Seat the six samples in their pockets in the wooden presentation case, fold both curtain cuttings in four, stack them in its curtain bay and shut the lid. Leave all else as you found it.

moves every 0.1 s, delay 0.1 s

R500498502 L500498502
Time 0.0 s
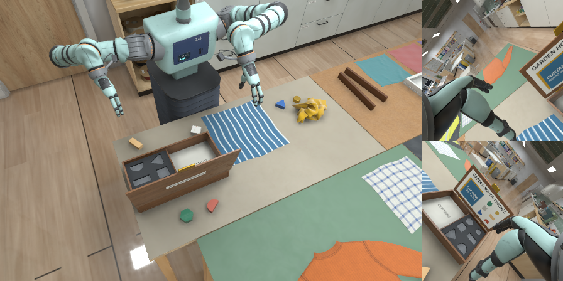C553 R408688431500600500552500415081t513490603i518589604m503590605e342676490 L532673430500600500448500585080t513510603i518411604m503411605e561641512

hold
R501500500500500499500
R502502498500499498500e500507497
R503505496501498497500e502513492
R505507495502498495500e502518491
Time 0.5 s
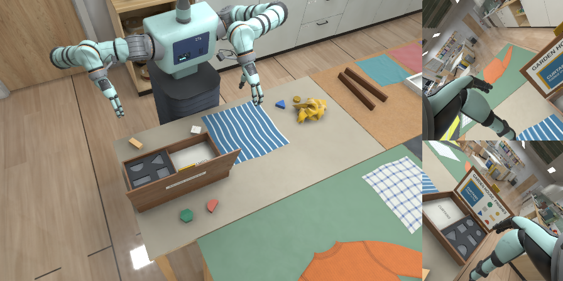C553 R409689430502600501553499415081t513490603i518589604m503590605e343677489 L532673430500600500448500585080t513510603i518411604m503411605e561641512

R508510493502497494500e504521488 L501499501
R511512491502495493500e505522486
R516514490502494492500e509526483
R523515489502492492500e512528478
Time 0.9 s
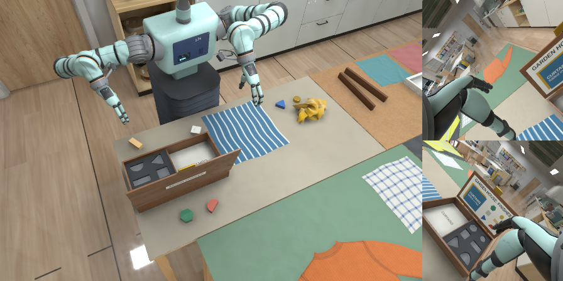C553 R413695426512599505558497419081t513490603i518589604m503590605e344686484 L532673430500600500448500585080t513510603i518411604m503411605e561641512

R530515488503490492500e517528472
R536516489503488492500e522529469
R544516491502486492500e527529466
R552512493501485493500e531522463
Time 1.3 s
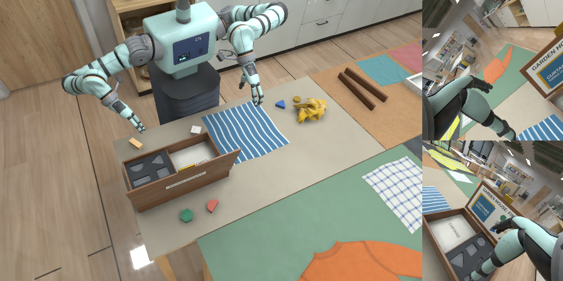C553 R428702421522597513570493429081t513490603i518589604m503590605e351698473 L532673430500600500448500585080t513510603i518411604m503411605e561641512

R557510496500483495500e535518461
R561507500498481496500e539513461
R563503505497481498500e542506462
R562500510496481500500e544500464
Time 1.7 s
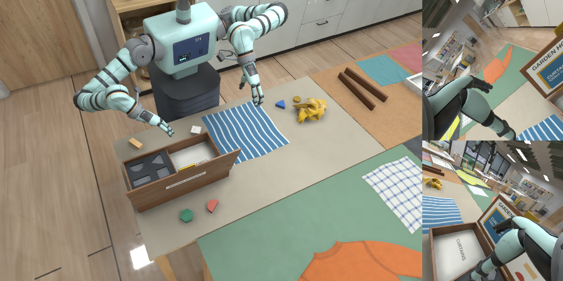C553 R454707419523595519586489450081t513490603i518589604m503590605e366704456 L532673430500600500448500585080t513510603i518411604m503411605e561641512

R559498513494481501500e544494467
R554497515493482502500e541489471
R549496516492483503500e541484474
R543496516492485504500e538482479
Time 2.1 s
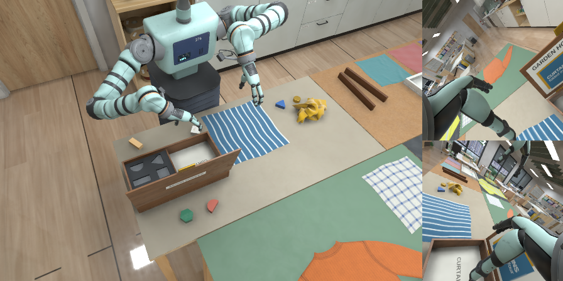C553 R478707424514598516597490478081t513490603i518589604m503590605e385701441 L532673430500600500448500585080t513510603i518411604m503411605e561641512

R536496515492487505500e534481483
R529496513492489504500e528481487
R523497511492491504500e523484491
R517497508493493503500e518486494
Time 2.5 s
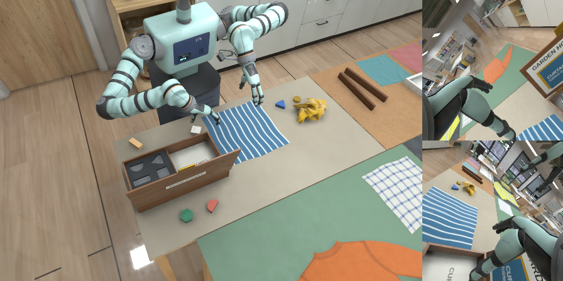C553 R493707429504600506600497497081t513490603i518589604m503590605e400692433 L532673430500600500448500585080t513510603i518411604m503411605e561641512

R511498506496495502500e513490496
R506498504497498501500e508495497
hold
R500498502500500500500
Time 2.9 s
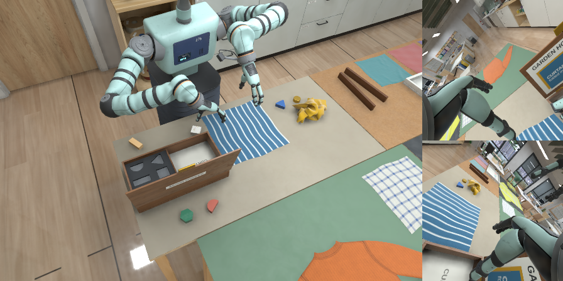C553 R497706431500600500600500504081t513490603i518589604m503590605e405687431 L532673430500600500448500585080t513510603i518411604m503411605e561641512

R500498502
hold
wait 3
R500497502
hold
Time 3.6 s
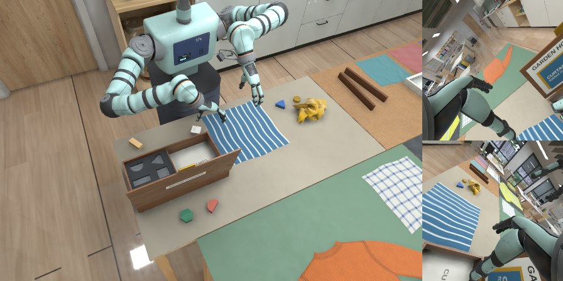C553 R497706431500600500600500504081t513490603i518589604m503590605e406687430 L532673430500600500448500585080t513510603i518411604m503411605e561641512

hold
hold
R501500502 L500500502
R501506501e500502498 L501507501e501508497
R501515500e499506496 L501516500e503516495
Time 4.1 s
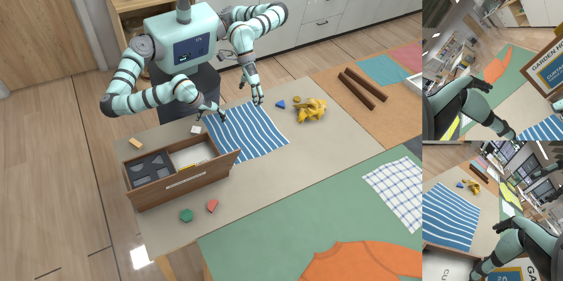C553 R497706431500600500600500504081t513490603i518589604m503590605e406687430 L532673430500600500448500585080t513510603i518411604m503411605e561641512

R501523500e499513494 L502523499e505522494
R501526500501500500500e499517493 L502526499501500501500e506524494
R500525501e500519493 L501526501e507524494
R500520502e500518493 L500519502500500500500e506521495
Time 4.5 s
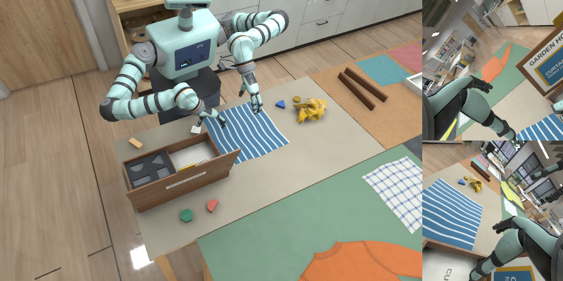C553 R498716430500600501600500504081t513490603i518589604m503590605e404692428 L532684429499600501448499585080t513510603i518411604m503411605e564649510

R500517502e501517493 L499517503e505520495
R499517502e501518493 L499518503e505520495
R499517502e501517493 L500516503e504518496
R500513503e502515492 L499512503e503516497
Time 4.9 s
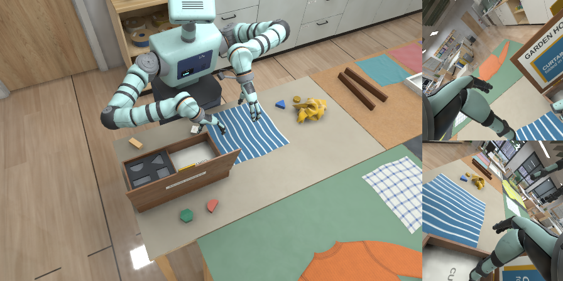C553 R498726430500600501600500504081t513490603i518589604m503590605e404699425 L532693429499600501448499585080t513510603i518411604m503411605e566658508

R500504503499500500500e502509494 L499504504499500499500e501510498
R499497502 L499497504e500502501
hold
hold
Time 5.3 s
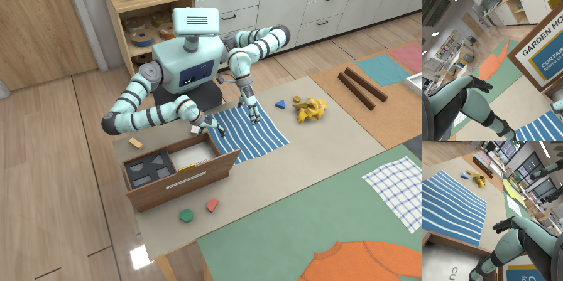C553 R498729430500600500600500503081t513490603i518589604m503590605e403703423 L532697430500600500448500585080t513510603i518411604m503411605e567661508

hold
hold
B499503504
B495511515
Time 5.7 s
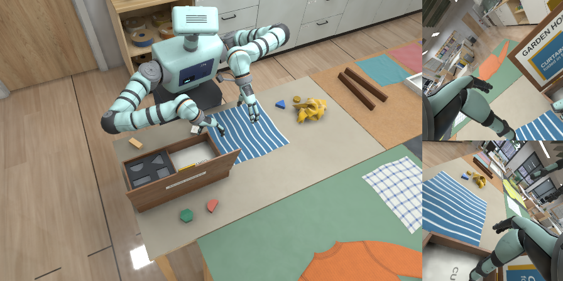C553 R497729431500600500600500504081t513490603i518589604m503590605e403703423 L532696430500600500448500585080t513510603i518411604m503411605e567661509

B489523530
B483534545
B478542556
B475548564
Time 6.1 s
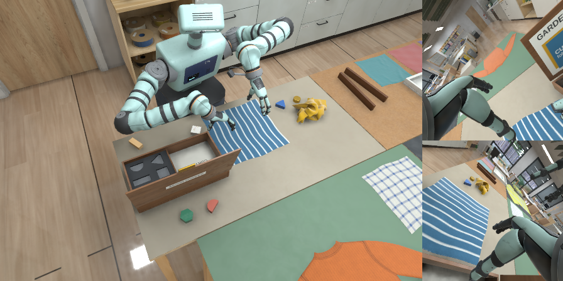C553 R512730442500600501599500512081t513490603i518589604m503590605e421702427 L547697444500600501441500581080t513510603i518411604m503411605e576661527

B474551568
R498499500 B474550567
B476546563
B479540554
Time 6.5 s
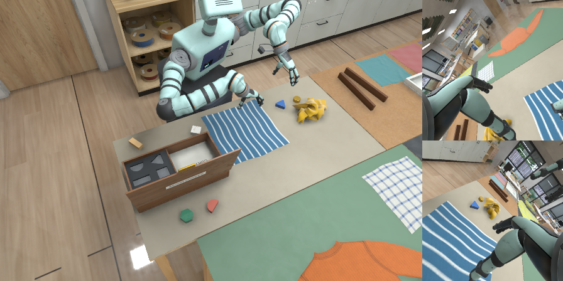C553 R546729478500600500595500532081t513490603i518589604m503590605e457703443 L579696487500600500426500567080t513510603i518411604m503411605e590661571

B484531542
B490521527
B496509512
hold
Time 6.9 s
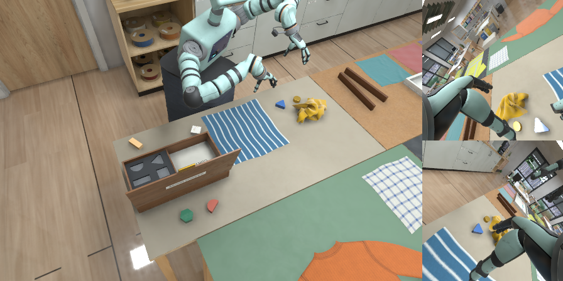C553 R563729504500600499590501544081t513490603i518589604m503590605e479703457 L594696518500600500418500557080t513510603i518411604m503411605e594661602

hold
hold
hold
hold
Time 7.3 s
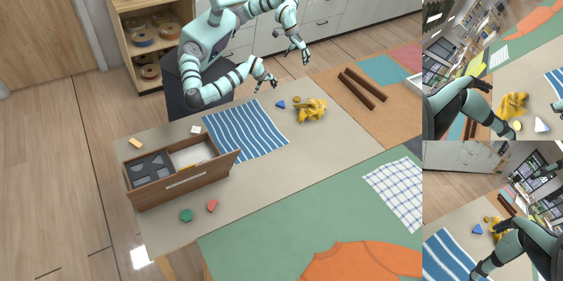C553 R563730503500600501590500544081t513490603i518589604m503590605e480703458 L594697516500600501417500556080t513510603i518411604m503411605e594661603

hold
hold
hold
hold
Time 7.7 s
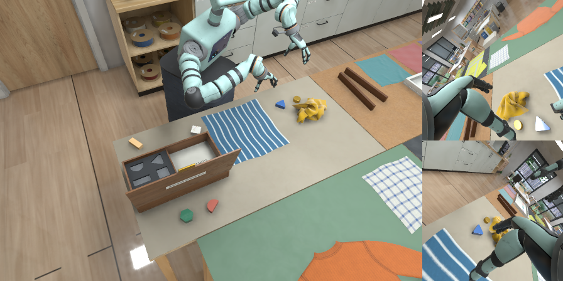C553 R563729503500600500590500544081t513490603i518589604m503590605e480703458 L594696517500600500417500556080t513510603i518411604m503411605e594661603

L501502503500504500500t500498501i500502501m500503500
L503506504500509500500t500492501i500508501m500508500
L506511505500513500500t500489501i500511501m500512500
L507514506500516500500t500487500i500512500m500512500
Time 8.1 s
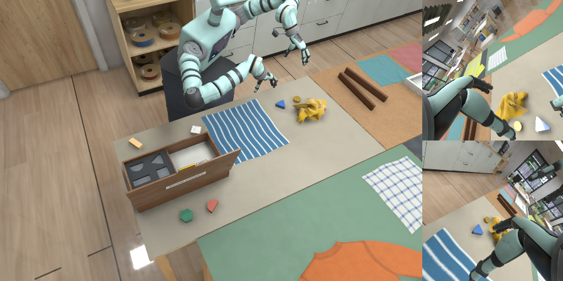C553 R563729503500600500590500544081t513490603i518589604m503590605e480703458 L595698517500600501421500562080t513507604i518414605m503414605e596663604

L507515506499517500500t500497500i500501500m500501500
L507515505499518500500t500490500i500506500m500503500
L507515506500518500500t500497500i500503500m500504500
L507515506500518500500t500491500i500504500m500504500
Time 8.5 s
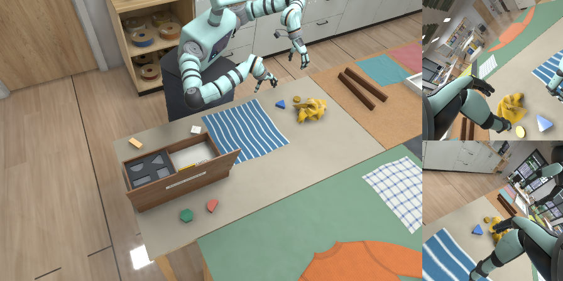C553 R563729503500600500590500544081t513490603i518589604m503590605e480703458 L598705519501600500440501580061t513497605i518423606m503422605e603673609

L507515505500518500500t500501500
L507516505500517501500m500501500
L507516505500517501500
L507515505500518500500
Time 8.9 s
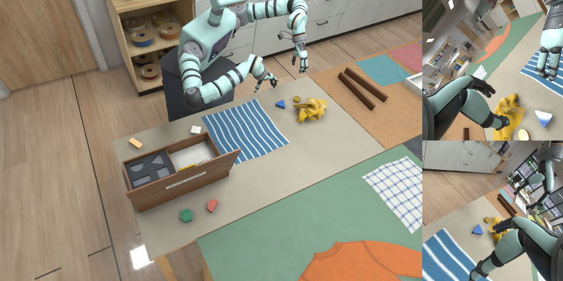C553 R563729503500600500590500544081t513490603i518589604m503590605e480703458 L602713521500600500464500593053t513493605i518427606m503426605e608683614

L506515505500518500500
L507515506500518500500
L507515506500518500500
L506515505500518500500
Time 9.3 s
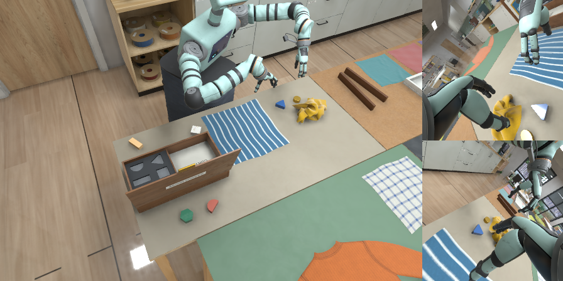C553 R563729503500600500590500544081t513490603i518589604m503590605e480703458 L605720523500600500491500600054t513494605i518427606m503427605e611692617

L506516505500518500500
L507516505500518500500
L507515505500518500500
L506515505500518500500
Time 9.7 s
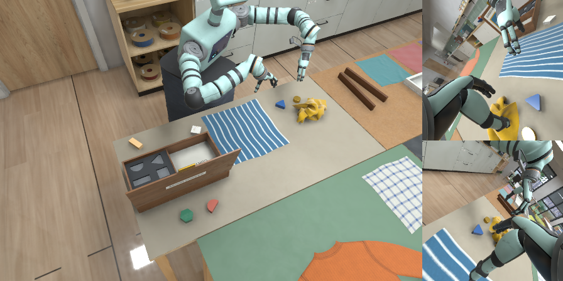C553 R563729503500600500590500544081t513490603i518589604m503590605e480703458 L608727524500600500518500598054t513494605i518427606m503427605e612700618

L506515505500518500500
L507515505500517500500
L507515505500517500500
L507515505500518499500
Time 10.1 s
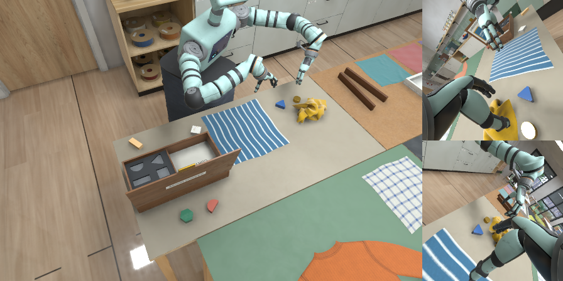C553 R563729503500600500590500544081t513490603i518589604m503590605e480703458 L612735526500600500544501590054t513494605i518427606m503427605e612707616

L506516505500518499500
L506516505500518500500
L507517505500518500500
L507520504500517499500
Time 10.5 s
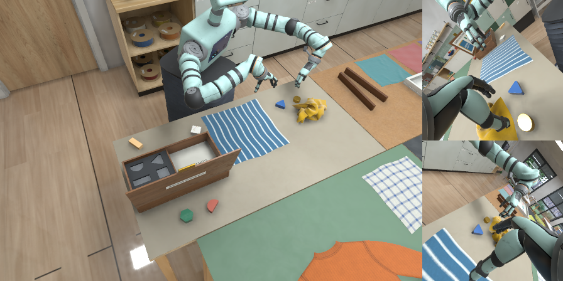C553 R563729503500600500590500544081t513490603i518589604m503590605e480703458 L615742528500600499567501574054t513494605i518427606m503427605e610712612

L506527504501516499500
L505532505501514500500
L503528503500509500500
L501521502500504499500
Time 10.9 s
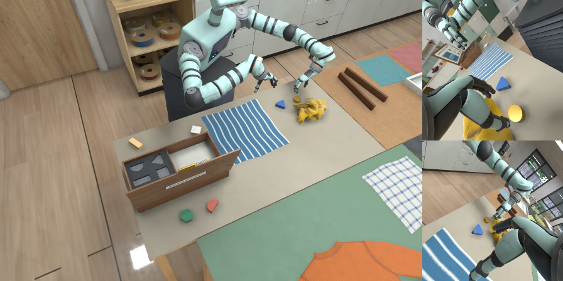C553 R563729503500600500590500544081t513490603i518589604m503590605e480703458 L618755530499600500584501555054t513494605i518427606m503427605e608718605

L499510502
hold
hold
hold
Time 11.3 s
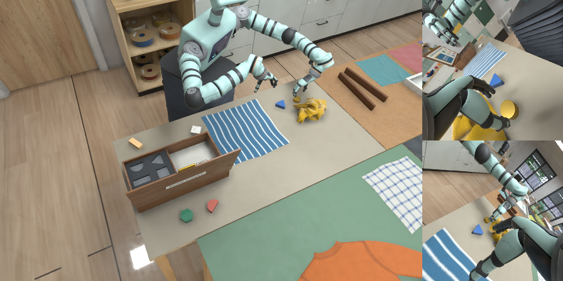C553 R563729503500600500590500544081t513490603i518589604m503590605e480703458 L618761530500600500586500552054t513494605i518427606m503427605e607721604

hold
hold
hold
L499497502
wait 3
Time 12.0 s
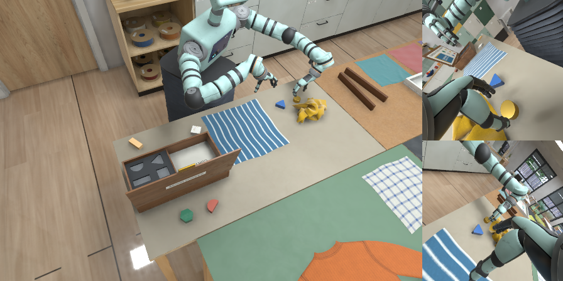C553 R563729503500600500590500544081t513490603i518589604m503590605e480703458 L618760530500600500585500552054t513494605i518427606m503427605e607721604

L498506501
L498515500
L498519499
L498518499
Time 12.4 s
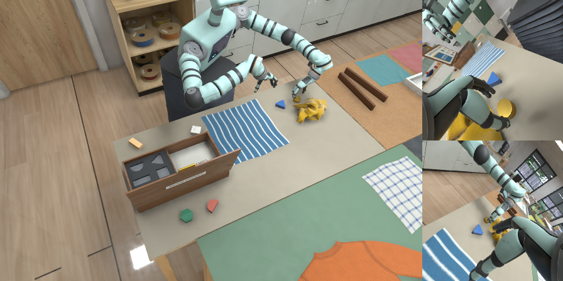C553 R563729503500600500590500544081t513490603i518589604m503590605e480703458 L618765530500600500585500552054t513494605i518427606m503427605e607722604

L498515501
L498511502
L499506501
L499501501
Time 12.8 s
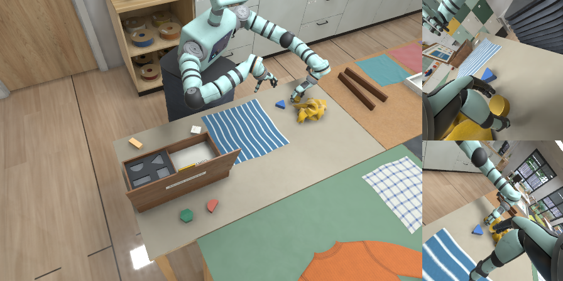C553 R563729503500600500590500544081t513490603i518589604m503590605e480703458 L618772529500600500586500552054t513494605i518427606m503427605e605726603

hold
hold
Rt500502501i500498501m500497500 Lt500498500i500501500m500503500
Rt500508501i500492501m500492500 Lt500492500i500507500m500508500
Rt500508501i500491501m500498500 Lt500489500i500511500m500512500
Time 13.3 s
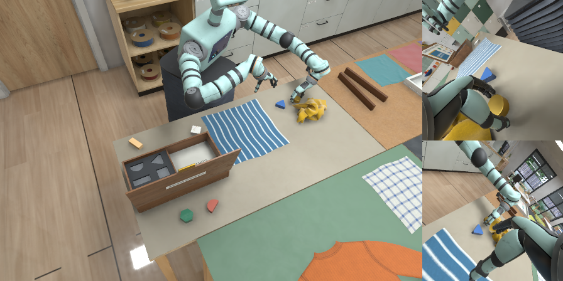C553 R563729503500600500590500544081t513491604i518588605m503588605e480703458 L618772529500600500585500552052t513493605i518428606m503428605e605727603

Rt500507502i500496501m500497500 Lt500489500i500511500m500512500
Rt500501500i500500499m500498500 Lt500499500i500502500m500501500
Rt500503500i500497500m500495500 L499498501t500496499i500501499m500499499
Rt500501499m500495500 Lt501488497i500506498m500502498
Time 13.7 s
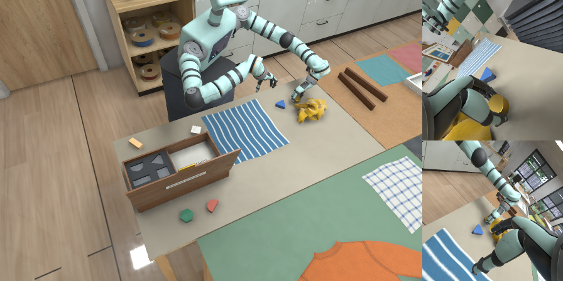C553 R563729503500600500590500544071t513498605i518581606m503583605e480703458 L618772529500600500585500552037t513486605i518436606m503437606e605727603

Rt500502499m500495500 Lt501481495i500511497m500505498
Rt500504500i500496500m500498500 Lt501490498i500507499m500503499
Rt500514501i500490500m500496500 Lt501488498i499510498m500506499
Rt499500500i500500499m500499500
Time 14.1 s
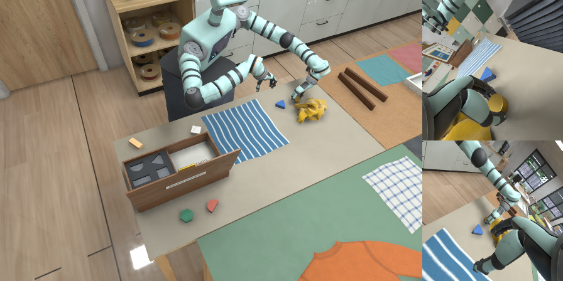C553 R563729503500600500590500544062t513502605i518576606m504578605e480703458 L618772529500600500585500552034t513483604i518437605m503437605e605727603

Rt500497500i500504500
Rt500494499
Ri500502500
Lt501486497
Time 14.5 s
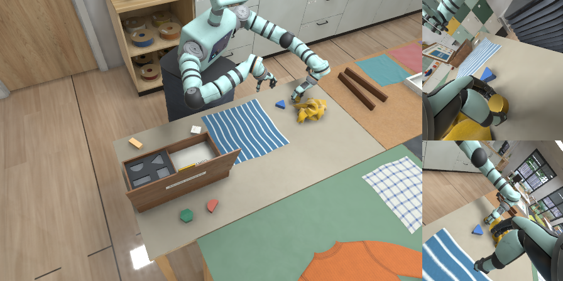C553 R563729503500600500590500544063t513502605i518578606m504577605e480703458 L618772529500600500585500552034t513484604i518438605m503438605e605727603

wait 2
Lt501484497i500510498
L499495501m501506499
L499486501i500511498
L499475502i499511498
L497462503500496500500
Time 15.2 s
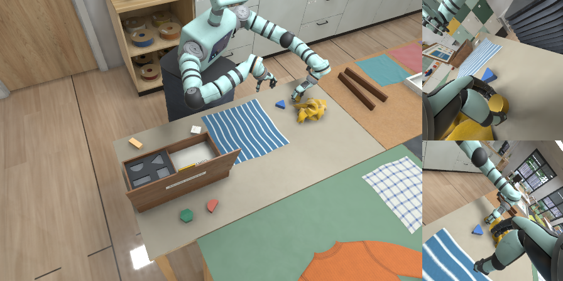C553 R563729503500600500590500544063t513501604i518577605m504577605e480703458 L618770529500600500585500552033t513484604i518438605m504438605e605726603

L496454504500492500500t501481496i499512498m500507498e509478511
L493459505500488500500t501480495i499513497e509480516
L492467506500484501500
L492474507500483501500
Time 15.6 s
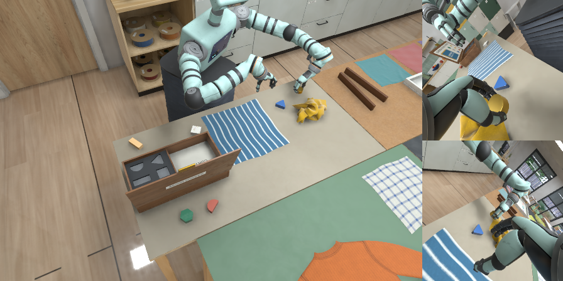C553 R563729503500600500590500544063t513501604i518577605m504577605e480703458 L616753530501600500579499561033t513484604i518438605m503438605e609718610

L492479507500483501500
L492482507499482500500
R500499502 L492484506499482500500
R507503505500503500500 L492486506500483501500
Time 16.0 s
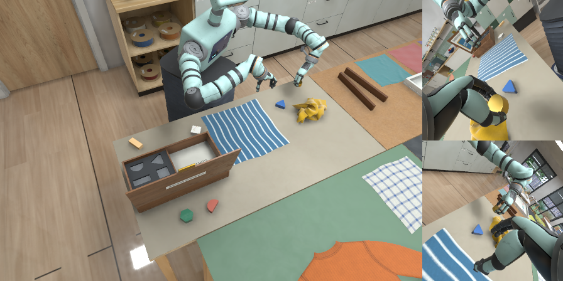C553 R563729503500600500590500544063t513501604i518577605m504577605e480703458 L613744533501600500560500580033t513484604i518438605m503438605e612713620

R515509509500507500500 L492487507500483501500
R524515514500510500500 L492488507500483500500
R531520518499512500500 L492488507500483500500
R534522519499514499500 L492488506500483501500
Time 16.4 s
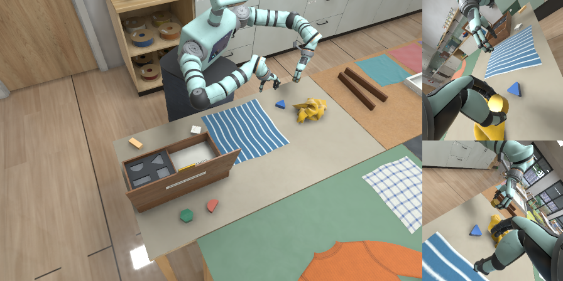C553 R569734507499600501593501536063t513501604i518577605m504577605e488705459 L610739535500600500536500593033t513484604i518438605m503438605e613709628

R535522520500515499500 L492488506500483501500
R534524520500514499500 L492488507500483500500
R532526519499513499500 L492487507500482500500
R525530515499511498500 L491488506500482500500
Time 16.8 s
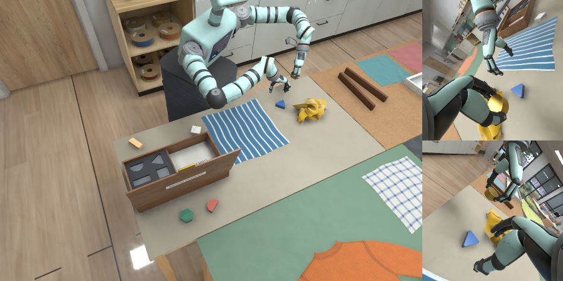C553 R585745515499600500599501516063t513501604i518578605m504577605e505710465 L607735538500600500510500599033t513484604i518438605m503438605e613704633

R516532510500508498500 L491488505500483500500
R507527505500504499500 L492488505500484500500
R502519501 L492489505500485500500
R499510500 L494490504500488500500
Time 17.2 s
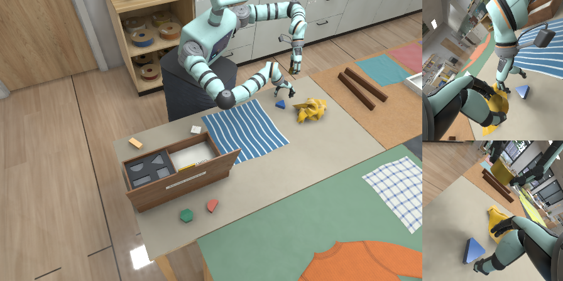C553 R593758520499600500600501504063t513501604i518578605m504577605e513718471 L604731540500600500484500599033t513484604i518438605m503438605e612698636

L496493503500492500500
L497496502500495500500
hold
hold
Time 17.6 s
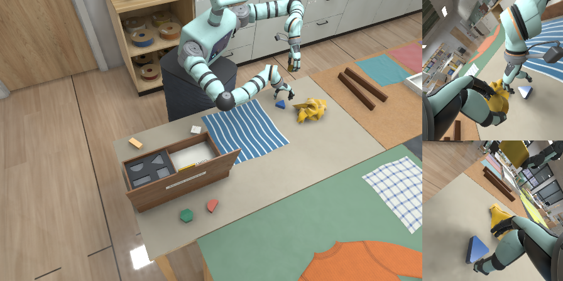C553 R593761520500600500600500504063t513501604i518578605m504577605e513720471 L602728542500600500470500595033t513484604i518438605m503438605e612694636

hold
hold
L498498500
hold
R499498500 L498497500
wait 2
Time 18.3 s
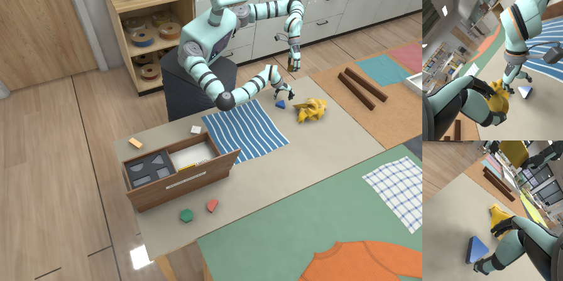C553 R593761520500600500600500504063t513501604i518578605m504577605e512720471 L602728542500600500470500595033t513484604i518438605m503438605e612694636

hold
R498506500
R498514499
R498518499
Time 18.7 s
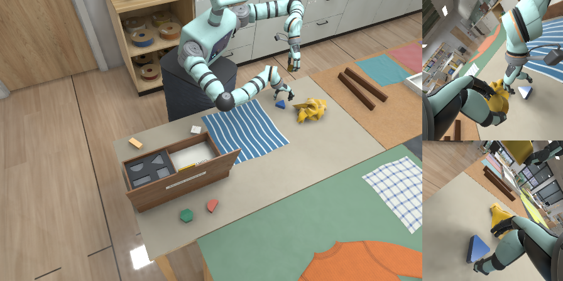C553 R593763519500600500600500504063t513501604i518578605m504577605e512721471 L602728542500600500470500595033t513484604i518438605m503438605e612694636

R498518500
R498515500 L499498500
R498511500
R499505500
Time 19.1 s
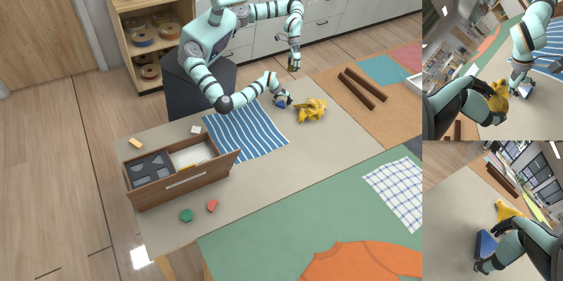C553 R593771519500600500600500504063t513501604i518578605m504577605e511726472 L602728542500600500470500595033t513484604i518438605m503438605e612694636

R499501501
hold
hold
Rt500504500i500497500m500497500 L506493500500499500500
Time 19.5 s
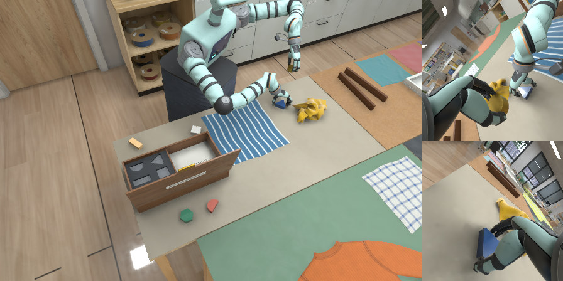C553 R593772519500600500600500504063t513501604i518578605m504577605e511727472 L602728542500600500470500595033t513484604i518438605m503438605e612694636

Rt500509500i500492500m500492500 L515488499500498500500
Rt500513500i500488500m500488500 L522484498500497500500
R499498500t500507500i500492500m500492500 L525483498500496499500
Rt500506500i500497500m500499500 L521485498500497499500
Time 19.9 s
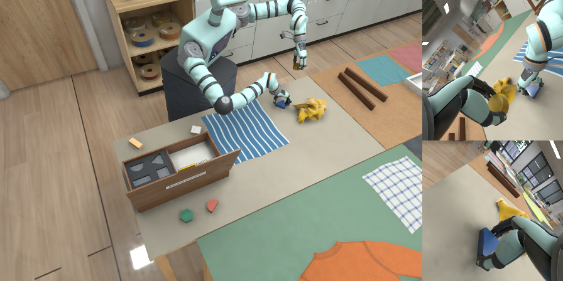C553 R593772519500600500600500504046t513510604i518569605m504569605e511727472 L610724541499600500467500594033t513484604i518438605m503438605e612693636

Rt501513498i500494499m500498499 L514488499500498500500
Rt501521497i500489499m500495499 L507493500
Ri500488499m500494499
Rt501521496i499485498m500491498 L499498500500500499500
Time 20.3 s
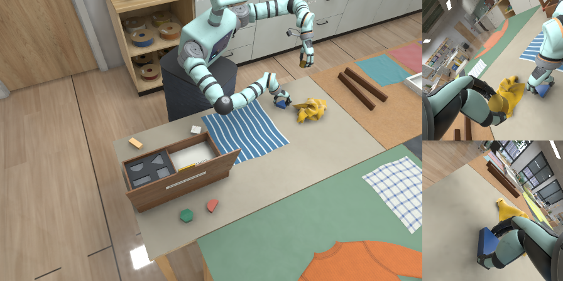C553 R593772519500600500600500504044t513512604i518569605m504569605e511727472 L616720540499600500464500593033t513484604i518438605m503438605e611692635

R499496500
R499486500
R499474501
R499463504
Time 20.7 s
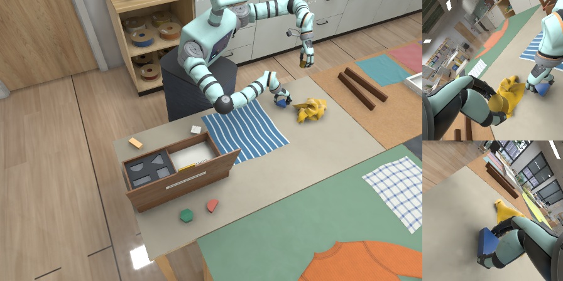C553 R593768519500600500600500504044t513512604i517568605m503568605e511726472 L616721540500600500464500593033t513484604i518438605m503438605e611692635

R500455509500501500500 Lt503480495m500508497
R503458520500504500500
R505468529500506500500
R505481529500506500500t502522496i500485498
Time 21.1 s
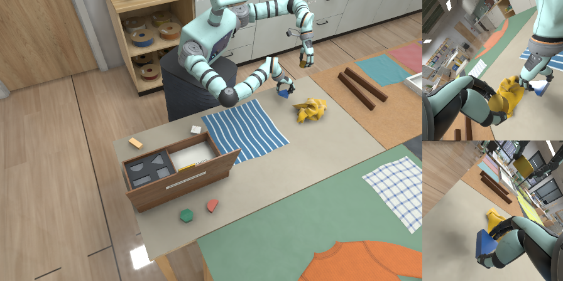C553 R594751525500600500600500500028t513521603i517560605m503564604e516715473 L615720540500600500464500593033t514484604i517438605m503439605e611692635

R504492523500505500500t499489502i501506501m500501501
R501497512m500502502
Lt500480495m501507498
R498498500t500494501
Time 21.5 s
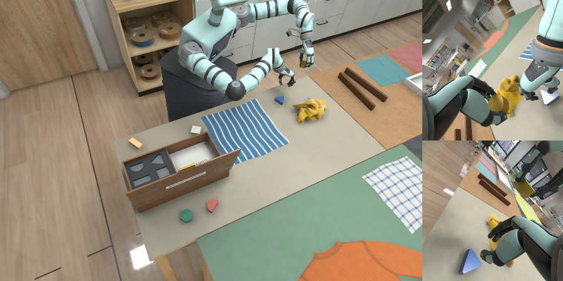C553 R596748533500600500600500494030t513519604i518561605m503563605e523711478 L616721540500600500464500593033t514484604i517438605m503439605e611692635

hold
hold
R497504498500503500500t500494500i500506500m500506500
R494511495500506500500t500489500i500512500m500512500
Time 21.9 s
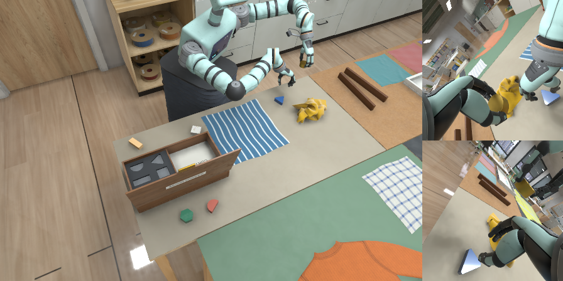C553 R596749533500600500600500493035t513515605i518563605m503563605e523711478 L616720540500600500464500593033t513484604i517438605m503439605e611692635

R492517492500510500500t500487500i500513500m500513500
R490522490500513499500i500509500m500509500
R491520491500511499500
R493515493500508500500
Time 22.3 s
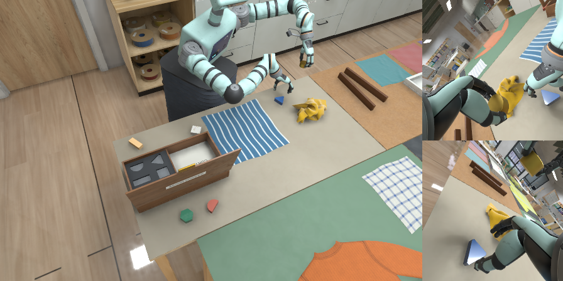C553 R593757529500600500597500478061t512502605i518577605m503577605e521714477 L616721540500600500464500593033t513484604i517438605m503439605e611692635

R496508497500505500500
hold
R498498500
hold
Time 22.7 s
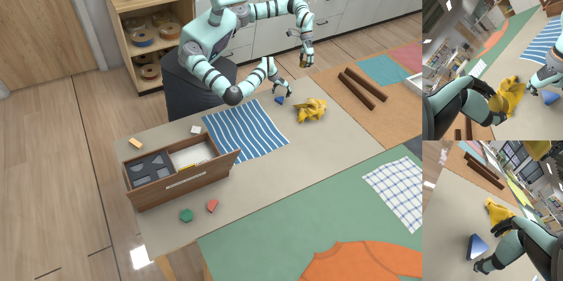C553 R592761528500600501596500472063t512501605i518577605m503577605e521717477 L616721540500600500464500593033t513484604i517438605m503439605e611692635

hold
hold
R501507501499499500500
R503516501
R502518500500499501500
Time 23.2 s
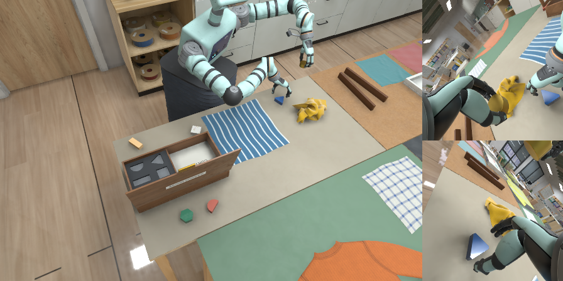C553 R592762528500600500596500472063t512501605i518577605m503577605e521718477 L616720540500600500464500593033t513484604i517438605m503439605e611692635

R501516500
R499514500
R498512500
R498506501
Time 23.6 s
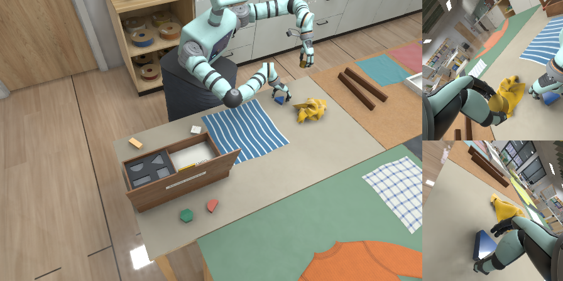C553 R593770528499600500596501473063t512501605i518577605m503577605e520723478 L616721540500600500464500593033t513484604i517438605m503439605e611692635

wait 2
R499498500
Rt500503500i500496500m500497500
R499497500t500508500i500491500m500492500
R499496500t500512500i500487500m500488500
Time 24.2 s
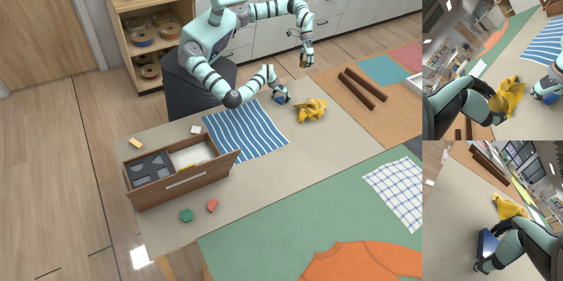C553 R593772528499600500596501473062t513502605i518576605m503577605e520724478 L616721540500600500464500593033t513484604i517438605m503439605e611692635

Rt500511500i500494500m500489500
Rt500504500i500495500m500495500
Ri500497500m500499499 Lt500480495i500512498
Rt501511499i500492499m500497499
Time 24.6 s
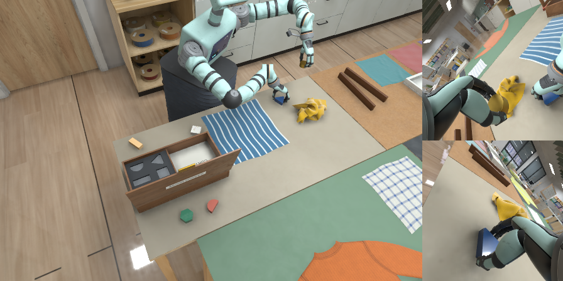C553 R593772528499600500596501473046t513509605i518568605m503567606e520724478 L616721540500600500464500593033t513484604i517438605m503439605e611692635

Rt501520497i499488498m500494498
Rt501522496i499487498
Rt501522496i499486498m500492498
hold
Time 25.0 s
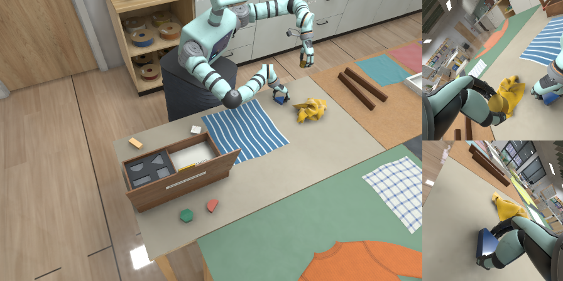C553 R593772528499600500596501473044t513510604i518567605m503567605e520724478 L616721540500600500464500593033t512484604i518438606m503438605e611692635

hold
R499496500i500485497
R499489500
R499479501500499499500
R500469504500497499500
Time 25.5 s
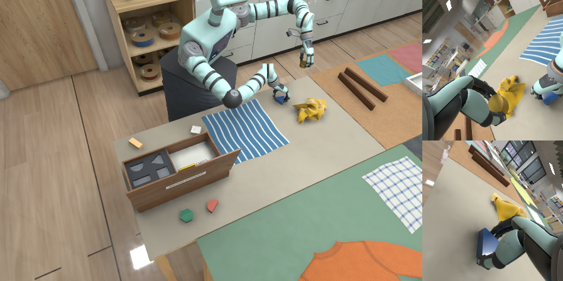C553 R593770528499600500596501473044t512510605i518566605m503567605e520723478 L616721540500600500464500593033t512484604i518438606m503438605e611692635

R502463507500495500500
R504462510500493500500
R506465512500492500500
R505474511500492500500
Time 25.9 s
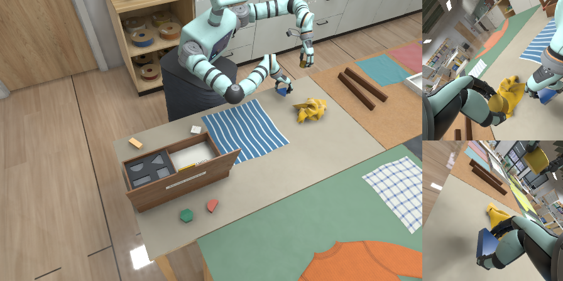C553 R594756531500600500598500480044t512510605i518566605m503567605e523714478 L616720540500600500464500593033t512484604i518438606m503438605e611692635

R503482508500494500500 Lt503480495i499512497
R500490504500497500500
hold
hold
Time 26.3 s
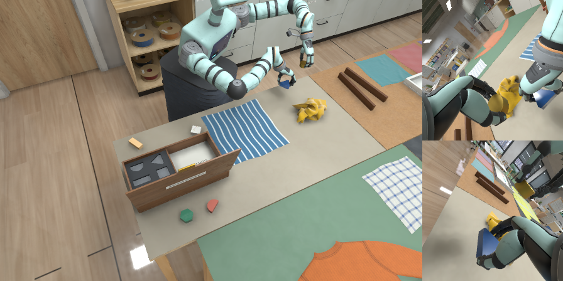C553 R596748534500600500599500489044t512510605i518566605m503567605e525710480 L616721540500600500464500593033t513484604i518438605m503438605e611692635

hold
hold
B500499500
B496493502
B489483506
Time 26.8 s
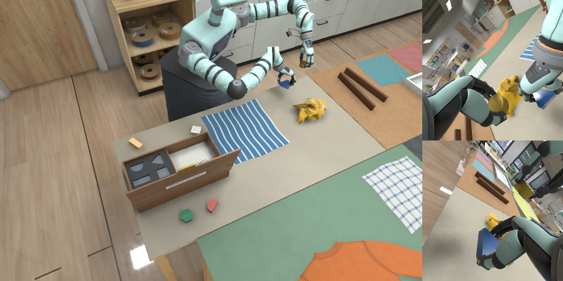C553 R596748534500600500599500489044t512510605i518566605m503567605e525710479 L616721540500600500464500593033t513484604i518438605m503438605e611692634

B481471510
B475461512
B471455514
B469452516
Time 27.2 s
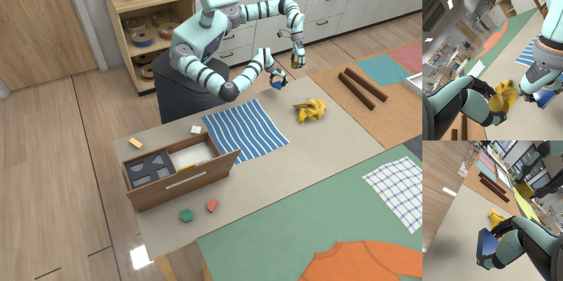C553 R582748531500600500600500492044t512510605i518566605m503567605e514710475 L601720538500600500461500592033t513484604i518438605m503438605e597691632

B470452516
B473456514
B477464512
B483474509
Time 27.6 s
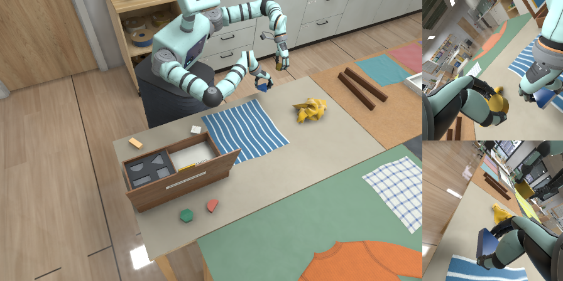C553 R563748526500600500600500497044t512510605i518566605m503567605e498710467 L582720534500600500457500590033t513484604i518438605m503438605e573692628

B490485505
B495492502
B491489504
B483478508
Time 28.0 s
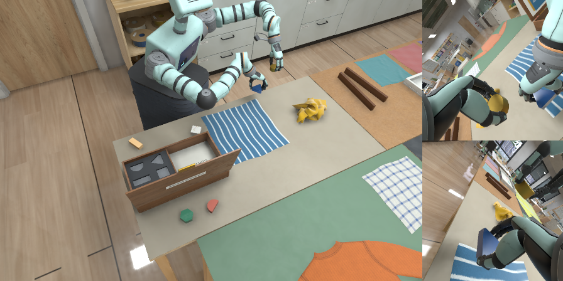C553 R558748525500600500600500498044t512510605i518566605m503567605e492710464 L577721533500600500456500590033t513484604i518438605m503438605e564692626

B475467511
B469459514
B466456515
B467457515
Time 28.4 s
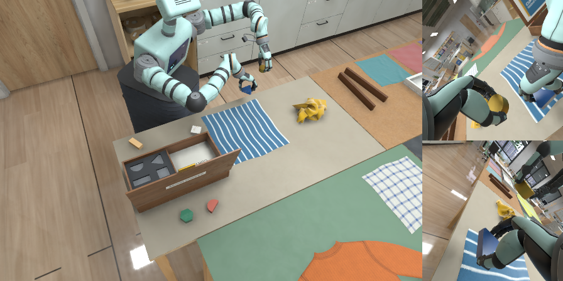C553 R541747521500600500600500502044t512510605i518566605m503567605e480710458 L559720530500600500452500588033t513484604i518438605m503438605e547691623

B471462513
B477470510
B485480506
B493491503
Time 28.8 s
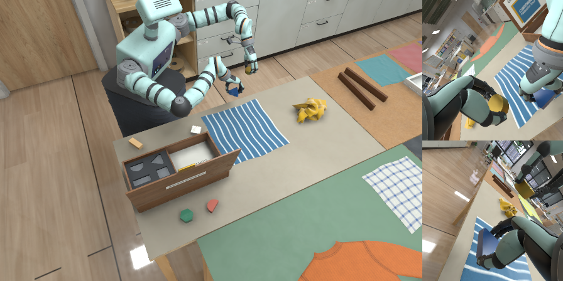C553 R525748517500600500600500506044t512510605i518566605m503567605e466710452 L544720526500600500449500586033t513484604i518438605m503438605e526692619

B493493503
B485485506
B476474510
B468466512
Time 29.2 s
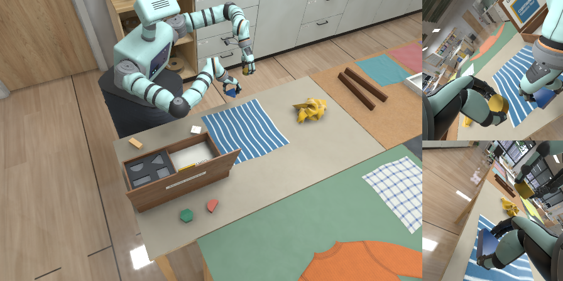C553 R522749517499600499600501507044t512510605i518566605m503567605e460710450 L540722527499600500448500585033t513484604i518438605m503438605e518692618

B463460514
B461457516
B460458516
B463461515
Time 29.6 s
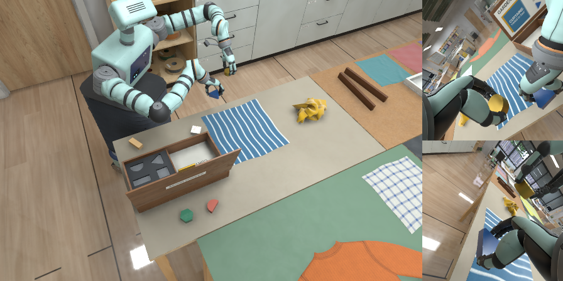C553 R498747512500600500599500512044t512510605i518566605m503567605e444710444 L516720522500600500444500583033t513484604i518438605m503438605e495691614

B469467513
B476475509
B485484505
B494492503
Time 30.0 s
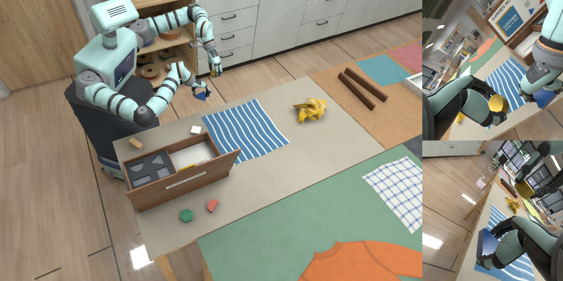C553 R483747509500600500599500515044t512510605i518566605m503567605e430710438 L500720519500600500441500581033t513484604i518438605m503438605e474692610

B494492503
B487483506
B479471510
B472462512
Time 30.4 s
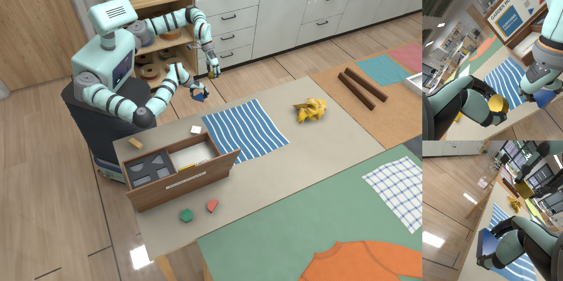C553 R480749508499600499599501517044t512510605i518566605m503567605e425710436 L497722519499600499440500580033t513484604i518438605m503438605e467692608

B467456514
B466453516
B466453516
B468456514
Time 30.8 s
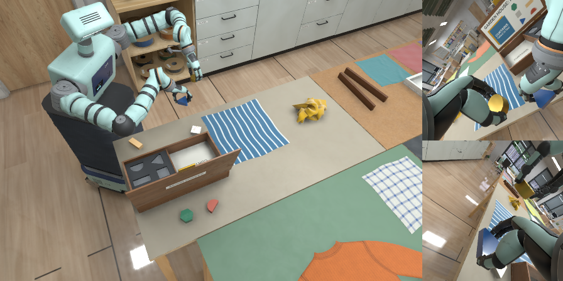C553 R459747498500600500598500521044t512510605i518566605m503567605e411710425 L475720510500600500437500577033t513484604i518438605m503438605e445691600

B473462512
B479471510
B486482506
B494492503
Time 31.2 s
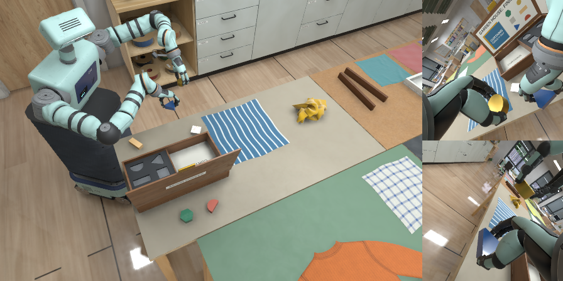C553 R445747491500600500597500524044t512510605i518566605m503567605e398710416 L461720503500600500434500575033t513484604i518438605m503438605e426692591

B498490503
B497478506
Lt501480495 B494465509
B492454512
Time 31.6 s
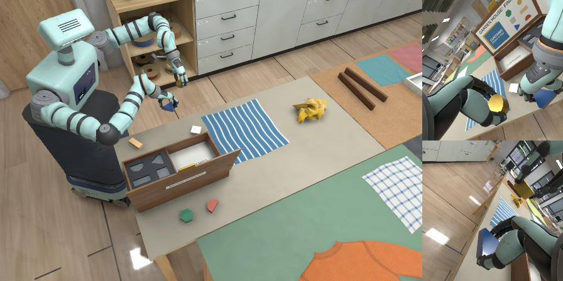C553 R443749488499600499597501526044t512510605i518566605m503567605e396710411 L460722501499600499433500574033t513484604i518438605m503438605e421692587

B491446514
B490443515
B491446515
B492453513
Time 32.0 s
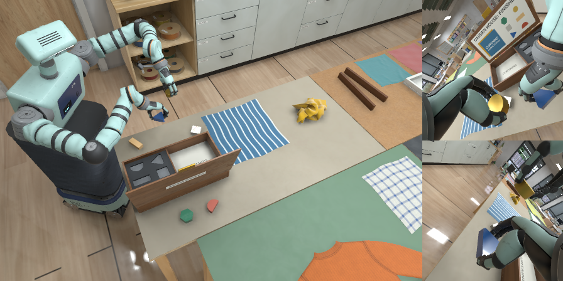C553 R433748469500600500595500530044t512510605i518566605m503567605e390710393 L448720483500600500430500571033t513484604i518438605m503438605e409692570

B494462510
B496475507
B498489503
Rm501493499 B501491502
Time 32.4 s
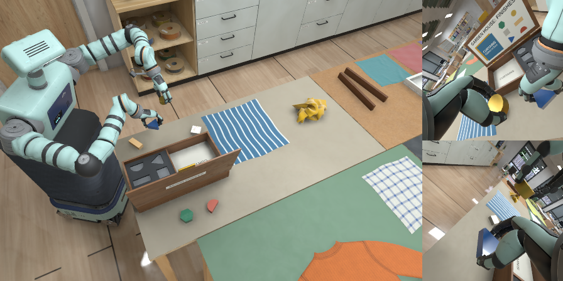C553 R429748459500600500595500533044t512510605i518566605m503567605e388710381 L444720473500600501428500569033t513484604i518438605m503438605e400692558

B505482504
B509469508
B511458510
B513449512
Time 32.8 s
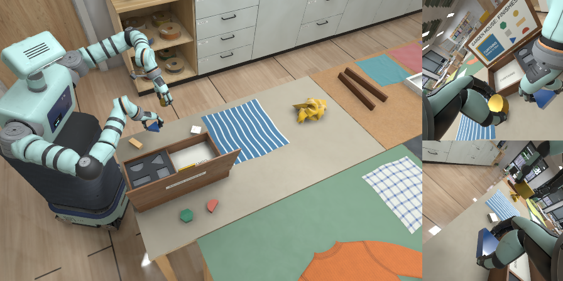C553 R430748453500600499594500534044t512510604i518566605m504567605e390710373 L445721467500600499426500568033t513484604i518438605m503438605e399692551

B515443514
B516442514
B515444513
B513449512
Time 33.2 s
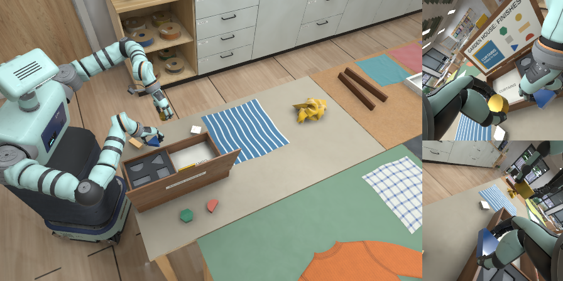C553 R433748432500600500592500538044t512510604i518566605m504567605e396710352 L447720446500600500424500565033t513484604i518438605m503438605e399692530

B511457511
B509468508
B506480504
hold
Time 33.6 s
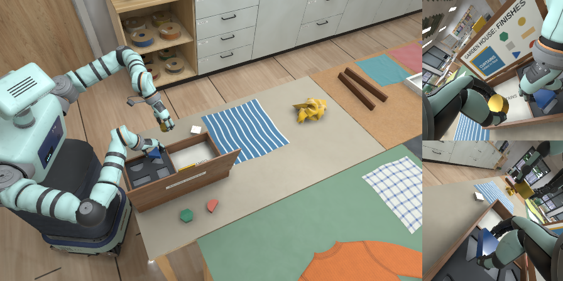C553 R436748417500600500591500541044t512510604i518566605m504567605e402710336 L450720432500600501422500563033t513484604i518438605m503438605e398692514

hold
hold
hold
Rt503522496m499493499
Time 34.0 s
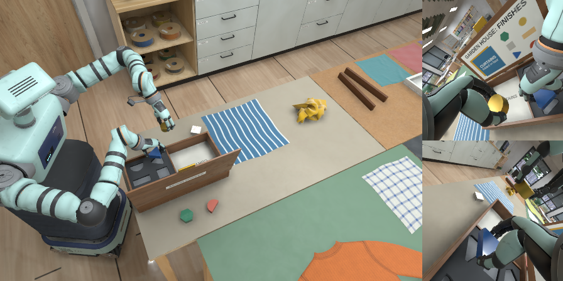C553 R436748418500600499591500541044t512510604i518566605m504567605e402710334 L450720433500600500422500562033t513484604i518438605m503438605e399692512

hold
hold
hold
hold
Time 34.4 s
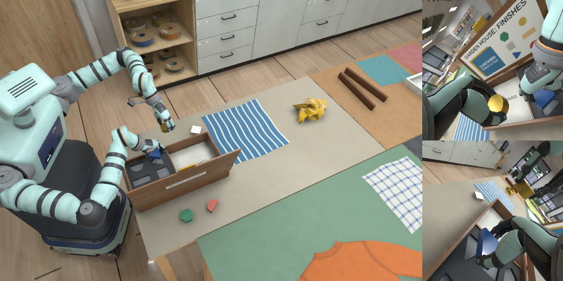C553 R436748417500600500591500541043t513510605i518566605m503567605e402710334 L450721433500600500422500562033t513484604i518438605m503438605e399692512

hold
R498505500500499500500
R498512501500498500500
R498512501
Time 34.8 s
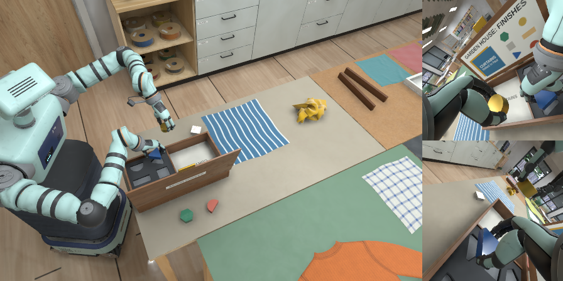C553 R436750418500600499591500542043t513510605i518566605m503567605e402711334 L450721433500600500422500562033t513484604i518438605m503438605e399692512

R498510501500499500500
R498505500
Rt500522496m501493499
hold
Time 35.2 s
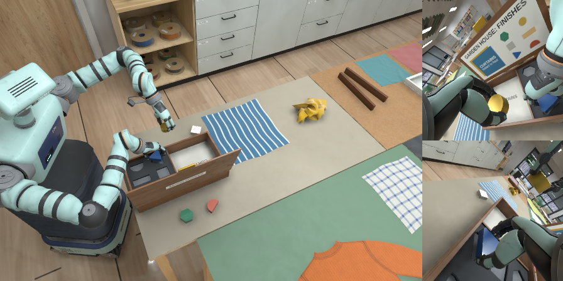C553 R436754418500600499590500543043t513510605i518566605m503567605e402714335 L450721433500600500422500562033t513484604i518438605m503438605e399692512

hold
hold
R500504500500499499500
R501509501
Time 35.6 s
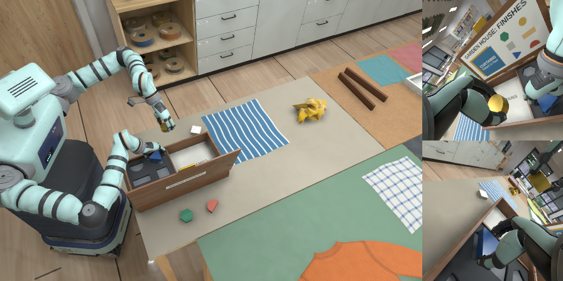C553 R436754418500600499590500543044t512510605i518566605m504567606e402714335 L450721433500600500422500562033t513484604i518438605m503438605e399692512

R501508500
R500506500
R499506500
R498505499
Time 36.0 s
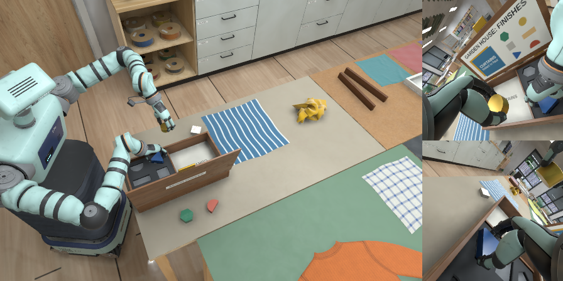C553 R437759419501600499590500544044t512510604i518566605m504567606e402717335 L450721433500600500422500562033t513484604i518438605m503438605e399692512

R498502499
hold
hold
Rt501511499i500493499m500496499
Rt501500500i500499500m500499500
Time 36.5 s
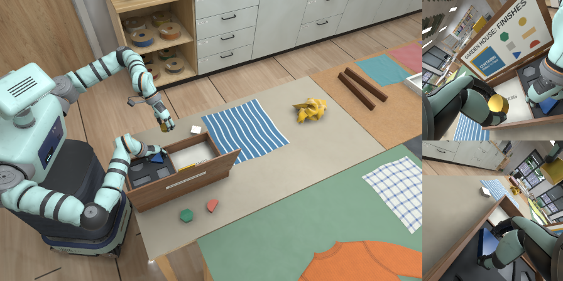C553 R437760419501600499590499544044t512510605i518566605m504567606e401719335 L450721433500600500422500562033t513484604i518438605m503438605e399692512

Rt500499500i500501500m500501500
Rt500499500i500502500m500502500
Rt500499500i500502500m500503500
Rt500498500i500503500m500504500
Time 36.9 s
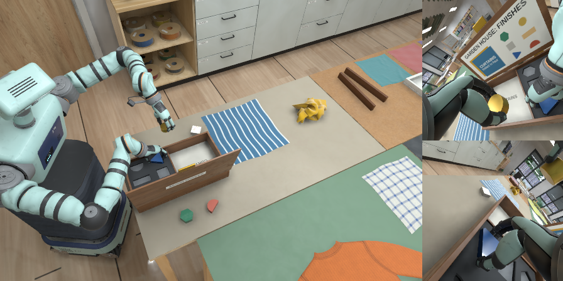C553 R437760419501600499590500544048t512508605i518568605m504568605e401719335 L450721433500600500422500562033t513484604i518438605m503438605e399692512

Rt500492500i500508500m500510500
Ri500509500m500513500
Rt500495500m500512500
Rm500508499
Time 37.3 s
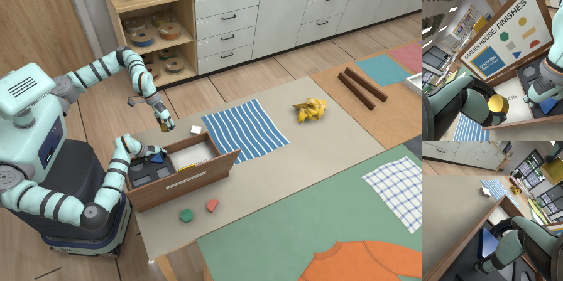C553 R437760419501600499590500544064t512501605i518577605m504578605e401719335 L450721433500600500422500562033t513484604i518438605m503438605e399692512

hold
Rm500499500
Rm500495501
hold
R499492499t500502500i499499500m500499500
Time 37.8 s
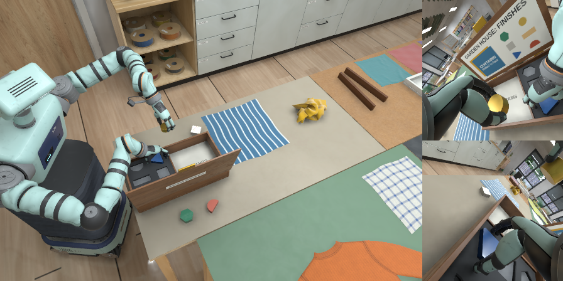C553 R437760419501600499590500544067t512500605i518578605m504582605e401719335 L450721433500600500422500562033t513484604i518438605m503438605e399692512

R499480499t501510501i499494501m500498500
R494474491500499500500t501500500i499500500
R485475477500498500500t500498500i500502500
R478481465500497500500 L496500493500498500500
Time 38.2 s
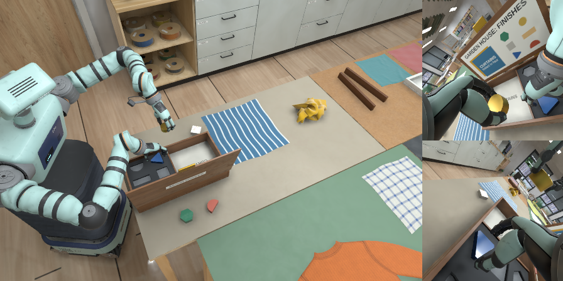C553 R436754417501600499590500544059t513505605i517575606m504579605e401714333 L450721433500600500422500562033t513484604i518438605m503438605e399692512

R474490457500497500500 L493506483500495500500
R473496453500497501500 L490512471500492500500
R473497453500496501500 L487517461500489500500
R472498453500496501500 L485520456500487500500
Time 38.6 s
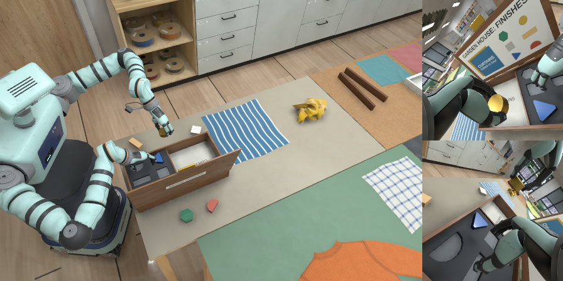C553 R426749400502600500588499548064t513501605i518578605m504578605e394711314 L448724426500600500418500557033t513484604i518438605m503438605e402692508

R472498453500496501500 L484521455500486499500
R473497453499496501500 L484521454500486499500
R476497452499496501500 L484520454500486500500
R482498451499494501500 L483521455500486500500
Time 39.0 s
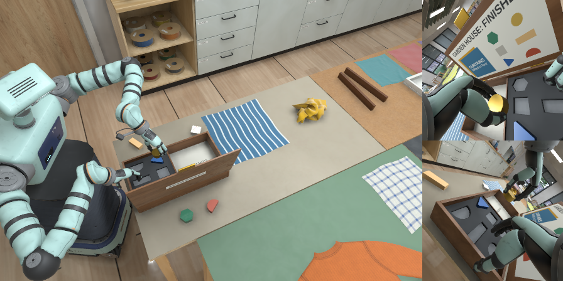C553 R414748379501600500584499554065t513501605i518578605m504578605e376707294 L442734406500600500408500538033t513484604i518438605m503438605e409691489

R489498449500493501500 L484521455499486499500
R497498448500491501500 L485521456499486499500
R505498448499490501500 L485521459500487500500
R514498451499490500500 L488521469500490500500
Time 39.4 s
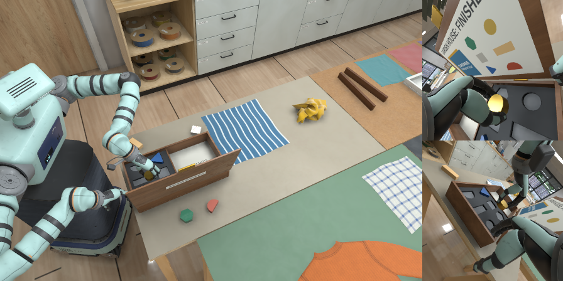C553 R409748357501600500578499563065t513501605i518578605m504578605e350697281 L435745386500600500402500518033t513484604i518438605m503438605e412692465

R521498454500489500500 L493520484499495500500
R529499459500489500500 L497514495499498500500
R537500468499489500500 L499505500
R543502481499491500500
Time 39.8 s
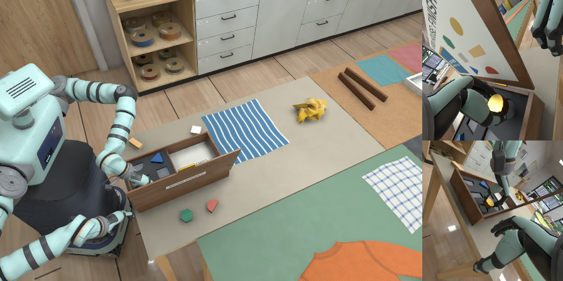C553 R419748336500600501567499574065t513501605i518578605m504578605e343693280 L432754376500600501400500508033t513484604i518438605m503438605e411696452

R547503496499493500500
R548503509499495499500
R548503519 L499498502
R547503524498499499500
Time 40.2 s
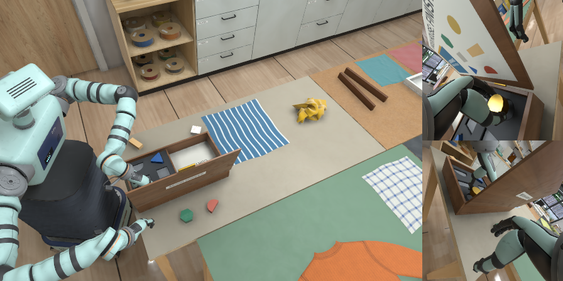C553 R439749332499600502558499581065t513501605i518578605m504578605e360706284 L432754376500600500400500508033t513484604i518438605m503438605e411696452

R547502525498499499500
R547502525499499499500e546509539
R547503526499499498500
R540507529499499498500
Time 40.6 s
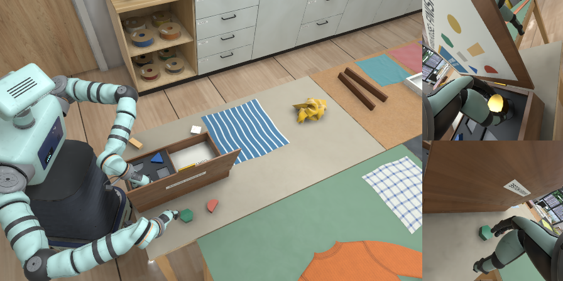C553 R461752341499600501556500583065t513501605i518578605m504578605e381712298 L432754376500600500400500508033t513484604i518438605m503438605e411696452

R528514533
R514516532 Lt503480495i499513497m501508497
R502514525
R496509516
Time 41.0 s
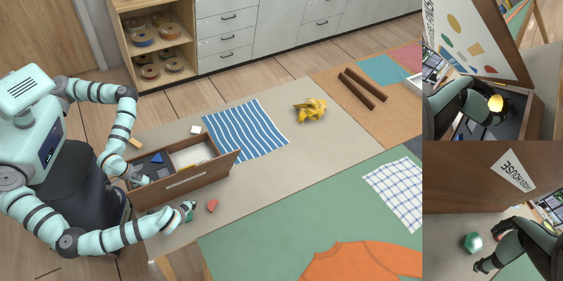C553 R474758353499600501556499583065t513501605i518578605m504578605e393716314 L432754377500600500400500508033t513484604i518438605m503439605e411696452

R496503507499499499500
hold
hold
hold
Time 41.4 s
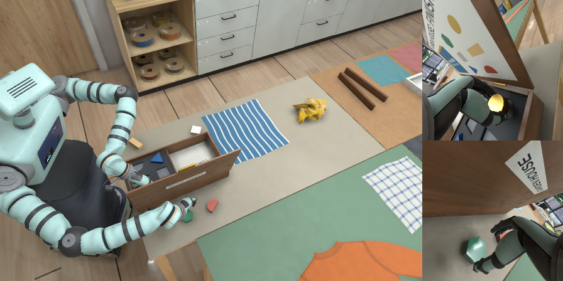C553 R474761357500600500555500584065t513501605i518578605m504578605e393717314 L432754376500600500400500508033t514484604i518438605m504439604e411696452

hold
R498498502
L499497502t500480495m501507498
R498498502
hold
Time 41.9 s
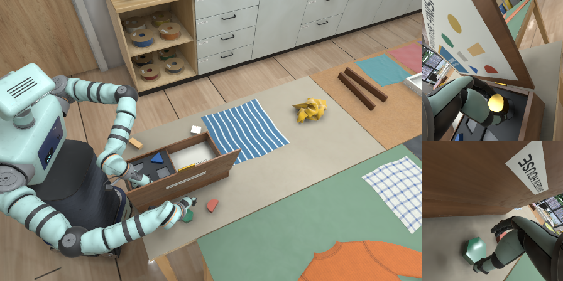C553 R474761358500600500555500584065t513501605i518578605m504578605e393717314 L432754377500600500400500508033t514484604i518438605m504439605e411696452

hold
hold
R499505501500502500500 L499503501498500500500
R500513502500503500500 L498508500496500500500
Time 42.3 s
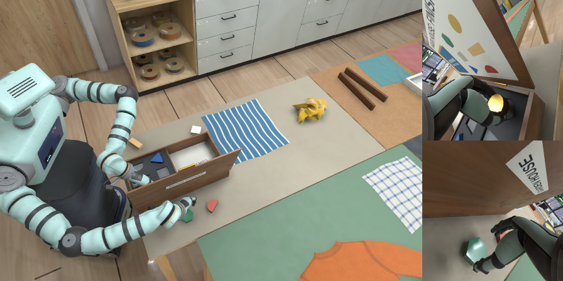C553 R474761358500600500555499583065t513501605i518578605m504578605e393717314 L432754377500600500400500508033t513484604i518438605m504439605e411696452

R500517503500503500500 L498509501
R499517503 L499507501
R498515501 L499505501
R498510501 L499504501
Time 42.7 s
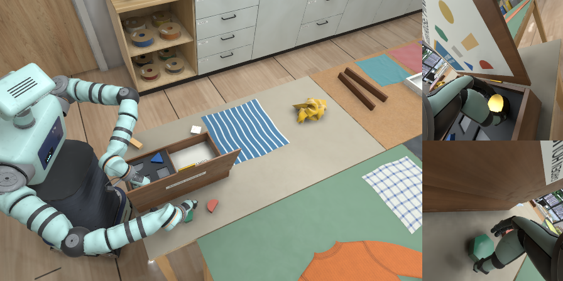C553 R474769358500600500558500581065t513501605i518578605m504578605e393721315 L432759376500600497400500508033t513484604i518438605m504439605e411699453

R498504501
R499500501499500500500
hold
hold
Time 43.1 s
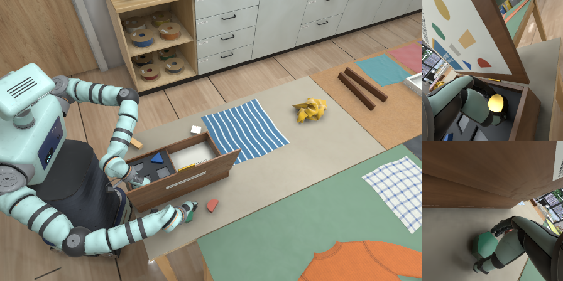C553 R474772358500600500558500581065t513501605i518578605m504578605e393723316 L432760376500600497400500508033t513484604i518438605m504439605e411700453

Rt500501500i500498500m500497500 L499499501t501485497i499509498m500506499
Rt500506500i500492500m500492500 Lt500495499i500503499m500502499
Rt500510500i500489500m500488500 Lt500501500i500499500m500499500
Rt500510500i500489500m500489500 Lt500501500i500499500m500499500
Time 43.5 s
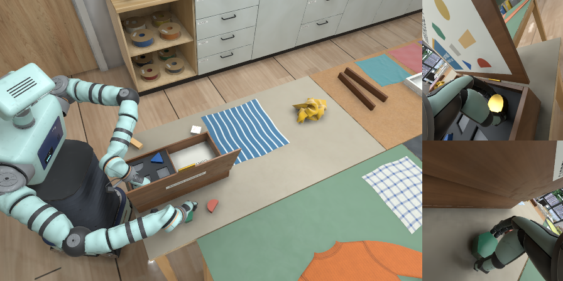C553 R474771358500600500558500581056t513504605i518573606m504573605e393723316 L432760376500600497400500508034t513485604i518438605m504438605e411700453

Rt500509500i500496500m500495500 Lt500502500i500498500m500498500
Rt500500499m500499500 Lt500502500i500498500m500497500
Rt500508499i500494499m500497499 Lt500505500i500494500m500494500
Rt501516498i500489498m500494498 Lt500505500i500494500m500493500
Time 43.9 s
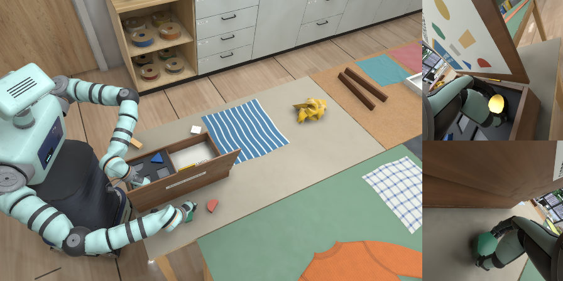C553 R474772358500600500558500581048t513508605i518568606m504568606e393723316 L432760376500600497400500508039t513487604i518435605m504435605e411700453

Rt501520497i500488498m500493498 Lt500505500i500495500m500494501
Rt501522497i500486498m500491499 Li500497500m500495501
Rm500491499 Lt500501500i499500500
Lt500499500i500501500
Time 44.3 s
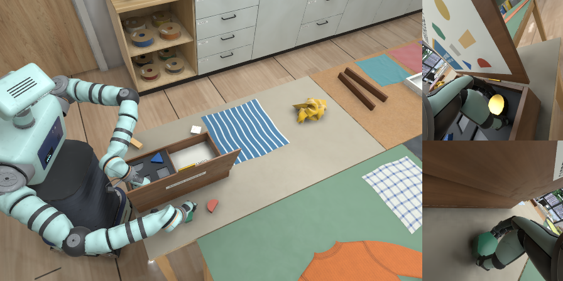C553 R474772358500600500558500581045t513509604i518566605m504567605e393723316 L432760376500600497400500508049t513492604i518430605m504430605e411700453

L499499501i500502500m499498500
hold
L499497501t500499500m499498501
L499486501m500499501
L498475503499501500500m500501500
R498497501 L495474512499507500500m500503500
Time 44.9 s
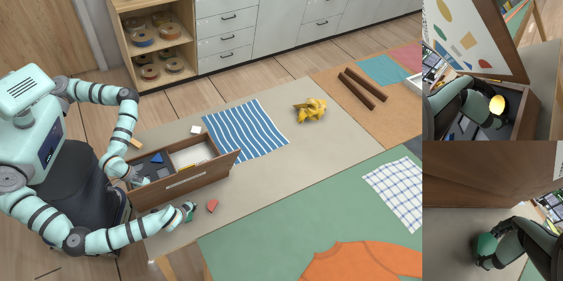C553 R474772358500600500558500581045t513508605i518566605m504566606e393723316 L432758376500600497400500508048t513491604i518431605m503428606e411699453

R498496501 L492479522500514500500
R499487501 L490487527501518500500
R500476499 L490494529501519500500
R503467491 L489497529500519500500
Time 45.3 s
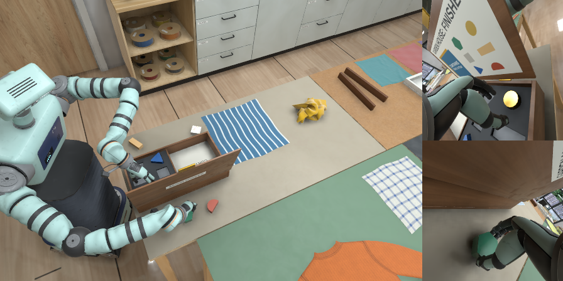C553 R474770358500600500558500581045t513508605i518566605m504566606e393722316 L429750384500600497403501526047t513490604i518431605m503431606e412695466

R504461483500501500500e504479499 L489499528500519500500
R494464476500505500500e494480485 L489499528501519500500
R481471472500509500500e482485471 L490499528501519500500
R469479472500511500500e472488463 L489498528500519501500
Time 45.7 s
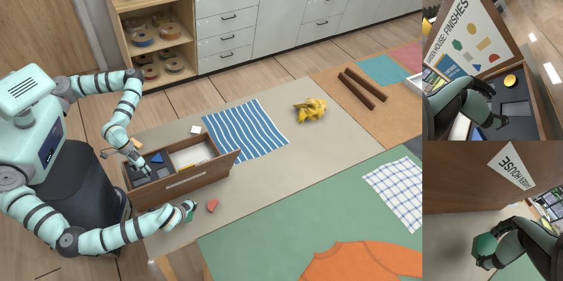C553 R474755351500600500561500579045t513508605i518566605m504566606e392714311 L425749396500600497415501552047t513490604i518431605m503431606e411698484

R461486475500513500500e466488461 L489498528500519501500
R459490477501514501500 L489499528500519500500
R462491480501513501500t502522497i499487498 L490499529500519500500
R471493485500509501500 L490498529501519500500
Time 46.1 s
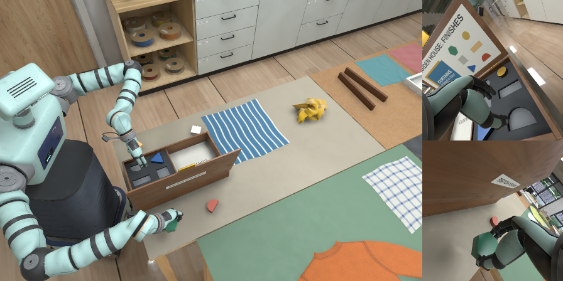C553 R459749340501600500575500566045t513508605i518566605m504566606e376707294 L420749408499600497433501575047t513490604i518431605m503431606e406701502

R480495490500506501500 L490498528501518500500
R490497495 L490499528500518500500
L490499529500519501500
L490499528500519501500
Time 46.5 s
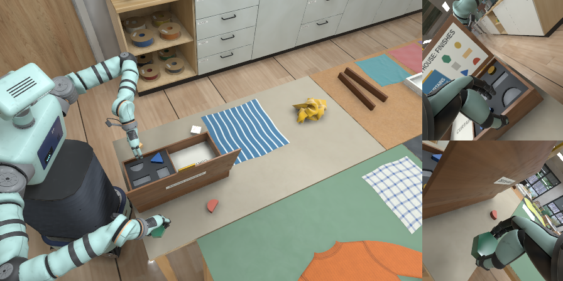C553 R451747335500600500581500558045t513509605i517566605m504566606e367704287 L416749421500600498457501590047t513490604i518431605m503431606e397701516

L490499528501519500500
L490498528501519500500
R498498500 L490498528500519501500
L490498528500519501500
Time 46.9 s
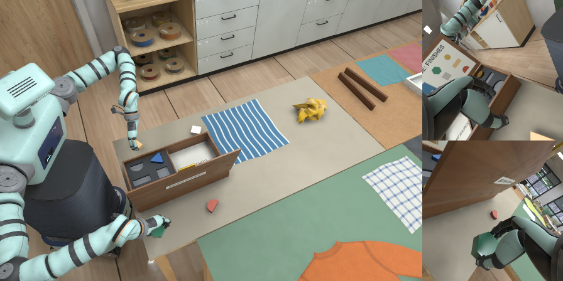C553 R451747334500600500581500558045t513509605i517566605m504566606e367704287 L412749433500600499485501599047t513490604i518431605m503431606e388700526

L490499528501519500500
L490499527501519500500
L491499525501517500500
L493499519500513501500
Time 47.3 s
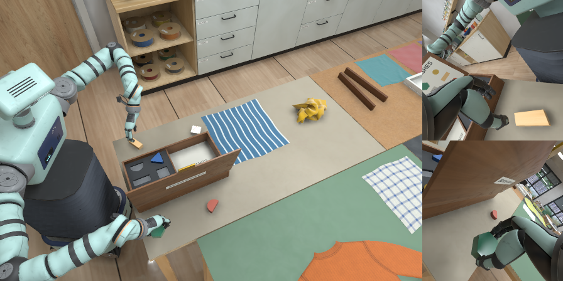C553 R450747334500600500581500559045t513509605i517566605m504566606e367704287 L408748445500600499513501599047t513490604i518431605m503431606e380699532

L494498513500510501500
L496498507
hold
hold
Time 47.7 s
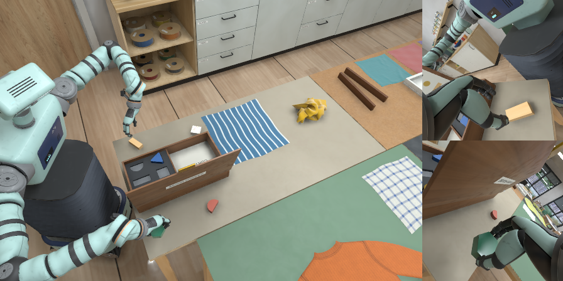C553 R450747334500600500581500559045t513509605i517566605m504566606e367704287 L406748451500600499528501596047t513490604i518431605m503431606e376698534

hold
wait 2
R499498500 L500500500
hold
hold
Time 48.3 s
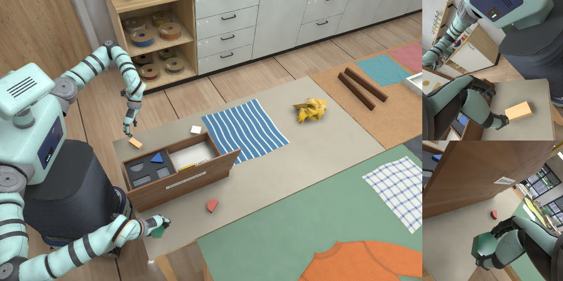C553 R451747334500600500581500559045t513509605i517566605m504566606e367704287 L406749451499600499528501596047t513490604i518431605m503431606e377699534

R499498500
hold
B499501499
B495508489
L498498501 B487520473
R497496503 B480532459
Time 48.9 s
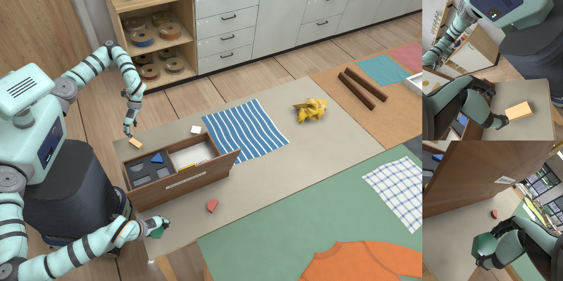C553 R449747333499600500582500557045t513509605i517566605m504566606e364704288 L406749451499600500529501596047t513490604i518431605m503431606e377699535

Rt500522497m500491498 B477538452
B478536454
R501500500500501500500 B482527465
B491514482
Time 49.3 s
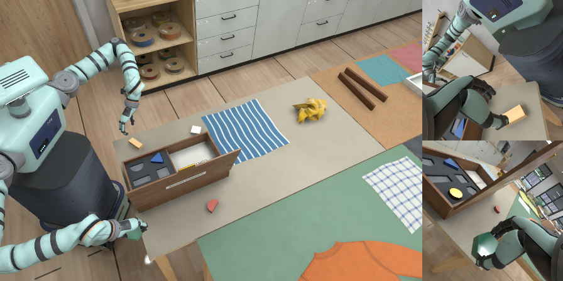C553 R428746332500600500589500546045t513509605i517566605m504566606e339703297 L401748454500600499542501591047t513490604i518431605m503431606e385698540

hold
L501499495
hold
hold
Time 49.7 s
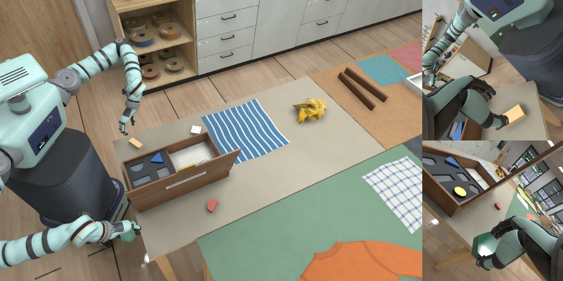C553 R425748330499600500591500542045t513509605i517566605m504566606e334704300 L402749453499600500545501590047t513490604i518431605m503431606e388699540

hold
hold
hold
hold
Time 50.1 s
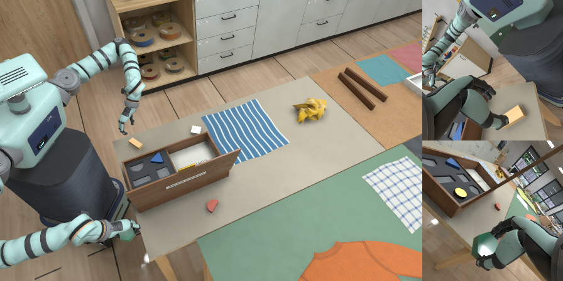C553 R424747331500600500591500543045t513509605i517566605m504566606e333704300 L401748454499600499544501590047t513490604i518431605m503431606e387699541

hold
R489494507500501500500 L500505498500503500500t500498500i500501500m501502500
R480492516500503500500 L502513496500506499500t500495500i500503500m501502499
R477493528500504500500 L504519494500508499500t500499500i500501500
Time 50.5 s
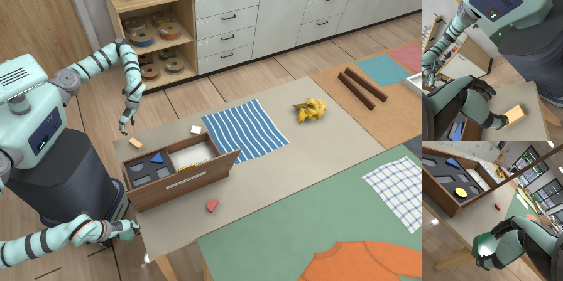C553 R423746332500600500591500542045t512509605i517566605m503566606e332703299 L402750453499600500546501589046t513490604i518432605m503431606e388700540

R476495538500504500500 L505521493500509499500m500501500
R478496544500504500500 L504518494500508499500t500501500
R482498548500505500500 L502512496500506499500
R494500549501507500500 L501505498
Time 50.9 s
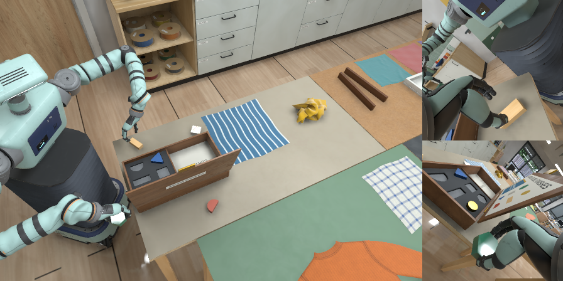C553 R413745347500600499593500536045t512509605i517566605m503566606e329699298 L404759450500600500557500582043t513488604i518433605m504433605e393707535

R509501547501509501500
R525501539500510501500 L499499501500500500500
R537502532500511500500
R542502527500511499500
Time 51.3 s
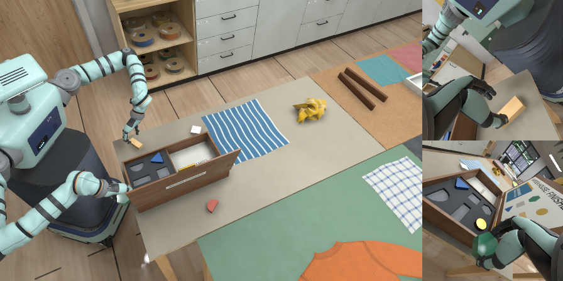C553 R417746367499600500597501524045t512509605i517566605m503566606e345702305 L404760450500600500559500581043t513489604i518433605m504433605e394708534

R543502525500511499500 L499498500
R544502524500511499500
R544503523500511499500
R542504522500511499500
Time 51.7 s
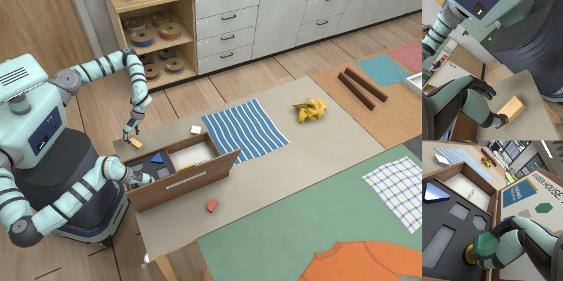C553 R436748378499600500600501507045t512508605i517566605m503566606e364705320 L404760450500600500559500581043t513489604i518433605m504433605e394708534

R538505520500510498500
R525509513500506498500
R511513505501503499500
R503509500
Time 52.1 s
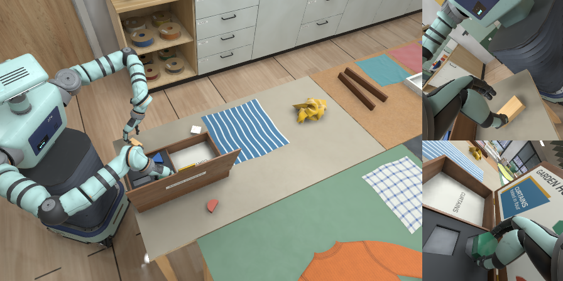C553 R452751387499600499600501494045t512508605i517566605m503566606e375708336 L405760450500600500559500581043t513489604i518433605m504433605e394708534

hold
R498498499500500499500
hold
hold
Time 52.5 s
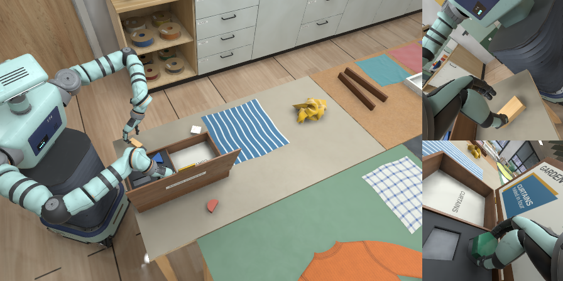C553 R453754387500600500600500492045t512508605i517566605m503566606e376709337 L404760450500600500559500581043t513489604i518433605m504433605e394708534

hold
hold
R499498499 L499498499
hold
R498498499t502522496m500491497 L499498499
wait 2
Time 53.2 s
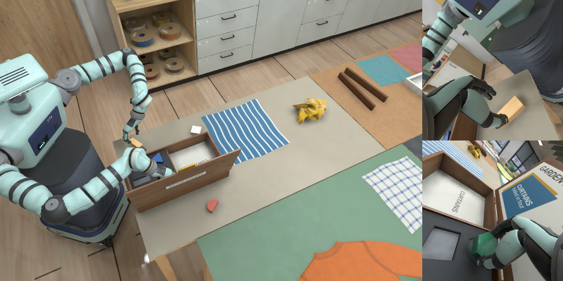C553 R453754387500600500600500492045t512508605i517566605m503566605e375709336 L405760450500600500559500581043t513489604i518433605m504433605e394708534

hold
R500504500 L499506500
R500509500500501501500 L500514500
R500509500 L501518499
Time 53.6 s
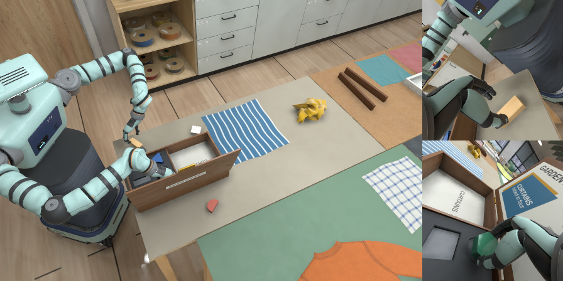C553 R453755387500600500600500492045t513508604i517566605m503566605e375710337 L405761450500600500559500581043t513489604i518433605m504433605e394709534

R500507500 L501519499501501500500
R499505499 L499515500
R498504499 L498511500500500499500
R498502500
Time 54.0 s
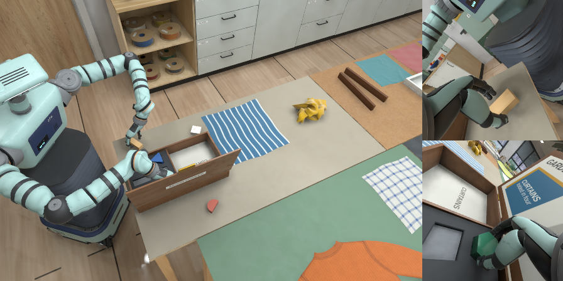C553 R454759387499600500600501492045t513508604i517566605m503566605e376712337 L405770450499600500560500580043t513489604i518433605m504433605e395713533

L499500500
hold
L499499499
Rt500516498i500490498m501494498 Lt500497500i500503500m500503500
Rt500506500i500497500m500498500 Lt500492500i500508500m500509500
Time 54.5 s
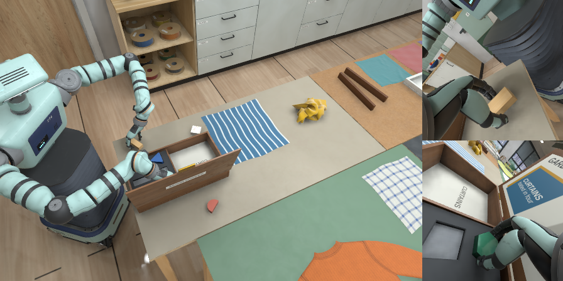C553 R454760387499600500600501492045t513508604i517566605m503566605e376713338 L405772450500600500559500580043t513489604i518433605m504433605e395714533

Rt500499500i500501500m500501500 Lt500488500i500512500m500512500
Rt500499500i500501500 Lt500489500i500511500m500511500
Rt500499500i500502500m500502500 Lt500496500i500505500m500506500
Rt500498500i500502500m500502500 Lt500497499i500502499m500502499
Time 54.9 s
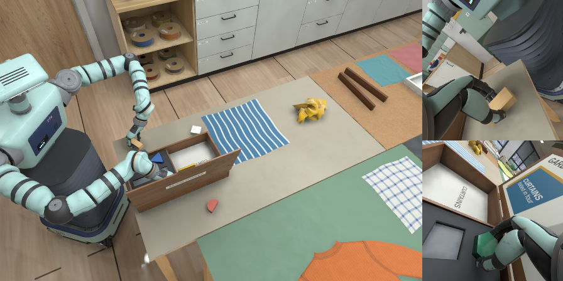C553 R454760387499600500600501492049t513506604i517567605m503568605e376713338 L405772450500600500559500580024t513480605i518443606m504443606e395714533

Rt500496500i500506500m500506500 Lt501489497i500507498m500504498
Rt500497500m500507500 Lt501480494i500511496m500506497
Rt499500500m500507500 Lt501479493i499512496
Rt500501500 Lt501479493i499513496m500508497
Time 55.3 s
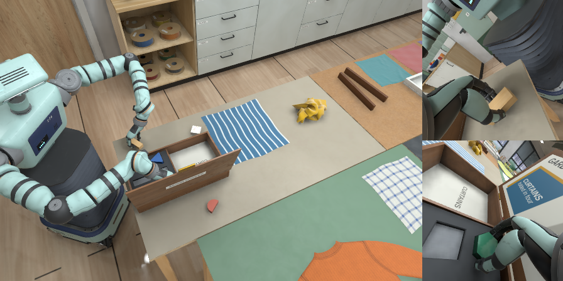C553 R454760387499600500600501492057t513503604i517573605m504572605e376713338 L405772450500600500559500580023t513479604i518444605m504444606e395714533

Rt500502500m499504500 Lt502480494
Rm499504500 Lm500509497
Li500514496
hold
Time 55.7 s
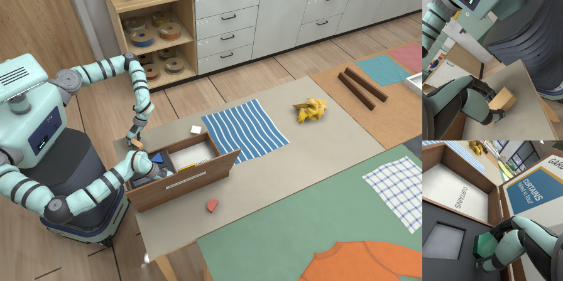C553 R454760387499600500600501492056t513505604i518574605m504574605e376713338 L405772450500600500559500580022t513479604i517444605m503444605e395714533

R499496498
R499486498
R497473499500499499500
R487462502500495499500m499500500e497479492
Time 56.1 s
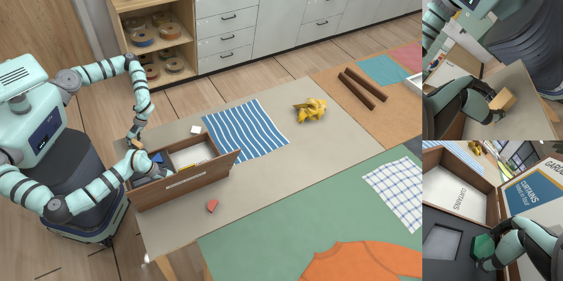C553 R454756387499600500600501492057t513505604i518574605m503576605e376712337 L405772450500600500559500580022t513479604i518444605m503444605e395714533

R476456506499490500500m500497500 L498495500
R468455508498485500500 L498485500
R463457509498483500500 L499474499
R462458509498482500500 L502462494500497500500
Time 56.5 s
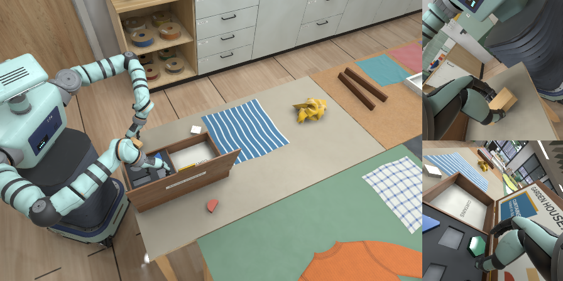C553 R443738390501600498600499509056t513505604i517574605m503574605e373702331 L405768450500600500559500580022t513479604i518444605m503444605e394713533

R462459509498482500500 L503455487500493500500
R461459509498482500500 L506462477500488500500
R461458510498481500500 L509475469500484500500e514489482
R462459510498481500500 L510487466500482500500
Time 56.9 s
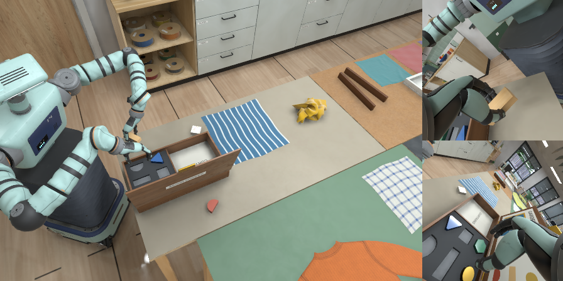C553 R427720394504600495593498536056t513505604i517574605m503574605e367692325 L408751442500600500548499588022t513479604i518444605m503444605e397705531

R462459509498482500500 L510494466500481500500
R461458509498482500500 L510497466499481500500
R461458510498482500500 L510498466499481499500
R463460510498482500500 L510499466500481499500
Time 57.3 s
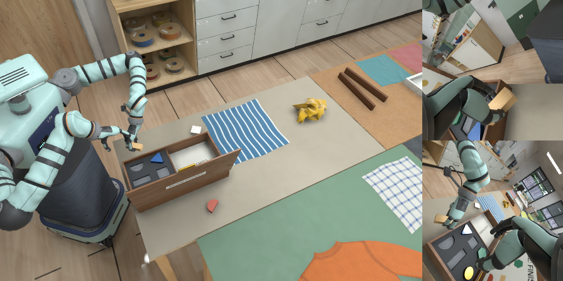C553 R411703398507599493580499560056t513505604i517574605m503574605e362683322 L413749427499600501521499598022t513479604i518444605m503444605e403703521

R465462509498483500500 L510499466500481499500
R472470507498487500500 L510499466499481499500
R480479505499491500500 L510499466499481499500
R489488503500495501500 L511500466499481499500
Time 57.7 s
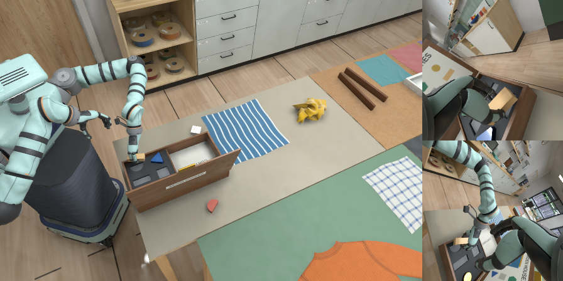C553 R398689401510599491565500576056t513505604i517574605m503574605e358674323 L417749412499600501492499600022t513479604i518444605m503444605e408702509

R496495501500498501500 L510500466499481499500
L509500467500482499500
L509501470500483499500
L506507479499488499500
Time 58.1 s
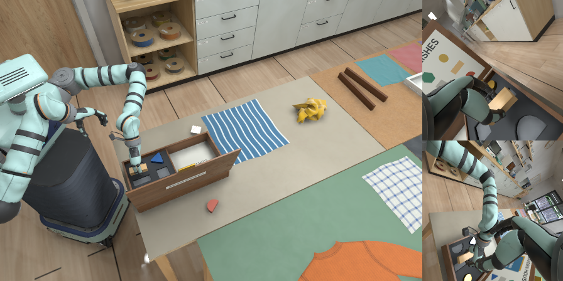C553 R396687402510599492563501578056t513505604i517574605m503574605e358673323 L422750397499600501465499594022t513479604i518444605m503444605e412700494

L503512489499493499500
L501510496
hold
L499499501500500499500
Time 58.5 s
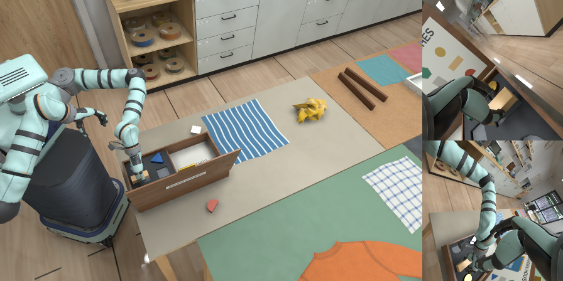C553 R396687402510599492563501578056t513505604i517574605m503574605e358673323 L424754392499600500457499590022t513479604i518444605m503444605e413702487

hold
hold
hold
Lt500480494m501508497
R500499502 L499499502
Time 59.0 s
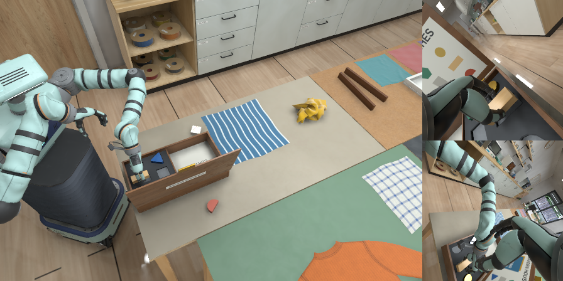C553 R396687402510599492563500578056t513505604i517574605m503574605e358673323 L424754393500600501457499590022t513479604i518444605m503444605e413702487

hold
hold
hold
L500503500501499500500
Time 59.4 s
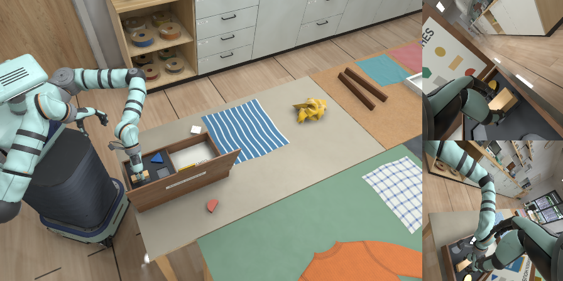C553 R396687402510599492563501578056t513505604i517574605m503574605e358673323 L424754393500600501457499590022t512479604i518445605m504444605e413702488

L500508499501498500500
L500509499t502479494
L499507500
L498506501
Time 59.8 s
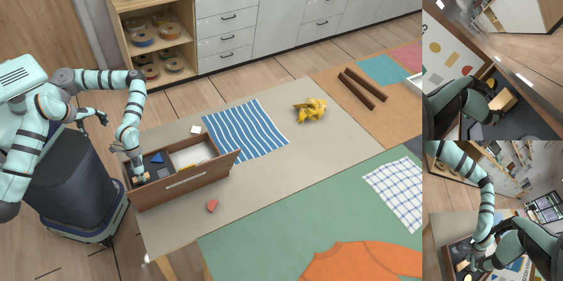C553 R396687402510599492563501578056t513505604i517574605m503574605e358673323 L424758393500600502455499589022t512479604i518445605m504444605e413704487

L499505501
hold
hold
Lt503479493
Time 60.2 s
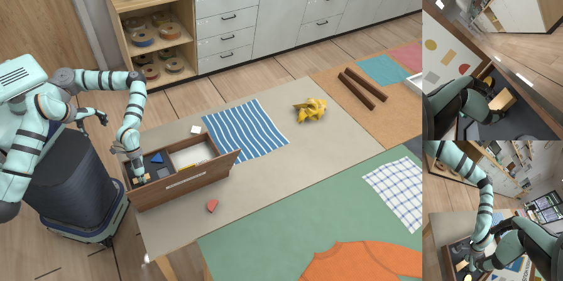C553 R396687402510599492563501578056t513505604i517574605m503574605e358673323 L424760393500600501455499589022t512480604i518445605m504444605e413705487

hold
Lt502484496i499510497m500506498
Lt501495499i500503499m500502499
Lt500501500i500499500m500499500
Lt500501500i500499500m500499500
Lt500502500i500498500m500498500
Lt500502500i500498500m500498500
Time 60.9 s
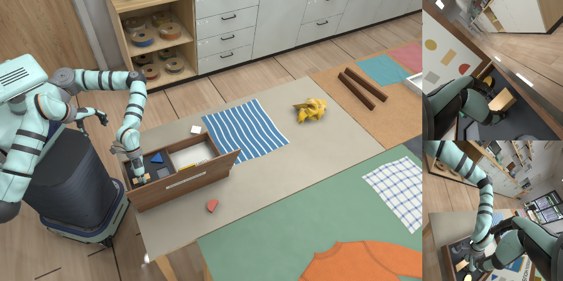C553 R396687402510599492563500578056t513505604i517574605m503574605e358673323 L424760393500600501455499589026t512481605i518443605m504442606e413705487

L499499500t500505500i500495500m500494500
Lt500509500i500490500m500490500
Lt501513500i500485500m500486500
Lt501511500i500487500m500488500
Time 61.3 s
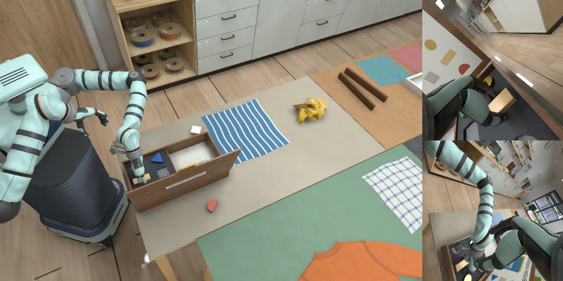C553 R396687402510599492563501578056t513505604i517574605m503574605e358673323 L424760393500600501455499589037t512486605i518437605m504436606e413705486

hold
Lm500496500
hold
hold
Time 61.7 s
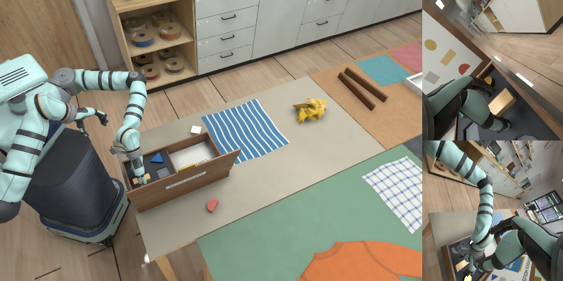C553 R396687402510599492563501578056t513505604i517574605m503574605e358673323 L424760393500600501455499589060t513497605i518424605m504424606e413705486

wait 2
L499496501
L499486501
L501476503500499500500
L513475512500498500500
L526479523500497500500
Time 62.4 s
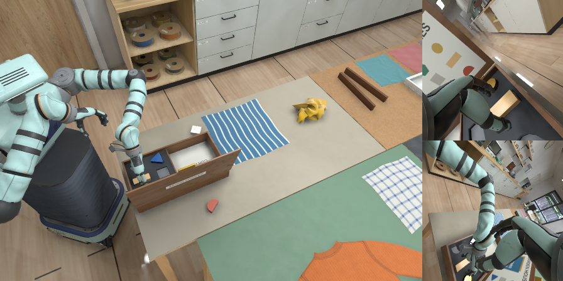C553 R396687402510599492563501578056t513505604i517574605m503574605e358673323 L425755393500600501454499589061t513497605i518424605m504424606e413702487

L534486530500496500500
L538494534500496500500
L539497535500496500500
L540498534500495500500
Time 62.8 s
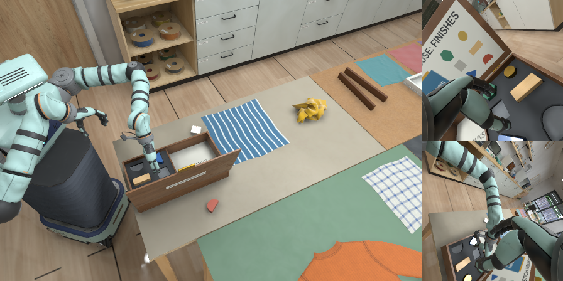C553 R396687402510599492563500578056t513505604i517574605m503574605e358673323 L439749405500600501450499587061t513497605i518424605m504424606e412700497

L539497534500495499500e497502514
L539497534500496499500e497502511
L538497533500496499500
L535497531500496500500
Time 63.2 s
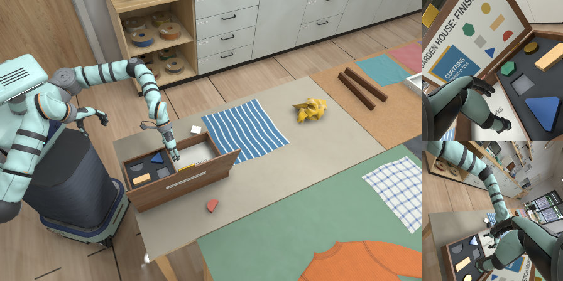C553 R396687402510599492563500578056t513505604i517574605m503574605e358673323 L457748420500600501444499583061t513497605i518424605m504424606e410701504

L527498524500496500500
L518498516
L508498508500499499500
L501498502
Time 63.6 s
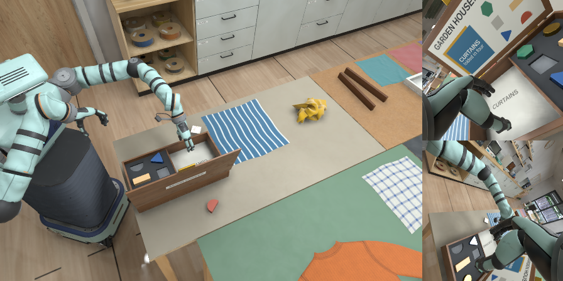C553 R396687402510599492563501578056t513505604i517574605m503574605e358673323 L470748431499600500440499580061t513497605i518424605m504424606e409702506

R498498500 L499498500
hold
hold
B502495505
B505487514
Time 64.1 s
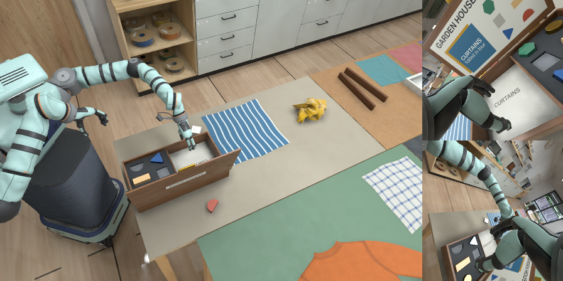C553 R396687402510599492563501578056t513505604i517574605m503574605e358673323 L471748432500600500440500580061t513497605i518424605m504424606e409703506

B508478524
B511470532
B515461541
B518454549
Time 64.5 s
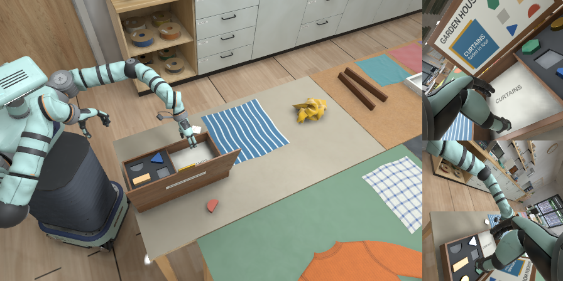C553 R399687400510599492557501582056t513505604i517574605m503574605e366673318 L472748434500600500435500576061t513497605i518424605m504424606e406703504

B520449555
B523444560
B525441564
B525439566
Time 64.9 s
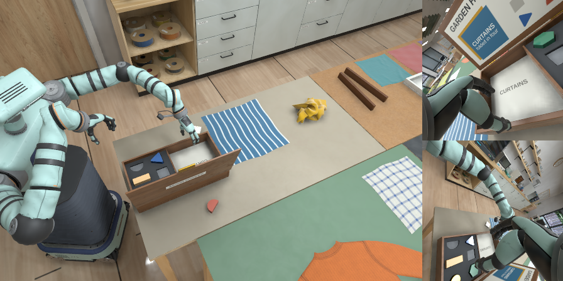C553 R407687394511599494543501590056t513505604i517574605m503574605e389673308 L473748440500600500423500564061t513497605i518424605m504424606e396703498

B525438567
B526438567
B525440565
B523443561
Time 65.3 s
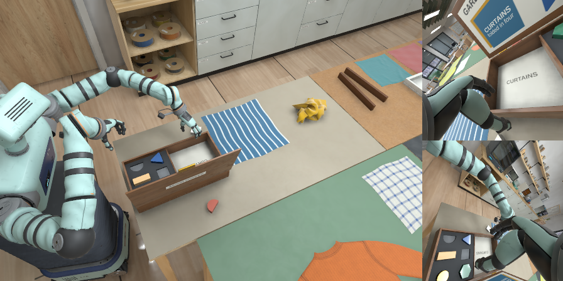C553 R419687389512599497523500597056t513505604i517574605m503574605e418673301 L474748447500600500412500547061t513497605i518424605m504424606e387703489

B521448556
B519454550
B516460542
B512468534
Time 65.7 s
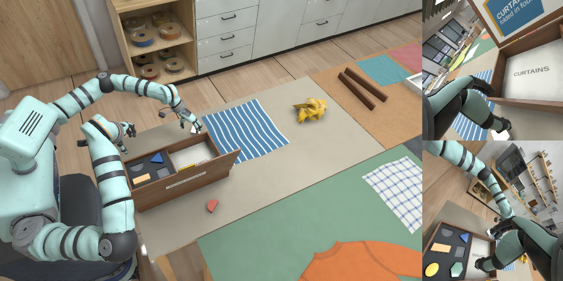C553 R430687386512599499506500600056t513505604i517574605m503574605e444673300 L474748453499600500405499531061t513497605i518424605m504424606e380703479

B509476526
B505485516
hold
hold
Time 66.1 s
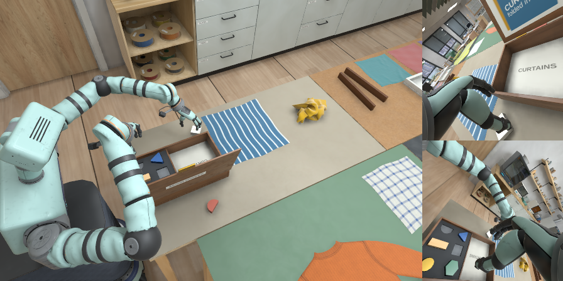C553 R435687386512599500498500600056t513505604i517574605m503574605e456673301 L473748456499600500403499523061t513497605i518424605m504424606e377702475

hold
hold
hold
hold
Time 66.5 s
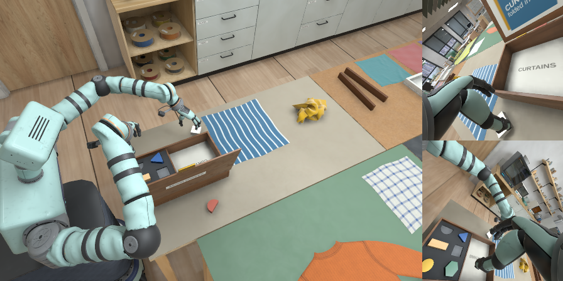C553 R434687386513599500498501600056t513505604i517574605m503574605e456673301 L472748457500600500403500523061t513497605i518424605m504424606e378703474

hold
hold
R494498493500496499500t500503500i500498500m500497500 L501499508
R493498486500492499500t500504500m500499500 L505500517500499500500
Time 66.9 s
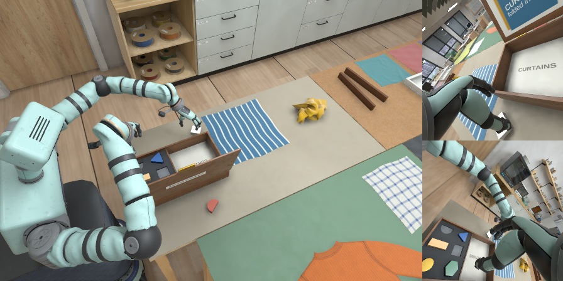C553 R434687386513599500498501600056t513505604i517574605m503574605e456673301 L472748457500600500403500523061t513497605i518424605m504424606e378703474

R504497481500489499500t500510500i500494500m500497500 L509502526500498500500
R519496478500487499500t500502500i500499500m500499500 L511505531500497499500
R534494479500488499500t500498500m500499500 L509515523
R543493482500491499500t500496500i500501500 L504525513
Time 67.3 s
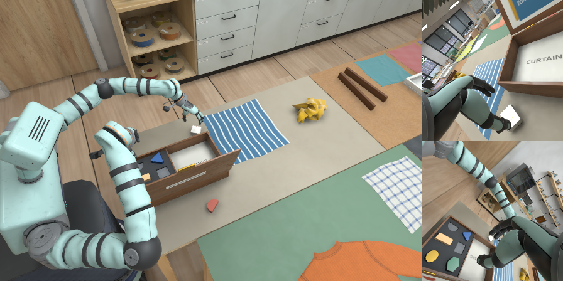C553 R437686379514599502482500598046t513512605i517570605m503571605e457677295 L476750468500600499402500520061t513497605i518424605m504424606e381705472

R547493484500492499500 L501523506501499500500
R548493485500492498500 L499516501
R547492484500492498500 L498507499
R547493484500492499500
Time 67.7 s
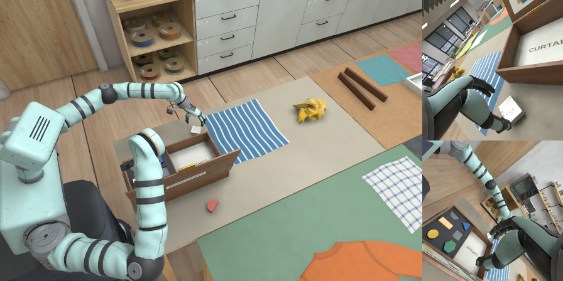C553 R458684372515599505468500595050t513508605i517571605m503571605e458683290 L478760471500600500402500519061t513497605i518424605m504424606e382711471

R547493485500492498500
R548494485500492498500
R548500485500491498500
R546508486500490498500
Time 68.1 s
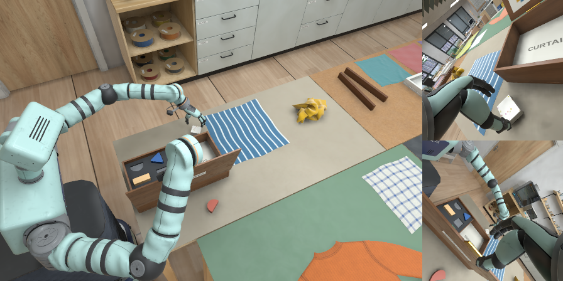C553 R479681365515598508456499590050t513508605i517571605m503571605e458683292 L478760471500600500402500519061t513497605i518424605m504424606e382711471

R539521488500489497500
R532533491500488497500
R521542495500488498500
R510547499500489498500
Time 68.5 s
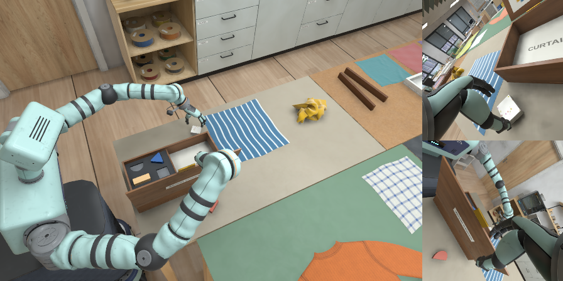C553 R497690360516598512441499581050t513508605i517571605m503571605e460687299 L478760471500600500402500519061t513497605i518424605m504424606e382711471

R505549500501490498500
R502549501501490499500
R501550501500490499500
R501550501501490499500
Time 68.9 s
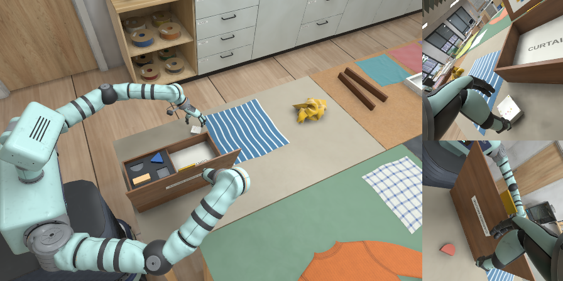C553 R501712360515597516428499570050t513508605i517571605m503571605e462701298 L478760471500600500402500519061t513497605i518424605m504424606e382711471

R501550502501490499500
R501549502501490499500
R500549502500490499500
R499548504500491499500
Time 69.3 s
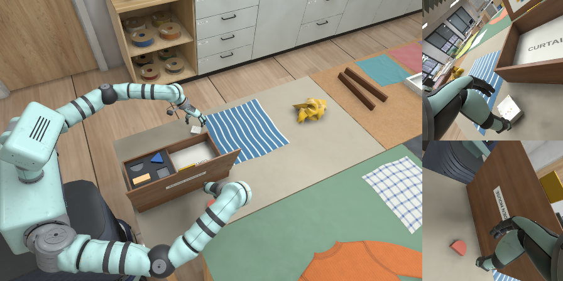C553 R502735361513597520418499558050t513508605i517571605m503571605e462714299 L478760471500600500402500519061t513497605i518424605m504424606e382711471

R495544510501493499500
R492539516500495499500
R491527517500498499500
R492515514
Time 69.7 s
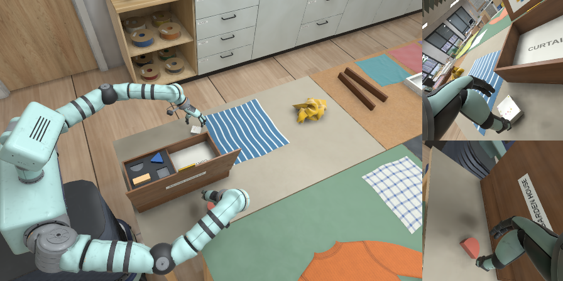C553 R501756365512597522412500548050t513508605i517571605m503571605e460725304 L478760471500600500402500519061t513497605i518424605m504424606e382711471

R495506507
hold
R498498499
hold
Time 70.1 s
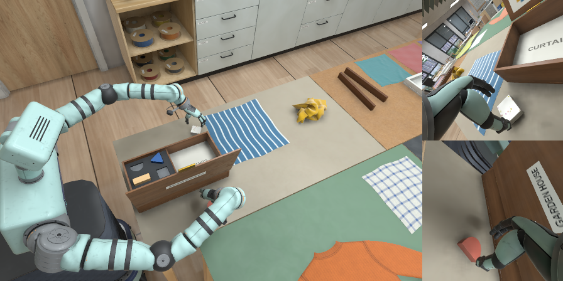C553 R499760369512597522412500548050t513508605i517571605m503571605e459728306 L478760471500600500402500519061t513497605i518424605m504424606e382711471

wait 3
R499498499
hold
hold
R498506500500499500500 L500506499
R498514502 L501514499
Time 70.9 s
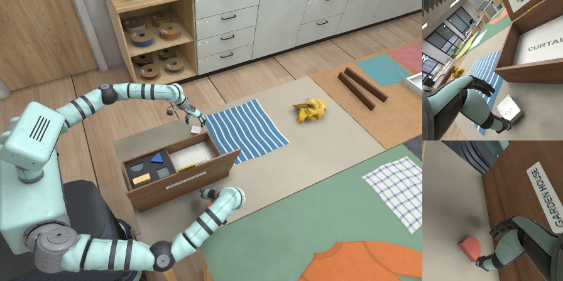C553 R499760369512597523412500548050t513508605i517571605m503571605e459728306 L478760471500600500402500519061t513497605i518424605m504424606e382711471

R498518502 L501518499500500499500
R498518501 L500518499
R497514501 L499515499
R498510500 L498510499
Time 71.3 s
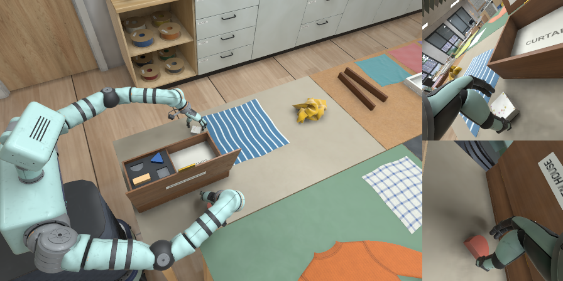C553 R499768370512597523412500547050t513508605i517571605m503571605e458732308 L479768471500600500402500519061t513497605i518424605m504424606e383716469

R498505499 L498505499
hold
hold
hold
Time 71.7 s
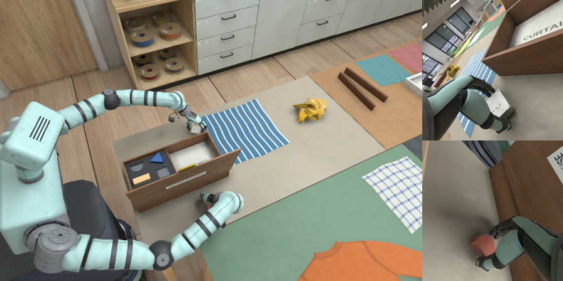C553 R498772370512597523412500547050t513508605i517571605m503571605e458733308 L479772471500600500402500519061t513497605i518424605m504424606e384718469

Rt500506500i500495500m500494500 Lt500495500i499505500m500505500
Rt500511500i500489500m500489500 Lt500489500i499511500m500511500
Rt500512500i500488500m500488500 Lt500488500i500511500m500512500
Rt500504500i500495500m500495500 Lt500498500i500503500m500504500
Rt500505499i500497499m500499499 Lt500495499i500502499m500500499
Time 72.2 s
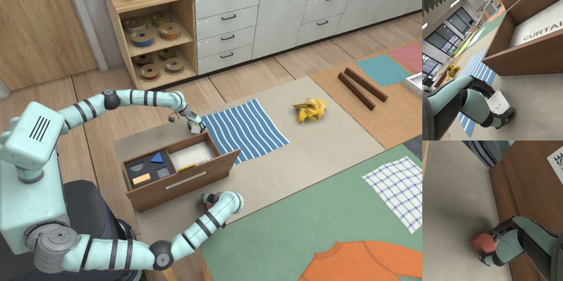C553 R498771370512597523412500547031t513517605i518561606m503560605e458733308 L479772471500600500402500519043t513489605i518433606m504433606e384718469

Rt501512497i500492498m500498499 Lt501487498i500507499m500502498
Rt502519495i500488497m500495498 Lt501480496i500512498m500506498
Ri500488497 Lt501482497
R499492499t501519495i499485496m500493498 L498491499t501480496i499515497m500509498
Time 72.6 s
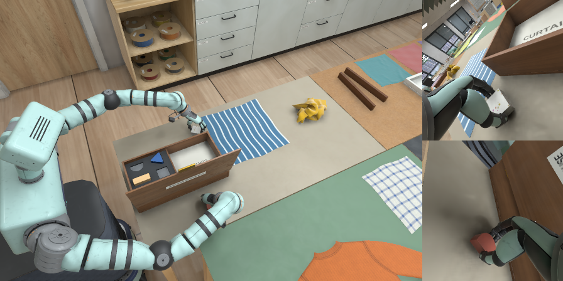C553 R499772370512597523412500547029t513519604i518561605m503560605e458733308 L479772471500600500402500519041t513487604i518433605m504433605e384718469

R499480498 L498480499
R502469492 L498468499m500509499e503483501
R506461482500501500500 L498457499i500514498
R507463475500505500500 L495455492500498500500
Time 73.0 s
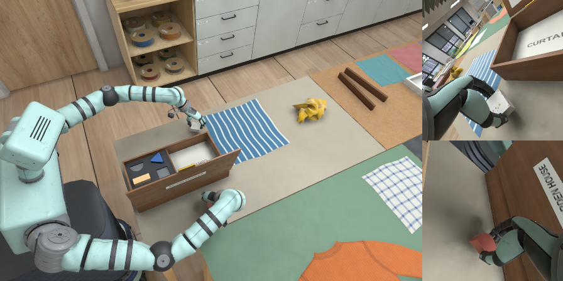C553 R500762368512597522412500547028t513519604i517560605m503559605e459730306 L479762471500600500402500519041t513487604i517434605m504434605e383713470

R506474472500512500500 L489464478500495500500
R504485472500516500500 L483477467500491500500
R502491476501517500500 L479489459500489500500
R501495479501518500500e493509476 L478496455499488500500
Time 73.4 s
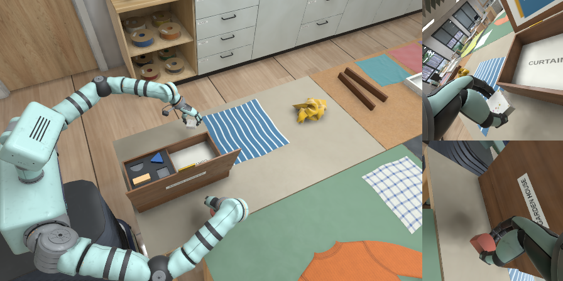C553 R503752356517597520422501563028t513519604i517560605m503559605e459726294 L474749461501600501400501509040t513488604i518435605m504434606e378703474

R500497480500518500500 L477499454499488501500
R500498480500518500500 L477499453499488501500
R501497479500518500500 L477498453500488500500
R501497480500518500500 L477499454500488500500
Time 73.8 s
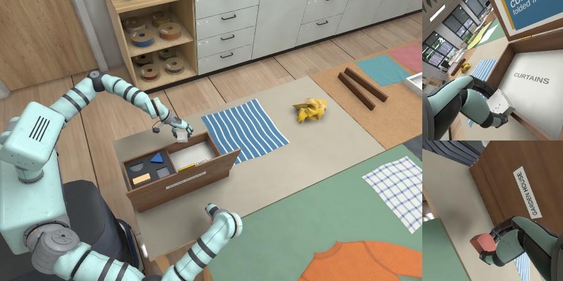C553 R504752347522597515443500582028t513519604i517560605m503559605e455729282 L464749440501600500400501490040t513488604i518435605m504434606e375697475

R500497480500518500500 L477499454499488501500
R500497480501517500500 L477499454499488501500
R500497480501517500500 L477498454500487501500e525486478
R500497481500518501500 L478499455500488501500
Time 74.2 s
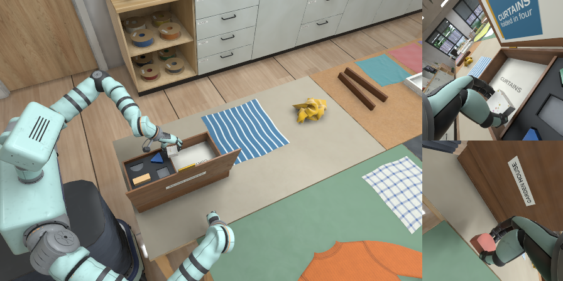C553 R504751338525596509467500595028t513519604i517560605m503559605e450729270 L454749420501600500404501472040t513488604i518435605m504434606e381693471

R501496480500518500500 L479500456500489500500
R501496481500518500500 L482504466500491500500
R500496481500518500500 L489510482500495501500
R500497481500517500500 L495511493500498501500
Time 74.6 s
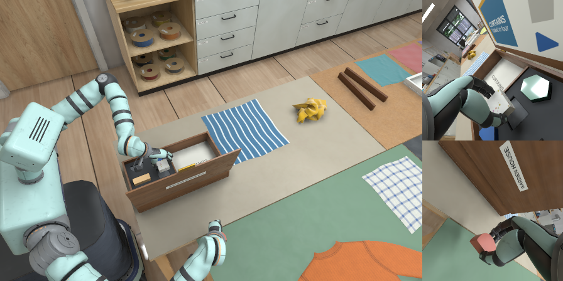C553 R505750329526597502495499600028t513519604i517560605m503559605e445728261 L446751404501600501409501458040t513488604i518435605m504434606e392687460

R500497481500517500500
R501496481500518500500
R501496481500518500500
R500496480500518500500e490495489
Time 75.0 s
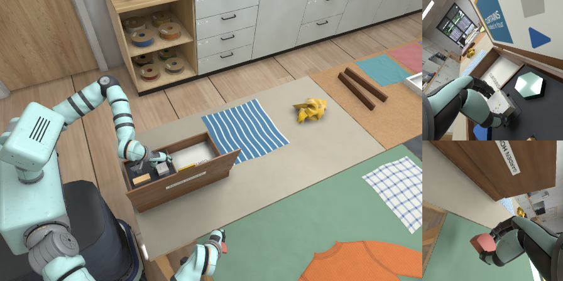C553 R506750320525597495522499597028t513519604i517560605m503559605e440724253 L446754403500600501410500457040t513488604i518435605m504434606e394688458

R500497480500518500500
R501497481499518500500
R501497481499518500500
R501497480500517499500
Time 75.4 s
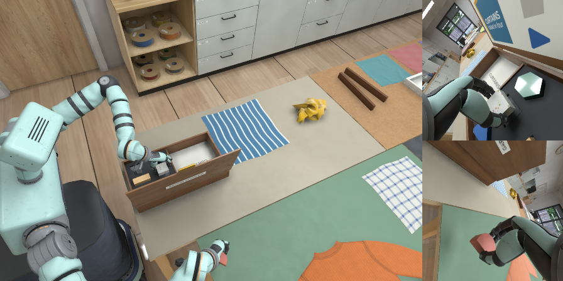C553 R507749311522597488549500587028t513519604i517560605m503559605e435720248 L446754403500600501410500457040t513488604i518435605m504434606e394688458

R500496481500517499500
R500496481500518500500
R501496480500518500500
R501497480499518500500
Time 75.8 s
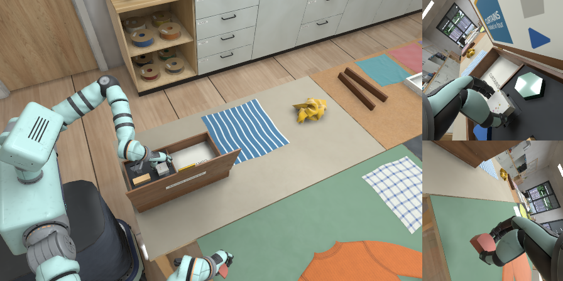C553 R508749302519597483570499571028t513519604i517560605m503559605e431715243 L446754403500600501410500457040t513488604i518435605m504434606e394688458

R500497481499517500500
R500496484500514500500
R500496489500511500500
R499497493500507500500
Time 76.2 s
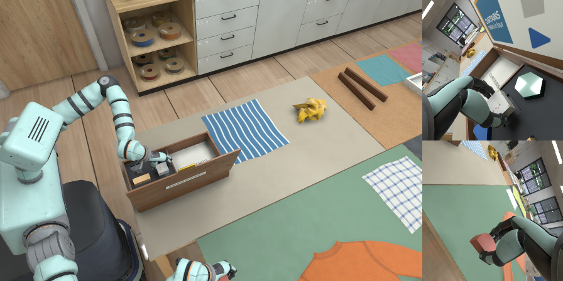C553 R509748294514597479585499553028t513519604i517560605m503559605e428710241 L446754403500600501410500457040t513488604i518435605m504434606e393688458

hold
hold
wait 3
L499499501
hold
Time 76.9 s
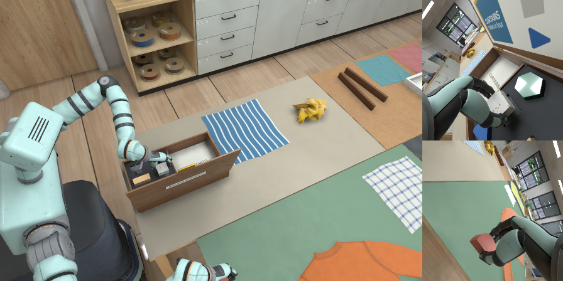C553 R509748293513597478587499549028t513519604i517560605m503559605e428709241 L446754403500600501410500457040t513488604i518435605m504434606e394688458

hold
hold
L498503500
L497509499499499500500
L498509499
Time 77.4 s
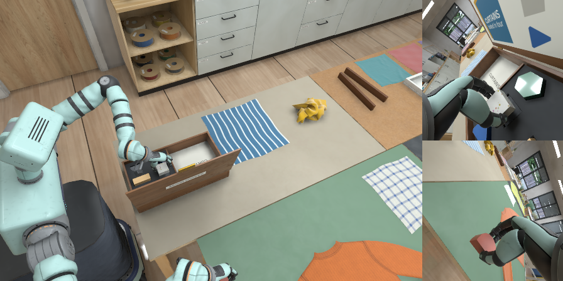C553 R509748293513597478587499549028t513519604i517560605m503559605e428709241 L446755403500600501410500457040t513488604i518435605m504434606e394689458

L499507500
L498506500
L498505500
hold
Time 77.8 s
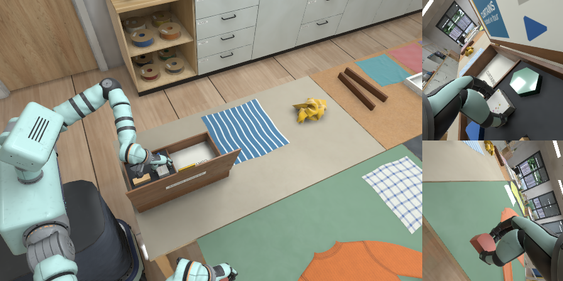C553 R509748293513597478587500549028t513519604i517560605m503559605e428709241 L446759403500600500410500456040t513487604i518435605m504434606e395692458

hold
hold
L498499501t501489499i500507499m500504499
Lt501500500i500501500m500501500
Lt500501500i500499500m500499500
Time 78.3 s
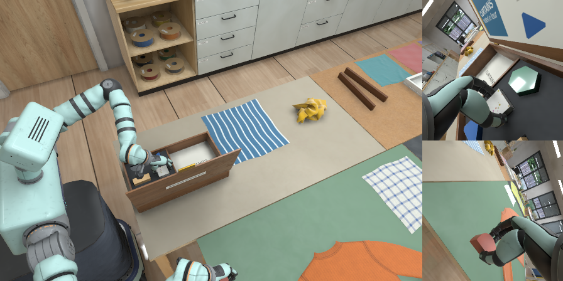C553 R509748293513597478587499549028t513519604i517560605m503559605e428709241 L446760403500600500410500456041t513488604i518434605m504434606e395692458

L499498500t500501500i500498500m500498500
Lt500501500i500498500m500498500
Lt500502500i500497500m500497500
Lt500505500i500496500m500495500
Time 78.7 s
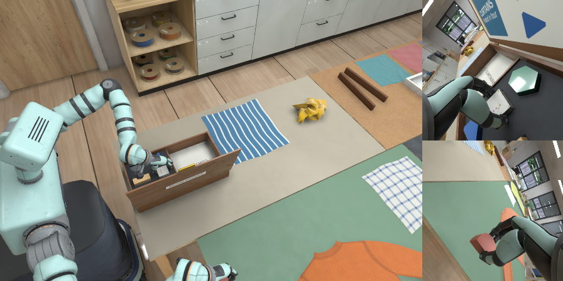C553 R509748293513597478587499549028t513519604i517560605m503559605e428709241 L446760403500600500410500456045t513490605i518432605m504432606e395692458

Lt500504500m500496500
Lt500502500m500498500
hold
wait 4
L498491500
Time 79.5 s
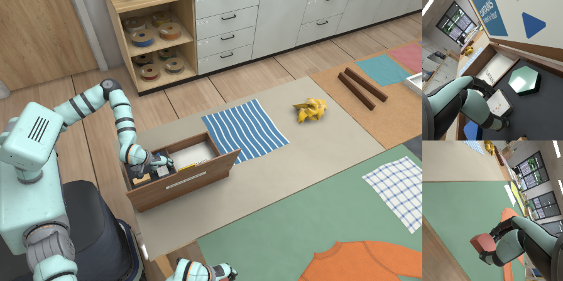C553 R509748293513597478587499549028t513519604i517560605m503559605e428709241 L446760403500600500410500456053t513494605i518428605m504428606e395692458

L498479500
L498472501
L498473500
L499480500
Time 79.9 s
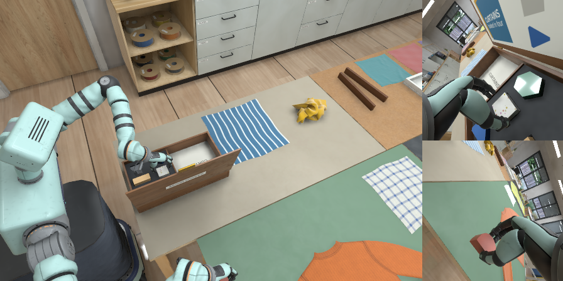C553 R509748293513597478587499549028t513519604i517560605m503559605e428709241 L446753403500600500410500456053t513494605i518428605m504428606e393688458

L499490500
R498498501
hold
hold
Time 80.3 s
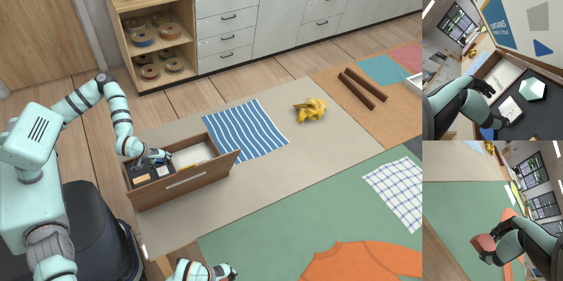C553 R509748293513597478587500549028t513519604i517560605m503559605e428709241 L446748403500600500410500456053t513494605i518428605m504428606e392684458

B500503498
B499513492
B498526483
R496495503499500499500 B497539474
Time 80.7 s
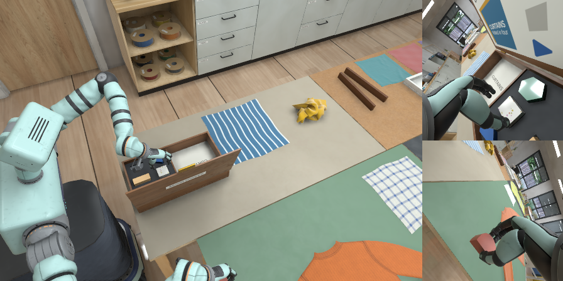C553 R507749293512597479588500548028t513519604i517560605m503559605e426709242 L446748403500600500410500457053t513494605i518428605m504428606e392684459

B496549468
B496556464
B496559461
B496559461
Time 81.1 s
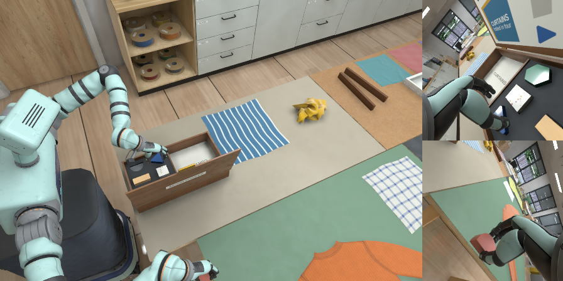C553 R491748296511597477592499540028t513519604i517560605m503559605e406709252 L440748411500600500406500465053t513494605i518428605m504428606e392684472

B496556464
B497549468
B497539474
B498527482
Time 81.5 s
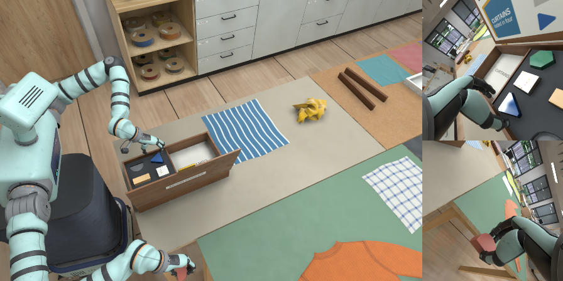C553 R473748300508597475596499529028t513519604i517560605m503559605e384709266 L435748421500600500403500476053t513494605i518428605m504428606e395684485

B499514491
B498508495
R499500497 B496515490
B493529481
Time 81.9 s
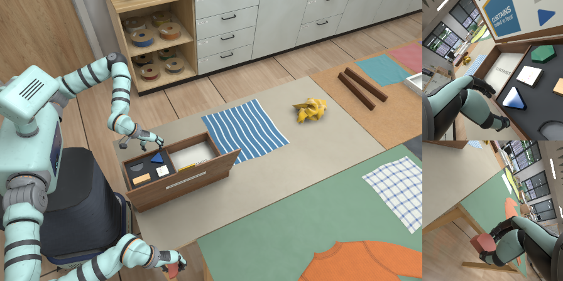C553 R467748302507597475597499526028t513519604i517560605m503559605e376709272 L434748424500600500402500480053t513494605i518428605m504428606e396684490

B490541474
B488550468
B488556464
B488557463
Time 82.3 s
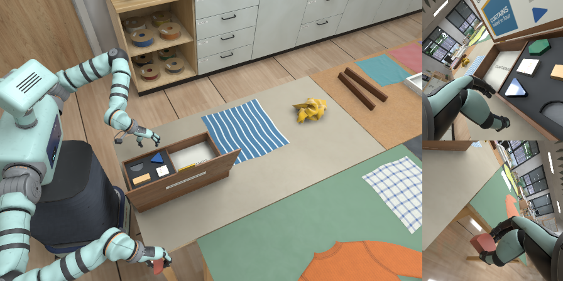C553 R452748307505597475598499518028t513519604i517560605m503559605e359708283 L428748431500600500401500487053t513494605i518428605m504428606e395684500

B488554464
B489547469
B491538476
B494525484
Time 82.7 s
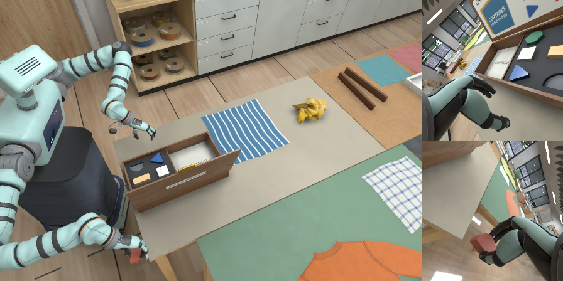C553 R433748314503597474600499508028t513519604i517560605m503559605e338709301 L422748440500600500400500498053t513494605i518428605m504428606e397684512

B498512492
B500509494
R500501496 B501517489
L499498502 B502529481
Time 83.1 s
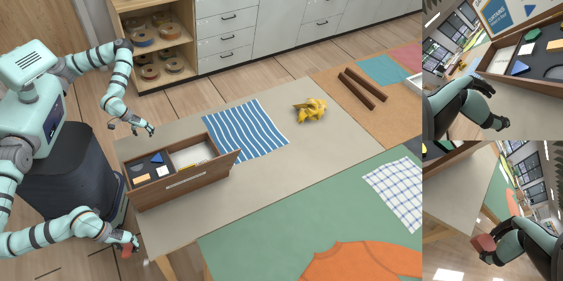C553 R427748317502597474600499504028t513519604i517560605m503559605e332709308 L421748443500600500400500502053t513494605i518428605m504428606e398684517

B503542474
B503552468
B504557463
B505560461
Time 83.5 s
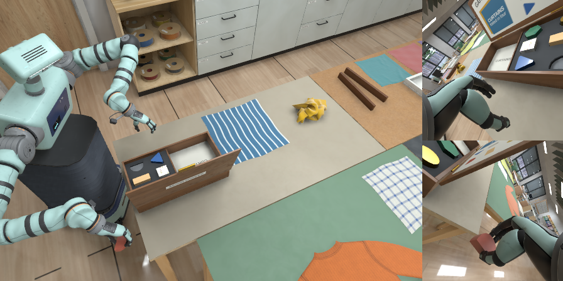C553 R419748325500597474600499497028t513519604i517560605m503559605e323708323 L422748452500600500400500509053t513494605i518428605m504428606e405684527

B505559462
B504555465
B503548469
B503539476
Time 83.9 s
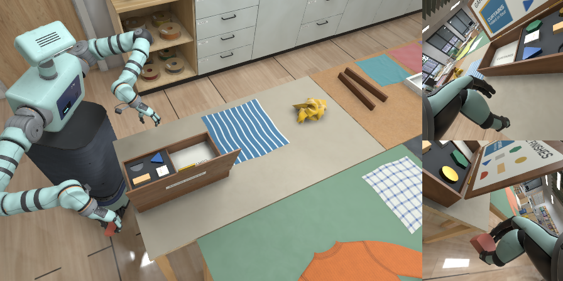C553 R408748337497597474599499485028t513519604i517560605m503559605e312709346 L426748462500600500402500521053t513494605i518428605m504428606e417684538

B502527484
B501513491
B502507494
B506513490
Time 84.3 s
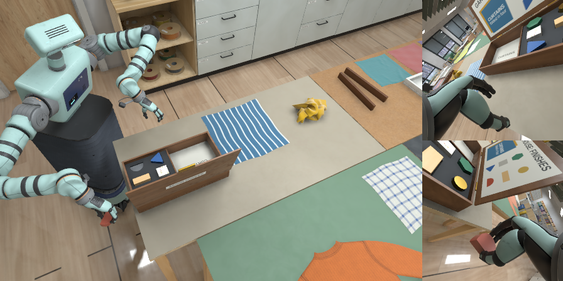C553 R403747345495596474598499480028t513519604i517560605m503559605e308709357 L428748469500600499403500526053t513494605i518428605m504428606e424684544

B512525482
B518537473
B523546467
B526551463
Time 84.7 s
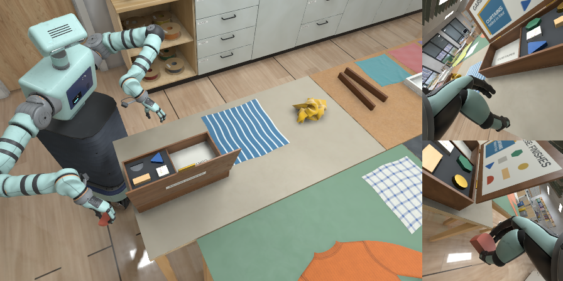C553 R401748346494597475597499474028t513519604i517560605m503559605e308709366 L433748469500600500405500531053t513494605i518428605m504428606e434685547

B527553460
B526552460
B525549463
B522543468
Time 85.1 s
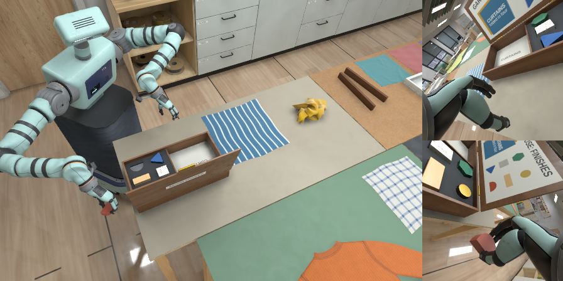C553 R401748356491597476593499463028t513519604i517560605m503559605e310709386 L447748473500600500409500542053t513494605i518428605m504428606e456684549

B517534475
B511523483
B505511492
B504508495
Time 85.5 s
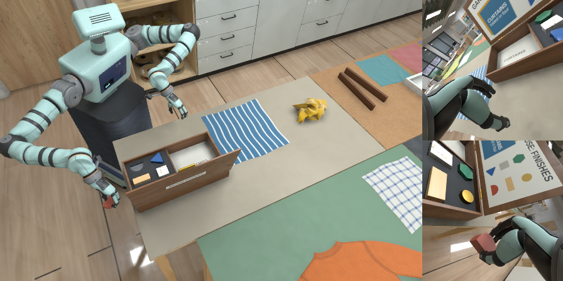C553 R402748362489597476590500456028t513519604i517560605m503559605e313709398 L457748475499600500413500549053t513494605i518428605m504428606e472684550

B509515489
B516526480
B523536473
B528544467
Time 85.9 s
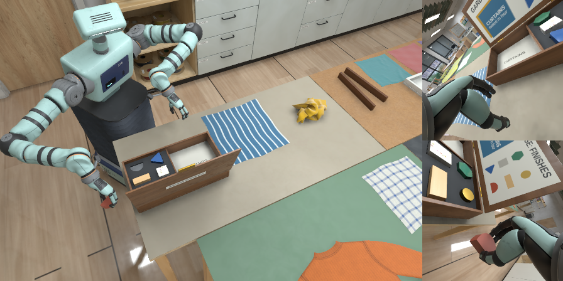C553 R400748362489597477588499453028t513519604i517560605m503559605e315709403 L460747474501600501415500553053t513494605i518428605m504428606e479684550

B531548464
B531548464
B528545466
B524539471
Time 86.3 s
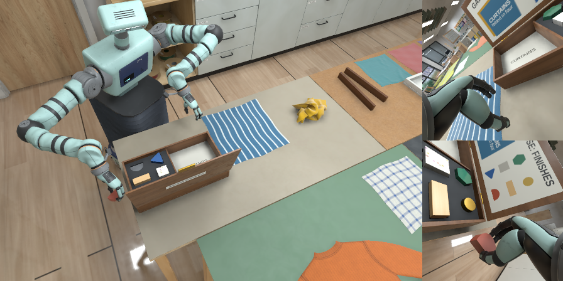C553 R406748369486597478583499444028t513519604i517560605m503559605e323709418 L477748474500600500421500561053t513494605i518428605m504428606e502684546

B519530478
B512518486
B505508494
B503510494
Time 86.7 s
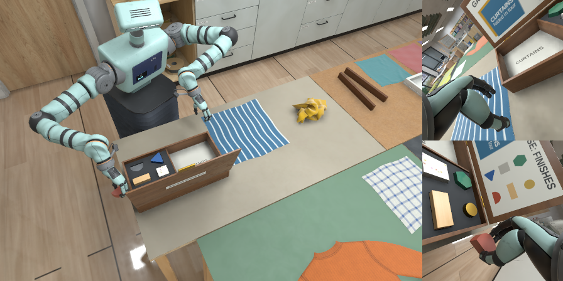C553 R409747373484597479578500438028t513519604i517560605m503559605e329709428 L487748472499600500425500567053t513494605i518428605m504428606e516684542

B506521486
B510533478
B514543472
B517551467
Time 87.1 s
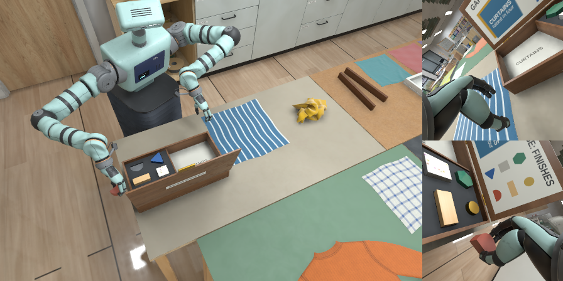C553 R407748376484597480576499435028t513519604i517560605m503559605e332709435 L489747472501600500428500570053t513494605i518428605m504428606e524684542

B519556463
B519557462
B519555463
B517549467
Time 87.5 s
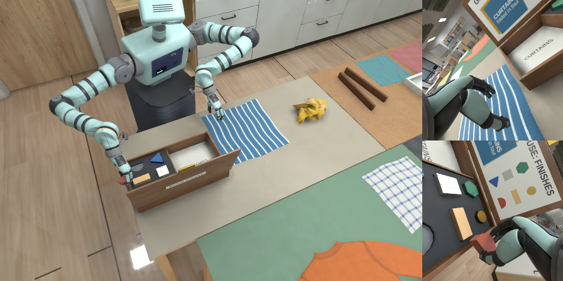C553 R411748388482597482568499427028t513519604i517560605m503559605e342709454 L503748474500600500436500577053t513494605i518428605m504428606e544684539

B514541473
B510531480
B505518488
hold
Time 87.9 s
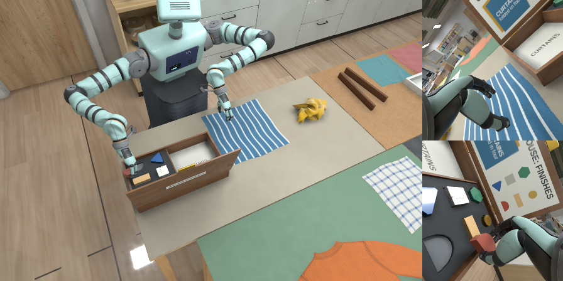C553 R415748396480597484562499421028t513519604i517560605m503559605e351709467 L514748474499600500443500582053t513494605i518428605m504428606e559684535

hold
hold
hold
hold
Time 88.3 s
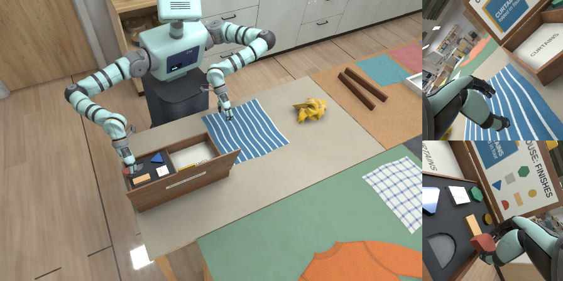C553 R413748396480597484561499421028t513519604i517560605m503559605e351709469 L513748474500600500444500583053t513494605i518428605m504428606e561684535

hold
hold
hold
R501499510500504500500
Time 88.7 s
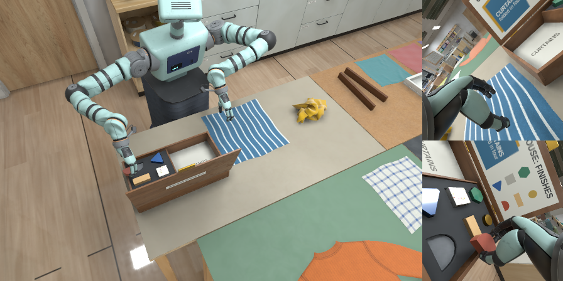C553 R414748396480597484561499421028t513519604i517560605m503559605e351709469 L514748474500600500444500583053t513494605i518428605m504428606e561684535

R503500519500508500500
R505502526500511500500
R505504529500513500500
R503509521500510500500
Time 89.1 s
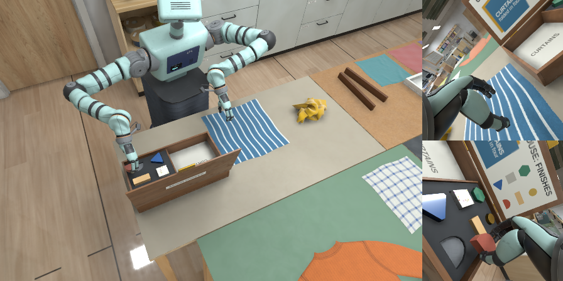C553 R415749403478597486552499415028t513519604i517560605m503559605e350706470 L514748474500600500444500583053t513494605i518428605m504428606e561684535

R501512512501505500500
R500508506
hold
hold
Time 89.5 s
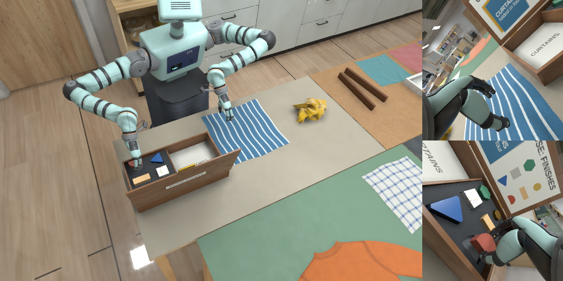C553 R416754409477597489544500410028t513519604i517560605m503559605e350705470 L514748474500600500444500583053t513494605i518428605m504428606e561684535

hold
R499503502501501499500
R499508502503501499500
R499509502502500499500
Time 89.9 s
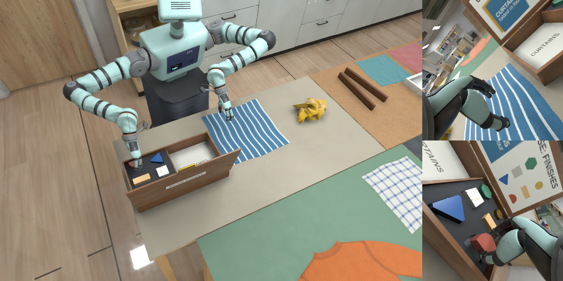C553 R416755409478597490543501410028t513519604i517560605m503559605e350706470 L514748474500600500444500583053t513494605i518428605m504428606e561684535

R499506502
R500505502
R500504502
hold
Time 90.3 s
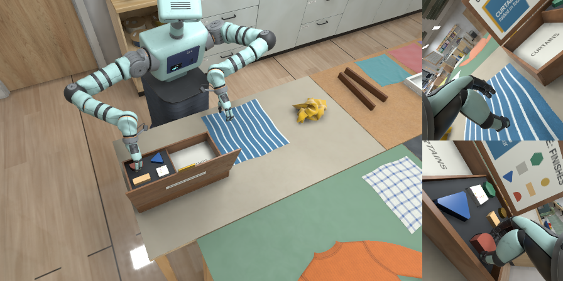C553 R416759409478597491543502410028t512519604i517560605m503559605e350708470 L514748474500600500444500583053t513494605i518428605m504428606e561684535

hold
hold
R499499501t501510498i500493499m501497499 L510501505500501500500
Rt500499500i500499500m500499500 L522503509500502500500
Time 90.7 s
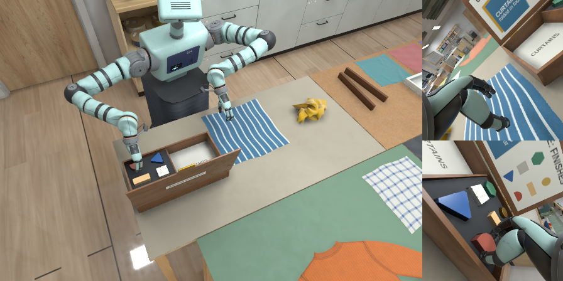C553 R416760409479597491543501410028t512519604i517560605m503559605e350709470 L514748474500600500444500583053t513494605i518428605m504428606e561684535

R500498502i500501500m500501500 L534505513500502500500
Rt500499500i500502500m500502500 L541507515500503500500
Rt500499500i500502500m500503500 L544508516500504500500
R499496502t500498500i500503500m500503500 L545508517500504500500
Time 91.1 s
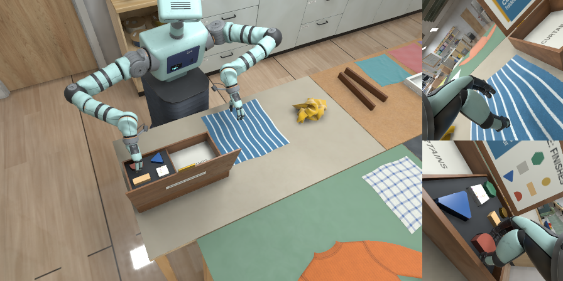C553 R416760409479597491543501410033t512516604i517562605m503561605e350709470 L530751480500600500448500585053t513494605i518428605m504428606e570688547

R499486502t500496500i500505500m500503500 L546509518500503500500
R503475503i500503500 L545509518500503500500
R516475512501500499500i500501500m500502500 L545508517500504500500
R531480521501500498500 L546508517499504500500
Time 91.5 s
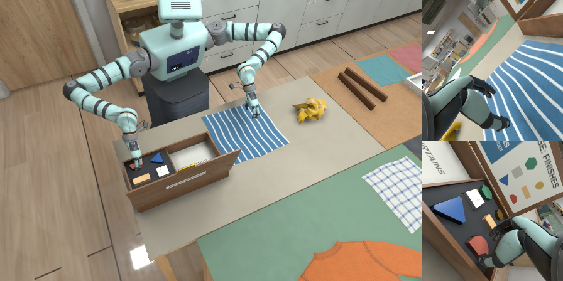C553 R418753410479597492543502410040t512513604i517566605m503564605e350705470 L550756487499600500453499588053t513494605i518428605m504428606e579693566

R540488526501501497500 L544508516499503500500
R544495529502501496500m500501500 L540507515500503499500
R546498529502500496500 L531505511
R546498529501500496500 L520503508500501500500e500499510
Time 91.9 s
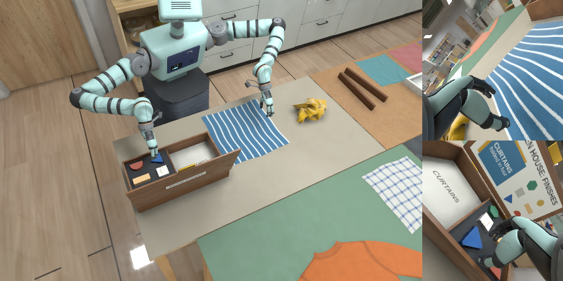C553 R436750422483598494542502409041t512512604i517566605m503566605e358709462 L568760493500600500457500590053t513494605i518428605m504428606e581694582

R546498529501500496500 L509501504500501500500e500498504
R546498529501500496500 L503498502e500499500
R546498530502500496500 Le500499498
R545498530502500496500
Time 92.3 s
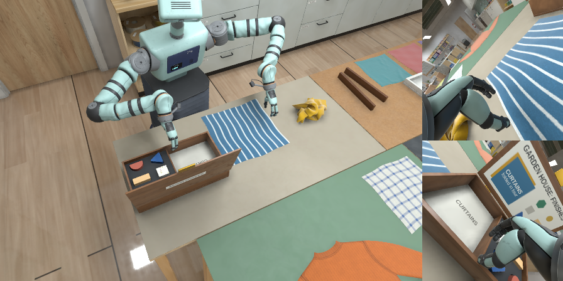C553 R457749434488599495542501409041t512512604i517566605m503566605e376718451 L572760495500600500458500591053t513494605i518428605m504428606e581694585

R545498529502500496500
R545498529501500496500e553506490
R545498529501500496500e554505494
R545498530502500496500e553502498
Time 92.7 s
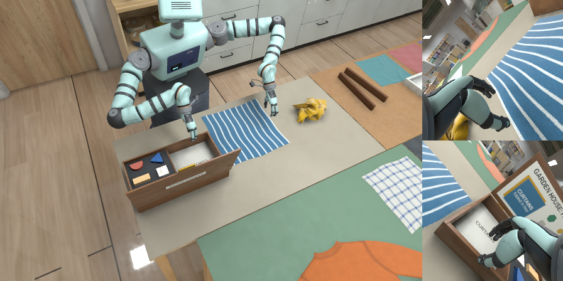C553 R478749447493600497542500409041t512512604i517566605m503566605e398720445 L572760495500600500458500591053t513494605i518428605m504428606e581693585

R545498530502500496500e552501502
R543500529501500496500e549503506
R536509524501500497500e539512509
R527519518501500497500
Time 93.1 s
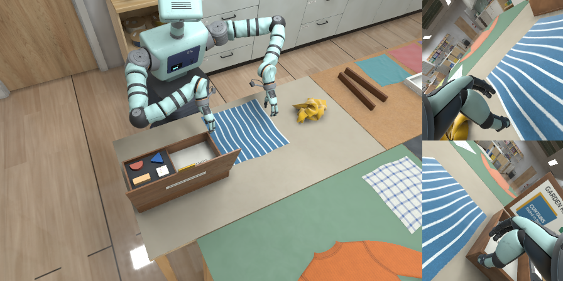C553 R498750459498600499542500409041t512512604i517566605m503566605e422720445 L573760495500600500458500591053t513494605i518428605m504428606e581693585

R513523510
R502521503
R498512500 L498498500
hold
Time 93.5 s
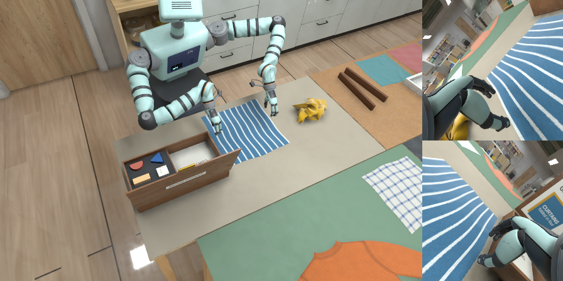C553 R503760463499600500542500409041t512512604i517566605m503566605e429727449 L573760495500600500458500591053t513494605i518428605m504428606e581693585

R499499501
R499499501
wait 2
R498499500 L498498500
R498499499
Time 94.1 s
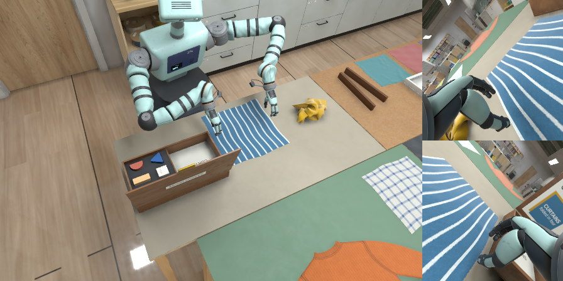C553 R503760463500600500542500409041t512512604i517566605m503566605e428729449 L572760495500600500458500591053t513494605i518428605m504428606e581693585

L498498500
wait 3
Li500499500m500501500
Lt500504501i499495501m500510497
Lt500510500i497489500m500526484
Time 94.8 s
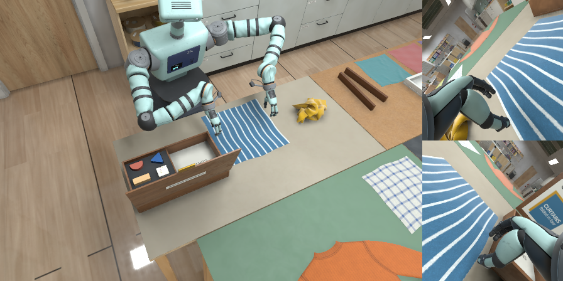C553 R503760462500600500542500409041t512512604i517566605m503566605e428729449 L572760494500600500458500591053t513494605i518428605m504428606e581693585

Lt500514499i496486499m501531469
Lt500512498i496489498m501523467
Lm501510477
hold
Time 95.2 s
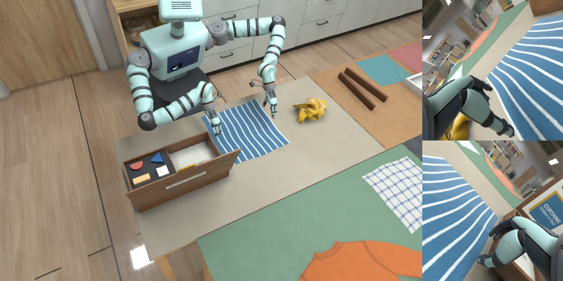C553 R503760462500600500542500409041t512512604i517566605m503566605e428729449 L572760494500600500458500591058t513507604i514413605m505460576e581693585

Lm500502494
Lt500501500m500500495
Ri500502500 Lm500500497
Rt500495501i499507501m501492497
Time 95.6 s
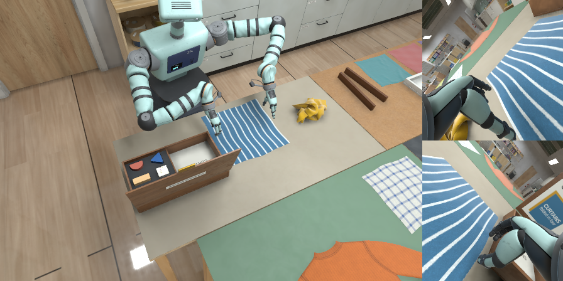C553 R503760462500600500542500409041t512512604i517566605m503566605e428729449 L572760494500600500458500591060t513510603i513411604m505464564e581693585

Rt500487501i497515501m501476482
Rt500481499i496518499m502472466
Rt501483498i497515498m502483468
Rm501493479
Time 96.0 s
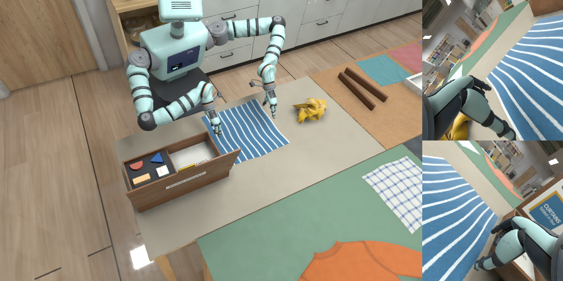C553 R503760462500600500542500409049t512500605i515581606m504543586e428729449 L572760494500600500458500591060t513511603i513411604m505463563e581693585

Rt500495499m500499490
Rm500499495
Rm500500497
R498499501t500505501i499495501 L499500500t500495501i500505501
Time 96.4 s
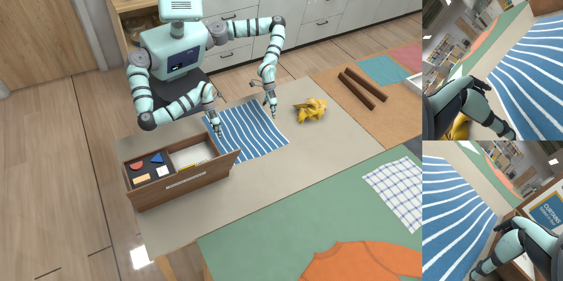C553 R503760462500600500542500409060t513490603i513587604m505537564e428729449 L572760494500600500458500591060t513511603i513411604m505463563e581693585

R498501501t500511501i499489501 L499502500t500489501i500511501
R499504501t500512501i500488500 L498503500t500488501i500511501
R499505501t500512500i500492499 L498504501t500488500i500513500
R499506501t500511500i500492499 L499506501t500489500i500512500
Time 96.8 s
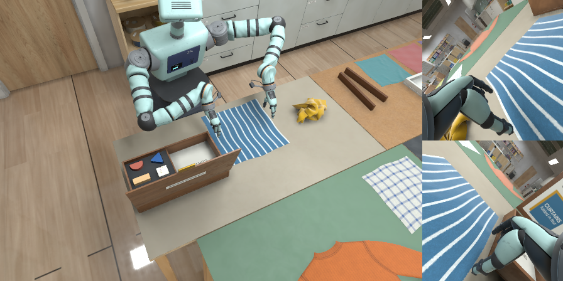C553 R503762462500600500542500409044t513499605i513576606m505537563e428730449 L572762494500600500458500591046t513501605i513422605m505463563e581694584

R499507501t500502500i500498500 L499507500t500498500i500503500
R498508501t500506500i500493500m500500498 L498508500t500492500i500506500m500500498
R498509501t500503500i500496500m500500499 L498509500t500497500i500502500m501500500
R499509501i500497500 L498509500
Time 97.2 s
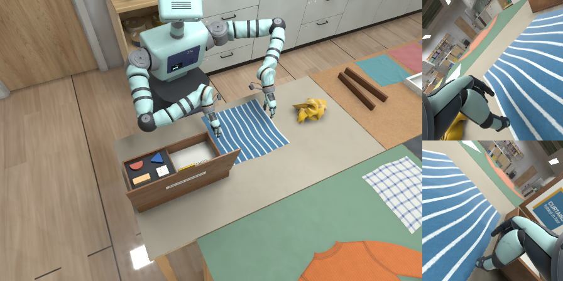C553 R503765463500600500542500409033t513507605i513570605m505537562e427733450 L572765494500600500458500591033t513493605i513431605m505463562e581696584

R499508500t500499500i500499500m500500501 L499508500i500502500m500500501
R498507500t500504500i500495500m500500499 L499507500t500496500i500506500m500500499
R498506501t500501500i500501500m500500501 L499505500t500499500i500501500m499500500
R499505501t500502500i500501500 L498504501t500499500i500498500
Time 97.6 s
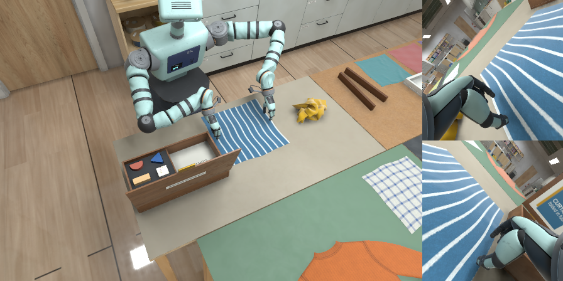C553 R503770463500600500542500409028t513510605i513565605m505537562e426735451 L572770494500600500458500591027t513489605i513435605m505463562e582698582

R499504501m500500501 L498504501
R499503501i500501500 L499504500
R499503500 L499503500
R499503500 L499502501
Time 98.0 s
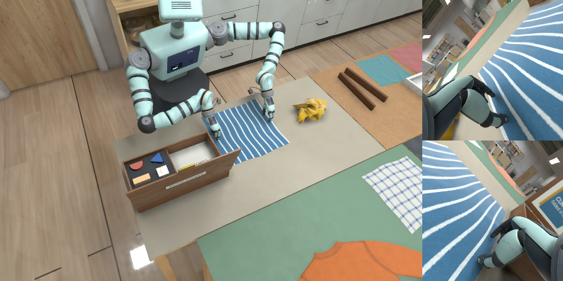C553 R503772463500600500542500409027t513512605i513566605m505536563e426737452 L572773494500600500458500591027t513488605i513434605m505464562e582700582

R499502501 L499502501
hold
hold
hold
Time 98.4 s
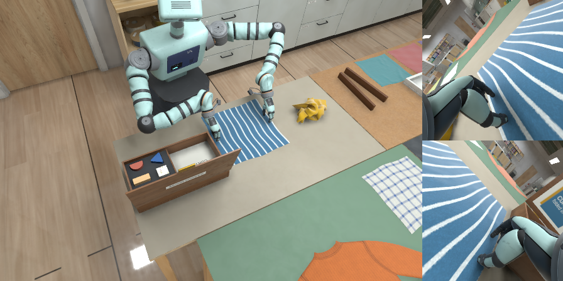C553 R503773463500600500542500409026t513513605i513567605m505536563e425738452 L572773494500600500458500591026t513487605i513433605m505464562e582701582

Rt500505500i500495500 L499501500t500495500i500505500
hold
Ri500495500 Li500505500
R499501500t500505500i500495500 Lt500495500i500505500
Rt500505500i500495500 Lt500495500i500506500
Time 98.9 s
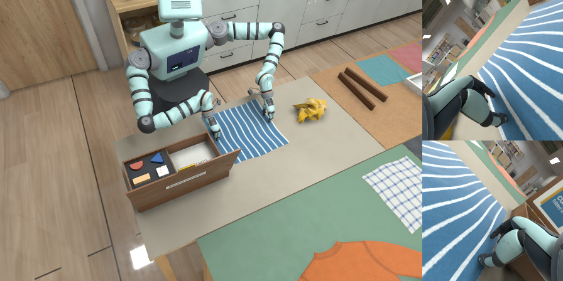C553 R503773463500600500542500409024t513514605i513564605m505536563e425738452 L572773494500600500458500591024t513486605i513435606m505464562e582701582

Ri500494500 Lt500495500
Rt500501500i500494500 Lt500494500i500506500
Ri500493500 Li500507500
Ri500492499 Lt500493499i500507499
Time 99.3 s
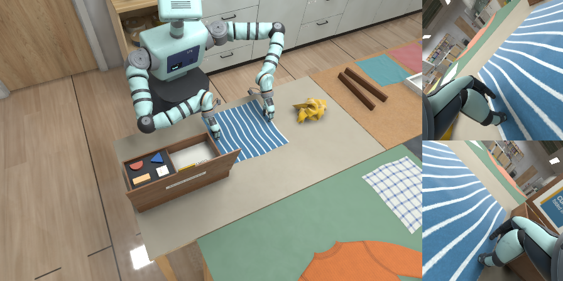C553 R503773463500600500542500409022t513514605i512561606m505536563e425738452 L572773494500600500458500591020t512484605i512438606m505464562e582701581

Ri500494499 Lt500493499i500509499
Rt500507499i501493498m500500499 Li500503499
Rt501511498i502491498m500500497 Lt500495500
Ri501492498 Lt500496500
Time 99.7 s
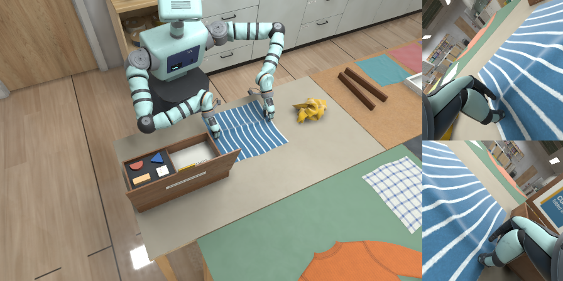C553 R503773463500600500542500409018t513514605i513554605m505536562e425738452 L572773494500600500458501591014t512479605i512441606m505464562e582701581

Rt501510499m500500497 Lt500495500
Rt500507499i500496499m500500497 Lt500495500i500501500
Ri501496499 Lt500498500
Rt500504499m500500497 Lt501494498i501506499m501500499
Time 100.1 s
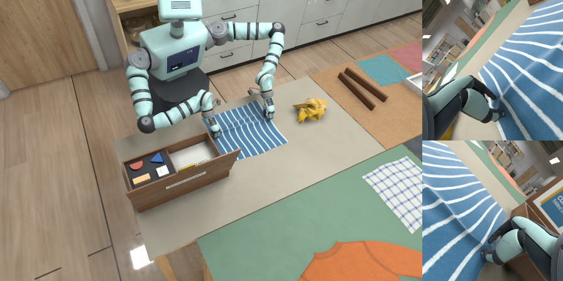C553 R503774463500600500542500409006t513524603i514549604m505536558e425738452 L572773494500600500458500591013t512478605i512441605m505464562e582701581

Ri500497500 Lt501490497i501510498m501500497
Rt500504500m500500497
Ri500498500 Lm500500497
Rt500505499i500497499m500501498 Lm500500497
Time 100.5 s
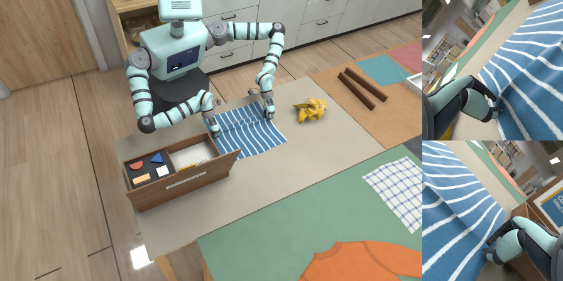C553 R503774463500600500542500409003t513525603i514546604m505537555e425738452 L572774494500600500458500591002t513470603i513447604m506464560e582701581

Ri500497499
R499499500t500505499m500501499 L499499501t500498500i501503500m500500497
Lt500497500
R499498500 Li501504499m500500497
Ri500498500 L499498501t500496499
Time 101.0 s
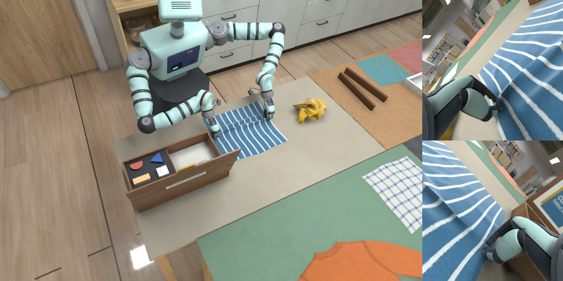C553 R503774463500600500542500409001t513527603i514544603m505538553e425738452 L572774494500600500458500591000t514469603i514449604m506463556e582701582

R499493502 L498493502500501500500i500505499m500499498
R498484505t500504499 L496484504
R497476508i500497499 L495476507
R496470510 L494470509t500497499
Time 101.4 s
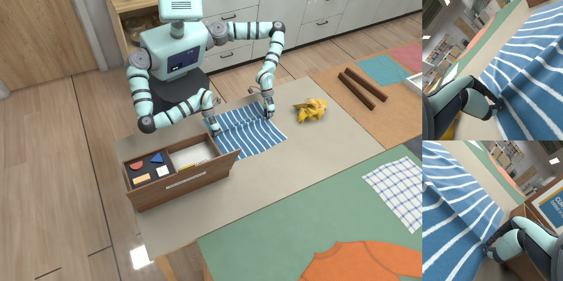C553 R503770463500600500542500409000t513529603i514543603m505538553e426736451 L571771495500600500459500591000t514467603i514452604m506463553e582699583

R494464512 L493465512i500502500
R493459514501499500500e508460490 L492459515
R492456516e508441489 L491455516501499500500t499503503i500499502m499501509
R491454516e507434493 L490454517i500500502
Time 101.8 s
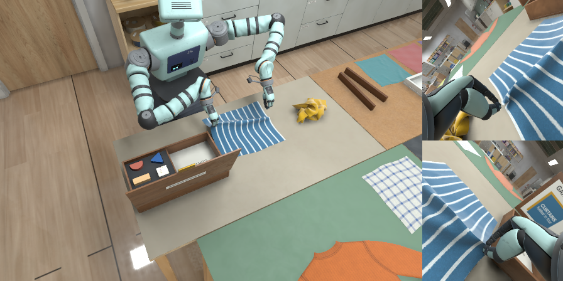C553 R501756468501600500542500409000t513529603i514543603m505538553e429723448 L569756500500600499459501591000t514465602i514454604m506463553e580691591

R491454516e504437499 L490455517t499501502i500502501
R492456516e502444504 L490457517500499501500t500496500i501505499
R494470510e500466504 L493471512t500496499
R497487504e499490501 L497488504t500492497i501507497m501500498
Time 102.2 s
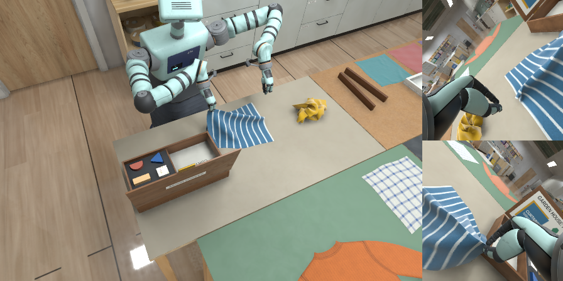C553 R497737475501600500543500410000t513530603i514543603m505538553e431695447 L565737507500600499457501590000t513466605i514455605m505464562e577684600

Re500501500 Lt500495498i500505498m501500497
Lt500497499i500503499
Lm500500497
hold
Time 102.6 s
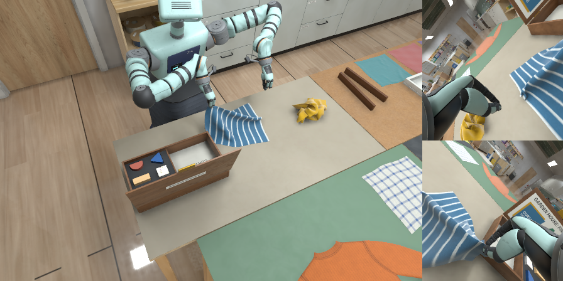C553 R497734476500600501543501410000t513530603i514543603m505538553e431691447 L565734508499600500457500590000t512465604i514456605m506464559e577683601

hold
hold
hold
hold
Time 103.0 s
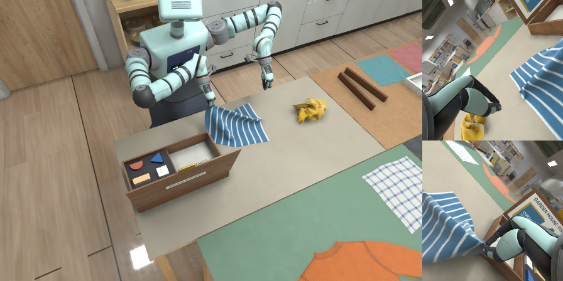C553 R497734476500600500543500410000t513530603i514543603m505538553e431691447 L565734508500600500457500590000t512465604i514456605m505464557e576683601

hold
hold
hold
hold
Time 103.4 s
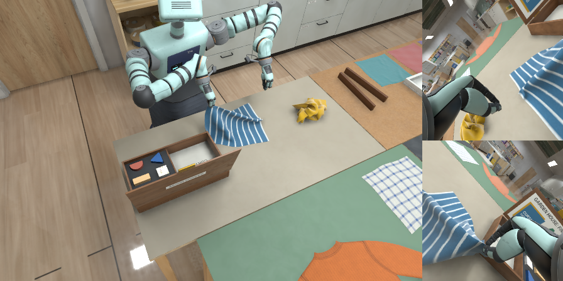C553 R497734476500600501543500410000t513530603i514543603m505538553e431691447 L565734508499600500457500590000t512465604i514456605m505464557e576683601

hold
hold
hold
hold
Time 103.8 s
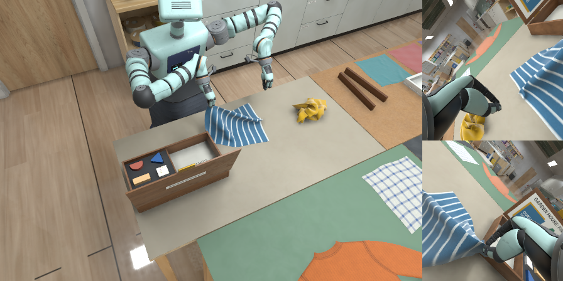C553 R497734476500600501543500410000t513530603i514543603m505538553e431691447 L565734508499600500457500590000t512465604i514456605m505464557e576683601

hold
hold
L497504496
L496511491t500501499i500499500m500500501
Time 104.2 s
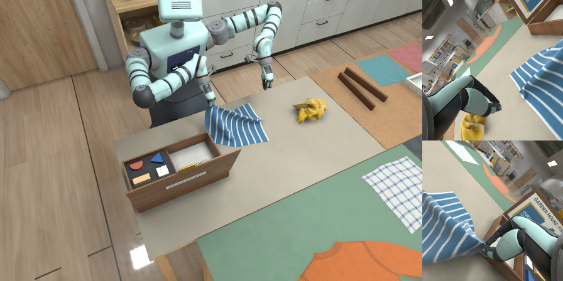C553 R497734476500600501543500410000t513530603i514543603m505538553e431691447 L565734508499600500457500590000t512465604i514456605m505464557e576683601

L495518486500501500500t500512500i499489501m500500503
L494523483t500521501i499480501m500500505
L492526481500501499500t500521500i499480500m500500502
L491527479m500500502
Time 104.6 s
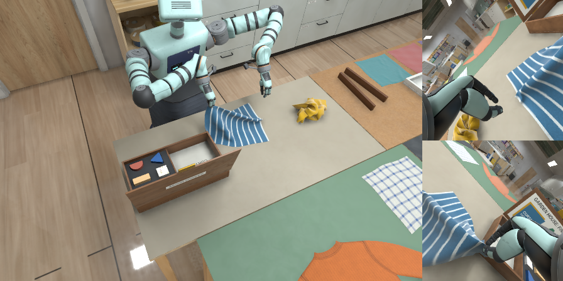C553 R497734476500600500543500410000t513530603i514543603m505538553e431691447 L563742502499600500458499591007t512475605i513446606m506464560e579686593

L492528479499501499500t500506499
L492528480t500502500
L493526483499501500500
L494524486
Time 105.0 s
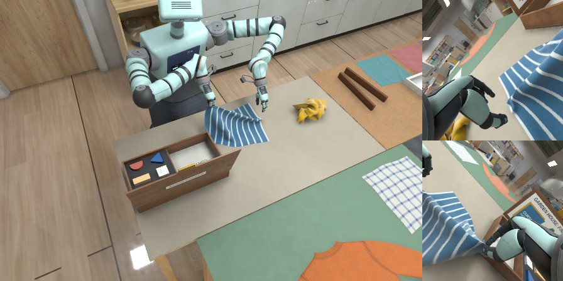C553 R497734476500600500543500410000t513530603i514543603m505538553e431691447 L560755493500600500459500591027t512488604i513433605m505464562e581693581

L496521491
L497518496
L498514498
L499512499e499506492
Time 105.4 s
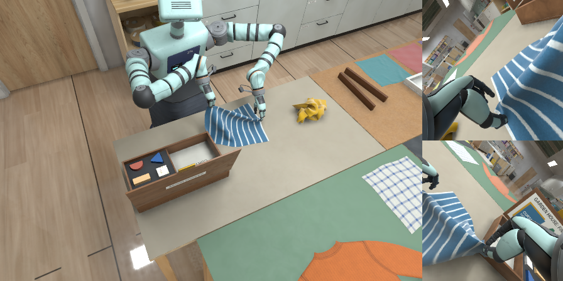C553 R497734476500600501543500410000t513530603i514543603m505538553e431691447 L558766489500600500460500592027t512488604i513433605m505464562e581699574

L499511500
L499509500
L499505500
hold
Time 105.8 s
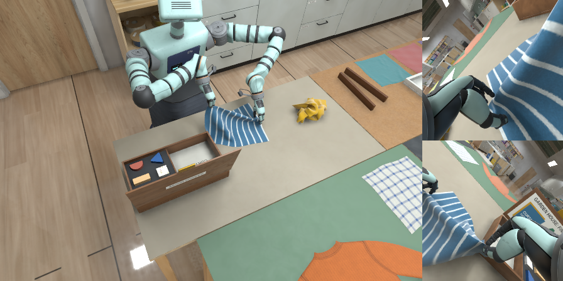C553 R497734476500600501543501410000t513530603i514543603m505538553e431691447 L558771488500600500460500592027t512488604i513433605m505464562e581702573

hold
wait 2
Lt500494500i500505500
hold
Li500505500
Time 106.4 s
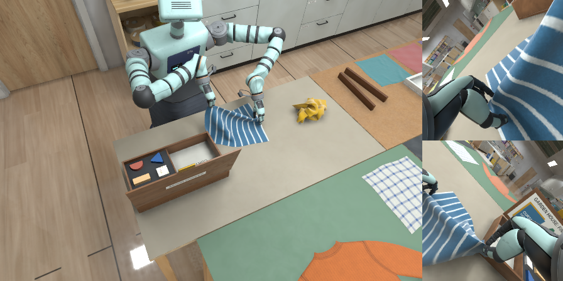C553 R497734476500600501543500410000t513530603i514543603m505538553e431691447 L558772488500600500460500592026t512487604i513434605m505464562e581702573

Lt500496500i500505500
Lt500496500i500505500
Lt500496500i500505500
Lt500496500i500505500
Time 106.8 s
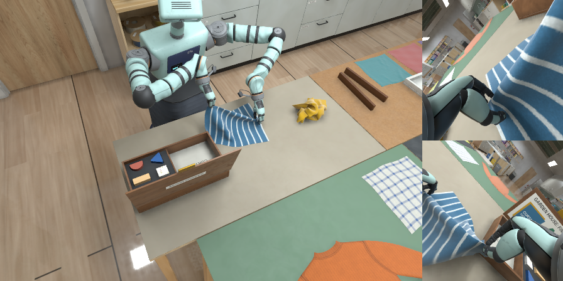C553 R497734476500600501543501410000t513530603i514543603m505538553e431691447 L558772488500600500460500592016t512481604i513441605m506464562e581702573

Lt500496500i500505500
Lt500496500i500506500
Lt500496500i500506500
Lt500496500i501506500
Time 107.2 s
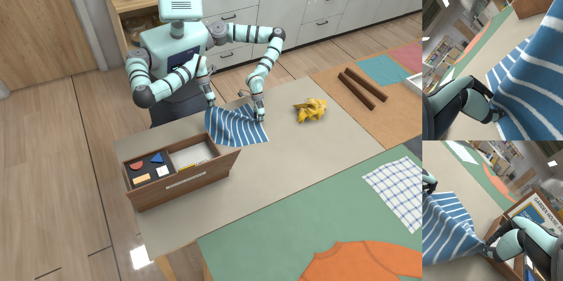C553 R497734476500600501543501410000t513530603i514543603m505538553e431691447 L558772488500600500460500592009t512477604i513447606m506464562e581702573

Lt500495500i501506500
Lt500495500i501506500
Lt500495500i501506499
Lt500495500i501507499
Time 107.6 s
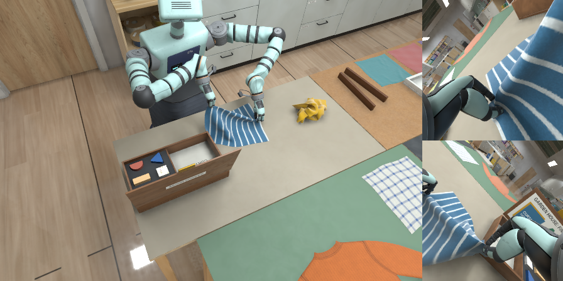C553 R497734476500600501543501410000t513530603i514543603m505538553e431691447 L558772488500600500460500592001t513472605i514454606m506464562e581702573

Lt500494500i501506498
Lt500493499
Lt500495499i500503499
Lt501488497i501508497m500500499
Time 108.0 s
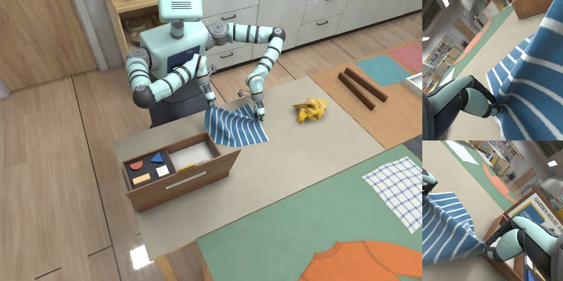C553 R497734476500600501543501410000t513530603i514543603m505538553e431691447 L558772488500600500460500592000t512471606i514458605m506464562e581702573

Lt502486496i502511496m500500497
hold
Lm500500497
Lm500500497
hold
Lm500500497
L499497501
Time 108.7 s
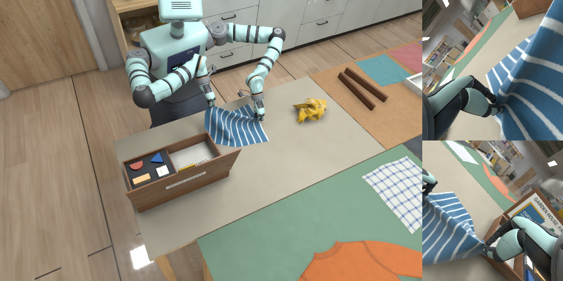C553 R497734476500600501543501410000t513530603i514543603m505538553e431691447 L558772488500600500460500592000t513471606i517459605m506464557e581702573

Lm500500497
L499497500
L499492501m500499498
L500483504
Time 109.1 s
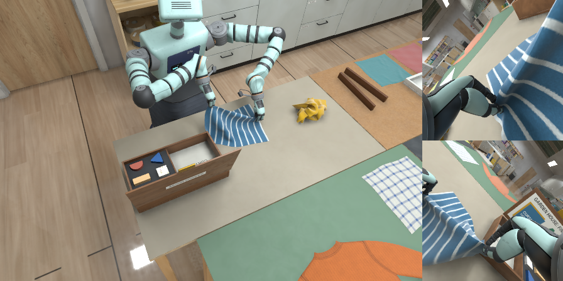C553 R497734476500600501543501410000t513530603i514543603m505538553e431691447 L558771488500600499460500592000t513471606i517459605m506463554e581702573

L501475507501499500500m500499499
R499497501 L501470509
R499496502 L501467513
R499494503 L502462518500499499500
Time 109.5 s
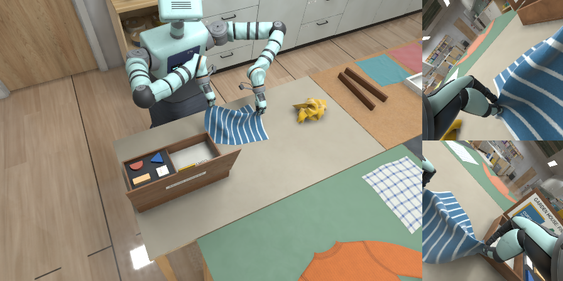C553 R497733476500600501543501410000t513530603i514543603m505538553e431691447 L559760491500600500459500591000t513471606i517459605m506462553e581696577

R499493503 L502459522
R499492504 L503458524501499500500
R499491504 L503457524
R499491504 L503457524
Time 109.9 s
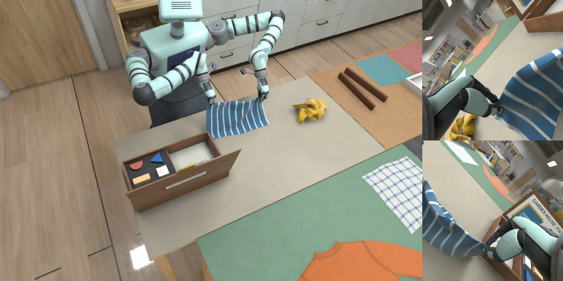C553 R497731478500600501543500410000t513530603i514543603m505538553e432689448 L561743501501600500458500591000t513470606i517459605m506462553e580687589

R498492503499499500500e499493501 L502463522
R498494502e499492502 L501472516500499500500
R499496501500500500500e500494502 L500482509
Re500500500 L500492504
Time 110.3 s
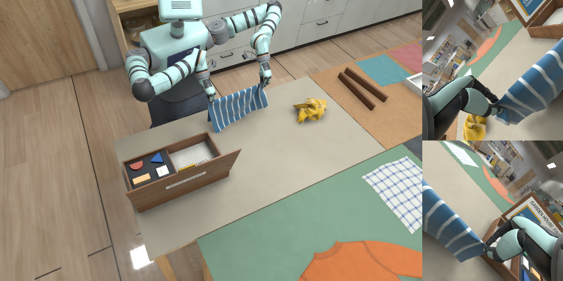C553 R497728478500600499543500410000t513530603i514543603m505538553e432684449 L562729509501600500457501590000t513470606i517459605m506462553e576682601

hold
hold
hold
hold
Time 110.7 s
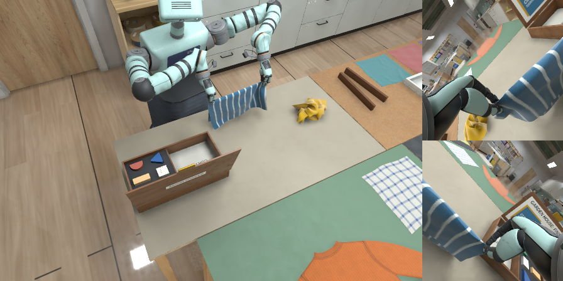C553 R497728478500600500543500410000t513530603i514543603m505538553e432684449 L562728510500600500457500590000t513470606i517459605m506462553e576681602

hold
hold
hold
hold
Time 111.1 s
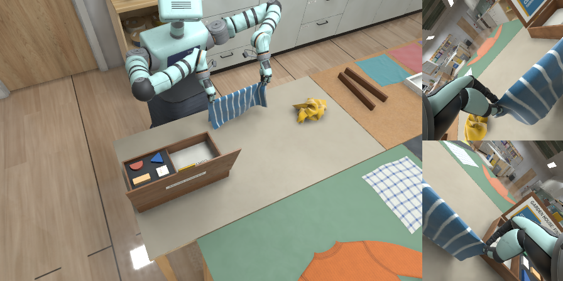C553 R497728478500600500543500410000t513530603i514543603m505538553e432684449 L562728510500600500457500590000t513470606i517459605m506462553e576681602

hold
hold
hold
hold
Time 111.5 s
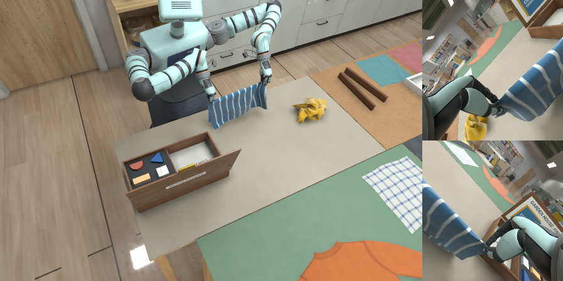C553 R497728478500600500543500410000t513530603i514543603m505538553e432684449 L562728510500600500457500590000t513470606i517459605m506462553e576681602

hold
hold
hold
hold
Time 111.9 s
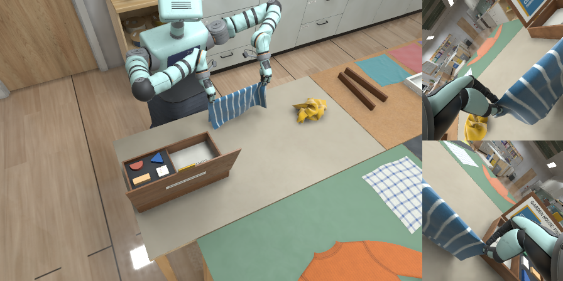C553 R497728478500600500543500410000t513530603i514543603m505538553e432684449 L562728510500600500457500590000t513470606i517459605m506462553e576681602

hold
hold
hold
hold
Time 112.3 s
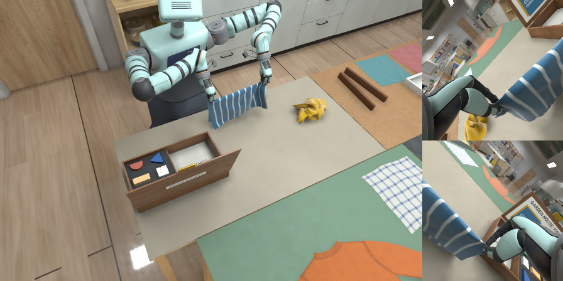C553 R497728478500600500543500410000t513530603i514543603m505538553e432684449 L562728510500600500457500590000t513470606i517459605m506462553e576681602

hold
hold
hold
hold
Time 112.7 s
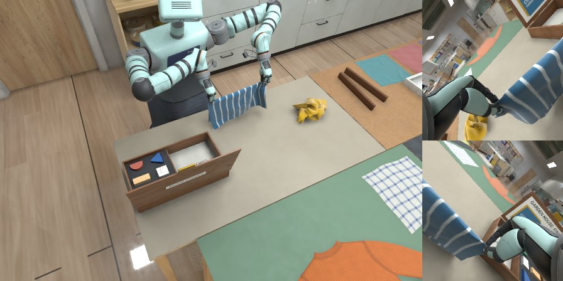C553 R497728478500600500543500410000t513530603i514543603m505538553e432684449 L562728510500600500457500590000t513470606i517459605m506462553e576681602

hold
R501507495 L501507494
R505517488 L504517487
R508525481 L508524481
R509529477 L510528478500500500500
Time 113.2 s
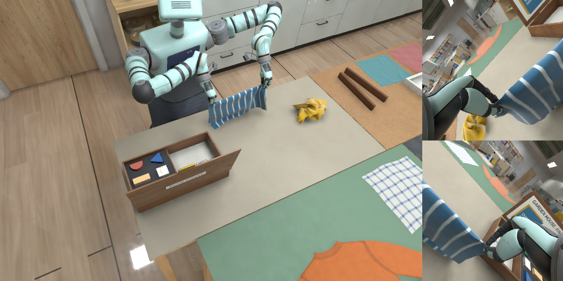C553 R498732476500600500543500410000t513530603i514543603m505538553e432688448 L563732507500600500457500590000t513470606i517459605m506462553e577683599

R510530476 L510530477e506510473
R511530476 L510529476e506512472
R511529475 L511528475499500500500
R511528474 L511528474
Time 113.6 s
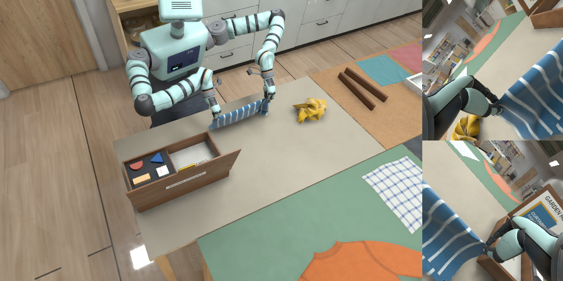C553 R504746465499600500543501410000t513530603i514543603m505538553e430704446 L568746496500600501457499590000t513470606i517459605m506462553e580688588

R511527474 L512527474
R511526474 L511526474
R511524475 L511524475
R511522476 L511522476
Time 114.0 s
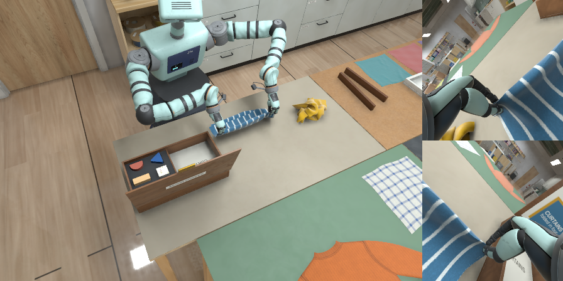C553 R509759454499600500543501410000t513530603i514543603m505538553e429717446 L574759485499600501457499590000t513470606i517459605m506462553e581695576

R511520476 L511519476
R510517477 L511517477
R509513481 L509513481
R506509485 L506509486
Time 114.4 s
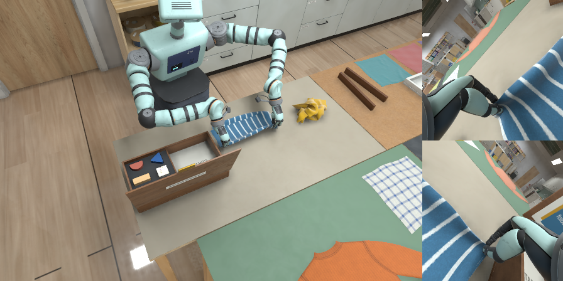C553 R514768443499600500543501410000t513530603i514543603m505538553e430723448 L579768474499600501457499590000t513470606i517459605m506462553e580702566

R503504492 L503504492
hold
hold
hold
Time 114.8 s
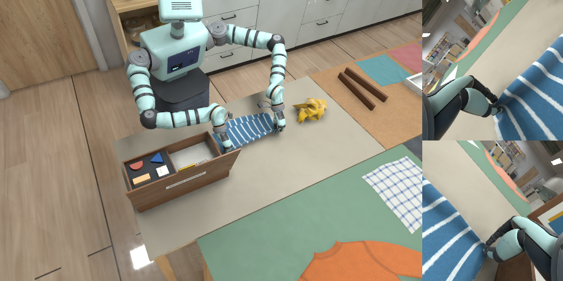C553 R516771438500600500543500410000t513530603i514543603m505538553e431725449 L581772470500600500457499590000t513470606i517459605m506462553e579705562

Lt501486496i499510496
Rt500498501i500504501m500500502 Lt500494498i498503499m500500502
Rt500489501i499516502m500500504 Lt500508499i497486501m500500505
Rt499482502i498523502m500499508 Lt501517499i498474501m500501508
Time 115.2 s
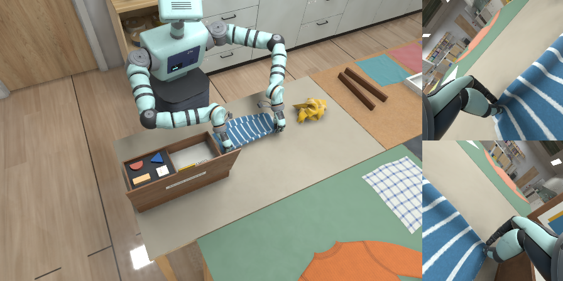C553 R516771438500600500543500410000t513529603i514545604m505538554e431725449 L581772470500600500457500590000t511470606i514458605m506462554e579705562

Ri499520501m500499504 Lt501519499i498475499m500501507
Rm500500502 Li499485499m500501504
Rt500496500m500500503 Lt500506499m500500502
hold
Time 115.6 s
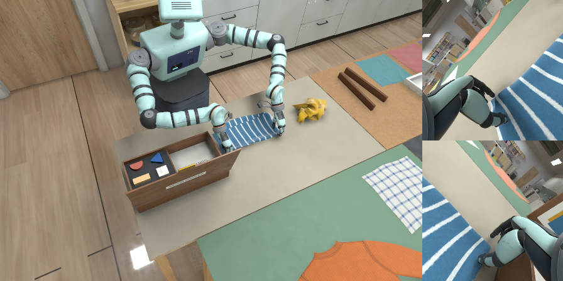C553 R516771439500600500543500410027t512512605i513567606m505537559e431725449 L581771470500600500457500590027t512488604i512433605m506464561e579705562

hold
hold
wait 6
R499496501 L499496500
R499487501 L498486500
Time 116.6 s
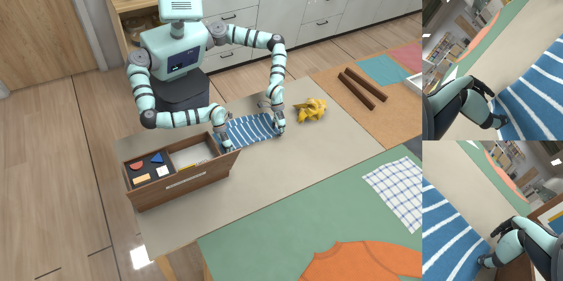C553 R516771439500600500543500410028t512511605i513568605m505537562e431725449 L581771470500600500457500590029t512489604i512432605m506463562e579705562

R500477501500499499500 L497476501500501499500
R504474503500494499500 L491473504500507499500e500485503
R508477506500488500500 L485477507499513499500
R511485507500484500500 L481486508499516499500
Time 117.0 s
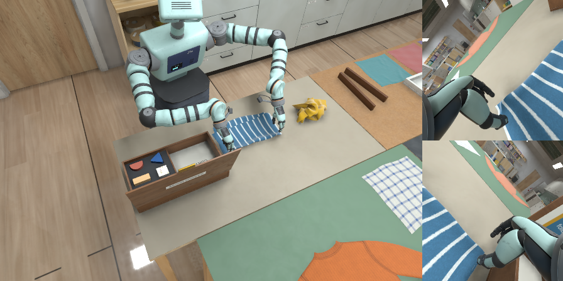C553 R518762439501600500549500413028t512511605i513568605m505537562e431721448 L579762470501600500464500593029t512489604i512432605m506463562e579700564

R513494508500483500500 L480494508500517499500
R514498507500483500500 L480498508500518499500
R514498507500483500500 L480499508500518499500
R513498508500483499500 L479499509500518499500
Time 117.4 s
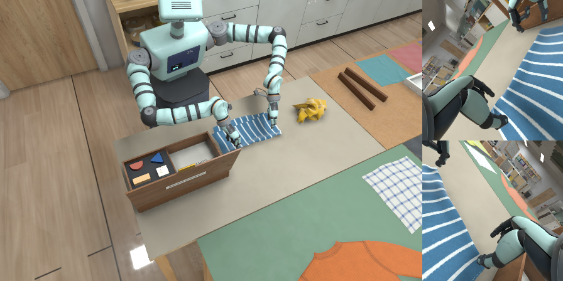C553 R524760442500600500570500428028t512511605i513568605m505537562e433720448 L571760474503600498489502599029t512489604i512432605m506463562e580699568

R512498508500482499500 L479498509499518499500
R512498508500482500500 L479498509499518499500
R513498509500483500500 L479499509500518499500
R514499508500483499500 L479499508500518499500
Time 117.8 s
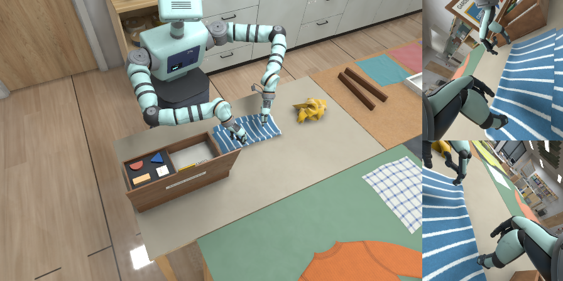C553 R530760446500600500587500450028t512511605i513568605m505537562e435721449 L562760477505600496517503598029t512489604i512432605m506463562e581699571

R514499508500483499500 L479499508500518498500
R513498508500483499500 L479499509500518498500
R512498508500482499500 L479498509500518499500
R512498508500482500500 L479498509500518499500
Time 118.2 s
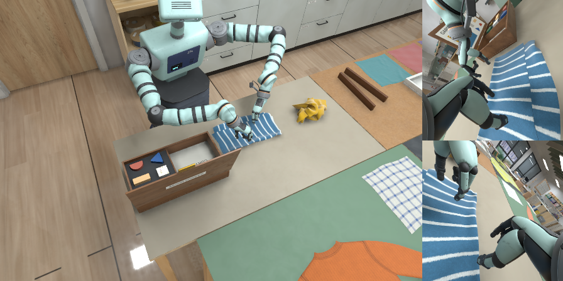C553 R537760449501600500597500474028t512511605i513568605m505537562e440722451 L553760481506600494543502590029t512489604i512432605m506463562e581700572

R513498508500483500500 L479499509500518499500
R513498508500483500500 L479499508500518499500
R513498508500483500500 L479499508500518499500e499503493
R512498507499483499500 L479498509499518499500
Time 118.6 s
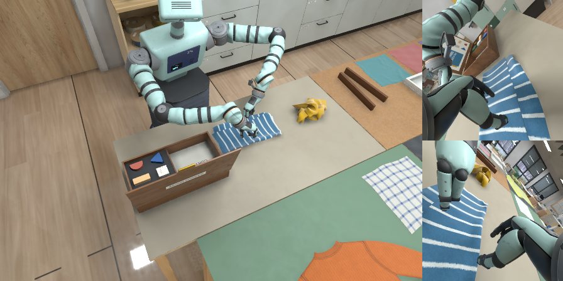C553 R543760452500600501600500501028t512511605i513568605m505537562e446722455 L544761485506600492567501575029t512489604i512432605m506463562e581702572

R511498507499485499500 L479498509499518499500
R508498506500488500500 L480499508500517499500
R505499504500492500500 L481499507500516499500
L485499506500512499500
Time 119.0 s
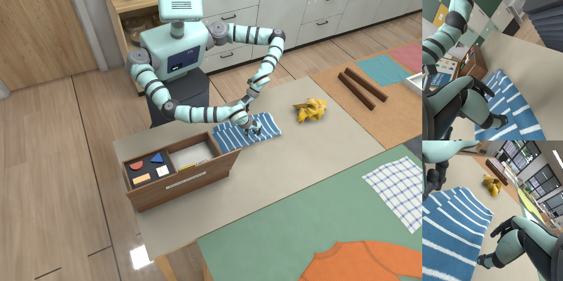C553 R548760455500600500598500522028t512511605i513568605m505537562e454722460 L536761488506599490584501554029t512489604i512432605m506463562e581703570

R499498501 L489498504500508499500
L494498502500505499500
hold
hold
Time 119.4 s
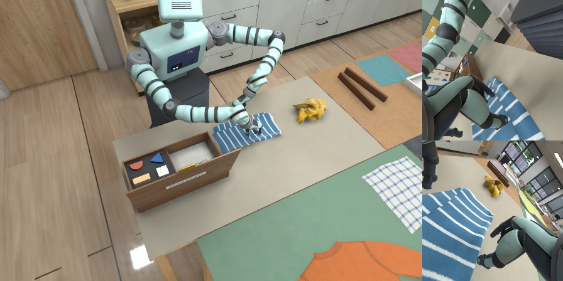C553 R549760455500600500597500523028t512511605i513568605m505537562e455722461 L532761489506599489590500544029t512489604i512432605m506463562e580704568

R501509503500501500500 L505508503501501500500
R504519505500503500500 L510518506501503501500
R504522506500504500500 L510522506500503501500
R502521504 L507521505500502500500
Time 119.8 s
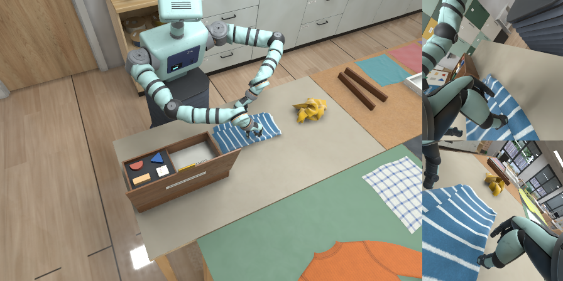C553 R550766456500600500598500521028t512511605i513568605m505537562e456724462 L535766491504599489591500542029t512489604i512432605m506463562e581707569

R500517502 L503517503
R499513501 L500513501
R498507501 L498507500
R498501501
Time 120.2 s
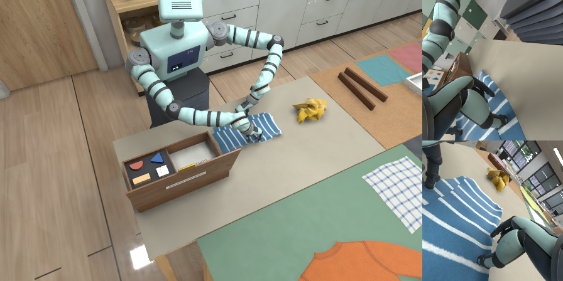C553 R551773457500600500598500519028t512511605i513567605m505537562e457728464 L537773492504599489591501540029t512490604i512433605m506463562e580712570

R498501501500501500500
Lt501499501
R498501500500500500500 Li501499500
Rt502499500 Lt501498501
Rt502504500i500497500 Lt501496500i501503500
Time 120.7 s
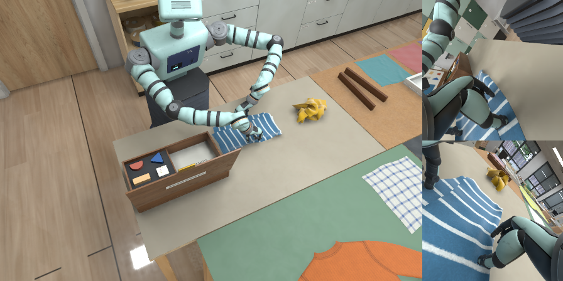C553 R551773457500600500598500519028t512512605i513568605m505537562e457728465 L537773492505599489591500541029t512490605i513433605m506463562e580712570

Rt501506500i500495500 Lt501495500i500505500
R499501501t501505500
Rt501505500i500495500 Li500505500
Rt501505500i500495500 Li500505500
Ri500495500 Li500505500
Rt501505500i501494500 Lt501500500i500505500
Rt501506500 Li500506500
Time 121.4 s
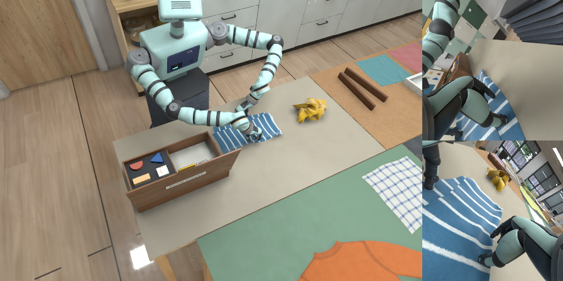C553 R551773457500600500598500519024t512514605i512565606m505537562e457728465 L537773492505599489591500540026t512489605i512438606m506463562e580712570

Ri501494500 Li500506500
Rt501506500i500494500 Li500507500
Rt501506500i500494500 Li501508500
Rt500507499i500493499 Lt500499500i501509500
Rt500507499i500492499 Lt500495499i501508498
Rt500507499i500492499 Lt500489499i502513497m500500498
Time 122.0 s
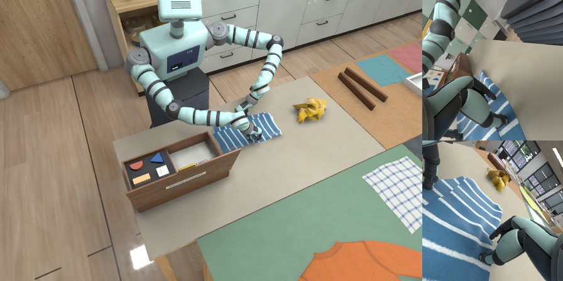C553 R551773457500600500598500519019t512517605i512561606m505537562e457728465 L536773492504599489591501540025t513490605i512441607m506463562e580712570

Lt501489499i502513497m500500497
Rt501506500i501494500
Ri501494500 Lt501492499i501506498m500500497
Rt501506500i501493500 Lt501492499i501504499
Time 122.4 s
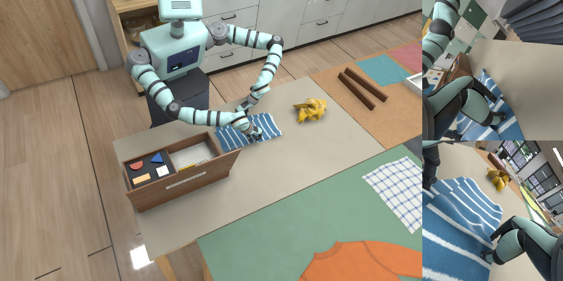C553 R551773457500600500598500519013t512521605i512556606m505537562e457728465 L537773492505599489591500541011t512483604i514454604m506463559e580712570

Rt500507499i500497499 Lm500500497
Rt500507499 Lt501493499i500502500
Rt500506500 Lt501493499i500502500m500500497
Rt500506500 Li500503500
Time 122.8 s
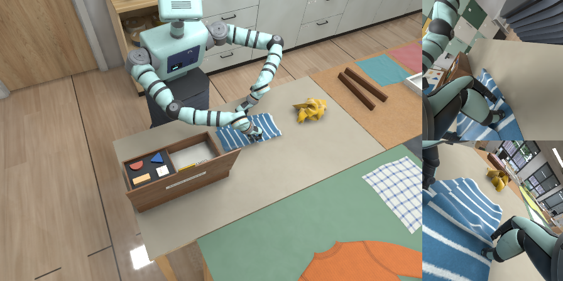C553 R552773457501600500598499519008t513526605i512556606m505537562e457728465 L537774492505599489591500541006t512479604i515457603m506463556e580712570

Rt500503499i501496499 Lt501493499m500500498
Rt500507497i501492498m500500498 Li501504499m500499498
Rt501509497i502490498m500500497 Lt501493499i501504499
hold
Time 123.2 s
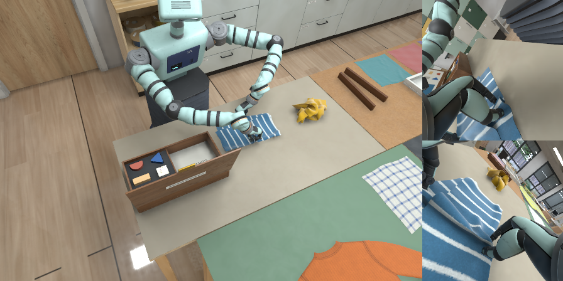C553 R551773457500600500598500519003t513528605i513551605m505537562e457728465 L537774492505599489591500540002t512476604i515459604m506463553e580712570

Rm500500497 Li500503499
Lt501494499
Rt500507498m500500497 Li500504499
hold
R499500501m500500497 L499499500
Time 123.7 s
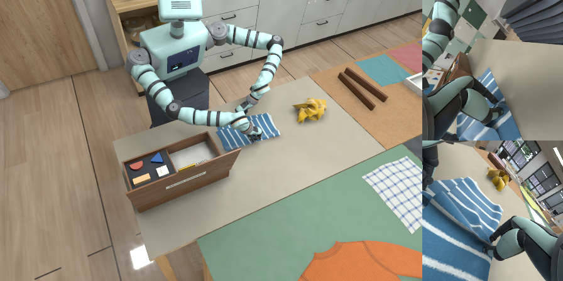C553 R551773457500600500598500519000t513530604i514547604m506537557e457728465 L537774492505599489591500540000t512474604i515460604m506462553e580712570

R499499500 Lt501493499i501505499
R499497500m500500498 L499497500
R498488501t500507498m500501498 L499487501i501505498
R498478501i500496498 L499478500t501492498i501506497e501486500
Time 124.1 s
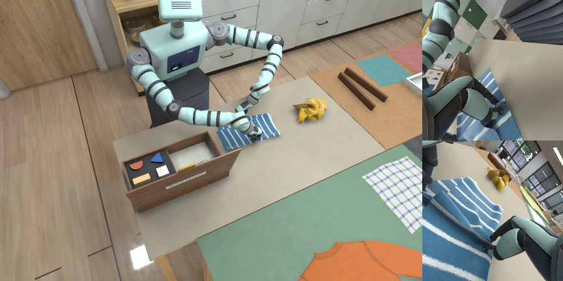C553 R551773457500600500598500519000t513532604i514547604m506537555e457728464 L537773492505599489591500541000t512474604i515461604m506462553e580712570

R498475501 L498475500500501499500
R498477501 L498477501
R498486501 L499486501
Ri501495499 L499495500
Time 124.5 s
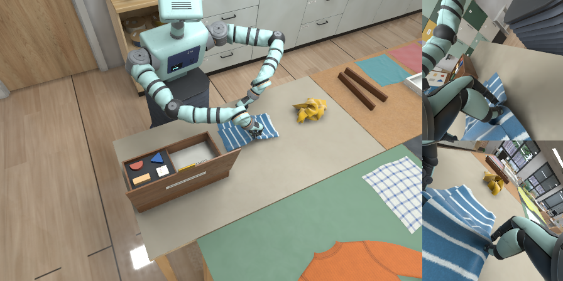C553 R551764457500600500598500519000t513534603i514547604m506538553e456724462 L537764492505599489592499540000t512473604i515460604m506462553e581706571

hold
hold
hold
R499486498 L498487498501499501500
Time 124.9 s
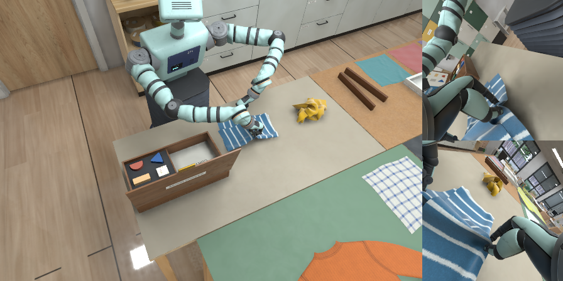C553 R551763457500600500598500519000t513534603i514547605m506538553e456723462 L537763492505599489592499540000t512473604i515460604m506462553e581705571

R500473495500501500500 L499473495502498501500
R500463494500502500500 L499464492503497502500
R500457492500503500500 L498458490504496502500
R499455489 L497456488504495502500
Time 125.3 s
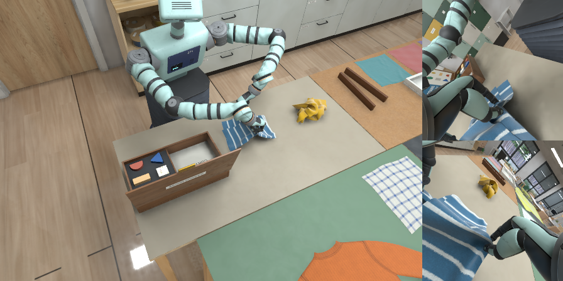C553 R552754455500600500598500517000t513534603i514547605m506538553e458718462 L537753489503600492591500542000t512473604i515460604m506462553e580701569

R496458487500502500500 L495458485504494502500
R489465479e500477498 L488466477503492503500e491484475
R482474470500501500500e494481495 L480475468502490502500
R475486464 L474486463501489501500
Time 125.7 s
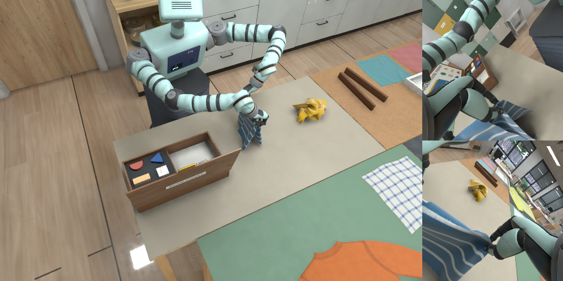C553 R551736448500600500599500514000t513534603i514547605m506538553e458707461 L535736482500600498586501551000t512473604i515460604m506462553e578693562

R469496462 L470496462500489501500
R465500464 L466500464499490501500
R463499468 L463500467499490500500
R460499472 L460498471498491500500e476492467
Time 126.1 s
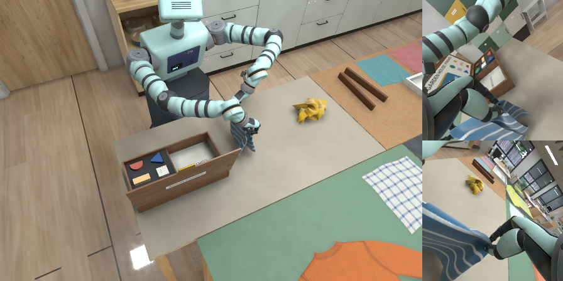C553 R538733432500600500599500514000t513534603i514547605m506538553e450706455 L522733466498600500577501564000t512473604i515460604m506462553e570690546

R457498476 L457499475498493501500
R455498478 L456499478498494501500
R456500479500500500500 L455501479499494500500
R457504480500500499500 L456505479499493500500
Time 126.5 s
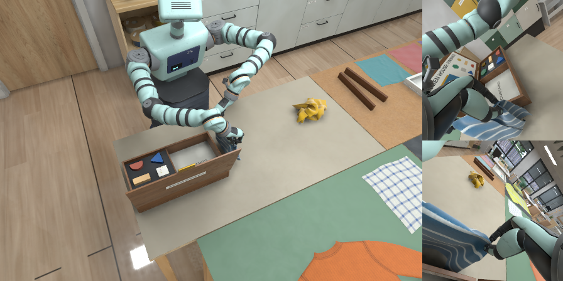C553 R520733420500600500599500514000t513534603i514547605m506538553e435709448 L504733454498600499569502572000t512473604i515460604m506462553e559686533

R458508481499500497500 L458508480499493501500
R460512482499500496500 L460512481499494500500e467501477
R462516483499500496500 L462517483499494500500
R465519483499500495500 L465520484499494500500
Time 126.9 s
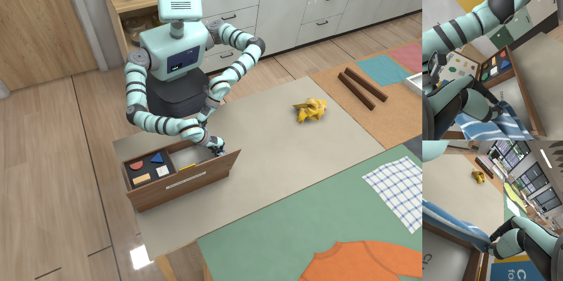C553 R502737411505600498599496514000t513534603i514547605m506538553e418714444 L486737444498600500562502579000t512473604i515460604m506462553e545685521

R467521485499500495500 L468521485499494499500
R470522487500500496500 L470523486499495499500
R473523488500499496500 L472524488499496499500
R476524489501500496500 L476525489499496500500
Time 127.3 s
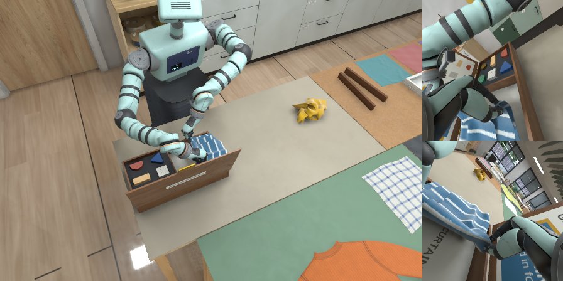C553 R487747403512599497598488514000t513534603i514547605m506538553e405722445 L471746437499600500555501584000t512473604i515460604m506462553e530689513

R478524490502500497500 L478526490499496500500
R480525491502500497500 L480526492500497499500
R483524493501500497500 L483525494500498499500
R489522496501500497500 L489523496499499499500
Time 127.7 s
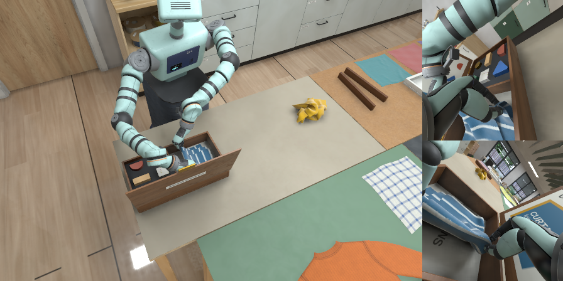C553 R477758398518598500597482514000t513534603i514547605m506538553e400729447 L461758432500600501550500587000t512473604i515460604m506462553e517697509

R495518500501499497500 L495520499499500499500e489525499
R499509502 L499511502499500499500e496518499
R500502502500500500500 L500503503
L500499502
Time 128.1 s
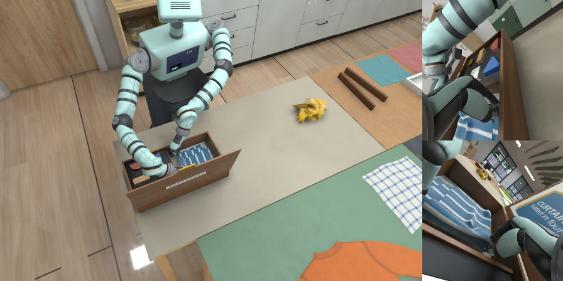C553 R474766397522597501596478514000t513534603i514547605m506538553e399733449 L458766430501600501549499587000t512473604i515460604m506462553e512705508

hold
hold
hold
R501498502 L501499503
R502497502 L502499504
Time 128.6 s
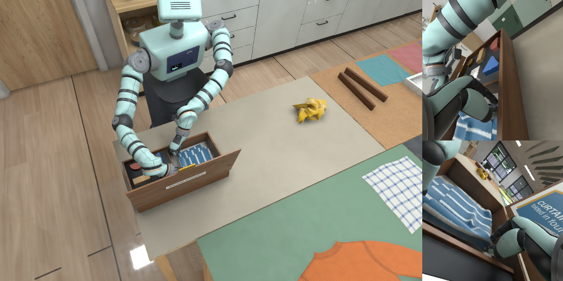C553 R474767397522598501596478514000t513534603i514547605m506538553e399734449 L458766430501600500549499587000t512473604i515460604m506462553e512705508

hold
R500498502
hold
hold
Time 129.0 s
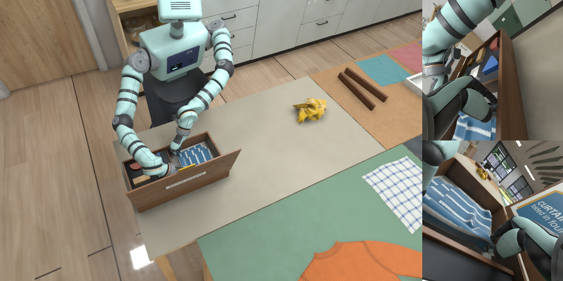C553 R474766397522598501597478514000t513534603i514547605m506538553e399734449 L458767430501600500549499587000t512473604i515460604m506462553e513705508

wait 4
Rt501502499i500498499m500500501 Lt502495499i500502500m500500502
Rt500495500i499503500m500499504 Lt501500500i498493501m500501506
Rt500490501i499508501m500500506 Lt501504500i498486501m500500507
Rt500490501i499509501m500499504 Li498485500
Ri499506501m500500502 Li499489500m500500502
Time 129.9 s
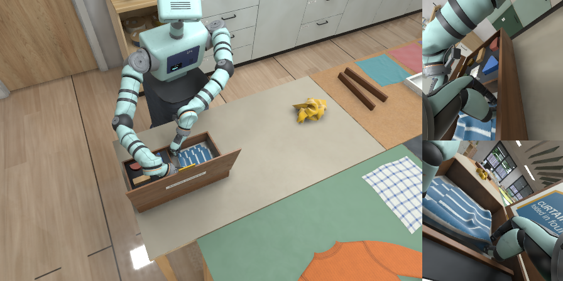C553 R474766397522598501596478514002t513529604i513550605m506537557e399734449 L458767430501600500549499587002t512473604i514454605m506463558e513705508

Rm500500502 Lm499500502
Li500499500
hold
Rt500497501i500499500m499500502 Lm500500501
hold
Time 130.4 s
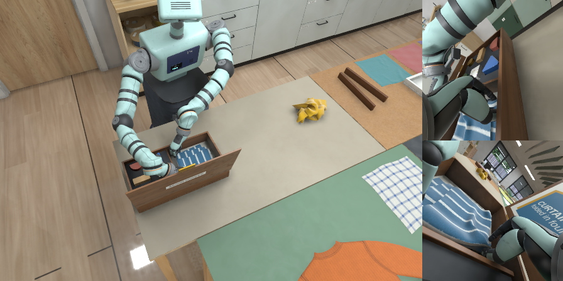C553 R475766397522598501597478514010t513524604i513556606m505537561e399734449 L458767430501600500549499587011t513477604i513444605m505463561e513705508

Lm500501501
Rm500500501
Rt500498500 L500497502
L500496502
L500487502
L501476502
L502464503
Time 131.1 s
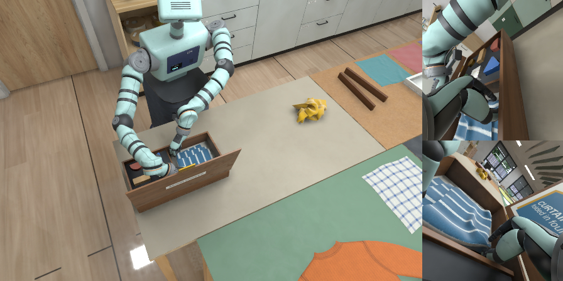C553 R475766397522598501597478514010t513523605i513555606m505537562e399733449 L458764430501600500549499587010t513477604i513444605m505464562e513703508

R500496502 L505456505500499500500
R499487502t500497500 L519465514500496500500
R499475502e499487496 L535482524500494500500e540474512
R502462504500501500500t500501500e498481494 L543493529501493500500e544477516
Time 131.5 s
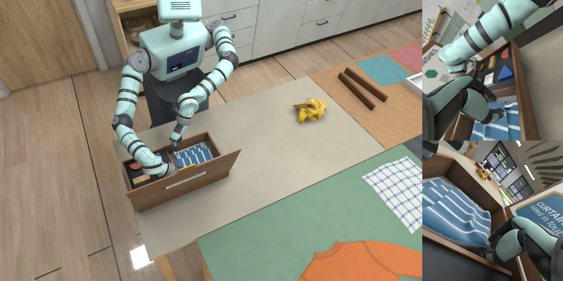C553 R474764397522598501597478514012t513522605i513555606m505537562e399733448 L462749433501600500547500588010t513477604i513444605m505464562e520693510

R504454509 L545497530501493500500e542482519
R509466525501504502500 L545499530501493500500e540486521
R516482542501507504500 L544499530501493500500e537488523
R519492550501509505500 L544499530501493500500
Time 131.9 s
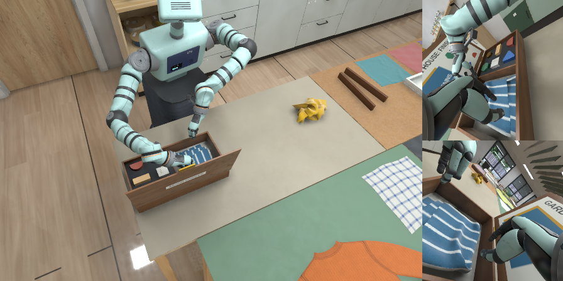C553 R476749402520598501597480511011t513522605i513555606m505537562e394725447 L481747445501600499537500593010t513477604i513444605m505464562e539683519

R519496552501509505500 L545499530501493500500
R520497552501509505500 L545500530501492500500
R520497551501509505500 L545500530501492500500
R520497552501509505500 L545500530501493500500
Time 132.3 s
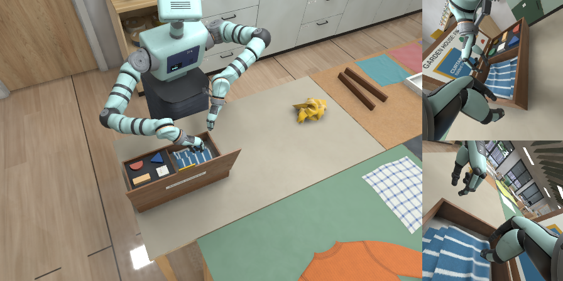C553 R485747423512599499599488497011t513523605i513555606m505537562e389722447 L501747457501600499526501596010t513477604i513444605m505464562e555678532

R520496552502509504500 L544500530501493500500
R519496550502508504500 L544500530501493500500e524498536
R518496546501508505500 L544500530501493500500
R515497537501507504500 L545500530501492500500
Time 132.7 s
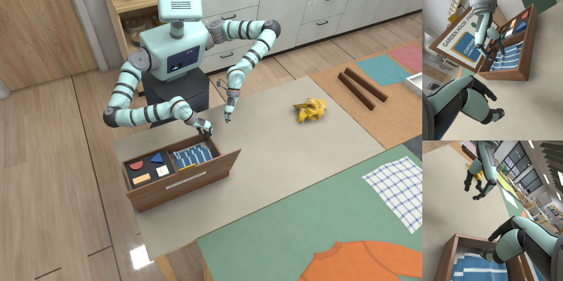C553 R493746446505600499598495483011t513523605i513555606m505537562e396718445 L520747470500600499516501599010t513477604i513444605m505464562e567677548

R510497526501505502500 L545500530501492500500
R504498514 L544500529501493500500
L543499529501493500500
R499498501 L542499528501493499500e506501537
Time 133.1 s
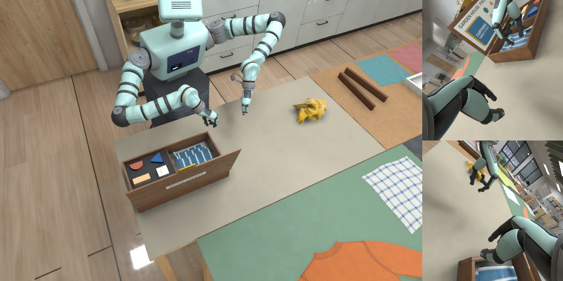C553 R498746457501600500597499476011t513523605i513555606m505537562e404716444 L540747482500600500505500600010t513477604i513444605m505464562e575678567

L539499526501493499500e504502534
L531499521500494500500e502503526
L522499515500496500500
L511499508
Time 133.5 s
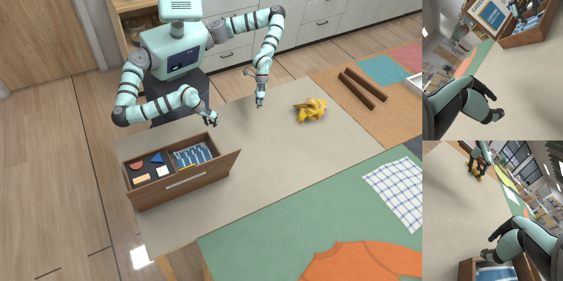C553 R498746457501600500597499476011t513523605i513555606m505537562e404716444 L557747493500600500495500600010t513477604i513444605m505464562e577679584

hold
hold
hold
hold
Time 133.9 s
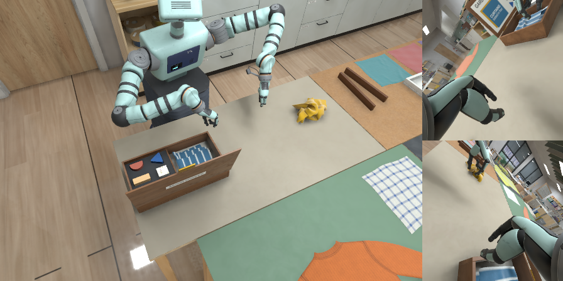C553 R498746457501600500597499476011t513523605i513555606m505537562e404716444 L560748495500600500493500600010t513477604i513444605m505464562e577679586

hold
L498498500
R498499500 L498498499
hold
hold
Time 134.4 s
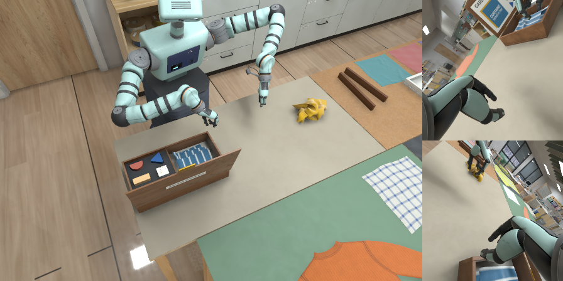C553 R497746457501600500597499476011t513523605i513555606m505537562e404716444 L560747495500600500493500600010t513477604i513444605m505464562e577679586

hold
B500502500
B500507499
B499516497
R502498502500500501500 B499525496
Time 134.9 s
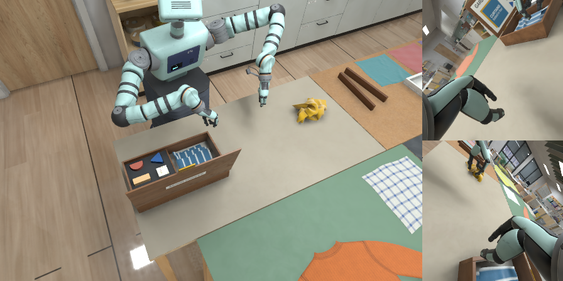C553 R498746458501600500597499476011t513523605i513555606m505537562e405716445 L560747495500600500493500600010t513477604i513444605m505464562e579679586

B499533494
L502500503 B499541493
B499548492
B498555491
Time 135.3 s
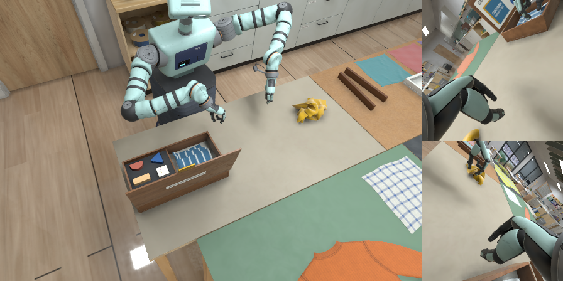C553 R508746465500600500597500474011t513523605i513555606m505537562e415716453 L570747501500600500495500600010t513477604i513444605m505464562e590679592

B498560490
B498563490
B498567490
R500499501 B498568489
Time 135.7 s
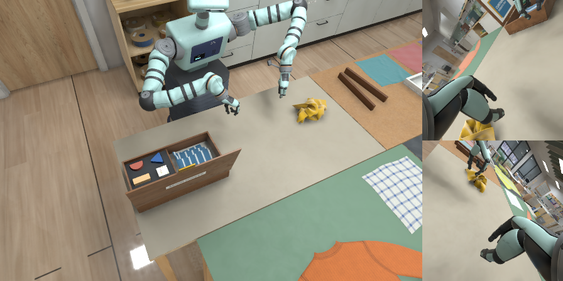C553 R526746478500600500596500471011t513523605i513555606m505537562e432716469 L589747513500600500498500600010t513477604i513444605m505464562e612679603

B498569488
B498568489
B498566490
B498563490
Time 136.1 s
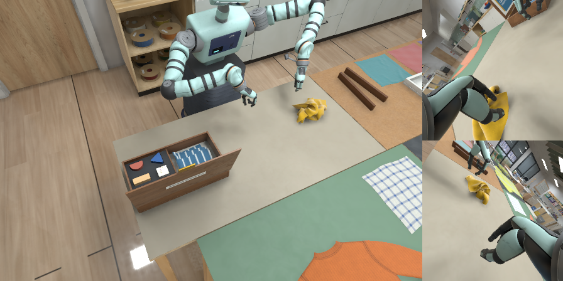C553 R547746493500600500595500468011t513523605i513555606m505537562e453716487 L612748525500600500501500600010t513477604i513444605m505464562e637679614

B499559490
B499554491
B499547492
B499540493
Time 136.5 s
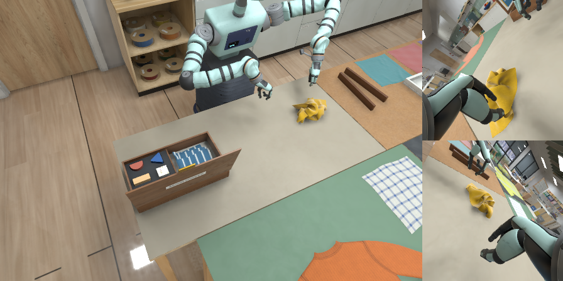C553 R567746505500600500594500465011t513523605i513555606m505537562e472716502 L633748535500600500504500600010t513477604i513444605m505464562e660679623

B499533495
B499524496
B499515497
B499507499
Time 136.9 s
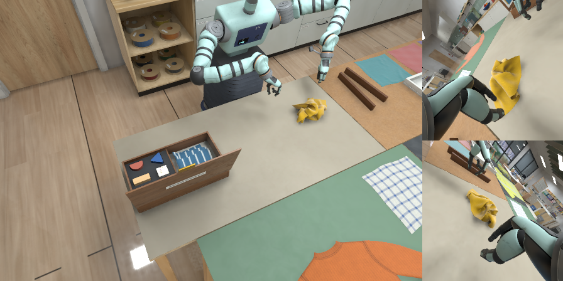C553 R578746512500600500593500463011t513523605i513555606m505537562e483716510 L644748541500600500506500600010t513477604i513444605m505464562e673679628

hold
hold
hold
hold
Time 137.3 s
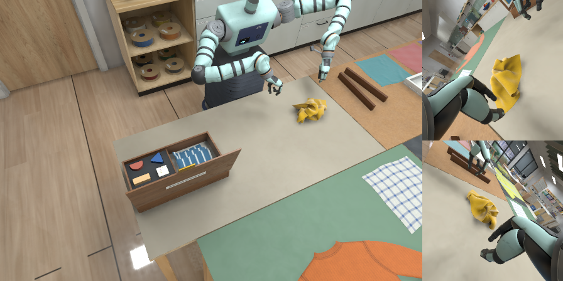C553 R578746512500600500593500463011t513523605i513555606m505537562e484716511 L645747541500600500506500600010t513477604i513444605m505464562e674679629

R502499502498496499500t500499500i500501500 L505508495500502500500t500504500i500496500
R503501502496492497500t500494500i500507500 L510517487500503500500t500509500i500491500
R504502501494489496500t500492500i500508500 L514526480500504500500t500514500i500486500
R505503501492487495500t500494500 L516530477499505500500t500513500i500488500
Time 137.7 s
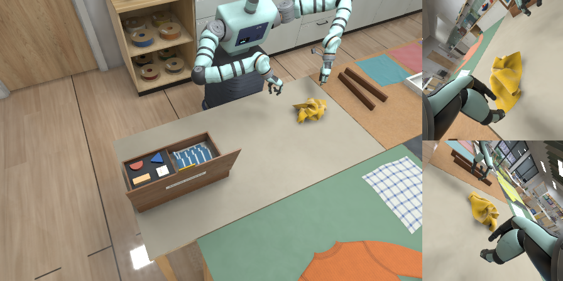C553 R579746512502600497595497469013t513521605i513557606m505537562e484718511 L647752538500600500509500600016t513480604i513441605m505464562e675681626

R506503501491485494500 L514525481499505500500
R506503502492485494500 L510517488499503500500
R506503502492485494500 L505508494
R506503502491485494500
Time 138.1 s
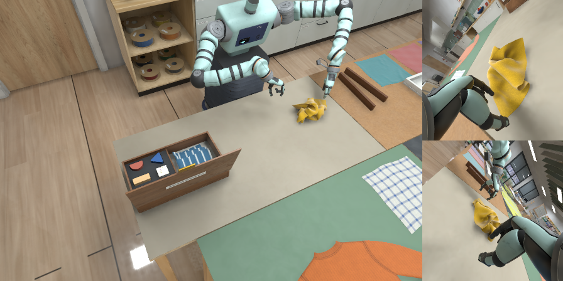C553 R582748512512598487599487491022t513515605i513564606m505537562e482723513 L653763530499600500515500599034t512493604i513429605m505464562e675687618

R506503502491485494500 L499498501500500499500
R506504502492484494500
R506504501492484494500
R506504501491485494500
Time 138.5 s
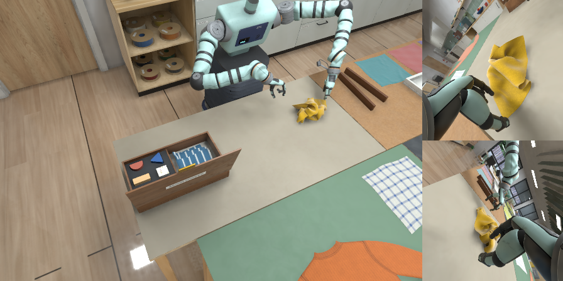C553 R586750512525594478596478517022t513515605i513564606m505537562e481729515 L654764529500600500516500599034t513493604i513429605m505464562e675688617

R506503501491485494500
R506503501491485494500
R506503501492485494500
R506503501492484494500
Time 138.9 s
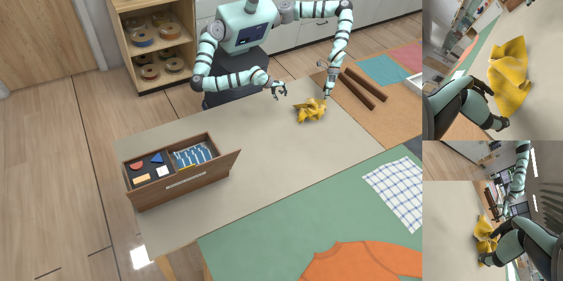C553 R589752512539588473587474542022t513515605i513564606m505537562e481733516 L654764529500600500515500599034t513493604i513429605m505464562e675688617

R506503501491484494500
R506504501491485494500
R506504501491485494500
R507503501491485494500
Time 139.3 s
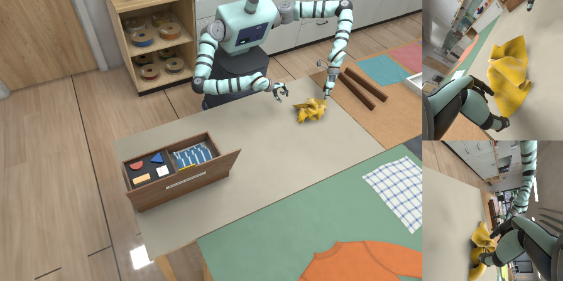C553 R593754512553581474572474564022t513515605i513564606m505537562e483737517 L654764529500600500515500599034t513493604i513429605m505464562e675688617

R506503500491485494500
R506504500491485494500
R507504500491484494500
R507503500491485494500
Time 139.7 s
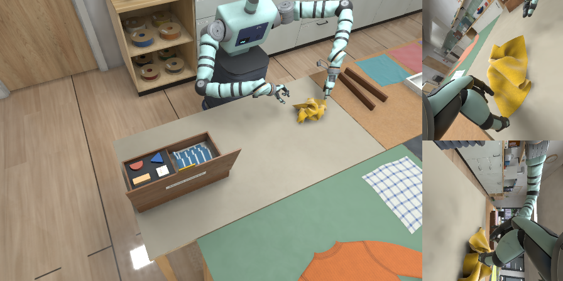C553 R596756512566572477552478582022t513515605i513564606m505537562e488742519 L654764529500600500515500599034t513493604i513429605m505464562e675688617

R506503500492485494500
R505503500492486495500
R504502500494490496500
R503501501496493497500
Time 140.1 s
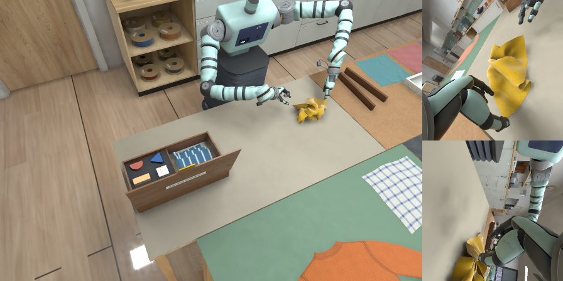C553 R600758512576563485530485594022t513515605i513564606m505537562e494745520 L654764529500600500515500599034t513493604i513429605m505464562e675688617

hold
R499498501499499500500
hold
hold
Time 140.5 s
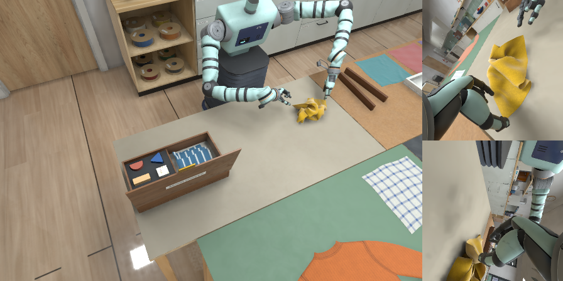C553 R601758512579560488523488597022t513515605i513564606m505537562e496745520 L654764529500600500516500599034t513493604i513429605m505464562e675688617

R507504499 L499506501
R514510498 L498513501
R516512498 L499517500
R516512498 L499517500
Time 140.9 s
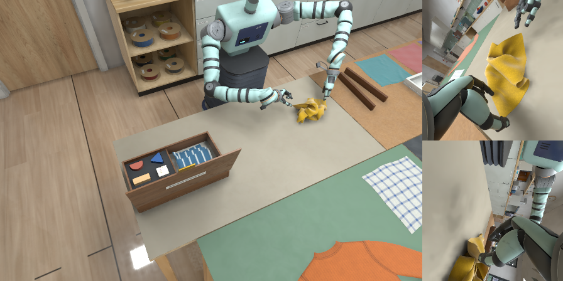C553 R604761511579560488523488597022t513515605i513564606m505537562e500746520 L654767529500600500516500599034t513493604i513429605m505464562e675689616

R515511498 L498513501
R512509498 L498509502
R507504500 L499505501
Le498500494
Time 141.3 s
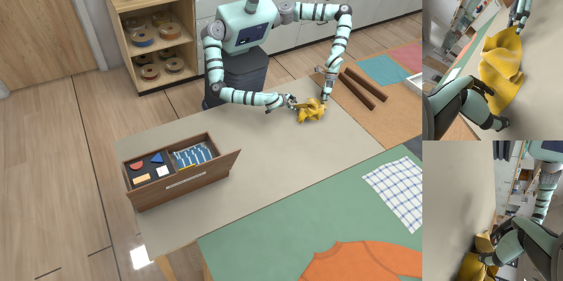C553 R611766510579561489523488597022t513515605i513564606m505537562e507747522 L654773529500600500515500599034t513493604i513429605m505464562e675693614

R499499500
L499500501
Rt500504500i500496500 Lt500496500i500504500
Rt500506500i500493500 Lt500493500i500506500
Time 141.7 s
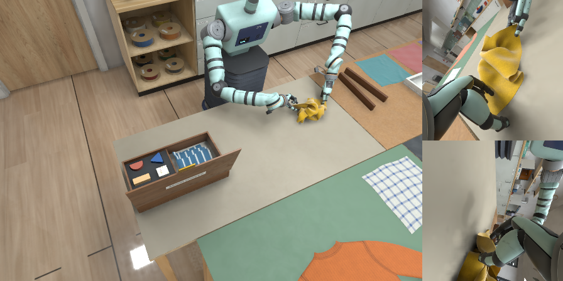C553 R612767510579561488523488597022t513515605i513564606m505537562e508747522 L654774529500600499516501599034t513493604i513429605m505464562e675692614

Rt500506500i500493500
Rt500505500i500493500 Lt500495500
Rt500505500i500493500 Lt500496500i500505500
Rt500505500i500493500 Lt500496500i500505500
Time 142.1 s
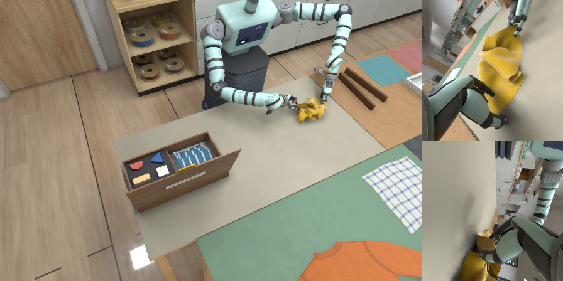C553 R611767510579561488523488597012t513522605i513556606m505537562e508748522 L653774529500600499516501599028t513488604i512431605m505464562e674692614

Rt500505500i501492500 Lt500496500i500505500
Rt500505500i501492500 Lt500496500i500505500
Rt500505500i501492499 Lt500496500
Rt500505500 Lt500496500i500505500
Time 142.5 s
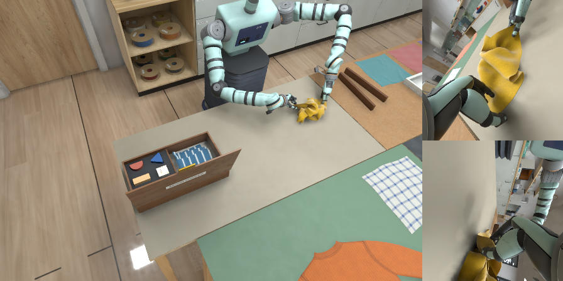C553 R611767510579561488523488597002t513527605i513547606m505537562e508748522 L653774529500600500516500599024t513485604i512434605m505464562e674692614

Rt500506500 Lt500496500
Rt500506500i501495499 Lt500496500i501505500
Rt500507499 Lt500495500i501505500
Rt500507499i500497499
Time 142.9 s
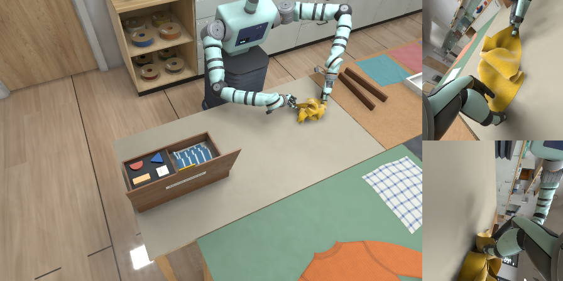C553 R611767510579561488523488597000t513532605i514544606m505537562e508748522 L653773529500600500516500599021t513483605i512436605m505464562e674692614

Rt501508498i501493498 Lt500495500i500505500
Rt501512496i502489496m500500497 Lt500495500i500505500
Ri502488496 Lt500494500i500505500
L499501501t500493500i500506500
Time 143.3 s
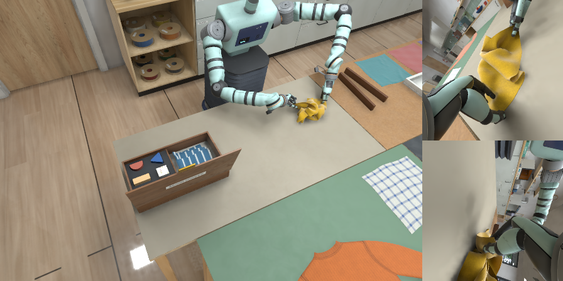C553 R611767510579560488523488597000t513533606i514544606m505537561e508748522 L653773529500600500516500599018t513481605i512438605m505464562e674692614

Rm500500497 Lt500493499i500506500
Lt500491499i500507500
Rm500500497 Li501508500
Lt500494500i501508500
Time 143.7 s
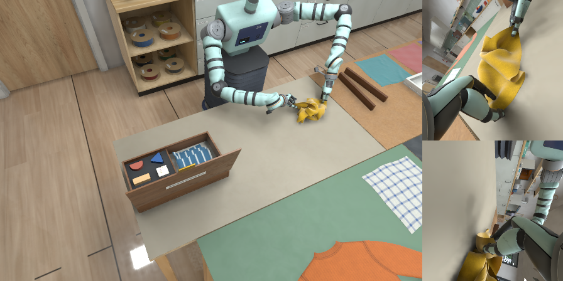C553 R611767510579561488523488597000t513532606i514543605m505537557e508748522 L653773529500600500516500599010t512476605i512441606m505464562e674692613

Rm500500498 Lt500496500i501505499
Rm500500498 Lt500495500
Rm500500498 Lt500495500
Rm500501498 Lt500495499i500503499
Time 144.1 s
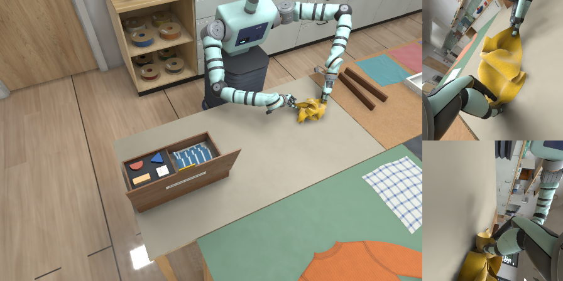C553 R611767510579560488523488597000t513532606i514543605m505537555e508748522 L653773529500600499516501599003t513469605i512444606m505464562e674692614

Lt500495500
Lt500495500
Lt500496500i500502500
Lt500496499i500504499
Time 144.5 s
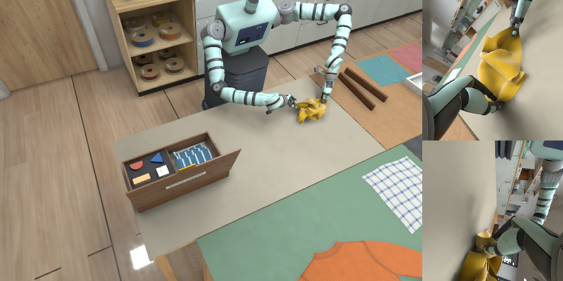C553 R611767510579560488523488597000t513532606i514543605m505538553e508748522 L653773529500600499516501599000t513464605i512444606m505464562e674692614

Lt500495498i501508498m500500499
Lt501493497i502511497m500500497
hold
Lm500500497
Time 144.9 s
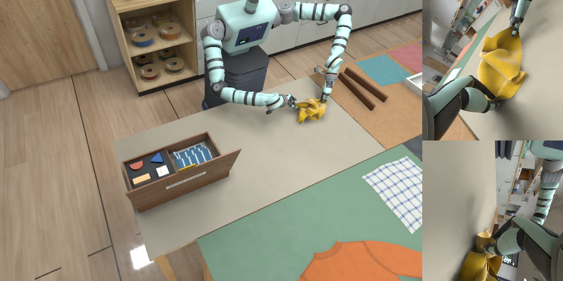C553 R612767510579561488523488597000t513532606i514543605m505538553e508748522 L653773529500600499516501599000t513460604i513446605m505463560e674692614

Lm500500497
hold
Lm500500497
L499500502
Lm500500498
L499499502m500500498
R499498501 L499498502m500500498
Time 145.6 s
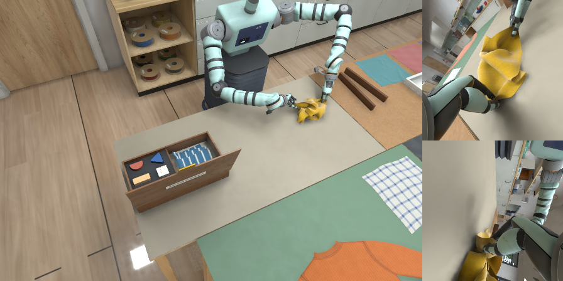C553 R612767510579561488523488597000t513532606i514543605m505538553e508748522 L653773529500600500515500599000t513460604i513447605m505463555e674692614

R499494501501502504500 L499495501m500499498
R500490501503503508500 L499492501
R500487501505504512500 L499488501
R500484500507505514500 L498486501
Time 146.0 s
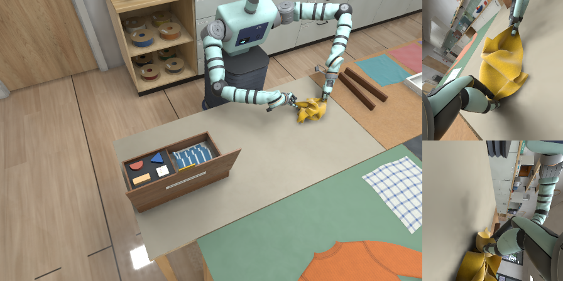C553 R612764510573567488527487595000t513532606i514543605m505538553e508745521 L654771529500600500516500599000t513460604i513447605m505462553e675691614

R501482500508505516500 L498485501
R501482500508506517500 L499484501
R501482501507506516500 L499484501
R500482501507506516500 L499484501
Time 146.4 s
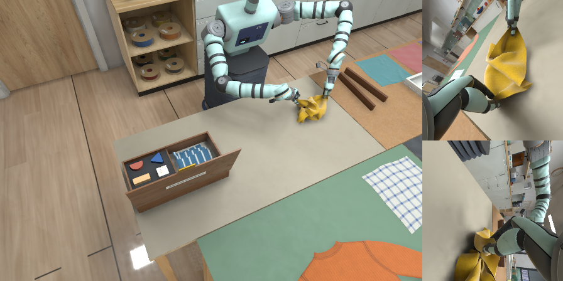C553 R612758510553584491539485591000t513532606i514543605m505538553e513734516 L654765529500600500515500599000t513460604i513447605m505462553e674688616

R500482501508507515500 L499483502
R500481502508508515500 L499482504
R499480503508509514500 L499481505501500500500
R497480504507511512500 L500480507501499500500
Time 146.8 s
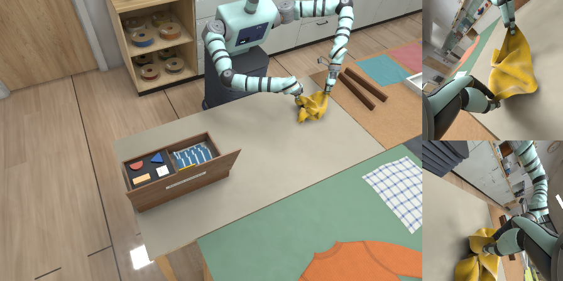C553 R612751511531595498552485584000t513532606i514542605m505538553e519722514 L654758530500600500516500599000t513460604i513447605m505462553e675686619

R496480506507513511500 L500479509501499500500
R496479507507514510500 L500478510501499500500
R495480506507514509500 L500479510502498500500
R495480506508514509500 L501479511
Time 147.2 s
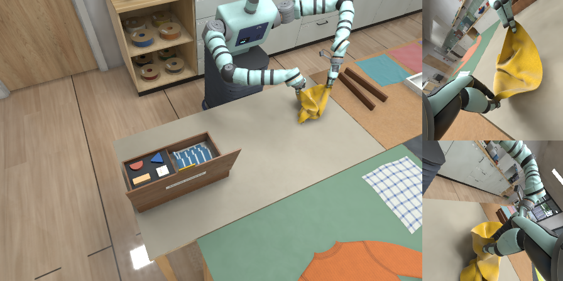C553 R610743513515599504571487570000t513532606i514542605m505538553e519714512 L654749534500600501514499599000t513460604i513447605m505462553e675682624

R495480506508514509500 L501478510502499500500
R495480506507514509500 L500478510502499500500e498491508
R495480506507514510500 L500478511501498500500e498492509
R494480507507515509500 L500478511501498500500e498493508
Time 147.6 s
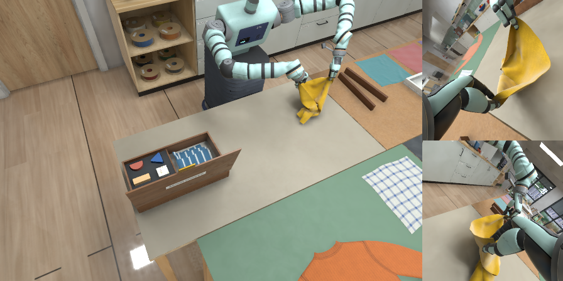C553 R608734516503599513585491551000t513532606i514542605m505538553e518706511 L655741539500600504512496599000t513460604i513447605m505462553e674679629

R494480506507515508500 L500478510502499500500
R493480506507515508500 L500477509502499499500
R493480506506516507500e493479500 L500477509502498499500
R492480506506516506500 L498477509502498500500
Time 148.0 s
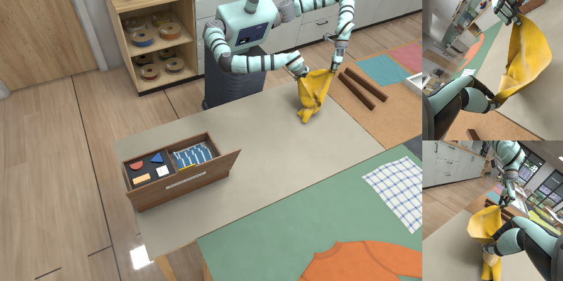C553 R605726519494597524596499529000t514532606i514542605m505538553e516698511 L656731543500600506509494599000t513460604i513447605m505462553e674676635

R491480507506517506500 L498476508502498500500
R490481507505517505500 L498476507502498500500
R489482507505517504500 L497477507502498500500
R489482507504518503500 L496476507502498500500
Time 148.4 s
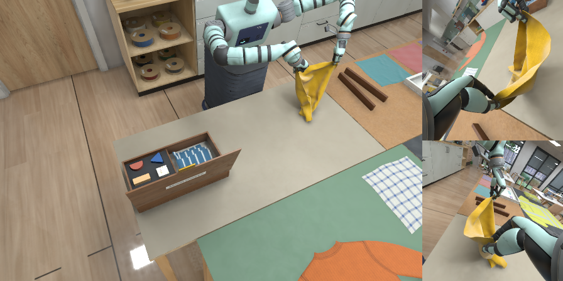C553 R602718522493594533600506503000t514532606i514542605m505538553e510688511 L656722546500600509506491599000t513460604i513447605m505462553e673674638

R489481507503518502500 L496476506
R489482507503518501500 L495477505502498500500
R488483507503518501500 L495477505
R487483507503518501500 L495476504502498499500
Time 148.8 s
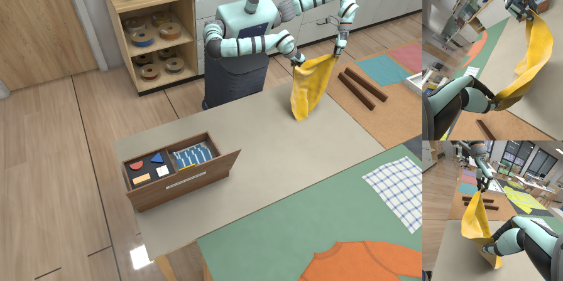C553 R598711525501592539597509476000t514531606i514542605m505538553e502680513 L654712549500599511503489599000t513460604i513447605m505462553e672671639

R487483507502518501500 L495477504502497499500
R488482507502518501500 L495477504502498500500
R488483507502519502500 L495476505502498500500e495489497
R488483508502519501500 L495477505
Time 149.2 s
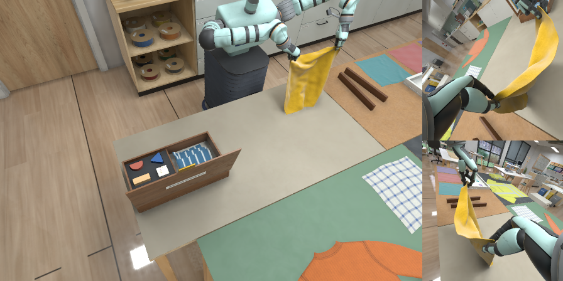C553 R593704528511591540586512450000t514532606i514542605m505538553e494671516 L653702550499599514500486599000t513460604i513447605m505462553e670669639

R488482508502518501500 L495477505501498500500
R489484507502517501500 L495478504502498500500
R493490504501511501500 L497486503
hold
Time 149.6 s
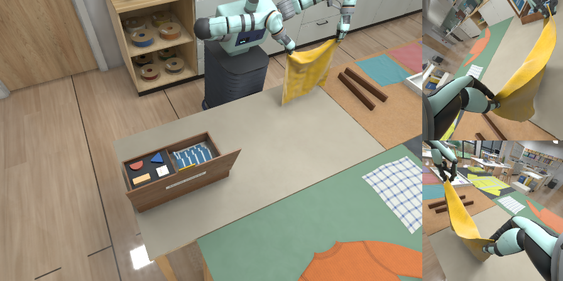C553 R589697531521590539570514430000t514532606i514542605m505538553e489662522 L651693552499599516497484599000t513460604i513447605m505462553e668664638

hold
hold
hold
R497497502500501500500 L498497501
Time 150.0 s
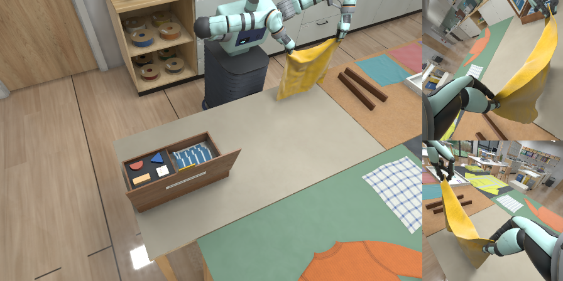C553 R589697530520590539569515429000t514532606i514542605m505538553e489662522 L651693552499599516497484599000t513460604i513447605m505462553e668664638

R494492504501507500500 L497490503500499500500
R491487506502513500500e495485511 L496483504501498500500
R491487506501513501500 L496483504501498499500
R493490505500509501500 L496487503
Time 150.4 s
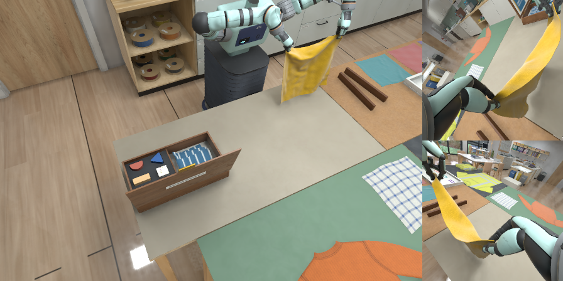C553 R586694532525589537559516421000t513532606i514542605m505538553e487658525 L650688553499599517496483598000t513460604i513447605m505462553e667663638

R496495503500505500500 L498493501
hold
hold
hold
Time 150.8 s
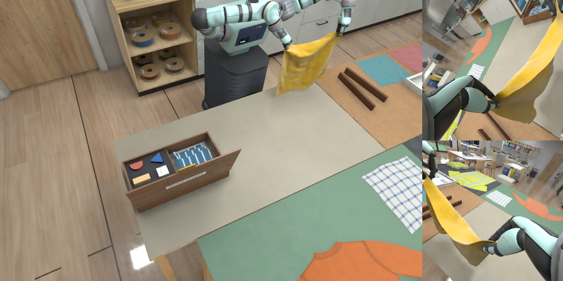C553 R585692533527589536553517417000t513532606i514542605m505538553e486655527 L650686553499598517495483598000t513460604i513447605m505462553e667662637

R499498501
hold
hold
hold
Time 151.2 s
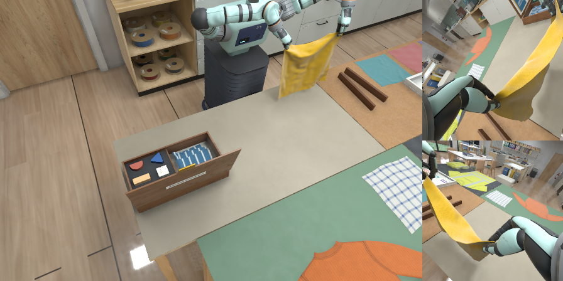C553 R585692533527589536553517417000t513532606i514542605m505538553e486655527 L650686554499598517495483598000t513460604i513447605m505462553e667662637

hold
hold
hold
hold
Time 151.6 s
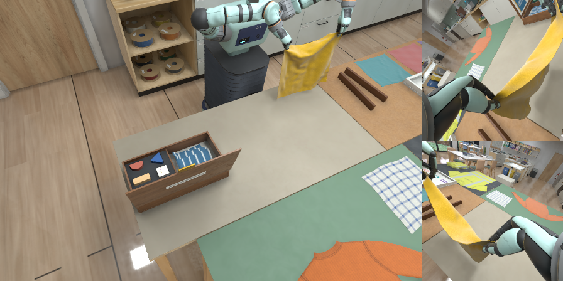C553 R585692532527589536553517417000t513532606i514542605m505538553e486655527 L650686553499598517495483598000t513460604i513447605m505462553e667662637

hold
hold
hold
hold
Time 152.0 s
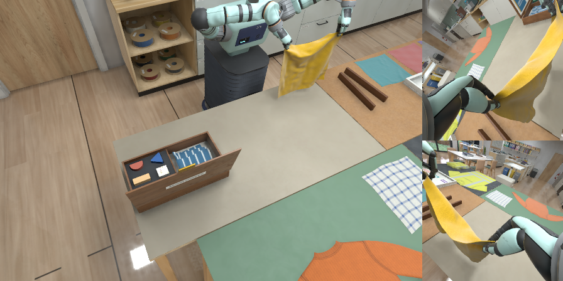C553 R585692532527589536554517417000t513532606i514542605m505538553e486655527 L650686553499598517495483598000t513460604i513447605m505462553e667662637

hold
hold
hold
hold
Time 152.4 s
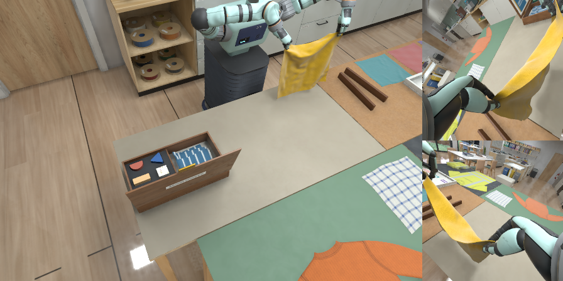C553 R585692533527589536554517417000t513532606i514542605m505538553e486655527 L650686553499598517495483598000t513460604i513447605m505462553e667662637

hold
hold
hold
hold
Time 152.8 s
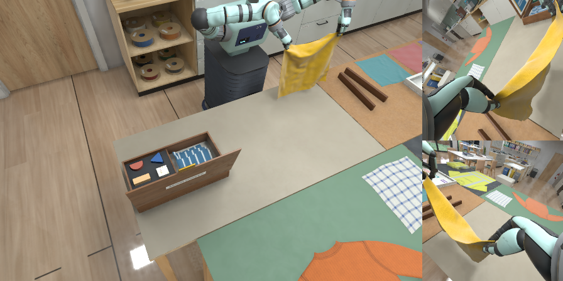C553 R585692532527589536554517417000t513532606i514542605m505538553e486655527 L650686553499598517495483598000t513460604i513447605m505462553e667662637

hold
hold
hold
hold
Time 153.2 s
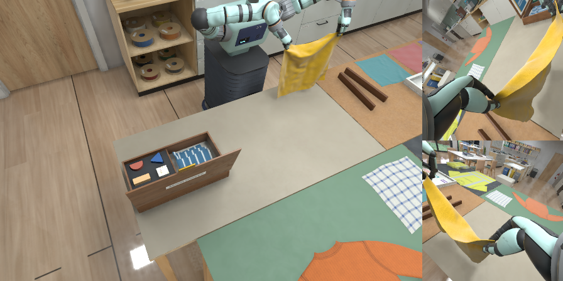C553 R585692532527589536554517417000t513532606i514542605m505538553e486655527 L650686553499598517495483598000t513460604i513447605m505462553e667662637

hold
hold
hold
hold
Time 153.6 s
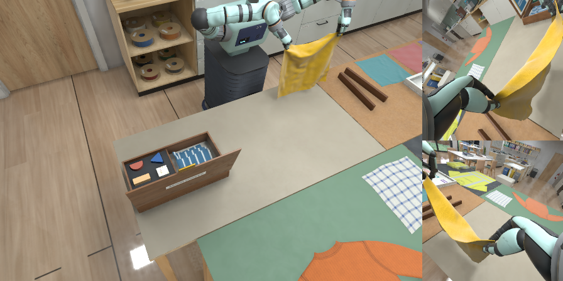C553 R585692532527589536554517417000t513532606i514542605m505538553e486655527 L650686553499598517495483598000t513460604i513447605m505462553e667662637

hold
hold
hold
hold
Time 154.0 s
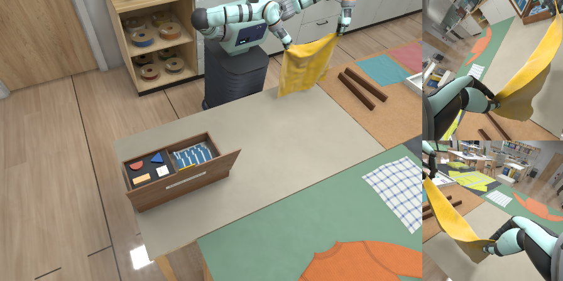C553 R585692532527589536554517417000t513532606i514542605m505538553e486655527 L650686553499598517495483598000t513460604i513447605m505462553e667662637

B500499500
B500493501
B501485503
B501476504
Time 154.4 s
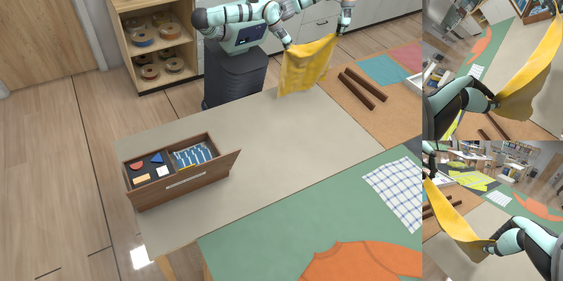C553 R585692532527590535554517417000t513532606i514542605m505538553e485655527 L649687553499599517495483598000t513460604i513447605m505462553e666662637

B501467505
B502460506
B502453507
B502447509
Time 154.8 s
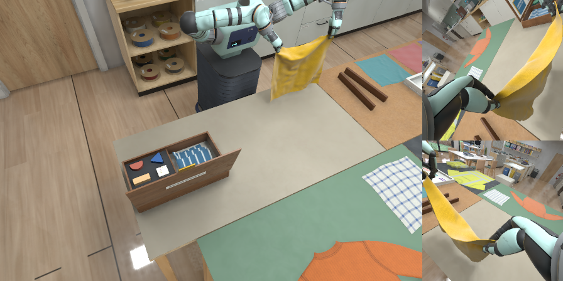C553 R572692525526589536555517418000t513532606i514542605m505538553e474655519 L636686547499598517493483598000t513460604i513447605m505462553e654661632

B503442510
B503438510
B503434510
B504432510
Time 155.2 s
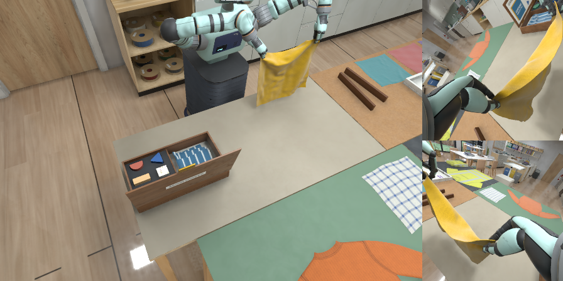C553 R553692513525589537558517420000t513532606i514542605m505538553e456655505 L616687537498598517490483598000t513460604i513447605m505462553e632661623

B504432511
B503431511
B503433510
B503436510
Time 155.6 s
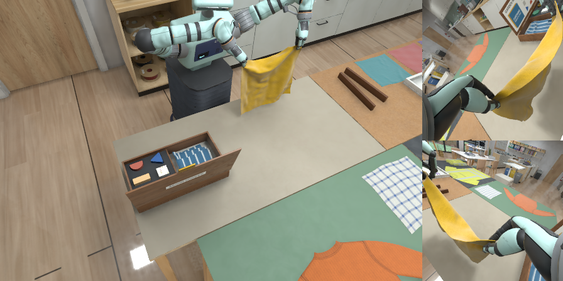C553 R530692498524589538560517422000t513532606i514542605m505538553e434655487 L592686525498598517487483598000t513460604i513447605m505462553e606662611

B503439510
B503443509
B503449508
B502455507
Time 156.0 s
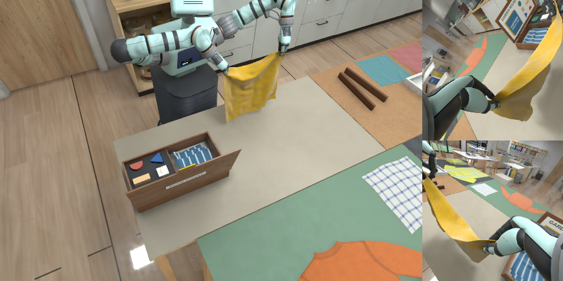C553 R511692485523589539562517424000t513532606i514542605m505538553e415655471 L572686513498598517484483597000t513460604i513447605m505462553e583662599

L501499503500500501500 B501462506
B501470505
B501478503
B501487502
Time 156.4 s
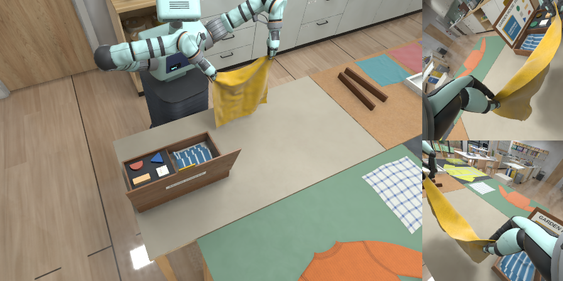C553 R499692477523589539564517425000t513532606i514542605m505538553e403655460 L560686506497598517482482597000t513460604i513447605m505462553e568662592

hold
hold
hold
hold
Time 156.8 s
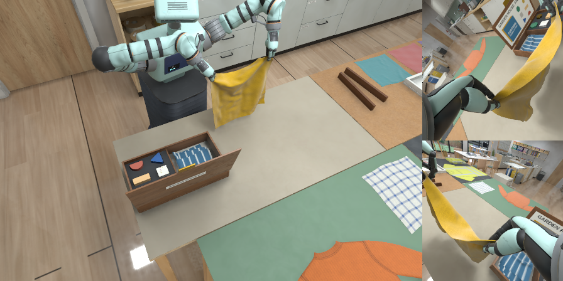C553 R499692476522589539564517425000t513532606i514542605m505538553e401655458 L560687505496598517482482597000t513460604i513447605m505462553e566662590

hold
hold
hold
hold
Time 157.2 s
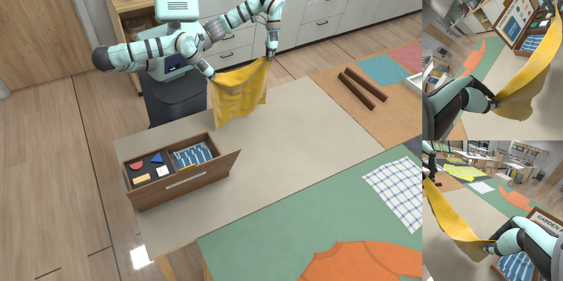C553 R499692476522589539564517425000t513532606i514542605m505538553e401655458 L560686505496598517482482597000t513460604i513447605m505462553e566662590

hold
hold
hold
hold
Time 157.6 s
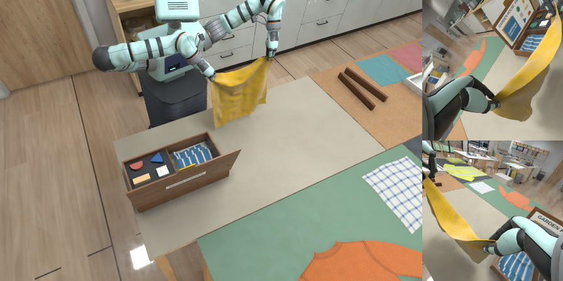C553 R499692476522589539564517425000t513532606i514542605m505538553e401655458 L560686506496598517482482597000t513460604i513447605m505462553e566662590

hold
hold
hold
hold
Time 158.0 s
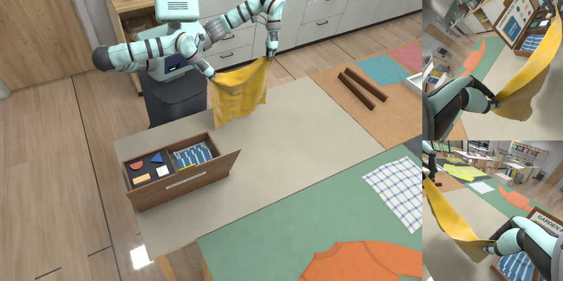C553 R499692476522589539564517425000t513532606i514542605m505538553e401655458 L560686505496598517482482597000t513460604i513447605m505462553e566662590

hold
hold
hold
hold
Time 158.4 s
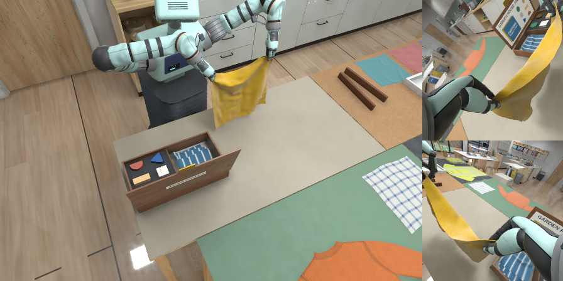C553 R499692476522589539564517425000t513532606i514542605m505538553e401655458 L560686505496598517482482597000t513460604i513447605m505462553e566662590

hold
hold
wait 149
R502504497499500499500 L502508497499500500500
R506510492498500498500 L506518492497500499500
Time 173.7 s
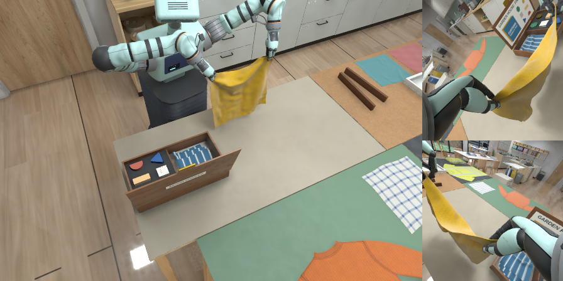C553 R499692476522589539564516425000t513532606i514542605m505538553e401655458 L560687505496598517482483597000t513460604i513447605m505462553e566662590

R509515487498500498500 L510524488496500499500
R511518483498500498500 L511527484496500499500
R512523477497500498500 L512528478496499499500
R513525473497500497500 L513527473496499499500
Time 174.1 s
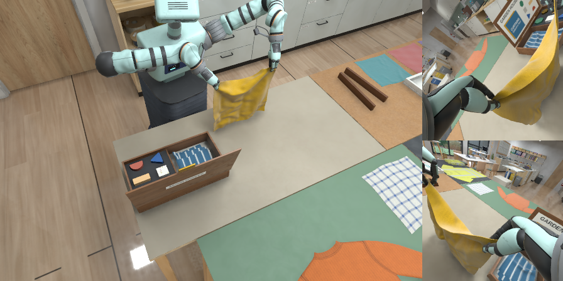C553 R504700469525590536564512425000t513532606i514542605m505538553e404659455 L565699499497599512482488598000t513460604i513448605m505462553e568665589

R514527470498500497500 L514527470496500499500
R514528469498500498500 L514528468
R514528468497500498500 L514528468497500499500e503508471
R514528468497500497500 L515528468496500499500e502509471
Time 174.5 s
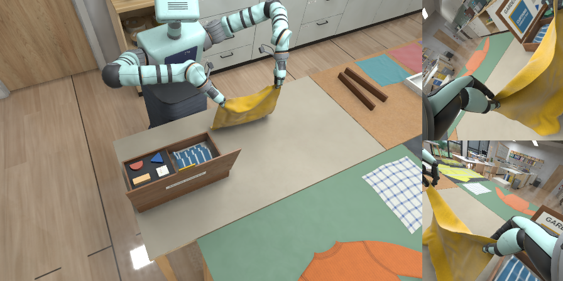C553 R511713455527590533565508425000t513532606i514542605m505538553e408667450 L572712485498600509482491598000t513460604i513448605m505462553e570669580

R514528468 L515528469496500499500
R514529468498501498500 L514528469496500499500
R514528468497501497500 L515528468496500499500
R514528469497500497500 L514528469496500499500
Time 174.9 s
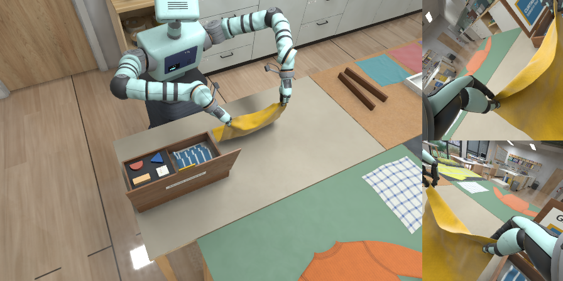C553 R518726441529591530565504424000t513532606i514542605m505538553e414677446 L579725470499600504482496598000t513460604i513448605m505462553e571674567

R512529473497500498500 L512529473
R508529482e513521497 L508529482497499499500
R498524502e503511498 L498524502
R489519522e493504498 L488519522
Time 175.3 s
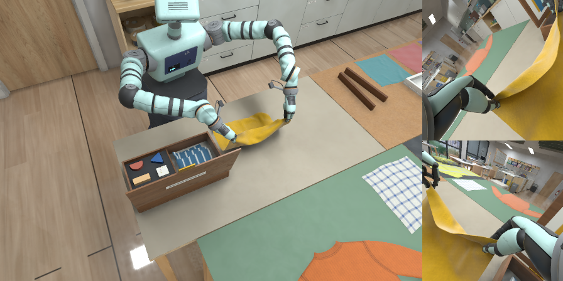C553 R522740431531591528566501424000t513532606i514542605m505538553e419687444 L583739460499600501481499598000t513460604i513448605m505462553e571683556

R483514534e490502498 L483515534e506495525
R481513537e490503498 L482513537e505494526
R482513536500500499500e491505498 L481512536
R483513534 L482513534
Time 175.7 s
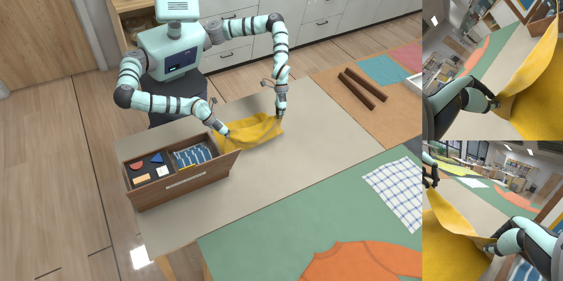C553 R515747445532591527565499424000t513532606i514542605m505538553e414688443 L576746474500600499481501598000t513460604i513448605m505462553e574681567

R486510528 L486511528
R490506520 L490507520
R495503511 L495503511
hold
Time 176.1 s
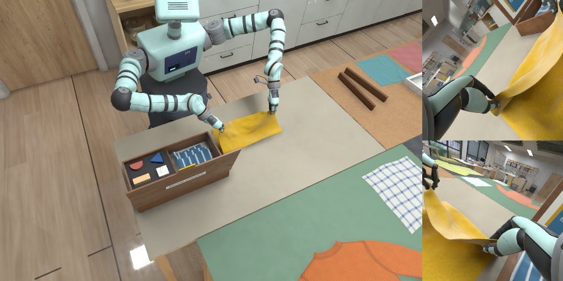C553 R510751456533590527565499424000t513532606i514542605m505538553e411690442 L571750485500600499481501598000t513460604i513448605m505462553e575681577

hold
hold
hold
L498498501
hold
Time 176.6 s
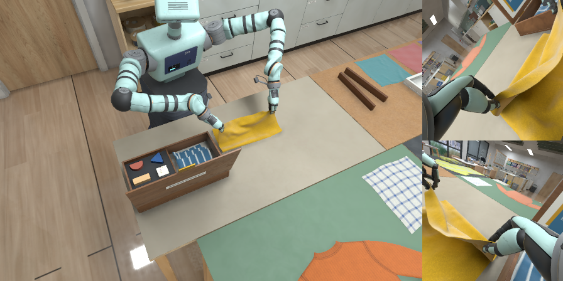C553 R510751456533590528565500424000t513532606i514542605m505538553e412690442 L571751485499600500481500598000t513460604i513448605m505462553e575681578

hold
hold
hold
hold
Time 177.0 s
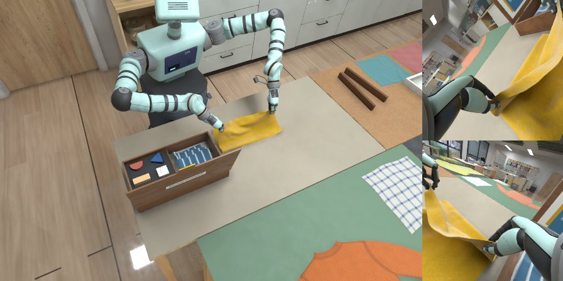C553 R510751456533590527565500424000t513532606i514542605m505538553e412690442 L571751485499600500481500598000t513460604i513448605m505462553e575681578

hold
hold
hold
hold
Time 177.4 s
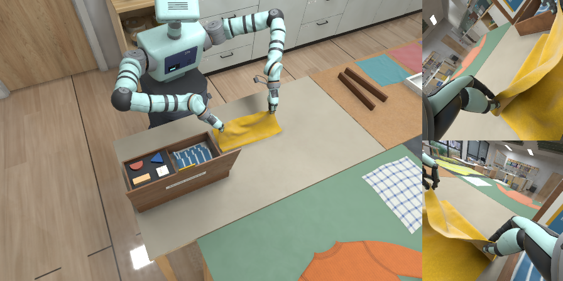C553 R510751456533590527565500424000t513532606i514542605m505538553e412690442 L571751485499600500481500598000t513460604i513448605m505462553e575681578

hold
hold
hold
hold
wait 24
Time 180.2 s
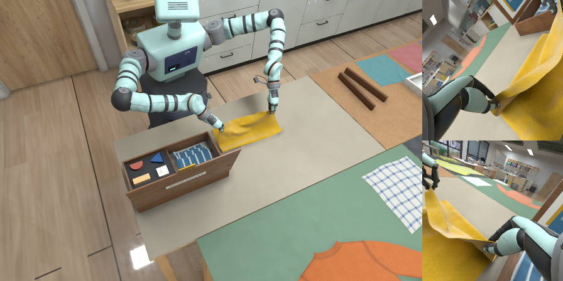C553 R510751456533590527565500424000t513532606i514542605m505538553e412690442 L571751485499600500481500598000t513460604i513448605m505462553e575681578

hold
hold
hold
hold
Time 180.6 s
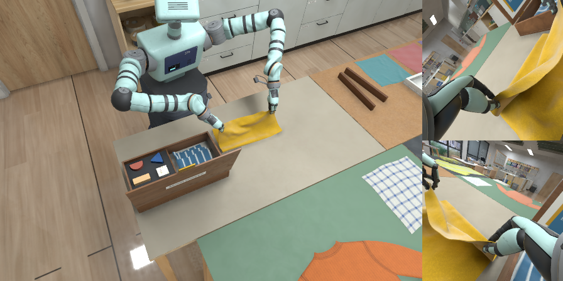C553 R510751456533590527565500424000t513532606i514542605m505538553e412690442 L571751485499600500481500598000t513460604i513448605m505462553e575681578

hold
hold
hold
hold
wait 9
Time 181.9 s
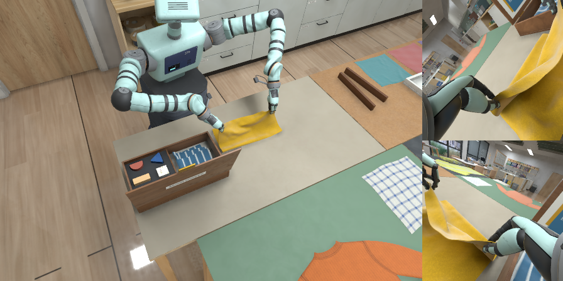C553 R510751456533590527565500424000t513532606i514542605m505538553e412690442 L571751485499600500481500598000t513460604i513448605m505462553e575681578

hold
hold
hold
hold
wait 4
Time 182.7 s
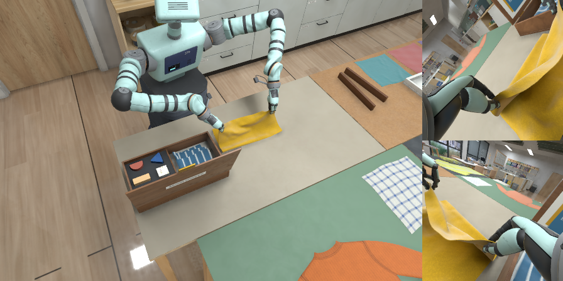C553 R510751456533590527565500424000t513532606i514542605m505538553e412690442 L571751485499600500481500598000t513460604i513448605m505462553e575681578

hold
hold
hold
hold
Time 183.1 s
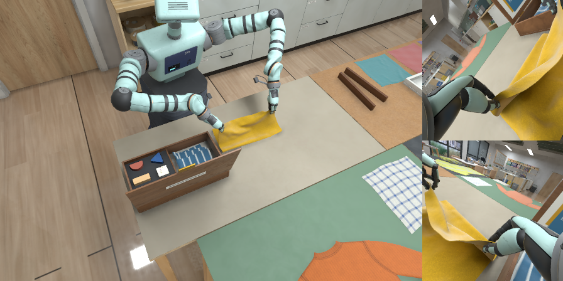C553 R510751456533590527565500424000t513532606i514542605m505538553e412690442 L571751485499600500481500598000t513460604i513448605m505462553e575681578

hold
hold
hold
hold
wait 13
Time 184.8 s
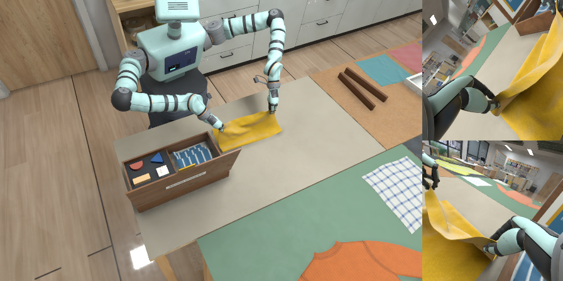C553 R510751456533590527565500424000t513532606i514542605m505538553e412690442 L571751485499600500481500598000t513460604i513448605m505462553e575681578

hold
hold
hold
hold
hold
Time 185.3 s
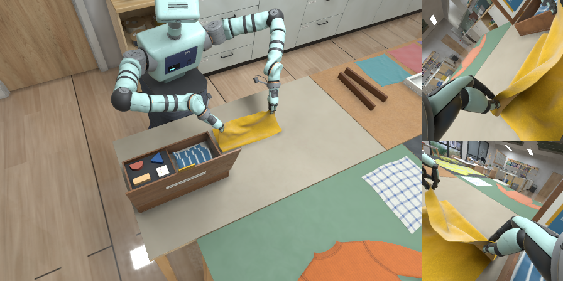C553 R510751456533590527565500424000t513532606i514542605m505538553e412690442 L571751485499600500481500598000t513460604i513448605m505462553e575681578

hold
hold
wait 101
R497503504497501501500 L500503504499500499500
R495507508494503502500 L500508507497500499500
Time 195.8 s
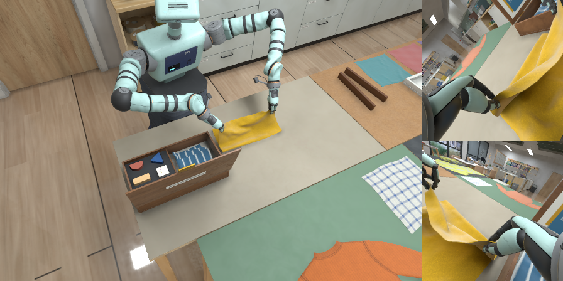C553 R510752456532591527565499424000t513532606i514542605m505538553e412690442 L571751485500600500481500598000t513460604i513448605m505462553e575681578

R494511512491505503500 L500513511496500499500
R493514516489506503500 L500518514495501499500
R492518516488506502500 L499521515493501498500
R492521516488505501500e522515502 L498523515492500498500
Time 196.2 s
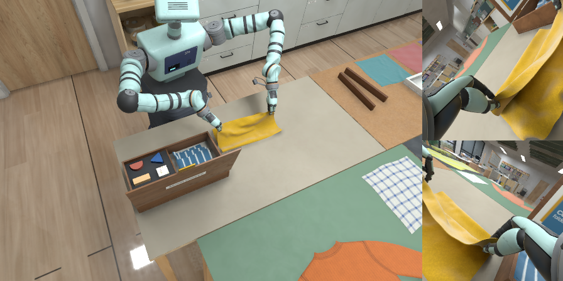C553 R508758461530595511559491420000t513532606i514542605m505538553e416693442 L572758490502600493482507598000t513460604i513448605m505462553e576684582

R493522514490503498500e519519502 L496524513492500499500
R495522510492501496500 L495522510492500499500
R496520505495500497500 L496518505494500498500
R498514502496500497500 L498513501496500499500
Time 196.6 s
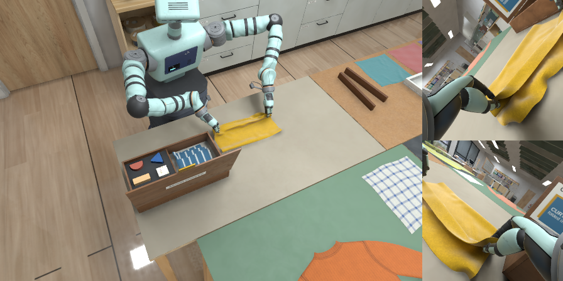C553 R506768466533594497556478420000t513532606i514542605m505538553e424701443 L571769495504598481482519597000t513460604i513448605m505462553e578693589

R498508501 L499506500497500499500
L499501501
L499499501
R499498500
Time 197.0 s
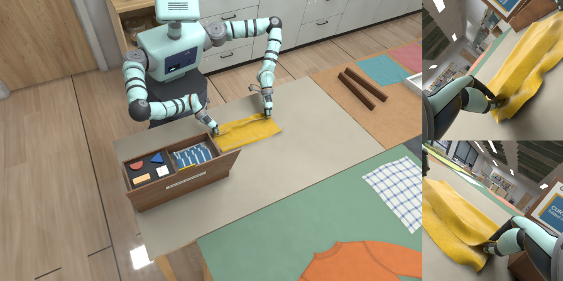C553 R505771466535593494555474421000t513532606i514542605m505538553e424706443 L571772495505597478482522596000t513460604i513447605m505462553e578697590

hold
hold
R499499500
R499499499
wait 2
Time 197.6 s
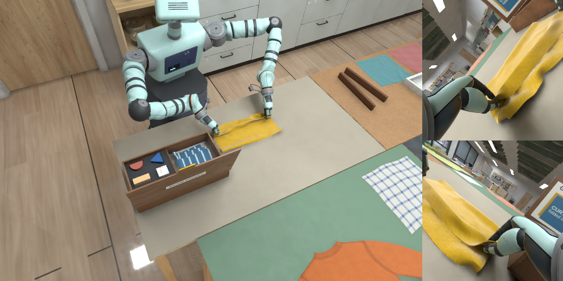C553 R506771465535593494555474421000t513532606i514542605m505538553e424706443 L571772495505597478482522596000t513460604i513447605m505462553e578697590

hold
Rt501510497i501493498 Lt500498499i501506499
Rt500498499i499506501m500499504 Lt500510501i500497500m500501504
Rt500484499i499520501m500500506 Lt499524501i499488500m500501508
Rt500481499i498526501m500499508 Lt499527500i499485500m500500506
Rt500483499i499521498m500499506 Lm500500503
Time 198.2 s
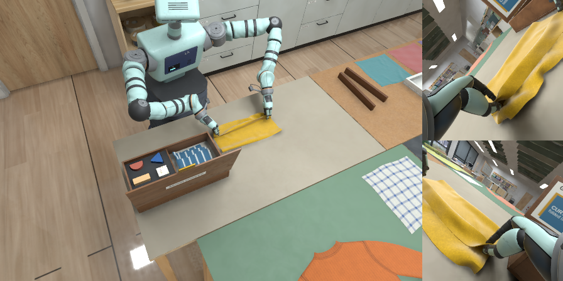C553 R506771465535593494555474421002t513528605i513548607m505537556e424706443 L571772495505597478482522596003t513469605i513444605m505464557e578697590

Ri500510498 Lm500500503
Ri500503499 Lt500505500
Lt500504500
hold
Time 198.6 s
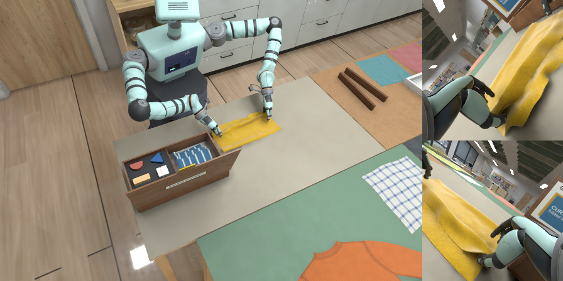C553 R505771465535593494555474421027t512512604i513567605m505536562e424706443 L571772495505597478482522596027t512488604i512433605m505464562e578697590

hold
hold
hold
hold
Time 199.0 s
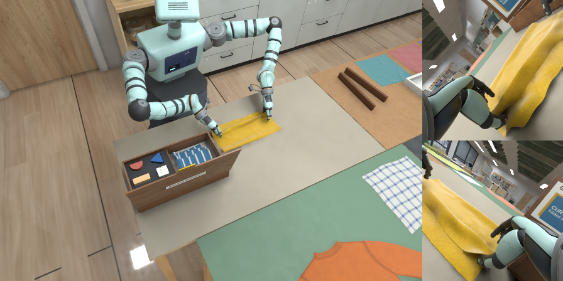C553 R505771465535593494555474421028t512511604i513568605m505536562e424706443 L571772495505597478482522596028t512489604i512433605m505463562e578697590

Lt501502501
R498498501 L499498501
hold
R498496501500500502500 L499495501502500501500
R498492501501501506500 L498488502506500501500t500502500
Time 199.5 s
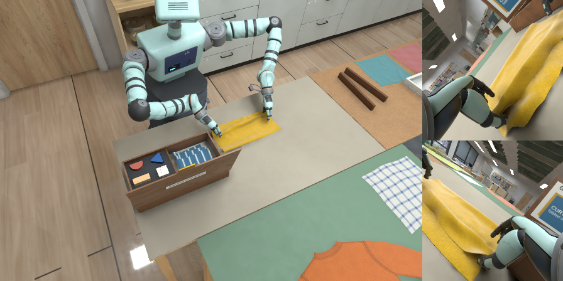C553 R505771465535594494555475421028t512511604i513568605m505536562e424706443 L571772495504598479482522596028t513489605i512433605m505463562e578697590

R497487500502501511500 L497480503510501502500t500501500
R495483500502501514500e510469505 L496474503513503502500t499499499e495468487
R496480501503501516500e511467507 L492475502512507501500
R500480501503498517500 L485483500508513500500t500499500
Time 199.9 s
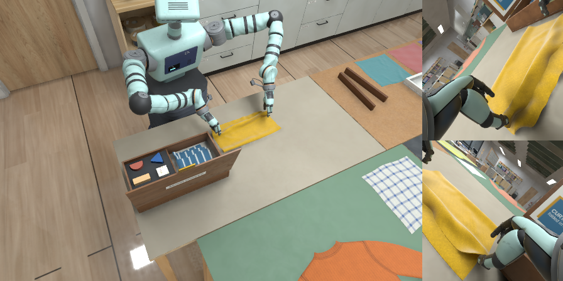C553 R503766465518598497558487419028t512511604i513567605m505536562e427697444 L570763496502600493485507599029t513490604i512433605m505463562e577687587

R507484499502493514500 L482491498504516499500
R516489497501487509500 L482496497502517499500
R522494496500484504500 L482498496500518499500
R523497495500482501500 L481498496499518498500
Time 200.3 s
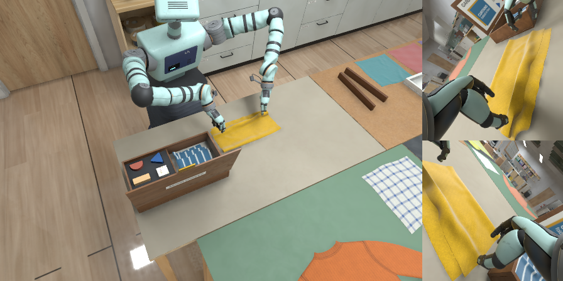C553 R508760465500600500569500428028t512511604i513567605m505536562e430689447 L563760496502600499509501600028t513489605i512433605m505463562e575682584

R523498495500482499500 L481498496499518498500
R523499496500482499500 L481499497499518499500
R524499496500482499500 L481499497499517499500
R524499496500482499500 L482498497499517498500
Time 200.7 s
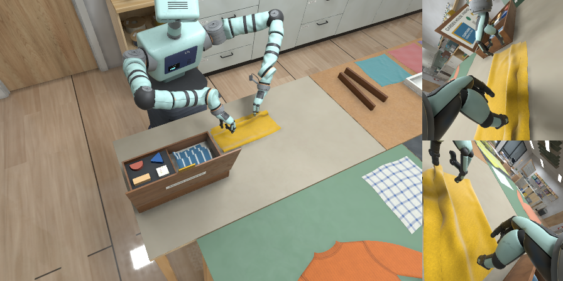C553 R519760463499600500586501450028t512511604i513567605m505536562e433692447 L555760494504600496536502593028t513489605i512433605m505463562e576683581

R524499496500482499500 L482498497499518498500
R523499495500482499500 L481498496499518499500
R523499495500482499500 L481499497500518499500
R523499495500482499500 L481499497500518498500
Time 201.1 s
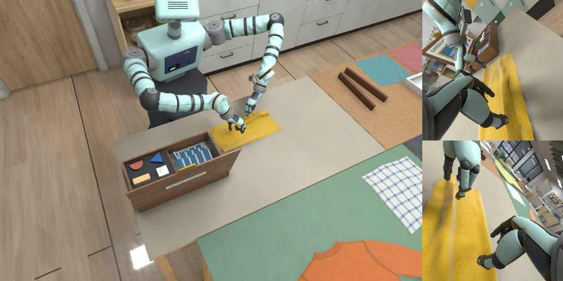C553 R530760461499600500597501475028t512511604i513567605m505536562e437696448 L547760492505600494560502580028t513489605i512433605m505463562e576686577

R524499495500482499500 L482498497499517498500e500506486
R524499495499482499500 L482498497499517499500e500507486
R523499496499482499500 L482499496499517499500e500509485
R522498496500483499500 L483498496499517499500e499507484
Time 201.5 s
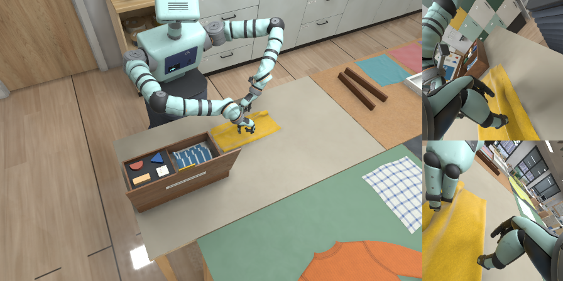C553 R541760458499600500600501503028t512511604i513567605m505536562e445703451 L540760490505599491579501561028t513489605i512433605m505463562e576689572

R518498497500485499500 L485498498499514499500
R512499498499489499500 L489499499500510499500
R506499499499494499500 L493498499500506499500
R502498500 L496498500
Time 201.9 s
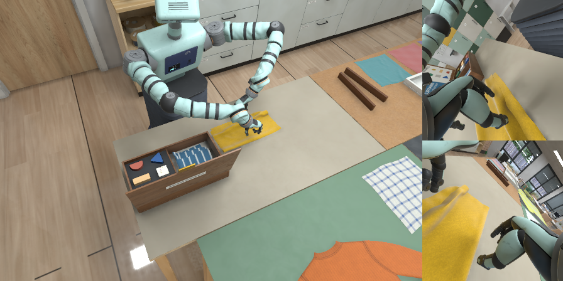C553 R549760457500600500597500522028t512511604i513567605m505536562e454709458 L535760489505599490589500545028t513489605i512433605m505463562e576691567

hold
hold
hold
hold
hold
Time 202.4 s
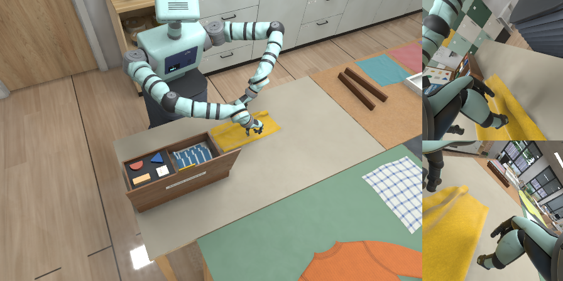C553 R550760457500600500597500523028t512511604i513567605m505536562e455710459 L534760489505599489590500545028t513489605i512433605m505463562e576691566

R497498502500499500500
hold
hold
hold
R497509506 L498508501
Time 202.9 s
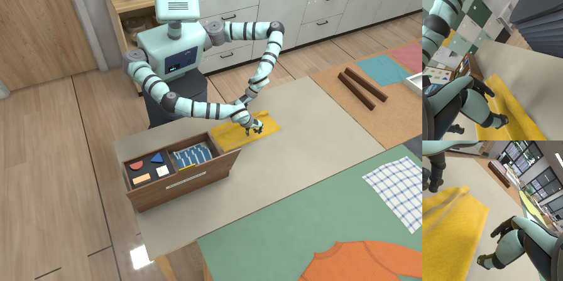C553 R549760457500600500597500524028t512511604i513567605m505536562e455710459 L534760489505599489590500545028t513489605i512433605m505463562e576691566

R495519511 L498518501
R495522510 L498523502500499500500
R496520506500499500500 L498523502
R497518504e503510505 L498518501
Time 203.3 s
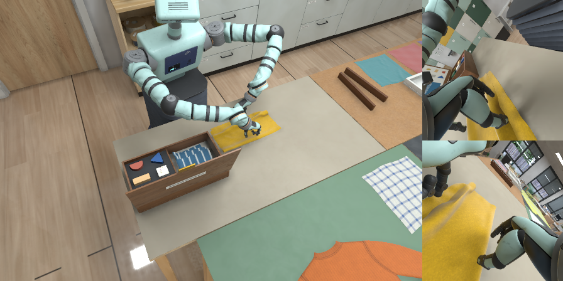C553 R548769460500600500597500524028t512511604i513567605m505536562e454714458 L534769490505599490589500545028t513489605i512433605m505463562e576695565

R498514502 L498513501
R498506501 L499506501
R498501501
hold
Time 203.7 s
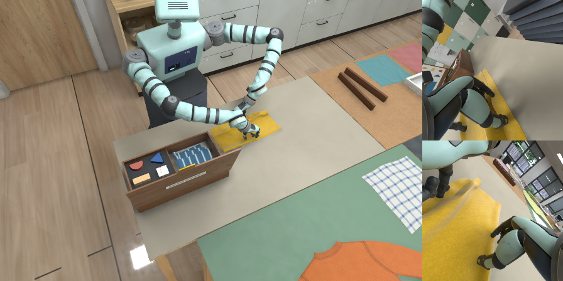C553 R548773461500600500597500525028t512511604i512568605m505536562e454716459 L534773490505599489589500545028t512489605i512433605m505463562e576698564

hold
Rt501506500i501495500 Lt500495500i500505500
hold
hold
Ri500495500 Lt501495500i501505500
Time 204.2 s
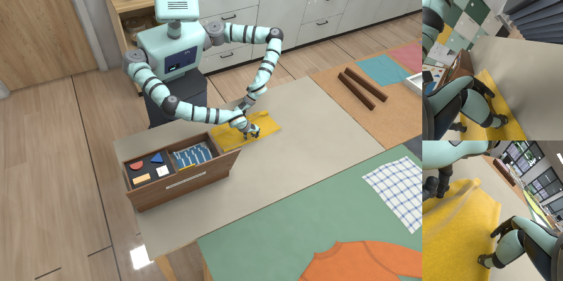C553 R548773461500600500597500525025t512513604i513566605m505536562e454716460 L534773490506599489589500545027t512489605i512435605m505463562e576698564

Rt500505500
Ri500495500 Li501505500
L499501500t500495500i500505500
Rt501505500i501495500 Lt501495500i500505500
Ri501495500 Lt501495500i500505500
Rt501505500 Lt501494500i500506500
Rt500505500i500494500 Li501507500
Rt500505500 Lt501493500i501508500
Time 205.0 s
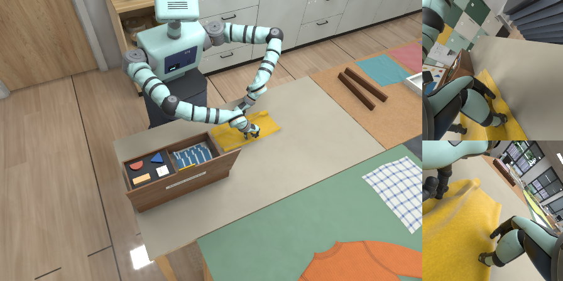C553 R548773461500600500597500525022t512516605i513564606m505536562e454716460 L534773490505599489589500545023t512486605i512438606m505463562e576698564

Rt500506500i500494500 Lt501493499i501503499
Rt501506500i501493500 Lt501493499
Rt501507499i501492499 Lt500493499
Rt500507499i500496499 Lt500499500
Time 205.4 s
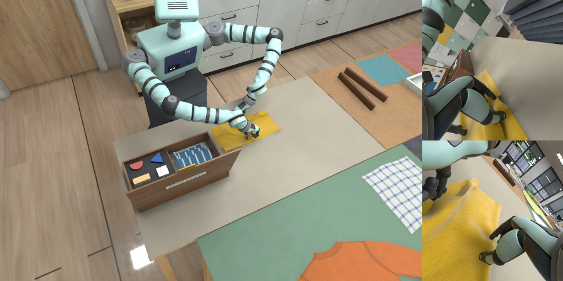C553 R548773461500600500597500525018t512518605i512562606m505536562e454716460 L534773490505599489589500545017t512481605i513440606m505463562e576698564

Rt500506499 Lt501496499i501505499
Lt501492498i501509498m500500497
Rt500505500i500499500
hold
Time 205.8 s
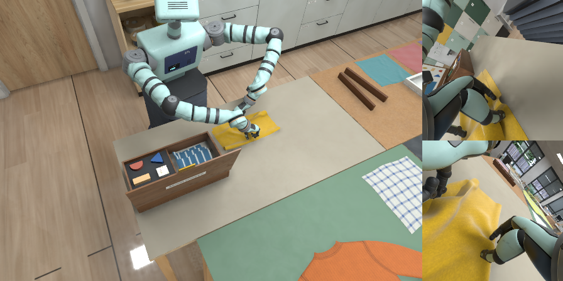C553 R548773461500600500597500525013t512522605i512560605m505536562e454716460 L534773490506599489589500545013t512479604i513444605m505463561e576698564

Rt501501500i501498500 Lt501494499i500503500m500500497
Rt501506498i501492499m500500499
Rt501510497i501489498m500500497 Li500502500m500500497
Lt501496500i500503500m500500497
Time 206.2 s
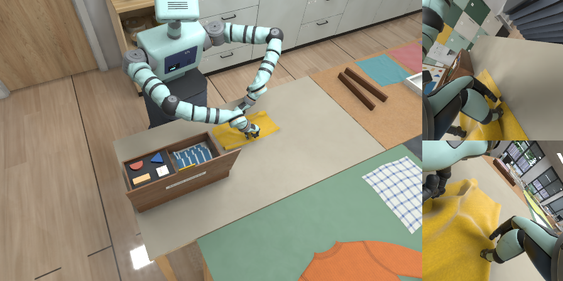C553 R548773461500600500597500525012t513523605i513560606m505536562e455716460 L534774490506599489589500545005t512474603i514449604m505463557e576698564

Rm500500497 Lt501496500
Rm500500497 Li500504499m500500498
Ri501495499 Lt501496499i501504499m500499498
Rm500500497 Lt501496499i501504499
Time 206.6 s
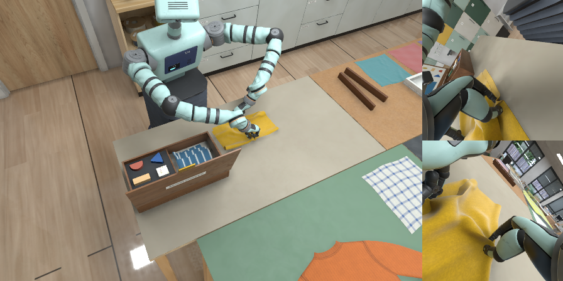C553 R548773461500600500597500525000t513532602i513553604m505536558e454716460 L534774490505599489589500545001t513471603i513450604m505463554e576698564

R498500500t500502500i501495499 L499499500
Rm500500497
R497499500 Li500502500
R497498500t500502500i500496499m500501498 L499498500
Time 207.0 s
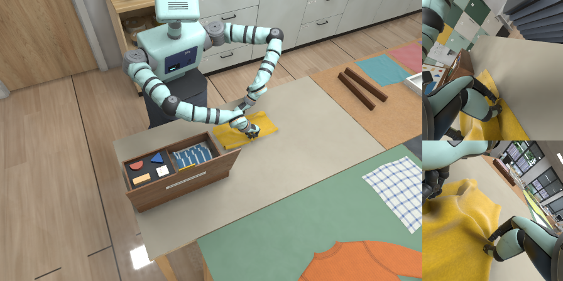C553 R549774461500600500597500525000t513532603i514550604m505536554e455716460 L534774490505599489589500545000t513469603i514453603m505462553e576698564

R498492500t500502500 L499491500t500497499i500503499
R499482500m500501499 L499482501
R498475501t500502500i500498500 L499476501t500497500e499487502
R498475502 L498476501
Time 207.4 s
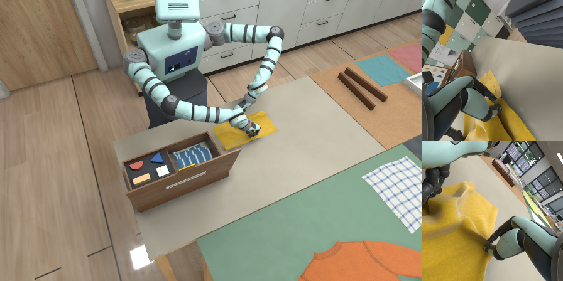C553 R548769461500600500597500525000t514534603i514548603m505537553e454714459 L534769490505599489589500545000t513468602i514454603m505462553e576696565

R498482501t500502499i500497499 L499482501
R499491500t500503499 L499491500500500500500i500503499
hold
hold
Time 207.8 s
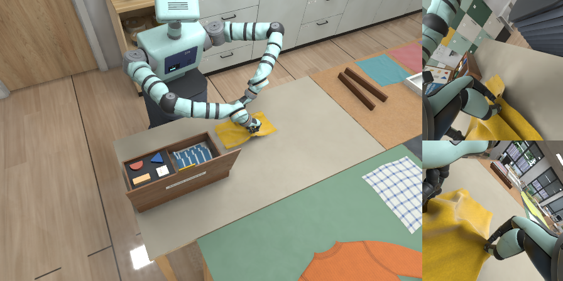C553 R548763461500600500597500525000t514535603i514547604m505537552e454710458 L534763490505599489589500545000t513467603i514453604m505462553e576692567

Lt500497499
hold
hold
hold
L498499500
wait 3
Le502513501
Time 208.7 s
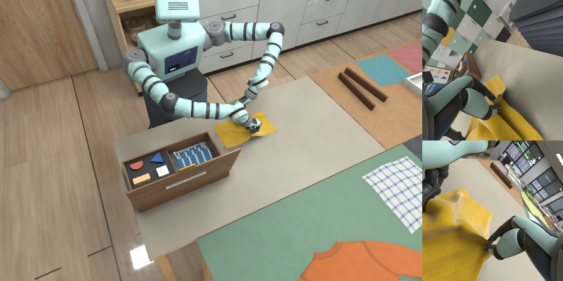C553 R549763461500600500597500525000t514535603i514548604m505537552e454711458 L534763489505599489589500545000t513467603i514453604m505462553e576692566

Le504525505
Le504531506
Le503532505
Le501533504
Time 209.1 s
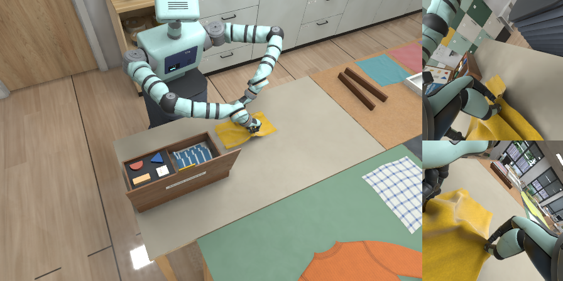C553 R549763461500600500597500525000t514535603i514548604m505537552e454710458 L534763490505599489589500545000t513467603i514453604m505462553e577700569

Le500534504
Le498535503
R498492499 L499493499500499500500e497528499
R498480497500499500500 L500481496501498501500e498509495
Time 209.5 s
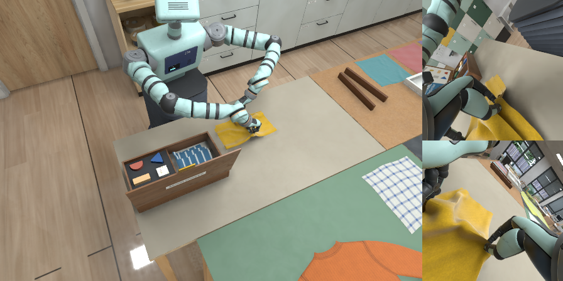C553 R548763461500600500597500525000t514535603i514548604m505537552e454711458 L534763490505599489589500545000t513467603i514453604m505462553e578714571

R499470494 L500470494503498501500e499492489
R499461492500499500500 L500462492504497502500
R498457490500499500500 L500457489504496502500
R498456488500499500500 L499456487504496502500
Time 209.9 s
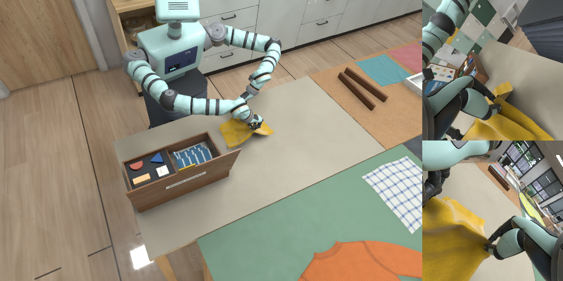C553 R549752458500600500597500526000t514535603i514548604m505537552e454705458 L535751487503600493587501549000t513467603i514453604m505462553e577713568

R493461482500499500500 L494461482504495502500
R486469474500499500500 L488469473503492502500
R479479467 L480480466501491502500
R474490463e489497491 L475490462500490501500
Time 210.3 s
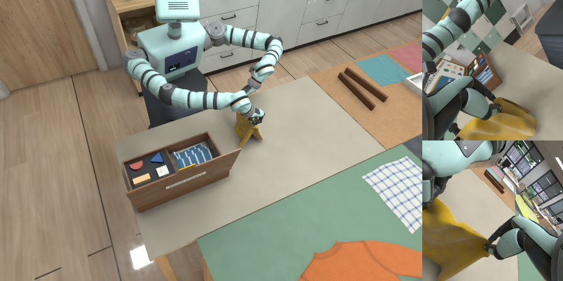C553 R546735450500600500596500527000t514535603i514548604m505537552e453698458 L532735479500600499583500556000t513467603i514453604m505462553e575704558

R470497462e485500489 L471497462499490500500
R467498464 L467499464499491501500i501504499
R464498468 L464499467499491501500
R460499473 L461500472498492500500
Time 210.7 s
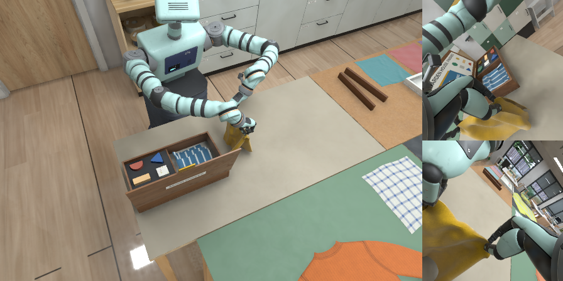C553 R534733433500600500596500528000t514535603i514548604m505537552e445697452 L520733462498600500574501567000t513467603i514453604m505462553e568702542

R457499476 L458499476498494500500
R457499478500499500500 L456499478498494501500
R457501480500499499500e466504489 L456502479499494501500
R458505481499500498500e464505490 L458506480499494500500
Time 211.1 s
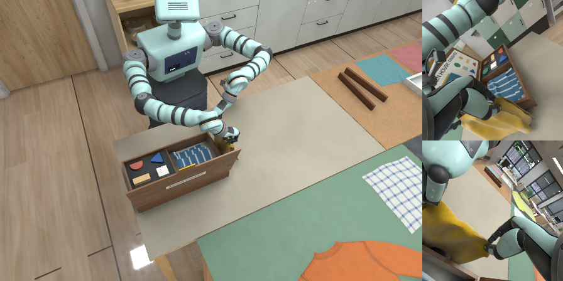C553 R516733421500600500596500528000t514535603i514548604m505537552e430699445 L503733450498600499567502575000t513467603i514454604m505462553e557700529

R460510482499500497500 L460511481499494500500e470500476
R461514482499500496500 L462515481499494500500
R463517483499500495500 L464517482499494500500
R466519485499500495500 L466520484499495500500
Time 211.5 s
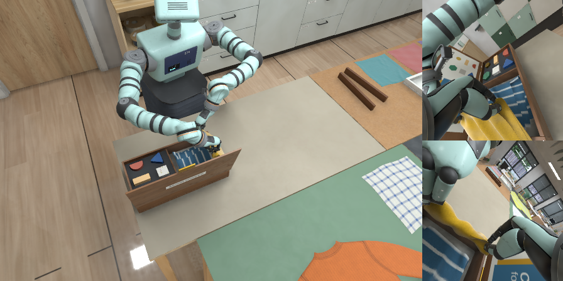C553 R498738412506600498596495528000t514535603i514548604m505537552e412702441 L485738441498600500560501580000t513467603i514454604m505462553e544699518

R469519486499499496500 L468521485499495499500
R471520486500499496500 L470521487499495499500
R472521487501500496500 L473521488499496499500e469507488
R474521489502500496500 L475521489499497499500e468507490
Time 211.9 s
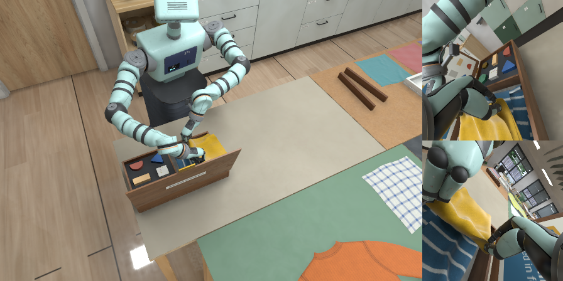C553 R484747405513599497595488529000t513535603i514548604m505537552e399710441 L471747434499600500553500585000t513467603i514454604m505462553e530703511

R477521491502500496500 L478522490499498499500e469512492
R482522493501499497500 L482523492499498499500
R488522495501499497500 L487523496499498499500
R494519498501500497500 L494520499500499499500
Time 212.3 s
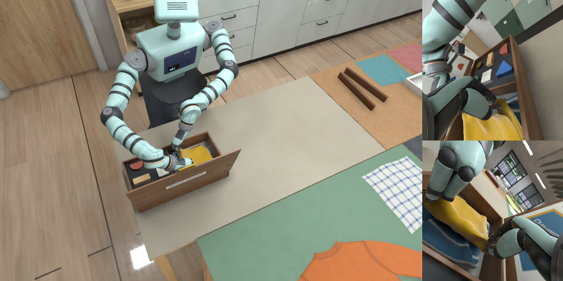C553 R474758400519598500594482529000t513535603i514548604m505537552e394716443 L461757428500600501550499587000t513467603i514454604m505462553e517706507

R498513501501500498500 L499514501
L500506502
R500499502 L500500502
L500498502499500500500
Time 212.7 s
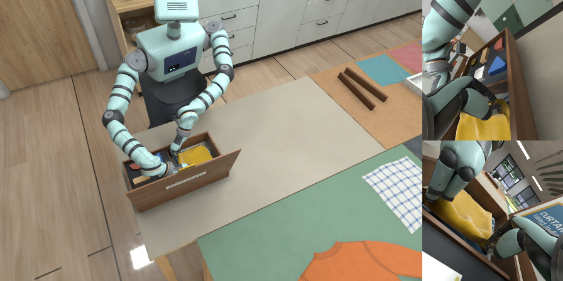C553 R473764399523597501593478529000t513535603i514548604m505537552e394721443 L459764427501600501549499587000t513467603i514454604m505462553e513710507

hold
hold
hold
hold
R502498503 L502498503
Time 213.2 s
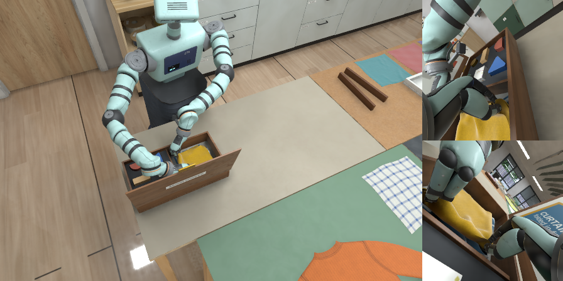C553 R473764399522597501593478529000t513535603i514548604m505537552e394721443 L459764427501600500549499587000t513467603i514454604m505462553e513710507

L502498504
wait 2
Li500504499
Rt500501500i500498500m500500501 Lt501499500i500502500m500500501
Rt500495501i500503501m500498503 L501498502t500504501i499497501m500502503
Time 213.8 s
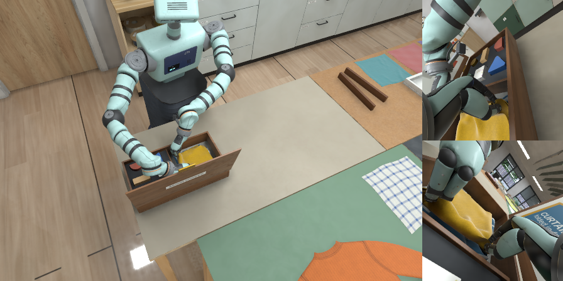C553 R473764399522597501593478529000t513535603i514548604m505537552e394721443 L460764428501600500549499587000t513467603i514454604m505462553e514710507

Rt499490501i499507501m500499506 Lt500508501i499492501m500502506
Rt499489501i499508501m500500508 Lt500509501i499491501m500500505
Lm500500504
hold
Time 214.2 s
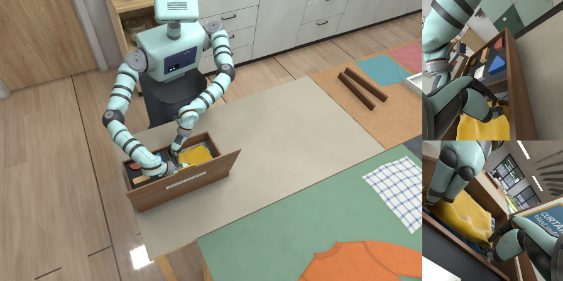C553 R473764399522597501593478529007t512525604i513555605m505536559e394721443 L460764428501600500549499587007t513475604i513446605m506464559e514710507

Rm500500502 Lm500500502
Lm500500502
hold
hold
L500498502m500499501
R500497502
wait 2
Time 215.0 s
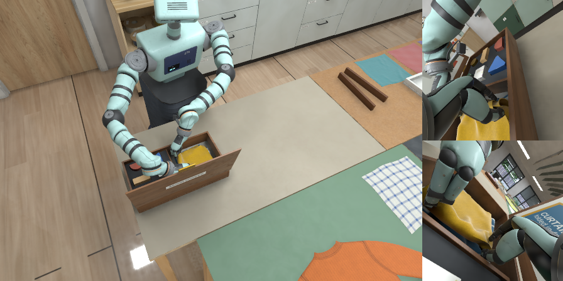C553 R473764399522597501593478529010t512523604i513556605m505536562e394721443 L460764428501600500549499587011t513477604i513444605m506464562e514710507

R500490502 L500489502
R500479502 L500477502
R500465501500502500500e499483497 L504465505
R500455501500504499500e497477497 L509457509
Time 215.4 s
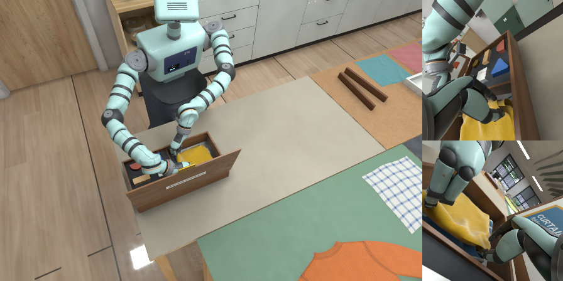C553 R473760399522597501593478529010t512523604i513556605m505536562e393719443 L460760428501600500549499587011t513477604i513444605m506463562e515708507

R499454501500508498500 L520464518500499500500
R497458500500513497500 L533479529
R497464500500516496500 L540489534501499500500e551489520
R497467500500517496500 L542492535501498500500
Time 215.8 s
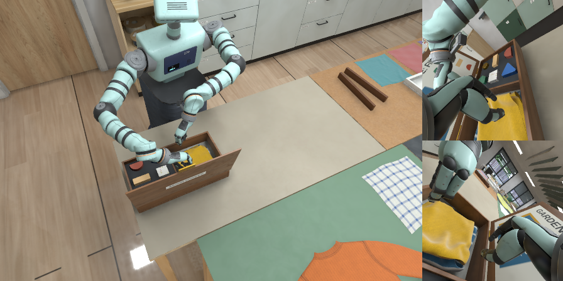C553 R472741398525597498596476517010t512523604i513556605m505536562e387709443 L468746435501600499548500588011t513477604i513444605m506463562e529699511

R497468499500517496500 L542493536501498500500
R497469499500517496500 L541493536
R496469500499517496500 L542493535501498500500
R496469500499517496500 L542493535
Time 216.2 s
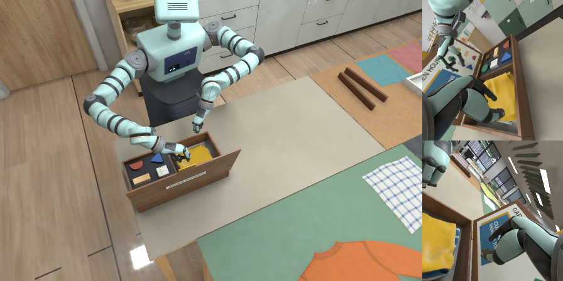C553 R471728397529595491595470492010t512523604i513556605m505536562e379701446 L486743450501600499546500589011t513477604i513444605m506463562e550695523

R497469500500517496500 L542493536501499500500
R498469499500517497500e494480506 L542493535501498501500
R498469499500517497500 L541493534
R497469499500518496500 L539494533502499500500
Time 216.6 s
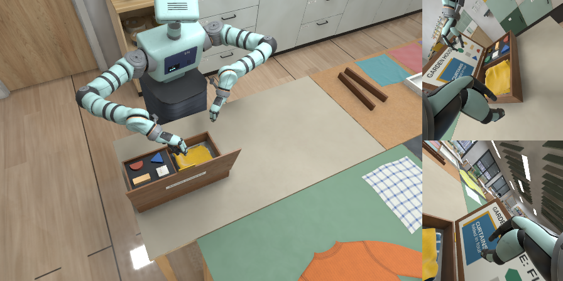C553 R470715396530594482588465467010t512523604i513556605m505536562e374693449 L505740465500600499543501590011t513477604i513444605m506463562e565693540

R498470498499518496500 L532495528502499500500
R499470495499517497500 L523496520501499500500
R501471491499517497500 L513498512
R502472488499518497500
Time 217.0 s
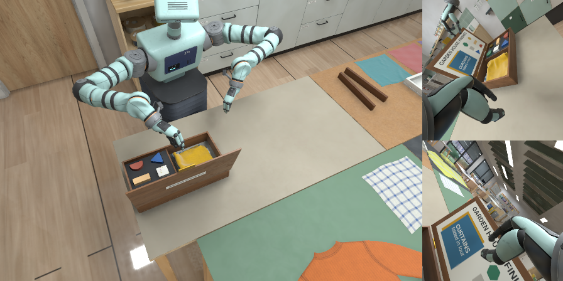C553 R469702394529592474574461446010t512523604i513556605m505536562e374686450 L518738476500600500542500591011t513477604i513444605m506463562e573692556

R504473483499518496500
R507474478498517497500
R510476472498516498500 L500498501
R513479468498516498500
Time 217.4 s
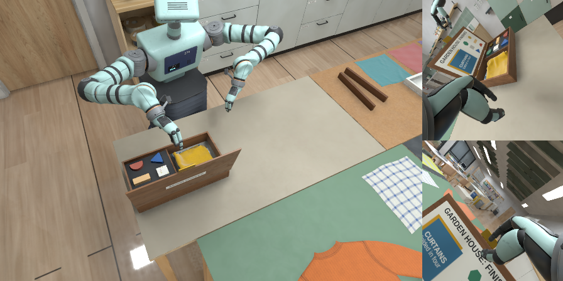C553 R471690386526590465555457429010t512523604i513556605m505536562e382683448 L520738477500600500541500591011t513477604i513444605m506463562e574692557

R512484471498513498500
R509490479498509498500
R505494488498506499500
hold
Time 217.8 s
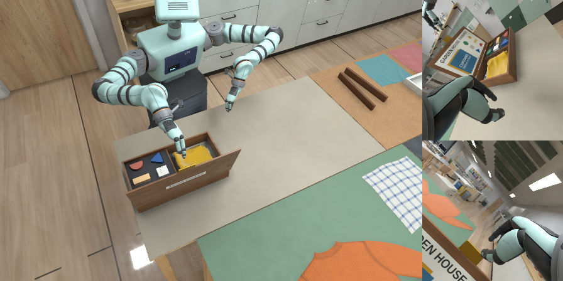C553 R476683373521589460540454420010t512523604i513556605m505536562e396681445 L520738477500600500541500591011t513477604i513444605m506463562e574692557

hold
hold
hold
hold
R499499500 L499499500
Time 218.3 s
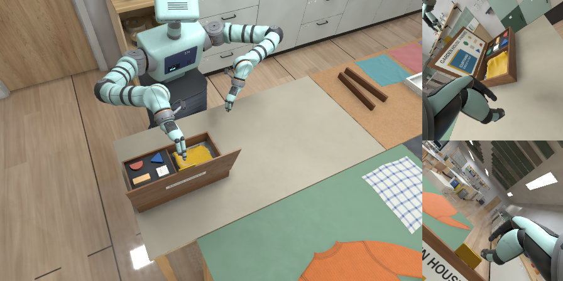C553 R476683372520588458538453420010t512523604i513556605m505536562e398681445 L520738477500600500541500591011t513477604i513444605m506463562e574692557

hold
hold
R502505498t500498500i500502500
R505512494t500492500i500507500
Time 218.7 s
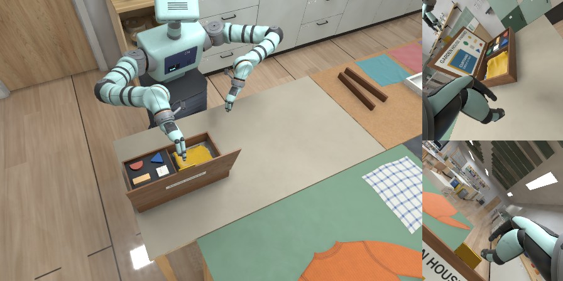C553 R476683371520588458538453420010t512523604i513556605m505536562e398681445 L520738477500600500541500591011t513477604i513444605m506463562e574692557

R506515493499500500500i500507500
R506516494
R503515498
R500514502e499504499
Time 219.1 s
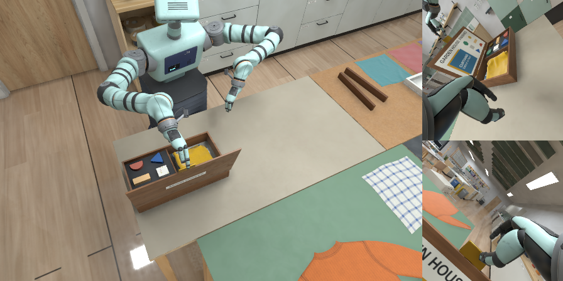C553 R478690368520588457538453420021t512516604i513563605m505536562e400685444 L520738477500600500541500591011t513477604i513444605m506463562e574692557

R498513504
R498511505
R499506503
hold
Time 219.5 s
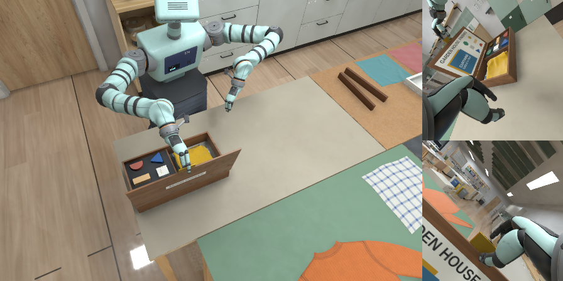C553 R478697369520588457538453421022t512515604i513563605m505536562e398686444 L520738477500600500541500591011t513477604i513444605m506463562e574692557

hold
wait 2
R499498502
Rt500505500i500496500
hold
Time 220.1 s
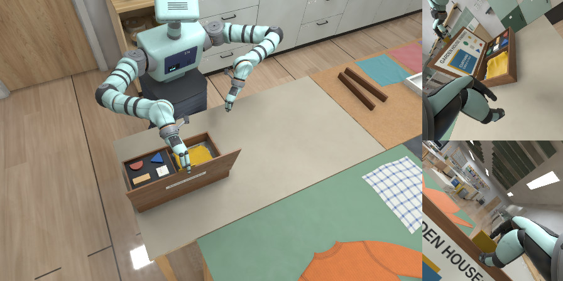C553 R478697368520588457538453420022t512515604i513563605m505536562e398687444 L520738477500600500541500591011t513477604i513444605m506463562e574692557

Ri500496500
Rt500503500i500496500
Rt500503500i500496500
Rt500503500i500496500
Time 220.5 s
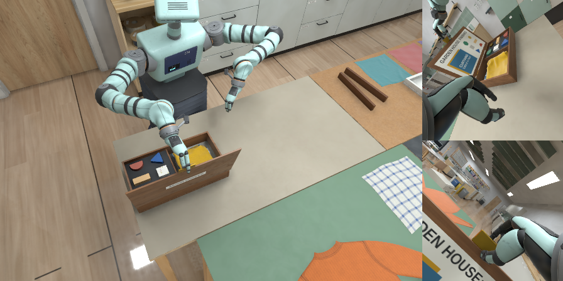C553 R478697368520588457538453420014t512521604i513558605m505536562e397687444 L520738477500600500541500591011t513477604i513444605m506463562e574692557

Rt500503500i500496500
Rt500503500i500496500
Rt500503500i500496500
Rt500503500i500496500
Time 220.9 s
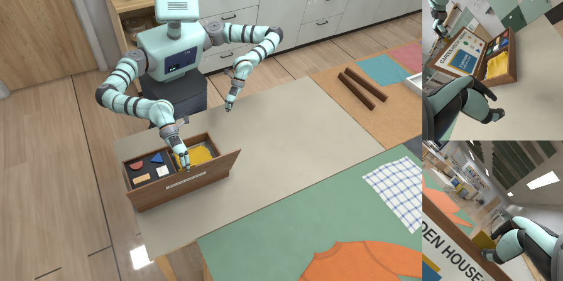C553 R478697368520588457538453420008t513524604i513553605m505536562e397687444 L520738477500600500541500591011t513477604i513444605m506463562e574692557

Rt500503500i500495500
Rt500504500i501495500
Rt500499500i501495500
Rt500503499i500496499
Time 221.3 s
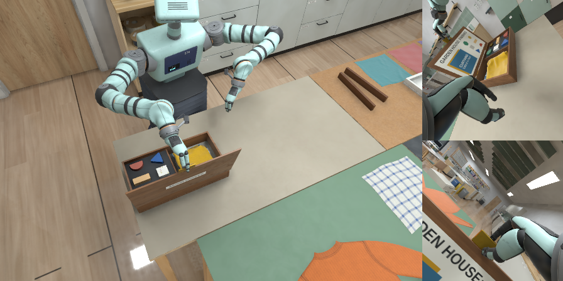C553 R478697368520588457538453420004t513526605i513549606m505536562e397687444 L520738477500600500541500591011t513477604i513444605m506463562e574692557

Rt501508498i501492497m500500498
Rt501513496i502488495m500500497
R500498502t501513496e505506498
Rt501513496i502488496m500500497e507515496
Ri502489496e508521495
Rm500500497e510524495
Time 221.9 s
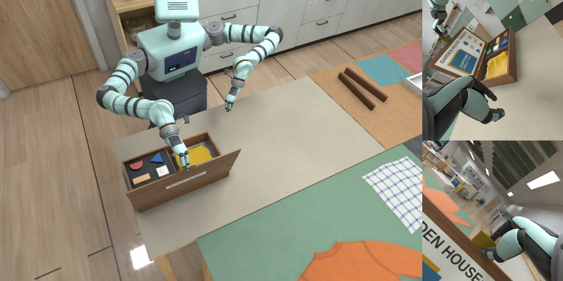C553 R478697368520588458538453420001t513528604i514547605m506536559e398689443 L520738477500600500541500591011t513477604i513444605m506463562e574692557

Re511523496
Re513524497
R499498505t502513496m500500497e510523498
R494495514500500496500e495517500
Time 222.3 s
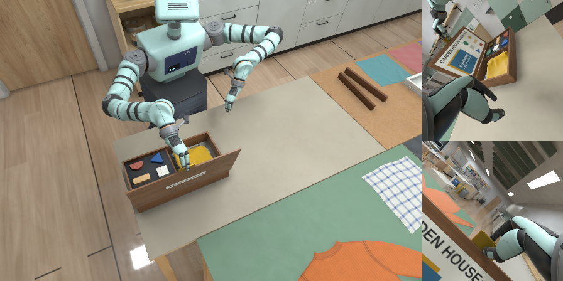C553 R478697368520588458538453420001t513528604i514546605m506536556e402699441 L520738477500600500541500591011t513477604i513444605m506463562e574692557

R488493524500500493500e479510502
R482493534500500490500e466507504
R479495541501499487500m500501499
R477499543502497486500
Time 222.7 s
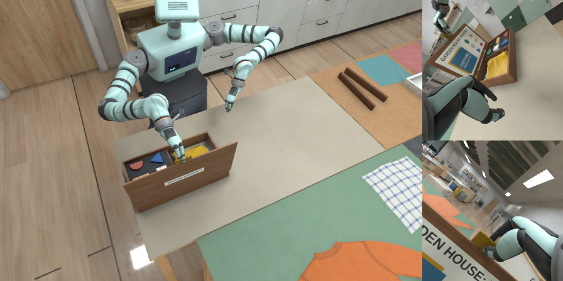C553 R473695378529586458533450420000t513529604i514546605m506537554e393704442 L520738477500600500541500591011t513477604i513444605m506463562e574692557

R477502543502495487500
R477507543501493488500
R478511542501491488500
R478515541501490489500
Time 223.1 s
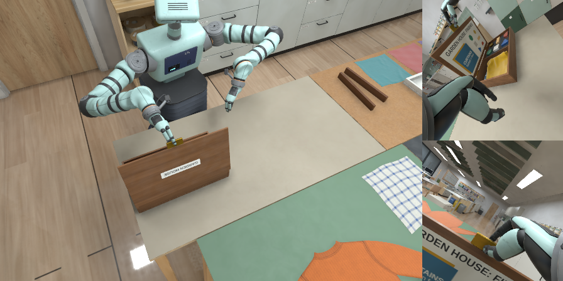C553 R464697396548579461528445421000t513531603i514545605m506538553e371706450 L520738477500600500541500591011t513477604i513444605m506463562e574692557

R480520541500488490500e457499533
R482524540499485491500e464519531
R483527537498484493500e470536529
R484531534496484494500e476538530
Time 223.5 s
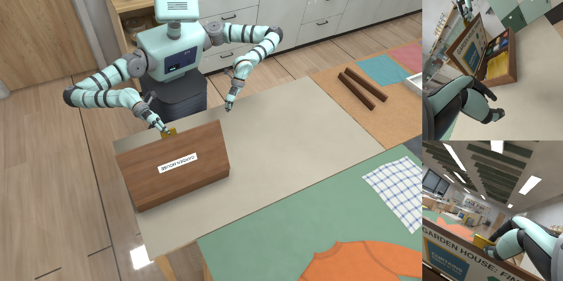C553 R456705413566569470532439427000t513531603i514545604m506538553e351708464 L519738477500600500541500591011t513477604i513444605m506463562e574692557

R485532532495484495500t502511496i501491496e477526532
R486534530494484496500e478508531
R488536526493484498500e483490523
R490538524491485501500
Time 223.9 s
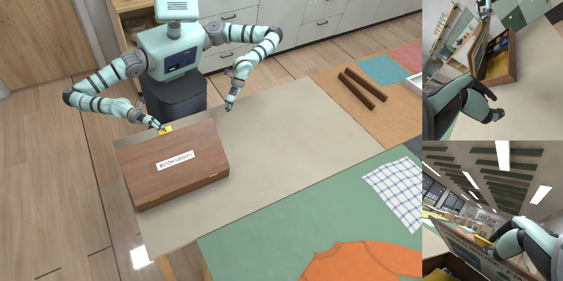C553 R449719427576562481542431441000t513530604i514544604m506538553e340720478 L519738477500600500541500591011t513477604i513444605m506463562e574692557

R491540521490488503500
R493539518490492504500
R495536515490495505500
R496530511491496505500
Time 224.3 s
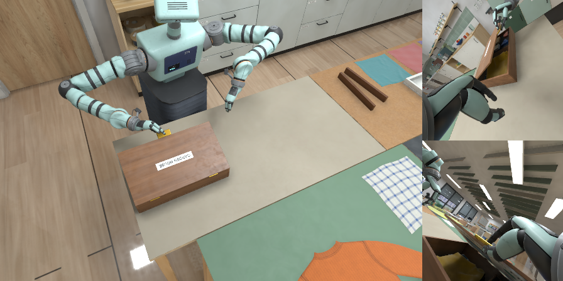C553 R445736435577562484552425461000t514529604i514544604m506538553e335717485 L520738477500600500541500591011t513477604i513444605m506463562e574692557

R498525508493497505500
R499522506494498505500
R499521505494499504500
R499519504495499504500
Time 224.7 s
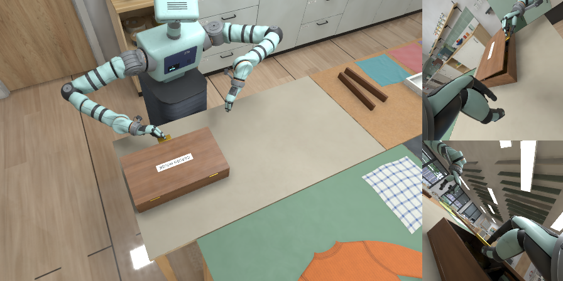C553 R444749438574564479558423472002t515527604i514545604m506538553e335723487 L519738477500600500541500591011t513477604i513444605m506463562e574692557

R500515504496499504500
R500508503t499513496i501493498
hold
Rt499514496i502491497
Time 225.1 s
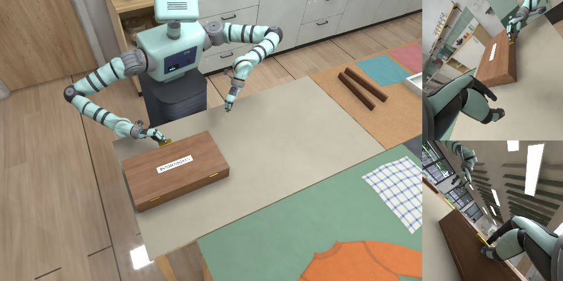C553 R443756439572564475560423478003t515526605i514546605m506538553e336727488 L519738477500600500541500591011t513477604i513444605m506463562e574692557

Rt499515495i502489496
Rt499510497i501492497
Rt500502499i500498499
R501498501t500499500i500501500
Rt500499500i500502500
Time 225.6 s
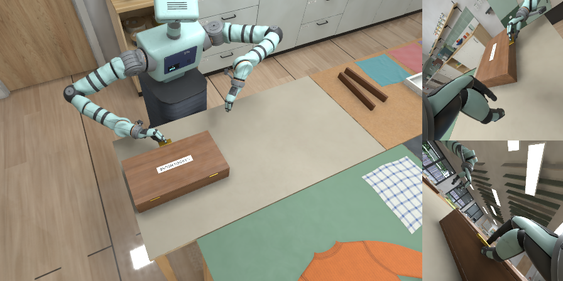C553 R443756439572565475561424478004t515526605i514547605m506538553e336727488 L519738477500600500541500591011t513477604i513444605m506463562e574692557

Rt500499500i500503500
Rt500498500i499503500
Rt499494499i499509500m500500502
Rt498494499i499509500m500499504
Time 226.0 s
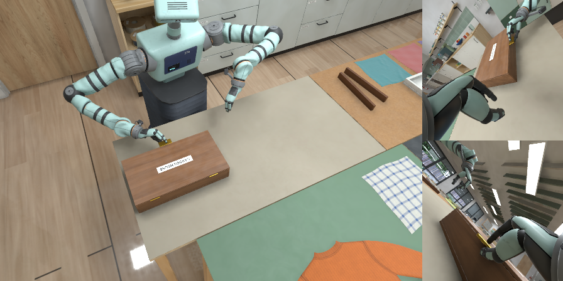C553 R444756439572565476561424477008t515523605i513550605m506538553e336726488 L520738477500600500541500591011t513477604i513444605m506463562e574692557

Rt499497500
Rt499500500m500499506
Rm500500505
Rm500500502
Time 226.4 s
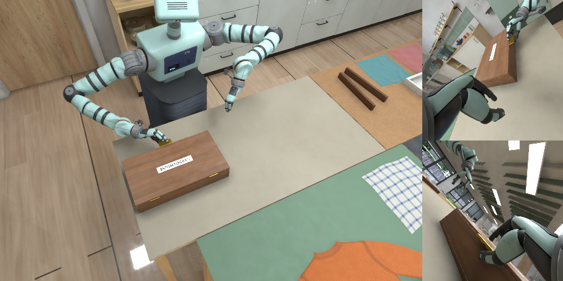C553 R444756439572566476561424477016t513519604i512559605m506536558e336726488 L519738477500600500541500591011t513477604i513444605m506463562e574692557

Rm500500502
hold
R498498503
R493497509
R487495514
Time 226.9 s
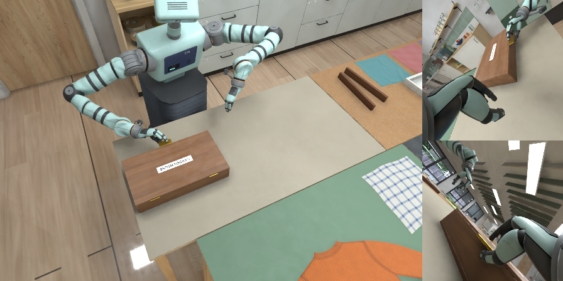C553 R443756440571566476562425477015t513520604i512559605m506536562e335726488 L520738477500600500541500591011t513477604i513444605m506463562e574692557

R483491517
R479484514
R476473506
R476465499
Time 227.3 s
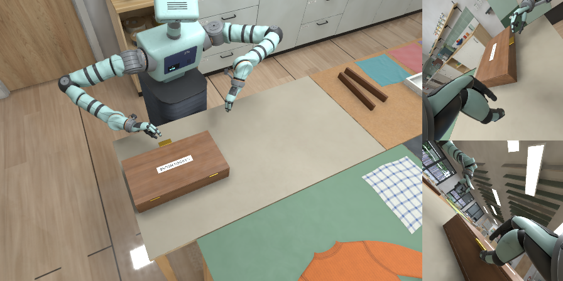C553 R434751446571566476562425477015t513519604i512559605m506536562e330719496 L519738477500600500541500591011t513477604i513444605m506463562e574692557

R478463496
R481466496e497470512
R486474497e497486512
R490482498e498494508
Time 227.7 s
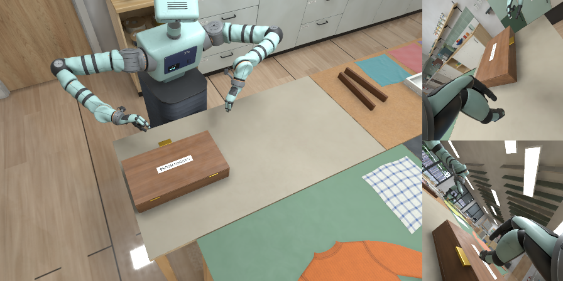C553 R425736444571566476562425477015t513520604i512559605m506536562e328701502 L520738477500600500541500591011t513477604i513444605m506463562e574692557

R495490500e499499504
Re500501500
hold
hold
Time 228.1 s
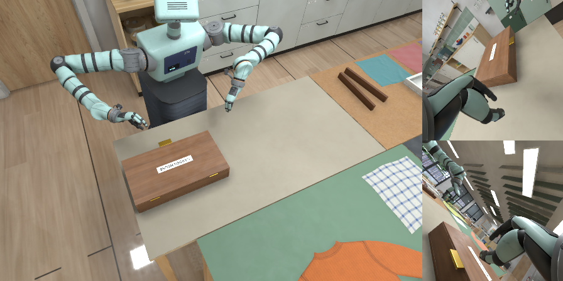C553 R423733443571566476562425477015t513520604i512559605m506536562e327699505 L519738477500600500541500591011t513477604i513444605m506463562e574692557

hold
hold
hold
hold
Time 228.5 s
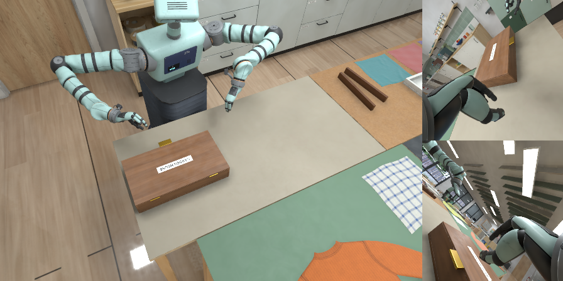C553 R423733443571566476562424477015t513520604i512559605m506536562e327699505 L519738477500600500541500591011t513477604i513444605m506463562e574692557

hold
hold
hold
hold
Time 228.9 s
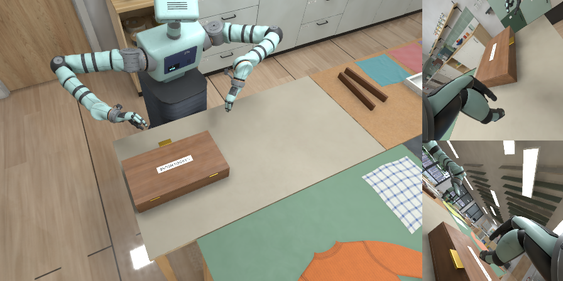C553 R423733443571566476562424477015t513520604i512559605m506536562e327699505 L519738477500600500541500591011t513477604i513444605m506463562e574692557

done
